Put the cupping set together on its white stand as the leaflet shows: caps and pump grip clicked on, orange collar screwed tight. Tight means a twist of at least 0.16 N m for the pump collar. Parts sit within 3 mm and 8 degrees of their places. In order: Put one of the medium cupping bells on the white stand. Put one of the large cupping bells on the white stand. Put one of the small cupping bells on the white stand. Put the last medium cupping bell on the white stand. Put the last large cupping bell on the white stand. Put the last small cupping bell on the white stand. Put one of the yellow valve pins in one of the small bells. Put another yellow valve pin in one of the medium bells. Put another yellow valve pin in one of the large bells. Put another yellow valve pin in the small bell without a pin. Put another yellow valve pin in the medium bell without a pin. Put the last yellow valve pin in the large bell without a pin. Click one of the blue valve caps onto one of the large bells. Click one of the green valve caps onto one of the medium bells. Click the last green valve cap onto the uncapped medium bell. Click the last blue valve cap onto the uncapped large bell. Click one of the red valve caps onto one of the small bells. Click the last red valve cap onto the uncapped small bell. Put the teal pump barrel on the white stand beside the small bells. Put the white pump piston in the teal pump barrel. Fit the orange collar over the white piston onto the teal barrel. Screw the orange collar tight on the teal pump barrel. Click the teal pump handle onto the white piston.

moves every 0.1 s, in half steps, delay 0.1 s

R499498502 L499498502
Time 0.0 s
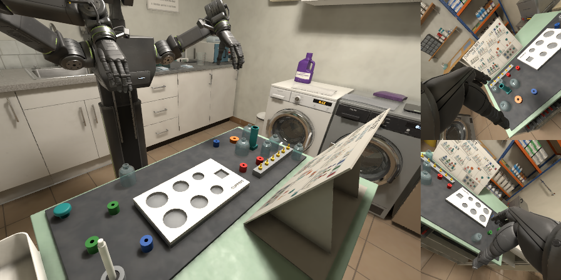C529 R439538396500600500563500423081t513490603i518589604m503590605r489590602l476588586e348488404 L519528452500600500436500577080t513510603i518411604m503410605r489410602l476412586e509492546

B503500499
B511500496
B523500492
B535499488
L503504493 B544499486
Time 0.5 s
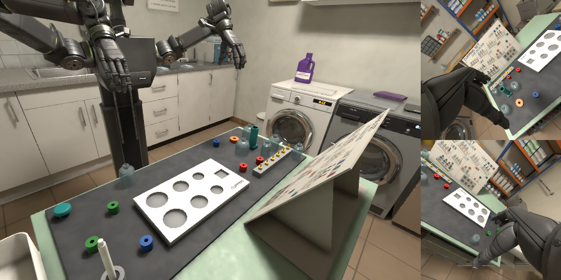C529 R440537392500600500562500422081t513490603i518589604m503590605r489590602l476588586e350488401 L521527446500600500438500578080t513510603i518411604m503410605r489410602l476412586e512492541

B550499484
B553499482
B554498482
R494498505 B551499483
B546499484
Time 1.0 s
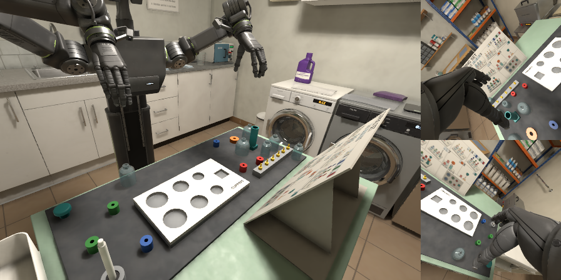C529 R450538365500600500557500418081t513490603i518589604m503590605r489590602l476588586e360488380 L535528414500600500443500582080t513510603i518411604m503410605r489410602l476412586e531492508

B538499487
B528499491
B516500495
hold
hold
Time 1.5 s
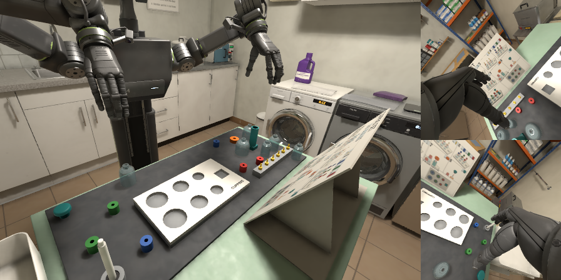C529 R453538353500600501554500416081t513490603i518589604m503590605r489590602l476588586e364488371 L539528399500600500445500584080t513510603i518411604m503410605r489410602l476412586e539492495

hold
hold
hold
hold
hold
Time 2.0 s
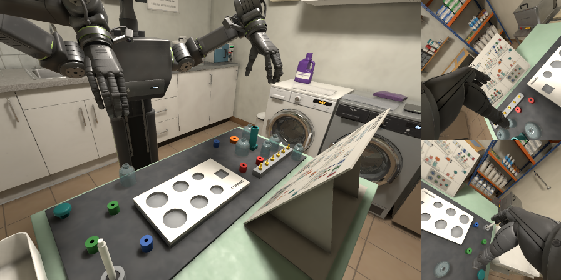C529 R453538353500600501554500416081t513490603i518589604m503590605r489590602l476588586e364488371 L539528400500600500445500584080t513510603i518411604m503410605r489410602l476412586e539492494

hold
hold
Rr500499500
Ri501500500r500485501l500495502
Ri502500500m501500500r501459492l503472506
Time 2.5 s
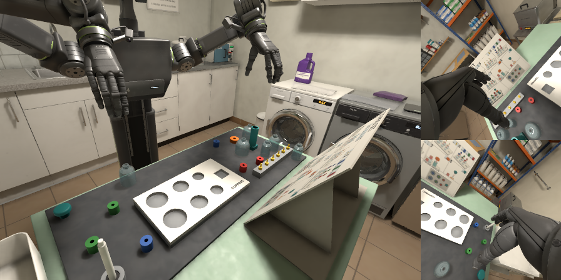C529 R453538354500600500554500416081t513490603i518589604m503590605r489585603l476586587e364488371 L539528400500600500445500584080t513510603i518411604m503410605r489410602l476412586e539492495

Rm502500500r502448467l506450491
Rr502464457l505453467
Rr501487465l501476462
Rl501496476
Rr500500494l500502491
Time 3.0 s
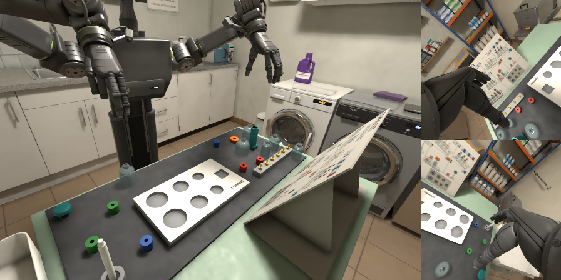C529 R453538354500600500554500416081t513489603i520589604m505590605r491534558l481532554e364488371 L539528400500600500445500584080t513510603i518411604m503410605r489410602l476412586e539492495

R498502503500498500500t500502501i500495501m500498500l501500496
R490518515500488500500t500507501i500492501m500492500
R481538528500476500500t500511501m500488500
R474554540500464500500t500507500i500495500m500495500
R470560545500456500500t500505500i500496500m500496500
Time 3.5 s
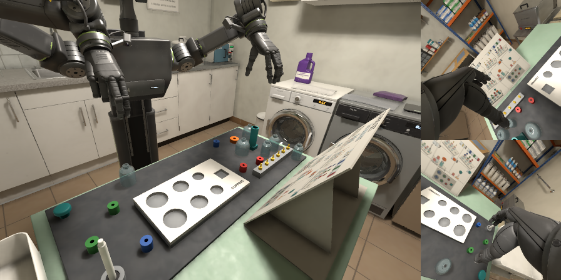C529 R451543357500600500563500422068t513499604i520580605m505580605r491534555l482532550e360491370 L539528400500600500445500584080t513510603i518411604m503410605r489410602l476412586e539492495

R471562543500450500500t500508501i500495501m500496500r500500499
R475562541500448500500t500501500i500499500m500499500r501500500
R479562536500448500500m500499500r500500501e462546496
R481562533500448500500e466544497
R484564528501448498500e471542497
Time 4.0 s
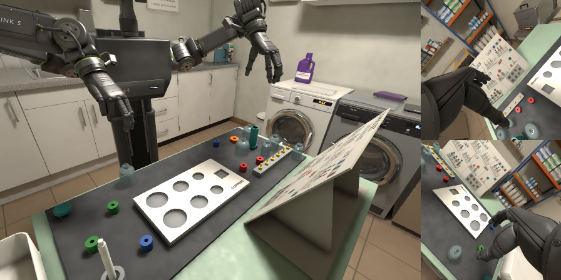C529 R447554364500600500584500446063t513502604i520577605m505578605r492534556l482532550e353500369 L539528400500600500445500584080t513510603i518411604m503410605r489410602l476412586e539492495

R485566523501448498500
R487570520501448498500
R490576515500448500500r500500499e489554488
R493584510500448500500e498556484
R496592507500452500500e507550483 L499500502
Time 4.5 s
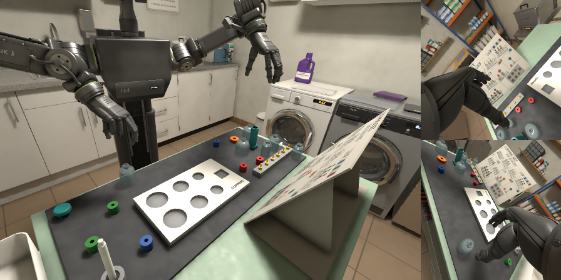C529 R444570368500600500599500483064t513501604i520578605m505577605r492534555l482532550e348511367 L539528400500600500445500584080t513510603i518411604m503410605r489410602l476412586e539492495

R498586503500464500500
R498572503
R498548503e508526491
R498524503
hold
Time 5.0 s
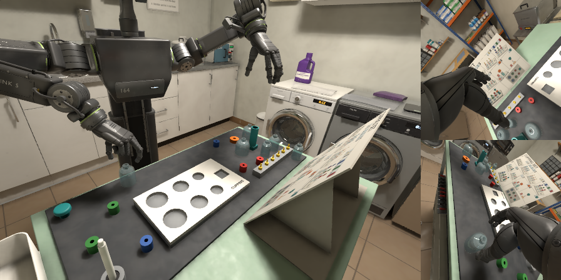C529 R444584368500600500600500499064t513501604i520578605m505577605r492534555l482532550e350518365 L539528400500600500445500584080t513510603i518411604m503410605r489410602l476412586e539492495

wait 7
R499498502
hold
hold
R496518499t500506500i500495500m500495500
R494538498
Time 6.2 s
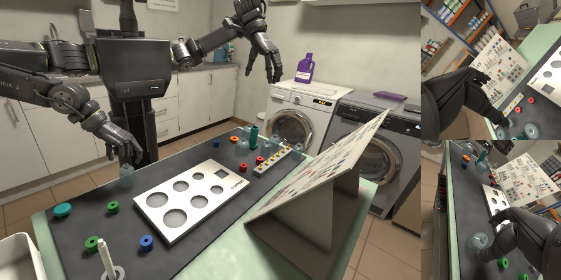C529 R444584368500600500600500499062t513502604i520577605m505576605r492534555l482532550e350518365 L539528400500600500445500584080t513510603i518411604m503410605r489410602l476412586e539492494

R492554497t500506500i500495500m500495500
R494556498t500505500i500495500m500495500e502536494
R497546501t500505500i500495500m500495500
R499532502t500505500i500495500m500495500
R499516502t500505500i500495500m501500500
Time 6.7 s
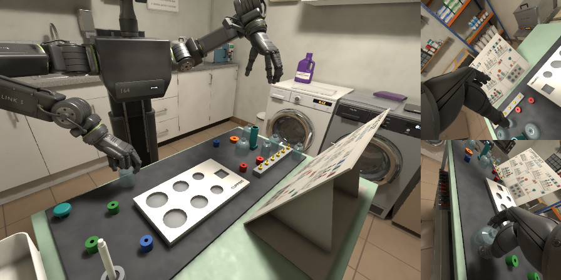C529 R443594368500600500600500499045t513511604i520568605m505568605r492534555l482532550e351524364 L539528400500600500445500584080t513510603i518411604m503410605r489410602l476412586e539492495

Ri500495500m500501500
Rt500504500i500495500
Rt500502500i500499500m500497500
Rt500508499i500496499m500494499r500500498l500501499
Rt501514498i499493499m500492499l501500498
Rr500500497l501500498
Rt501515497i499491499m500492498l501500498
R503490499t501510499i500494500m500494499r500500498l500500498
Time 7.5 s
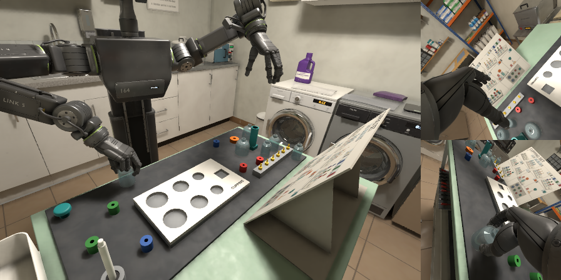C529 R443595368500600500600500499039t513515604i520565605m505567605r492534552l483533548e351524364 L539528400500600500445500584080t513510603i518411604m503410605r489410602l476412586e539492494

R512472496r500500498l500500498
R537458488496500499500i499494499r500500498l500500498
R571456475493500500500r500500498
R604462466488500500500m500495499r500500498l500501498
R623472459486500500500
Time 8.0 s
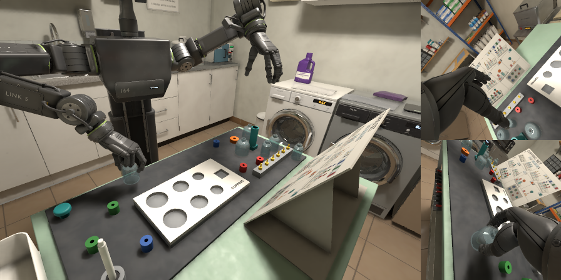C529 R452589364500600497600500499039t513514605i520564605m505566605r492533549l482533545e359521361 L539528400500600500445500584080t513510603i518411604m503410605r489410602l476412586e539492494

R631480457484500499500t501513498i500494499r500501498e632478474
R632482455482500498500t501515497i500493499m500494498l500501499
R634484457482500498500t501516497m500493498
R632484455482500498500r500501499
R628488458484500499500i499492499
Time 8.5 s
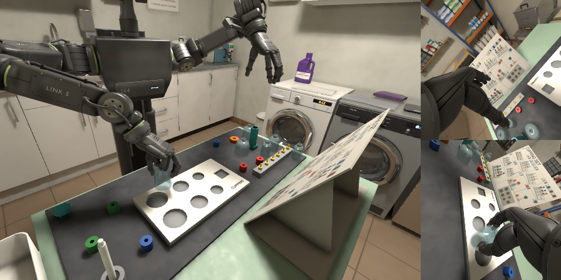C529 R479585354499599486600501499038t513514605i520564605m506566605r492535547l482535543e385518357 L539528400500600500445500584080t513510603i518411604m503410605r489410602l476412586e539492495

R620492459487500498500r499501499
R601500466489500498500
R571514475492500497500
R542518484e548516510
R517516492
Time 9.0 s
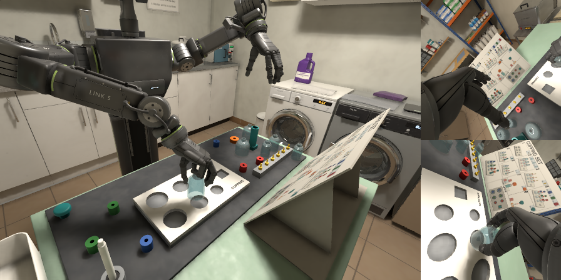C529 R498586348499598480600501499038t513514605i520564605m506566605r491535547l482535543e404521360 L539528400500600500445500584080t513510603i518411604m503410605r489410602l476412586e539492495

R504506498497500498500
Rt501511498i499495499m500495499r500501500
hold
hold
Rt500511498
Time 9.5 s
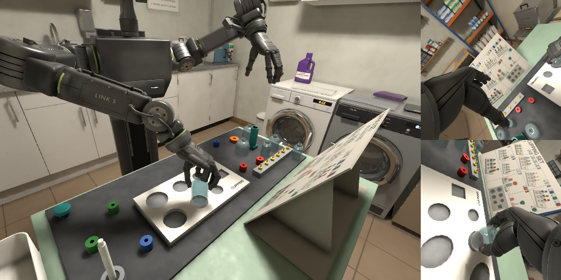C529 R499587347500598479600500499039t513514604i520565605m506566605r491536547l482535543e405521360 L539528400500600500445500584080t513510603i518411604m503410605r489410602l476412586e539492495

hold
hold
R496498499
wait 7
R497506501500502500500
R499514502499502502500
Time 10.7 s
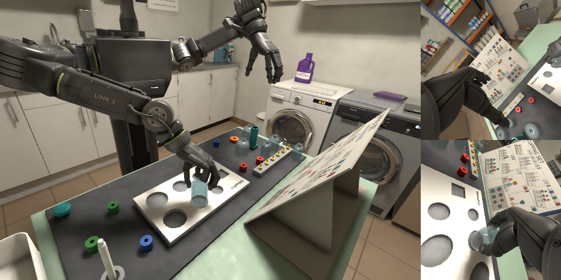C529 R499587347500598479600500499039t513514604i520565605m506566605r491536547l482535543e405521360 L539528400500600500445500584080t513510603i518411604m503410605r489410602l476412586e539492495

R499514504
R499510509
R497506508503500499500
R497506505507500500500
R496508495519500500500
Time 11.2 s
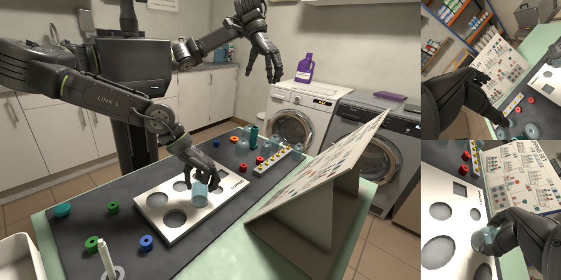C529 R499590348499598479600501499039t513514604i520565605m506566605r491536547l482535543e406522360 L539528400500600500445500584080t513510603i518411604m503410605r489410602l476412586e539492495

R496510488529500500500
R497510483532500499500
R498510484529500500500
R497506491518500498500t501513498i500494499
R498502496t501514498i499493499m499494499
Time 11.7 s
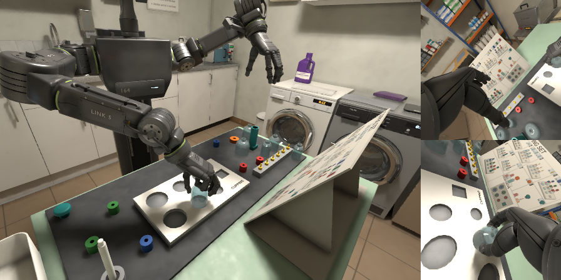C529 R499592346499600495600501499039t513514604i520565605m506566605r491536547l482535543e406528360 L539528400500600500445500584080t513510603i518411604m503410605r489410602l476412586e539492495

R497500501503500499500t501513498i499494499
Rt501511498m500495499
hold
hold
Rt500506500i500497500m500498500 L512518510500504500500
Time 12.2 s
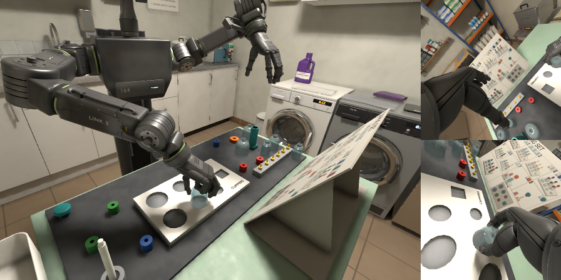C529 R499592345499600500600501499039t513514604i520564605m505566605r491536547l482535543e406530360 L539528400500600500445500584080t513510603i518411604m503410605r489410602l476412586e539492495

R497498501t500501500i500501500m499500500 L529540521500506500500
Rt500499500m500501500 L551568536500512500500
R499496502t500499500i500501500m500502500 L566586546500518500500
R499494502t500498500i500502500m500502500 L574598551500522500500
R499488502t500497500i500503500m500503500 L577602553500524500500
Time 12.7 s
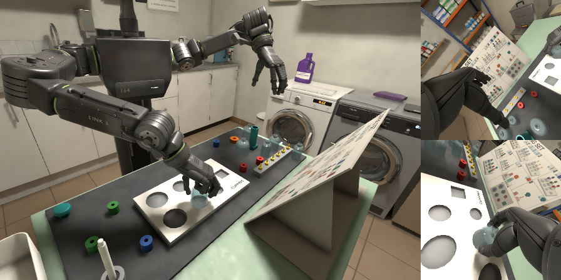C529 R499592345499600500600501499043t513512605i520567605m505568605r491536547l482535543e406530360 L549541406500600500453500588080t513510603i518411604m503410605r489410602l476412586e543503503

R500468507t500491500i500508500m500508500r500498502l500500501 L576602555498526499500
R505448515t500487500i500513500m500513500r500497503l500499505 L576602555498526499500e509586549
R520440546t500487500i500512500m500511500r500500504e513458506 L571598552498522499500
R538448577i500508500r500500503l500499502e532452514 L563592546501518498500
R553466605i500503500l500500501 L547576534501512498500
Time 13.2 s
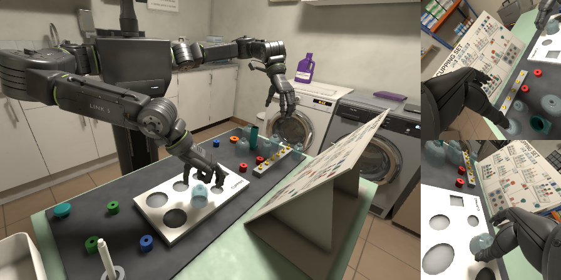C529 R502583351499600500600501499073t513497605i520582605m505582605r491535551l481534547e407524360 L565562417499600500469500595080t513510603i518411604m503410605r489410602l476412586e544519513

R561482619r500500502l500500501 L531558523499508497500
R563492623501500498500r500500502 L514536512
R563498626l501500501e573478538 L506516506498502499500
R563498626r500500502l501500501
R562498627
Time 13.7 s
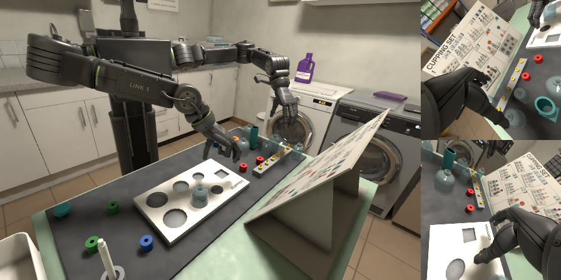C529 R516581375499600500600501499074t513496605i520583605m505582605r491534554l482533549e421518367 L569570419500600499472501596080t513510603i518411604m503410605r489410602l476412586e544521515

R562500627
R562500627r500500501l500499501e576514555
R563500626e572540555 L496498499
R563500626e574564558
R559502618499500497500e569572560
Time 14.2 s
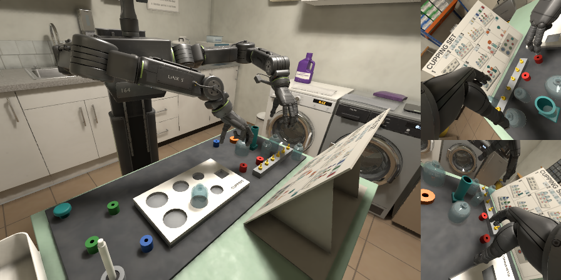C529 R529582401499600500600501499074t513496605i520583605m505582605r491534555l482533550e436522378 L569570419500600499472501596080t513510603i518411604m503410605r489410602l476412586e544521515

R552504606e559566563
R540512581e546562554
R527518556e532556543
R513516530e517542525
Re508522513
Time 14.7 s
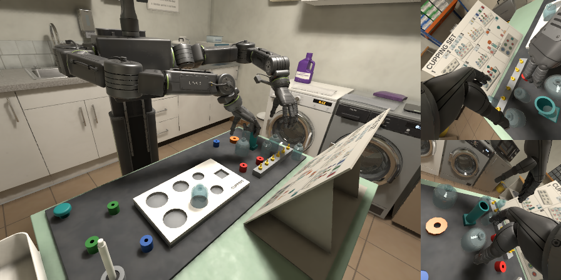C529 R538584416500600500600500499074t513496605i520583605m505582605r491534555l482533550e445533387 L569570419500600499472501596080t513510603i518411604m503410605r489410602l476412586e544521514

hold
hold
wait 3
R497498501 L494498501
L494496501
hold
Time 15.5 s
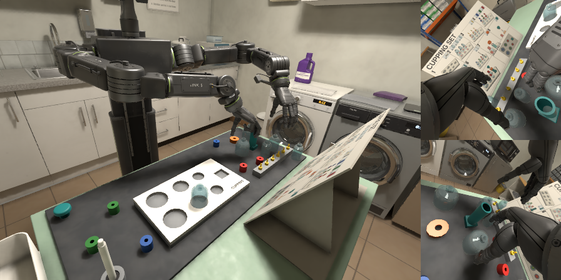C529 R538585417500600499600500499074t513496605i520583605m505582605r491534555l482533550e445534388 L569570419500600499472501596080t513510603i518411604m503410605r489410602l476412586e544522514

hold
hold
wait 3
R496518499t500505500i500495500m500495500e499526504
R495536497e495546504
R495552497502500501500i500495500m500495500e496550507
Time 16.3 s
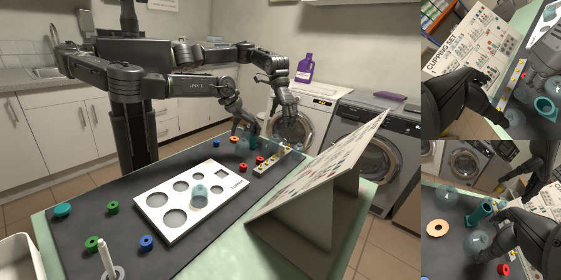C529 R538587417500600500600500499067t513500605i520578605m505579605r491534555l482533550e445537388 L569569419500600499472501596080t513510603i518411604m503410605r489410602l476412586e544521515

R495556497t500504500i500495500m500495500
R496544499t500504500i500495500m500495500
R497532501t500504500i500495500m500495500e499528509
Rt500504500i500495500m500495500e500520507
Rt500504500i501500500m501500500
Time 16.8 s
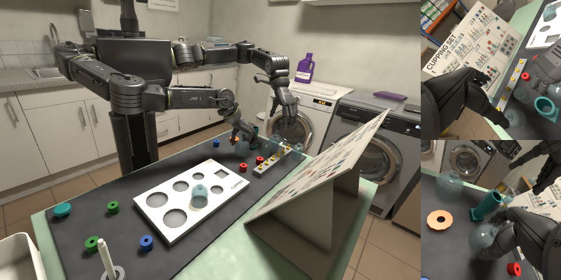C529 R538595416499600500600501499054t513505605i520571605m505572605r491534555l482533550e445544389 L569569419500600499472501596080t513510603i518411604m503410605r489410602l476412586e544522515

Rt500504500i500501500m500501500
Rt500501500i500499500m500499500
Rt500507500i499495500m500495499r500500499l501500499
Rt500512500i499492500m500492499r500500497l501500498
Rt500515499i499492500m500492499
Rt501515498i500492499m500492499l501500498
R493488496r500500498l501500498
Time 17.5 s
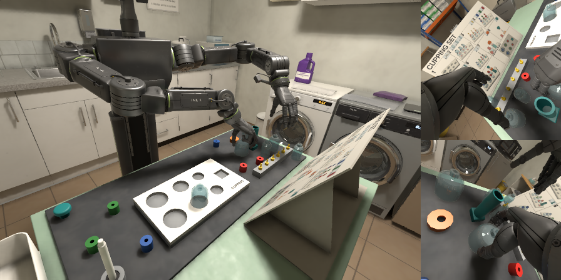C529 R538596416500600500600500499050t513508605i520570606m505570605r492534553l482533548e445544389 L569569419500600499472501596080t513510603i518411604m503410605r489410602l476412586e544522515

R487468487r500500498
R473452465498500499500r500500498l500500498
R453444433497500498500
R436448405496500499500r500500498l500500498
R424456386493500500500
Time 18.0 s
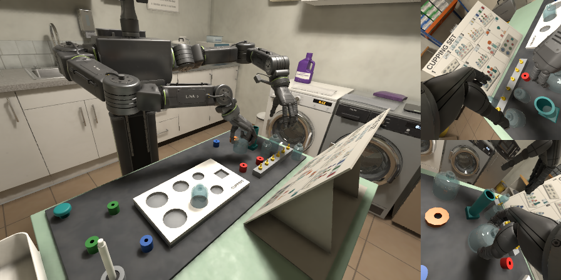C529 R535590412500600499600500499049t513508604i520569605m505570605r492534550l483533546e441542384 L569570420500600499472501596080t513510603i518411604m503410605r489410602l476412586e544522515

R420462378e416474423
R418466377492500502500t501515499r500501498l500501499 L496498502
R419466375492500502500
R418466377492500502500
R419466375492500502500
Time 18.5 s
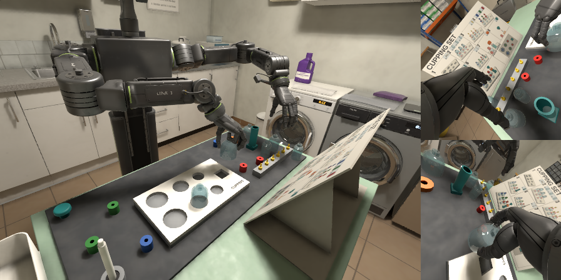C529 R520582388500600494600499499049t513508604i520569605m505570605r492534548l482533544e424537369 L569569419500600499472501596080t513510603i518411604m503410605r489410602l476412586e544521515

R418466374492500502500
R418468374492500502500e413478464
R418468377493500500500 L497498501
R418468377493500500500
R418466377493500500500
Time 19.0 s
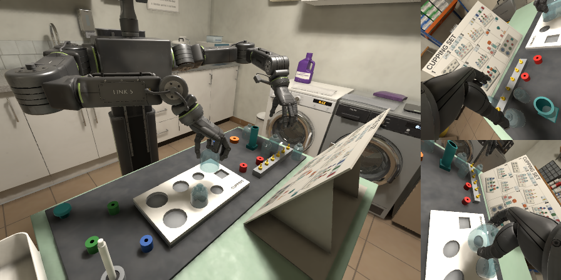C529 R502575360500599488600500499049t513508605i520569605m505570605r492535548l482534544e403533359 L569570420500600499472501596080t513510603i518411604m503410605r489410602l476412586e544522515

R420478378492500502500
R421496381492500502500
R431530397493500500500
R449566425493500500500e468528498
R468584455
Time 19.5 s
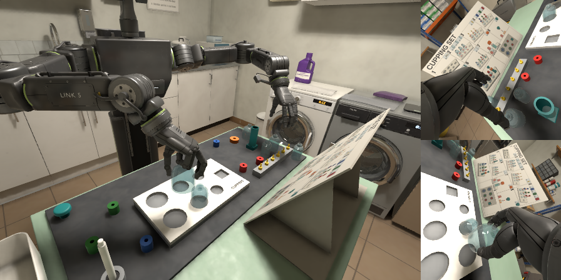C529 R487574336500599483600500499049t513508605i520569605m505570605r492535548l482534544e391535357 L569569420500600499472501596080t513510603i518411604m503410605r489410602l476412586e544522515

R483582479
R493560493
R496534499
hold
hold
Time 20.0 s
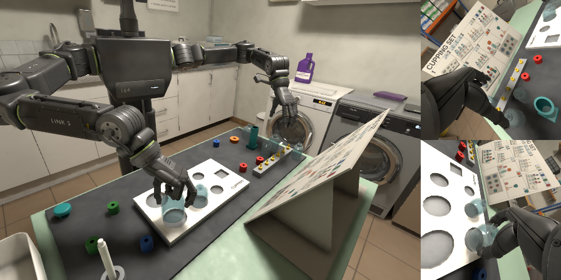C529 R485588332500598482600500499049t513508605i520569605m505570605r492535548l482534544e390540357 L569570419500600499472501596080t513510603i518411604m503410605r489410602l476412586e544522515

hold
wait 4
R502498501497502501500
R504500501
R504506501
R501512503
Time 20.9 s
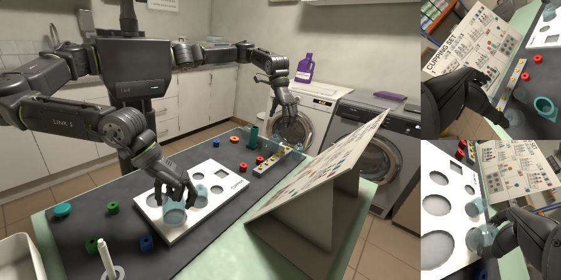C529 R486588332499598481600500499049t513508605i520569605m505570605r492535548l482534544e391540357 L569570420500600499472501596080t513510603i518411604m503410605r489410602l476412586e544522515

R499512509498500499500
R497508512
R496506509501500498500
R498506503507500500500
R498508496517500499500
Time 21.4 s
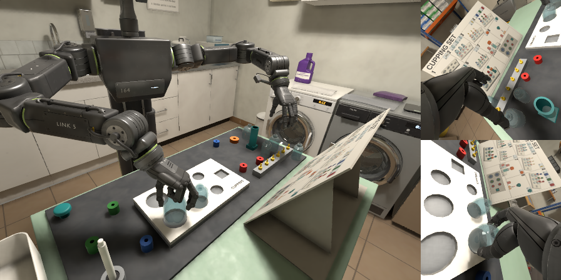C529 R486590333500598480600500498049t513508605i520569605m505570605r492535548l482534544e390541358 L569569420500600499472501596080t513510603i518411604m503410605r489410602l476412586e544522515

R498510489524500499500
R497510486527500499500
R496510488524500499500t502515499i499493500r500501499l500501499
R498508492
R498504496507500500500
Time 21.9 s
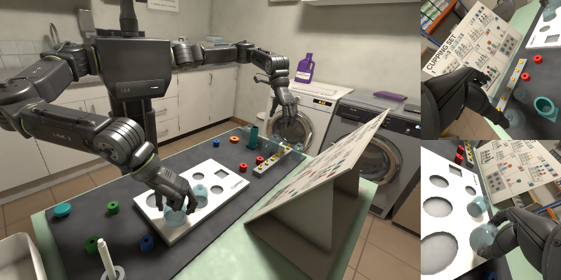C529 R486592331500600497600500499049t514508605i520570605m505570605r492535547l482534543e394543358 L569570419500600499472501596080t513510603i518411604m503410605r489410602l476412586e544522515

hold
hold
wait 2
Li501500500r500507501l500501501
Lm501500500r500532497l501517506
Li502500500m502500500r501553476l505544499
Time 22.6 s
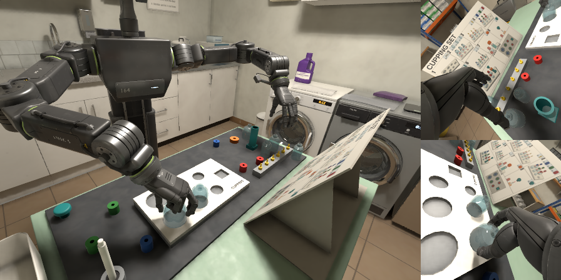C529 R486593331500600498600500499049t514508605i520569605m505570605r492535547l482535543e394544359 L569570420500600499472501596080t513510603i518411604m504410605r489423603l477417588e544522515

Lr502545460l506552476
Lr501521460l504534460
Ll501510469
Ll500499485
Lr500499497l500499496
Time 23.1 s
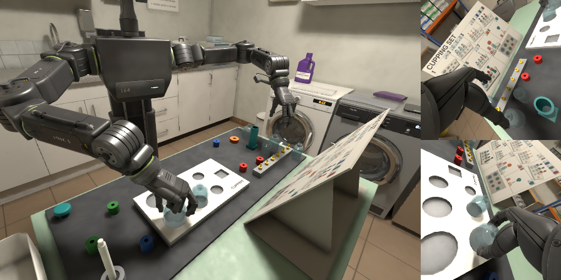C529 R486593331500600498600500499049t514508605i520569605m505570605r492535547l482535543e394544359 L569570420500600499472501596080t513511603i520411604m505410605r491466557l482467552e544522515

Rt500508500i499496500m500496500 L492506497500508500500t500495501i500508501m500506500r500500498l500500498
Rt499500500i500499500m500499500 L481522492500520500500t500489501i500514501m500511500
R497498501t500499500i500501500m500501500 L473536487500532500500t500489501i500513500m500512500
R497496501t500499500i500502500m500502500 L469542485500540500500t500489500i500504500m500511500
R497494501t500499500i500503500m500502500 L469542485500544500500t500495500i500503500m500505500
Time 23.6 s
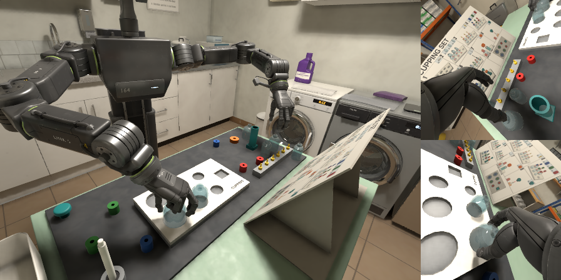C529 R486592331500600498600500499053t514506605i520571606m505571605r492535547l482535543e394544359 L566574418500600500486500599061t513498605i520425605m505424605r491466555l482467551e545522513

R496492502t500498500i500503500m500503500 L469542485500546500500i500501500m500501500
R496480502t500495500i500506500m500506500r500500502l500500502 L469542485500544500500t500492500i500506500m500503500l501500499
R496458502500504500500t499496500r500499503l500499503 L471542486500538500500t500498500i500501500m500502500l501500500
R483434496501512498500r500498506l500498505 L476534489500528500500t500493500i500503500m500504500l500500499
R461416491501526498500r500499505l500499503e457452489 L484520495t500502500i500499500m501500500l501500500
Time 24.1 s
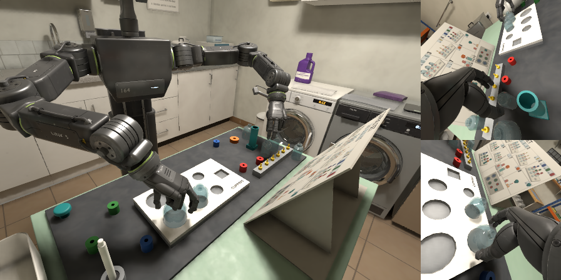C529 R485587331500600498600500497064t513501605i520577606m505577605r492534550l482533546e393541358 L560583415500600500515500599050t513492605i520429605m505428605r491466555l482467550e546523508

R434416483503536499500l500500503 L491508499498508499500m500499500l501500500
R415428480503542499500r500500503l501500503 L494500501l500500501
R406446476503546499500 Ll499500500
R402462474502546501500
R399470472502548501500
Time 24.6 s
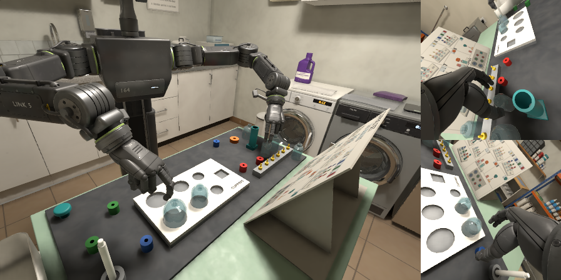C529 R472574327500600499596499472064t513501605i520578606m505578605r492534555l482533550e380534357 L559584414500600499518501598053t513493605i520428605m505427605r491466555l482467550e546524507

R396472472500546500500 Ll501500500
R395472474501546498500
R395474474501542498500e421482518
R407484477503534499500 Le501492491
R428498482502524501500
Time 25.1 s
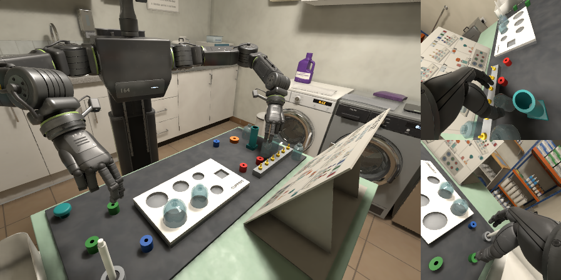C529 R452569322501600499582499443064t513501605i520578606m505578605r492534555l482533550e363531359 L559584414500600499518501598053t513494605i520428605m505427605r491466555l482467550e546524507

R453506488502514501500
hold
hold
hold
hold
hold
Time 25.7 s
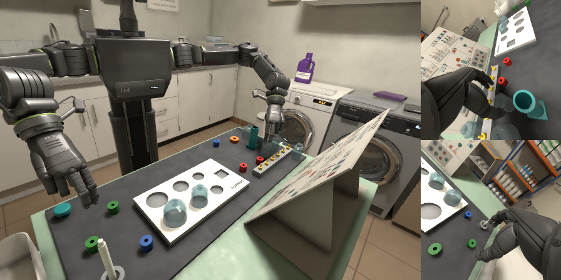C529 R444570320500600500577500436064t513501605i520578606m505578605r492534555l482533550e355530362 L559584414500600499518501598053t513494605i520428605m505427605r491466555l482467550e546523507

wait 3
L503518502502500501500t500495500i500505500m500505500
L507538504
L507554504i500505500m500505500
L505556503t500496500i500505500m500505500
L501546503t500496500i500505500m500505500
L499532502t500496500i500505500m500505500
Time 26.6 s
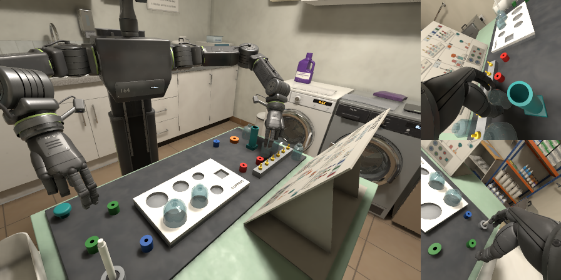C529 R444570319500600500577500436064t513501605i520578606m505578605r492534555l482533550e356530361 L561592415499600500518500598040t513488605i520435605m505434605r491466555l482467550e547525504

L499518502t500496500i500505500m500505500
Lt500496500i500505500m500505500
Lt500496500i500505500m500505500
Li500502499m500501499
Lt500491498i499504499m500503498r500500499l500500499
Lt501485497i499506499m500506498r500500497l500500498
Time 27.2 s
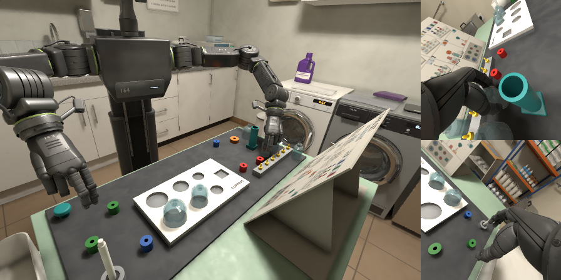C529 R444570319500600500577500436064t513501605i520578606m505578605r492534555l482533550e356530362 L561596415500600500518500598031t513484605i520440605m505440605r491466555l482467550e547526504

Lt501485496i499507498m500507498l501500498
Lt501485497i499509498m500508498l501500498
L497488501r500500498l501500498
L494466498r500500498
L482448483501500503500r500500498l500500498
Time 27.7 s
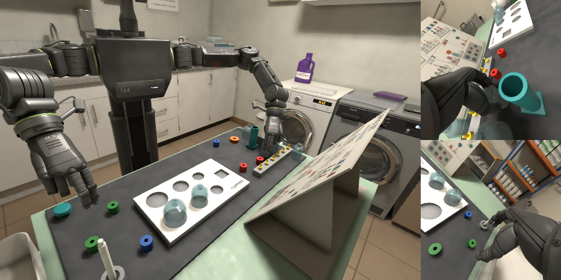C529 R444570319500600500577500436064t513501605i520578606m505578605r492534555l482533550e356530361 L561594414500600500518500598029t513483604i520441605m505441605r492466551l483467547e547526504

L461440458501500506500
L439448429502500508500r500500498l500500498
L423464409501500510500e506470415
L416480399502500511500
L412490397502500511500t502484496r500499499l500499499
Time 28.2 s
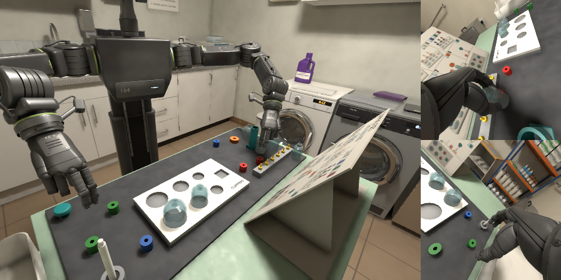C529 R444570319500600500577500436064t513501605i520578606m505578605r492534555l482533550e356530361 L550586401494600501518500598029t513483604i520441605m505441605r492467549l482467544e548521494

L412494397501500513500
L412494397501500513500e486490390
L412494397500500514500e480492389
L411494396500500514500r500499499l500499499
L411496396501500513500
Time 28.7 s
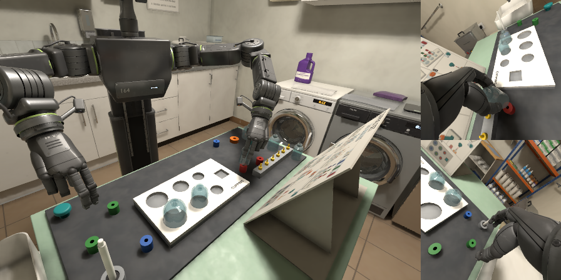C529 R444570319500600500577500436064t513501605i520578606m505578605r492534555l482533550e356530362 L532584380485599503518499598029t513483604i520441605m505441605r492466548l482466543e545518472

L410498397501500513500
L415498401500500512500
L421502409499498509500r500499499e455514405
L436510427498498506500e458520418
L453518448499500504500e466522439
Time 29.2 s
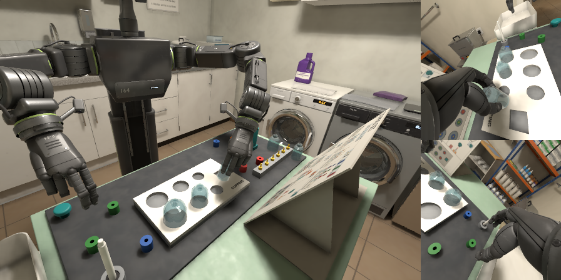C529 R444570319500600500577500436064t513501605i520578606m505578605r492534555l482533550e355530362 L515585360478597505518499598029t513483604i520441605m505441605r492464547l482465543e537520452

L474522471e478520464
L489516488499500502500e489518481
Le496510492
L499502502
hold
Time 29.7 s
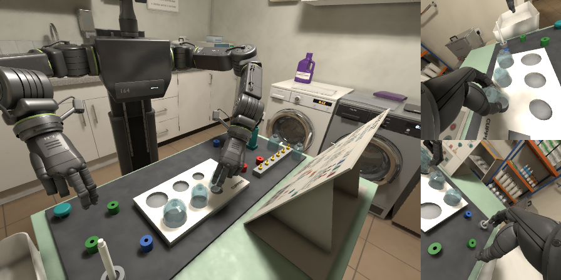C529 R444570319500600500577500436064t513501605i520578606m505578605r492534555l482533550e355530362 L512588356476597505518500598029t513483604i520441605m505441605r492464547l482465543e535523447

hold
hold
hold
L502498504
hold
L502498504
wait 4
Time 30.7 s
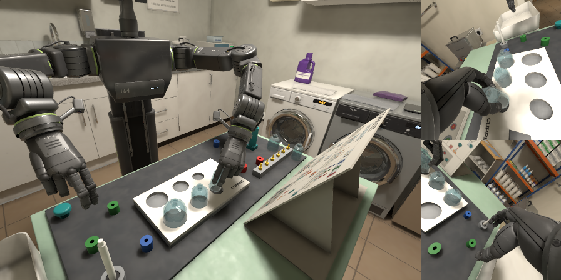C529 R444570319500600500577500436064t513501605i520578606m505578605r492534555l482533550e355530362 L512588356476597505518500598029t513483604i520441605m505441605r492464547l482465543e535523448

hold
L504500505
L507502504499500502500
L507508504
L505514503
L508512503
L511508502498498499500
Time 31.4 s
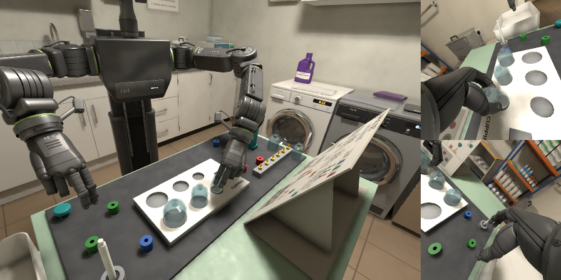C529 R444570319500600500577500436064t513501605i520578606m505578605r492534555l482533550e355530362 L513590356476597504518500598029t513483604i520441605m505441605r492464547l482465543e535525448

L508504503498498496500
L501504503497500491500
L491506503497500479500
L482508505495500468500
L480510506493500464500
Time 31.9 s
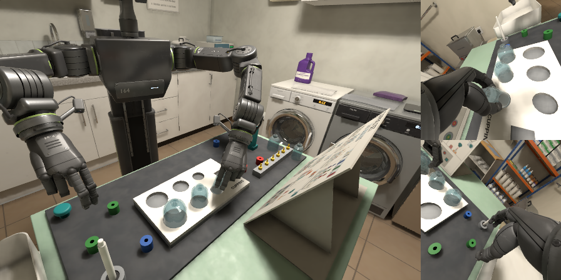C529 R444570319500600500577500436064t513501605i520578606m505578605r492534555l482533550e355530362 L513592356485599502518500598029t513483604i520441605m505441605r492464547l482465543e534522447

L481510507493500467500e473446475
L487506506e480468482
L492502504498500489500
Lt500485496
hold
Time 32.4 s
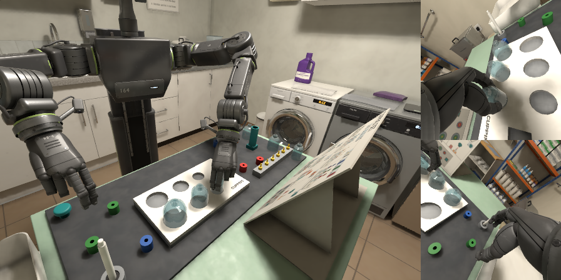C529 R444570319500600500577500436064t513501605i520578606m505578605r492534555l482533550e355530362 L511593356499600499518501598029t513483604i520441605m505441605r492464547l482465543e531514444

hold
hold
Lt500492499i500504499m500503499
L501498503t501500500i500500501m500501500e505512503
L501496503t500501500i500499500m500499500e508518506
Lt500501500i500498500m500498500e508518506
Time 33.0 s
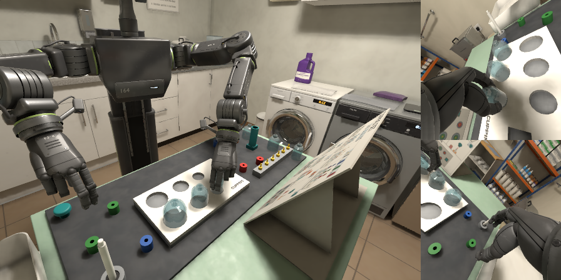C529 R444570319500600500577500436064t513501605i520578606m505578605r492534555l482533550e355530362 L511593356500600499518501598031t513484604i520440605m505440605r492464547l482465543e531514444

L499494504t500501500i500498500m500498500
L499488504t500502500i500497500m500497500
L499466504t500508500i500491500m500491500r500500502l500501503
L503440507t500513500i500486500m500486500r500501503
L516412523i500487500m500487500r500502506l501502503
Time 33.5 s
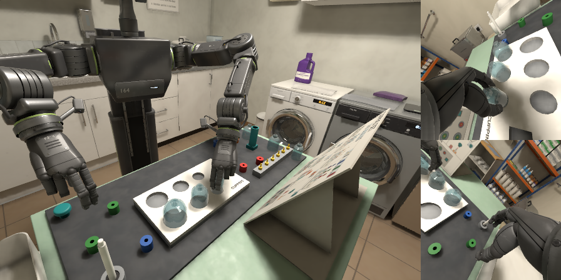C529 R444570319500600500577500436064t513501605i520578606m505578605r492534555l482533550e355530362 L511590357500600499518501598044t513490604i520433606m505433605r492464548l482466544e532514446

L535402545l501501504
L557422573m500497500r500500503e542472585
L578454597r500500502e548486601
L590484610l500500502e551504612
L596502616r500500502e547520617
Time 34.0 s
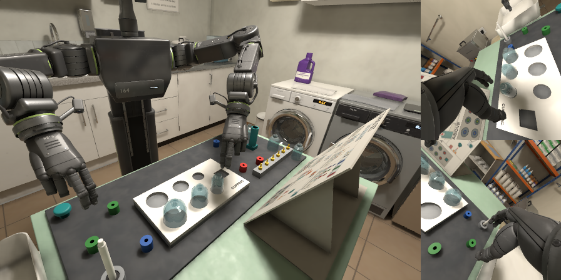C529 R444570319500600500577500436064t513501605i520578606m505578605r492534555l482533550e355530362 L519576366500600499518501598063t513499604i520422606m505422605r492466554l482467549e538508459

L598512617e542532618
L596516616e533536617
L596516616503500499500e524538612
L595516618e516536611
L595516618
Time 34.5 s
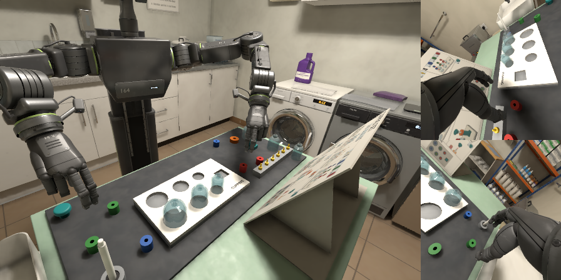C529 R444570319500600500577500436064t513501605i520578606m505578605r492534555l482533550e355530362 L540577390500600499518501598064t513499604i520422606m505422605r492466555l482467550e547514488

L595516618
L598516617
L596516616
L592516611
L583520600
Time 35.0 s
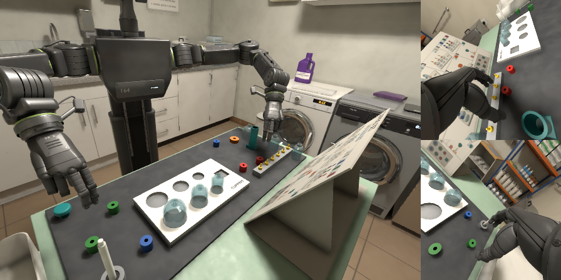C529 R444570320500600500577500436064t513501605i520578606m505578605r492534555l482533550e356530362 L560580413500600499518501598064t513499604i520422606m505422605r492466555l482467550e546523508

L565524579
L545526556
L524520533
hold
hold
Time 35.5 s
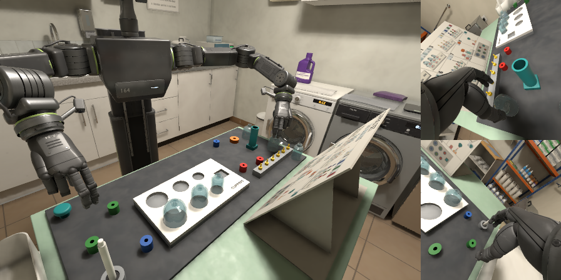C529 R444570320500600500577500436064t513501605i520578606m505578605r492534555l482533550e356530361 L571585427500600499518501598064t513499604i520422606m505422605r492466555l482467550e545526514

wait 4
L498498499
L497498498
hold
hold
hold
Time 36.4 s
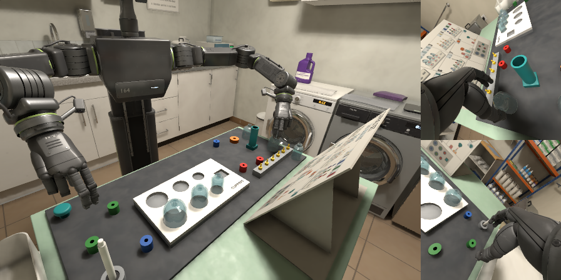C529 R444570320500600500577500436064t513501605i520578606m505578605r492534555l482533550e356530361 L571585426500600500518500598064t513499604i520422606m505422605r492466555l482467550e545526514

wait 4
L501516503500502500500t500494500i500503500m500505500e502496489
L503534502e504500486
L505550503t500494500i500503500m500505500e506502480
L503554502t500495500i500503500m500505500
L501544503t500495500i500503500m500505500
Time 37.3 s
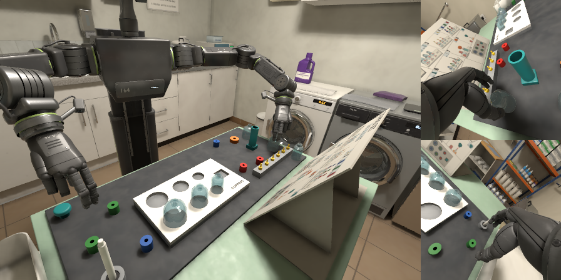C529 R444570320500600500577500436064t513501605i520578606m505578605r492534555l482533550e356529361 L572591427500600500519500598053t513493604i520426606m505428605r492466555l482467550e545526512

L499530502t500495500i500504500m500505500
L497516501t500496500i500504500m500505500
L497506501t499500500i500504500m500505500
Lt500502500i500504500m500501500
Li500505500
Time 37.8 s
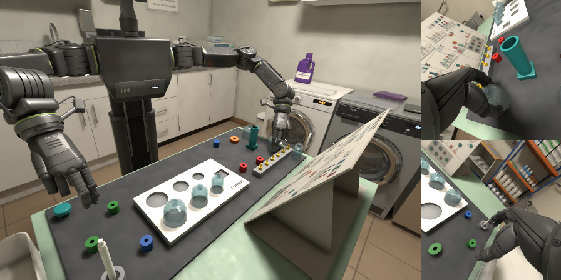C529 R444570320500600500577500436064t513501605i520578606m505578605r492534555l482533550e356529362 L572596427500600500519500598043t513489604i520432606m505434606r492466555l482467550e546527511

Li500505500
Li500505500
Lt500497500i500502499m500502499
Lt500491499i499504499m500504499r500500499l500500499
L497486501t501485499i499506499m500507499r500500497l500500498
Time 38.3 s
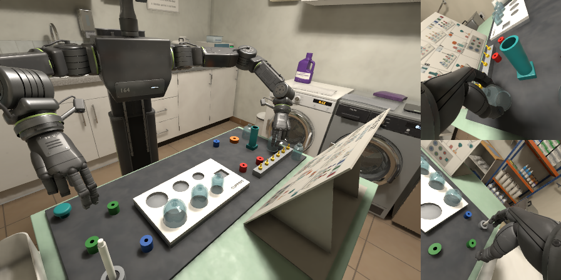C529 R444570320500600500577500436064t513501605i520578606m505578605r492534555l482533550e356529361 L572596427500600500519500598041t513489604i520436605m505435605r492466555l482467550e546527511

L492464497t501484498i499508499m500507499l501500498
L473444482502500501500t501484498i499509499m500508498r500500498l501500498
L444440458501500503500t501489499i499507499m500506499r500500498l501500498
L416450435501500506500r500500498l500500498
L396468417501500506500t501487499i500507499r500500498l500500498
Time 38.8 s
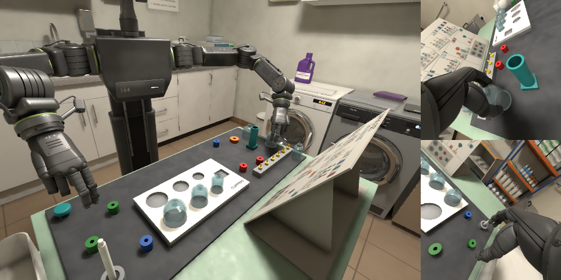C529 R444569320500600500577500436064t513501605i520578606m505578605r492534555l482533550e356529361 L567589423499600500519500598039t513488605i520436605m505436605r492466552l483467547e546526511

L386482411502500508500t501485498i500508499m500506498r499500498l500500498
L381490407502500508500t501484498i499509499m500507498r499500498
L380494409501500510500t501484497r500500498l500499498
L380496409499500509500r500499498e505476405
L380496409499500509500e500474402
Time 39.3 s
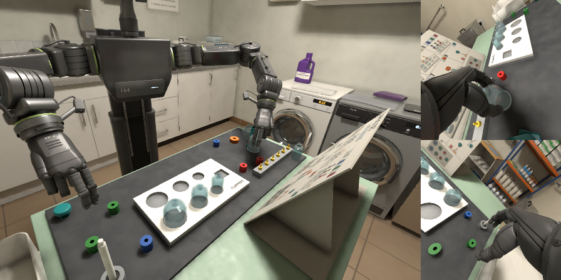C529 R444570319500600500577500436064t513501605i520578606m505578605r492534555l482533550e356529361 L542586403493600502518499598039t513488605i520436606m505436605r492466548l482466544e548521496

L382496410501500510500e494472393
L382496410501500510500e487474389
L382496410501500510500e480478384
L383496409501500510500e473480381
L383496409499500509500e464482380
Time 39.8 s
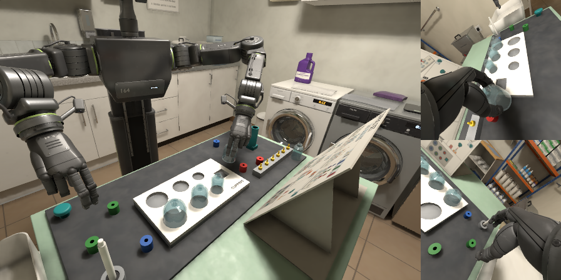C529 R444570319500600500577500436064t513501605i520578606m505578605r492534555l482533550e356530362 L518585384487599503519499598039t513488604i520436606m505437605r492465548l482466544e545515474

L383496409499500509500e455486379
L383496409500500507500
L385498412500500507500
L392502417500498507500
L409510431e445508413
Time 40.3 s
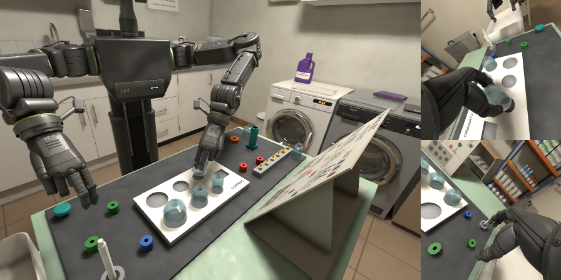C529 R444570319500600500577500436064t513501605i520578606m505578605r492534555l482533550e355530362 L495585366481598504519499598039t513488604i520436606m505437605r492465548l482466544e535514451

L435520450e454514431
L461522472e471516457
L482516488e485514478
L495506497t501487498i499507498m499506498r500499499l500499499e494506491
Lt501489499i499506499m500505499e498504496
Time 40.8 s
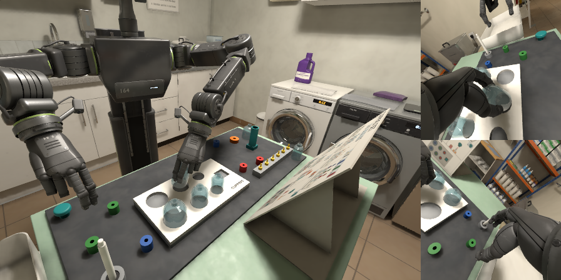C529 R444570319500600500577500436064t513501605i520578606m505578605r492534555l482533550e355530362 L486588359480598504518500598039t513488604i520437606m505437605r492465547l482466543e529515442

Lm500505499
Li500506499
hold
hold
L502500504
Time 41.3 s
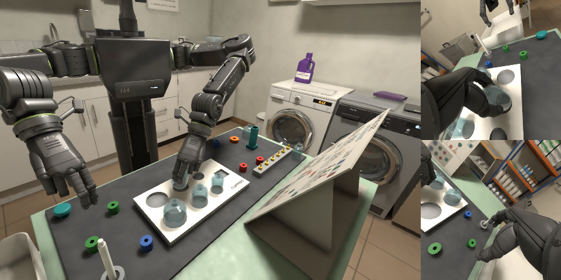C529 R444570319500600500577500436064t513501605i520578606m505578605r492534555l482533550e355530362 L486588358480598504518500598039t513489605i520437605m505437605r492464547l482465543e529515442

L503500507
hold
hold
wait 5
L499506502499502497500
L500512500
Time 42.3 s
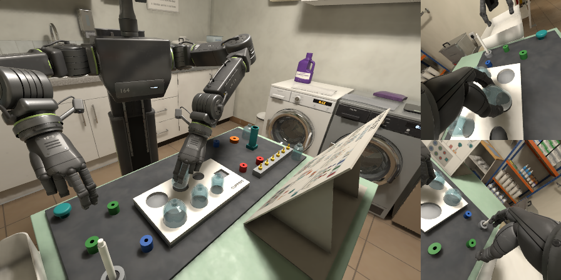C529 R444570319500600500577500436064t513501605i520578606m505578605r492534555l482533550e355530362 L486589359480598504518500598039t513489605i520437605m505437605r492464547l482465543e529515442

L504514498
L508510498499500497500
L507506500501500496500
L503504502498500492500
L494506506498500482500
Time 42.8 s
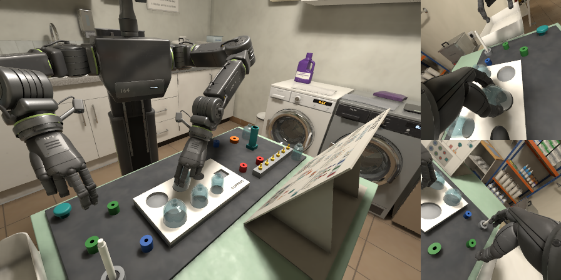C529 R444570319500600500577500436064t513501605i520578606m505578605r492534555l482533550e355530362 L488591358483598504519499598039t513489605i520437605m505437605r492464547l482465543e529516441

L487508506494500472500e475478479
L483512508494500470500e477484480
L484510506494500472500e482500481
L489508505496500481500
hold
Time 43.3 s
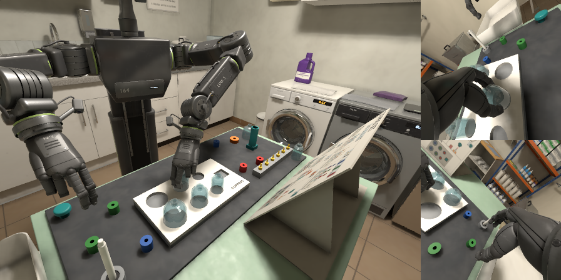C529 R444570319500600500577500436064t513501605i520578606m505578605r492534555l482533550e355530362 L486593358500600501519499598039t513489605i520437605m505437605r492464547l482465543e525513438

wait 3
Lt500491499i499504500m500504499
L501498503t500497500i500501500m500501500
L501496503t500501500i500499500m500499500
Lt500501500i500499500m500499500
L499494504t500502500i500498500m500498500
L499488504t500502500i500498500m500498500
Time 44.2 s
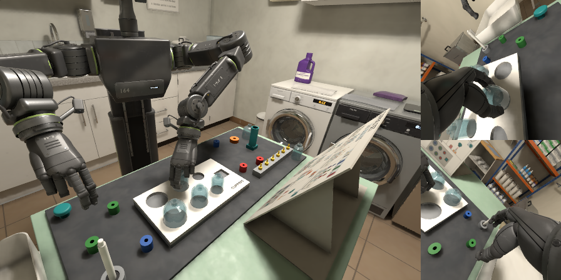C529 R444570319500600500577500436064t513501605i520578606m505578605r492534555l482533550e355530362 L485593358503600500519499598043t513491605i520435606m505435605r492464547l482465543e525513437

L501466506t500505500i500493500m500493500r500501501l500500501
L505442511t500510500i500489500m500489500r500502503l501502502
L521424533499500502500t500513500i500485500m500485500r500501505l500501503
L540422562t500508500e539444571
L562440591r500500502l500501505
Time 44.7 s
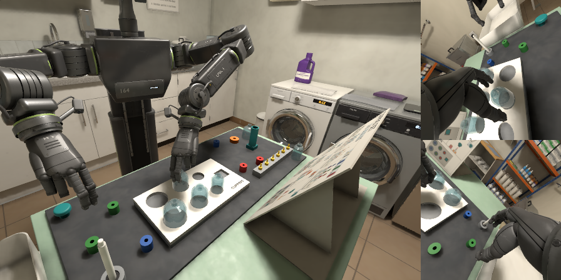C529 R444570319500600500577500436064t513501605i520578606m505578605r492534555l482533550e355530362 L488583362502600500519500598072t513504605i521418606m505419606r492466551l482466545e528507444

L573462611r500500502
L579482619i499500500e574506628
L582492623r500500502e571524636
L583494624502500501500r500500502e566544647
L583496624e554544655
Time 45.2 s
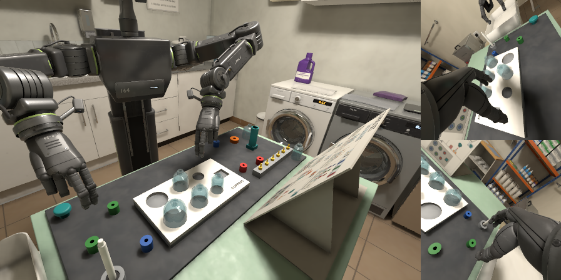C529 R444570319500600500577500436064t513501605i520578606m505578605r492534555l482533550e355529362 L504577385502600499519501598073t513504605i520417606m505417605r492466554l482468550e542506469

L583496624e537552654
L582496623r500500501e524556660
L582498623502500501500
L583498622
L583498622
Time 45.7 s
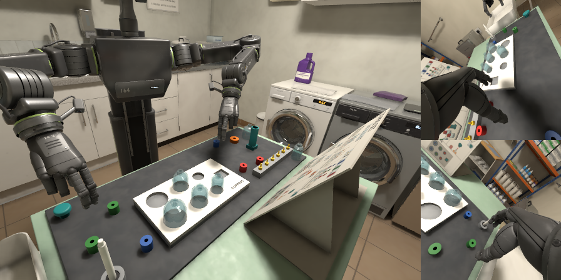C529 R444570319500600500577500436064t513501605i520578606m505578605r492534555l482533550e355530362 L520577409501600499518501598074t513504605i520417606m505417605r492466555l482468550e547518502

L582496623
L582496623
L582496623503500502500
L583498622
L581502620e438564594
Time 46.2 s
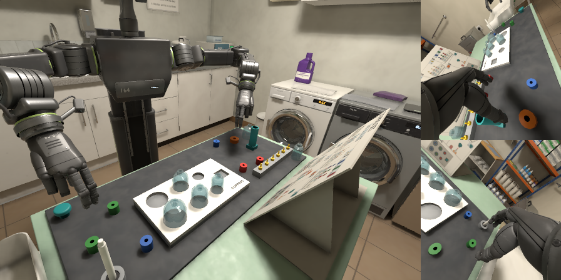C529 R444570320500600500577500436064t513501605i520578606m505578605r492534555l482533550e356530361 L537576433500600499518501598074t513504605i520417606m505417605r492466555l482468550e538531530

L574520609e442560577
L563538594
L542550564
L524552537
L509538515
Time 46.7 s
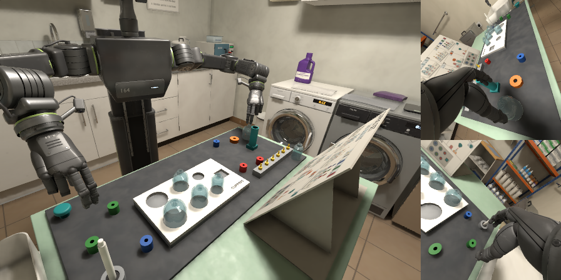C529 R444569320500600500577500436064t513501605i520578606m505578605r492534555l482533550e356530361 L549582450500600499518501598074t513504605i520417606m505417605r492466555l482468550e529540541

hold
hold
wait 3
L497498501
L496498499
hold
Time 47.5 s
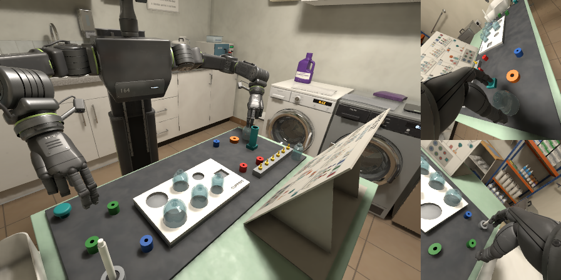C529 R444570320500600500577500436064t513501605i520578606m505578605r492534555l482533550e356530361 L549585450500600500518500598074t513504605i520417606m505417605r492466555l482468550e528540542

hold
hold
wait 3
L502518501t500497500i500504500m500505500
L506536502e507488493
L506552502t500497500i500503500e511480491
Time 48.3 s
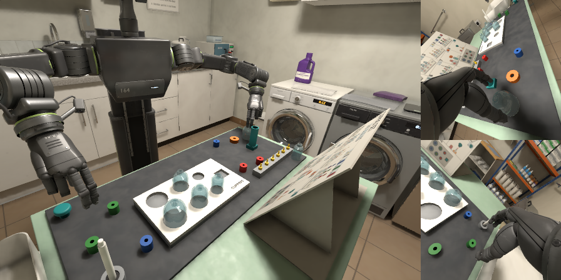C529 R444570320500600500577500436064t513501605i520578606m505578605r492534555l482533550e356530361 L550587450500600500518500598068t513501605i520421606m505421605r492466555l482468550e529539541

L504556501t500497500i500503500m500505500e512480489
L502546501t500497500i500503500m500505500e510484492
L499530502t500497500i500503500m500505500e507492493
L497516501t500497500i500503500m500505500e505492496
Li500503500m500505500
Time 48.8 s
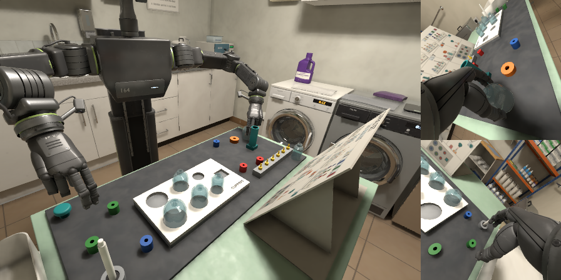C529 R444570320500600500577500436064t513501605i520578606m505578605r492534555l482533550e356530361 L550596450500600500518500598059t513497605i519424606m505427605r492466555l482468550e530537540

Lt500498500i500503500m500505500
Lt500497500i500503500m500505500
L499498502i500503500m500500499
Lt500502500i500503500m500499500
Li501504500
hold
Lt500502500i500504500
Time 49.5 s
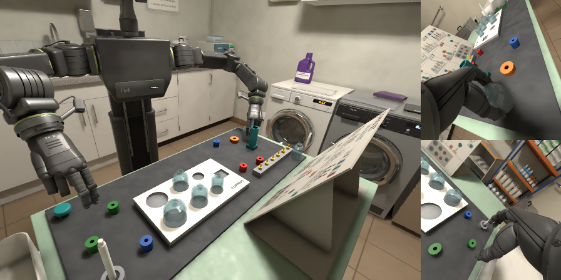C529 R444570320500600500577500436064t513501605i520578606m505578605r492534555l482533550e356530361 L550596450500600500518500598054t513497605i520431606m505430606r492466555l482468550e530536540

Li500505500
Lt500497500i499502499m500503499
Lt500490500i499503499m500505499r500500498l500499499
Lt500484500i499505499m500507499l501500498
Li500507500m500506499r500500497l501499498
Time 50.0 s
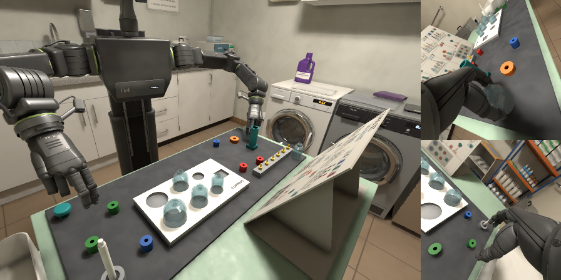C529 R444570320500600500577500436064t513501605i520578606m505578605r492534555l482533550e356530361 L550596450500600500518500598050t513496605i520433605m505433605r492466554l482467549e530536540

Lt501486499i500509499m500508498l501500498
Lr500500498l500500498
L499494502i499509499r500500498l500500498
L499474502m500507499r500500498l500500498
L497448501
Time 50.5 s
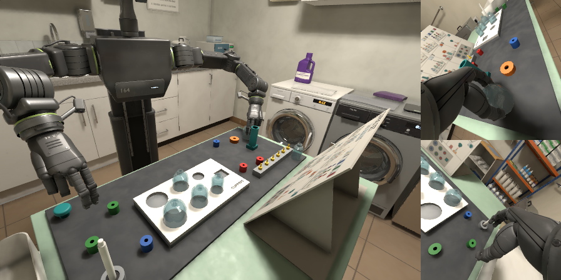C529 R444570320500600500577500436064t513501605i520578606m505578605r492534555l482533550e356530361 L550596450500600500518500598049t512496605i520434605m505434605r492466551l482467546e530536540

L495412497t501485500r500500498l500499498
L488386490499500502500
L470382466501500503500
L451396439501500506500r500499498l500499499
L434430411
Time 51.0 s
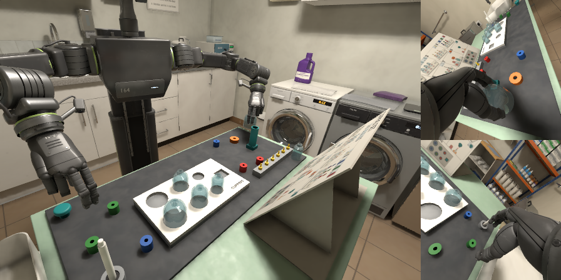C529 R444570320500600500577500436064t513501605i520578606m505578605r492534555l482533550e356530361 L549580448500600500518501598049t512496605i520435605m506434605r492466549l482466544e530536540

L421460395501500506500
L413482385501500506500
L409490383498500506500t502485499r499499499
L409494383498500506500e549448379
L409496383498500506500
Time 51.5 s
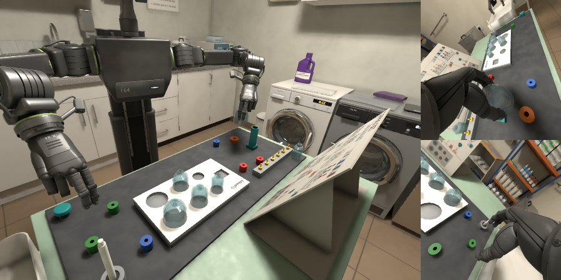C529 R444570319500600500577500436064t513501605i520578606m505578605r492534555l482533550e356530361 L532571425496600501518499598049t513496605i520434605m506434605r492465547l482465543e543526519

L409496383499500504500
L409496383498500506500
L408496382498500506500e509456348
L409496383498500506500e498460350
L409496383498500506500e486466350
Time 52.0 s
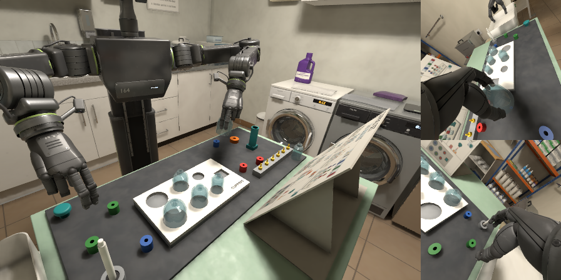C529 R444570319500600500577500436064t513501605i520578606m505578605r492534555l482533550e356530361 L514570401492600502518499598049t513496605i520434605m506434605r491464547l482465543e547516490

L409496383498500506500e475474352
L411496381498500506500e466482355
L411498381498500506500e456490359
L412498382498500506500e446494364
L412496382498500506500
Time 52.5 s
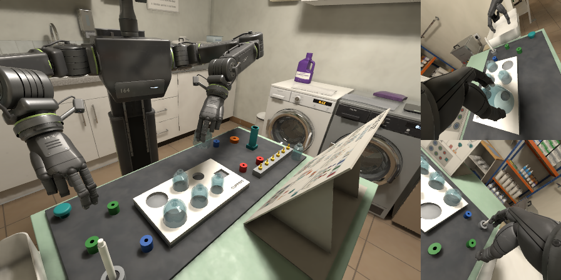C529 R444570319500600500577500436064t513501605i520578606m505578605r492534555l482533550e356529362 L496569377488599503518499598049t513496605i520434605m506434605r491464547l482465543e540511461

L412496382t500485500r500499500
L411500384499500504500
L415518389498500503500
L424542397497500505500e418544398
L444572422e432550422
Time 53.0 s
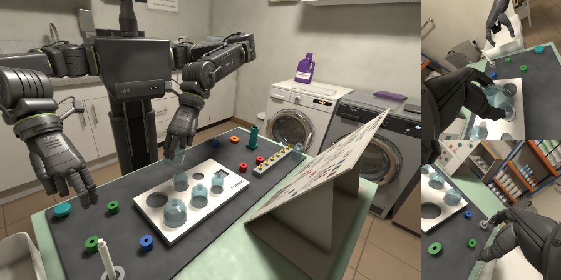C529 R444570319500600500577500436064t513501605i520578606m505578605r492534555l482533550e355530362 L478570354484599504519499598049t513496605i520434605m506434605r491464547l482465543e525515438

L464592450498498503500
L482590476
L496576492
L500548500
L503524502
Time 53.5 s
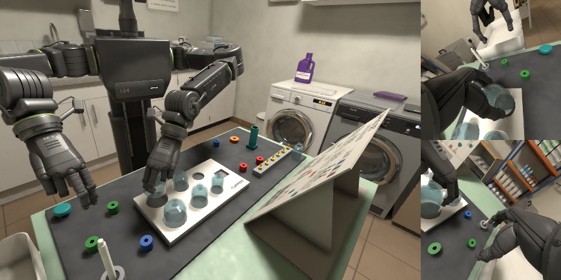C529 R444570319500600500577500436064t513501605i520578606m505578605r492534555l482533550e355530362 L472586345482598504518499598049t513496605i520434605m506434605r491464547l482465543e519525430

hold
hold
hold
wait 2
L501498506
L503498507
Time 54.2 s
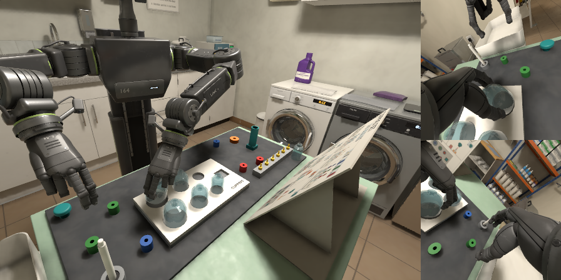C529 R444570319500600500577500436064t513501605i520578606m505578605r492534555l482533550e355530362 L472588345482598503518500598049t513496605i520434605m506434605r491464547l482465543e519525430

hold
hold
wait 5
L498500499
L498502496498502499500
L497508498
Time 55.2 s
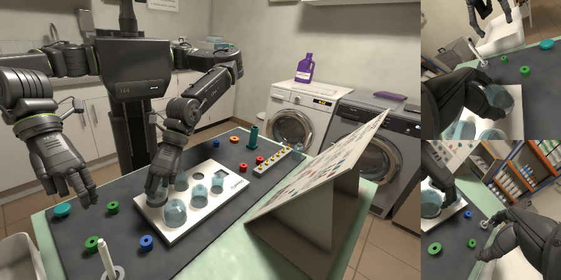C529 R444570319500600500577500436064t513501605i520578606m505578605r492534555l482533550e355530362 L472588345482598503518500598049t513496605i520434605m506434605r491464547l482465543e519525431

L498514499
L504512501
L509508501
L509504501499500497500
L503504502500500493500
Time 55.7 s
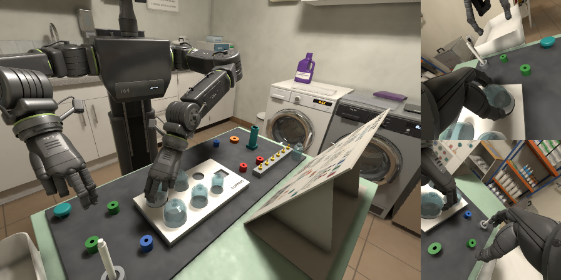C529 R444570319500600500577500436064t513501605i520578606m505578605r492534555l482533550e355530362 L473591344483598503519500598049t513496605i520434605m506434605r491464547l482465543e518527430

L495508504497500483500
L489508505495500475500
L486512507494500472500e472472481
L487510506495500475500e470476480
L489508505
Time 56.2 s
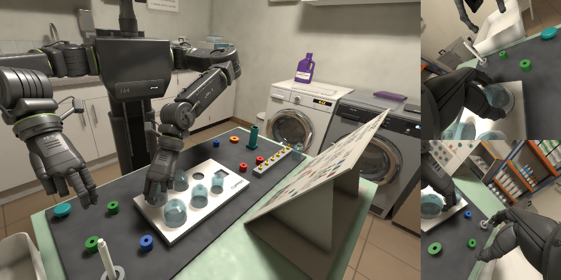C529 R444570319500600500577500436064t513501605i520578606m505578605r492534555l482533550e355529362 L472593344496600501519500598049t513496605i520435605m506434605r491464547l482465543e514523427

L495502504498500492500
L499500504
hold
hold
L501498503t501488500i500505500m499505499
Lt500496500i500502500m500502500
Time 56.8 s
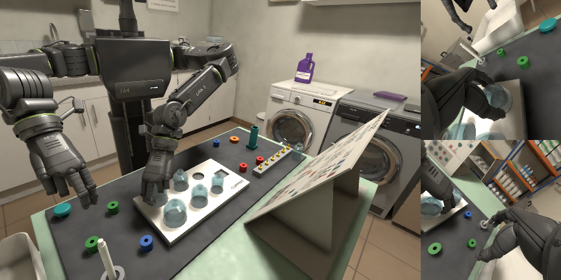C529 R444570319500600500577500436064t513501605i520578606m505578605r492534555l482533550e356530362 L471593344501600500519500598050t513497605i520434606m505434605r491464547l482465543e513522427

L501496503t500501500i500499500m500499500
Lt500501500i500499500
L499494504t500502500i500498500m500498500
L499488504t500502500i500498500m500498500
L501464506t500505500i500493500m500493500r500501501l500500501
L511440509498502499500t500503500i500490500m500491500r500500503l501502502
L538424525498506496500t500501500r500501504l500502504
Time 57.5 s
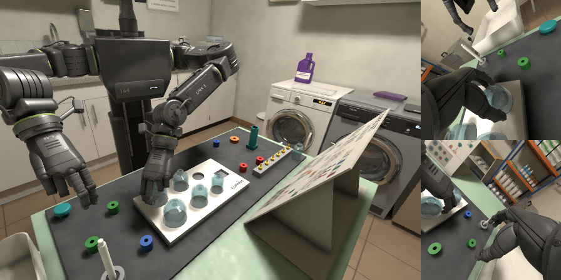C529 R444570319500600500577500436064t513501605i520578606m505578605r492534555l482533550e355530362 L471591344501600500519500598061t513502605i521428606m505428605r491464548l482465543e514520428

L570426543497508493500t500498500m500496500l500501502e556450553
L601446562497512491500t500497500r500502504l500500502e574460573
L620472572497514491500i499500500r500501504l500499503e581474584
L629490577495514489500r500501503l500500503e583490593
L633500578495516489500r500500502e578500597
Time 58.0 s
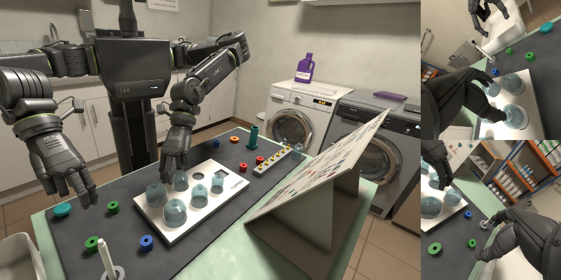C529 R444570319500600500577500436064t513501605i520578606m505578605r492534555l482533550e355530362 L488579353506600497526502597064t513499605i520422606m505423605r492466554l482466548e528512442

L632504580496516488500e571506599
L632504580496518488500l501500501e564512602
L632504580494518487500e558516605
L632504580494518487500e551522605
L632504580494518487500e543526602
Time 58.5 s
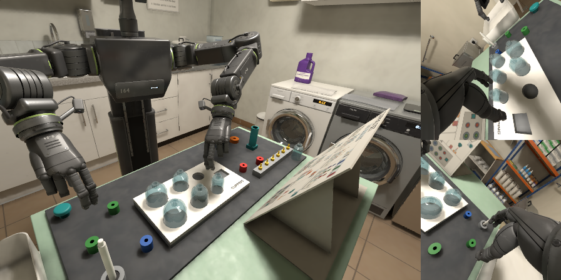C529 R444570319500600500577500436064t513501605i520578606m505578605r492534555l482533550e355530362 L514580368514599491537503593064t513499605i520422606m505423605r492466555l482467550e542514463

L632506580495518485500e536530602
L632506580495518485500e529536598
L630504579494520484500e522536591
L630502579493518486500
L630504579494518487500
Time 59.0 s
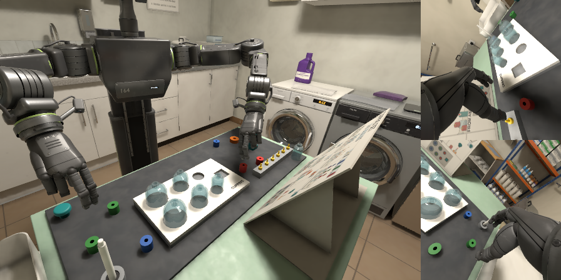C529 R444570319500600500577500436064t513501605i520578606m505578605r492534555l482533550e355530362 L541581384522596485549503587064t513499605i520422606m505423605r492466555l482467550e548521484

L631504577494518487500
L631504577494518487500
L631504577494516487500e499526545
L629504577494514487500e501522532
L622506573496512488500e499516516
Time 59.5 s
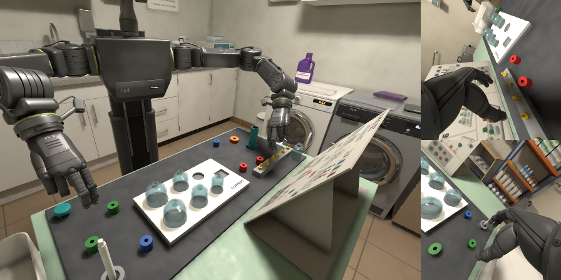C529 R444570319500600500577500436064t513501605i520578606m505578605r492534555l482533550e355530362 L568582399527594477559502580064t513499605i520422606m505423605r492466555l482467550e548527496

L612508566497512491500e501514503
L587514553497508493500e500516493
L562518536499506494500
L533516522
hold
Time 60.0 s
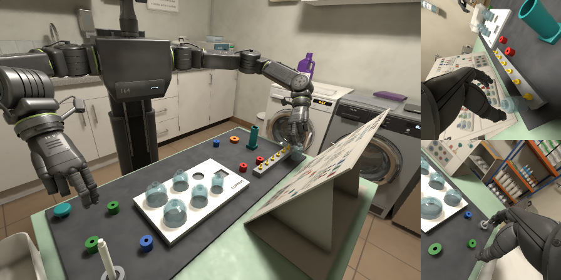C529 R444570320500600500577500436064t513501605i520578606m505578605r492534555l482533550e356530362 L587584410530592474565501576064t513499605i520422606m505423605r492466555l482467550e548530496

L502502504499500497500
hold
hold
hold
hold
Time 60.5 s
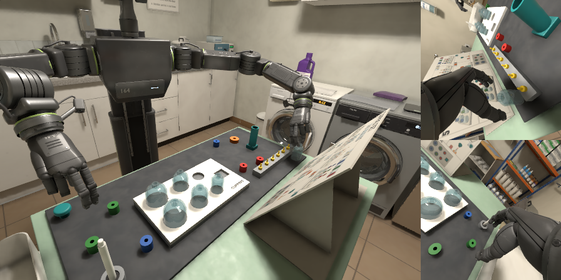C529 R444570320500600500577500436064t513501605i520578606m505578605r492534555l482533550e356530362 L589585411531591473565500576064t513499605i520422606m505423605r492466555l482467550e548531496

hold
L496498499
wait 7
L499500502t500496500i500503500m500505500
L502500501
L504502501t500496500i500503500m500505500
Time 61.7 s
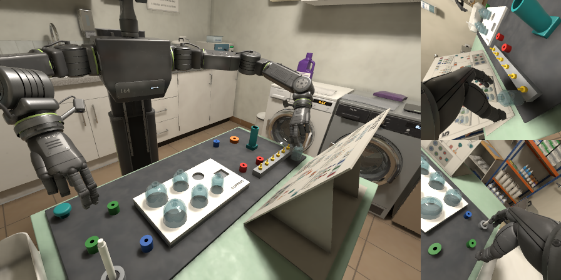C529 R444570320500600500577500436064t513501605i520578606m505578605r492534555l482533550e356530362 L589586410531591473565500576058t513497605i520424606m505426605r492466555l482467550e548531496

L504504501t500496500i500503500m500505500
L503518502t500496500i500503500m500505500
L501534503500500500500t500496500i500503500m500505500
L499548502t500496500i500504500m500505500
L497552501t500496500i500504500m500505500
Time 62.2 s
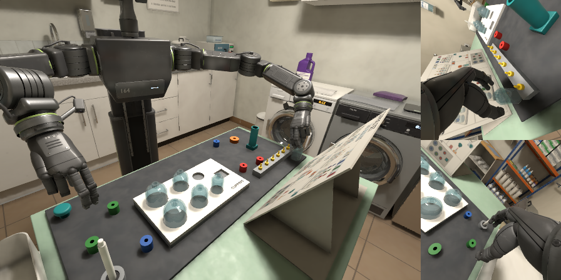C529 R444570320500600500577500436064t513501605i520578606m505578605r492534555l482533550e356530362 L590590410531591473565500576047t513491605i519429606m505434605r492466555l482467550e548533494

L497542501t500496500i500504500m500505500
L497530501500500500500t500496500i500504500m500505500
Lt500496500i500505500m500505500
Lt500496500i500505500m500505500
Lt500495500i500506500m500505500
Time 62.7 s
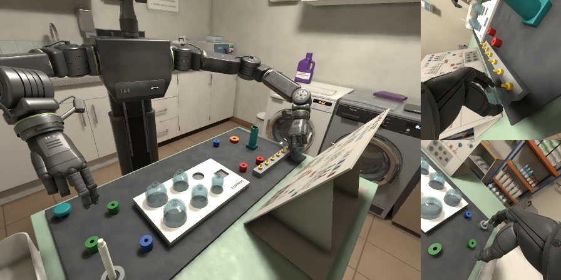C529 R444570320500600500577500436064t513501605i520578606m505578605r492534555l482533550e355530362 L590596410531591473565500576034t513486605i519436606m505441606r492466555l482467550e548536493

Lt499500500i500506500m500500499
Lt500501500i500506500
Li500506500
Lt501492499i500502499m500504500
Lt501486497i500503498m500506499r500500498l500500498
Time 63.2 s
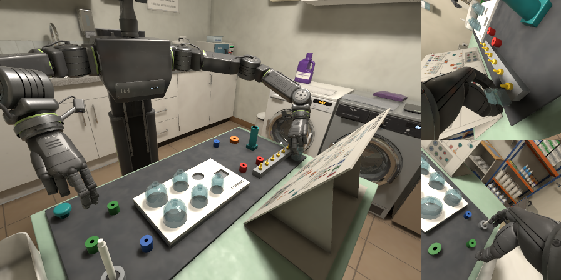C529 R444570320500600500577500436064t513501605i520578606m505578605r492534555l482533550e356530362 L590596410531591473565500576033t512487605i520442606m505441605r492466555l482467550e548536493

L499486502t501489498i500502499m500504499
L499464502t500490498i500504499r500500497
L488432497498504499500t500489498i499505499m500506498l501500498
L469406492497508498500i499506499r500500498e502460518
L439404479495512497500r500500498l501500498
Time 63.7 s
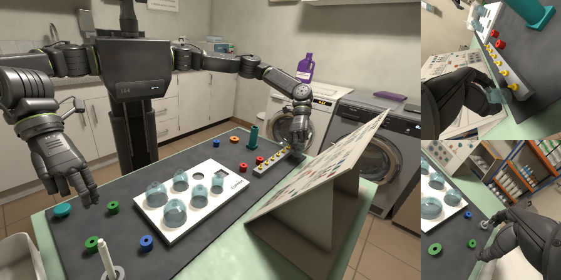C529 R444570320500600500577500436064t513501605i520578606m505578605r492534555l482533550e355530362 L589588410531591472566500575030t513484604i520441605m506441605r492466552l483467547e548532495

L407428467493516496500t501488498m499507498r500500498l500500498
L383462456493518496500t501487498i499507499r500500498
L368486449492520494500t501485497i499507498m499508497r500500498l500500498
Re501500498 L364500449492522495500t501484497r500499498e501494496
L359506448491524496500i499507498l500499499e500496486
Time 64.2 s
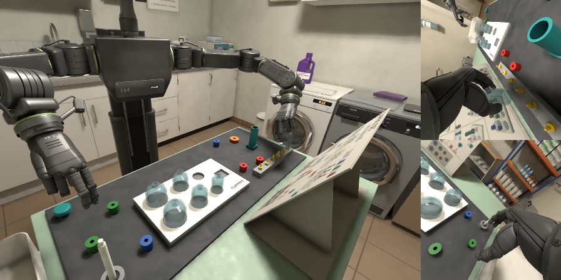C529 R444570319500600500577500436064t513501605i520578606m505578605r492534555l482533550e356529361 L567580401531588465575501567029t513484604i520442605m505442605r492466549l482467544e548528499

L359510448491524496500r500499499l500499499e502496475
L359510448489524495500r500499499e503500463
L361510449490524493500e503500456
L361510449490526493500e501494448
L361510449490526493500
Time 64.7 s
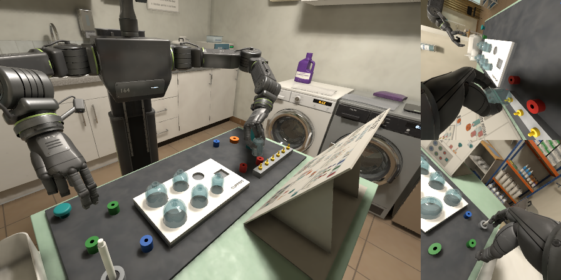C529 R444570319500600500577500436064t513501605i520578606m505578605r492534555l482533550e356530361 L542581391528585455584501555029t513484604i520442605m505442605r492465548l482466543e548528495

L362510448491524496500
L362510448491522496500
L361510449491520496500e489484411
L364512451492520494500e483478405
L374514455493518496500
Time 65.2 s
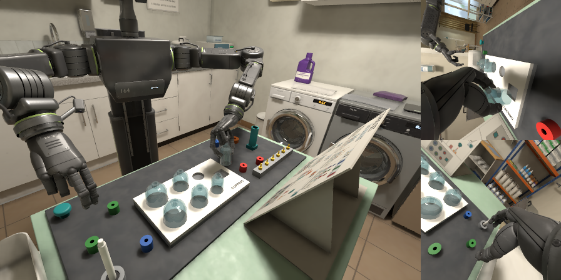C529 R444570319500600500577500436064t513501605i520578606m505578605r492534555l482533550e356530361 L512584378523580445592500540029t513484604i520442605m505442605r492465548l482466543e547525477

L396520462495514497500
L424526474496510499500
L454526486
L476518496
Lt500489498i500505499m501506498r499499499l500499500
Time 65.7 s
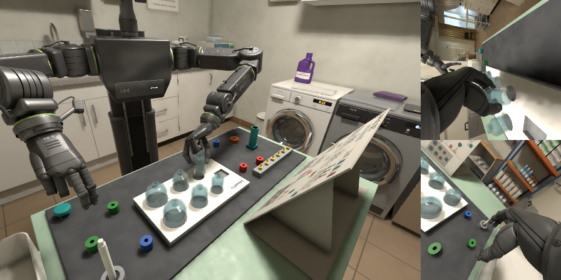C529 R444570319500600500577500436064t513501605i520578606m505578605r492534555l482533550e355530362 L497589373521579442594500533029t513484604i520442605m505442605r492465548l482466543e544526465

hold
hold
hold
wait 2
L502500504
hold
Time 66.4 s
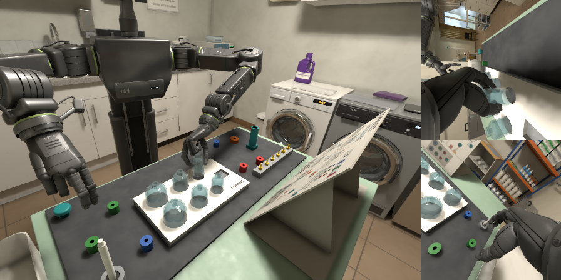C529 R444570319500600500577500436064t513501605i520578606m505578605r492534555l482533550e355530362 L496589373520579442594500533030t513484604i520442605m506442605r491464547l482465543e544526465

hold
hold
hold
Lt502488498m499506498
hold
hold
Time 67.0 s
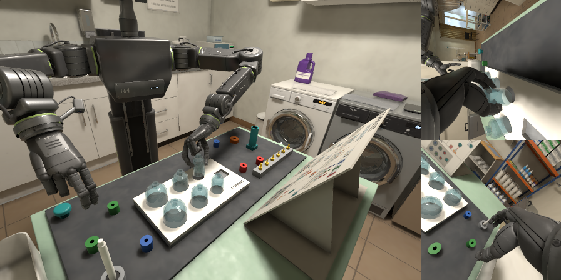C529 R444570319500600500577500436064t513501605i520578606m505578605r492534555l482533550e355530362 L497589373520579442594500533030t513484604i520442605m506442605r491464547l482465543e544526465

L496506502
L494512501
L494514506
L493508510
L496504509503502502500
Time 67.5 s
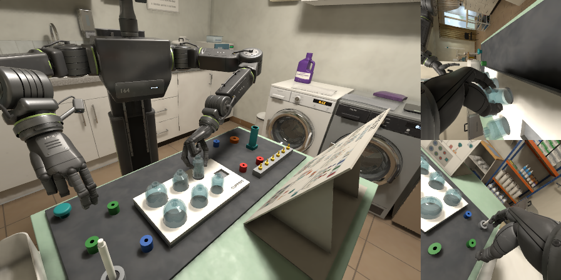C529 R444570319500600500577500436064t513501605i520578606m505578605r492534555l482533550e355530362 L496591373520579442594500533030t514484605i520442605m505442605r491464547l482465543e544527465

L498504506508500503500
L502506497519500508500
L505508489529500510500e486490467
L504508486534500513500t500488498e483500460
L502508487531500511500e486512467
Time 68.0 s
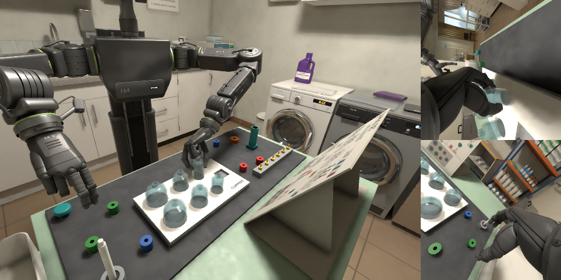C529 R444570319500600500577500436064t513501605i520578606m505578605r492534555l482533550e355530362 L497593373517585451594500533030t514484605i520442605m505442605r491464547l482465543e542526460

L501504491521500509500
L499502497
hold
hold
hold
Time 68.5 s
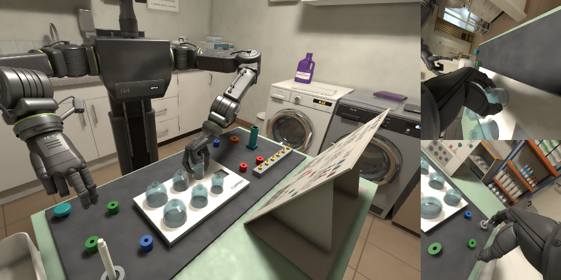C529 R444570319500600500577500436064t513501605i520578606m505578605r492534555l482533550e355530362 L497594371513591461594501533030t513484604i520442605m505442605r491464547l482465543e541527458

L499498502t500494499i499502499m500503499
Lt501500500i500500501m500501500
L501496503t500501500i500499500m500499500
L501494503t500501500i500498500m500498500
L501494503t500502500m500498500
L499490502t500503500i500497500m500497500
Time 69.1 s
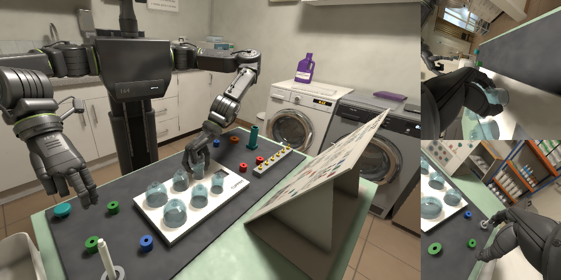C529 R444570319500600500577500436064t513501605i520578606m505578605r492534555l482533550e355530362 L497593371513591461594501533034t513487605i520440605m505440605r491464547l482465543e541527458

L499476502t500504500i500493500m500493500r500502502l500501502
L499462502t500502500r501503503
L501450503r500501505l501502504
L499448504r500500504l500500503
L501462503t500499500r500500503l500500503
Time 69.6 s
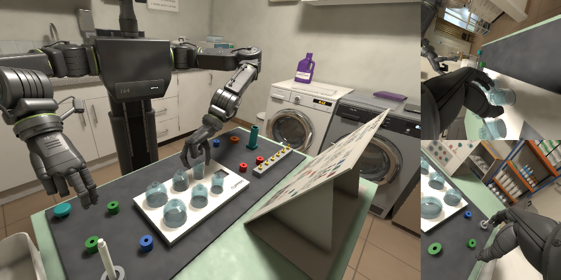C529 R444570319500600500577500436064t513501605i520578606m505578605r492534555l482533550e355530362 L497586371513591461594501533044t513490605i520433605m505433605r491466552l482466547e541524459

L501478503l500500502
L499492502r500500502
hold
Lr500500502l500500501
hold
Lt500501500i500499500
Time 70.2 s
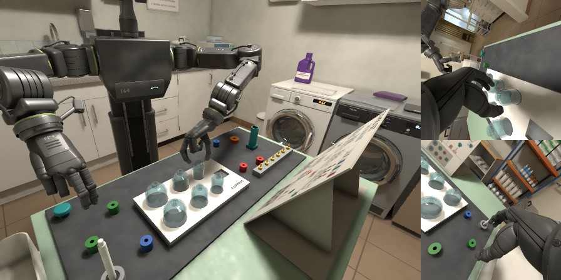C529 R444570319500600500577500436064t513501605i520578606m505578605r492534555l482533550e355530362 L497584371513591461594501533043t513489605i520433605m505433605r492466555l482466549e541523460

Lt499505501i498493501m499508497
Lt500513501i496486501m499524483
Lt500518499i495482499m500529467l501501500
Lt501516497i495486497m501519464
Lt500509498m501507479
hold
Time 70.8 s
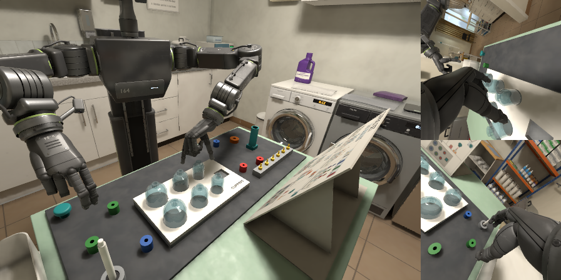C529 R444570319500600500577500436064t513501605i520578606m505578605r492534555l482533550e355530362 L497584371513591461594501533057t513508604i514412604m505463568r492466555l482467550e541523460

Lm500500496
hold
hold
L514482507503492502500t500495501i499511502e501486506
L532468509504484505500t500490501i499516502e505476518
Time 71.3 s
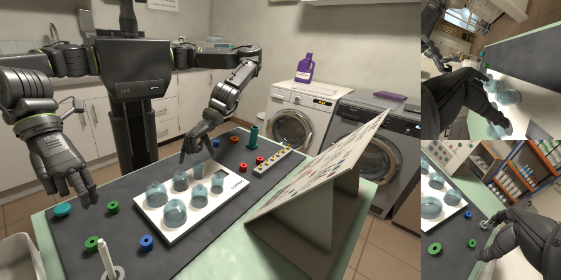C529 R444570319500600500577500436064t513501605i520578606m505578605r492534555l482533550e355530362 L497584371513591461594501533060t513510603i513411604m505463562r492466555l482467550e541522460

L555468515508472510500t500487501i500515501e511478531
L573482517509464511500t500488500i500511500
L581498520513456513500t500489500i500510500
L582510518515454514500t500488500i500510500
L577514517515454514500t500489500i500505500
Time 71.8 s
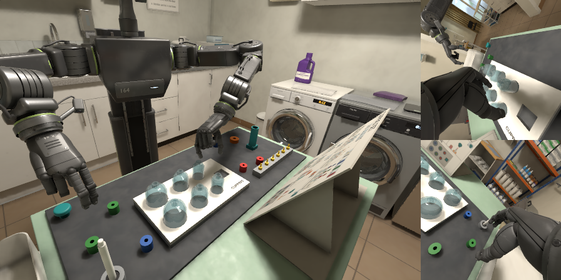C529 R444570319500600500577500436064t513501605i520578606m505578605r492534555l482533550e355529362 L509580374514594470585504553031t513492605i512433606m505463562r492466555l482467550e544519467

L573514517512454515500t500501500i500503500
L573512517512452515500t500497499i501508498m500500499r500500499e505490522
L571512516513452513500t500498500i500502500m500500501r500499500e503492517
L571510516513454513500t500496500m500500501r500500501e503492514
L571512516513454513500t500497500i500502500m500500501r500500501e502494511
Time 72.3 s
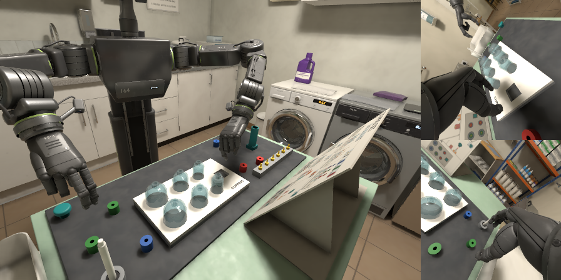C529 R444570319500600500577500436064t513501605i520578606m505578605r492534555l482533550e355530362 L524583377511598483562506578020t513485604i513440605m505463562r492466555l482467550e545519472

L574514518513454513500i500499500
L577516517513454513500i500499500
L581518520513454513500
L583522519513456513500
L572526518509462511500
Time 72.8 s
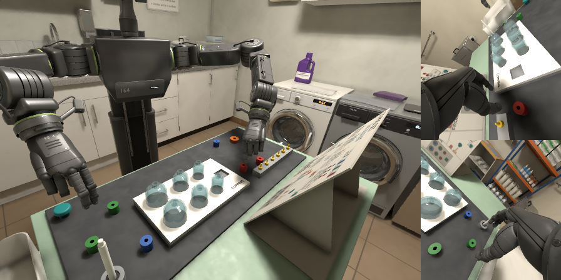C529 R444570319500600500577500436064t513501605i520578606m505578605r492534555l482533550e355530362 L539586381505600495534503594018t513482604i513439605m505463563r492466556l482467550e546519475

L553528514507472507500
L531522508504484505500
L514512504
hold
hold
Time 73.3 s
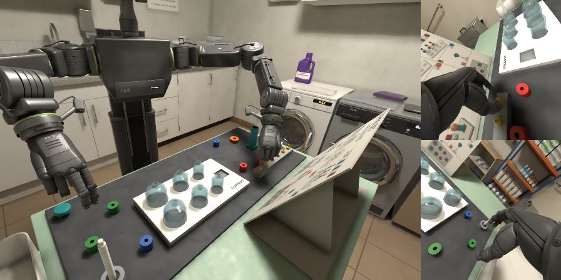C529 R444570319500600500577500436064t513501605i520578606m505578605r492534555l482533550e355530362 L548591383500600500519500598018t513482604i513439605m505463563r492466556l482467550e546521475

hold
hold
hold
L497498501
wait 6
L502510504t500496500i500505500
L503520507e498502492
L503530507501498498500t500496500i500505500e498508492
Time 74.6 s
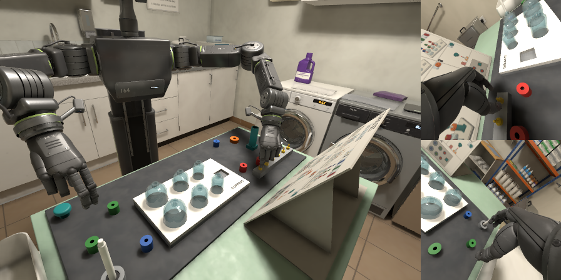C529 R444570319500600500577500436064t513501605i520578606m505578605r492534555l482533550e355530362 L548592383500600500519500598015t513481604i513441605m505463563r492466556l482467550e546521475

L502530504t500496500i500505500e498508489
L501524503t500496500i500505500
L499516502t499496500i500505500
L498510503t499496500i500506500
Lt500496500i501506500
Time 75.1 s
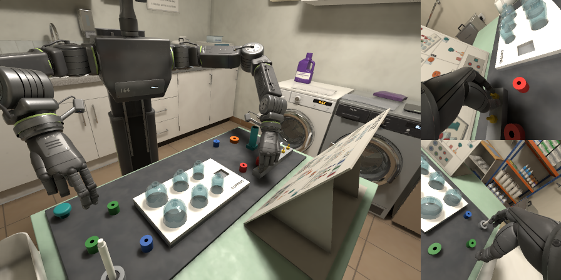C529 R444570319500600500577500436064t513501605i520578606m505578605r492534555l482533550e355529362 L549597383500600500518500598006t513475604i513449606m505463563r492466556l482467550e546523473

Lt500496500i501506500
Lt501498499i501505498m500500499r500500499
Lt501493497i502509496m500500498r500500498l500500499
Lt501489496i502513494m500500497r500500497l500500498
Lt501488496m500500497
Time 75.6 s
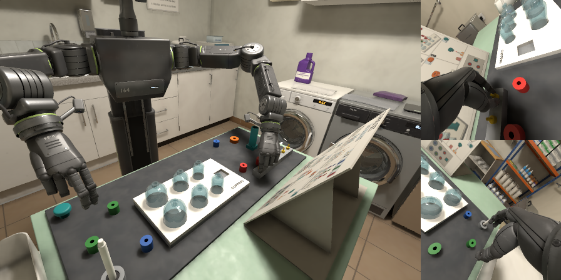C529 R444570319500600500577500436064t513501605i520578606m505578605r492534555l482533550e355529362 L549597383501600500518500598002t513473604i514452605m505463561r492466554l482467549e546523473

Lt501489497m500500497r500500498l501500498
L501500503m500500497r500500498l501499498
Lr500500498
Lm500500497r500500498l500500498
hold
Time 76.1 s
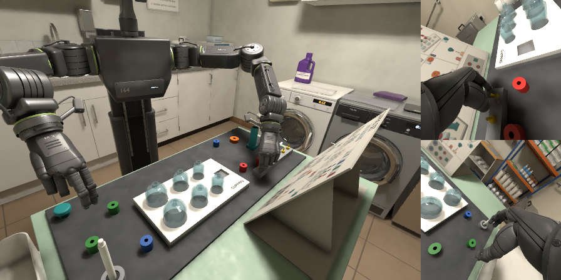C529 R444570319500600500577500436064t513501605i520578606m505578605r492534555l482533550e355529362 L549597383500600500518500598002t513473604i513452605m505463557r492466551l483467546e546523473

Lt501491497i502509497m500500498r500500498l500500498
Lt501492498i502508498m500500498r500500498
Lt501493498i501507498m500500498r500499498l500499499
Lt501492498i501508497m500499498
Lt501490497i501509496l500499499
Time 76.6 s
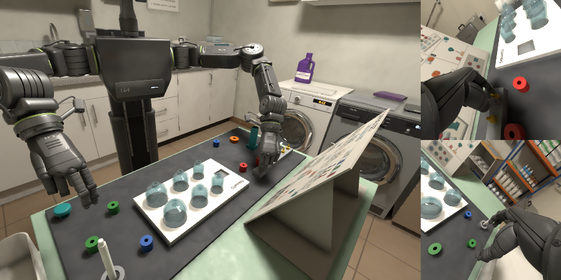C529 R444570319500600500577500436064t513501605i520578606m505578605r492534555l482533550e355529362 L549597383500600500518500598003t513473604i514452605m505463553r492466548l482466544e546523473

Lt501489497i501510496r499499499
L498492503t501488496i501511496l500499499
L498482503
L499470502t501490497i501509497r500499499
L497462501t501495499i501506498
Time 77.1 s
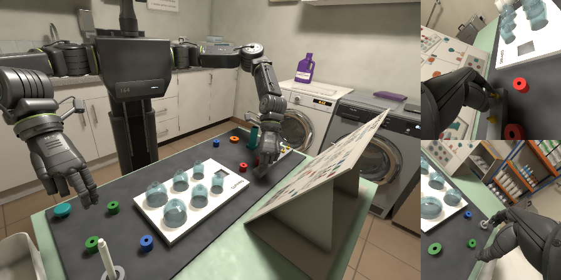C529 R444570319500600500577500436064t513501605i520578606m505578605r492534555l482533550e355529362 L549595383500600500518500598003t513472604i513452605m505462553r491465547l482465543e546522474

L484454492t501496499i501505498m500501501r500500501l500501501
L467450478m500501502r500500502l500501502
L438448459i501505499
L418448443m500500502
L404450435
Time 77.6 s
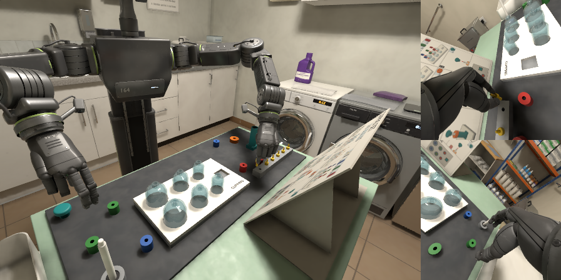C529 R444570320500600500577500436064t513501605i520578606m505578605r492534555l482533550e355529362 L541586378501600500518500598003t513473604i514451606m505463555r491464549l481466544e544516470

L398452430499502502500
L396454429
L398454430
L403460436
L413470443e454476431
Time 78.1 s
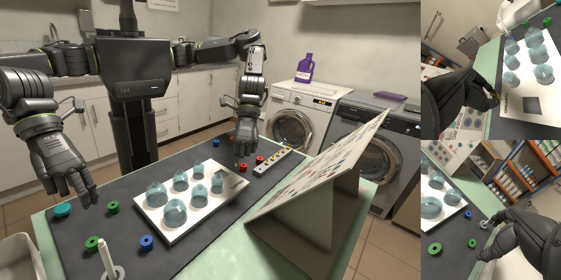C529 R444570319500600500577500436064t513501605i520578606m505578605r492534555l482533550e355529362 L521577363500600500519500598003t513473604i514452606m506463556r491464549l481466544e537510456

L433488456e461486446
L455504470
L476510486
hold
hold
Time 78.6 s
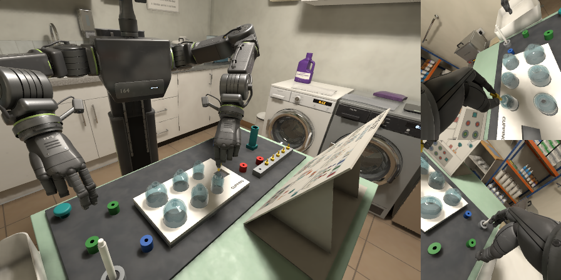C529 R444570319500600500577500436064t513501605i520578606m505578605r492534555l482533550e355530362 L512576357500600500519500598003t513473604i514452606m506463556r491464549l481466544e532508449

hold
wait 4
L502500504
hold
hold
hold
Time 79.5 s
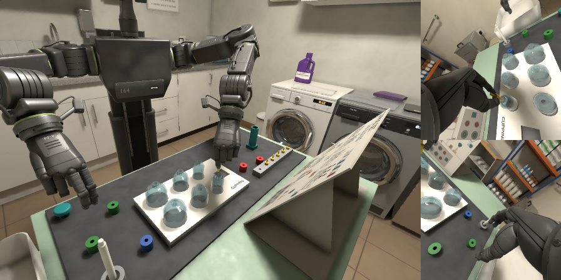C529 R444570319500600500577500436064t513501605i520578606m505578605r492534555l482533550e355530362 L512577357500600500519500598003t513473604i514452606m506463556r491464549l481466544e532508449

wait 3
L499504502496498499500
L500508500490498501500
L500516500
L501522503
L501528503
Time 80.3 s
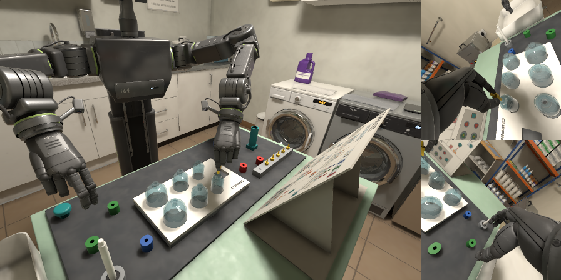C529 R444570319500600500577500436064t513501605i520578606m505578605r492534555l482533550e355530362 L512578356500600496518504598003t513473604i514452606m506463556r491464549l481466544e532508449

L501528503
L499520502
hold
L499504504
hold
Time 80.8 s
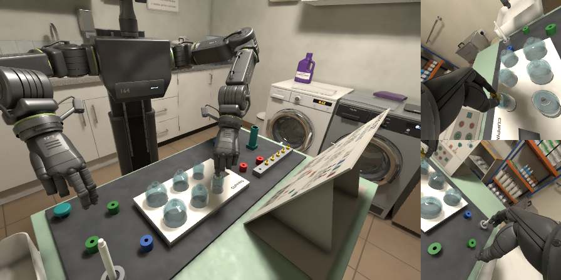C529 R444570319500600500577500436064t513501605i520578606m505578605r492534555l482533550e355530362 L512583356499600496518504598003t513473604i514452606m506463556r491464549l481466544e532510448

hold
hold
L499498502t500497499i500503499
L499496502t500501500i500501500
Li500499500
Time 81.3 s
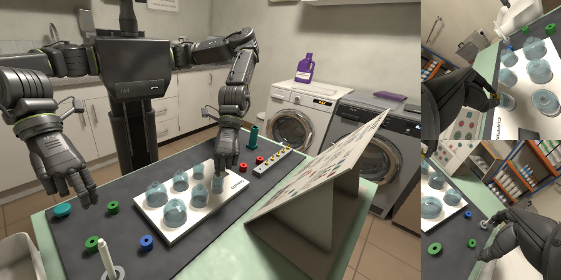C529 R444570319500600500577500436064t513501605i520578606m505578605r492534555l482533550e355530362 L512583356499600496518504598004t513473604i513451606m506463556r491464549l481466544e532510448

L499494502t500501500i500498500
L501494503t500502500i500497500
L501490503t500503500i500497500
L504472508t500508500i499490500m500500502r500501502l500501502
L512454515i499490499m500501503r500501504l501501503
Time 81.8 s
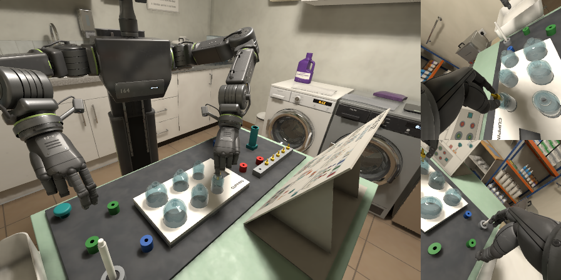C529 R444570319500600500577500436064t513501605i520578606m505578605r492534555l482533550e355530362 L512581356499600496518504598011t513478604i513446606m506463556r491465549l481466545e533510448

L537452534t500504500m500501503r500500503l501501503e523486541
L565466557i500497500m500501503r500500503l501500503e538498563
L589492575502500501500m500500503l500501502e546514579
L599512582503500499500l500500502e548530584
L603524584m500499502r500500501e543536581
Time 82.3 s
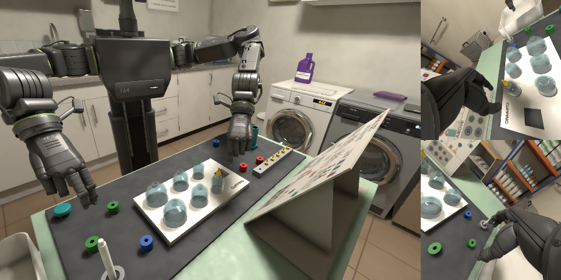C529 R444570319500600500577500436064t513501605i520578606m505578605r492534555l482533550e355530362 L525576366500600496518504598018t512482604i513438606m506464561r492465554l482467549e540509461

L601530586504502501500e538542577
L601532586r500501501e532542579
L601532586504500501500
L601532586
L601532583504500498500
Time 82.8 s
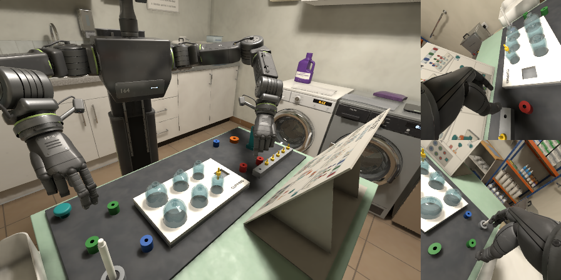C529 R444570319500600500577500436064t513501605i520578606m505578605r492534555l482533550e355530362 L545583383499600498518502598019t512482604i513439606m506463562r492466555l482467550e546518478

L593534578
L582534568e508530539
L563534553503500499500
L543530536
L522522522
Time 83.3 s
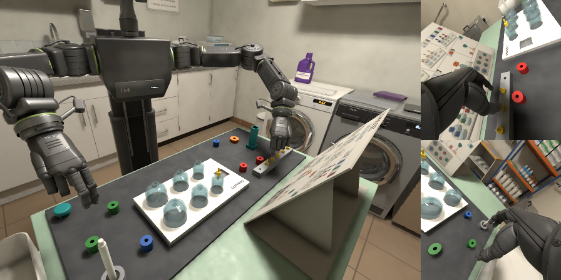C529 R444570320500600500577500436064t513501605i520578606m505578605r492534555l482533550e355529362 L561590396500600500519500598019t512482604i513439606m506463562r492466555l482467550e548524487

hold
hold
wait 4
L497498501
L496498499
hold
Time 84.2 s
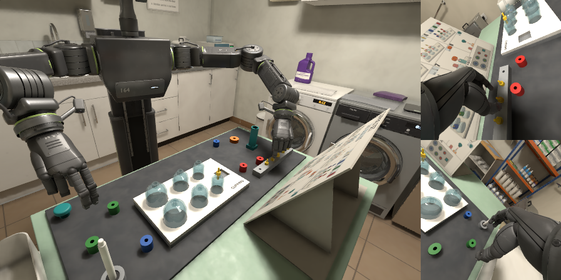C529 R444570319500600500577500436064t513501605i520578606m505578605r492534555l482533550e355529362 L562591397500600500518500598019t512482604i513439606m506463562r492466555l482467550e548525487

hold
hold
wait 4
L501508503t500495500i500506500
L504520505
L504528505i500506500
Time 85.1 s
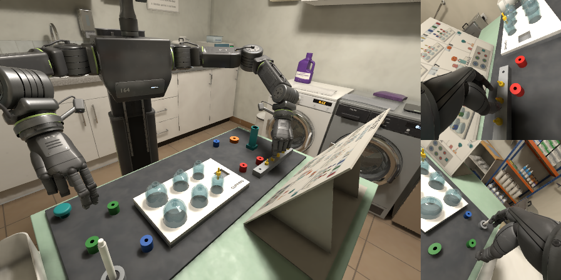C529 R444570319500600500577500436064t513501605i520578606m505578605r492534555l482533550e355529362 L562592397500600500518500598013t513479604i513443606m506463562r492466555l482467550e548525487

L502530504t500496500i500506500
L499524502t500496500i500506500
L499516502i500507500
Lt500496500i501507500
Lt500496500i501507499
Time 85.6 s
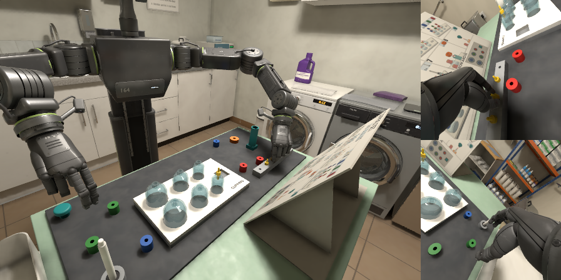C529 R444570319500600500577500436064t513501605i520578606m505578605r492534555l482533550e355529362 L563597397500600500518500598004t513474604i513451606m506463562r492466555l482467550e548528486

Lt500498499i501504498
L499502502t501494498i502508497m500500499r500500499l500500499
Lt501489496i502512495m500500497r500500497l500500498
Lt501488496i502513495l501500498
Lt501489497i502513495m500500497r500500498l501499498
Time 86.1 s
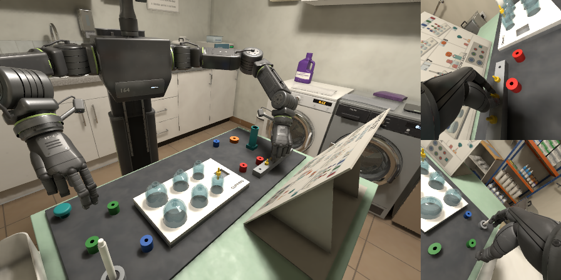C529 R444570319500600500577500436064t513501605i520578606m505578605r492534555l482533550e355529362 L563597397500600500518500598002t513473604i513452606m506463560r492466553l482467548e548528486

Lm500500497r500500498l501499498
L498496503r500500498l500500498
L498488503m500500497r500500498l500500498
L498476503
L499466502t501491497i501511496m500500498r500500498l500500498
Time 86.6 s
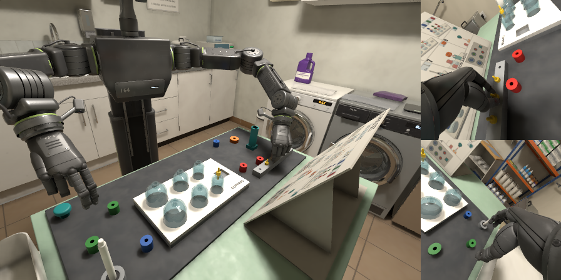C529 R444570319500600500577500436064t513501605i520578606m505578605r492534555l482533550e355529362 L563596397500600500518500598002t513473604i514452606m506463556r492466550l482466545e548527487

L492454497m500500498r500499498
L480440487t501493498i501509497m500500498l500499498
L457434467t501496499i501506498r500499499l500499499e496464481
L429438444m500500501r500499500l500499501e492454461
L406448424t501495499r500499501e489456437
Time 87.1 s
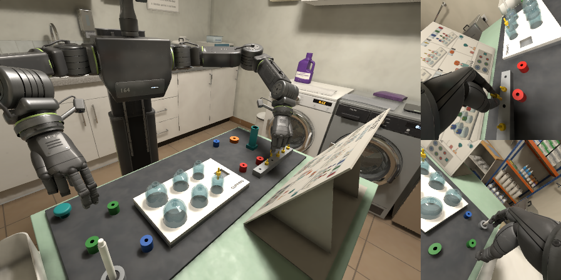C529 R444570320500600500577500436064t513501605i520578606m505578605r492534555l482533550e355529362 L559586394500600500518500598003t513474604i513453605m506463554r492465548l482466543e548524487

L393456415l500500501e484458422
L388460412t501494498m500500501r500500501e478458416
L386462411i501505499e471456409
L386462411l501501501
L386464411
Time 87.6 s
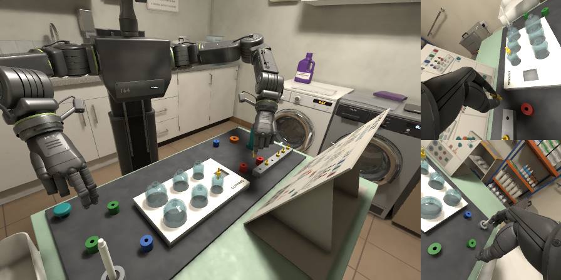C529 R444570319500600500577500436064t513501605i520578606m505578605r492534555l482533550e355529362 L536577375500600500518500598003t513473604i514452606m506463556r492465549l482466545e543512469

L388462412
L388464412t500496499e444468403
L388464412t500495499i501507497
L386466411t500494499i501509497
L393480415t500492498i501509497m500500499r500500499l500499499
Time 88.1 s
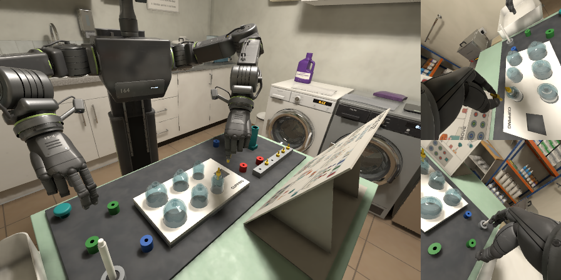C529 R444570319500600500577500436064t513501605i520578606m505578605r492534555l482533550e355530362 L514570356500600501518499598004t513474604i514453605m506463556r492465550l482466545e532506450

L402506423t501490497i501509497m500500498r500499498e432508414
L426530442t501489497i502510496l500499498e444518429
L455546466t501488496i502512495
L480544487m500500499
Li502511496r499500499
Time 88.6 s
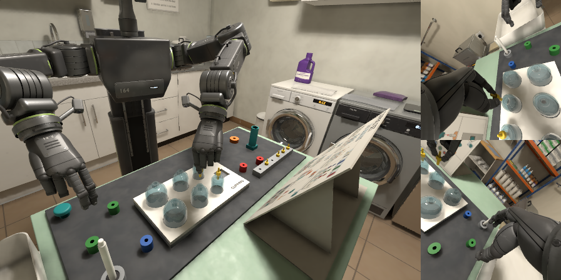C529 R444570319500600500577500436064t513501605i520578606m505578605r492534555l482533550e355529362 L499575345500600501518499598003t513473604i514453605m506463554r492464548l482465543e522508437

Lt501492498i501507497
Lt501495499i501505499
Lm500500501r500501501l500500501
Lm500500502r500501502l500501502
Li501506498
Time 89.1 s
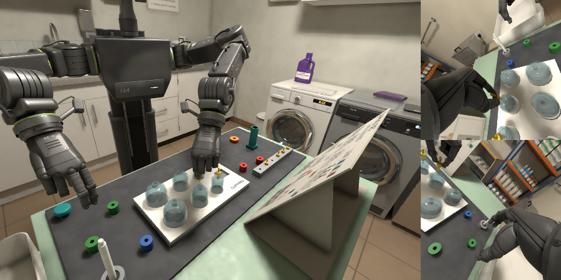C529 R444570319500600500577500436064t513501605i520578606m505578605r492534555l482533550e355529362 L499576345500600500518500598003t513474604i514453606m506463554r491465548l482465544e522509436

hold
L504498505
hold
L504500505
hold
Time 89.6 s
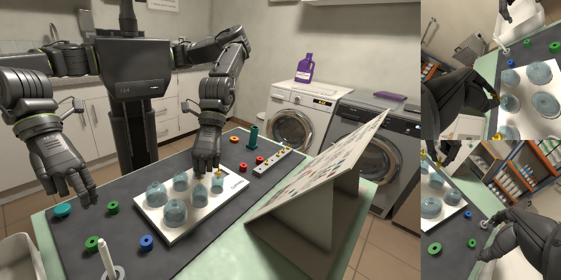C529 R444570319500600500577500436064t513501605i520578606m505578605r492534555l482533550e355529362 L500576345500600500518500598004t513474604i514453606m506463555r491465549l481466545e522509437

hold
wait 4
L501498503496500499500
L500498500491500499500
L501502498
L502510501494500501500
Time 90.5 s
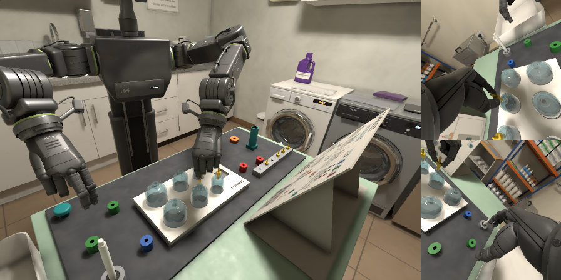C529 R444570319500600500577500436064t513501605i520578606m505578605r492534555l482533550e355529362 L500577344500600498518502598004t513474604i514453606m506463555r491465549l481466545e523509437

L501518503
L501524503
L501528503
L501528503
L499520504
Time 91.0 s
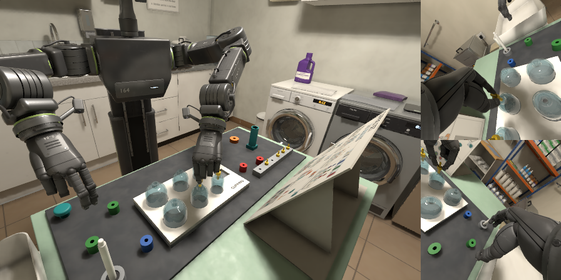C529 R444570319500600500577500436064t513501605i520578606m505578605r492534555l482533550e355529362 L500581344500600496518504598004t513474604i514453606m506463555r491465549l481466545e523512436

L499510504
hold
hold
hold
Lt501497499i500503499
L501496503t500501500i500501500
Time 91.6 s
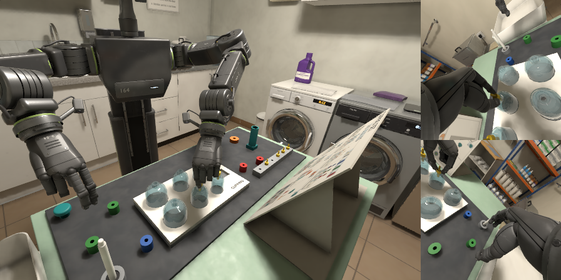C529 R444570319500600500577500436064t513501605i520578606m505578605r492534555l482533550e355529362 L500583344500600496518504598004t513474604i514453606m506463555r491465549l481466545e523512436

Li500499500
L501494503t500501500i500498500
L499494504t500502500i500498500
L501488506t500503500i500497500
L506468509t500508500i499489499m500500502r500500502l500500501
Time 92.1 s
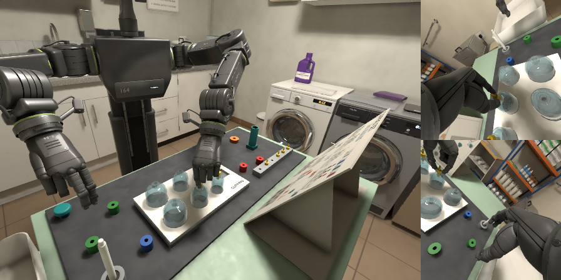C529 R444570319500600500577500436064t513501605i520578606m505578605r492534555l482533550e355529362 L500582344500600496518504598007t513477604i514450606m506463555r491465549l481466545e523512436

L518448517500502500500t500508500i499489499m500499503r500502503l501501502e511476519
L546450540500504500500t500504500m500501505l501501503
L576466567501506498500m499501504r500501503
L599490587503508499500t500499500m499501504l500501502
L610508594503510499500l500500501
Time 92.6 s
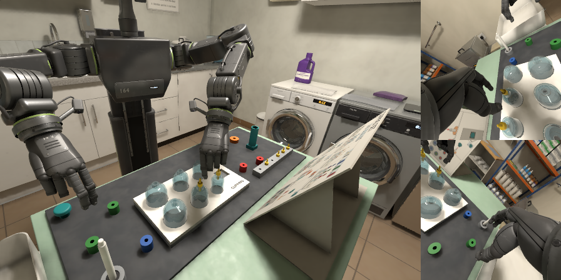C529 R443570319500600500577500436064t513501605i520578606m505578605r492534555l482533550e355529362 L507575350500600496521504598019t513483604i513439605m505463561r491467553l482467548e531509446

L614520596504510501500r500500502l500500501e567536594
L613526598504512501500l501500501e560544595
L613526598504512501500e551544593
L613528598503512499500r500499501e544550589
L615528598503510499500e535544585
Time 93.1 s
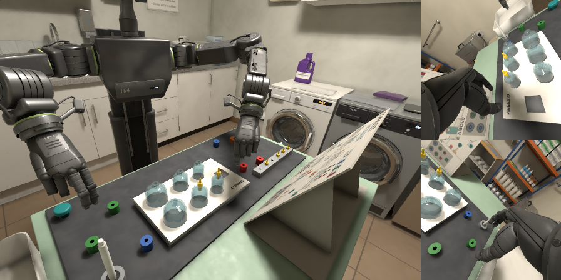C529 R444570319500600500577500436064t513501605i520578606m505578605r492534555l482533550e355530362 L530579369500600498528502596019t513483604i513439605m505464562r491467555l482468550e543516466

L614530596503510499500e527542575
L606534589503510499500
L591540579503508499500
L565546557
L541546536503502499500
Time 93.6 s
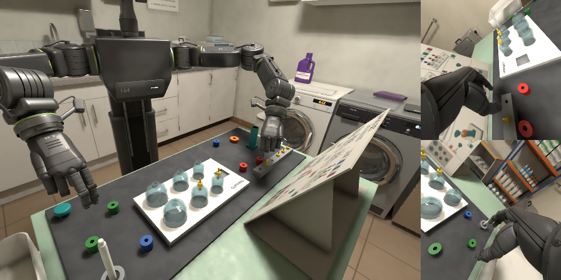C529 R444570320500600500577500436064t513501605i520578606m505578605r492534555l482533550e355530362 L552586387500600499534501594019t513483604i513439605m505464562r491466556l482468550e547525480

L517534518
hold
L501504503
hold
L499498502
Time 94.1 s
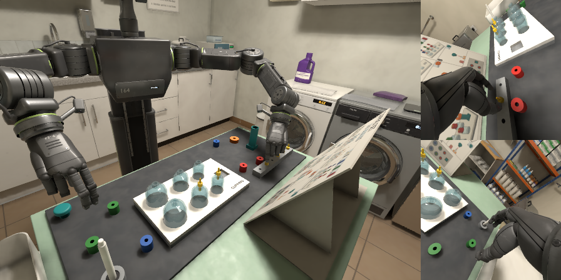C529 R444570319500600500577500436064t513501605i520578606m505578605r492534555l482533550e355530362 L556591390500600500535500594019t513483604i513439605m505464562r491466556l482468550e548527480

hold
hold
hold
L496498499
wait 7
L501510503499502502500t500495500i500504500
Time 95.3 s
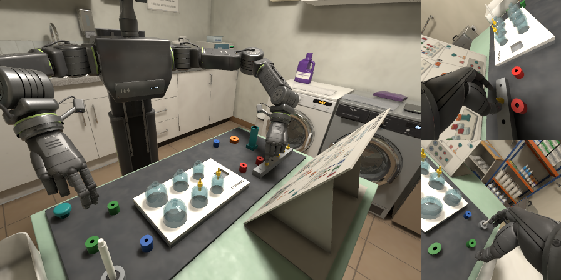C529 R444570319500600500577500436064t513501605i520578606m505578605r492534555l482533550e355530362 L555591390500600500535500594019t513483604i513439605m505464562r491466556l482468550e548527480

L502520504
L504528505i500504500
L501530506t500496500i500504500
L499524504i500504500
L498518503t500496500i500504500
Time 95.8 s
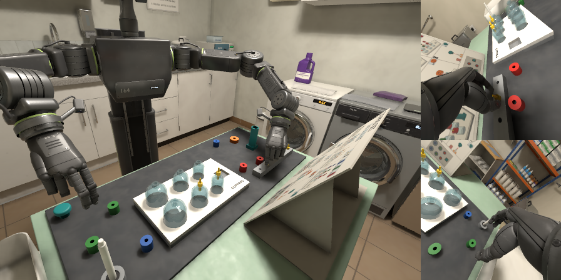C529 R444570319500600500577500436064t513501605i520578606m505578605r492534555l482533550e355530362 L556596390499600500536500593010t513477604i513444605m505464562r491466556l482468550e547530480

Lt499496500i500504500
Lt499496500i500504500
Lt499496500i500505500
Lt500495500i501505500
Lt500495500i501506500
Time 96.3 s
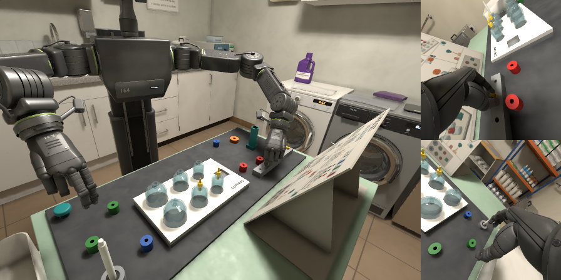C529 R444570319500600500577500436064t513501605i520578606m505578605r492534555l482533550e355530362 L556597390499600500536501593003t512472605i513448606m505464562r491466556l482468550e547531479

Lt501497499i501504499
Lt501493497i501508497m500500499r500500498l500499499
Lt502488495i502512495m500500497l500500498
L499496502t501488496r500500497
L501488503t501488496i502513495m500500497l501500498
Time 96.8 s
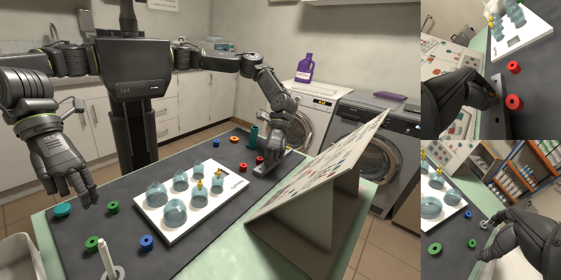C529 R444570319500600500577500436064t513501605i520578606m505578605r492534555l482533550e355530362 L556597390499600500536500593001t513471604i514450606m505463560r492466554l482467548e547531479

L499476502m500500497r500500498l501499498e501486498
L499466502r500500498e499480502
L497450501i502512496m500500497r500500498l500500498e499476504
L494430498e499470504
L477414485m500500498r500500498l500500498e497458498
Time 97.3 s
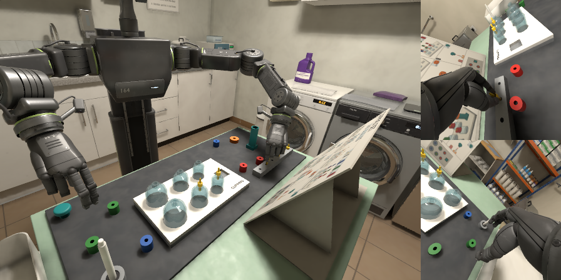C529 R444570319500600500577500436064t513501605i520578606m505578605r492534555l482533550e355530362 L556590390500600500535500593001t512471604i514450606m505463556r492466551l482467545e548527481

L450410463t502488496m500500498r500500498
L422422437
L402442419
L389460410m500499498r500499499l500499499e476468417
L386472408e468468410
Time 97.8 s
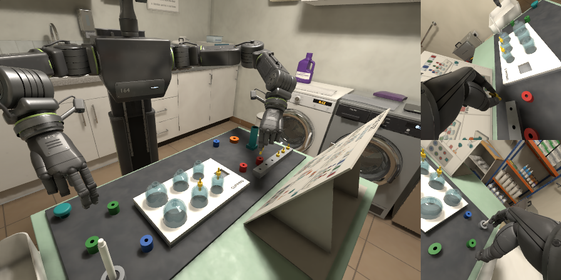C529 R444570319500600500577500436064t513501605i520578606m505578605r492534555l482533550e355530362 L544576380500600500536500593001t512471604i514451606m505463554r492466549l482467544e546520475

L384476407e460466404
L384478407
L384478407r500499499l500499499
L384478407498500499500
L384478407e430486399
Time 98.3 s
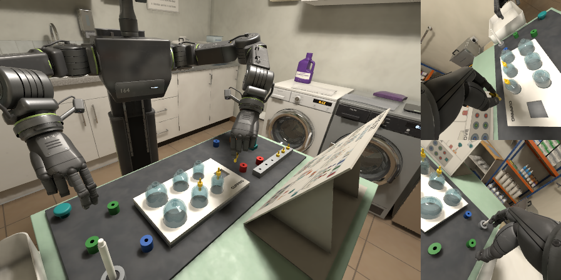C529 R444570319500600500577500436064t513501605i520578606m505578605r492534555l482533550e355530362 L518571359500600501536500593002t512471604i514451606m505462552r492465547l482465542e536513452

L384478407e422490401
L384478407e413496400
L384480407e405504404
L391494411
L403518422t503488496r499499499
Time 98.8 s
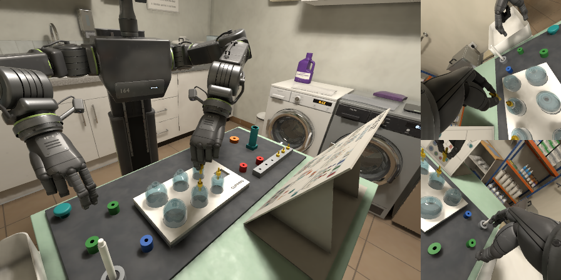C529 R444570319500600500577500436064t513501605i520578606m505578605r492534555l482533550e355530362 L495568339500600501536499593002t512471604i514451606m505462552r492465547l482465542e519512433

L426540442
L455552466
L480546487
L497530498
hold
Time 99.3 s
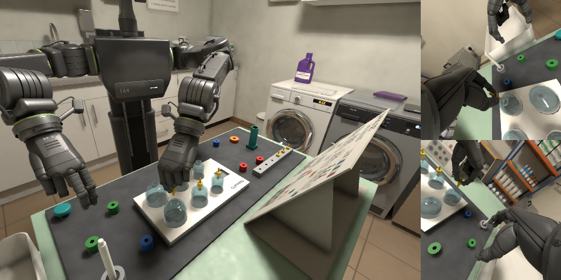C529 R444570319500600500577500436064t513501605i520578606m505578605r492534555l482533550e355530362 L485576331500600500536500593002t513471604i514451606m505462552r491464547l482465542e509519425

hold
hold
hold
hold
L501498506
L503498507
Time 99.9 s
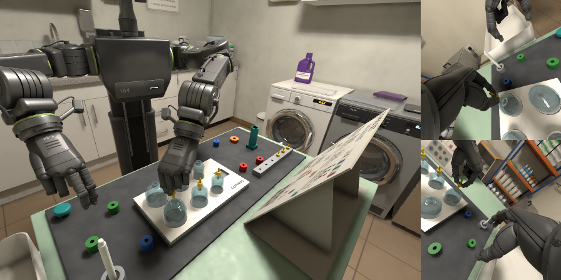C529 R444570319500600500577500436064t513501605i520578606m505578605r492534555l482533550e355530362 L485577331500600500536500593002t513471604i514451606m505462552r491464547l482465542e509520424

L504498508
hold
hold
hold
hold
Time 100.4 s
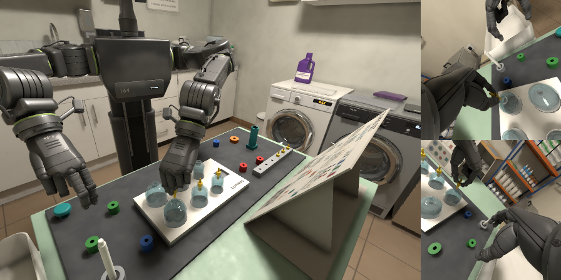C529 R444570319500600500577500436064t513501605i520578606m505578605r492534555l482533550e355530362 L486576331500600500536500593002t513471604i514451606m505462552r491464547l482465542e510519425

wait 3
L499504504493498503500
L501510506489498505500
L501518506489498505500
L501524506492500504500
L499528504
L499528504e494512494
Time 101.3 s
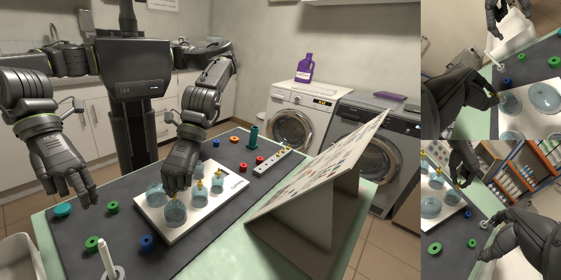C529 R444570319500600500577500436064t513501605i520578606m505578605r492534555l482533550e355530362 L486580331497600495535506594002t513471604i514451606m505462552r491464547l482465542e512521426

L499520504e495510497
hold
hold
hold
Lt502491498i501509497
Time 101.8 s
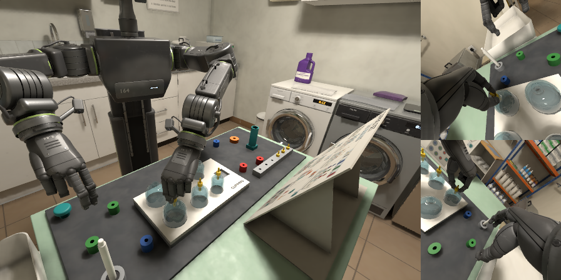C529 R444570319500600500577500436064t513501605i520578606m505578605r492534555l482533550e355530362 L486583331497600494535506594002t513471604i514451606m505462552r491464547l482465542e512522426

Lt501497499i500503499
L501496503t500501500i500499500
L501494503t500501500i500499500
L501492503t500502500i500498500
L499488504t500502500i500498500
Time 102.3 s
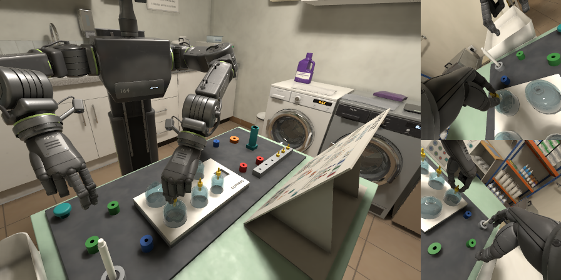C529 R444570319500600500577500436064t513501605i520578606m505578605r492534555l482533550e355530362 L486583331497600494535506594004t514473605i514449606m505462552r491464547l482465542e512522426

L501468506t500505500i500494500m500500501r500501501l500500501
L507446512t499509500i499491500m500500502l500501503
L531432530501498498500m500502506r500502505l501502505
L557434552501496498500m500502506r500501503l500501503
L581460573501494498500m500501506r500501506l501502503e570458565
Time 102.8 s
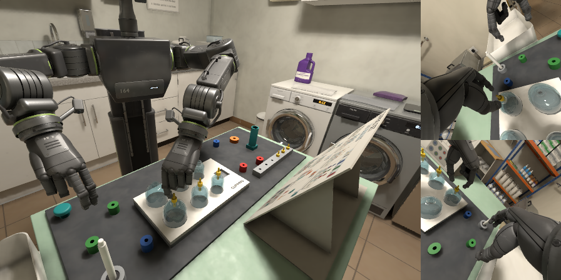C529 R444570319500600500577500436064t513501605i520578606m505578605r492534555l482533550e355530362 L488575333498600494534506594017t513481605i513439606m505464557r491466550l482466546e516516430

L596488587502494501500m500499504l501501503e578472575
L603510594502494501500m500499503e577484579
L605520595504494501500r500500502
L605522595l500500501
L605524595504494501500
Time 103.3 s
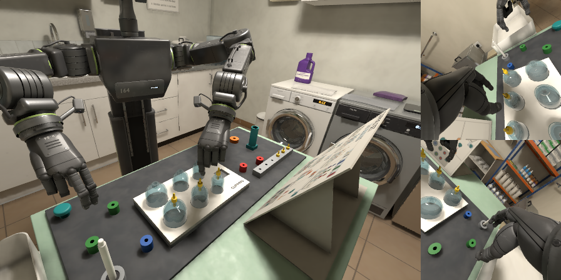C529 R444570319500600500577500436064t513501605i520578606m505578605r492534555l482533550e355530362 L507573350498600495530505595019t513482605i513439606m505463562r491466555l482467549e532511447

L605526595503494499500e557514588
L605526595503492499500
L605526595504494498500
L603526594506494499500
L604526593504494501500e533528584
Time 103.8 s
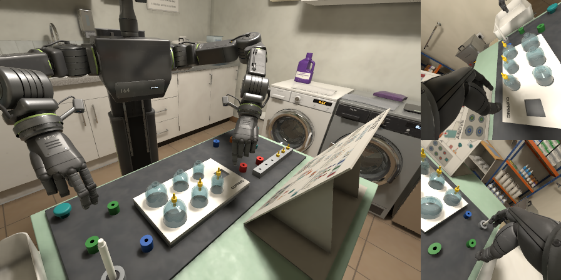C529 R444570319500600500577500436064t513501605i520578606m505578605r492534555l482533550e355530362 L528578368499600496526504596019t513483605i513439606m505463562r491466556l482468550e543515465

L604526593504492501500
L604524593503492499500
L603524594
L603524594503494499500
L603526592504494498500e509524563
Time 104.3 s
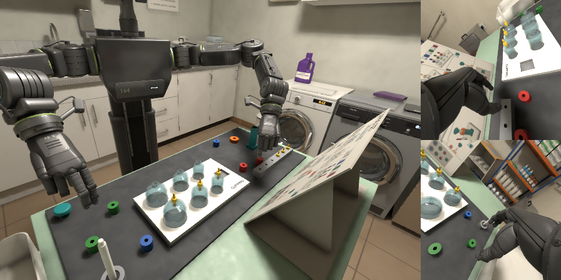C529 R444570319500600500577500436064t513501605i520578606m505578605r492534555l482533550e355530362 L550584387499600498522502598019t513483605i513439606m505463562r491466556l482468550e547521483

L597526585
L586526576
L566528560501498498500
L545528541
L522520524
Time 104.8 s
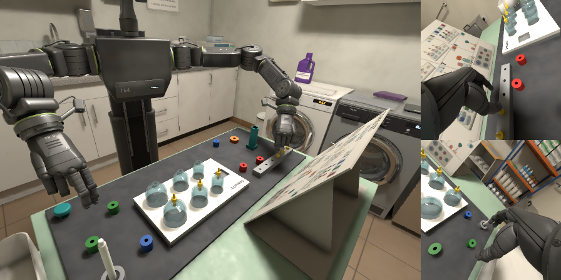C529 R444570320500600500577500436064t513501605i520578606m505578605r492534555l482533550e355529362 L567589401500600499519501598019t513483605i513439606m505463562r491466556l482468550e548525491

L509510511
hold
L497500501500498500500
hold
hold
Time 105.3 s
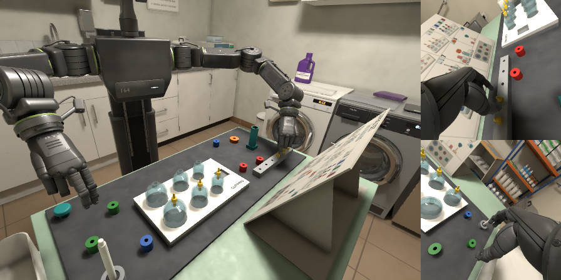C529 R444570319500600500577500436064t513501605i520578606m505578605r492534555l482533550e355529362 L570591404500600500518500598019t513483605i513439606m505463562r491466556l482468550e548527492

L499498502
hold
hold
L496498499
hold
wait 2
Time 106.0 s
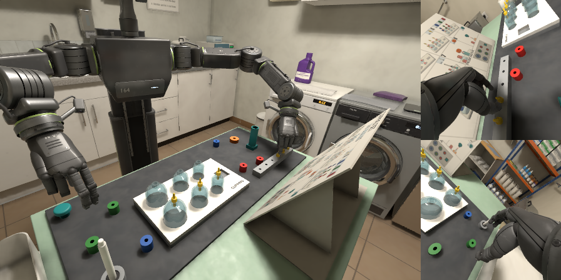C529 R444570320500600500577500436064t513501605i520578606m505578605r492534555l482533550e355529362 L569591404500600500518500598019t513483605i513439606m505463562r491466556l482468550e548527492

hold
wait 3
L501508503t500495500i500506500
L502518504
L502526504t500495500i500507500
L502528504t500495500i500507500
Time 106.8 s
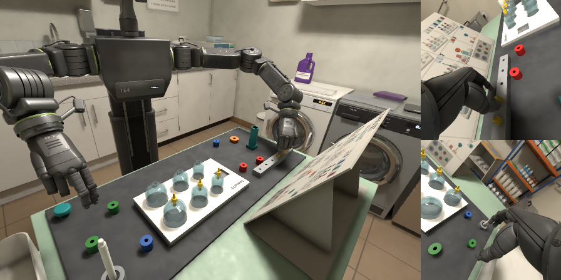C529 R444570320500600500577500436064t513501605i520578606m505578605r492534555l482533550e355529362 L570594404500600500518500598011t513478605i513444606m505463562r491466556l482468550e548528492

L499522504t500496500i500507500
L498516503t500496500i501507500
Lt500495500i501507500
Lt500495500i500504499
Lt500496499i500507498
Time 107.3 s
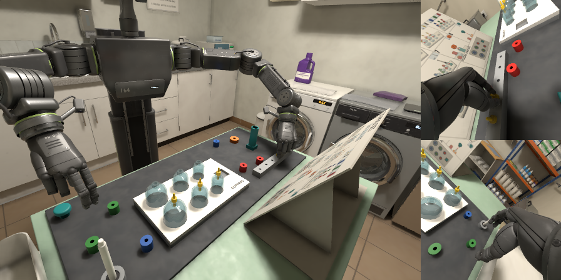C529 R444570320500600500577500436064t513501605i520578606m505578605r492534555l482533550e355529362 L570597404500600499518501598003t512473605i513451607m505463562r491466556l482468550e548529491

Lt501492497i502511496m500500498r500500498l500499498
Lt502488495i503515494m500500497l501500498
Lr500500497l501500498
Lt502486496i502514495m500500497l501500498
Lr500500498
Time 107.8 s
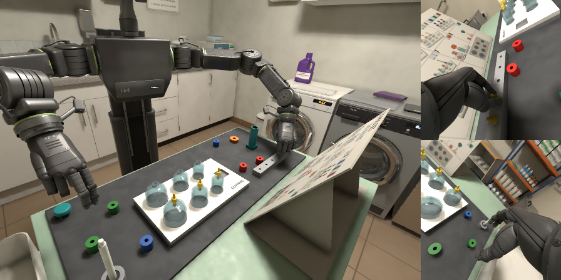C529 R444570319500600500577500436064t513501605i520578606m505578605r492534555l482533550e356529362 L570597404500600499518501598002t513473604i515453606m505463559r491466553l483467547e548529491

Lm500500497r500500498l500500498
L499500502
Lt502487496m500500498r500500498l500500498
L499496502m500500498r500500498
L499488502
L499476502m500500498r500499498l500499499
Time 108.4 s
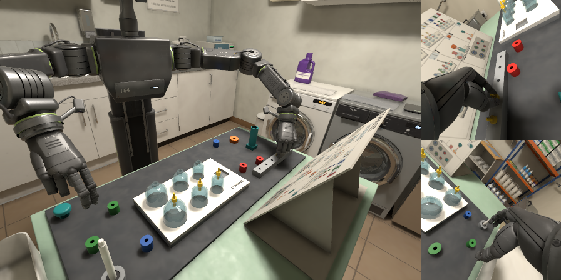C529 R444570319500600500577500436064t513501605i520578606m505578605r492534555l482533550e356529362 L570597404500600500518500598002t513473605i515453606m505463555r492467549l482467544e548529492

L499466502
L486458496e499478497
L464452486e500468493
L430452471e498464492
L402456457
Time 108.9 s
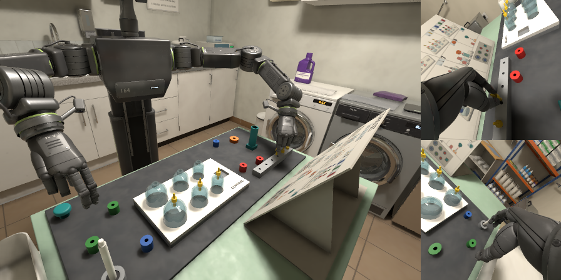C529 R444570320500600500577500436064t513501605i520578606m505578605r492534555l482533550e355530362 L566589402500600500518500598002t513473605i515453606m505463553r492466548l482466544e548524492

L379462447
L368466442
L362468440e491454444
L362468440
L362468440e485460428
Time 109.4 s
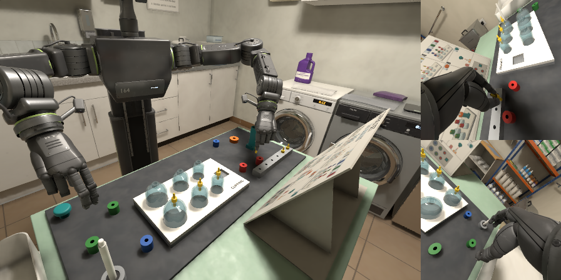C529 R444570319500600500577500436064t513501605i520578606m505578605r492534555l482533550e356530362 L543583392500600500518500598002t513473605i515453606m505463553r492466548l482466544e547518487

L364468441e483470424
L364468441e477472415
L364468441e470468411
L367470441t503487496m500499499r500499499l500499499e463466406
L373476445e458470408
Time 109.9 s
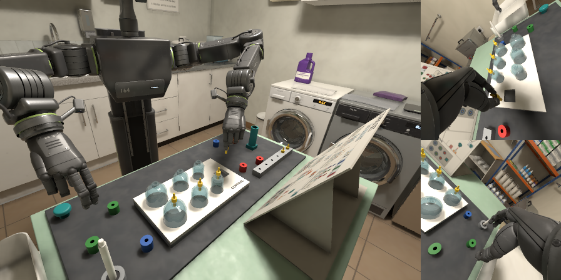C529 R444570319500600500577500436064t513501605i520578606m505578605r492534555l482533550e356530362 L513576378500600500518500598002t513473605i515453606m505463553r492465548l482466543e542509468

L392488453e460478419
L421504467
L452512483
L476512493
hold
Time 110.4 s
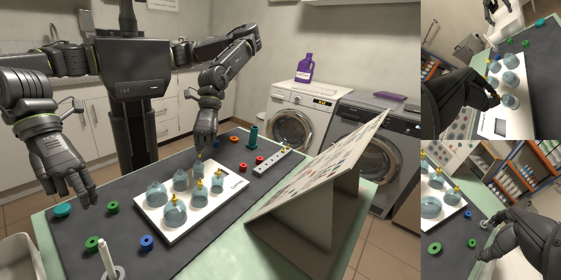C529 R444570319500600500577500436064t513501605i520578606m505578605r492534555l482533550e355529362 L497576371500600500518500598003t514473605i515453606m505462553r492465547l482465543e536506456

hold
L501500503
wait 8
L501500503
hold
hold
hold
hold
hold
L502498501496500499500
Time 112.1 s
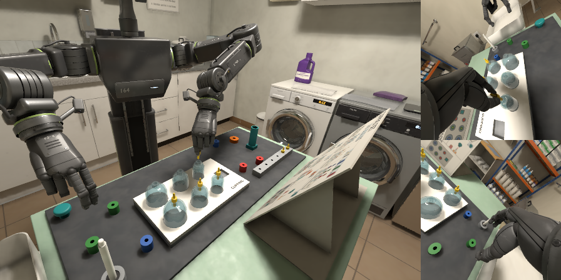C529 R444570319500600500577500436064t513501605i520578606m505578605r492534555l482533550e355529362 L497577371500600500518500598003t514473605i515453606m505462553r492465547l482465543e536507456

L503500499494502498500
L503504499
L502510501
L499518502
L499524502
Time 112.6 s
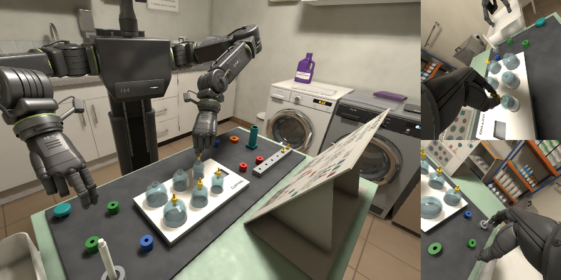C529 R444570319500600500577500436064t513501605i520578606m505578605r492534555l482533550e355529362 L498578370501600497519503598003t514473605i515453606m505462553r492465547l482465543e537508456

L499528502
L501528503
L501520503
hold
L499504504
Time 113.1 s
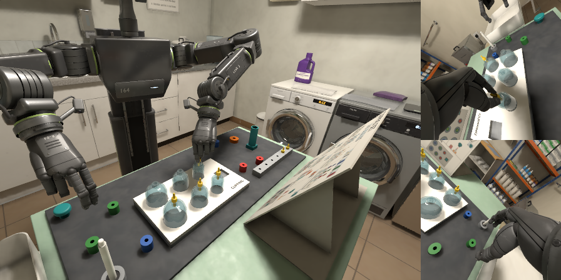C529 R444570319500600500577500436064t513501605i520578606m505578605r492534555l482533550e355529362 L498583370501600497519503598003t514473605i515453606m505462553r492465547l482465543e537511455

hold
hold
hold
L501498503t500493498i500507497
Lt500501500i500501500
L501496503i500499500
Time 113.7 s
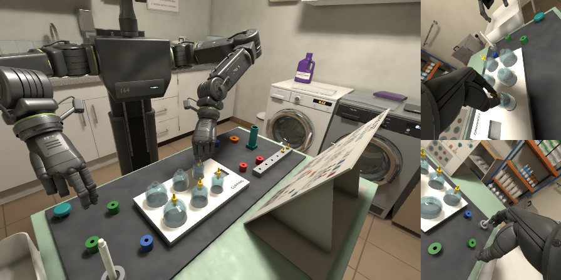C529 R444570319500600500577500436064t513501605i520578606m505578605r492534555l482533550e355529362 L498583370501600497519503598003t514473605i514452606m505462553r492465547l482465543e537511455

Lt500502500i501499500
L499496502t500502500i500498500
L499496502t500502500i500497500
L499494502t500507500i499490499m500501504r500501503l500501503
L502492504t499509500i499488499m500501503
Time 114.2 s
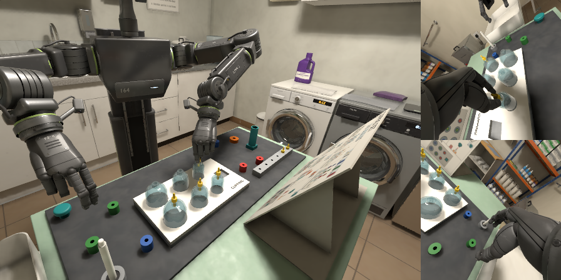C529 R444570319500600500577500436064t513501605i520578606m505578605r492534555l482533550e355529362 L498582370501600497519503598008t514477605i514449606m505462553r492465547l482465543e537511455

L520486513t499506500i499491499m500501506r500502504l501502503e505490515
L543482526t499501500m500501506r500500505l501501504e515488536
L575488542i499499500m500500505r500500504e527496561
L602496555m500500503l500500503e535506581
L620506565r500500502
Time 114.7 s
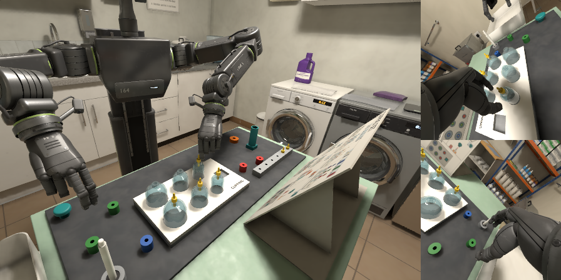C529 R444570319500600500577500436064t513501605i520578606m505578605r492534555l482533550e355529362 L505580374501600497519503598019t513483605i513438605m505464561r492466554l482467549e541509464

L628512568502498501500e539542597
L627514569
L627516569
L629516570503500499500
L627514569
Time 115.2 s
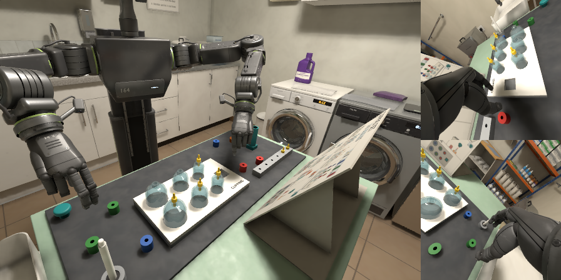C529 R444570319500600500577500436064t513501605i520578606m505578605r492534555l482533550e355529362 L531583387500600497518503598019t513483605i513438605m505464562r492466556l482467550e547518483

L629514570i500501500
L628514568503500499500e503526554
L628516568e501526542
L626516566e501524527
L619516564e500524522
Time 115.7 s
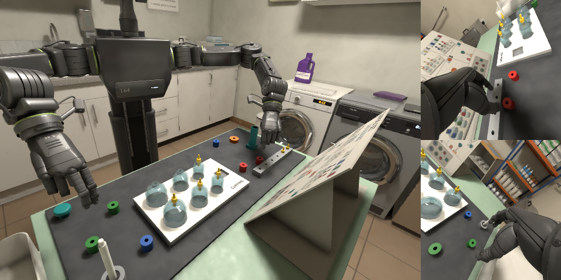C529 R444570320500600500577500436064t513501605i520578606m505578605r492534555l482533550e355530362 L557586401500600499518501598018t513483605i513439605m505464562r492466556l482467550e548524495

L607518559501500498500e501522510
L583522545e500516500
L557524533e502516494
L531518518
hold
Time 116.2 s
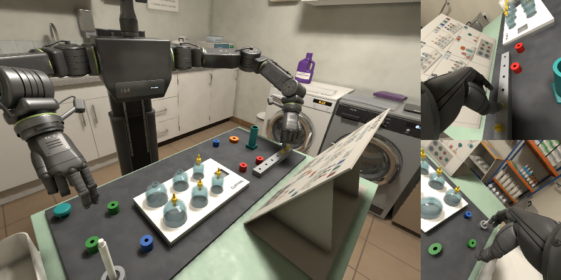C529 R444570320500600500577500436064t513501605i520578606m505578605r492534555l482533550e356530362 L576590411500600499518501598018t513483605i513439605m505464562r492466556l482467550e548528496

hold
hold
hold
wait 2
L496498499
hold
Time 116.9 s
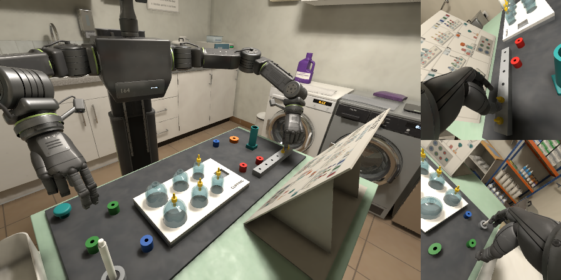C529 R444570320500600500577500436064t513501605i520578606m505578605r492534555l482533550e356530362 L577591411500600500518500598018t513483605i513439605m505464562r492466556l482467550e548528496

hold
hold
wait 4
L499508504t500494500i500506500
L501518506
L501528506502500501500t500494500i500506500
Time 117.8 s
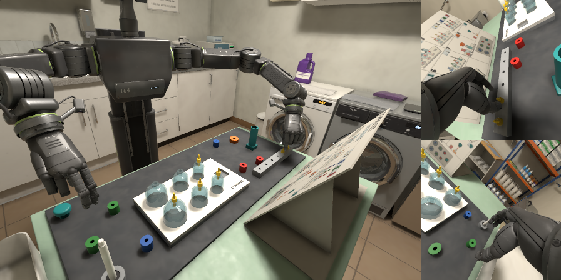C529 R444570320500600500577500436064t513501605i520578606m505578605r492534555l482533550e356530362 L577592411500600500518500598012t513478605i513443606m505464562r492466556l482467550e548528496

L501530506t499495500i500506500
L499524504t499495500i500506500
L499516502t500494500i501506500
Lt500494500i501506500
Lt500498499i500503499
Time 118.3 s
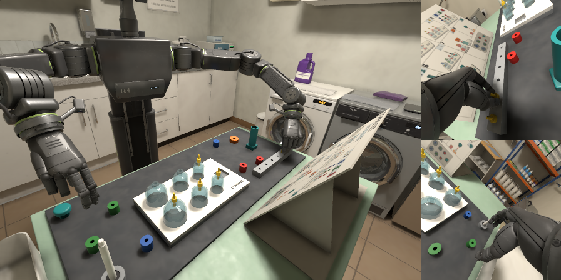C529 R444570320500600500577500436064t513501605i520578606m505578605r492534555l482533550e356530362 L577597412500600500518500598003t512472605i513450606m505464562r492466556l482467550e548530495

Lt501493497i501507497r500500499
Lt502489496i502511496m500500498r500500497l500500498
Lt502487495i502512495m500500497l501500498
Lt501487496i502512496
Lt501488496m500500497r500500498l501499498
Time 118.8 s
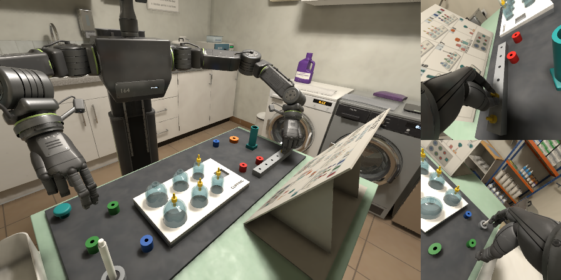C529 R444570319500600500577500436064t513501605i520578606m505578605r492534555l482533550e356530361 L577597412500600500518500598001t513471604i513451605m505464559r492466553l483467548e548530495

Lr500500498
L498496503
L498488503m500500497r500500498l500500498
L499476502
L497466501
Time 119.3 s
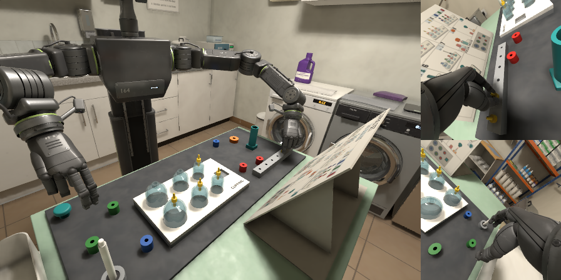C529 R444570319500600500577500436064t513501605i520578606m505578605r492534555l482533550e356530362 L577596412500600500518500598001t512471604i513451606m505463556r492466550l482466545e548530495

L491454496m500500498r500499498l500500498
L478444490
L453442476
L424448459t502488496m500499499r499499499l500499499e499470494
L398460445e499468483
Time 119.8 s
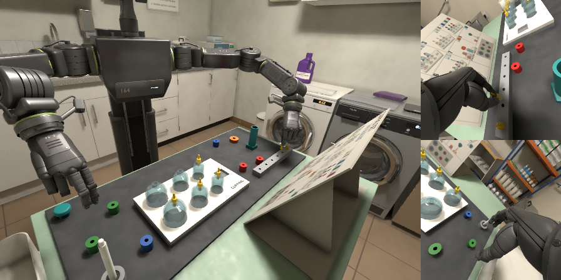C529 R444570320500600500577500436064t513501605i520578606m505578605r492534555l482533550e356530362 L571586409500600500518500598001t512471604i514451606m505463554r492465548l482466543e548526497

L384470436e500470467
L379478432e499468458
L376480430
L376482433
L376482433
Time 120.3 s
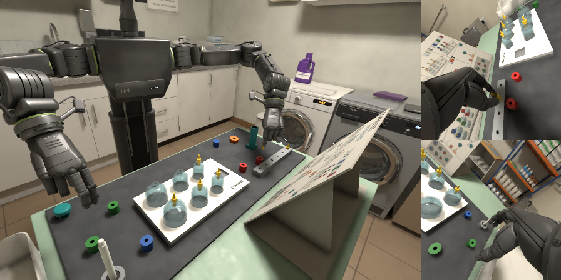C529 R444570319500600500577500436064t513501605i520578606m505578605r492534555l482533550e356530361 L548581395500600501518499598002t512471604i514451606m505462553r491465548l482465543e548519489

L376482433e489468426
L376480433e483462420
L376480433e477462411
L376480433e471462409
L376482433e466468406
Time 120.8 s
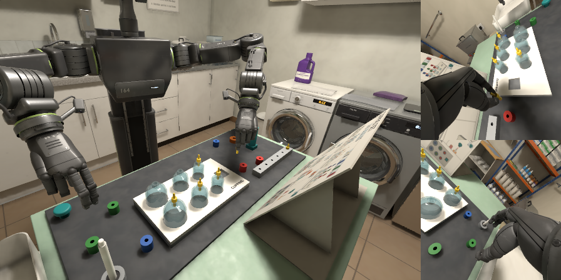C529 R444570319500600500577500436064t513501605i520578606m505578605r492534555l482533550e356530362 L526578382500600501518499598002t512471604i514451606m505462553r491465548l482465543e545514477

L378482434e458468403
L378482434
L378482434
L381484436
L388490441497500501500
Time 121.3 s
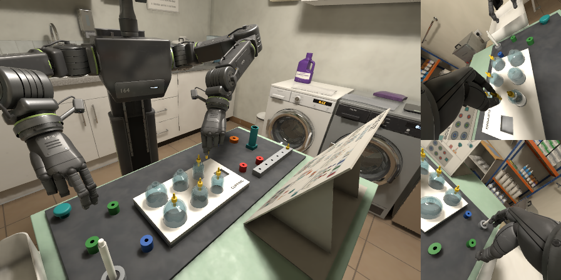C529 R444570319500600500577500436064t513501605i520578606m505578605r492534555l482533550e355530362 L501575368500600501518499598002t512471604i514451606m505462553r491465548l482465543e537507457

L409500452e447496427
L434512466
L462516482
L481514492
hold
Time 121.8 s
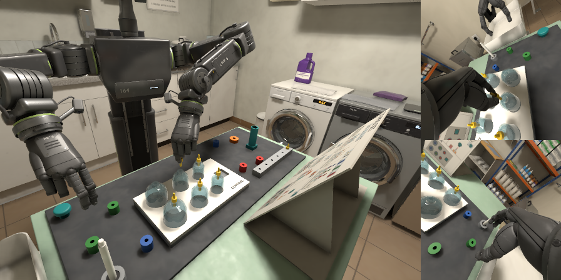C529 R444570319500600500577500436064t513501605i520578606m505578605r492534555l482533550e355530362 L485576359500600500518500598002t512471604i514451606m505462553r491465548l482465543e527507443

hold
hold
Lt503489496i502512495r500499499
hold
hold
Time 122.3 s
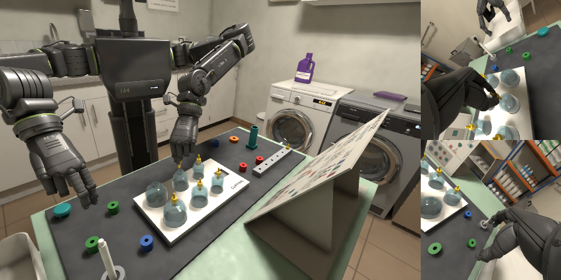C529 R444570319500600500577500436064t513501605i520578606m505578605r492534555l482533550e355530362 L485577359500600500518500598002t513471604i514451605m505462553r491464547l482465543e527507442

L504498505
hold
hold
hold
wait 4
L502504504497500498500
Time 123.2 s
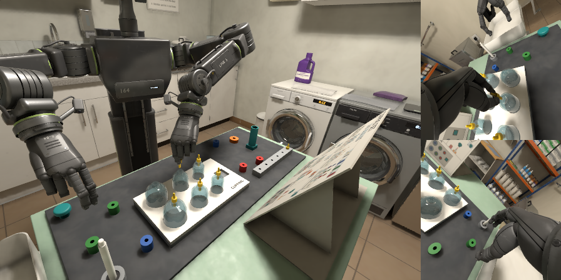C529 R444570319500600500577500436064t513501605i520578606m505578605r492534555l482533550e355530362 L486576359500600500518500598002t514472604i514452605m505462553r491464547l482465543e527507443

L503510502494500498500
L502518501494500498500
L501524503t500488497
L501528503
L501528503
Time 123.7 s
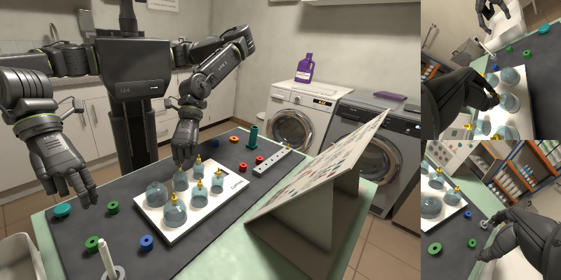C529 R444570319500600500577500436064t513501605i520578606m505578605r492534555l482533550e355530362 L486580359501600497518503598002t513472605i514452605m505462553r491464547l482465543e528509442

L501522503
hold
hold
hold
hold
Lt501494498i501506498
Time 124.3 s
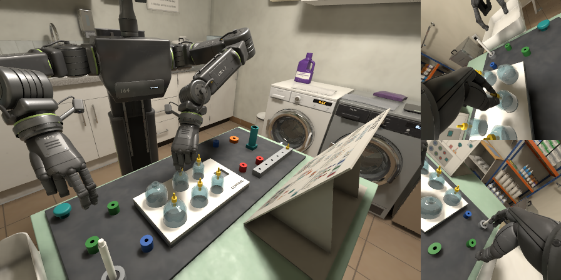C529 R444570319500600500577500436064t513501605i520578606m505578605r492534555l482533550e355530362 L486583359501600497518503598002t513472605i514452605m505462553r491464547l482465543e528511442

L501496503t501500500i500501500
Lt500501500i500499500
L501494503t500501500i500498500
L501494503t500502500i500498500
L501488503t500503500i500498500
L506470506t500508500i499492500m500500502r500501503l500500502e500482507
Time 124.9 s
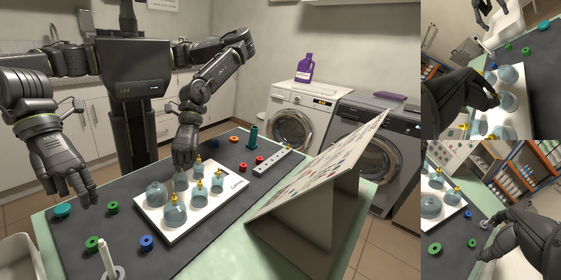C529 R444570319500600500577500436064t513501605i520578606m505578605r492534555l482533550e355530362 L486582359501600497518503598006t513474605i514449605m505462553r491464547l482465543e528510442

L516450513t500508500i499491500m500501506l500501503e506470520
L544448531m500500504r500501506l500502505e525470545
L577460551m500500505r500501504l500501503e543482569
L602482567m500500504r500500503l500500503e557498585
L616500574i500499500m500500502r500500502e558510593
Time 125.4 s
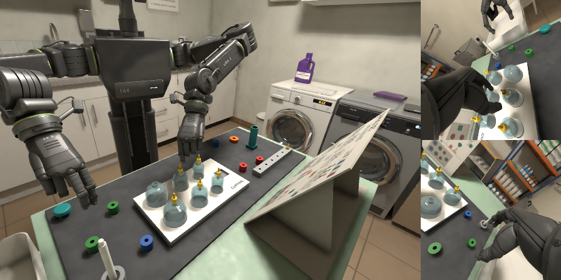C529 R443570319500600500577500436064t513501605i520578606m505578605r492534555l482533550e355530362 L493574363501600497518503598019t513483605i513440605m505463559r491466553l482467547e533506452

L618512575502500501500m500500502e554518596
L620520576l501500501
L619520574r500501501
L619520574503500499500
L618520575l500500501
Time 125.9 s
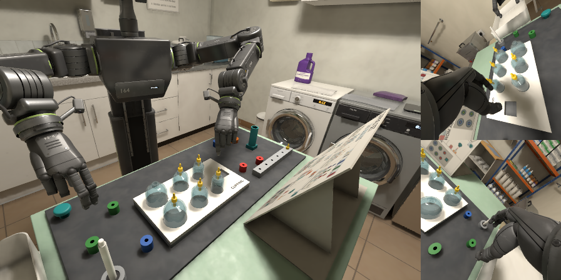C529 R444570319500600500577500436064t513501605i520578606m505578605r492534555l482533550e355530362 L517577378500600497518503598019t513483605i513439605m505463562r492466555l482467549e544511472

L618520575e523536585
L620520576e517532583
L619518574503500499500
L618520575
L618520575
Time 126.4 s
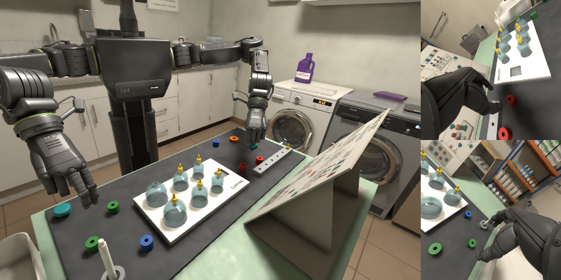C529 R444570320500600500577500436064t513501605i520578606m505578605r492534555l482533550e355530362 L542581393500600498518502598019t513483605i513439605m505463562r492466555l482467550e548518489

L619518574
L619518574
L616518574e500522529
L615520573503500499500
L608520569
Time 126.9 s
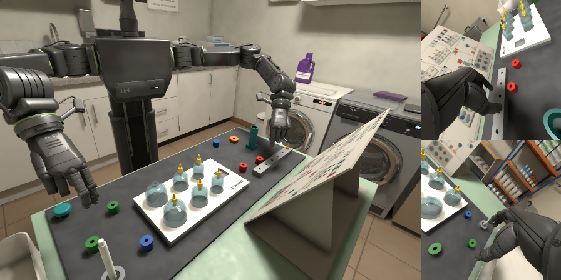C529 R444570320500600500577500436064t513501605i520578606m505578605r492534555l482533550e356530362 L566585408500600499518501598019t513483605i513439605m505463562r492466555l482467550e548524499

L598522562
L576524548
L552526534
L528520519
L511510509
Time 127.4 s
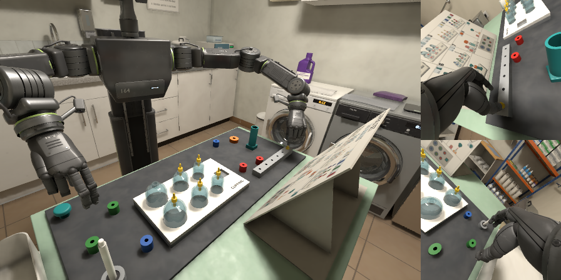C529 R444570320500600500577500436064t513501605i520578606m505578605r492534555l482533550e356530362 L583590418500600500518500598019t513483605i513439605m505463562r492466555l482467550e548528499

hold
hold
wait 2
L496498499
hold
hold
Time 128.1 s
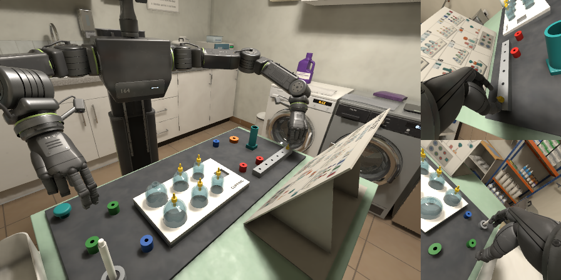C529 R444570320500600500577500436064t513501605i520578606m505578605r492534555l482533550e356530361 L584591418500600500518500598019t513483605i513439605m505463562r492466555l482467550e548529499

L496498499
hold
L497498501
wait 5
L499508504t500493500i500505500
L500518507
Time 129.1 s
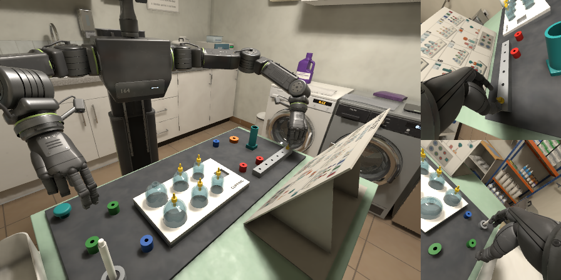C529 R444570320500600500577500436064t513501605i520578606m505578605r492534555l482533550e356530361 L584591418500600500518500598019t513483605i513439605m505463562r492466555l482467550e548529499

L500528507t500493500i500505500
L499528504t500494500i500506500
L499524502t500494500i500505500
L499514502t500494500i500506500
L499508502t500494500i501506500
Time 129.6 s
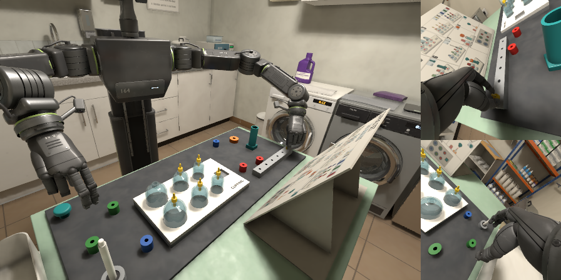C529 R444570320500600500577500436064t513501605i520578606m505578605r492534555l482533550e356530361 L584596419500600500518500598004t513472605i513448606m505463562r492466555l482467550e548531498

Lt500498499i500502499
Lt500493498i501506498l500500499
Lt501489496i502510496m500500497r500500498l500500498
Lt501487495i502513495l501500498
Li502512496r500500497l501500498
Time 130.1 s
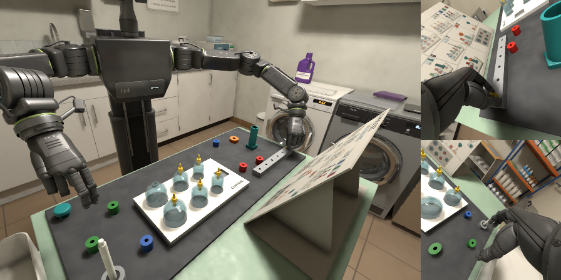C529 R444570320500600500577500436064t513501605i520578606m505578605r492534555l482533550e356530361 L584597419500600500518500598001t513470605i513450605m505463560r492467554l482467548e548531498

Li502512496m500500497l501500498
Lt501487496r500500498
L497494501m500500497r500500498l500500498
L497486501
L497476501m500500498r500500498l500500498
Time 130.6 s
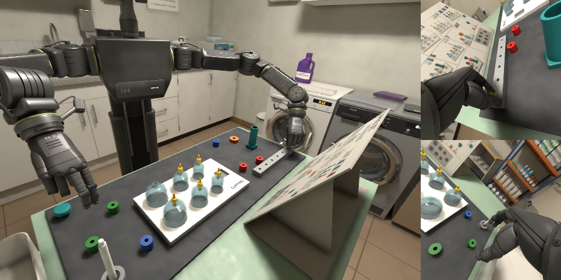C529 R444570320500600500577500436064t513501605i520578606m505578605r492534555l482533550e356530361 L584597419500600500518500598001t513470605i514449605m506463556r492467551l482467546e548531498

L499466502
L487460494m500500498r500499498l500499498e501480503
L466456482e498476503
L438458464e500476500
L409464445e501478491
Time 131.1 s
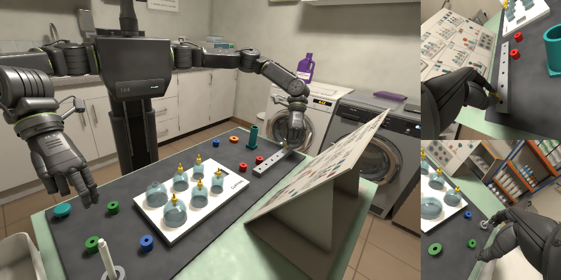C529 R444569320500600500577500436064t513501605i520578606m505578605r492534555l482533550e356529362 L582590417500600500518500598001t513470605i514449605m506463554r492466548l482466543e548528499

L390470430m500499499r500499499l500499499e500474481
L380472424
L378474424
L376476423
L376478423t503488496r500499499e497468438
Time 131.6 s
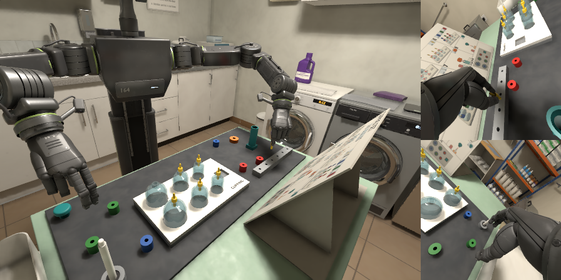C529 R444570319500600500577500436064t513501605i520578606m505578605r492534555l482533550e356529361 L560584403501600500518499598001t512470605i514449605m506462553r492465547l482465542e548523496

L376478423e494462429
L376476423e490458421
L376476423e485460414
L376476423e480460407
L376478423e473462403
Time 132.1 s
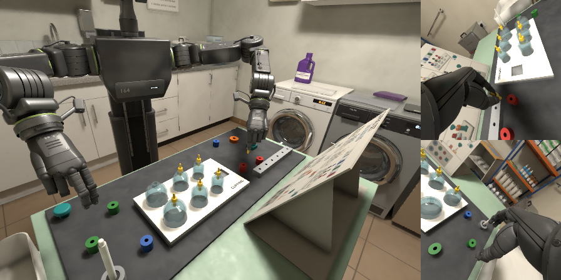C529 R444570319500600500577500436064t513501605i520578606m505578605r492534555l482533550e356529362 L533580385500600500518499598001t514470605i514450605m506462553r492464547l482465542e546514479

L376478423e464462398
L376478423e457464398
L376478423e450466398
L378478424e443472398
L378476424e437478399
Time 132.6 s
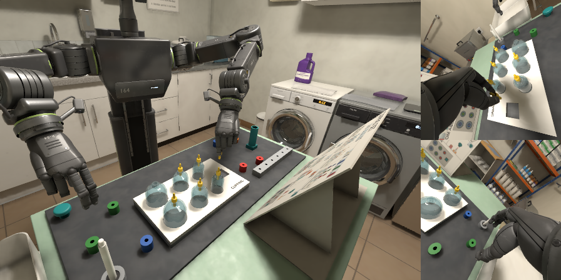C529 R444570319500600500577500436064t513501605i520578606m505578605r492534555l482533550e355530362 L508576369500600501518499598001t514470605i514450605m506462553r492464547l482465542e537506458

L378476424e432484403
L378478424e425490403
L378478424e418494406
L383486427e416500413
L389496432e417512419
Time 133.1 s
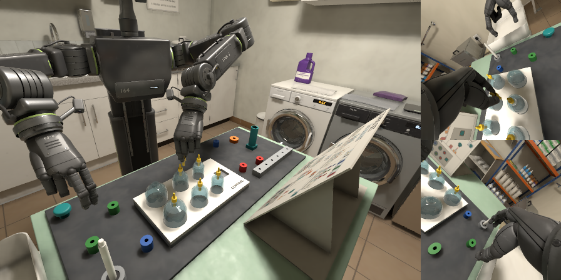C529 R444570319500600500577500436064t513501605i520578606m505578605r492534555l482533550e355530362 L486572355500600501518499598001t514470605i514450605m506462553r492464547l482465542e525503442

L411514446e430520435
L441530466e454530453
L471532483e479530474
Le494526487
L499510502
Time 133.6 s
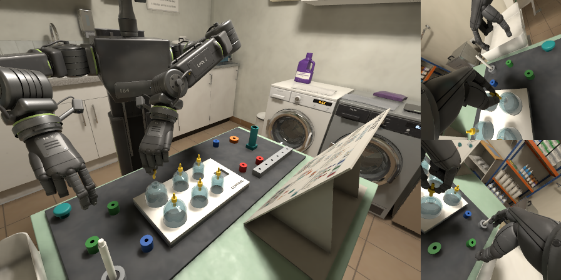C529 R444570319500600500577500436064t513501605i520578606m505578605r492534555l482533550e356529361 L471576345500600500518500598001t514470605i514450605m506462553r492464547l482465542e513507430

hold
hold
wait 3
L502498504
L504498505
hold
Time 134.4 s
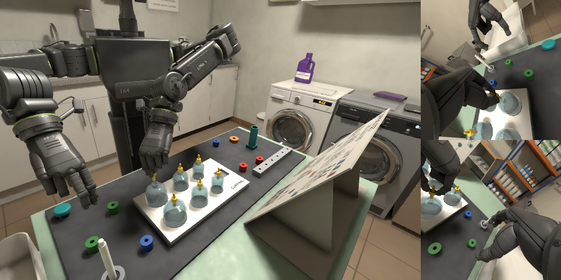C529 R444570319500600500577500436064t513501605i520578606m505578605r492534555l482533550e355530362 L471576345500600500518500598001t514470605i514450605m506462553r492464547l482465542e513508430

hold
hold
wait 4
L502506504496500499500
L502512504493500500500e507514500
L501518506493500500500e512524500
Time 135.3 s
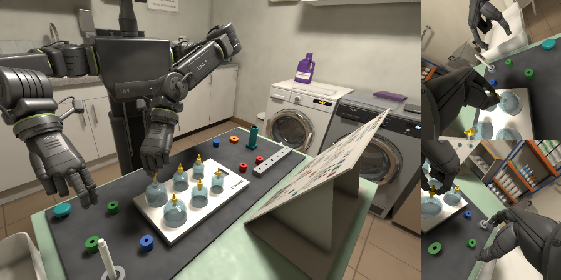C529 R444570319500600500577500436064t513501605i520578606m505578605r492534555l482533550e355530362 L472577346500600499518501598001t514470605i514450605m506462553r492464547l482465542e514508430

L501522506e513532499
L502526504e507528497
L501528503
L501522503
hold
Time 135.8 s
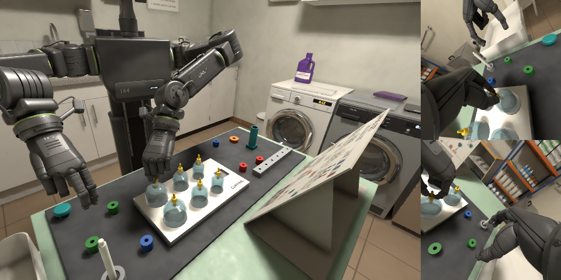C529 R444570319500600500577500436064t513501605i520578606m505578605r492534555l482533550e355530362 L472582346500600497518503598001t514470605i514450605m506462553r492464547l482465542e515513430

hold
hold
L499498504
hold
Rt500505500i500495500m500495500 Lt500494498i500506498
Rt500510500i500490500m500489500 L501496503t500499500i500501500
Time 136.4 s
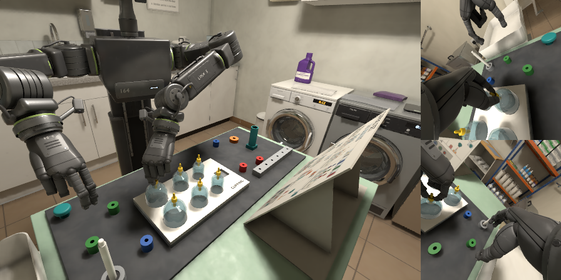C529 R444570319500600500577500436062t513502605i520576606m505577605r492534555l482533550e355530362 L472583346500600497518503598002t514470605i513449605m506462553r492464547l482465542e515513430

Rt500503500i500499500m500499500 Lt500501500i500499500
Rt500508500i500497500m500497499r500500498l500500499 L501494503t500501500i500498500
R511506502t500502500i500496500m500496500r499500500l499500500 Lt500502500i500498500
R529520500t500503500i500497500m500495500l500500501 L501494503t500503500i500497500
R553538496t500499500i500500499m500499500r500500501l500500501 L502480504t500507500i500494500m500502503r500500502l500501503
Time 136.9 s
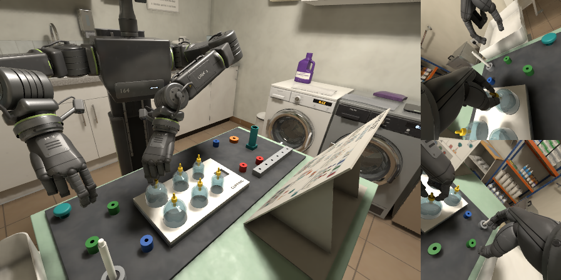C529 R445571319500600500577500436046t513510605i520569606m505568605r491534555l482533550e357530361 L472582346500600497518503598006t513473605i513446606m506462553r492464547l482465542e515513430

R577554493500502500500t500507499i500498499m500498499r500500499l501500499 L507458507500498500500i500496500m500500505r500501503l500501502
R592566491t500501500i500498500m500499500r501500500l500500499 L528442523500496500500t499504500m500500505r500502506l501502505
R601574492t500503500i500497500m500497500 L556438546500492500500i499500500m500500505r500501503l500501502
R598576493497502501500t500498500i500499500m500500501r500500501l500500501 L586450569500488500500m500501504r500500502l501502503e565462572
R592572496 L603466584500486500500m500500502r500500502l501501502e573466586
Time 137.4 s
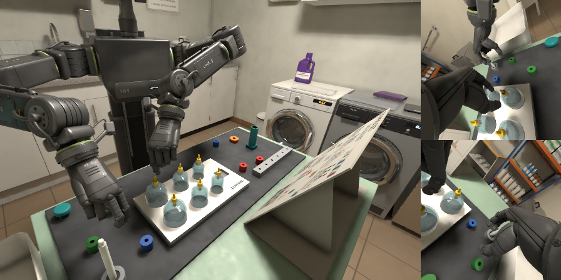C529 R462584317500600501577501436041t513513605i520566605m505566605r492534555l482533550e374536357 L479573351501600496515504599013t513479605i513442606m506463560r492466552l482467547e521507437

R574564496m500501500 L611482590502484501500m499500502e573476593
R552552498 L613490591502482501500l500500501e569484598
R530538498 L614494592504480501500r500500502l500500501
R514522500 L614494592504480501500m500500501
L613496594504480501500
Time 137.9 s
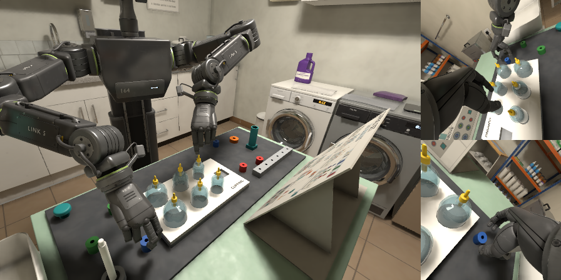C529 R473594316500600500576501435042t513512604i520566605m505567605r492534556l482533550e385541357 L502570368500600497502503600013t513479605i512442606m505463562r492466555l482468549e536503457

R501502503 L614494592503480499500l500499501e547506610
L614494592503480499500e538508609
L614494592503478499500
L613496591504480501500e532536612
L613494591503480502500
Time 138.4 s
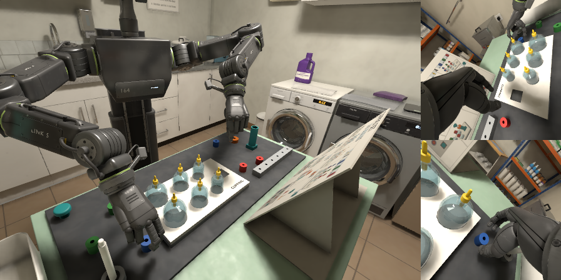C529 R473595316500600500576500435042t513512604i520566605m505567605r492534556l482533550e385541357 L525569386500600498488502599013t513479605i512442606m505463562r492466555l482467550e544506480

L615496590503480502500
L615494590503482499500
L612496588503484499500
L604500583503486499500
L585506571503488499500
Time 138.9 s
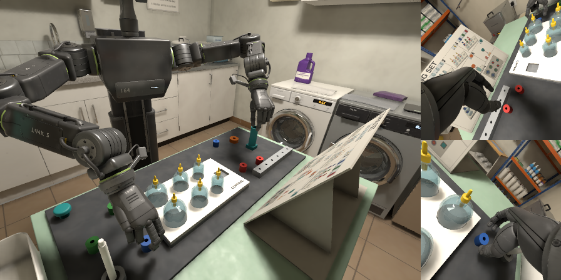C529 R473595316500600500576500435042t513512604i520566605m505567605r492534556l482533550e385541357 L547568404500600499476501597013t513479605i512442606m505463562r492466555l482467550e546515502

L563514553
L540516534501494498500
L520512518
hold
hold
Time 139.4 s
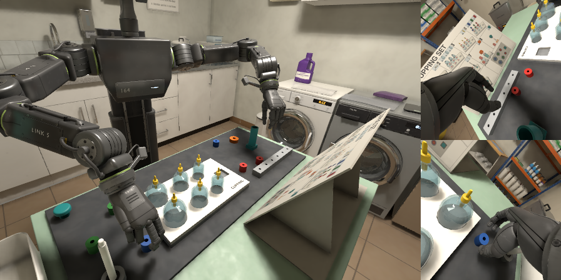C529 R473595316500600500576500435042t513512604i520566605m505567605r492534556l482533550e385541357 L556571411500600500473500596013t513479605i512442606m505463562r492466555l482467550e546519508

hold
hold
hold
L496498499
L494498498
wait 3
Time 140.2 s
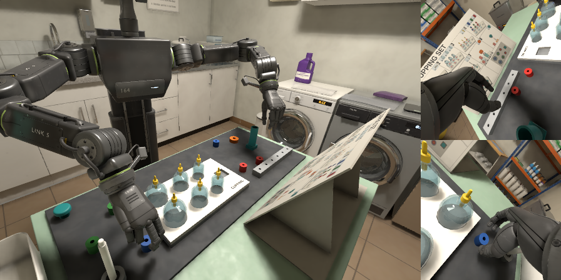C529 R473595316500600500576500435042t513512604i520566605m505567605r492534556l482533550e385541357 L556571410500600500472500596013t513479605i512442606m505463562r492466555l482467550e546519508

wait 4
R496510499501502498500t500505500i500495500m500495500
R494520498
R494528498t500505500i500495500m500495500
R496528499t500504500i500496500m500495500
R497524501t500504500i500496500m500495500
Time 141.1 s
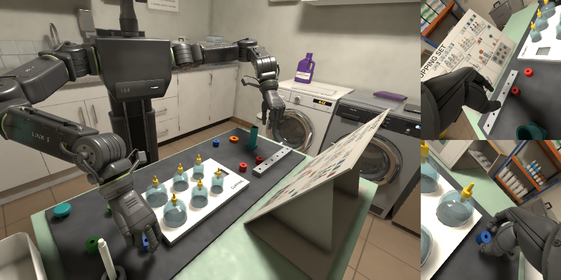C529 R473598315500600500576500435031t513517604i520561605m505560605r492534556l482533550e385543358 L556571410500600500472500596013t513479605i512442606m505463562r492466555l482467550e546519508

R498518503t500504500i500496500m500495500
Rt500504500i500496500m500495500
Rt500504500i500496500m500495500
Rt500504500i500496500m500495500
Rt500501500i500500501m500499500
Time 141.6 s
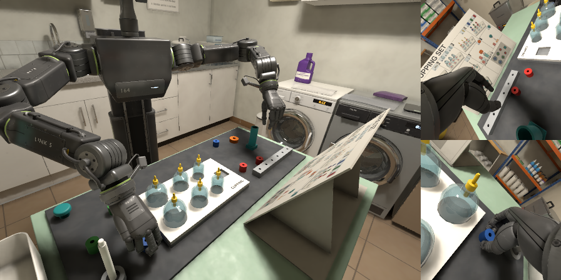C529 R473601316500600500576500435021t513521605i520555605m505554606r492534556l482533550e385544358 L556571410500600500472500596013t513479605i512442606m505463562r492466555l482467550e546519508

Rt500506498i499499499m500497498r500500499l500500499
Rt501512496i499496498m500495497r500500497l500500498
Rt501516496i499493498m500493497l501500498
Rr500500497l501500498
R497486501t500514496l501500498
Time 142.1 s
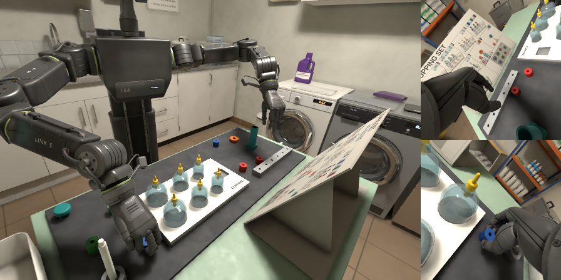C529 R473601316500600500576500435019t513523604i520555605m505554605r492534553l483533548e385544358 L556571410500600500472500596013t513479605i512442606m505463562r492466555l482467550e546519508

R497462501i499493498r500500498
R499428502m499493497r500500498l500500498
R501394506e496450492
R513378520t501513496r500500498l500500498e506442492
R530376541e518442495
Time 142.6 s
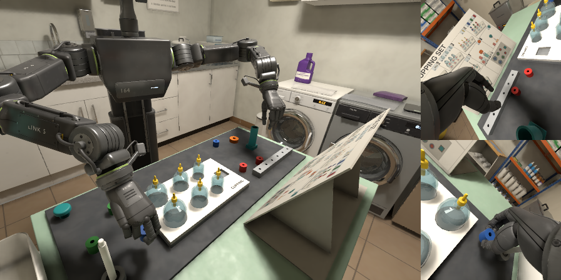C529 R473587316501600500576500435019t513523604i520555605m505554605r492533550l482533545e384537357 L556571410500600500472500596013t513479605i512442606m505463562r492466555l482467550e546519508

R549400564e534454499 Le501498496
R564432581r500501498l500501499e548466500
R562472577499498502500
R550500562
R530512539
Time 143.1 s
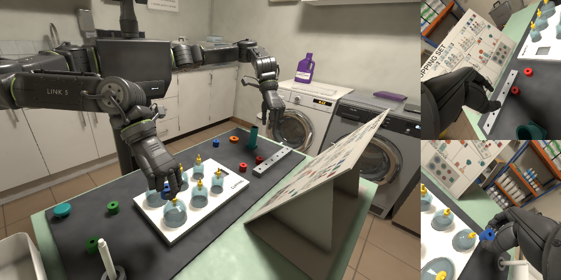C529 R484574330500600500576500435019t513523604i520555605m505554605r492534548l482534544e392531357 L556571410500600500472500596013t513479605i512442606m505463562r492466555l482467550e546520508

R513512520r499501499l500501499
hold
hold
hold
hold
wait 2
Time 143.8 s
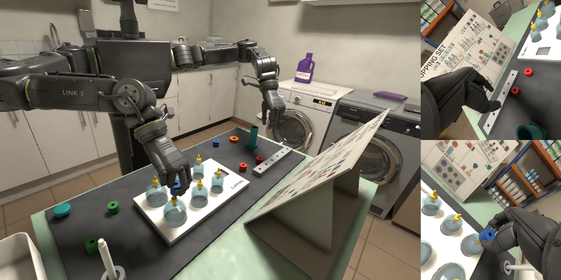C529 R486576332500600500576500435019t513523604i520555605m505554605r491535547l482535543e393532357 L556571410500600500472500596013t513479605i512442606m505463562r492466555l482467550e546520508

hold
R492512497502502497500
R489524495502502494500
R489530495
R491526496502500497500
R496516499
R497512501
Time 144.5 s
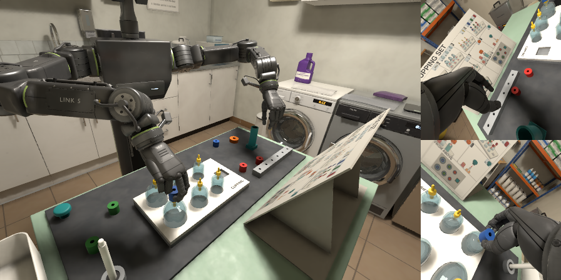C529 R485580331502600501576499435019t513523604i520555605m505554605r491535547l482535543e391534357 L556571410500600500472500596013t513479605i512442606m505463562r492466555l482467550e546520508

R497510501
R497512501
R497510501
hold
hold
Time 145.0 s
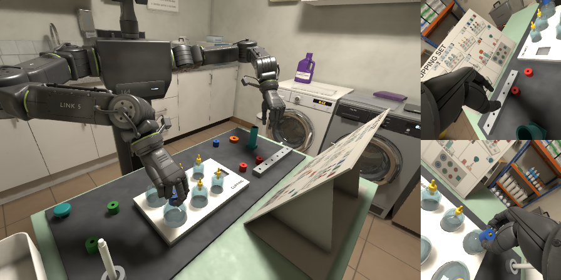C529 R485582331502600501576499435019t513523604i520555605m505554605r491535547l482535543e391536357 L556571410500600500472500596013t513479605i512442606m505463562r492466555l482467550e546520508

hold
hold
R499502502t500507498i499496499m500497499
Rt499500500i500499500m500499500
R497496501t500499500i500501500m500501500
R497486501t500499500i500502500m500502500
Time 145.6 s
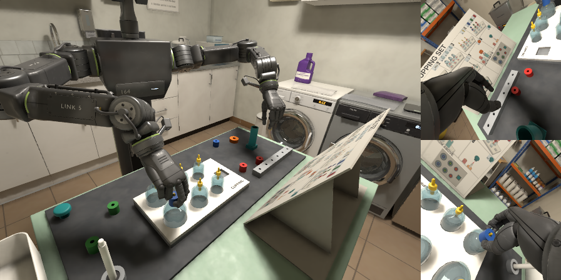C529 R485583331502600501576499435020t513522604i520555605m505554605r491535547l482535543e391536357 L556571410500600500472500596013t513479605i512442606m505463562r492466555l482467550e546520508

R497474501t500499500i500503500m500503500
R496466502499500502500t500498500i500503500m500503500
R491470506498500503500t500496500i500504500m500505500r500499503l500499502
R488478511i500504500m500505500l501498503
R482490517498500503500r500499506l501499504
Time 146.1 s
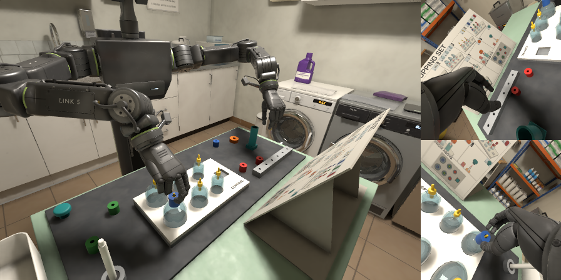C529 R485578331501600501576499435029t512518604i520560605m505560605r491534548l482534544e391534357 L556571410500600500472500596013t513479605i512442606m505463562r492466555l482467550e546520508

R479500517m501502500l500499503
R481508514
R487514508r500500502l500500501
R494520506l501500501
R495522504r500500502l501500501
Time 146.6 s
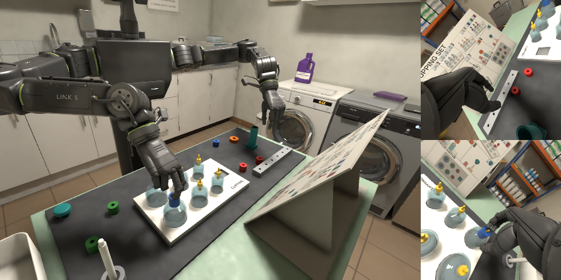C529 R482579334500600500576500435033t512517604i520562605m506562605r491533554l482533548e388534357 L556571410500600500472500596013t513479605i512442606m505463562r492466555l482467550e546520508

R494528506l500500501
R492534504l500500502
R493534503m500499501l500500501e502510501
R493532503e504506501
Ri501498501
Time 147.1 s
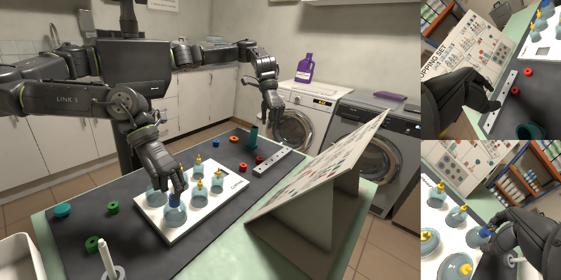C529 R482580334503600498576497435034t512517604i520563605m505563604r491534556l482533550e388535357 L556570411500600499472501596013t513479605i512442606m505463562r492466555l482467550e546519507

Rm500498502
hold
Ri501498501
R494522501t500495500i501503501m500503502
R496504502i501504501m500504502
R497490501i501505501m500505502
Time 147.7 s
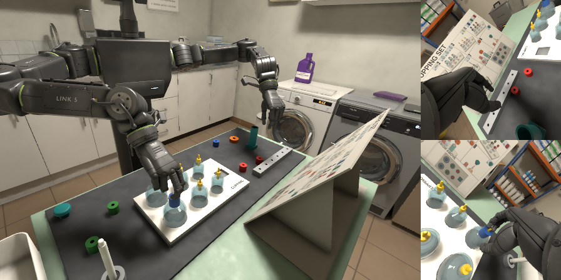C529 R482580334503600498576496435035t512516604i520563605m505563605r491534556l482533550e388535357 L556571411500600500472500596013t513479605i512442606m505463562r492466555l482467550e546519507

R498478499
R489468502i501504500m500504501
R471460505i500501499
R440478511i499499499m500499499
R407510513
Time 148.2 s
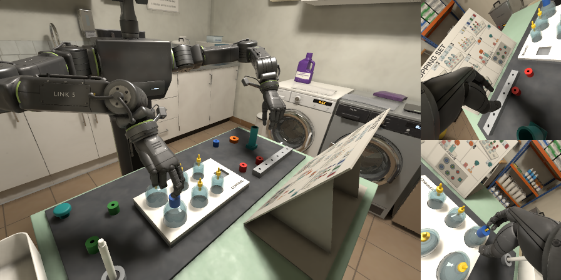C529 R481576334500600500576500435044t512512604i521568606m505568606r491534556l482533550e387532356 L556571410500600500472500596013t513479605i512442606m505463562r492466555l482467550e546519508

R385544515
R373566515e379520516
R375574516
R382574516
R400568513
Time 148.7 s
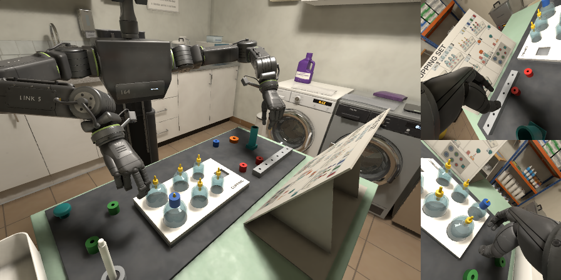C529 R457585337501600499576499435043t512512604i520567605m505567606r491534556l482533550e362536360 L556571410500600500472500596013t513479605i512442606m505463562r492466555l482467550e546520508

R426560511
R454546508
R478526505
hold
hold
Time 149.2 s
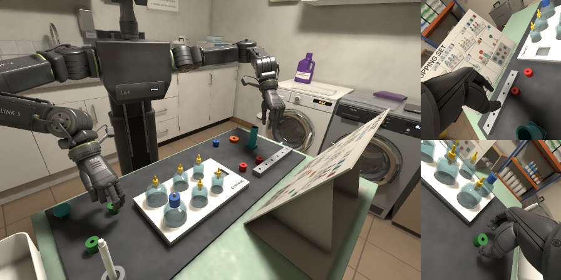C529 R445595339500600500576500435043t512512604i520567605m505567606r491534556l482533550e353539363 L556571410500600500472500596013t513479605i512442606m505463562r492466555l482467550e546520508

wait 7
R499500502
hold
hold
hold
hold
hold
R498508503t500505500i500495500m500494499e506494499 Le502486494
R498518503
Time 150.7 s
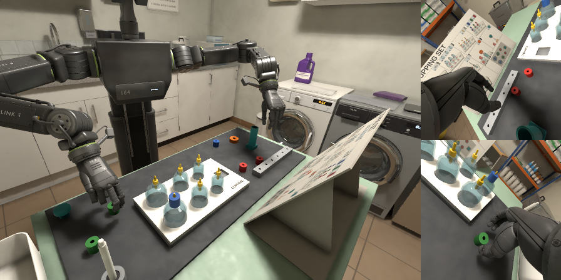C529 R445595339500600500576500435042t512512604i520567605m505567606r491534556l482533550e353539363 L556571410500600500472500596013t513479605i512442606m505463562r492466555l482467550e546520508

R498526503500498500500t500505500i500495500m500495500
R496530502t500504500i500496500m500496500
R496522502t500504500i500496500m500496500
R496516502t500504500i500496500m500495500
R499508502t500504500i500496500m500496500
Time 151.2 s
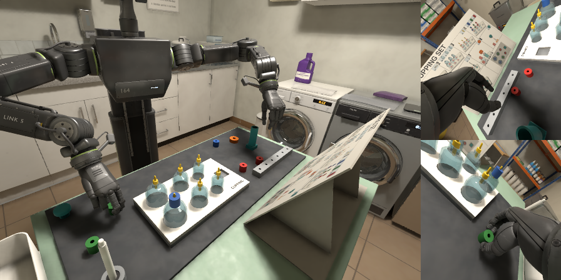C529 R445600339500600500576500435027t512519604i520559605m505558605r491534556l482533550e354539363 L556571410500600500472500596013t513479605i512442606m505463562r492466555l482467550e546518508

Rt500504500i500496500m500496500
Rt500504500i500496500m500495500
Rt500499500i500496500m500501500
Rt500501500i501500500m500499500
Rt501508498i500498499m500497498r500500499
Rt501513497i499496499m500494498r500500497l501500498
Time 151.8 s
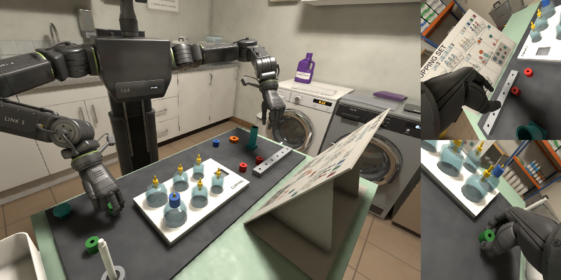C529 R445601339500600500576500435022t512521605i520555605m505555605r491534556l482533550e354540363 L556571410500600500472500596013t513479605i512442606m505463562r492466555l482467550e546518508

hold
R499486502i499495499l501500498
R499464502r500500498l500500498
R501430503r500500498
R505398503r500500498l500500498
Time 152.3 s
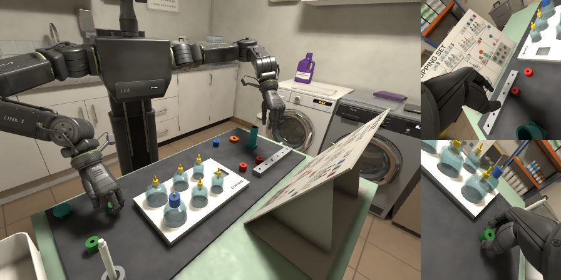C529 R445599339500600500576500435019t513523604i520555605m505554605r492533552l482533547e354539363 L556571410500600500472500596013t513479605i512442606m505463562r492466555l482467550e546518508

R524382504
R552382508t501511497i499494498m500494498r500500498l501501498e545456479
R586402511t501513497m500493498r500501498
R613430514t501510497i499495498m500495498r500501498l500501498
R630454516
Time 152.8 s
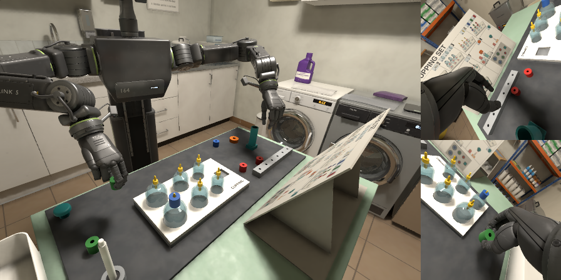C529 R454576340500600500576500436019t513523604i520554605m506554605r492534549l483534544e363531359 L556571410500600500472500596013t513479605i512442606m505463562r492466555l482467550e546519508

R639470518t501511497m499494498r500501499
R643478520t501512497i499494499r500501499l500501499e646490489
R643480520498502499500t501514496m500493497e643488501
R638486519i499493498r500501499e639492510
R629498518t501514496e631500519
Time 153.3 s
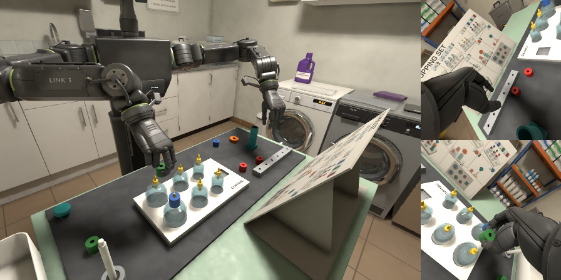C529 R483571343499600501576501435019t513523604i520554605m505554605r492535548l482535543e392528357 L556571410500600500472500596013t513479605i512442606m505463562r492466555l482467550e546518508

R604516513e606510522
R568532509e570516517
R533536505
R511526502
Rt500512497i500495499m499494498
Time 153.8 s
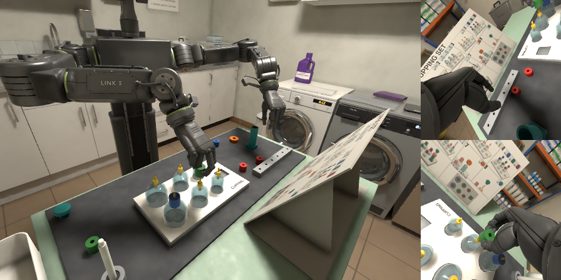C529 R500574345499600500576501435018t513523604i520554605m506554605r492536547l482535543e406530360 L556571410500600500472500596013t513479605i512442606m505463562r492466555l482467550e546519508

Rt500510498i500496499m499495499
R497500501
Rm500495498
hold
hold
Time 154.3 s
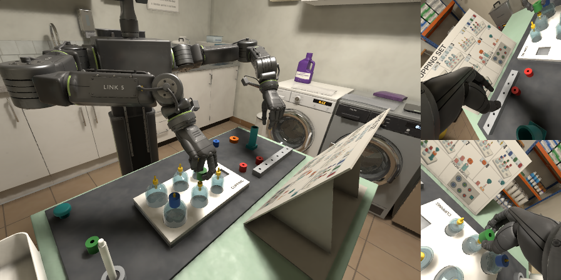C529 R500576345500600500576500435019t512523604i520554605m505554605r492536547l482535543e406531360 L556571410500600500472500596013t513479605i512442606m505463562r492466555l482467550e546519508

R496498499
R496498499
hold
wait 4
R494512498
R492524497497500501500
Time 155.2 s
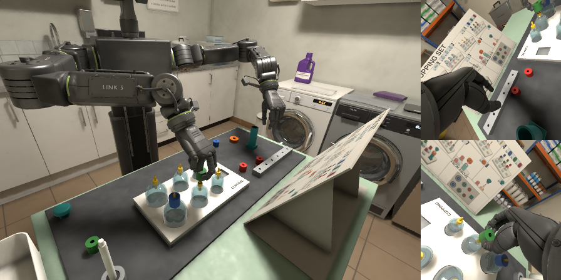C529 R500576345500600500576500435019t512523604i520554605m505554605r492536547l482535543e406531360 L556571410500600500472500596013t513479605i512442606m505463562r492466555l482467550e546519508

R491530499
R493526500
R497516501
R497510501
R497510501
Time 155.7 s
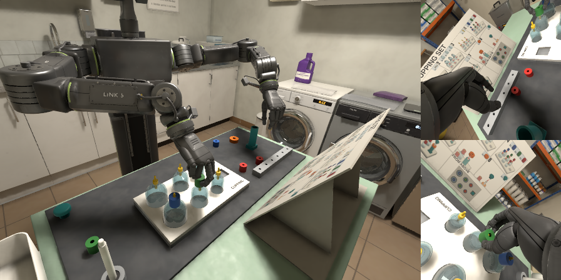C529 R499581345499600499576500435019t512523604i520554605m505554605r492536547l482535543e406533360 L556571410500600500472500596013t513479605i512442606m505463562r492466555l482467550e546519508

R497512501
R497510501
hold
hold
hold
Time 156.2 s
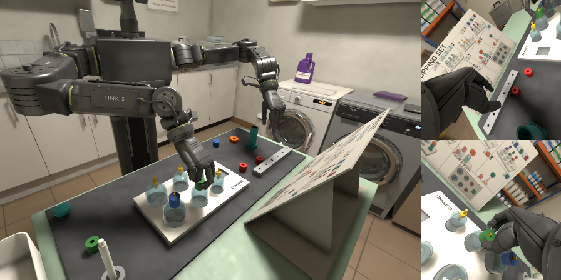C529 R499582345499600499576500435019t512523604i520554605m505554605r492536547l482535543e406534360 L556571410500600500472500596013t513479605i512442606m505463562r492466555l482467550e546519508

hold
R497502501t501505499i499498499m500497499
Rt501500500i500499500m500499500
R497498501t500499500i500501500m500501500
R496488502t500499500i500502500m500502500
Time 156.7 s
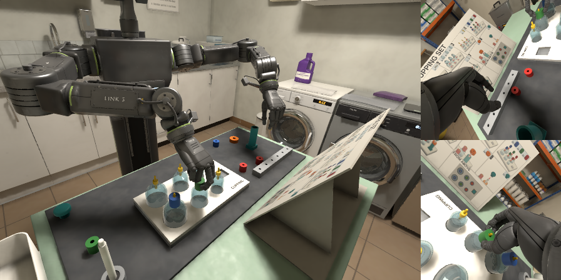C529 R499583345499600499576500435021t513521605i520555605m505555605r492536547l482535543e406535360 L556571410500600500472500596013t513479605i512442606m505463562r492466555l482467550e546519508

R496474502t499498500i500503500m500503500
R496466502501500498500t500497500i500503500m500503500
R491470506t500496500i500505500m500506500r500500502l500499503
R486480510503500499500r500499503
R478492515i500503500r500498504l500498505
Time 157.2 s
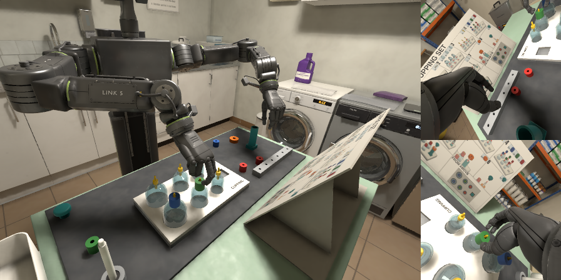C529 R499578345500600499576499435030t512518605i520560605m505560605r492535548l482535544e405533360 L556571410500600500472500596013t513479605i512442606m505463562r492466555l482467550e546519508

R477500516r500499505l500500503
R481508514l500500502
R487514508r500500503l500500501
R492518504l500500501
R493522503r500500502
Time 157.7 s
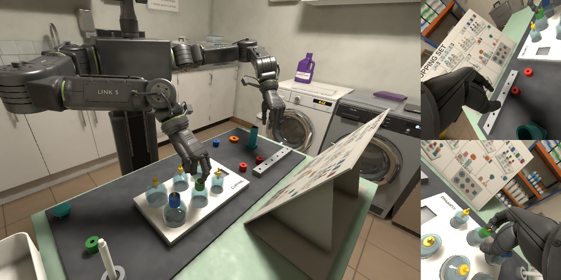C529 R496579348500600500576500435033t512517605i520562605m505562605r492534554l482534548e402533359 L556571410500600500472500596013t513479605i512442606m505463562r492466555l482467550e546519508

R492528504l501499502e497510501
R492534504e502510501
R493534503i499500501
hold
R494532501m501499501
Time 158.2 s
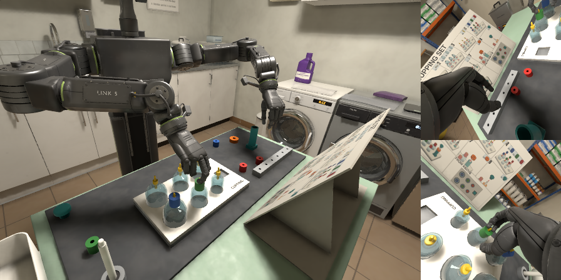C529 R496580348503600498576497435034t512517605i520563605m505563604r492534556l482533550e401533359 L556570411500600499472501596013t513479605i512442606m505463562r492466555l482467550e546518507

hold
hold
R494514501t500495500i499505501m501505502
R496496499i499506501m501506502
R496484499i499506501m501507502
R497470498i499506501
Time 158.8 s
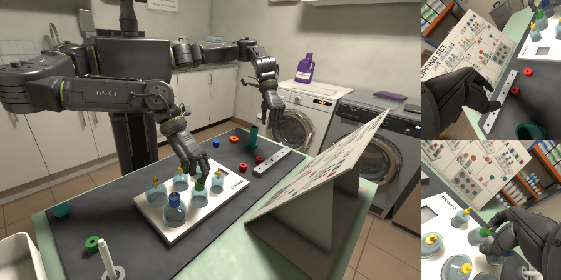C529 R495580348502600499576498435040t512513605i520565605m506565605r492534556l482533550e401533359 L556571411500600500472500596013t513479605i512442606m505463562r492466555l482467550e546518507

R494452498i500503500m500505501
R484440495i501499500m499500500
R456450476i501498499m499498499
R425476453e429490487
R401506435e405502488
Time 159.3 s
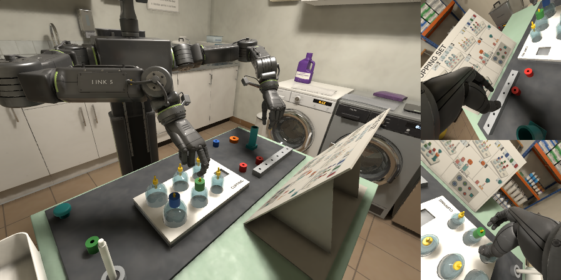C529 R492571346500600500576500435044t512512605i520567605m505568606r492534556l482533550e396529357 L556571411500600500472500596013t513479605i512442606m505463562r492466555l482467550e546518508

R393528430e400512492
R391540428m500499500e404518497
R393544430e408518502
R393544430
R393546430
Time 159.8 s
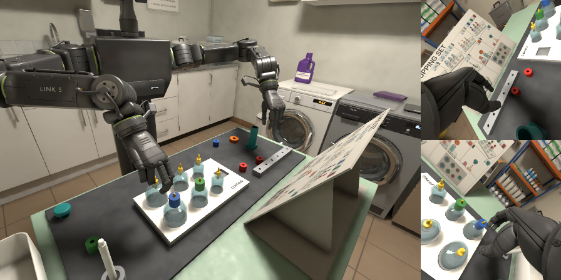C529 R471577332500600500576500435043t512511605i520567605m505567606r492534556l482533550e376532357 L556571410500600500472500596013t513479605i512442606m505463562r492466555l482467550e546519508

R393546430
R395548431
R404552439
R417556448
R442554464
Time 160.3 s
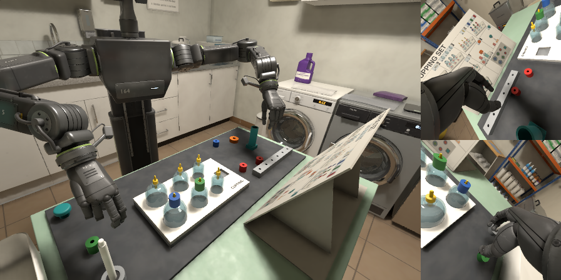C529 R451587318500600500576500435043t512511605i520567605m505567606r492534556l482533550e362536360 L556571410500600500472500596013t513479605i512442606m505463562r492466555l482467550e546519508

R465548480e489512505
R484532492
hold
R497506501
hold
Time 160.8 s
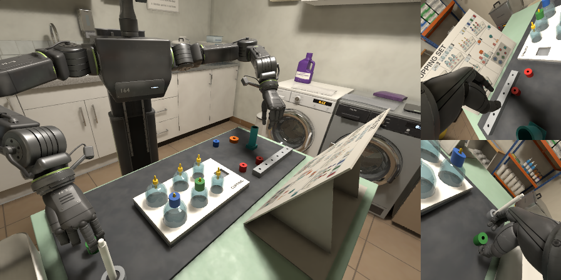C529 R445594314500600500576500435043t512511605i520567605m505567606r492534556l482533550e360538360 L556571410500600500472500596013t513479605i512442606m505463562r492466555l482467550e546518508

hold
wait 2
R501498503
R502498504
hold
hold
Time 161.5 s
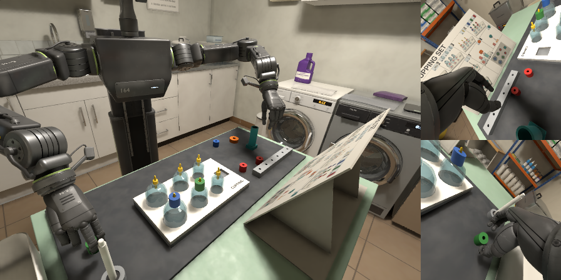C529 R445595314500600500576500435043t512511605i520567605m505567606r492534556l482533550e360538360 L556571410500600500472500596013t513479605i512442606m505463562r492466555l482467550e546518508

hold
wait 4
R497510501t500505500i500495500m500495500
R496520502
R496528502t500505500i500495500m500494500
R496528502t500504500i500495500m500494500
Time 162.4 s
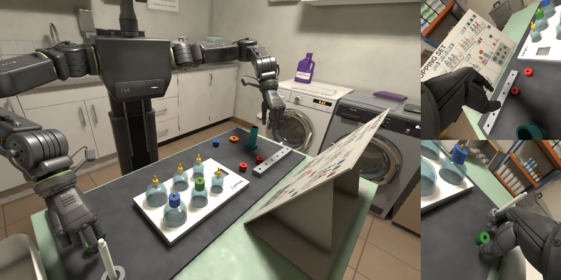C529 R445597314500600500576500435034t512516605i520562605m505562606r492534556l482533550e361539360 L556571410500600500472500596013t513479605i512442606m505463562r492466555l482467550e546518508

R497522501t500504500i500496500m500494500
R499516502t500505500i500496500m500494500
R499510502t500505500i500496500m500494500
Rt500505500i500496500m500494500
Rt500500499i500496500m500499499
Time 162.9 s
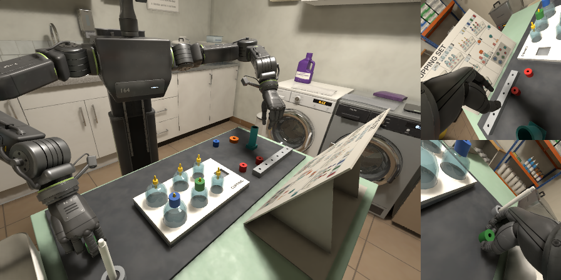C529 R445601314500600500576500435021t512521605i520556605m505554606r492534556l482533550e361540361 L556571410500600500472500596013t513479605i512442606m505463562r492466555l482467550e546518508

Ri500496500m500500499
Ri500497500
Rt501508499i499499499m500495499r500500499l500500499
Rt501513498i499497499m500493498r500500497l500500498
hold
R499486502i499496499l501500498
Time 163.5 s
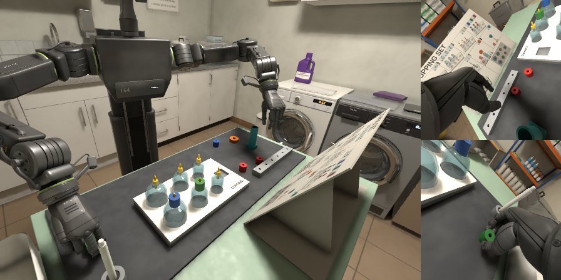C529 R445601314500600500576500435019t512522604i520554605m505553605r492534554l482533549e361540361 L556571410500600500472500596013t513479605i512442606m505463562r492466555l482467550e546518508

R499462502r500500498l501500498
R504428508r500500498
R517396521r500500498l500500498
R536388543e513458492
R558396569t501512497i500495498m500493497r500500498l500500498e527460489
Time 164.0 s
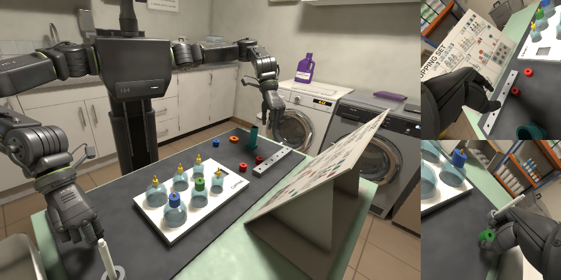C529 R447589316500600500576500435019t513522604i519554605m505553606r492534551l483533546e360536360 L556571410500600500472500596013t513479605i512442606m505463562r492466555l482467550e546518508

R578418589t501514496i500494498m500492497r500500498e543464485
R589436602t501515496i499493498r499500498l500501498
R594450608r499501498
R595454610
R597458612l500501499
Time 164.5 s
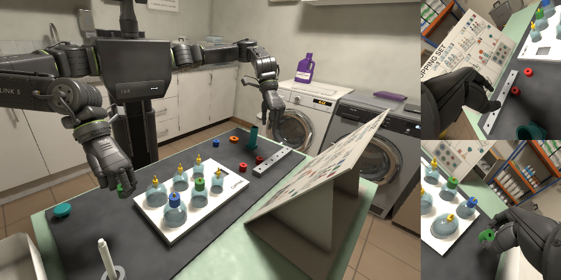C529 R461575331500600500576500435019t513523604i520554605m506553605r492534548l482534544e368531358 L556571410500600500472500596013t513479605i512442606m505463562r492466555l482467550e546519508

R597458612e598474493
R593474607e599462498
R584498598r500501499l500501500e596468503
R564524578
R539542550
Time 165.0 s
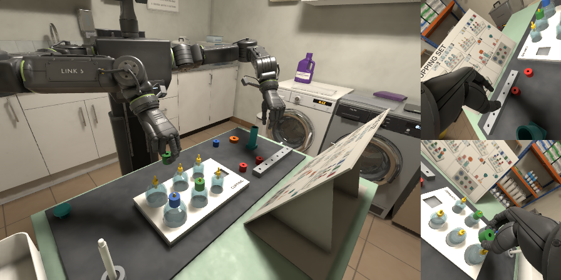C529 R482569355500600500576500435019t513523604i520554605m506553605r491535547l482535543e391525357 L556571410500600500472500596013t513479605i512442606m505463562r492466555l482467550e546519508

R516542523
Rt500513497i499495499r500501500
Rt500510497i500496499m499494498
hold
R498500503
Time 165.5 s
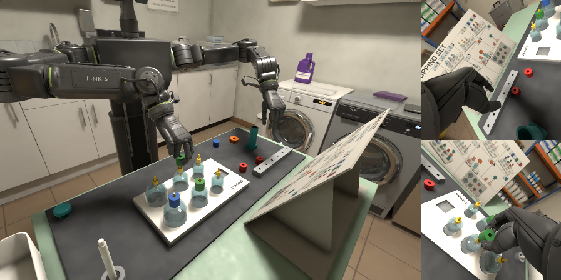C529 R486576359500600500576500435019t513522604i520554605m505553606r492536547l482535543e394527357 L556571410500600500472500596013t513479605i512442606m505463562r492466555l482467550e546519508

hold
hold
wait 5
R496500499
hold
hold
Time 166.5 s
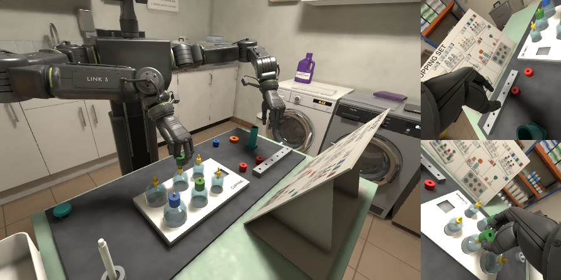C529 R486576359500600500576500435019t513522604i520554605m505553606r492536547l482535543e393527357 L556571410500600500472500596013t513479605i512442606m505463562r492466555l482467550e546519508

R496498499
hold
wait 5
R497512501496500499500
R497522501493500500500
R497528501
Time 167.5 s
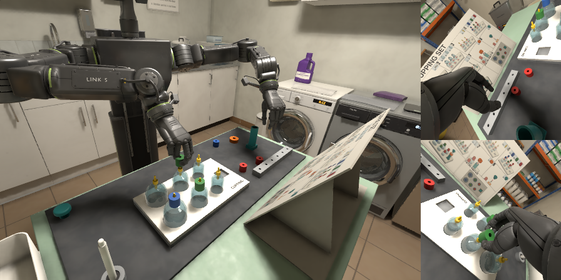C529 R485577359500600498576499435019t513522604i520554605m505553606r492536547l482535543e393528357 L556571410500600500472500596013t513479605i512442606m505463562r492466555l482467550e546519508

R497524501
R497516501
R497512501
R496512502
R496514502
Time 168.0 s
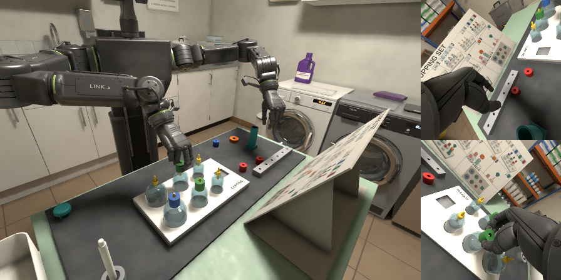C529 R485581359500600497576498435019t513522604i520554605m505553606r492536547l482535543e394530357 L556571410500600500472500596013t513479605i512442606m505463562r492466555l482467550e546519508

hold
R497506501
hold
hold
hold
R497500501t499508499m500495499
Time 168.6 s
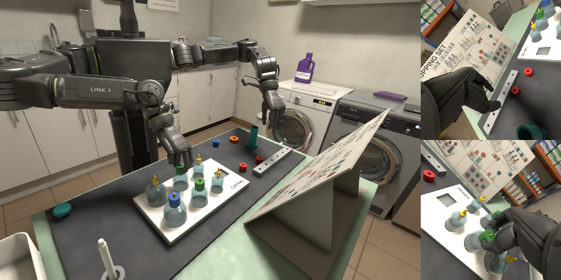C529 R485583359500600497576498435019t513522604i520554605m505553606r492536547l482535543e394531357 L556571410500600500472500596013t513479605i512442606m505463562r492466555l482467550e546519508

R497502501t500503500i500499500m500498500
R497496501t500499500i500501500m500501500
R497488501i500502500m500501499
R497474501503500499500t500499499i500502500m500502499
R496466502t500498500i500503500m500503500
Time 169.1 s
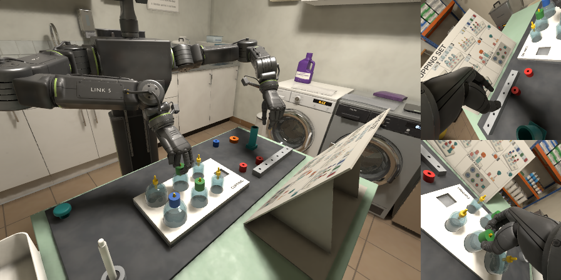C529 R485582359500600497576498435022t512521605i521555605m505555606r492536547l482535543e394531357 L556571410500600500472500596013t513479605i512442606m505463562r492466555l482467550e546519508

R491470506506500499500t500495500i500506500m500507500r500499501l500499501
R486480510r500500503l500500502
R478492515t501498500r500498505l500499503
R477500516503500499500r500499503l501497503
R481508514r500498503l501498504
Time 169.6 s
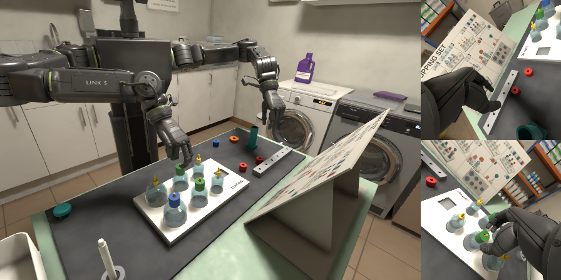C529 R483578360500600499576499435033t512516604i521562605m505562606r492535551l482534545e391529357 L556571410500600500472500596013t513479605i512442606m505463562r492466555l482467550e546519508

R489514509i499500500r500499503e496502499
R492520504l500500502
R493522503r500500502
R492528504m501500500l500500501
R492534504
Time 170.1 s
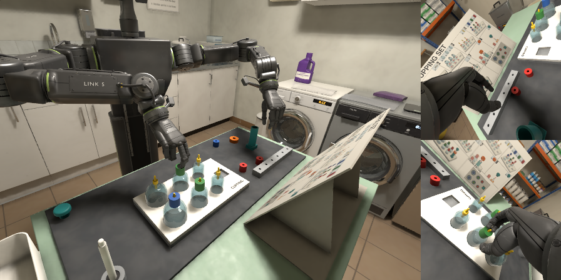C529 R482579362501600499576499435033t513517604i520562605m505562605r492533555l482532549e390530357 L556571411500600500472500596013t513479605i512442606m505463562r492466555l482467550e546519508

R492534504
R493532503
hold
Ri500499501m501499502
hold
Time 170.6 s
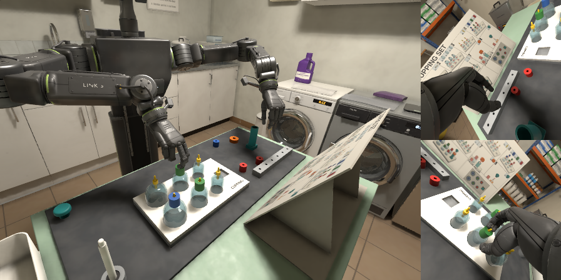C529 R482580362503600498576496435033t513517604i520562604m505562604r492533555l482533550e390531357 L556571411500600500472500596013t513479605i512442606m505463562r492466555l482467550e546518507

hold
R496512502t500495500i500505501m501505502
R496494502i500506502m501506503
R497482501i500506502m501507503
R499470502i500506501m501506502
R506460516502496501500i500502500m500505501e511460502
R512456537500494500500i500499499m500500499e526450505
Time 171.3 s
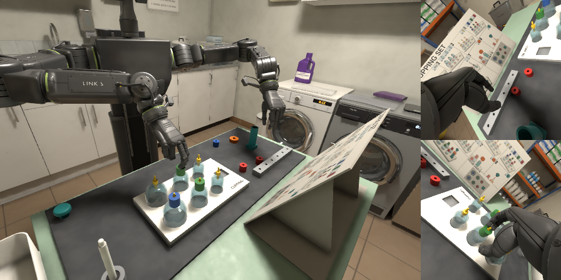C529 R482578362501600500576499435045t513512604i520569606m506569607r492533555l482533550e390528357 L556571410500600500472500596013t513479605i512442606m505463562r492466555l482467550e546519508

R529474569500486500500i500498499m499498498e543458507
R542498597500482500500e571484513
R553522616502476501500m500499499e583502516
R557534624500472500500m500499500
R560538628500468500500
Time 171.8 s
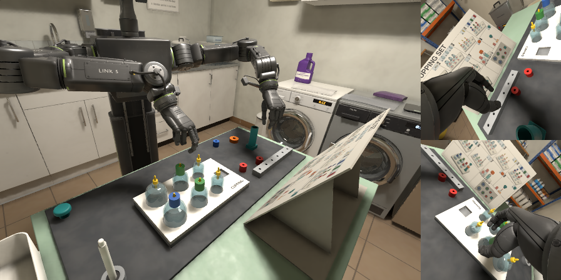C529 R489575378500600500583500444043t513511604i520567605m505567605r492533555l482533550e403524359 L556571410500600500472500596013t513479605i512442606m505463562r492466555l482467550e546519508

R557540628500466500500
R557540628500466500500
R557540628501468498500e594526543
R558540627501468498500
R558540627501470498500
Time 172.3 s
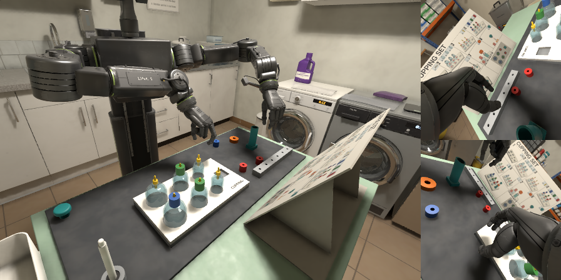C529 R501584404500600499593500464043t513511604i520567605m505567605r492533555l482533550e422529367 L556571410500600500472500596013t513479605i512442606m505463562r492466555l482467550e546519508

R553540619501472498500e584548562
R548540608501478498500e565574557
R536538584501484498500e547588552
R524538559501488498500e527584539
R512526529e511558524
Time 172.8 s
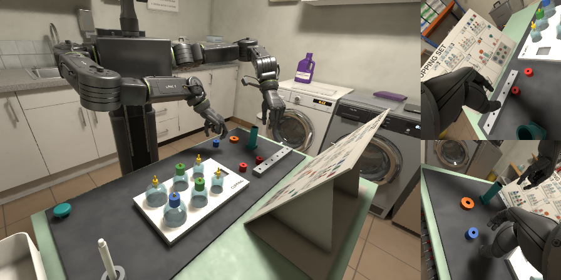C529 R512592425499600500598501480043t513511604i520567605m505567605r492533555l482533550e435542378 L556571411500600500472500596013t513479605i512442606m505463562r492466555l482467550e546518508

hold
hold
R497500501
hold
hold
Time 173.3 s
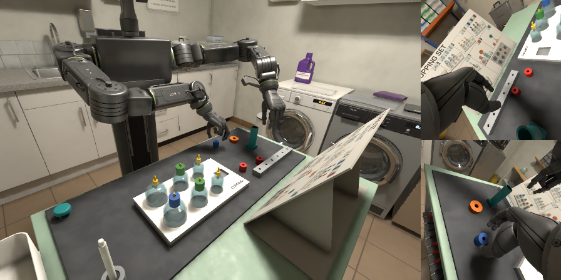C529 R513595428500600500598500482043t513511604i520567605m505567605r492533555l482533550e435546379 L556571410500600500472500596013t513479605i512442606m505463562r492466555l482467550e546518508

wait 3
R494508501t500505500i500495500m500495500e501516506
R494518501e497526505
R494528501i500495500m500495500e493540507
R496528499498502499500t500504500i500495500m500495500e494536508
R496524499t500504500i500495500m500495500e496528507
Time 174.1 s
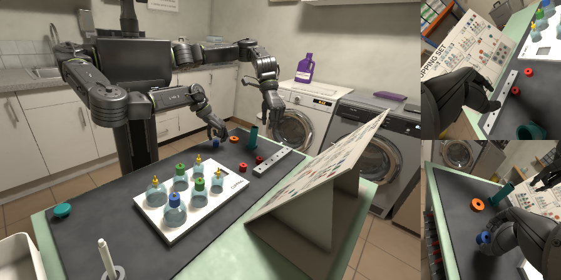C529 R513598428500600500598500482032t513517604i520561605m505560605r492533555l482533550e434551380 L556571410500600500472500596013t513479605i512442606m505463562r492466555l482467550e546518508

R497516501i500495500m500495500e498518506
R497508501500500500500t500504500i500495500m500495500
Rt500504500i500495500m500495500
Rt500504500i500495500m500495500
Rt500499500i500495500m500501500
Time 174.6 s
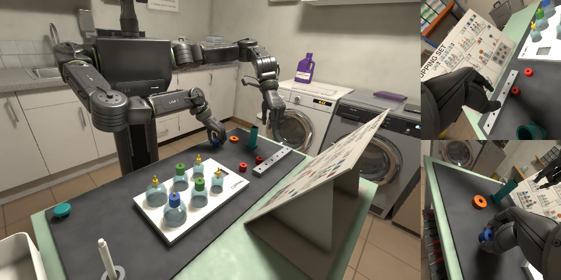C529 R513601428500600500598500481021t513521605i520554606m505554606r492533555l482533550e434553380 L556571410500600500472500596013t513479605i512442606m505463562r492466555l482467550e546518508

Rt500504499i499498499m500498499
Rt500511497i499497498m500496498r500501498l500501499
Rt501515496i499496498m500494498r500500497l501500498
Rt501511498l501500498
R495488497i499495499r500500498l501500498
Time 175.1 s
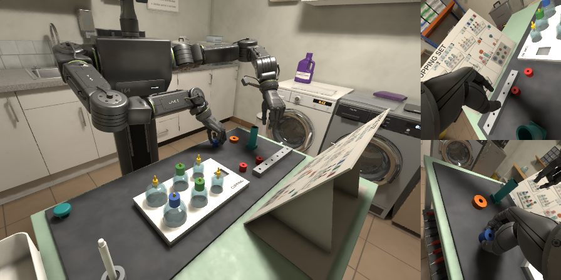C529 R513601428500600500598500481019t513522604i520553605m506554605r492534553l482533548e434553380 L556571410500600500472500596013t513479605i512442606m505463562r492466555l482467550e546518508

R492468487t501511498r500500498l500500498
R480452465i499494499r500500498l500500498e482454466
R465442434r500500498l500500498e460436445
R450444405t501512497i499494498m499494498r500500498e434434430
R441448387t502513496m499493497r500500498l500501498e411450427
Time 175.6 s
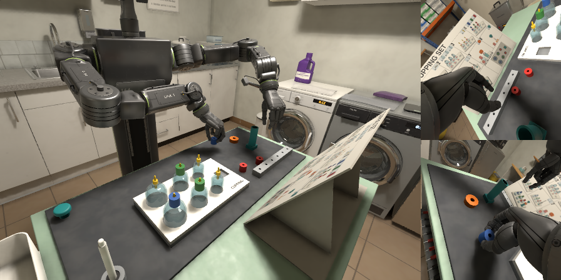C529 R508593419500600500598500481019t513522605i520553606m505554605r492534550l482533545e428545373 L556571410500600500472500596013t513479605i512442606m505463562r492466555l482467550e546518508

R436454376t502515496i499493498m500492497r500501498e399458431
R434456375
R435458373m500493497l500501499
R435458373t501514496r500501499
R435460373e389484465
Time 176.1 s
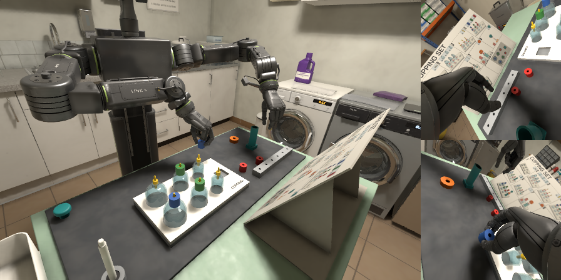C529 R496584394500600500598500481018t513522604i520553606m505553605r492535548l482535543e407537361 L556571410500600500472500596013t513479605i512442606m505463562r492466555l482467550e546518508

R432458374e395480474
R432458374
R435458373
R434460375
R435460373
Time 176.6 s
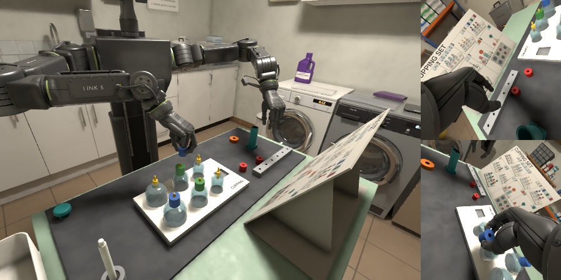C529 R483576369500600500598500481018t513522604i520553606m505553605r492535547l482535543e386534357 L556571410500600500472500596013t513479605i512442606m505463562r492466555l482467550e546519508

R436466379
R440478384
R449498407
R465520436
R480528468
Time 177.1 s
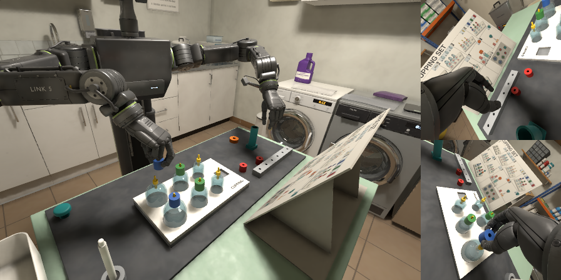C529 R472573347500600500598500482018t513522604i520553606m505553605r492535547l482535543e375533357 L556571410500600500472500596013t513479605i512442606m505463562r492466555l482467550e546519508

R492522487
hold
hold
hold
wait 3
R499512502501498498500
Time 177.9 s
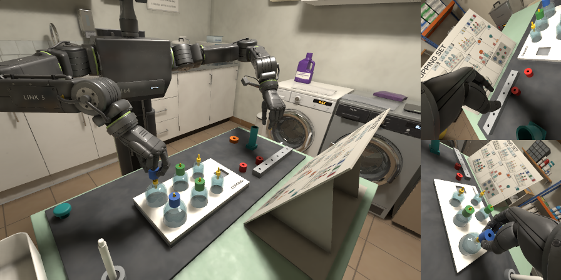C529 R471576345500600500598500481018t513522604i520553606m505553605r492535547l482535543e374534357 L556571410500600500472500596013t513479605i512442606m505463562r492466555l482467550e546519508

R499524502504498498500e500504500
R497528501e502510501
R497524501e502510501
R497516501e502510501
R498514503e503504499
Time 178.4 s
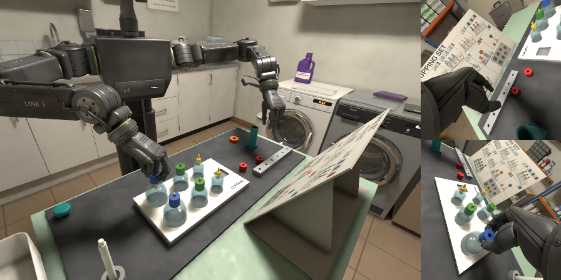C529 R472580345501600502598499482018t513522604i520553606m505553605r492535547l482535543e374536357 L556571410500600500472500596013t513479605i512442606m505463562r492466555l482467550e546518508

R499512502e503502499
R499512502e503502499
R497510501e504508501
Re504508501
Ri498492497r499501500
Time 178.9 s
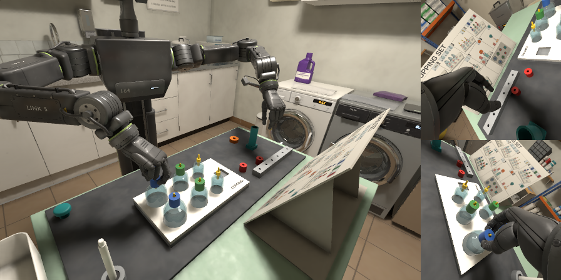C529 R472582345501600502598499482018t513522604i520553606m505553605r492535547l482535543e374537357 L556571410500600500472500596013t513479605i512442606m505463562r492466555l482467550e546518508

hold
hold
R499502502t501507498i499496499m500497499
Rt500501500i501500500m500500501r501500500
R499496502t500499500i500501500m500501500
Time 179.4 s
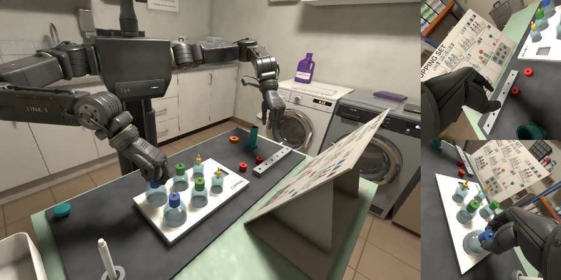C529 R472583345501600502598499482020t513521604i520553605m505554605r491536547l482535543e374537357 L556571410500600500472500596013t513479605i512442606m505463562r492466555l482467550e546518508

R497488501t500499500i500502500m500502500
R497474501t500498500i500502500m500502499
R496468502497500501500t500498500i500503500m500503500
R491472503t500495500i500507500m500506500r500498502l500500502
R482482505496502502500t500497500r499499503l500499503
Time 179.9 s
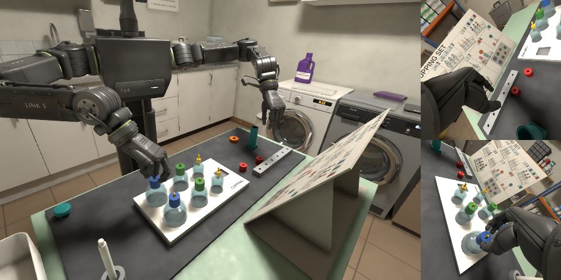C529 R471579345501600501598499482028t513518605i520558605m505558605r492535548l482535543e374535357 L556571410500600500472500596013t513479605i512442606m505463562r492466555l482467550e546518508

R474492507l500498505
R471500507r500499505
R477508506m500501500r500499504l500500502
R486514503r500499504l501500501
R492520502l501500501
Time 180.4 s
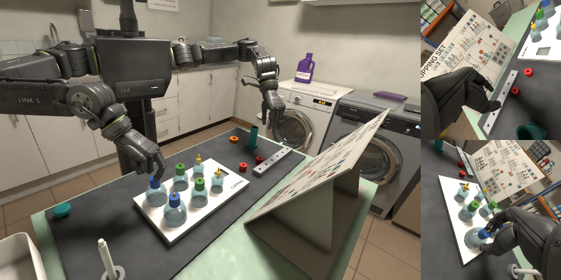C529 R467579346500600500598500481034t513516605i520562605m505562605r492533554l482533548e370535358 L556571410500600500472500596013t513479605i512442606m505463562r492466555l482467550e546518508

R494522501
R492528502l500500501
R490534501l500500501
R490534501
Ri500500501
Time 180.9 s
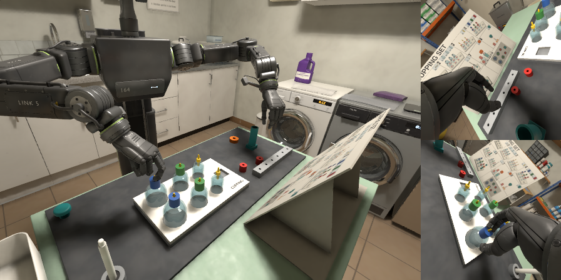C529 R467580347502600499598497481034t513516605i520562605m505562604r492533555l482533550e369536358 L556571411500600499472501596013t513479605i512442606m505463562r492466555l482467550e546518508

R493532500
Rm501500502
hold
R493532500
R493522500t500496500i499505501m501506502
R496504499i499506501m501507502
R496490499i499507501m501507502
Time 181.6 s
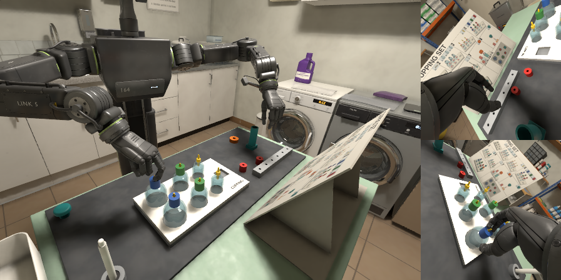C529 R467580347503600499598497481036t513514605i520563605m505563604r492533555l482533550e368537358 L556571411500600500472501596013t513479605i512442606m505463562r492466555l482467550e546518507

R498478499i499506501m501507502e512480496
R510470507502498504500
R529462521501494503500i501500500m500501500
R556468542499490502500i501498500m499497499 L497496505
R587480557500486500500
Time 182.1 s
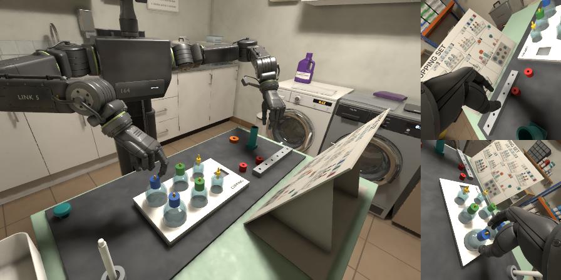C529 R469575348500600500599500483045t513512605i520569606m506570606r492533555l482533550e370534358 L556571410500600500472500596013t513479605i512442606m505463562r492466555l482467550e546518508

R611494568500480500500
R622500576500476500500i500499500e626502502
R627502579498474499500e628500510
R626502581498472499500e631498519
R626502581499472497500
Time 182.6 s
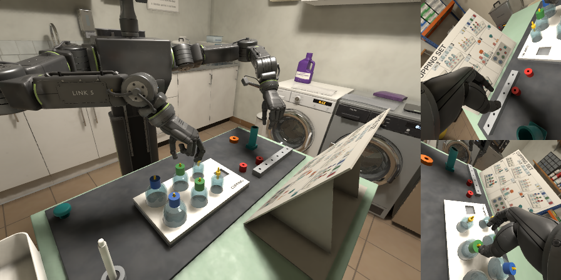C529 R492574361499600500600501498043t513512605i520567606m505567606r492533555l482533550e391533357 L556571410500600500472500596013t513479605i512442606m505463562r492466555l482467550e546518508

R626504581499470497500
R626504581499472497500
R625504580499472497500
R623514579499472497500
R618530575499474497500
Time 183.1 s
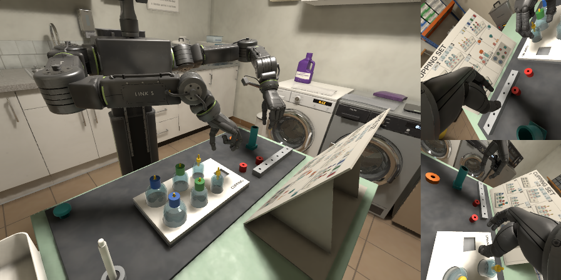C529 R518575377499600500598501518043t513512605i520567606m505567606r492533555l482533550e418535365 L556571410500600500472500596013t513479605i512442606m505463562r492466555l482467550e546519508

R599556565499476497500
R572582547499480497500e583540581
R541592529499486497500
R518584512499492497500
R504562505
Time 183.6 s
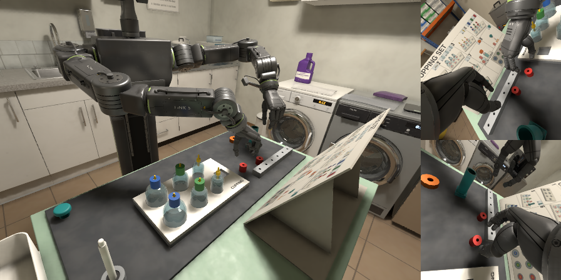C529 R535590388499600500595500533043t513512605i520567606m505567606r492533555l482533550e440543383 L556571410500600500472500596013t513479605i512442606m505463562r492466555l482467550e546519508

R499534502498498499500
R497514501
hold
hold
hold
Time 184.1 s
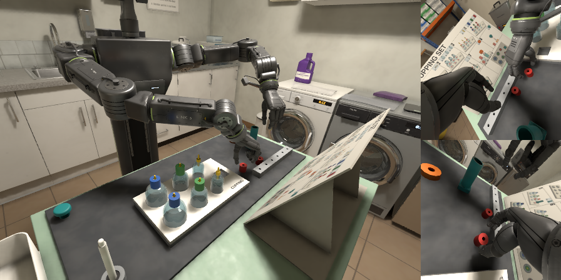C529 R536595388500600500594500534043t513512605i520567606m505567606r492533555l482533550e441545384 L556571410500600500472500596013t513479605i512442606m505463562r492466555l482467550e546519508

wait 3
R493508500t500505500i500494500m500495500
R491518499
R492528497i500494500m500494500
R494528498t500504500i500493500m500494500
R496524499t500504500i500493500m500494500
R496516502t500504500i500493500m500494500
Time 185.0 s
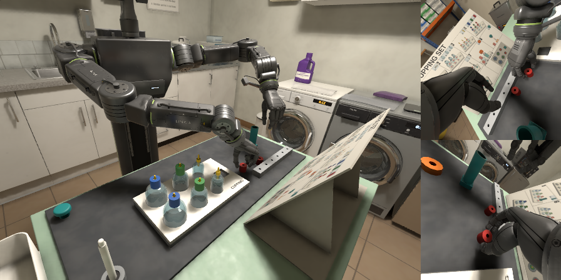C529 R535600387500600500594500534027t513518605i520557606m505558606r492533555l482533550e440548385 L556571410500600500472500596013t513479605i512442606m505463562r492466555l482467550e546519508

Rt500504500i500493500m500494500
Rt500505500i500492500m500494500
Rt500500499i500498499m500496500
Rt501507498i499495498m500497498
R496500499t501513497i498493497m500496497r500500498l500500498
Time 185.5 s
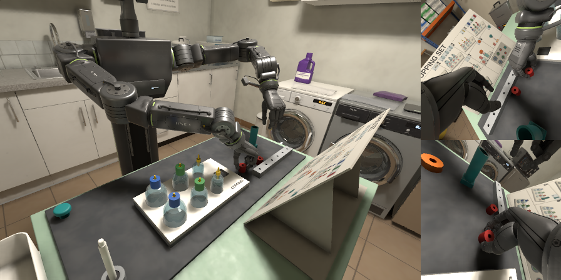C529 R535601388500600500594500534021t512519604i521552606m505552606r492533555l482533550e440548385 L556571410500600500472500596013t513479605i512442606m505463562r492466555l482467550e546519508

Rt502518496i498491497m500494497
Rr500500497l501500498
Rl501501498
R494488498r500500498
R492468495r500500498l500500498
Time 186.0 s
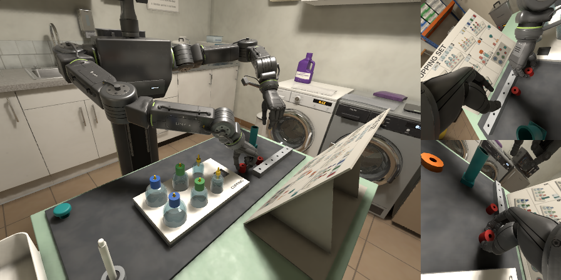C529 R535600387500600500594500534019t512521604i520552606m505553605r492533552l482534547e440548385 L556571410500600500472500596013t513479605i512442606m505463562r492466555l482467550e546519508

R478444478
R460424455r500500498l500500498
R443414434e449460440
R432414417e443456438
R427416411r500501498l500501499
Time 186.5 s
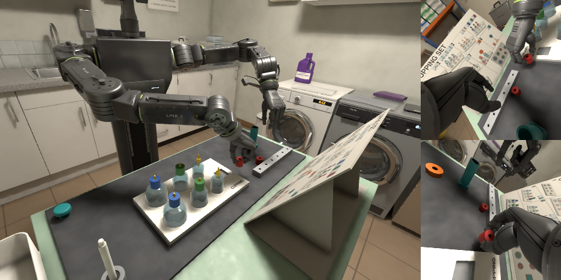C529 R528587378500600499594500533019t512521604i520552606m505553605r492533549l482534544e432542375 L556571410500600500472500596013t513479605i512442606m505463562r492466555l482467550e546518508

R426418408
R426424408
R429438412
R439464426
R456498450
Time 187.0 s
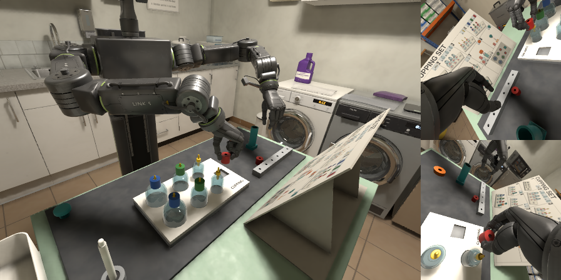C529 R514573360500600500594500533019t512521604i520552606m505553605r492534548l482535544e420536366 L556571410500600500472500596013t513479605i512442606m505463562r492466555l482467550e546518508

R474516474r500501499l500501499
R488518490
hold
hold
Rr499501500
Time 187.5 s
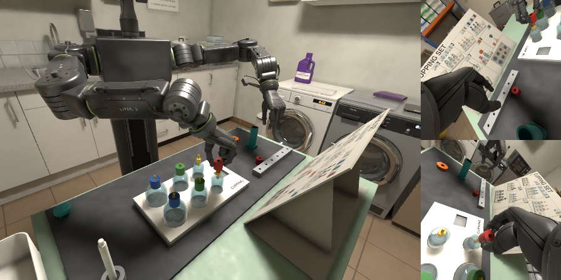C529 R511576357500600500594500534019t512521604i520552606m505553605r491536547l482536543e418538365 L556571410500600500472500596013t513479605i512442606m505463562r492466555l482467550e546518508

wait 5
R499510502
R501520503502500501500
R501526503
R501524503
R499518502
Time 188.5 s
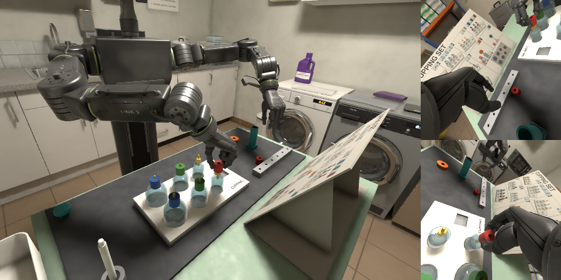C529 R512579357499600501594501534019t512521604i520552606m505553605r491536547l482536543e419539366 L556571410500600500472500596013t513479605i512442606m505463562r492466555l482467550e546518508

R496512502
R496510502
R496512502
R497510501
hold
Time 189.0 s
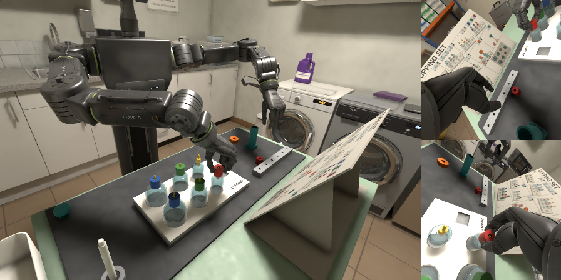C529 R512582357499600501594501534019t512521604i520552606m505553605r491536547l482536543e419541366 L556571410500600500472500596013t513479605i512442606m505463562r492466555l482467550e546518508

hold
hold
R496502502t502512497i499493498m500495498
Rt501504499i500498499m500498499
R496496502t500499500i500501500m500501500
R497486501t500499500i500501500e500486500
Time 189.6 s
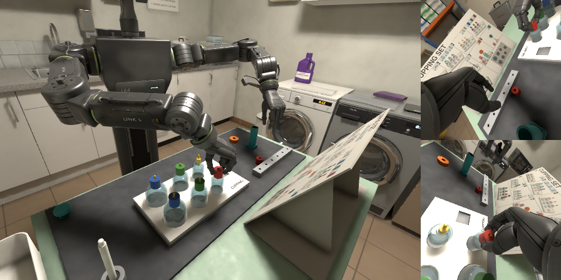C529 R512583357499600501594501534020t513520604i521552606m506553605r491536547l482536543e419541366 L556571410500600500472500596013t513479605i512442606m505463562r492466555l482467550e546518508

R497474501t500499500i499502500m500502500
R496468499t500498500i500502500m500503500
R489470498499500497500t500495500i500507500m500506500r500499501l500499501
R479480496i500508500m500507500r500498503l501498502
R472490491t500499500m500505500r500499505l501497503
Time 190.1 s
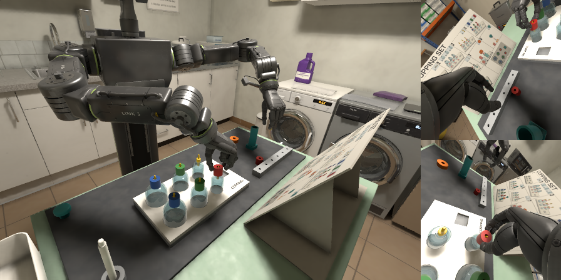C529 R511578357500600500594500533030t512516605i520558606m505559605r491535548l481535543e418538365 L556571410500600500472500596013t513479605i512442606m505463562r492466555l482467550e546519508

R468498491l500499504
R476508493r500500502
R483514496t500501500r500500502l500500502
R491520499l501499502
R493522500r500500502l501499502
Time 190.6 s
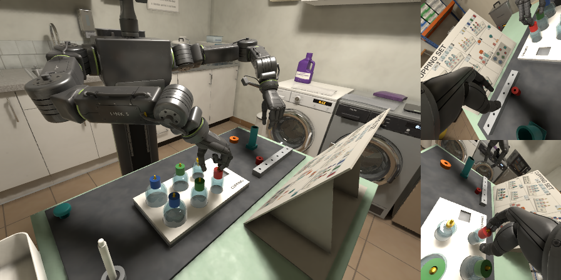C529 R507579355501600500594499534034t512516605i520562606m506562605r491534553l482533548e414540363 L556571410500600500472500596013t513479605i512442606m505463562r492466555l482467550e546519508

R491528499r500500502
R492534497
R492534497i500499500l500501501
R493534496i500499500
hold
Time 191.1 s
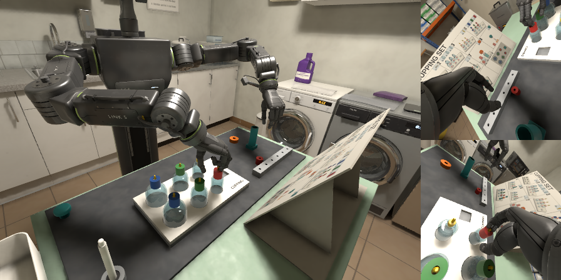C529 R507580356503600501594497533034t512516605i520563605m505562605r491534555l482532550e413541363 L556570411500600499472501596013t513479605i512442606m505463562r492466555l482467550e546518508

hold
Rm500500502
hold
Lt500501500i500499500
Lt500508501i500491502m500499510
Ri500499501 Lt500519501i502481501m499491527
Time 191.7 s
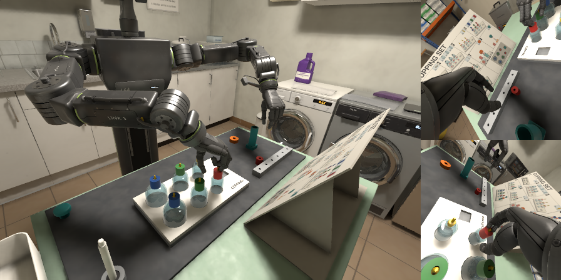C529 R507580356504600501594496534033t512516605i520562605m505562604r491534555l482533550e413541363 L556570411500600499472501596017t513481605i512439606m505464565r492466555l482467550e546518507

Lt500526499i505475499m499467539
Rm500500503 Lt500523497i505480497m498451530
Ri500499502 Li505488497m501462513
R492532497 Lm502477502
Li502496499
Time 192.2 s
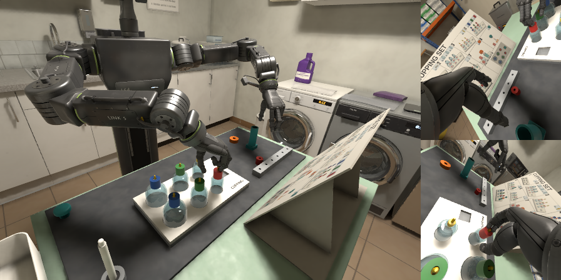C529 R507580356504600501594496534033t512516605i520562606m505562605r491534555l482533550e413541363 L556570411500600499472501596080t512509603i519415606m505415605r492466555l482467550e546518507

Rm500501502 Lm501495500
Ri501500500 Lt500501500
hold
Rm501501502
R495524497 L497506493500508500500t500489501i500506501m500506500
R498506499 L494518484500522500500t500488501i500511501m500511500
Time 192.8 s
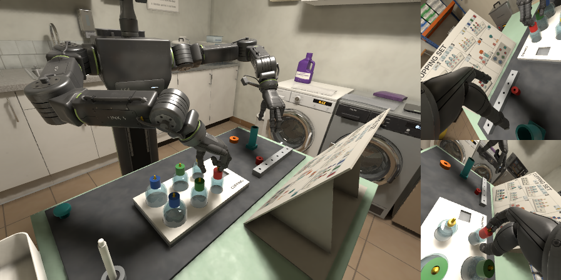C529 R507580355504600501594496533033t512516605i520562605m505562605r491534555l482533550e413541363 L556570411500600499472501596080t512510603i520411604m506411605r492466555l482467550e546518507

R500490500m500501502 L493528478500536500500t500489500i500513500m500512500
R499480502 L490532475500544500500t500489500i500511500m500512500
R492468495498502503500m500502501 L490532479500546500500t500494500i500511500m500512500
R479458481499506502500 L488528482500548500500t500494500i500505500m500505500
R458456458499514502500i499500499m500500498 L488526485498548499500t500495500i500504500m500505500
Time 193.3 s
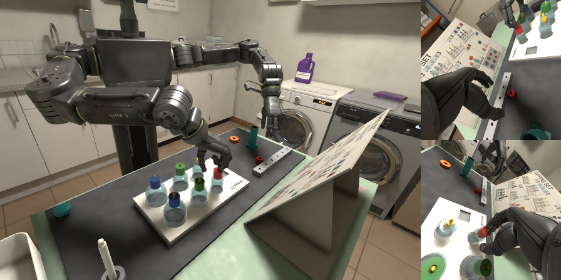C529 R507577355501600500594499533034t512516605i521562606m506563607r491534555l482533550e413538363 L555576406500600500498500600050t513493604i520431605m505430605r492466555l482467550e547520502

R438460430499522502500m500499498e454472479 L488526485498548499500t500495500i500501500m500502500
R425466410500530500500 L489526483498548499500t500498500i500502500
R416470399500536500500 L489526483500548500500t500498500i500502500m500502500
R413472395500540500500 L489526483500550500500t500493499i500504499m500504499r500500499l500500498e504514454
R411474396500542500500 L491526485500550500500t500499500i501500500m500501500r499500500l500501500e504518447
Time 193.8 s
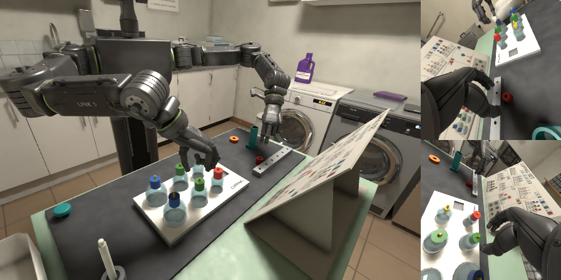C529 R494569339501600500599499516033t512516605i520562605m506562605r491534555l482533550e401534358 L553582403500600500531500595042t513488604i520434605m505433605r492466555l482467550e548523495

R412474394500544500500 L493528486498550499500t500502500i500499500l500500501e502516446
R412474394500544500500 L492530487500548500500r500500501l500500501
R412474394500542500500 L492532487500548500500i500499500
R411474396499542502500 L492534487500548500500
R414476398499538502500 L492538487498544499500
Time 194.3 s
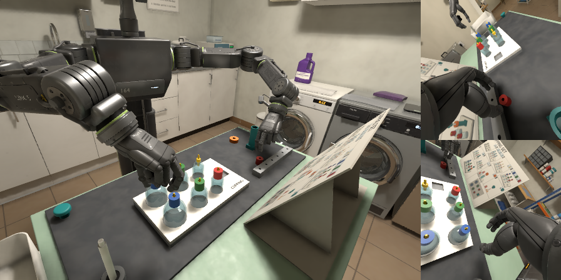C529 R477564318501600500599499486033t512516605i520562605m506562605r491534555l482533550e390531357 L552588400500600500562500579042t512488604i520433605m505434605r492466556l482467550e548527485

R420480407499532502500 L494540491498538499500
R434490423500524500500 L496536495500526500500
R449502443500518500500 L498522499500516500500
R468508465 L497510501
R482508483
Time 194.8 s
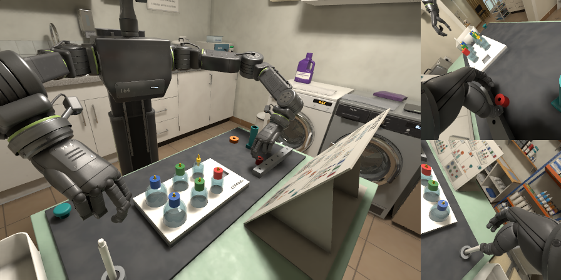C529 R463562301500600501594500467033t512516605i520562605m506562605r491534555l482533550e387530356 L551595398500600500577500564042t512488604i520433605m505434605r492466556l482467550e547531478

hold
hold
hold
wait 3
R499500504
hold
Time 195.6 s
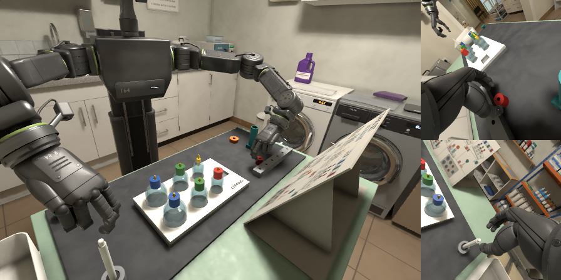C529 R462563299500600500594500465033t512516605i520562605m506562605r491534555l482533550e387530356 L551595398500600500577500563042t512488604i520433605m505434605r492466556l482467550e547531478

hold
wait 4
L501508506t500495500i500505500m500505500
L503518507
L503526507500498500500t500495500i500505500m500505500
L502528504t500496500i500505500m500505500
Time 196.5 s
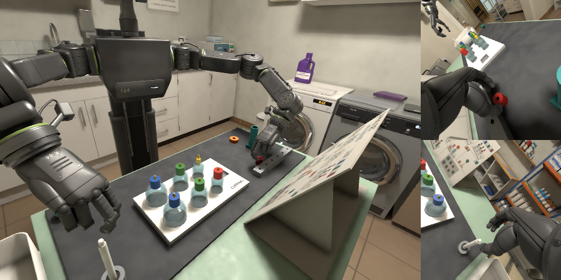C529 R462563299500600500594500465033t512516605i520562605m506562605r491534555l482533550e387530356 L552597399500600500577500563034t512485604i520437605m505438605r492466556l482467550e547533478

L501524503t500496500i500505500m500505500
L499516502i500505500m500505500
Lt500496500i500505500m500505500
Li500505500m500505500
Lt500496500i500505500m500505500
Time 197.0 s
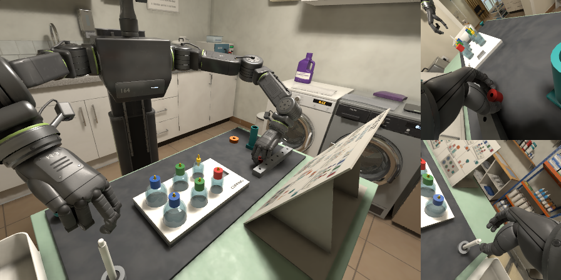C529 R462563299500600500594500466033t512516605i520562605m506562605r491534555l482533550e387530356 L552601399500600500577500564022t513480604i520445605m505445605r492466556l482467550e547534478

Lt500498500i500501500m500501500
Lt501492498i499503499m500503498r500500498l500500498
Lt501486496i499505498m499506497l501500498
Lt501485496i499506498r500500497l501500498
Lt501485496i499508498m500508497l501500498
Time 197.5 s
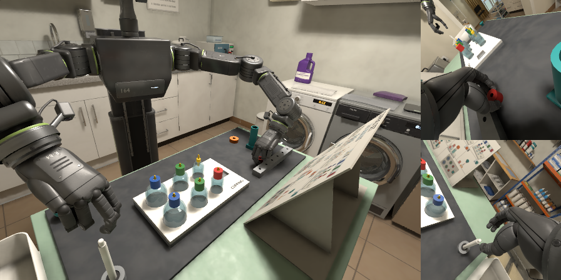C529 R462563299500600500594500465033t512516605i520562605m506562605r491534555l482533550e387530356 L552601399500600500577500564018t513478604i520446605m505447605r492466553l482467548e547534478

L497488501r500500498
L496468499r500500498l500500498e500480500
Re506494499 L479444491r500500498l500500498
L454428479
L425424465r500500498l500499498
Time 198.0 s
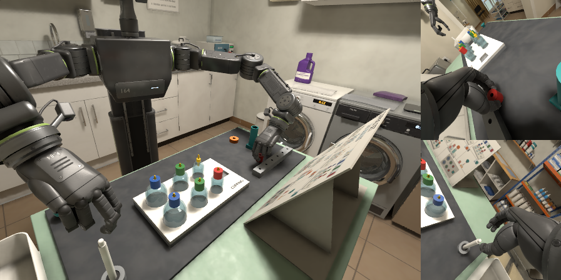C529 R462563299500600500594500466033t512516605i520562605m506562605r491534555l482533550e386530356 L550594398500600500577500564018t513478604i520447606m506447605r492466551l482467546e547530479

L402434452
L389446446e491468458
R499498502 L383454442r500499498l500499499e488466453
L382456444
L380456442
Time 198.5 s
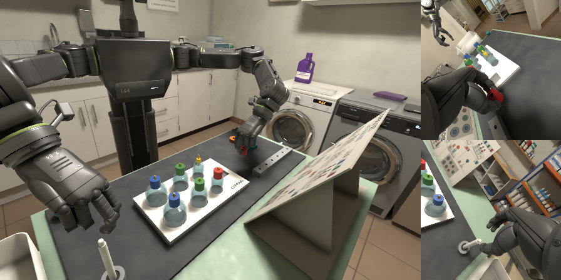C529 R462563299500600500594500465033t512516605i520562605m506562605r491534555l482533550e386529356 L531584388500600500577500564018t513478604i520447606m506447605r492466548l482466544e546524474

L382458444
L381460441r499499499l500499499e471470428
L386462444e468470429
L391468447e464470428
L410482458
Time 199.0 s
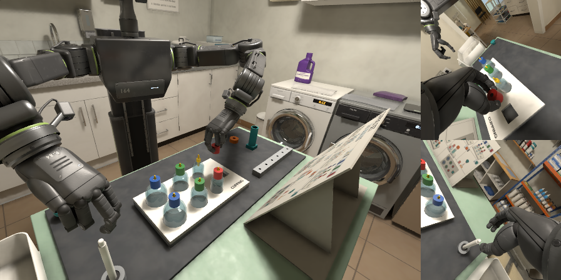C529 R462563299500600500594500465033t512516605i520562605m506562605r491534555l482533550e387529356 L507576376500600500577500564018t513478604i520447606m506447605r491464547l482464543e542518462

L433500470
L461510484
hold
hold
L499500502
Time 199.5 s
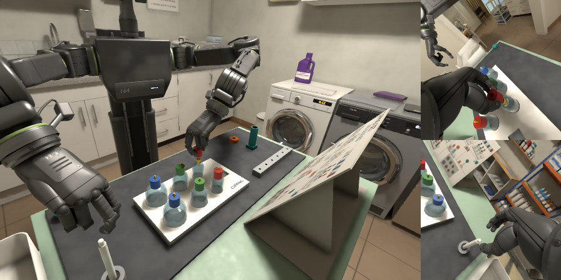C529 R462563299500600500594500466033t512516605i520562605m506562605r491534555l482533550e387529356 L496576370500600500577500564018t513478604i520447606m506447605r491464547l482464543e537516453

hold
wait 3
L502500504
hold
hold
hold
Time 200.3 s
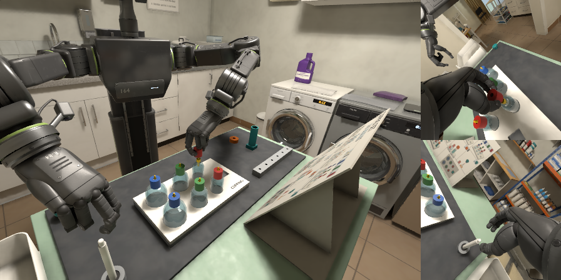C529 R462563299500600500594500465033t512516605i520562605m506562605r491534555l482533550e387529356 L497576371500600500577500564018t513478604i520447606m506447605r491464547l482464543e537516453

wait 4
L501510503501502503500
L502522504501502506500
L502528504
L502526504
L499518504
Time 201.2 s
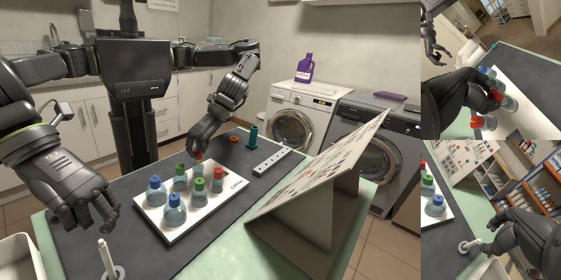C529 R462563299500600500594500465033t512516605i520562605m506562605r491534555l482533550e387529356 L497579371497600501577502563018t513478604i520447606m506447605r491464547l482464543e538519453

L498512503
L498510503
L499512502
L501510503
L501508503
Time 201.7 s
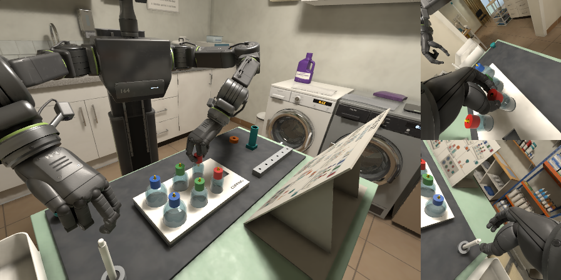C529 R462563299500600500594500465033t512516605i520562605m506562605r491534555l482533550e387529356 L497582371497600501577502563018t513478604i520447606m506447605r491464547l482464543e538521453

hold
hold
hold
L499500502t501489497i499506498m499505498
L499502502t500496499i500502499m500502499
L499496502t500501500i500499500m500499500
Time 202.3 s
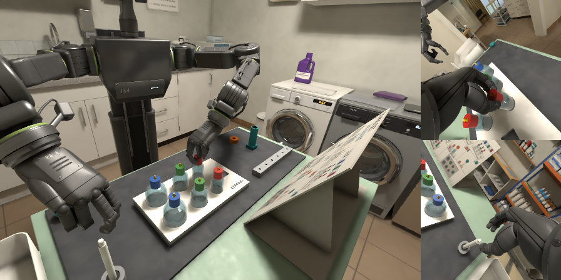C529 R462563299500600500594500465033t512516605i520562605m506562605r491534555l482533550e387529356 L497583371497600501577502563019t513478604i521447605m505447605r491464547l482464543e538521453

L499488502t500501500i500499500e496490495
L498474503t500502500i500498500m500498500
L499468504499500497500t500502500i500497500m500498500
L504470508499500494500t500505500i500493500m500493500r500500501l500501501
L513480513t500504500m500493500r500502503l501503502
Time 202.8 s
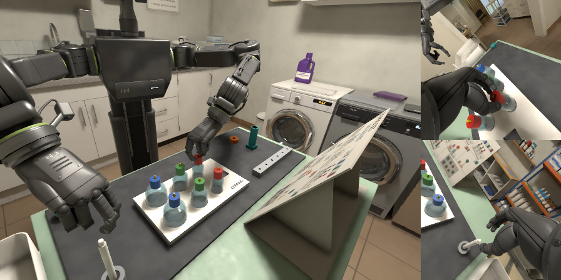C529 R462563299500600500594500466033t512516605i520562605m506562605r491534555l482533550e387529356 L497579371498600500577501563027t513482604i521442606m506443605r491464547l482465543e538518453

L518492519t500502500i499496500m500495500r500501505l501503503
L520500520r500501503l500501504
L515506517r500500502l500500503
L509514511r500500502l500500502
L504518505l501501502
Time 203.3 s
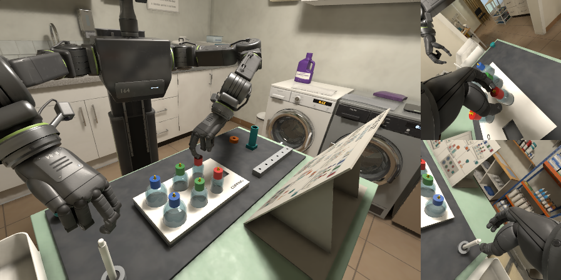C529 R462563299500600500594500465033t512516605i520562605m506562605r491534555l482533550e387529356 L500579374500600500577500563033t512484604i520438605m506438605r491466552l482467547e539518456

L502522504r500500502l501500501
L504528505r500500502l501500501
L506536506l500500501
Lr500500502l500500501
L506534506
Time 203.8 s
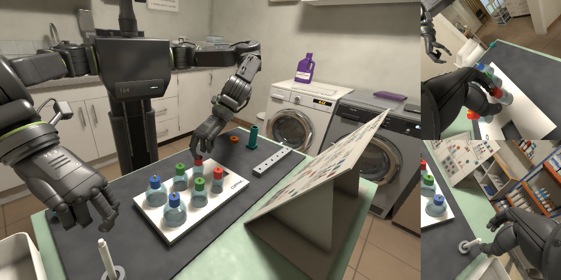C529 R462563300500600500594500465033t512516605i520562605m506562605r491534555l482533550e387529356 L500580374498600498577502563033t512484604i520439605m505438604r491466555l482468549e540520457

hold
Li501499501
Lm500499502
hold
L504522505t500506500i501491501m499491502
L504504505i501489501m499489502e494484494
L502490504i501488501m499488502e494480494
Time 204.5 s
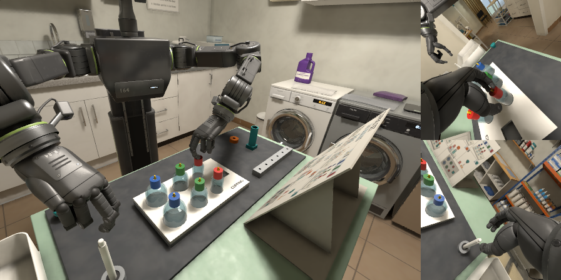C529 R462563300500600500594500466033t512516605i520562605m506562605r491534555l482533550e387529356 L501580374498600498577503563035t512485604i520438604m506438604r491466556l482468550e540521457

L499478502503500495500i501490501m499490502
L501464506i500494501m499493502
L510450518t500501500i499502500m500499500
L531450540i499505500m501504499
L557466566m501505499e525490567
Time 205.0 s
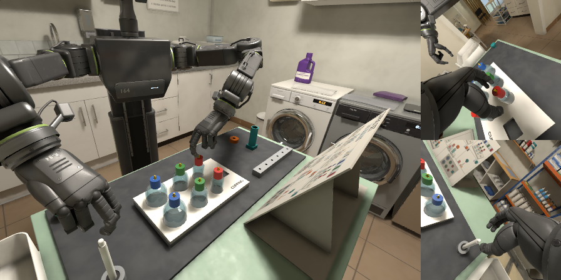C529 R462563299500600500594500466033t512516605i520562605m506562605r491534555l482533550e386529356 L502575375500600499577500563051t512490604i520427606m505426606r491466556l482468550e541516460

L580484586e532500590
L591498598i500501500m500502500e531508602
L594504605
L593508607
L593510607
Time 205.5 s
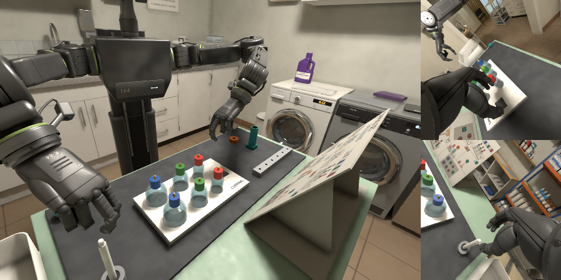C529 R462563299500600500594500466033t512516605i520562605m506562605r491534555l482533550e387529356 L518572392500600499577501564047t512491604i520430606m505431605r492466556l482468550e547517481

L594510605
L594510605e502518592
L594510605
L590512603
L583512595
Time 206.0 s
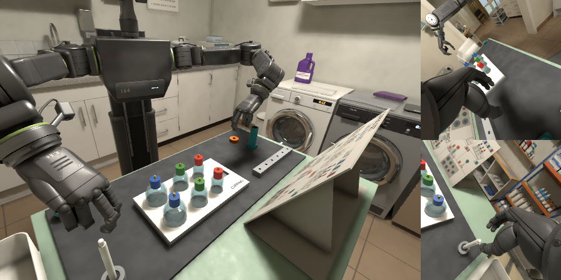C529 R462563299500600500594500466033t512516605i520562605m506562605r491534555l482533550e387529356 L537574413500600499577501563047t512491604i520430606m505431605r491466556l482468550e547522501

L570518579
L552522559
L533522536
hold
L504506508
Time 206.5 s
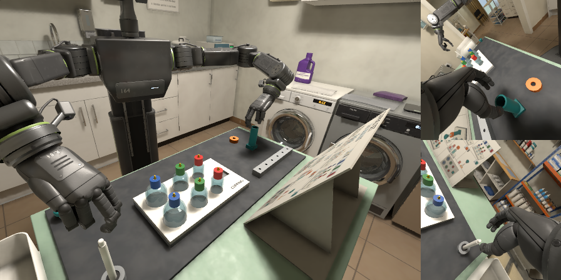C529 R462563299500600500594500465033t512516605i520562605m506562605r491534555l482533550e387529356 L549578426500600499577501563047t512491604i520430606m505431605r491466556l482468550e546525509

hold
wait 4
L496498499
hold
hold
hold
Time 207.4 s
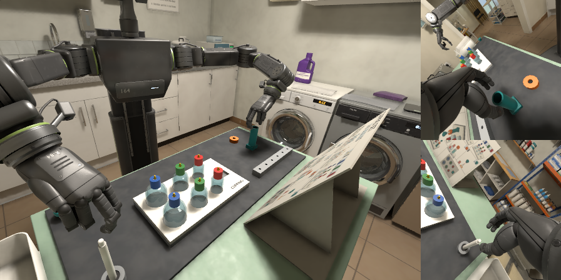C529 R462563299500600500594500465033t512516605i520562605m506562605r491534555l482533550e387529356 L550578427500600500577500563047t512491604i520430606m505431605r491466556l482468550e546525509

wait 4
L499518502t500495500i500504500m500505500
L501536503
L501552503t500495500i500505500m500505500
L501554503t500496500i500505500m500505500
L499544502t500496500i500506500m500505500
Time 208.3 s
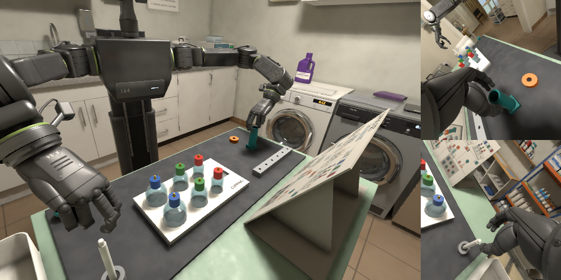C529 R462563299500600500594500465033t512516605i520562605m506562605r491534555l482533550e387529356 L550584427500600500577500563037t512486604i520435606m505436605r491466556l482468550e546527508

L498530503i500506500m500505500
Lt500496500i500506500m500505500
Lt500496500i500506500m500505500
L499500502t500496500i500506500m500506500
Lt501500500i500502499m500501499
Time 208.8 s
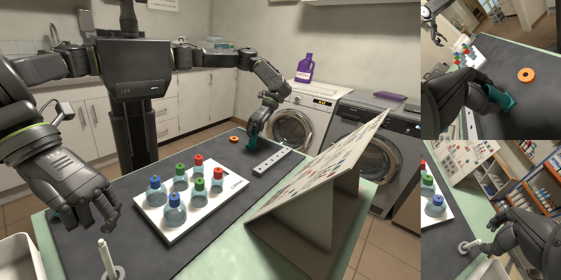C529 R462563299500600500594500466033t512516605i520562605m506562605r491534555l482533550e387529356 L550589427500600500577500563025t512481605i520443606m505444606r491466556l482468550e546528508

Lt501494499i500504499m500502499r500500499
Lt501487497i499506498m500504498r500500497l500499498
Lt501483496i499508498m500506498l501500498
Lt501485496l501500498
L493492493t501485496i499510497m500508497r500500498l501500498e502490487
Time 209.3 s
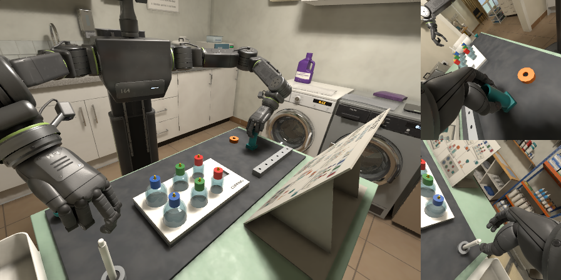C529 R462563299500600500594500465033t512516605i520562605m506562605r491534555l482533550e387529356 L550589427500600500577500563023t512480604i520444606m505445605r492466553l482467548e546528508

L484480480502500501500r500500498
L468470455501500503500r500500498l500500498
L450468427501500506500
L435470402500500507500m499507498r500500498l500500498
L428474388499500509500e507484399
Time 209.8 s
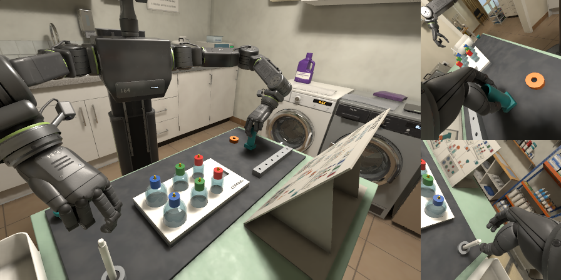C529 R462563299500600500594500465033t512516605i520562605m506562605r491534555l482533550e387529356 L545585419498600500577501563023t512480604i521445605m506445605r492466551l482467545e548525500

L424476383499502509500
L422478382498502511500t502484496r500499498l500499499
L422478382498502511500
L421478383498500511500e482496385
L424480386499500509500e475496385
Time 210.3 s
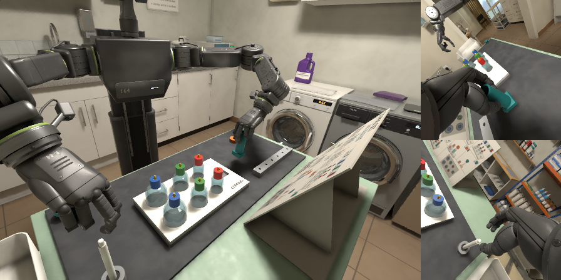C529 R462563299500600500594500465033t512516605i520562605m506562605r491534555l482533550e387529356 L532581398492600501578506562023t512480604i521445605m505445605r492466548l482466544e548523482

L427484392499500509500e470502389
L440496410e470508404
L455510437e476514431
L474516464e484516456
L487512484497500501500e491512477
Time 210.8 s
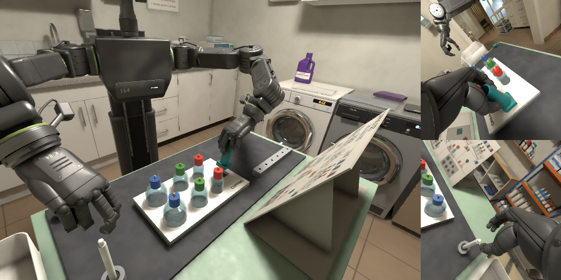C529 R462563299500600500594500466033t512516605i520562605m506562605r491534555l482533550e386529356 L518580376487599501578510562023t512480604i521445605m505445605r492465548l482466543e542524461

Le496506492
hold
L499500502t503484496r500499499l500499499
hold
hold
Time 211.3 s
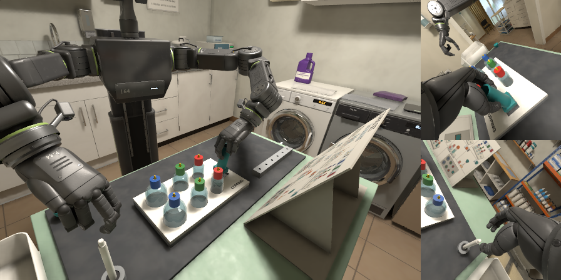C529 R462563299500600500594500465033t512516605i520562605m506562605r491534555l482533550e387530356 L517581375486599500578511562023t513480604i521445605m505445605r492465547l482466543e542525460

hold
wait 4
L499498504
hold
hold
hold
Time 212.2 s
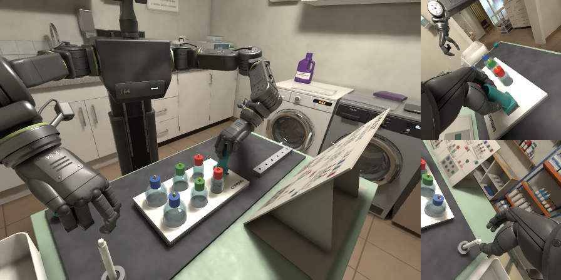C529 R462563299500600500594500465033t512516605i520562605m506562605r491534555l482533550e387530356 L517581375486599500578511562023t513480604i521445605m505446605r492465547l482465542e542525460

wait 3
L501506503498502499500
L503514502498504499500
L508514503
L511510502
L509504501498502499500
L502504501499500494500
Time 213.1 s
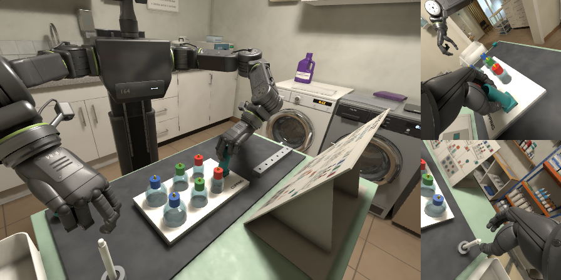C529 R462563299500600500594500465033t512516605i520562605m506562605r491534555l482533550e387530356 L518583375487599500579511561023t513480604i521445605m505446605r492465547l482465542e542526460

L491506503499500487500
L481508504500500478500
L479510503500500478500
L482510502500500481500
L489506502
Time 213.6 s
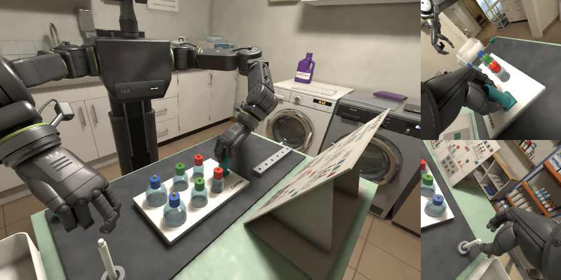C529 R462563299500600500594500465033t512516605i520562605m506562605r491534555l482533550e387530356 L517585375495600499580504560023t513481604i521445605m505446605r492465547l482465542e541524459

L493502503499500494500
hold
hold
Lt501484496i498510497m500503498r499499500
hold
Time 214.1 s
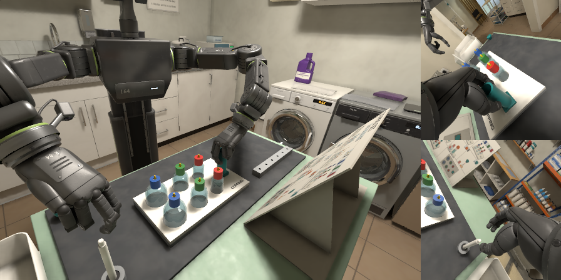C529 R462563299500600500594500466033t512516605i520562605m506562605r491534555l482533550e387530356 L516586375500600499580500560021t513480604i521444605m505448605r492465547l482465542e541523459

R499508502t500502500 Lt500492498i499505499m500502499
R501524498t500506499i500498500m500498500l500500499 Lt501500500i501500500m500501500r501501500
R502538497t500502500i500499500l501500500 L499498502t501501500i500499500m500499500
R502542497t500503500 L499496502t500502500i500499500m500499500
R501534498t501508499i500496500m500496499r500500499l500500499 L499494502t500502500i500498500m500498500
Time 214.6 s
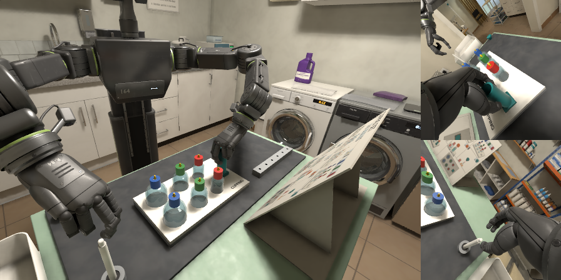C529 R462567299500600500594500466028t513520604i520561605m506561605r491534555l482533550e388532356 L516586375500600499580500560025t513482604i521443606m505446605r492465547l482465542e541523459

R499522502t500501500i501500500m500499500r501500500l500499500 Lt500503500i500497500m500497500
Rt500497500i500499500r500500501l500500501 L498478503t500507500i500491499m500489500r500500502l500501502e498486496
Rr500500501l500500501 L498456503t500512500i499487499m500484500r500501503l500502504e497472498
L500424507500496500500i499488500m500486500r499501506l500501503
L501396513500490500500t499505500i499493500l501501505
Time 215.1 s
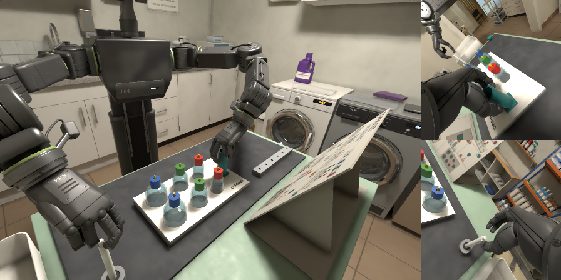C529 R463571298500600500594500466027t513520604i520559605m506559605r492534556l482533550e387533357 L515582375500600499580500560047t513491605i521431605m505432605r492466550l482467545e541519460

Ri500501500 L507394536500482500500
L516416570500478500500r500500502
L526460603502474501500r500500502e526472610
L532502622502472501500l500500501e526492627
L534532630502468501500e522510634
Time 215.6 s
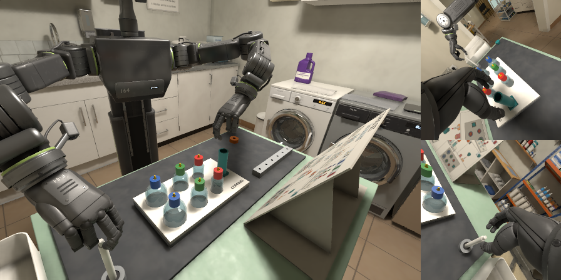C529 R463571298500600500594500466028t513519604i520560605m506559605r492534556l482533550e387533357 L518566386501600499571500570054t512494604i520427605m505428605r491466555l482467549e545511477

R501498503 L534548630502468501500e515526637
L531554631502468501500e509550640
L531554631502468501500e497560642
L531554631502468501500e485568646
L533554632502470501500e472572644
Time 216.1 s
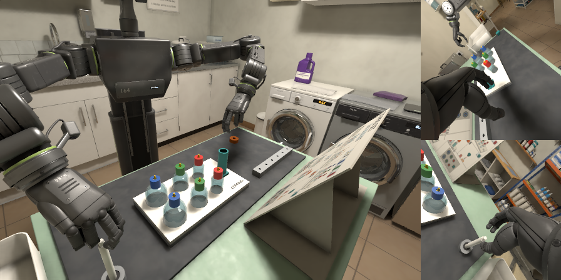C529 R463571298500600500594500465028t513519604i520560605m506559605r492534556l482533550e388533357 L525574409501600499555500583054t512494604i520427605m505428605r491466555l482467550e547517501

L530554625502472501500
L528554617502476501500
L523552596502480501500
L517546573
L509536544503492499500
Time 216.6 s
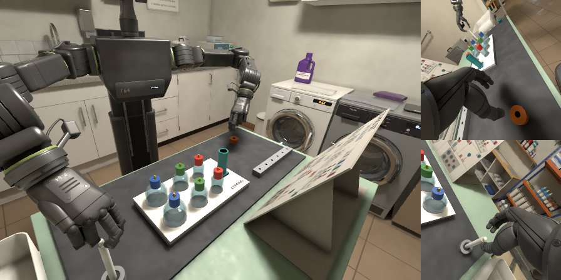C529 R463571299500600500594500465028t513519604i520560605m506559605r492534556l482533550e388533357 L532586435500600499537501593054t512494604i520427605m505428605r491466555l482467550e537532531

L503522524
hold
hold
hold
hold
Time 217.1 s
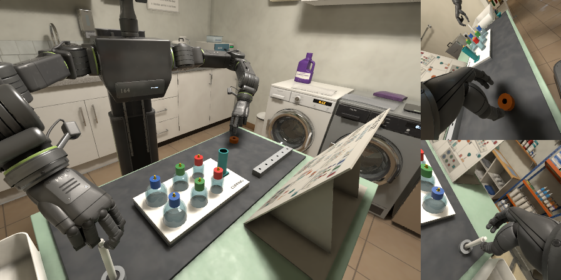C529 R463571298500600500594500465028t513519604i520560605m506559605r492534556l482533550e388533357 L533590439500600500535500594054t512494604i520427605m505428605r491466555l482467550e536533533

hold
hold
R497498501 L498498499
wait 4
R496498502
hold
hold
hold
R497514501498502499500t500502500i500498500m500498500
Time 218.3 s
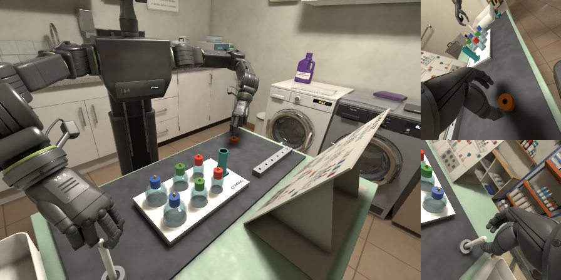C529 R463570298500600500594500465028t513519604i520560605m506559605r492534556l482533550e388533357 L533590439500600500535500594054t512494604i520427605m505428605r491466555l482467550e536533533

R497530498t500504500i500496500m500496500
R495544497t500504500m500496500
R496546499t500504500i500496500m500496500
R497538501t500503500i500496500m500496500
R496526502t500503500i500496500m500496500
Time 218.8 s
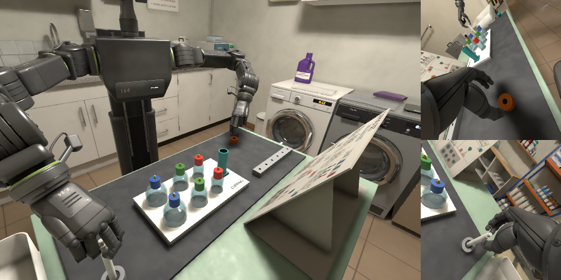C529 R462578298500600500594499465017t513524604i520554605m506554605r492534556l482533550e388537357 L533590439500600500535500594054t512494604i520427605m505428605r491466555l482467550e536533533

Rt500503500i500496500m500495500
Rt500503500i500496500m500495500
R499500502t500503500i500496500m500495500
Rt500504500i500496500m500495500
Rt500502500i500496500m500495500
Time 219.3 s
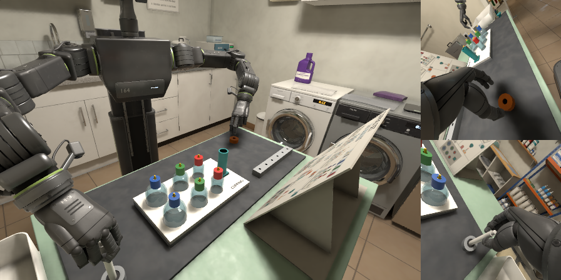C529 R462580298501600500594499465007t513528605i520548605m506546606r492534556l482533550e388538357 L533590439500600500535500594054t512494604i520427605m505428605r491466555l482467550e536533533

Rt500501500i500499500m500499500
Rt500506498i500499499m499498498r500500499l500500499
Rt501510497i499497499m499497498r500500497l501500498
R497494501i499497499
R496486502i499495498m500496498l501500498
R496474502t500506498i499495498r500500498l501500498
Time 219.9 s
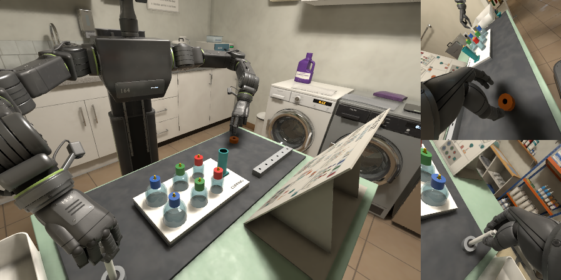C529 R462579298500600500594499465005t513530604i520548605m505546605r492534553l482533549e388537357 L533590439500600500535500594054t512494604i520427605m505428605r491466555l482467550e536533533

R498464503t500505499i499496499m500497499r500500498l500500498
R499448502r500500498l500500498
R499432502r500500498
R505412511r500501498l500501499e507454497
R516398527
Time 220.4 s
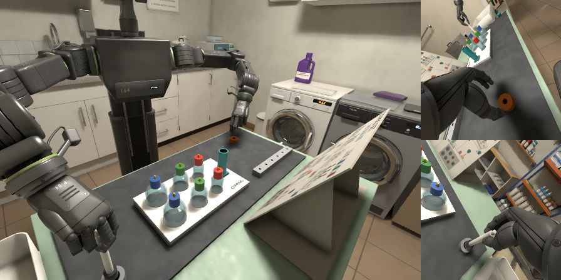C529 R462570298501600500594499465005t513529605i520548605m505545605r492534550l482533546e388533357 L533590439500600500535500594054t512494604i520427605m505428605r491466555l482467550e536533533

R532400553
R549420578t500507498l500501499
R562446598t500508498r500501499
R572466609502500501500t500509497i500496498e513478502
R576480614i499495498m500496498r500501498l500500499
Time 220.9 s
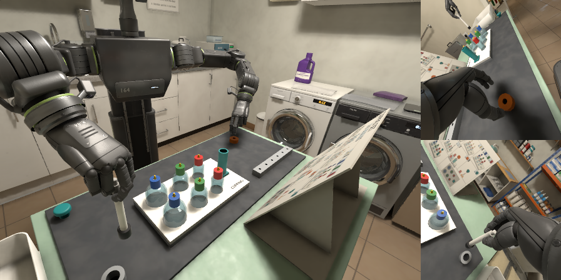C529 R471554310500600499593499465005t513529605i520548606m505545605r492535549l482534544e388525357 L533590439500600500535500594054t512494604i520427605m505428605r491466555l482467550e536533533

R576484614 L497498501
R577486616l500501499
R576486617
R574488616e549484509
R574488616e554480512
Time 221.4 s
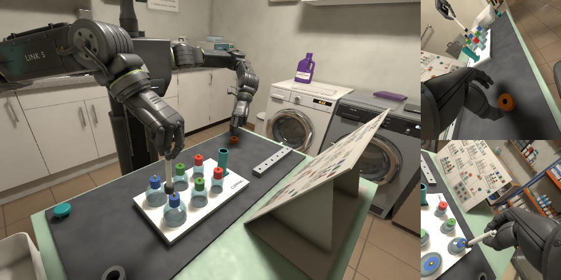C529 R487551333500600500593500464005t513529604i520548605m506545605r492536547l482535543e395522357 L533590439500600500535500594054t512494604i520427605m505428605r491466555l482467550e536533533

R576486614
R576486614
R576486614
R574486616
R572490612e576480533
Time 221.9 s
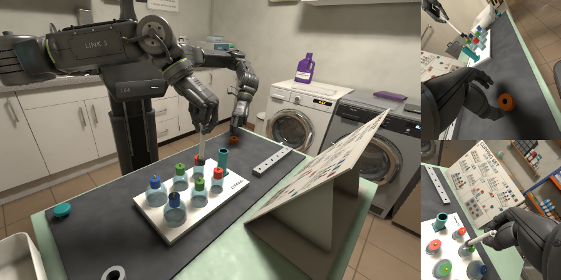C529 R503549356499600500593500464005t513529604i520548605m506545605r492536547l482535543e409518361 L533590439500600500535500594054t512494604i520427605m505428605r491466555l482467550e536533533

R568494604
R554504586
R537514560
R519520537
R508514517501498498500
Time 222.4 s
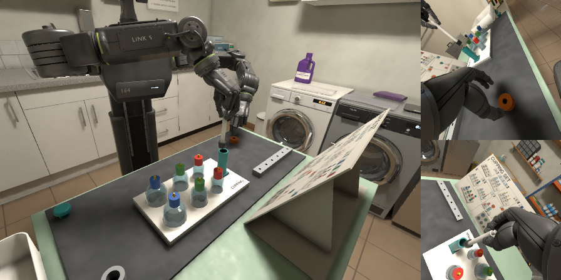C529 R515549374499600500593501464005t513529604i520548605m506545605r492536547l482535543e420517367 L533590439500600500535500594054t512494604i520427605m505428605r491466555l482467550e536533533

hold
hold
hold
hold
hold
hold
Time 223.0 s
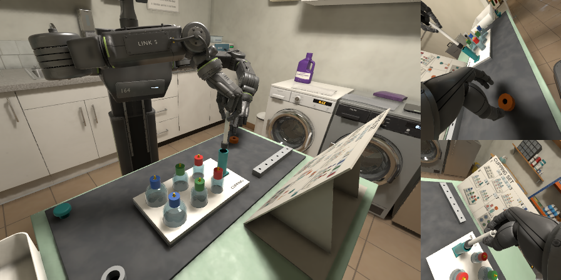C529 R516551376500600500594500465005t513529604i520548605m506545605r492536547l482535543e421517367 L533590439500600500535500594054t512494604i520427605m505428605r491466555l482467550e536533533

hold
hold
R496500499
hold
hold
R496498499
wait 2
R494504501497502498500
R493510500495502497500
R493516500495502497500
R493518500
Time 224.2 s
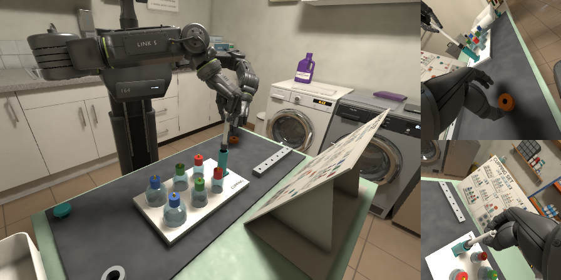C529 R516552375501600499594499465005t513529604i520548605m506545605r492536547l482535543e420518366 L533590439500600500535500594054t512494604i520427605m505428605r491466555l482467550e536533533

R494520501498500499500
R496520499
R497516501
R497508501
hold
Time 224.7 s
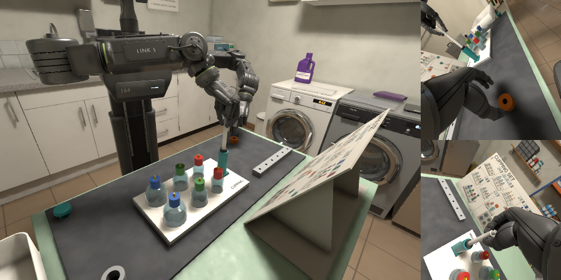C529 R515556375501600497593498465005t513529604i520548605m506545605r492536547l482535543e419520366 L533590439500600500535500594054t512494604i520427605m505428605r491466555l482467550e536533533

hold
R497512501
R497530501
R497552501
R497568501
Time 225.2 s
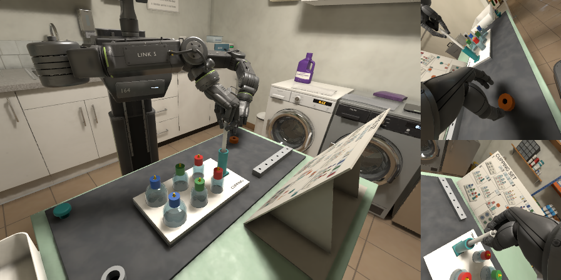C529 R515559375501600497594498465005t513529604i520548605m506545605r492536547l482535543e419521366 L533590439500600500535500594054t512494604i520427605m505428605r491466555l482467550e536533533

R496568502e501530498
R496560502
R494544501
R497530501
R497516501
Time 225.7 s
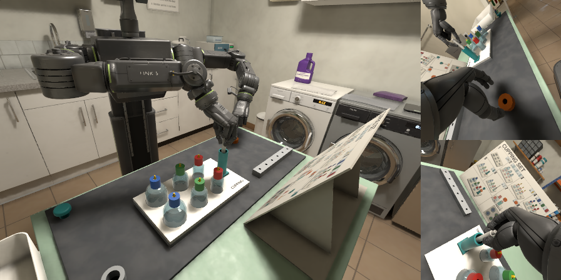C529 R515572375501600497593498465005t513529604i520548605m506545605r492536547l482535543e419527365 L533590439500600500535500594054t512494604i520427605m505428605r491466555l482467550e536534533

hold
hold
hold
Rt501506498i500496499m499497499 L497516501
R497496501t500502500i500499500m500499500 L497532501
Rt500499500i500501500m500501500 L497542501
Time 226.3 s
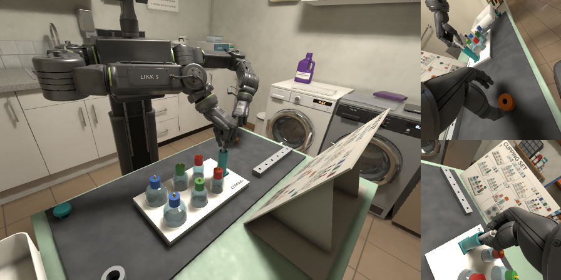C529 R515573375501600497593498465005t513529604i520548605m505545605r492536547l482535543e419528365 L533591439500600500535500594054t512494604i520427605m505428605r491466555l482467550e536533532

R497494501t500499500i499501500 L497540501
Rt500498500i500502500m500502500 L496526502
R496494502t500498500i500503500m500503500
R496494502t500495500i500506500m500507500r500499501l500499501
R497488501t500490500i500511500m500513500r500499504 L497500501
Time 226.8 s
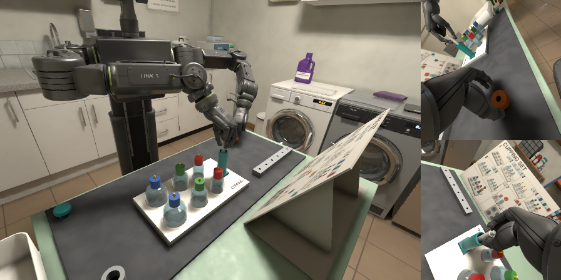C529 R515572375501600497593498465010t513527605i520551606m505548606r492536547l482535543e419528365 L533597439500600500535500594054t512494604i520427605m505428605r491466555l482467550e537533531

R497466501t500485500i500514500m500517500r500499503l500499502
R496438499t500483500i500516500m500518500r500499506l501498503
R488404497t500489500l501499504
R472384491l500500503
R441402478r500500502l500500502e452450483
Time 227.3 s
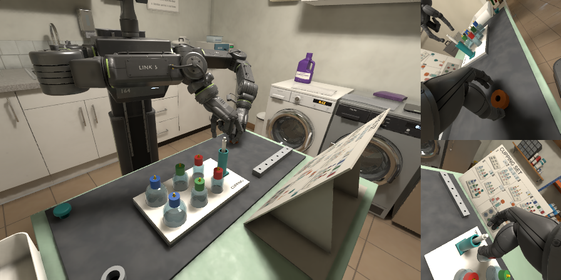C529 R515562375502600497593498465051t513507605i520571606m505571606r492534554l482533548e418522365 L533597439500600500535500594054t512494604i520427605m505428605r491466555l482467550e537533531

R406438464e416470468
R380486452502500501500l500500501e388496460
R368520446l500500501e371518460
R364540444e368528468
R365550447e364534477
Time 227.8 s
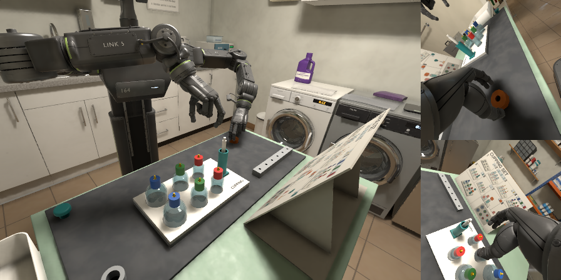C529 R495554367502600497593497465053t513506605i520572606m505572606r492534556l482533549e397520358 L533597439500600500535500594054t512494604i520427605m505428605r491466555l482467550e537533531

R365550447e362536488
R365552447e364532499
R363550446503500502500
R363552446
R363552446
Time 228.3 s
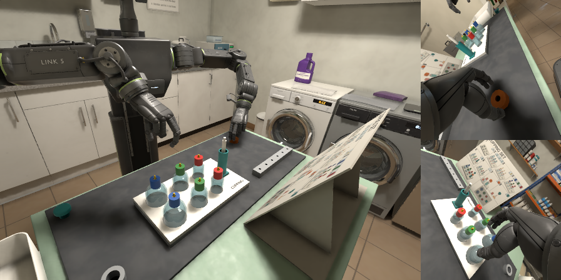C529 R469563356502600498593498465053t513506605i520572606m505572606r492534556l482533550e369526358 L533597439500600500535500594054t512494604i520427605m505428605r491466555l482467550e537533531

R363552446
R365550447501500503500
R365550447
R365550447
R367550448502500501500
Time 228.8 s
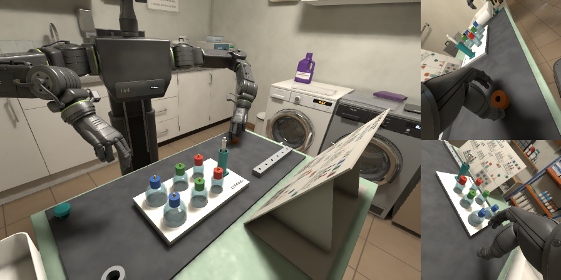C529 R442574345501600499594499465053t513506605i520572606m505572606r492534556l482533550e344531367 L532597439500600500535500594054t512494604i520427605m505428605r491466555l482467550e537533531

R374550451
R385548456
R412546466501500503500
R439540476
R467528488
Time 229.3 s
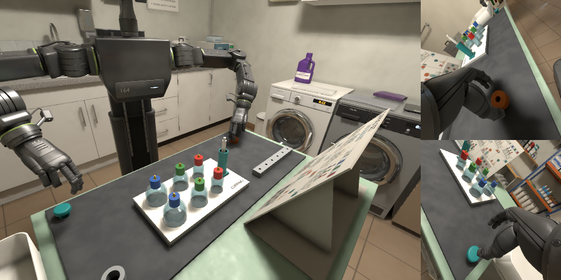C529 R419584336501600500594499465053t513506605i520572606m505572606r492534556l482533550e331532377 L532597439500600500535500594054t512494604i520427605m505428605r491466555l482467550e537533531

hold
hold
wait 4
R501498503
hold
hold
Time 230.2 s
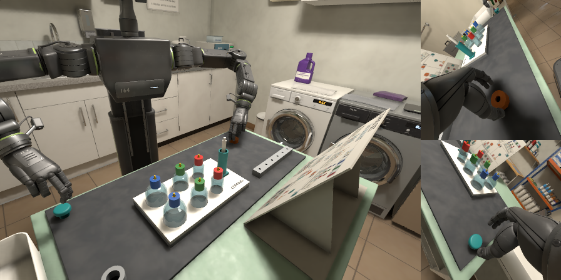C529 R417586335500600500594500465053t513506605i520572606m505572606r492534556l482533550e330532377 L532597439500600500535500594054t512494604i520427605m505428605r491466555l482467550e537533531

R501500503
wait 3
R499498502
hold
hold
L501508503t500495500i500506500m500505500
L503516502
L502524504t500495500i500505500m500505500
L502526504t500496500i500505500m500504500
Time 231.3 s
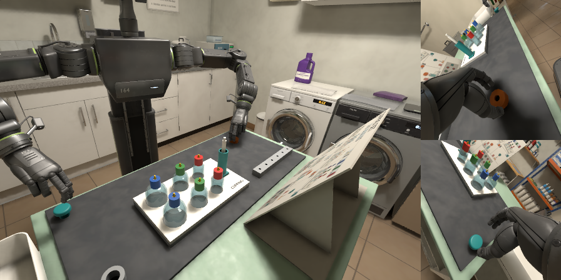C529 R417586335500600500594500465053t513506605i520572606m505572606r492534556l482533550e330532377 L533599439500600500535500594046t512490605i520432605m505432605r491466555l482467550e537533531

L501522503t500496500i500505500m500505500
L501514503t500496500i500505500
L500506500t500496500i500505500m500504500
Lt500501500i500502500m500504500
Lt500501500i500499500m500504500
Lt500496500i500501500m501500500
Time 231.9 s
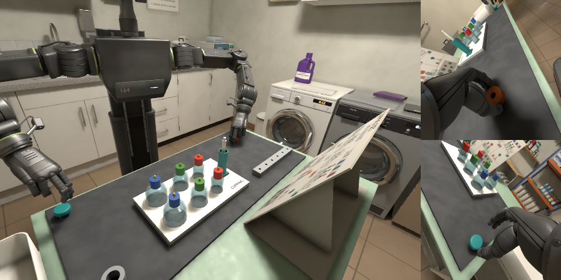C529 R417587335500600500594500465053t513506605i520572606m505572606r492534556l482533550e330532377 L533602439500600500535500594037t512488605i520437605m505439605r491466555l482467550e538532529

Lt501490499i500504500m500501500r500500499l500500499
Lr500500497l501500498
Lt500493499m500502499
Lt500492499i499504499m500503499l501500498
L496490495500498500500t501491499i499505499m500504499r500500498l500500498
L492470483498492499500t501489498i499507499m500505499r500500498l500500498
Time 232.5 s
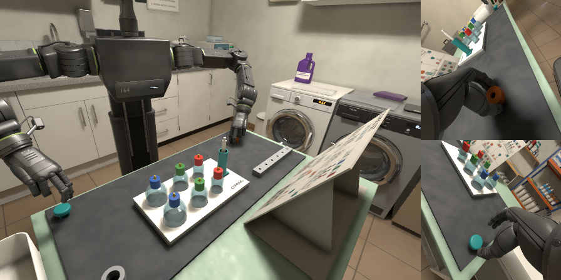C529 R417586335500600500594500465053t513506605i520572606m505572606r492534556l482533550e330532377 L533602439500600500535500594034t512485605i520438606m505438605r492466553l483467547e538532529

L485448457497482498500r500500498l500500498
L478428428495470497500r500500498l500499498
L472420408495460497500
Re503500499 L469418398494452494500t501489498m500505499r500499498l500499498e535472418
L469420398493450493500t501487498
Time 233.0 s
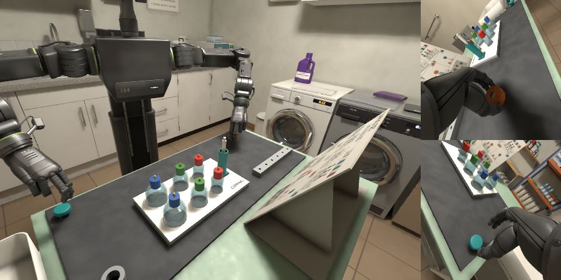C529 R417587335500600500594500465053t513506605i520572606m505572606r492534556l482533550e330532377 L529589425503600499516501599034t512485604i520438606m505439605r492466549l482466544e542529520

L467422401493448493500t501486497i499508498m500506498r500499498l500499499
L469426405490448493500t501485497
L470428408492448494500r500499499
L471430406490448493500
L471428406492448494500
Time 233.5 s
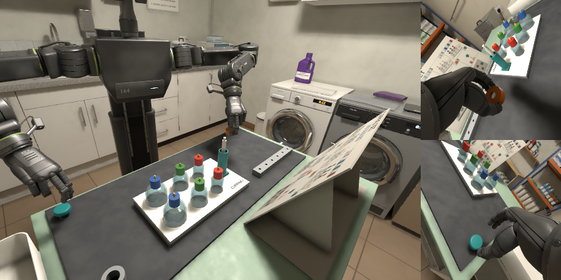C529 R417586335500600500594500465053t513506605i520572606m505572606r492534556l482533550e330532377 L524575405508600496480505598033t512485604i520439605m505439605r492465547l482465543e548521498

L470426404493448493500
L468424400493448493500e471424352
L464424398493450493500e449400352
L464426398493454493500e428384362
L471440409494462494500e422394386
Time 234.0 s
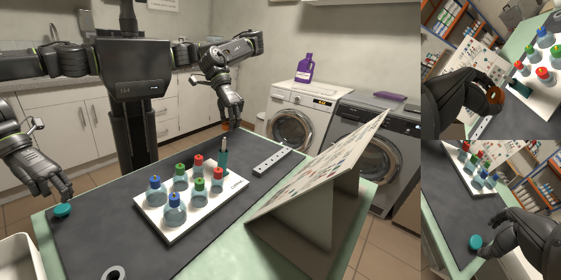C529 R417587335500600500594500465053t513506605i520572606m505572606r492534556l482533550e330532377 L518560385514599496448511585033t512485604i520439605m505439605r492464547l482465543e541505469

L479466431496474495500e429420415
L488488456497484498500e450450445
hold
hold
L502498501498500499500
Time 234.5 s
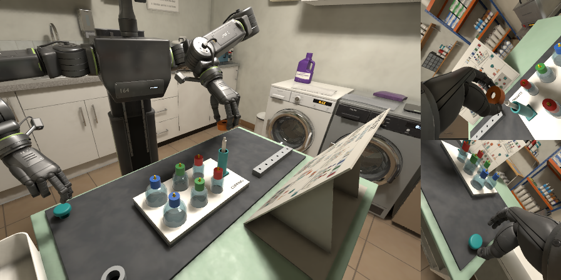C529 R417587335500600500594500465053t513506605i520572606m505572606r492534556l482533550e330532377 L515556375516599496438513577033t512485604i520439605m505439605r492464547l482465543e532494458

hold
Lt502486497
hold
hold
L502500504
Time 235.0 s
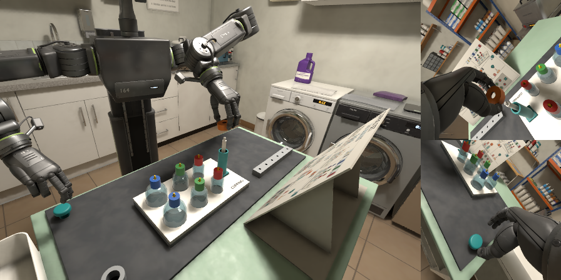C529 R417587335500600500594500465053t513506605i520572606m505572606r492534556l482533550e330532378 L515556375517598496438514577033t513485604i520439605m505439605r492464547l482465543e531494457

L503500507
hold
hold
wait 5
L504522505
L507546507499498497500
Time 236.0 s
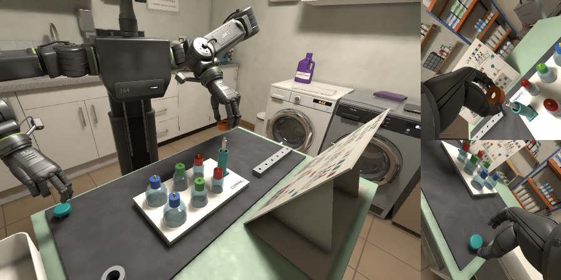C529 R417587335500600500594500465053t513506605i520572606m505572606r492534556l482533550e330532377 L515556375517598496438514577033t513485604i520439605m505439605r492464547l482465543e532495458

L507560507
L504558505
L499544504
L497532505
L497520505
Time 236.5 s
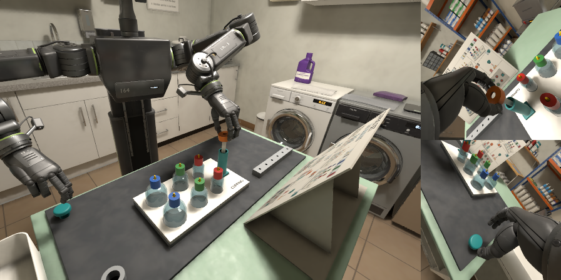C529 R417587335500600500594500465053t513506605i520572606m505572606r492534556l482533550e330532377 L516566375518598496437515577033t513485604i520439605m505439605r492464547l482465543e533499455

L499512504
L501508503e498500496
L503504502
L504502501
L506502502501500503500
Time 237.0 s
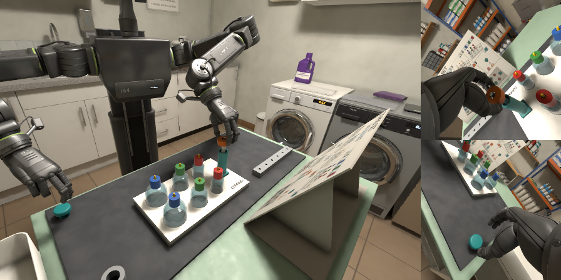C529 R417587335500600500594500465053t513506605i520572606m505572606r492534556l482533550e330532378 L516569376518598496437515577033t513485604i520439605m505439605r492464547l482465543e533500455

L506504502501500513500
L505504503505500522500
L503504502506500528500
L503504502505500525500
L501504503503500517500
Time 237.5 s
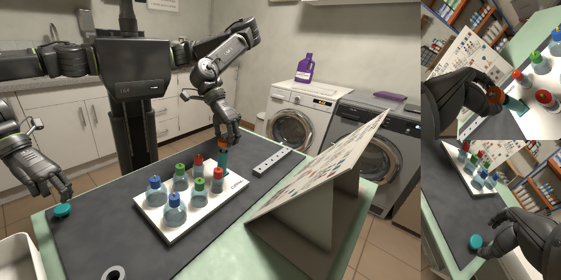C529 R417587335500600500594500465053t513506605i520572606m505572606r492534556l482533550e330532378 L516570376509600498436507577033t513485604i520439605m505439605r492464547l482465543e535502456

L501502503
hold
hold
hold
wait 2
L497514508490500493500
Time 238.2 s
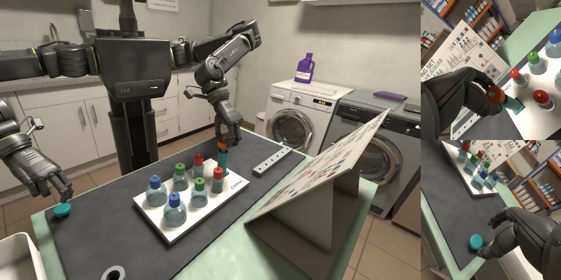C529 R417587335500600500594500465053t513506605i520572606m505572606r492534556l482533550e330532378 L516571376502600500436501577033t513485604i520439605m505439605r492464547l482465543e536503458

L492526512481502485500
L492530512481502485500
L494522508
L501512503e499504494
L504506498499500502500e498500496
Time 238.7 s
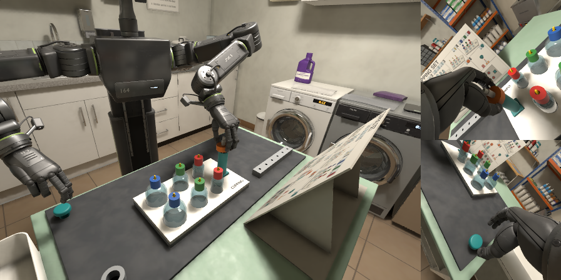C529 R417587335500600500594500465053t513506605i520572606m505572606r492534556l482533550e330532378 L515575376509599491437513577033t513485604i520439605m505439605r492464547l482465543e537505458

L505502496507500507500
L505502496514500512500
L503502499516500513500
L502502501514500512500
L501504503508500510500
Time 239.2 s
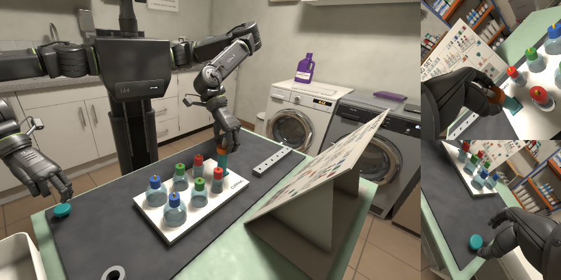C529 R417587335500600500594500465053t513506605i520572606m505572606r492534556l482533550e330532378 L516576376503600497437504577033t513485604i520439605m505439605r492464547l482465543e536505457

L501504503
hold
hold
L501500503
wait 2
L501500503500516500500
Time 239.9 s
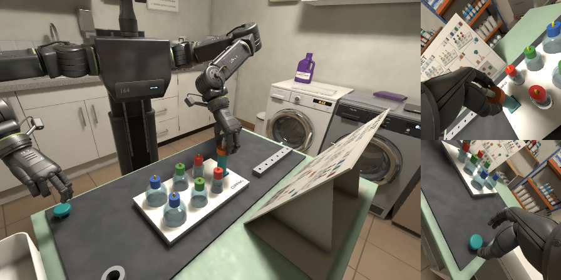C529 R417587335500600500594500465053t513506605i520572606m505572606r492534556l482533550e330532378 L516577376500600500437500577033t513485604i520439605m505439605r492464547l482465543e536506457

L501500503500536500500
L501500503500570500500e521506540
L501500503500598500500
L501500503499616502500
L501500503499620502500
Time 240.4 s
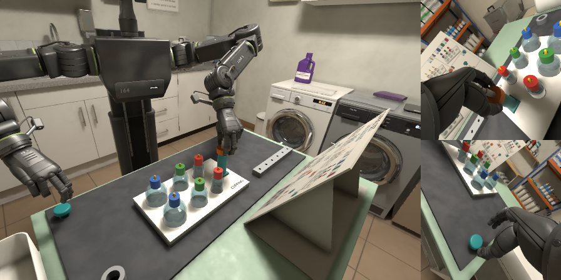C529 R417587335500600500594500465053t513506605i520572606m505572606r492534556l482533550e330532378 L516577376500600501479499598033t514485604i520438605m505439604r492464547l482465543e540507464

L502500501499622502500e525564524
L502500501497622501500t499486498i499509498
L502500501498626503500
L501500503498630503500
L499500504498632503500e481564437
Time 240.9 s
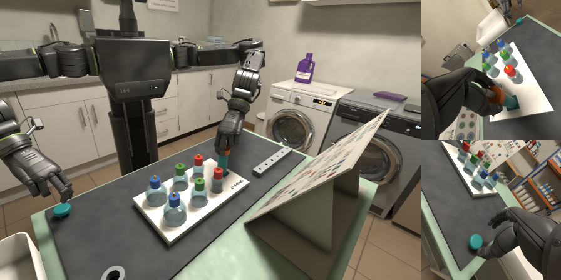C529 R417587335500600500594500465053t513506605i520572606m505572606r492534556l482533550e330532378 L516577375501600501560498580033t513485605i520439605m505440604r492464547l482465543e543521465

L498500503498634503500
Re502498497 L498500503499622504500e453524407
L496500502499606504500e448496408
L498500503501574503500e455476430
L498500503500542500500
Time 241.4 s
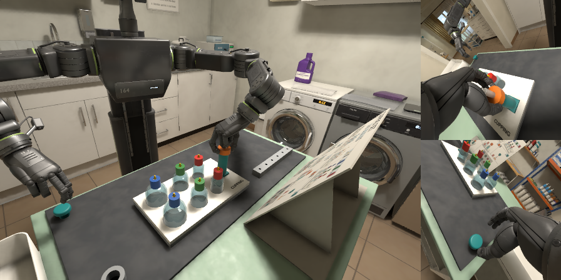C529 R417587335500600500594500465053t513506605i520572606m505572606r492534556l482533550e330531377 L516577375499600500599501513033t513485605i520439605m505439604r492464547l482465543e536525449

hold
hold
L501500503500502500500
L501500503
hold
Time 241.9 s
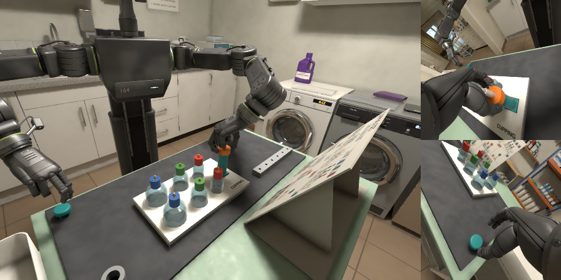C529 R417587335500600500594500465053t513506605i520572606m505572606r492534556l482533550e330531377 L516577375500600500600500505033t512485605i520439605m505439604r492464547l482465543e534523447

L499500504t500492499i499505500m500503500
L500500507500496500500t500498500i500501500m500501500
L501500510500488500500t500501500i500499500m500499500
L501500510500474500500t500501500i500499500m500499500
L500500507500454500500t500502500i500498500m500498500e523490534
L499498504500422500500t500502500i500497500m500497500
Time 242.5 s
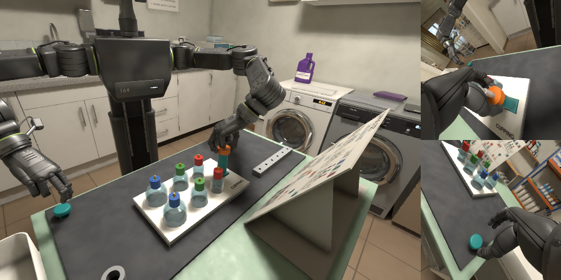C529 R417587335500600500594500465053t513506605i520572606m505572606r492534556l482533550e330531377 L516577376500600500599500514037t512487605i520437605m505438605r492464547l482465543e537523450

L499498502500392500500t501505500i500495500m500494500r500500501l500500501e534460575
L499498502499372502500t501503500i500495500r500501504l500501503
L499496502499364502500r500501503e508410560
L494496501497366501500r500501505l501501504
L496496499497372501500r500501504l501501503
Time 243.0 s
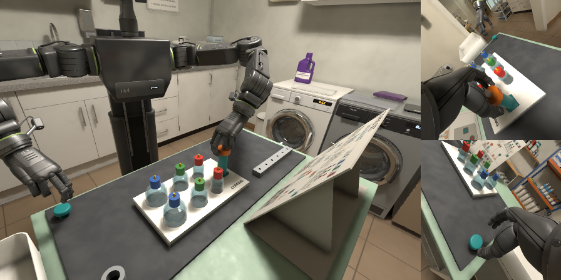C529 R417586335500600500594500465053t513506605i520572606m505572606r492534556l482533550e330531378 L516578376501600502561498579047t513491605i520431605m505432605r492465551l482466546e540509463

L498496503496390502500r500501504l500501503e421358467
L501494506496406502500i499500500r500500502e433402470
L501494506499420502500e468460484
L501498503500418500500e499508490
L503498499498402499500e522550485
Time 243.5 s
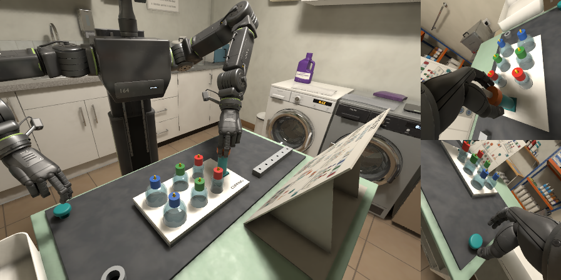C529 R416587335500600500594500465053t513506605i520572606m505572606r492534556l482533550e330532377 L515577376499600501494498600047t513491605i520431605m505431605r492466555l482468549e530491459

L504498498497382498500l501500501e525572473
L505494496497366498500
L504496498499360497500
L500496500501360498500e433498406
L499498502501366498500e405472401
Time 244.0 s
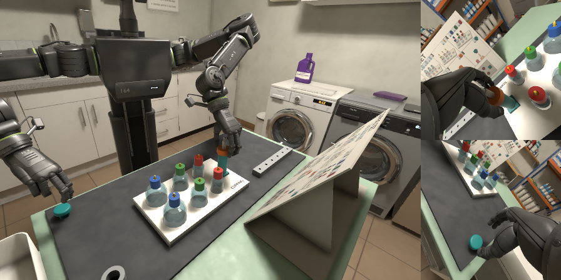C529 R417587335500600500594500465053t513506605i520572606m505572606r492534556l482533550e330531377 L516577375498600500422499562047t513491605i520431605m505431605r492466555l483468550e529500449

L499498504501382498500e406472414
L499498504501404496500
L499496504501440498500
L499498504501470498500
hold
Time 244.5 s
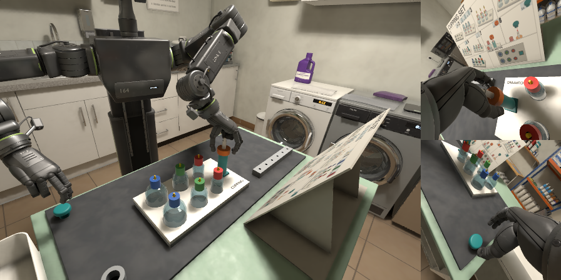C529 R416587335500600500594500465053t513506605i520572606m505572606r492534556l482533550e330531377 L516577375499600500400499500047t513491605i520431605m505431605r492466555l483468550e517497438

hold
hold
Li500501500
L502500501500502500500t500496500i500505500m501504501
hold
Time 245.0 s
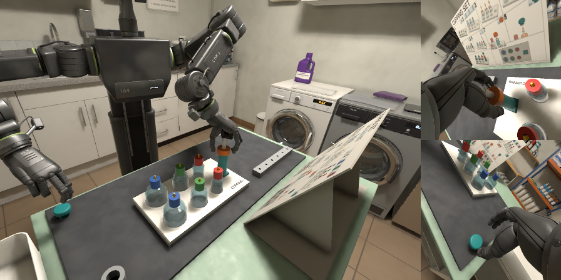C529 R417587335500600500594500465053t513506605i520572606m505572606r492534556l482533550e330531377 L516577375500600500400500495046t513491605i520432605m505432605r492466555l483468550e516497437

L502498504500504500500t500495500i500505500m500505500
L502498504500504500500t500495500i500505500m500506500
L499498504500508500500i500505500m500506500
L499500504500520500500t500500499i500505500m500501500
L498500503500538500500t500496499i500501500m500502499
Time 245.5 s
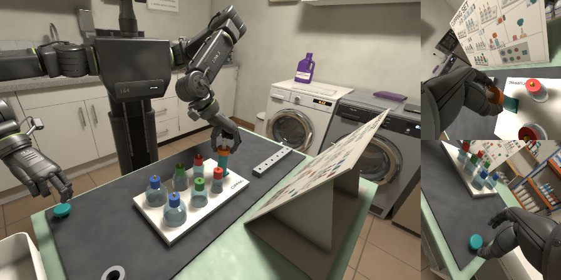C529 R417587335500600500594500465053t513506605i520572606m505572606r492534556l482533550e330531377 L516577375500600500400500499035t513486605i520439606m506438606r492466555l483468550e517497438

L499500502499572502500t500490498i500502499m500504498r500500499l500499499e528484538
L498500503499602502500t500485498i500505499m500506498r500500497l500500498e556494561
L497500505499626502500t500485498i499506499m500507498e591530587
L497498505499636502500i499507499l501500498e609560600
L501498506497638501500m500508498r500500498l501500498
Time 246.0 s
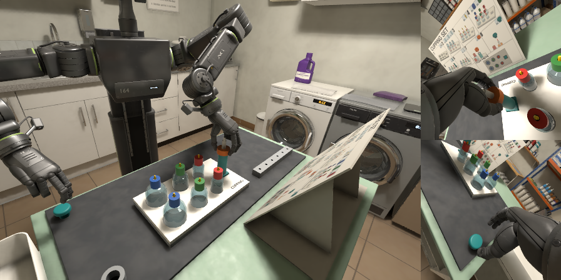C529 R416587335500600500594500465053t513506605i520572606m505572606r492534556l482533550e330531377 L515577375499600501416499555033t514484605i520439605m505438605r492466553l482467548e529498450

L501498506497638501500t499487497r500500498
L500500507497636501500r500500498l500500498e557548581
L498500506497632501500
L499498504496628502500r500500498l500500498e536566543
L503498502496624502500
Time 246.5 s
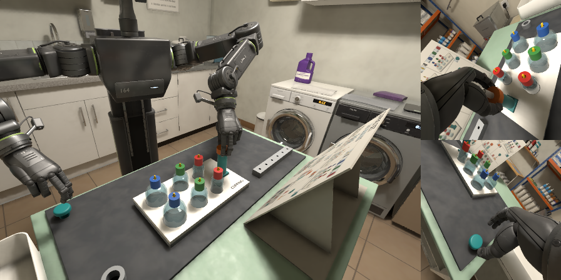C529 R417587335500600500594500465053t513506605i520572606m505572606r492534556l482533550e330531377 L515577376500600502496498600033t514484604i520439605m506439605r492466550l483467546e541508465

L505498503498624503500
L505500503498630503500r499499498l500499499
L501500506499636504500
L499500504498640506500e471560424
L499498504498632506500
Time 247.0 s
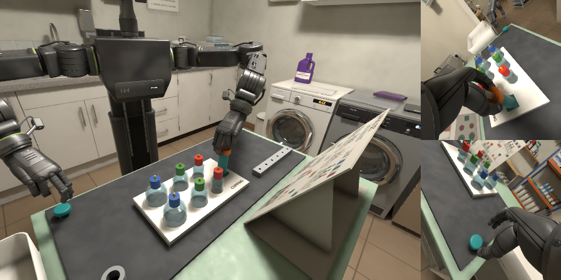C529 R417586335500600500594500465053t513506605i520572606m505572606r492534556l482533550e330532377 L516577376502600501575498566033t514484604i520439605m506439605r491466548l482466544e542525461

L499500504499616504500r500499499l500499499e450506405
L499498504501586503500e454486424
L499498504500550500500
L499498504500522500500
hold
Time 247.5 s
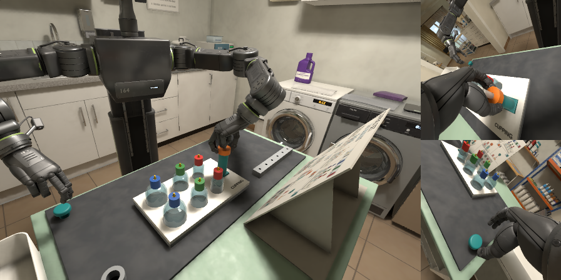C529 R417587335500600500594500465053t513506605i520572606m505572606r492534556l482533550e330531377 L516577376500600500600500507033t513485604i520440605m506439605r492465547l482465543e535524448

L501498503
hold
hold
L501498503500496500500t499490498i500505499m500505499r500499500
L499498504500490500500t500496500i500502500m500502500
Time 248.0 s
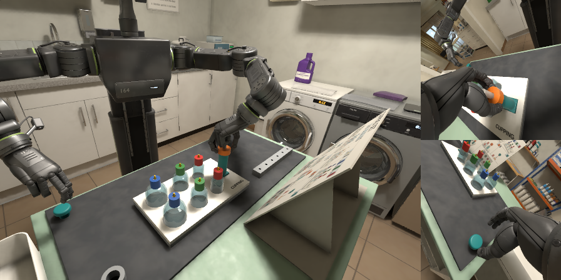C529 R417587335500600500594500465053t513506605i520572606m505572606r492534556l482533550e330531378 L516577376500600500600500505033t513485604i520440605m506439605r492465547l482465543e535524448

L499498504500478500500t500501500i500499500m500499500r500501500
L499498504500460500500t500501500i500498500m500499500r500501500e518492527
L499500502500426500500t500501500i500498500m500498500
L499500502500394500500t500502500i500497500m500498500e535462574
L499498502500370500500t500505500i500493500m500494500r500500501l500500501
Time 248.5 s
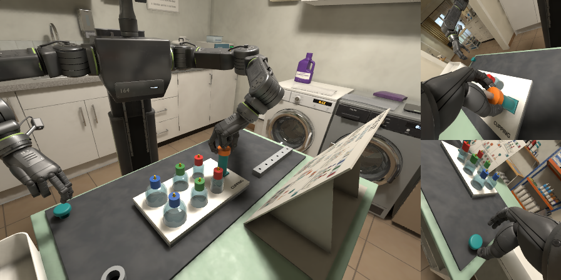C529 R417587335500600500594500465053t513506605i520572606m505572606r492534556l482533550e330531378 L516578376500600501595499532037t513487605i520437606m506436606r492465547l482465543e539521456

L498496503499362502500r500501503l501502502e515416568
L496496502496368502500t500502500r500501506l500501504
L493496500496378502500l500501503e452358500
L496498502496390502500e421348467
L499496504499404502500r500500502l500500501e423380461
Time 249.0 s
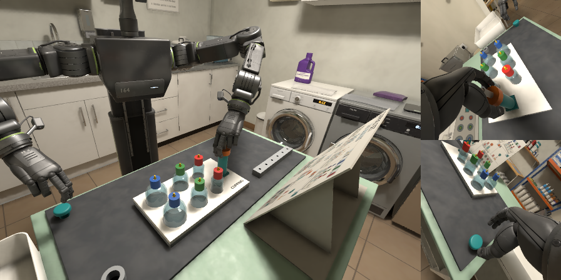C529 R417586335500600500594500465053t513506605i520572606m505572606r492534556l482533550e330531377 L515578376500600501533499594047t513491605i520431606m506431606r492466553l482467547e536499462

L501496506499416502500r500500502l500500501e450434474
L502496504500424500500l500500501e487490487
L503498499498414499500r500500501l501500501e512532489
L504498498498394499500r500500501l501500501e523562479
L504496498499372497500l500500501e508564455
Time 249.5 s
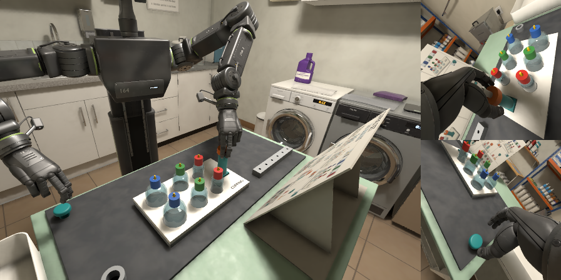C529 R417586335500600500594500465053t513506605i520572606m505572606r492534556l482533550e330531377 L515578376499600501480498598047t513491605i520431606m506431606r492466555l482467548e531492459

L503496499499360497500l500500502
L502496501499356497500e444510410
L499500502501356498500e408478399
L499498502501366498500e396470403
L501498503502382497500
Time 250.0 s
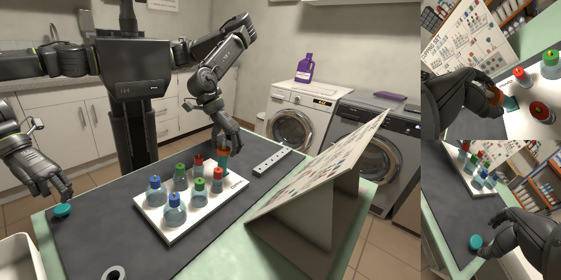C529 R417587335500600500594500465053t513506605i520572606m505572606r492534556l482533550e330531377 L516578375498600500406498533047t513491605i520431606m506431606r492466555l482467550e522497442

L501496503502414497500e433496442
L499498504501448498500
hold
hold
L501498503
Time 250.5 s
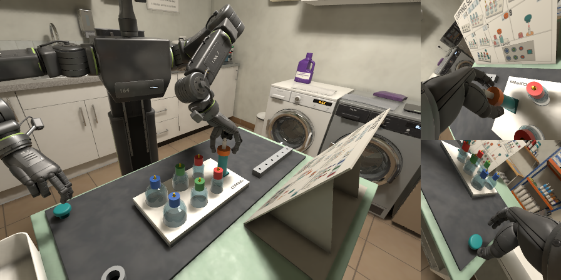C529 R417587335500600500594500465053t513506605i520572606m505572606r492534556l482533550e330531377 L516577375499600500401499486047t513491605i520431606m506431606r492466555l482467550e514497436

hold
Lt500497500i500503500m500503500
L501500503500502500500t500495500i500505500m500505500
Lt500495500i500505500m500505500
L501500503500504500500t500495500i500505500m500506500
Lt500496500i500506500m500506500
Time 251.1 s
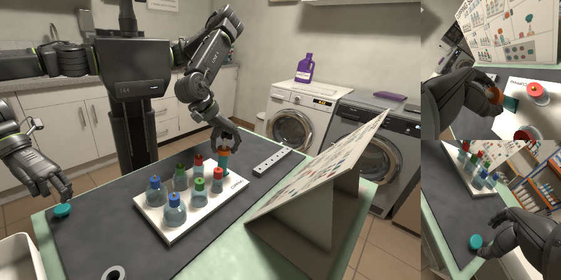C529 R417587335500600500594500465053t513506605i520572606m505572606r492534556l482533550e330531377 L516577375499600500401499486039t513487605i520435606m506435606r492466555l482467550e514497435

L501498503500504500500t500499500i500506500m500503500
L501498503500508500500i500501500
L499498504500520500500t500494499i500502499m500503499
L499498504500538500500t500487498i499504499m499506498r500500498l500500498
L499500504500572500500t501484497i499507498m499507497l501500498
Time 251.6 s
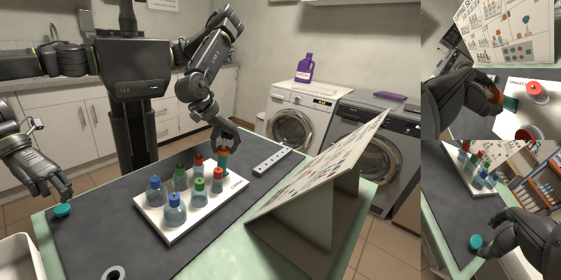C529 R417587335500600500594500465053t513506605i520572606m505572606r492534556l482533550e330531377 L516577375500600500400500493034t513486605i520439605m506438606r492466555l482467550e515496437

L499500504499604502500r500500497l501500498
L498500503499630502500t500486497i499508499m500508498l501500498e594522586
L497498505499640502500r500500498l500500498e612552603
L498498506497644501500t499486497r500500498l500500498e610570609
L501498506497644501500
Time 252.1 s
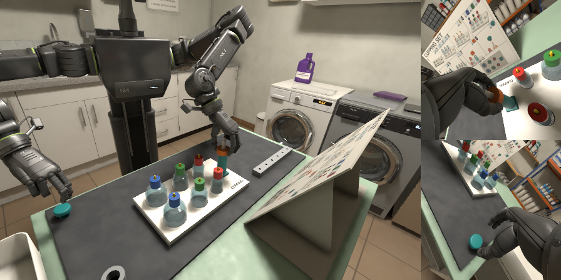C529 R417587335500600500594500465053t513506605i520572606m505572606r492534556l482533550e330531377 L515577375499600501423498564032t514484604i520440606m505439605r492466552l482467547e531500453

L500500507497640501500t498486497r500500498l500500498
L498500506497636501500
L499500504496630502500r500500498l500499498e537554549
L502500504496624502500e537592534
L505498503496626502500
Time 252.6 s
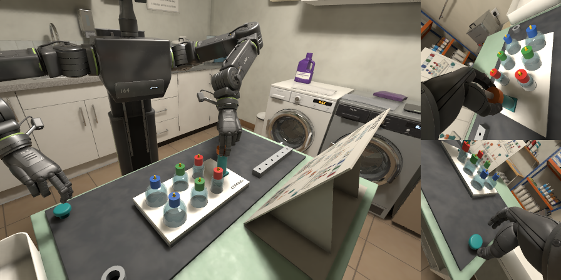C529 R416587335500600500594500465053t513506605i520572606m505572606r492534556l482533550e330532377 L515577376501600502508498600032t513484604i520440606m505439605r492467549l482466544e541510466

L507500504498632503500r500499499l500499499
L504498505499640504500
L501500506498644506500e474566423
L499500504498638506500
Re503498495 L498500503498620506500r499499499e450508405
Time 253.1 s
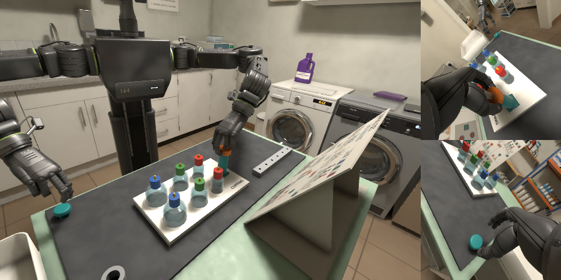C529 R417586335500600500594500465053t513506605i520572606m505572606r492534556l482533550e330532377 L516577376502600501579498561032t513484604i520440606m505439605r492466548l482465543e542525461

L498500503499592504500e450480419
L499498504499556502500
hold
hold
hold
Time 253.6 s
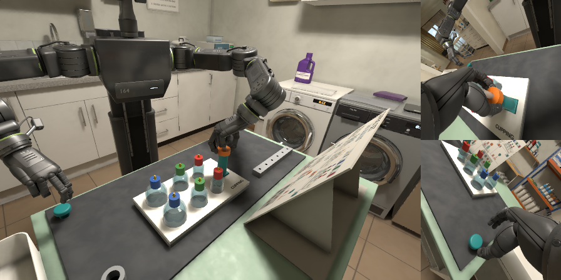C529 R417587335500600500594500465053t513506605i520572606m505572606r492534556l482533550e330531377 L516578376499600499600501506032t513484604i520440606m505439606r491465547l482465543e535524448

hold
L499498502501496498500t499489498i500506498m501506498r500499500
L499498502501490498500t500496499i500502499m500502499
L499498502500478500500t500501500i500499500m500499500r500501500
L499498504500460500500i499498500r500501500
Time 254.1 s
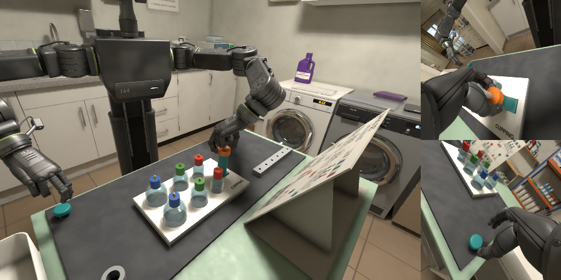C529 R417587335500600500594500465053t513506605i520572606m505572606r492534556l482533550e330531378 L516578376500600500599500510035t512486604i520439605m505438605r491465547l482465543e535523449

L499498504500428500500t500501500i500498500m500498500
L499498504500394500500t500502500i500498500m500498500e537464575
L499498502500370500500t500505500i500494500m500495500r500500501l500500501
L499498502499362502500i500493500m500494500r500501503l500501503
L496498499496368502500t500502500e490394537
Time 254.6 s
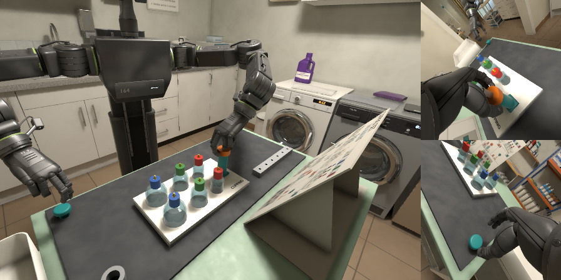C529 R417586335500600500594500465053t513506605i520572606m505572606r492534556l482533550e330531377 L516578376501600502570498571045t512490604i520433605m505432606r491466548l482465544e541516462

L493498500496378502500i500498500m500499500r500501505l501502504
L496496502496390502500r500500504l500500503e421344467
L499496504499404502500r500500503e423378461
L501494506499416502500r500500502l500500501e448432473
L502496504500422500500r500500502l500500501e487490487
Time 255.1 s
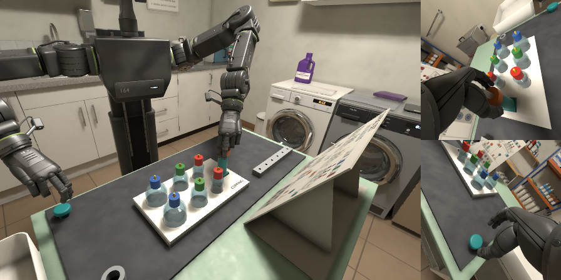C529 R416587335500600500594500465053t513506605i520572606m505572606r492534556l482533550e330531377 L515578376499600501502499600047t512491604i520431605m505431606r492466554l482466548e531492459

L503498499498410499500e514534490
L504498498497390498500e523564477
L504498498497370498500l501501501e506564454
L503496499499360497500
L502496501501356498500e441508408
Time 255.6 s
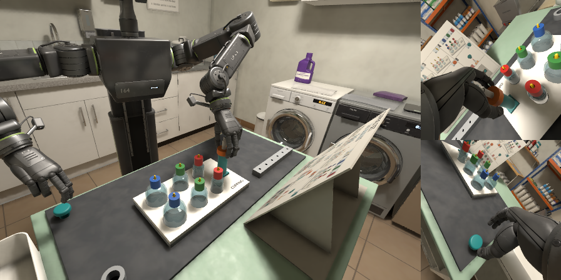C529 R417587335500600500594500465053t513506605i520572606m505572606r492534556l482533550e330531377 L516578375499600500440499580047t512491604i520431605m505431606r492466555l482467549e533498456

L499498502501356498500e405476397
L499498502501368498500e396470403
L501498503502386497500
L501496503501418498500e438498445
L499498504501452498500
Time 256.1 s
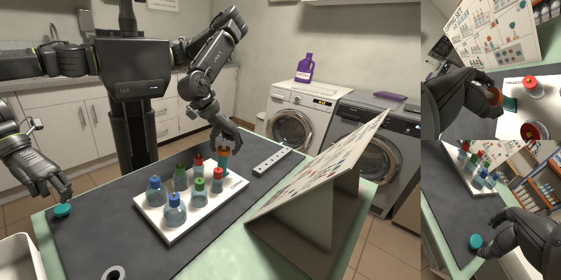C529 R416587335500600500594500465053t513506605i520572606m505572606r492534556l482533550e330531377 L516577375499600500400499501047t512491604i520431605m505431606r492466555l482467550e518497439

hold
hold
hold
hold
Lt500496500i500503500m500504500
L501500503500502500500t500495500i500505500m500506500
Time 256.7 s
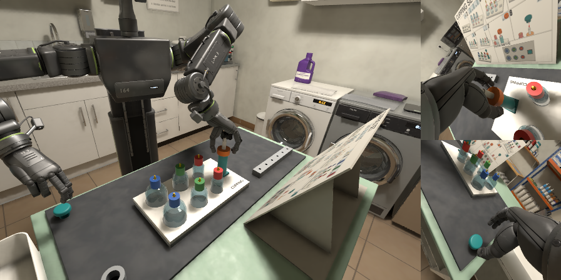C529 R417587335500600500594500465053t513506605i520572606m505572606r492534556l482533550e330531377 L516577375500600500401500487047t512491604i520431605m505431606r492466555l482467550e514497435

Lt500495500i500505500m500506500
L501500503500504500500t500496500i500505500m500506500
L501498503500504500500t500496500i500505500m500506500
L501498503500508500500t500501500i500505500m500501499
L499498504500520500500i500505500
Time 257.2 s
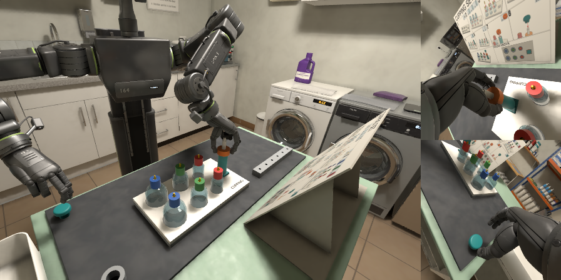C529 R417587335500600500594500465053t513506605i520572606m505572606r492534556l482533550e330531377 L516578375500600500401500489035t512486605i520438605m505438606r492466555l482467550e514497435

L499498504499538502500t500496500i500501500m500503499
L501500503499572502500t501489499i500502499m500506499r500500499l500500499
L499500504499604502500t501487498i500503499m500506499r500500497l500500498
L497500505500628500500t500488498i500505499m500506498l501500498e593524585
L497500505499640502500t499488498m500507498l501500498e610552601
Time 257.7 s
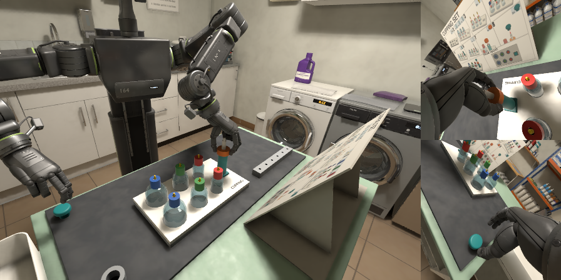C529 R417587335500600500594500465053t513506605i520572606m505572606r492534556l482533550e330531377 L516578375499600500402499522033t514485605i520440605m505439605r492466554l482467549e519495441

L497500505497644501500t499487498i499506499m500508498r500500498l501500498e610572609
L501500506497644501500r500500498l500500498e590566603
L500500507497640501500r500500498l500500498
L500500507497636501500t499486497r500500498l500500498
L501500506496630502500r500500498
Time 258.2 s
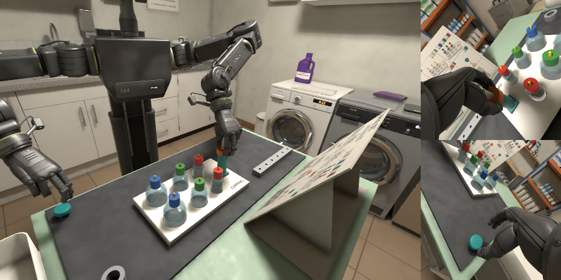C529 R417586335500600500594500465053t513506605i520572606m505572606r492534556l482533550e330531377 L515578376500600502473498596033t513485605i520440605m505439605r492467551l482467545e539506463

L503500502496624502500
L506500502496624502500
L503500502498630503500
L502498504497638505500m500509498r500499499l500499499
L499500504498644506500
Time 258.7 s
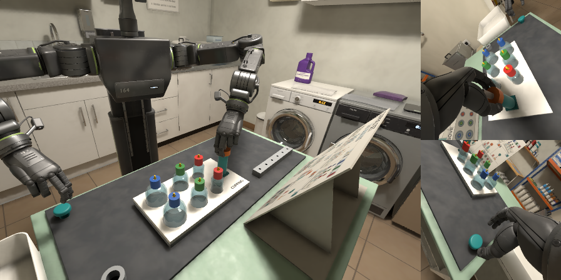C529 R417587335500600500594500465053t513506605i520572606m505572606r492534556l482533550e330531377 L516578376502600501549498587033t513485605i520440605m505439605r492467549l482467544e543516465

L499500504498638506500e460550411
L498500506499620504500e452518409
L499500504501592503500t498487497r500499499l500499499e452492420
L499498504501556503500
hold
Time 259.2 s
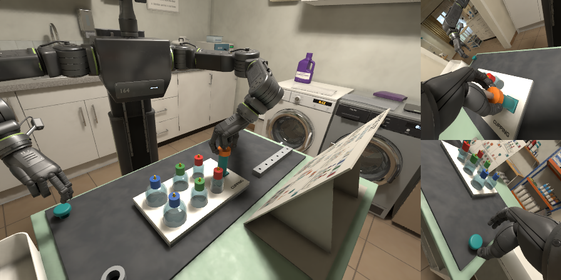C529 R417587335500600500594500465053t513506605i520572606m505572606r492534556l482533550e330531377 L516578376500600500599500512033t513485604i520440605m505439606r492465548l482466543e536525449

L501498503500508500500
Lr499499499
hold
Lt500489498i500505499m500507498
L499498502500496500500t500496500i500502500m500503500r501500500
L499498504500492500500t500501500i500499500m500499500
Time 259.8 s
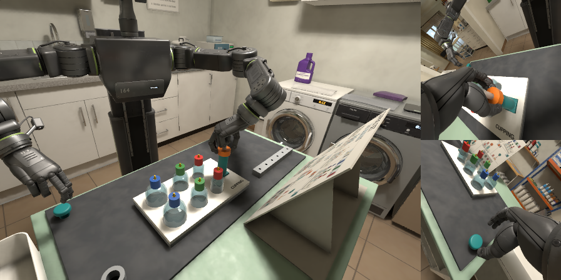C529 R417587335500600500594500465053t513506605i520572606m505572606r492534556l482533550e330531377 L516578376499600500600501505033t512485604i520440605m505439606r491464547l482465542e535525448

L499498504500480500500t500501500e508490513
L499500504500464500500t500501500i500498500m500498500
L499500502500430500500t500502500i500497500m500498500
L499500502500396500500t500505500i500494500m500494500r500501501l500500501e537468575
L499498502500370500500t500504500i500493500r499501501l501502502
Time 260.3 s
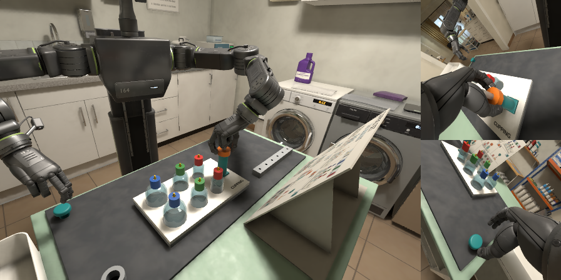C529 R417587335500600500594500465053t513506605i520572606m505572606r492534556l482533550e330531377 L515578376500600500595500530039t512488605i520437606m505436606r492465547l482465542e539522455

L498496503499360502500t500502500m500496499r499501505l500501503e518418571
L496496502498366503500i500498500l501502504
L494496501496380502500l500501505
L496496499497392501500r500500502
L498496503497406501500r500500502e421374460
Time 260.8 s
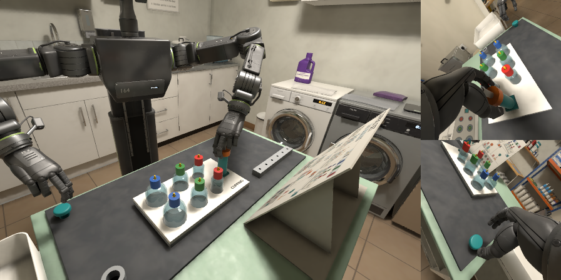C529 R417586335500600500594500465053t513506605i520572606m505572606r492534556l482533550e330531377 L515578375500600501535499594047t512491605i520431606m505431605r492466552l482468548e537501462

L501496506499416502500l500500501e443422470
L502496504499424502500r500500502e483482486
L502498501498422499500e508524488
L504498498499402497500e523554484
L504498498499380497500r500500501e517570463
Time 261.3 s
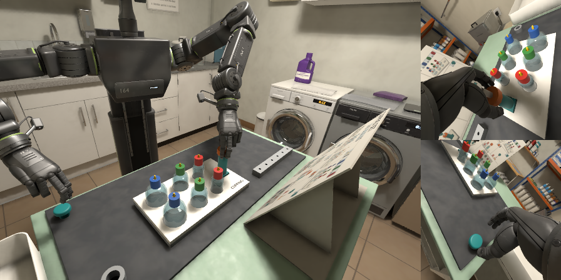C529 R417586335500600500594500465053t513506605i520572606m505572606r492534556l482533550e330531377 L515578376499600501477499597047t512491605i520431606m505431605r492466555l482468550e532494458

L504496498498364499500
L502496501498356499500e455522415
L499498502501354498500e413482400
L498498503501358498500e395472397
L499496502502374497500e404482413
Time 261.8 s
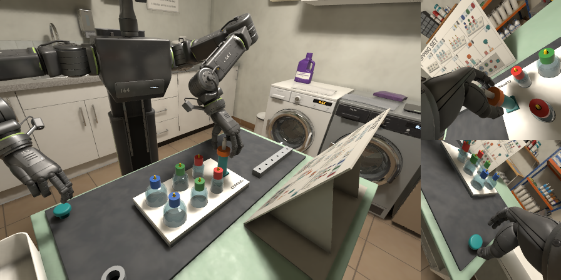C529 R417587335500600500594500465053t513506605i520572606m505572606r492534556l482533550e330531377 L516578375498600500408498539047t512491605i520431606m505431605r492466556l482468550e523498443

L501496503502398497500e420492433
L501498503501434498500
hold
hold
hold
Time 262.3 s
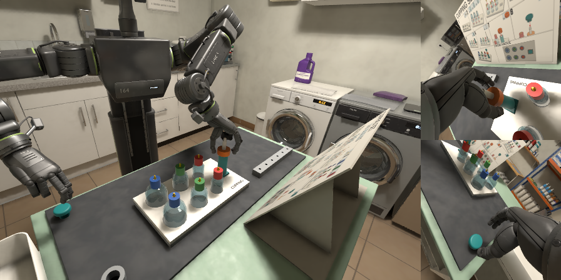C529 R417587335500600500594500465053t513506605i520572606m505572606r492534556l482533550e330531377 L516578375499600500401499483047t512491605i520431606m505431605r492466556l482468550e513497435

hold
Lt501496500i500503500m500503500
L501498503500502500500t501495500i500505500m500505500
Lt500495500i500505500
L501498503500504500500t500496500i500505500m500505500
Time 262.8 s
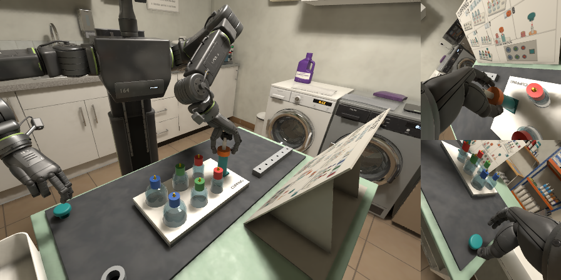C529 R417587335500600500594500465053t513506605i520572606m505572606r492534556l482533550e330531377 L516578375500600500401500483039t513487605i520435606m505435605r492466556l482468550e513497435

L499498504500504500500t500496500i500506500m500505500
L499500504500508500500t500496500i500506500m500505500
L499500504500520500500t500499500i500501500m500501500
L501500503500538500500t500493499i499502499m500502499r500500499
L501500503500572500500t501488498i499505499m500504499r500500497l501499498e526478536
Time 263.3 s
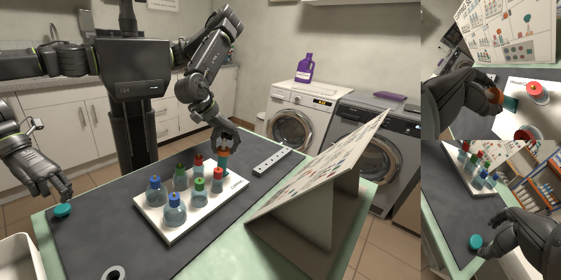C529 R417587335500600500594500465053t513506605i520572606m505572606r492534556l482533550e330531377 L516578375500600500400500493035t513486605i520439606m505438605r492466555l482468550e514496436

L498500503499606502500t500485497i499507498m500506498e554484560
L497500505499632502500t500486497e593518585
L497500505499642502500t500486497i499508498m500507498r500500498l500500498e623562605
L499500504497646501500r500500498e620576612
L501498506497644501500r500500498l500500498
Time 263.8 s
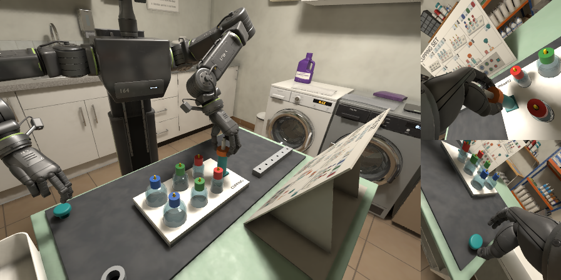C529 R417586335500600500594500465053t513506605i520572606m505572606r492534556l482533550e330531377 L515578375499600501429498570032t513484604i520439605m505438605r492466552l482467546e531500452

L500498507497642501500i500508499r500500498l500499498
L498500506497638501500e549548571
L499500504496632502500t499486498r500500498l500499498
L503498502496626502500e534582532
L505498503496626502500
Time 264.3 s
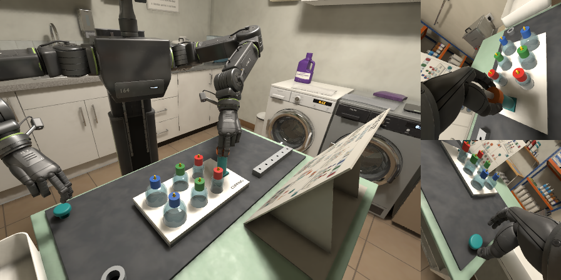C529 R417587335500600500594500465053t513506605i520572606m505572606r492534556l482533550e330531377 L515578376501600502516498599032t513484605i520440605m505438605r492466549l482466544e542510465

L505500503498632503500t499486497r500499499l500499499
L502500504497640505500
L501500506498644506500e475568426
L499500504498638506500e460542409
L499500504498622506500r500499499e450510402
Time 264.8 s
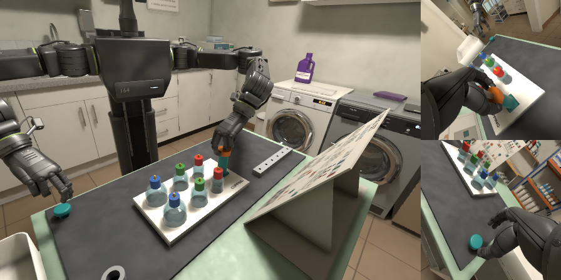C529 R417587335500600500594500465053t513506605i520572606m505572606r492534556l482533550e330531377 L516578376501600501584498554032t513484605i521440605m505438605r492465548l482465543e542525461

L498500503499594504500e451490418
L498498503501558503500
hold
L501498503
hold
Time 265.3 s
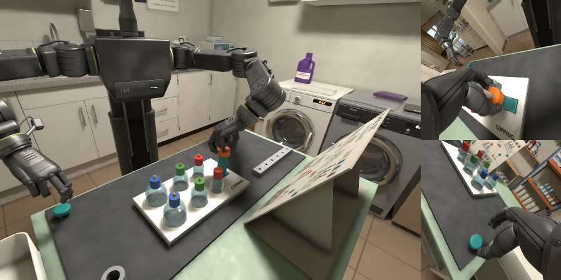C529 R417587335500600500594500465053t513506605i520572606m505572606r492534556l482533550e330531377 L516578376499600500600501505032t512484605i521440605m505438605r492464547l482465543e535525448

hold
L501498503498496499500t500488498i499506499m500505499
L499498504498490499500t500496500i500502500m500502500
L499498504500476500500t500501500i500499500m500499500e511490517
L499498504500460500500t500501500i500499500
L499500502500426500500t500501500i500498500m500498500
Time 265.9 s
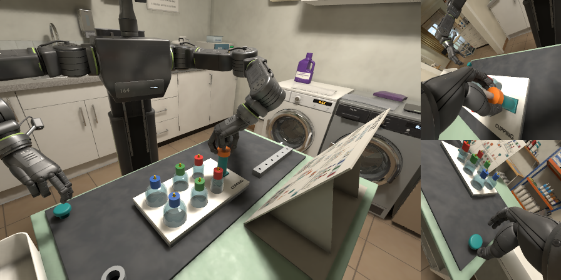C529 R417587335500600500594500465053t513506605i520572606m505572606r492534556l482533550e330531377 L516578376500600500599500512035t512486605i521439606m505437605r492464547l482465543e536523450

L499500502500396500500t500502500i500498500m500498500e537468575
L499498502500372500500t500505500i500494500m500495500r500500501l500500501
L498496503499364502500t501505500i499493500m500495500r500500503l500501503e517420569
L496496502496368502500t501503500m500497500r500501503l501503503
L494498501496378502500i500498500r500502505l500501503e455360499
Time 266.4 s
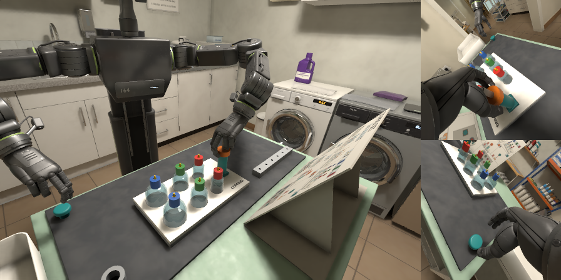C529 R417586335500600500594500465053t513506605i520572606m505572606r492534556l482533550e330531377 L516578376501600502563498577046t512491605i520432606m505431605r492465549l482465545e541512463

L497496501496390502500r500501504l501502503e423348468
L501496503499404502500t500499500r500501504e421376460
L501496506499414502500r500500502l501501502e448432470
L501496503500418500500r500500502e485490486
L502498501498404499500e515538488
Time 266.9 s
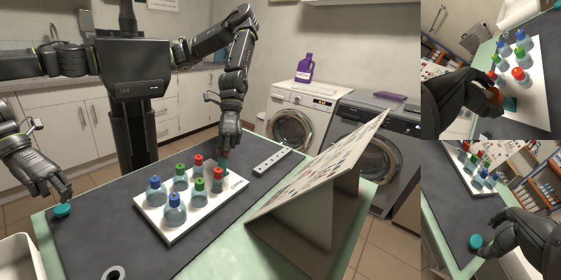C529 R416587335500600500594500465053t513506605i520572606m505572606r492534556l482533550e330531377 L515578376499600502497498600047t513490605i520431606m505431605r492466554l483468549e530492459

L504496498497384498500l500500501e524568475
L504496498497368498500e509570453
L504496498499360497500e475540426
L502498501501358498500l500499501e435502407
L501498503501358498500e402472397
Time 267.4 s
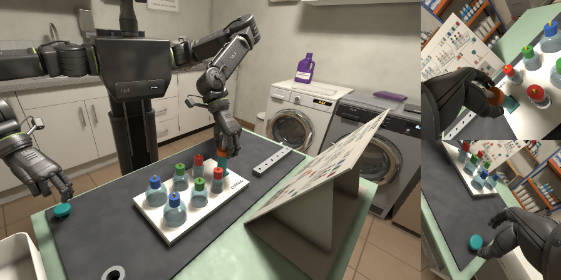C529 R417586335500600500594500465053t513506605i520572606m505572606r492534556l482533550e330531377 L516578375498600500424499565047t513490605i520431606m505431605r492466556l482468550e530501449

L499498504502370497500e403476407
L499496504502390497500e411482424
L499498504501424498500
hold
hold
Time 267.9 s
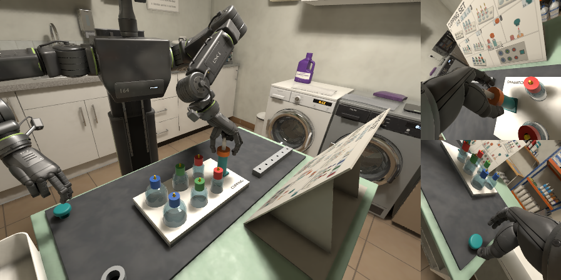C529 R416587335500600500594500465053t513506605i520572606m505572606r492534556l482533550e330531377 L516578375499600500400499493047t513490605i520431606m505431605r492466556l482467550e515497436

hold
L501498503
hold
Lt500496500i499504500m500505500
Lt500495500i499505500
Li500505500m500505500
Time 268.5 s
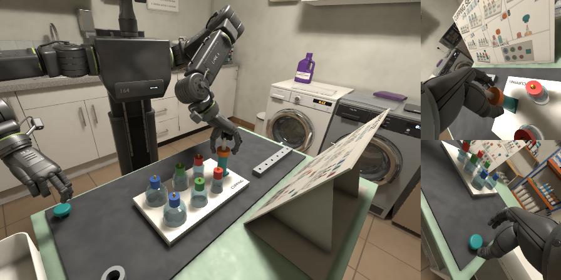C529 R417587335500600500594500465053t513506605i520572606m505572606r492534556l482533550e330531377 L516578375499600500401499489042t513488605i520433606m505434605r492466556l482467550e514497436

L501498503500502500500t500496500i500506500m500505500
L501498503500504500500t500496500i500506500m500505500
Lt500500499i500507500m500501500e496496499
L501500503500510500500t500497499i500502499m500501499
L498500503500524500500t500491499i500503499m500503499r500500499l500500499
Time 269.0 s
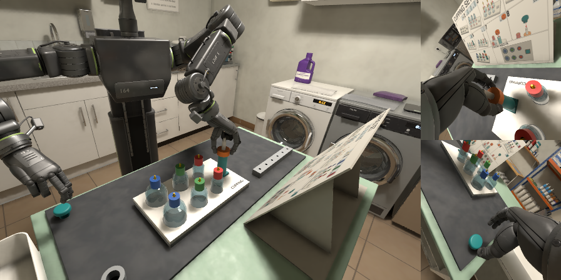C529 R417587335500600500594500465053t513506605i520572606m505572606r492534556l482533550e330531377 L516578375499600500400499491035t513487605i520440606m505438606r492466556l482467550e514496436

L498500503500548500500t501485498i499505499m500506499r500500497l500500498
L499498504500582500500t501489498i499505499m500505499e535480542
L499500504499614502500l501500498e569498567
L498500503499632502500t500490498i499506498m500506498r500500498l501500498e604536593
L497500505499640502500t499488498r500500498e620570605
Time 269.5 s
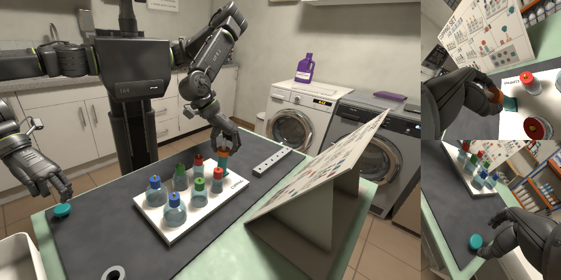C529 R416587335500600500594500465053t513506605i520572606m505572606r492534556l482533550e330531377 L516578375499600501407499538033t514485604i520440606m505439605r492466553l483467548e523495445

L498498506497642501500t499487498i499507499m500506498r500500498l500500498e607576606
L501498506497642501500t499486498r500500498l500500498
L498498506496638502500r500500498e559552582
L500500507496634502500r500500498l500500498
L501498506496628502500e535562542
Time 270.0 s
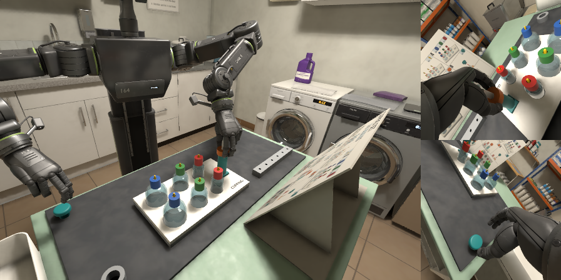C529 R417587335500600500594500465053t513506605i520572606m505572606r492534556l482533550e330531377 L515578376500600502480498598033t513484605i520439606m505438605r492466550l483467545e540507463

L503498502496622502500e530586524
L506500502496624502500i500508498m500507498r499499499l500499499
L505500503498632503500
L502500504497640505500
L499500504498642506500e467558419
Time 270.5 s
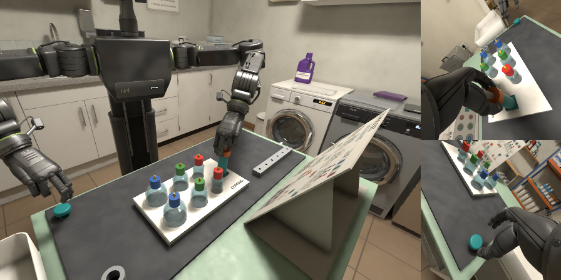C529 R417586335500600500594500465053t513506605i520572606m505572606r492534556l482533550e330531377 L516578376502600501563498578032t513485605i520440605m505439605r491466548l482466543e543524463

L498500503498632506500i499507499r500499499l500499499e455526405
L498500503499614504500e447496405
L498498503501580503500e455480427
hold
L499498504500518500500
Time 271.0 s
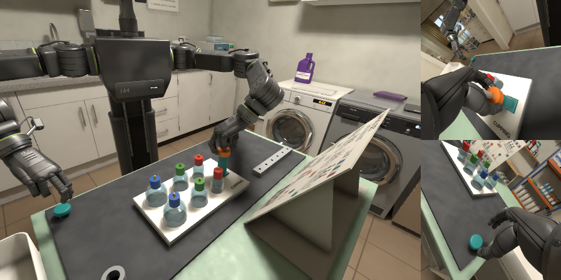C529 R417587335500600500594500465053t513506605i520572606m505572606r492534556l482533550e330531377 L516578376500600500599500510033t513485605i520440605m505439605r492465547l482465543e535525448

L501498503500506500500
hold
L501498503
hold
hold
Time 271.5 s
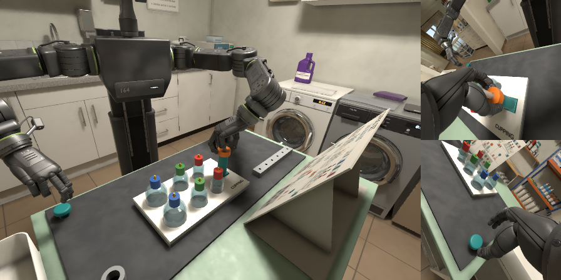C529 R417587335500600500594500465053t513506605i520572606m505572606r492534556l482533550e330531377 L516578376500600500600500505033t513485605i520440605m505439605r492465547l482465543e535524447

L499498504500496500500t499488498i499506499m500506499r500499500
L499498504500490500500t500494499i500503499m500503499
L498498503500478500500t500501500i500499500m500500499r500501500
L499498502500462500500m500499500r500501500
L499498502500436500500t500501500i500498500m500498500e527486549
L501498503500412500500t500502500i500498500m500498500
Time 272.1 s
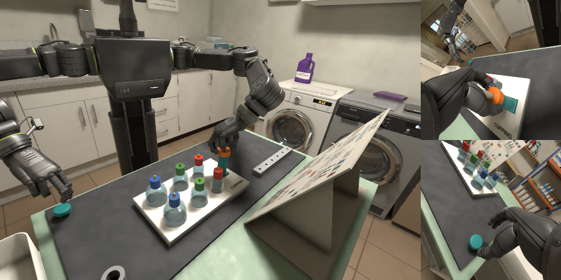C529 R417587335500600500594500465053t513506605i520572606m505572606r492534556l482533550e330531377 L515578376500600500598500519036t513487605i520439606m505437605r492465547l482465543e537523452

L499500504499394502500t500504500i500496500m500496500e533460574
L498498503499386502500t500505500i500493500m500494500r500500502l501502502
L499498502499384502500t500503500r500501505l500502505
L499498502497384501500t500501500m500498501r500501504l500501503e495418533
L499496502497390501500l500500502e481412514
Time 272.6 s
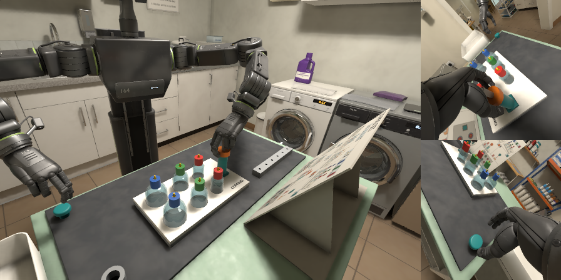C529 R417586335500600500594500465053t513506605i520572606m505572606r492534556l482533550e330531377 L516578376500600501560499580047t513491605i520431606m505430605r492466550l482467546e541512464

L496496502497396501500m500501500r500499503l500500503e473418497
L496496502499406502500r500500503e477448487
L497498501497416501500r500500503e491486489
L500498500497438501500
Li499500500r500500501l501500501
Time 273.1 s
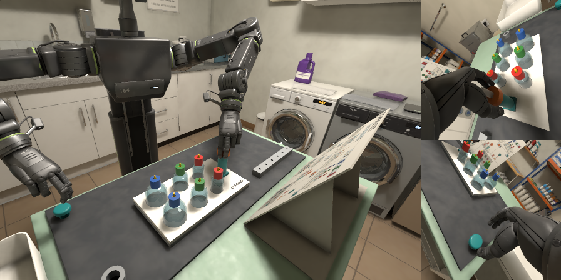C529 R417587335500600500594500465053t513506605i520572606m505572606r492534556l482533550e330531377 L515578376499600501496499600047t512491605i520431605m505431605r492466554l482467549e538503463

hold
hold
hold
hold
Lt500497500i500504500m500504500
Lt500496500i500505500m500505500
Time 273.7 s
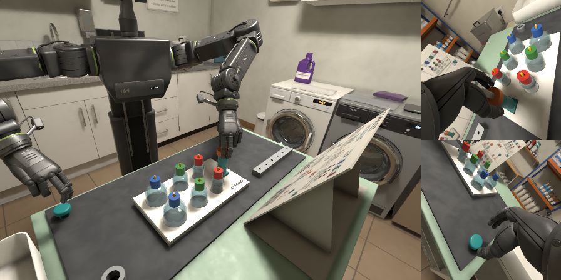C529 R417587335500600500594500465053t513506605i520572606m505572606r492534556l482533550e330531377 L515578375499600500485500599047t512491605i520431605m505431605r492466555l482467550e538503463

Lt500495500i500505500m500505500
Lt500496500i500505500m500505500
Lt500496500i500505500m500505500
Lt500495500i500505500m499500500
Lt500500499m500499500
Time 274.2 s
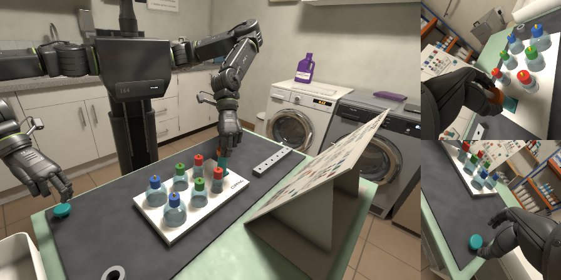C529 R417587335500600500594500465053t513506605i520572606m505572606r492534556l482533550e330531377 L515578375499600500485500599035t513486605i520439606m505438605r492466555l482467550e538503463

Lt500493499i500503499m500504499
Lt501485497i499507498m500508498r500500498l500500498
Lt501484497m500508498
Lt502484497i499508499m500508498r500500497
Ll500500498
Lt501484497r500500498
Li499508498r500500498l501500498
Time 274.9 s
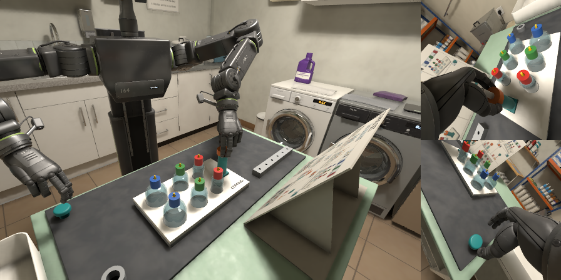C529 R417587335500600500594500465053t513506605i520572606m505572606r492534556l482533550e330531377 L515578375499600500485500599033t513485604i520440606m505439605r492466552l482467547e538503463

Lt501483497r500500498l501499498
Lt501482496m500508497r500500498e504512501
L501498503500508500500m500509497r500500498l500500498e509522504
L501498503500522500500i499509498r500499498l500500498e513528509
L501498503500540500500t502481496
L499500504500566500500l500499499
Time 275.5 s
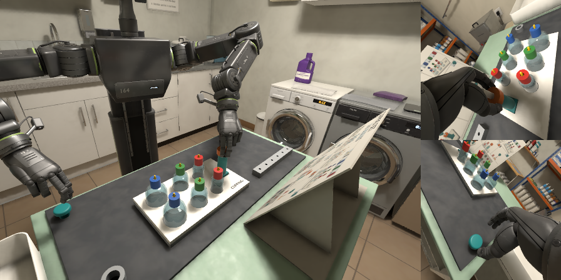C529 R417587335500600500594500465053t513506605i520572606m505572606r492534556l482533550e330531377 L515578375499600500492500600032t513485605i520440605m506439605r492466548l482466544e540506464

L499500504500586500500r499499499
L501500506497600501500t501479494i499510497m499510497
L502500504496606502500t500478494l500499500
L502500504498608503500r500499499
L499498504498604503500i499511498
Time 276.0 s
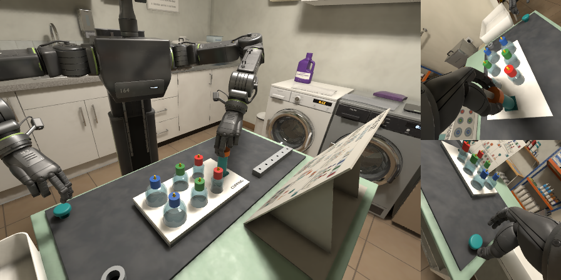C529 R417587335500600500594500465053t513506605i520572606m505572606r492534556l482533550e330531377 L515578376501600501550499586032t514484604i520440605m505439605r491465547l482465543e543519465

L499498504498592503500e486548452
L499498504499574502500
L499498504499548502500t496480495
hold
Lt493480495i500513497
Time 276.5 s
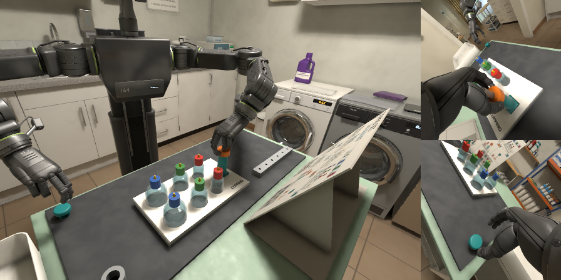C529 R417587335500600500594500465053t513506605i520572606m505572606r492534556l482533550e330531377 L516578376499600500587501549032t518484604i519439606m504440605r492464547l482465543e541526458

hold
Lt492480494m501509497
hold
L501498503498518499500t491479494i499512497
L501498503498542499500
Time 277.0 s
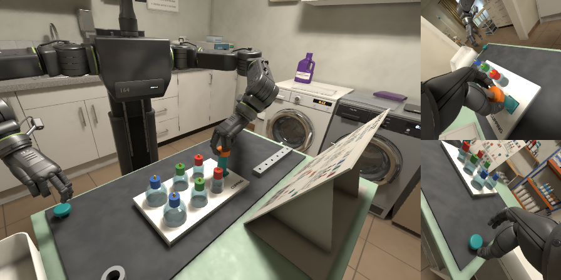C529 R417587335500600500594500465053t513506605i520572606m505572606r492534556l482533550e330531377 L516578376499600500588501547032t517484604i520439605m504440605r492464547l482465543e541526458

L501498503500546500500
L501498503500534500500t491479494
hold
L499498504t488479494
hold
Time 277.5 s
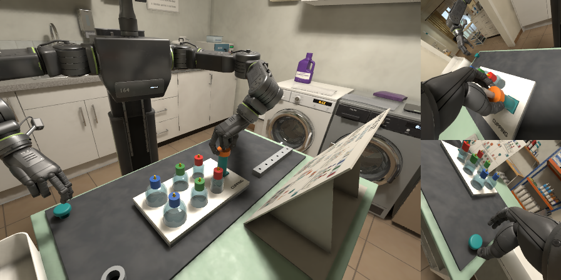C529 R417587335500600500594500465053t513506605i520572606m505572606r492534556l482533550e330531377 L516578376499600500596501528032t518484604i520439605m504440605r492464547l482465543e539528453

hold
R501516503 L499498504500496500500t495487497i500508498m501506498
R501532503 L499498504500490500500t498497500i500502500m500501500
R501542503 L499498504500490500500t500501500i500499500m500499500
R501538503 L499496504t499501500i500498500m500498500
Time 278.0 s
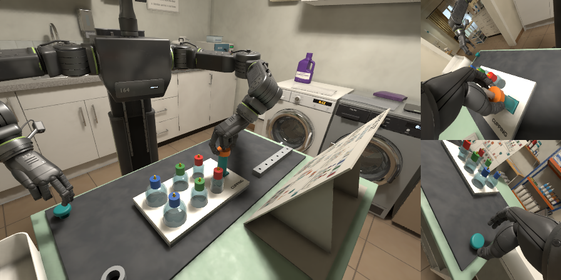C529 R417590335500600500594500465053t513506605i520572606m505572606r492534556l482533550e331532377 L516578376499600500595501532034t519485605i520438606m504439605r492464547l482465543e539527455

R501526503 L501496503t499501500i500498500m500498500
L501490503500500500500t499502500i500498500m500498500
L501470503500496500500t498506500i500494500m500494500r500500501l500501501e499480502
L499448504500490500500t497504500m501494500r500503503l500502504
L500436507500478500500t496503500r500501504l500501503
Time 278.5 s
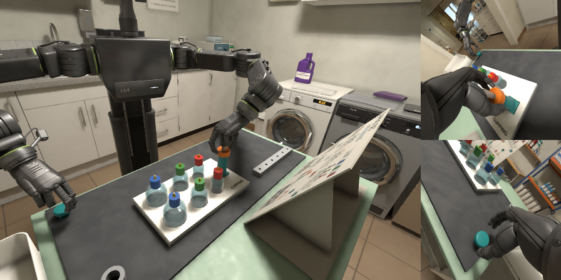C529 R417594335500600500594500465053t513506605i520572606m505572606r492534556l482533550e331533377 L516574376499600500594501535045t517490605i520432606m504433605r492465548l482466544e539525455

L501434513500464500500t497500500r500501503l501502503
L504442519500456500500t498500500r500499504l501502503
L507450526500450500500
L508458532500450500500t499500500e519464563
L507466536500450500500r500500502e516464566
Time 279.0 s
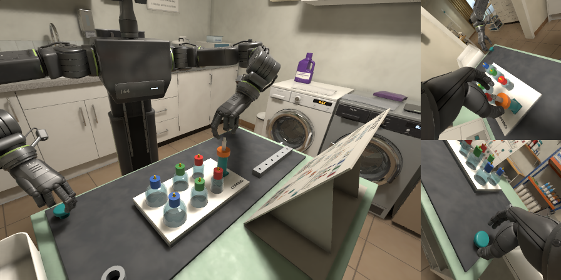C529 R417594335500600500594500465053t513506605i520572606m505572606r492534556l482533550e331533377 L516564379500600500582500557047t513491605i520431605m505431605r492465553l482468549e542519463

L507476540500450500500l500499501
L509482542499450502500
L510488543499450502500r500501501
L509492544499450502500
L509496544500450500500
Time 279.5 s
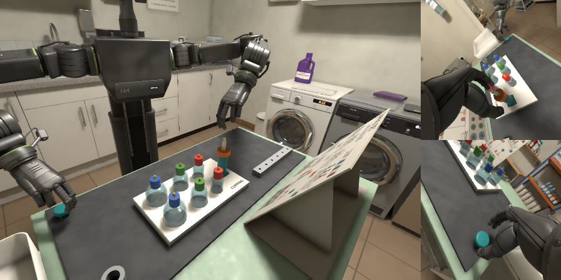C529 R417594335500600500594500465053t513506605i520572606m505572606r492534556l482533550e331533377 L518560387500600499554501584047t513491605i520431605m505431605r492466555l482467550e546512479

L507498543500450500500e501478556
L509500544502450501500
L507502543502450501500
L509506544500450500500
L509508544500450500500
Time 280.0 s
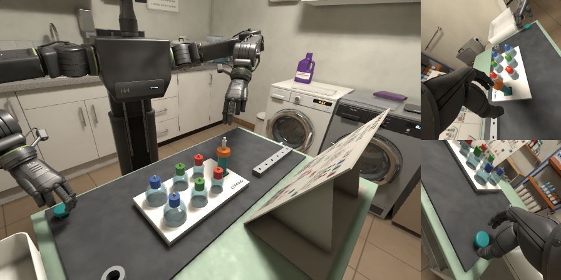C529 R417594335500600500594500465053t513506605i520572606m505572606r492534556l482533550e331533377 L520560396500600500521500598047t513491605i520431605m505431605r492466556l482467550e546509490

L510512547500450500500
L510516547500450500500
L509524544500450500500
L508534539500450500500
L505544529500458500500e501508506
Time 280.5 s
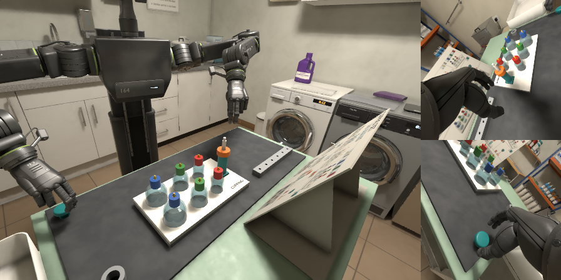C529 R417594335500600500594500465053t513506605i520572606m505572606r492534556l482533550e331533376 L522563404500600499490501599047t513491605i520431605m505431605r492466556l482467550e546510497

L504546519500470500500
L501534510500482500500
hold
hold
hold
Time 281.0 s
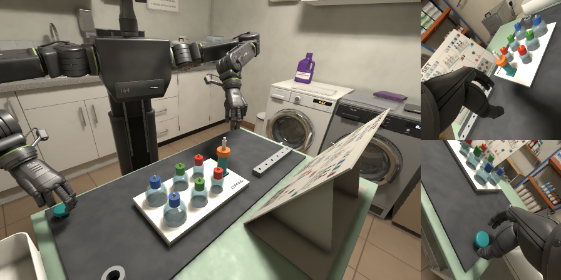C529 R417594335500600500594500465053t513506605i520572606m505572606r492534556l482533550e331533376 L523570407500600499472501596047t513491605i520431605m505431605r492466556l482467550e546512498

hold
hold
hold
L499500502
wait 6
R498508503t500504500i500496500m500495500
R496518502
R496528502t500504500i500496500m500495500
R497528501t500504500i500495500m500495500
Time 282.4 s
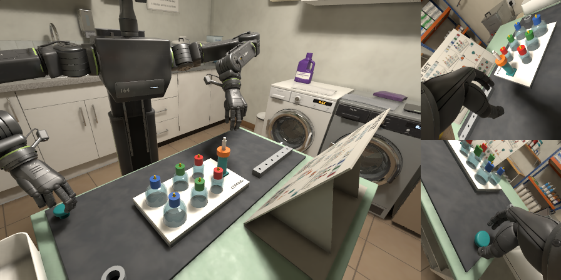C529 R417596335500600500594500465046t513510605i520568606m505568606r492534556l482533550e332533376 L523570407500600499472501596047t513491605i520431605m505431605r492466556l482467550e546512498

R499522502t500504500i500495500m500494500
R499516502t500504500i500495500m500494500
Rt500504500i500494500m500494500
Rt500504500i500494500m500494500
Rt500505500i500494500m500500499
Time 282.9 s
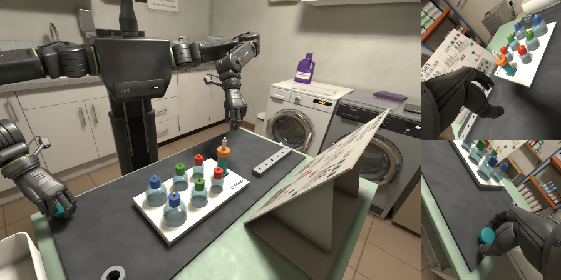C529 R416600335500600500594500465033t513515605i520560606m505560606r492534556l482533550e332534376 L523570406500600499472501596047t513491605i520431605m505431605r492466556l482467550e546512498

Rt500502499i500498499m500498499
Rt500508499i500497499m500496499r500500499
Rt501513497i499494498m500493498r500500497l500500498
Rt501517496i499492498m500492497l501500498
hold
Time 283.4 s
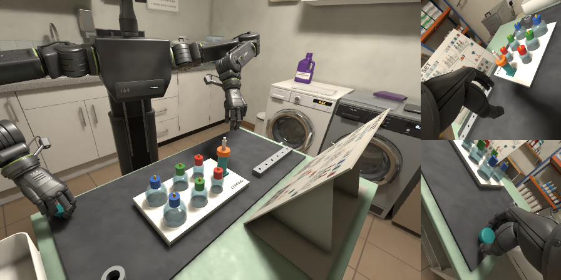C529 R416600335500600500594500465029t513516604i520558605m506558605r492534553l482533548e332534376 L523570406500600499472501596047t513491605i520431605m505431605r492466556l482467550e546512498

R507490504m499492498r500500498l501501498
R518476509i499492498r500500498l500500498
R543460519r500500498l500500498
R572448533t501515497r500500498l500500498
R597442542
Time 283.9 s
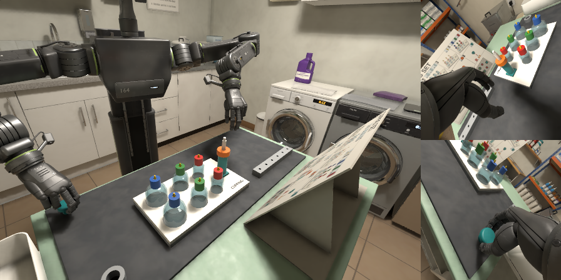C529 R422595337500600500594500465029t513517604i520558605m505558605r492534550l482533545e334533374 L523570406500600499472501596047t513491605i520431605m505431605r492466556l482467550e546512498

R610442548r499500498l500500498
R616442550
R617444551
R619442552r500501499l500501499
R619442552
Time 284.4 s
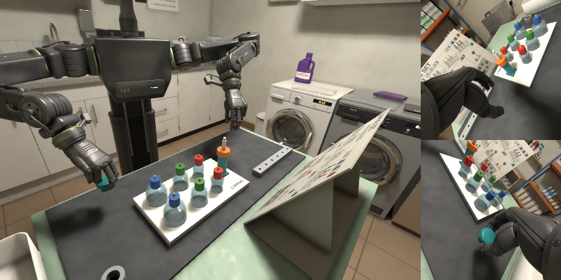C529 R445584346499600500594501465029t513517604i520558605m505558605r491534548l482534543e349533364 L523570406500600500472500596047t513491605i520431605m505431605r492466556l482467550e546512498

R619442552499498497500
R617442551
R616444553e618476470
R616442553r500501499l500501500
R616442553
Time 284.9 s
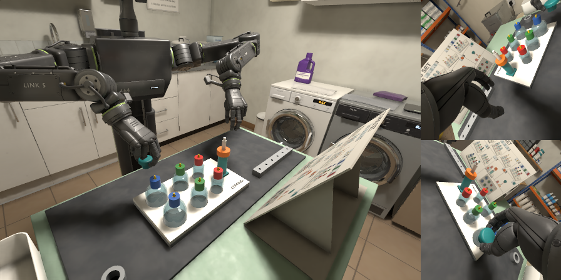C529 R467574355500600500594500466029t513517604i520558605m505558605r492535548l482535543e367531358 L523570407500600500472500596047t513491605i520431605m505431605r492466556l482467550e546512498

R616442553
R617444551
R616444553
R616444553e629464523
R616444553
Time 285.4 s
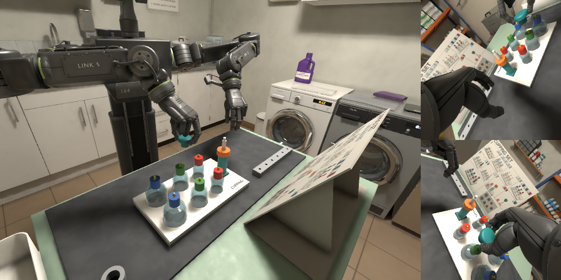C529 R493561366500600500594500466029t513517604i520558605m505558605r492535547l482535543e398524358 L523570407500600499472500596047t513491605i520431605m505431605r492466556l482467550e546512498

R611446549
R605454548
R587470538
R563490527
R538504515
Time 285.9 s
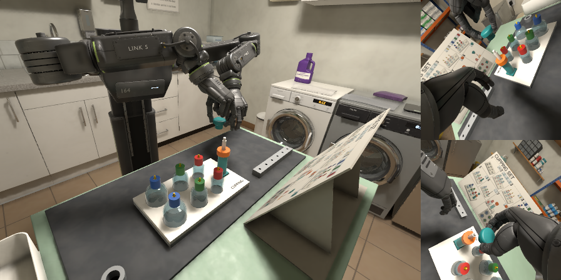C529 R514553375500600500594500466029t513517604i520558605m505558605r492535547l482535543e419519366 L523570407500600499472501596047t513491605i520431605m505431605r492466556l482467550e546512498

L496498499
R503504502
hold
hold
R497500501500502500500
hold
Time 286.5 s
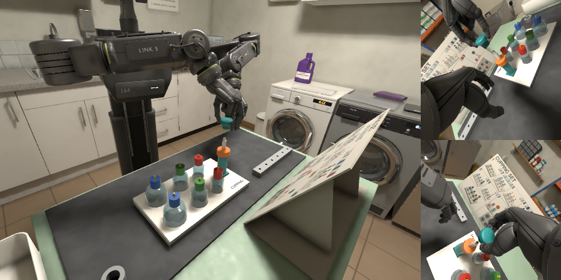C529 R516554376500600500594500466029t513517604i520558605m505558605r492535547l482535543e421520367 L523570407500600499472501596047t513491605i520431605m505431605r492466556l482467550e546512498

hold
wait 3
R494498501
hold
R493498500
hold
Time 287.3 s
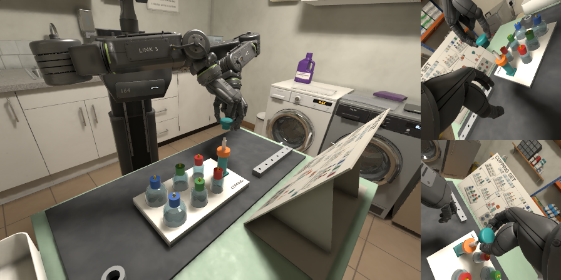C529 R516555376500600500594500465029t513517604i520558605m505558605r492535547l482535543e421520367 L523570407500600499472501596047t513491605i520431605m505431605r492466556l482467550e546512498

hold
R497498501t500515497m501492497r500501500
hold
hold
hold
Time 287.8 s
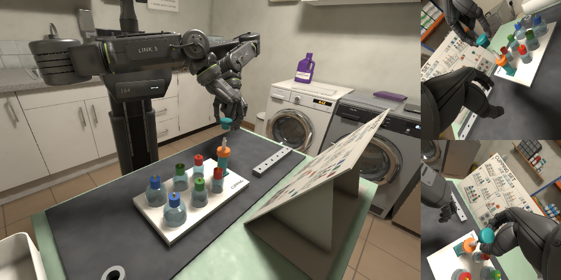C529 R516554376500600500594500465029t513516604i520558605m506558605r492536547l482535543e421520367 L523570407500600499472501596047t513491605i520431605m505431605r492466556l482467550e546512498

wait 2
R496518499496500499500
R495536497493498500500
R495540497
R497532498
R498518499497500501500
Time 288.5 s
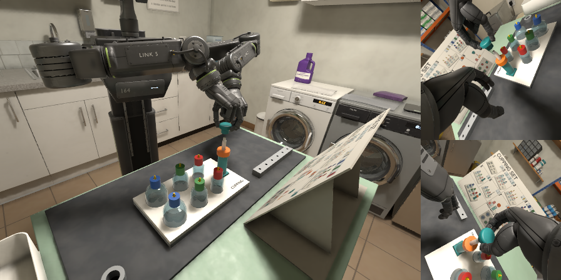C529 R516559375500600497594499465029t513516604i520558605m506558605r492536547l482535543e420522366 L523570407500600499472501596047t513491605i520431605m505431605r492466556l482467550e546512498

R498512499
R498510499e503498502
R497510501
R496508502
hold
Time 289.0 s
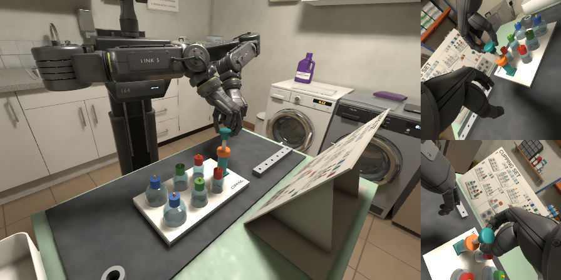C529 R516562375500600496594499465029t513516604i520558605m506558605r492536547l482535543e420523366 L523570407500600499472501596047t513491605i520431605m505431605r492466556l482467550e546512498

Rt501516496m499492497
hold
hold
R497500501t501508499i499496499m500496499
R497502501t500500501i500499500m501500500
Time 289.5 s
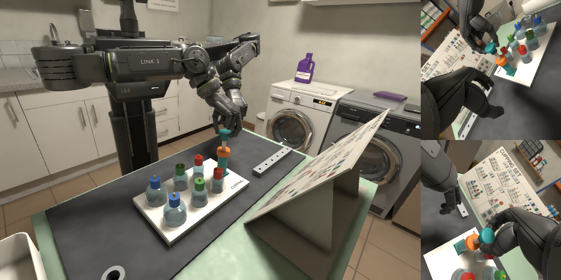C529 R516563375500600496594499465029t513516604i520558605m505558605r492536547l482535543e420523366 L523570407500600499472501596047t513491605i520431605m505431605r492466556l482467550e546512498

R497496501t500499500i500501500m500501500
R497488501t500499500i500502500m500502500
R497476501503500499500t500499500i500503500m500502500
R494470501506500499500t500498500i500503500m500503500
R485474505t500497500i500506500m500507500r500498502l500498502
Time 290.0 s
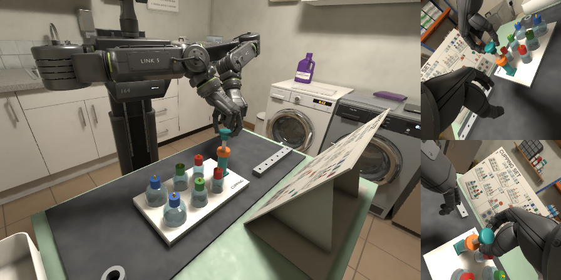C529 R516561375500600497594499465035t513513605i520561605m506560605r492536547l482535543e420522366 L523570407500600499472501596047t513491605i520431605m505431605r492466556l482467550e546512498

R473482508506500499500t500498500r500499503l500499502
R463492512r500498506l501498504
R460500514
R466508511t500501500r500500503l500500502
R480514508502500501500r500500502l500500501
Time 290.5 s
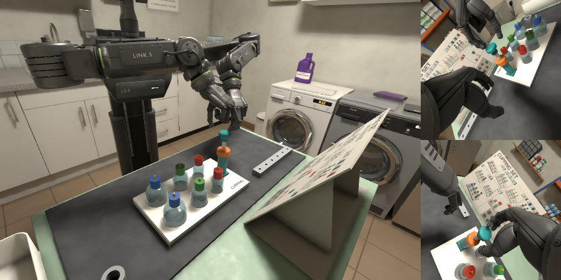C529 R511559377500600499594499465043t513511605i520566605m506567605r492534553l482533547e416521364 L523570407500600499472501596047t513491605i520431605m505431605r492466556l482467550e546512498

R488520504r500500502l500500501
R493522503l500500501
R493528503l500500501
R492534502m499500501l500500501
R493534500
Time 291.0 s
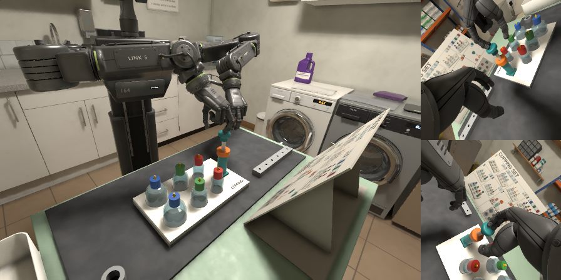C529 R509560378501600499594499465042t513512605i520566605m506567604r492534555l482533548e414523363 L523570407500600499472501596047t513491605i520431605m505431605r492466556l482467550e546512498

Ri500500501l500500501
Ri500500501
hold
hold
R497512498t500494500i500506501m500506502
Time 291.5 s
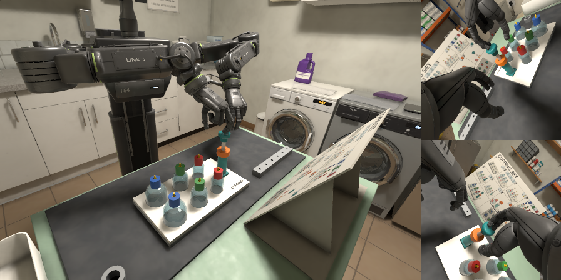C529 R509561378504600499594496466043t513512605i520567605m505567604r492534555l482533550e414524363 L523570407500600499472501596047t513491605i520431605m505431605r492466556l482467550e546512498

R498494496t500488500i501514501m500513502
R499482497t500484500i500519500m500521501
R497472498t500486500i500518498m499521500e502474504
R481464500i500507498m500517498
R458460499i500499500m500502499
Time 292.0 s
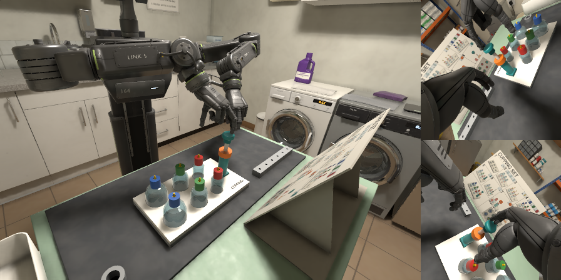C529 R508558377500600500594500465081t513494604i520589604m505593605r492534555l482533550e414521363 L523571406500600499472500596047t513491605i520431605m505431605r492466556l482467550e546512498

R426466492i500497501m500494500
R402474486m500492501e413470476
R392484482e400470477
R396494484
R418506489
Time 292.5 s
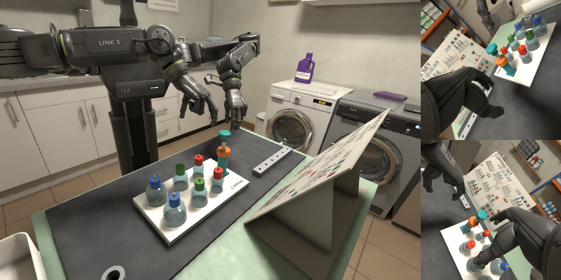C529 R491553375501600500594499465080t513493604i520586605m505586605r492534555l482533550e397515359 L523570406500600499472501596047t513491605i520431605m505431605r492466556l482467550e546512498

R442512493
R467514495
hold
hold
hold
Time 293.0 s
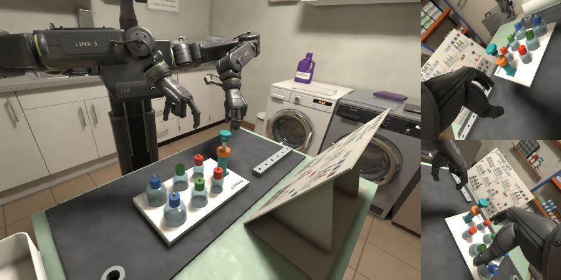C529 R484555374500600500594500465080t513493604i520586605m505586605r492534555l482533550e390517358 L523570406500600499472501596047t513491605i520431605m505431605r492466556l482467550e546512498

hold
hold
hold
hold
hold
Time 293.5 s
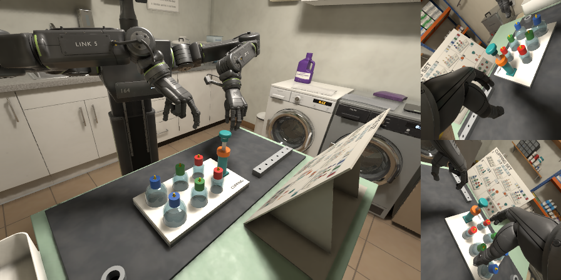C529 R484555374500600500594500465080t513493604i520586605m505586605r492534555l482533550e390517358 L523570407500600499472501596047t513491605i520431605m505431605r492466556l482467550e546512498

hold
hold
hold
hold
hold
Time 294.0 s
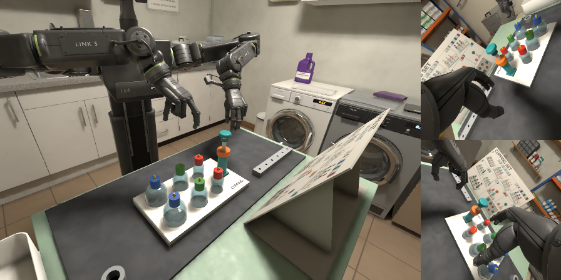C529 R484555374500600500594500465080t513493604i520586605m505586605r492534555l482533550e390517358 L523570407500600499472501596047t513491605i520431605m505431605r492466556l482467550e546512498

done
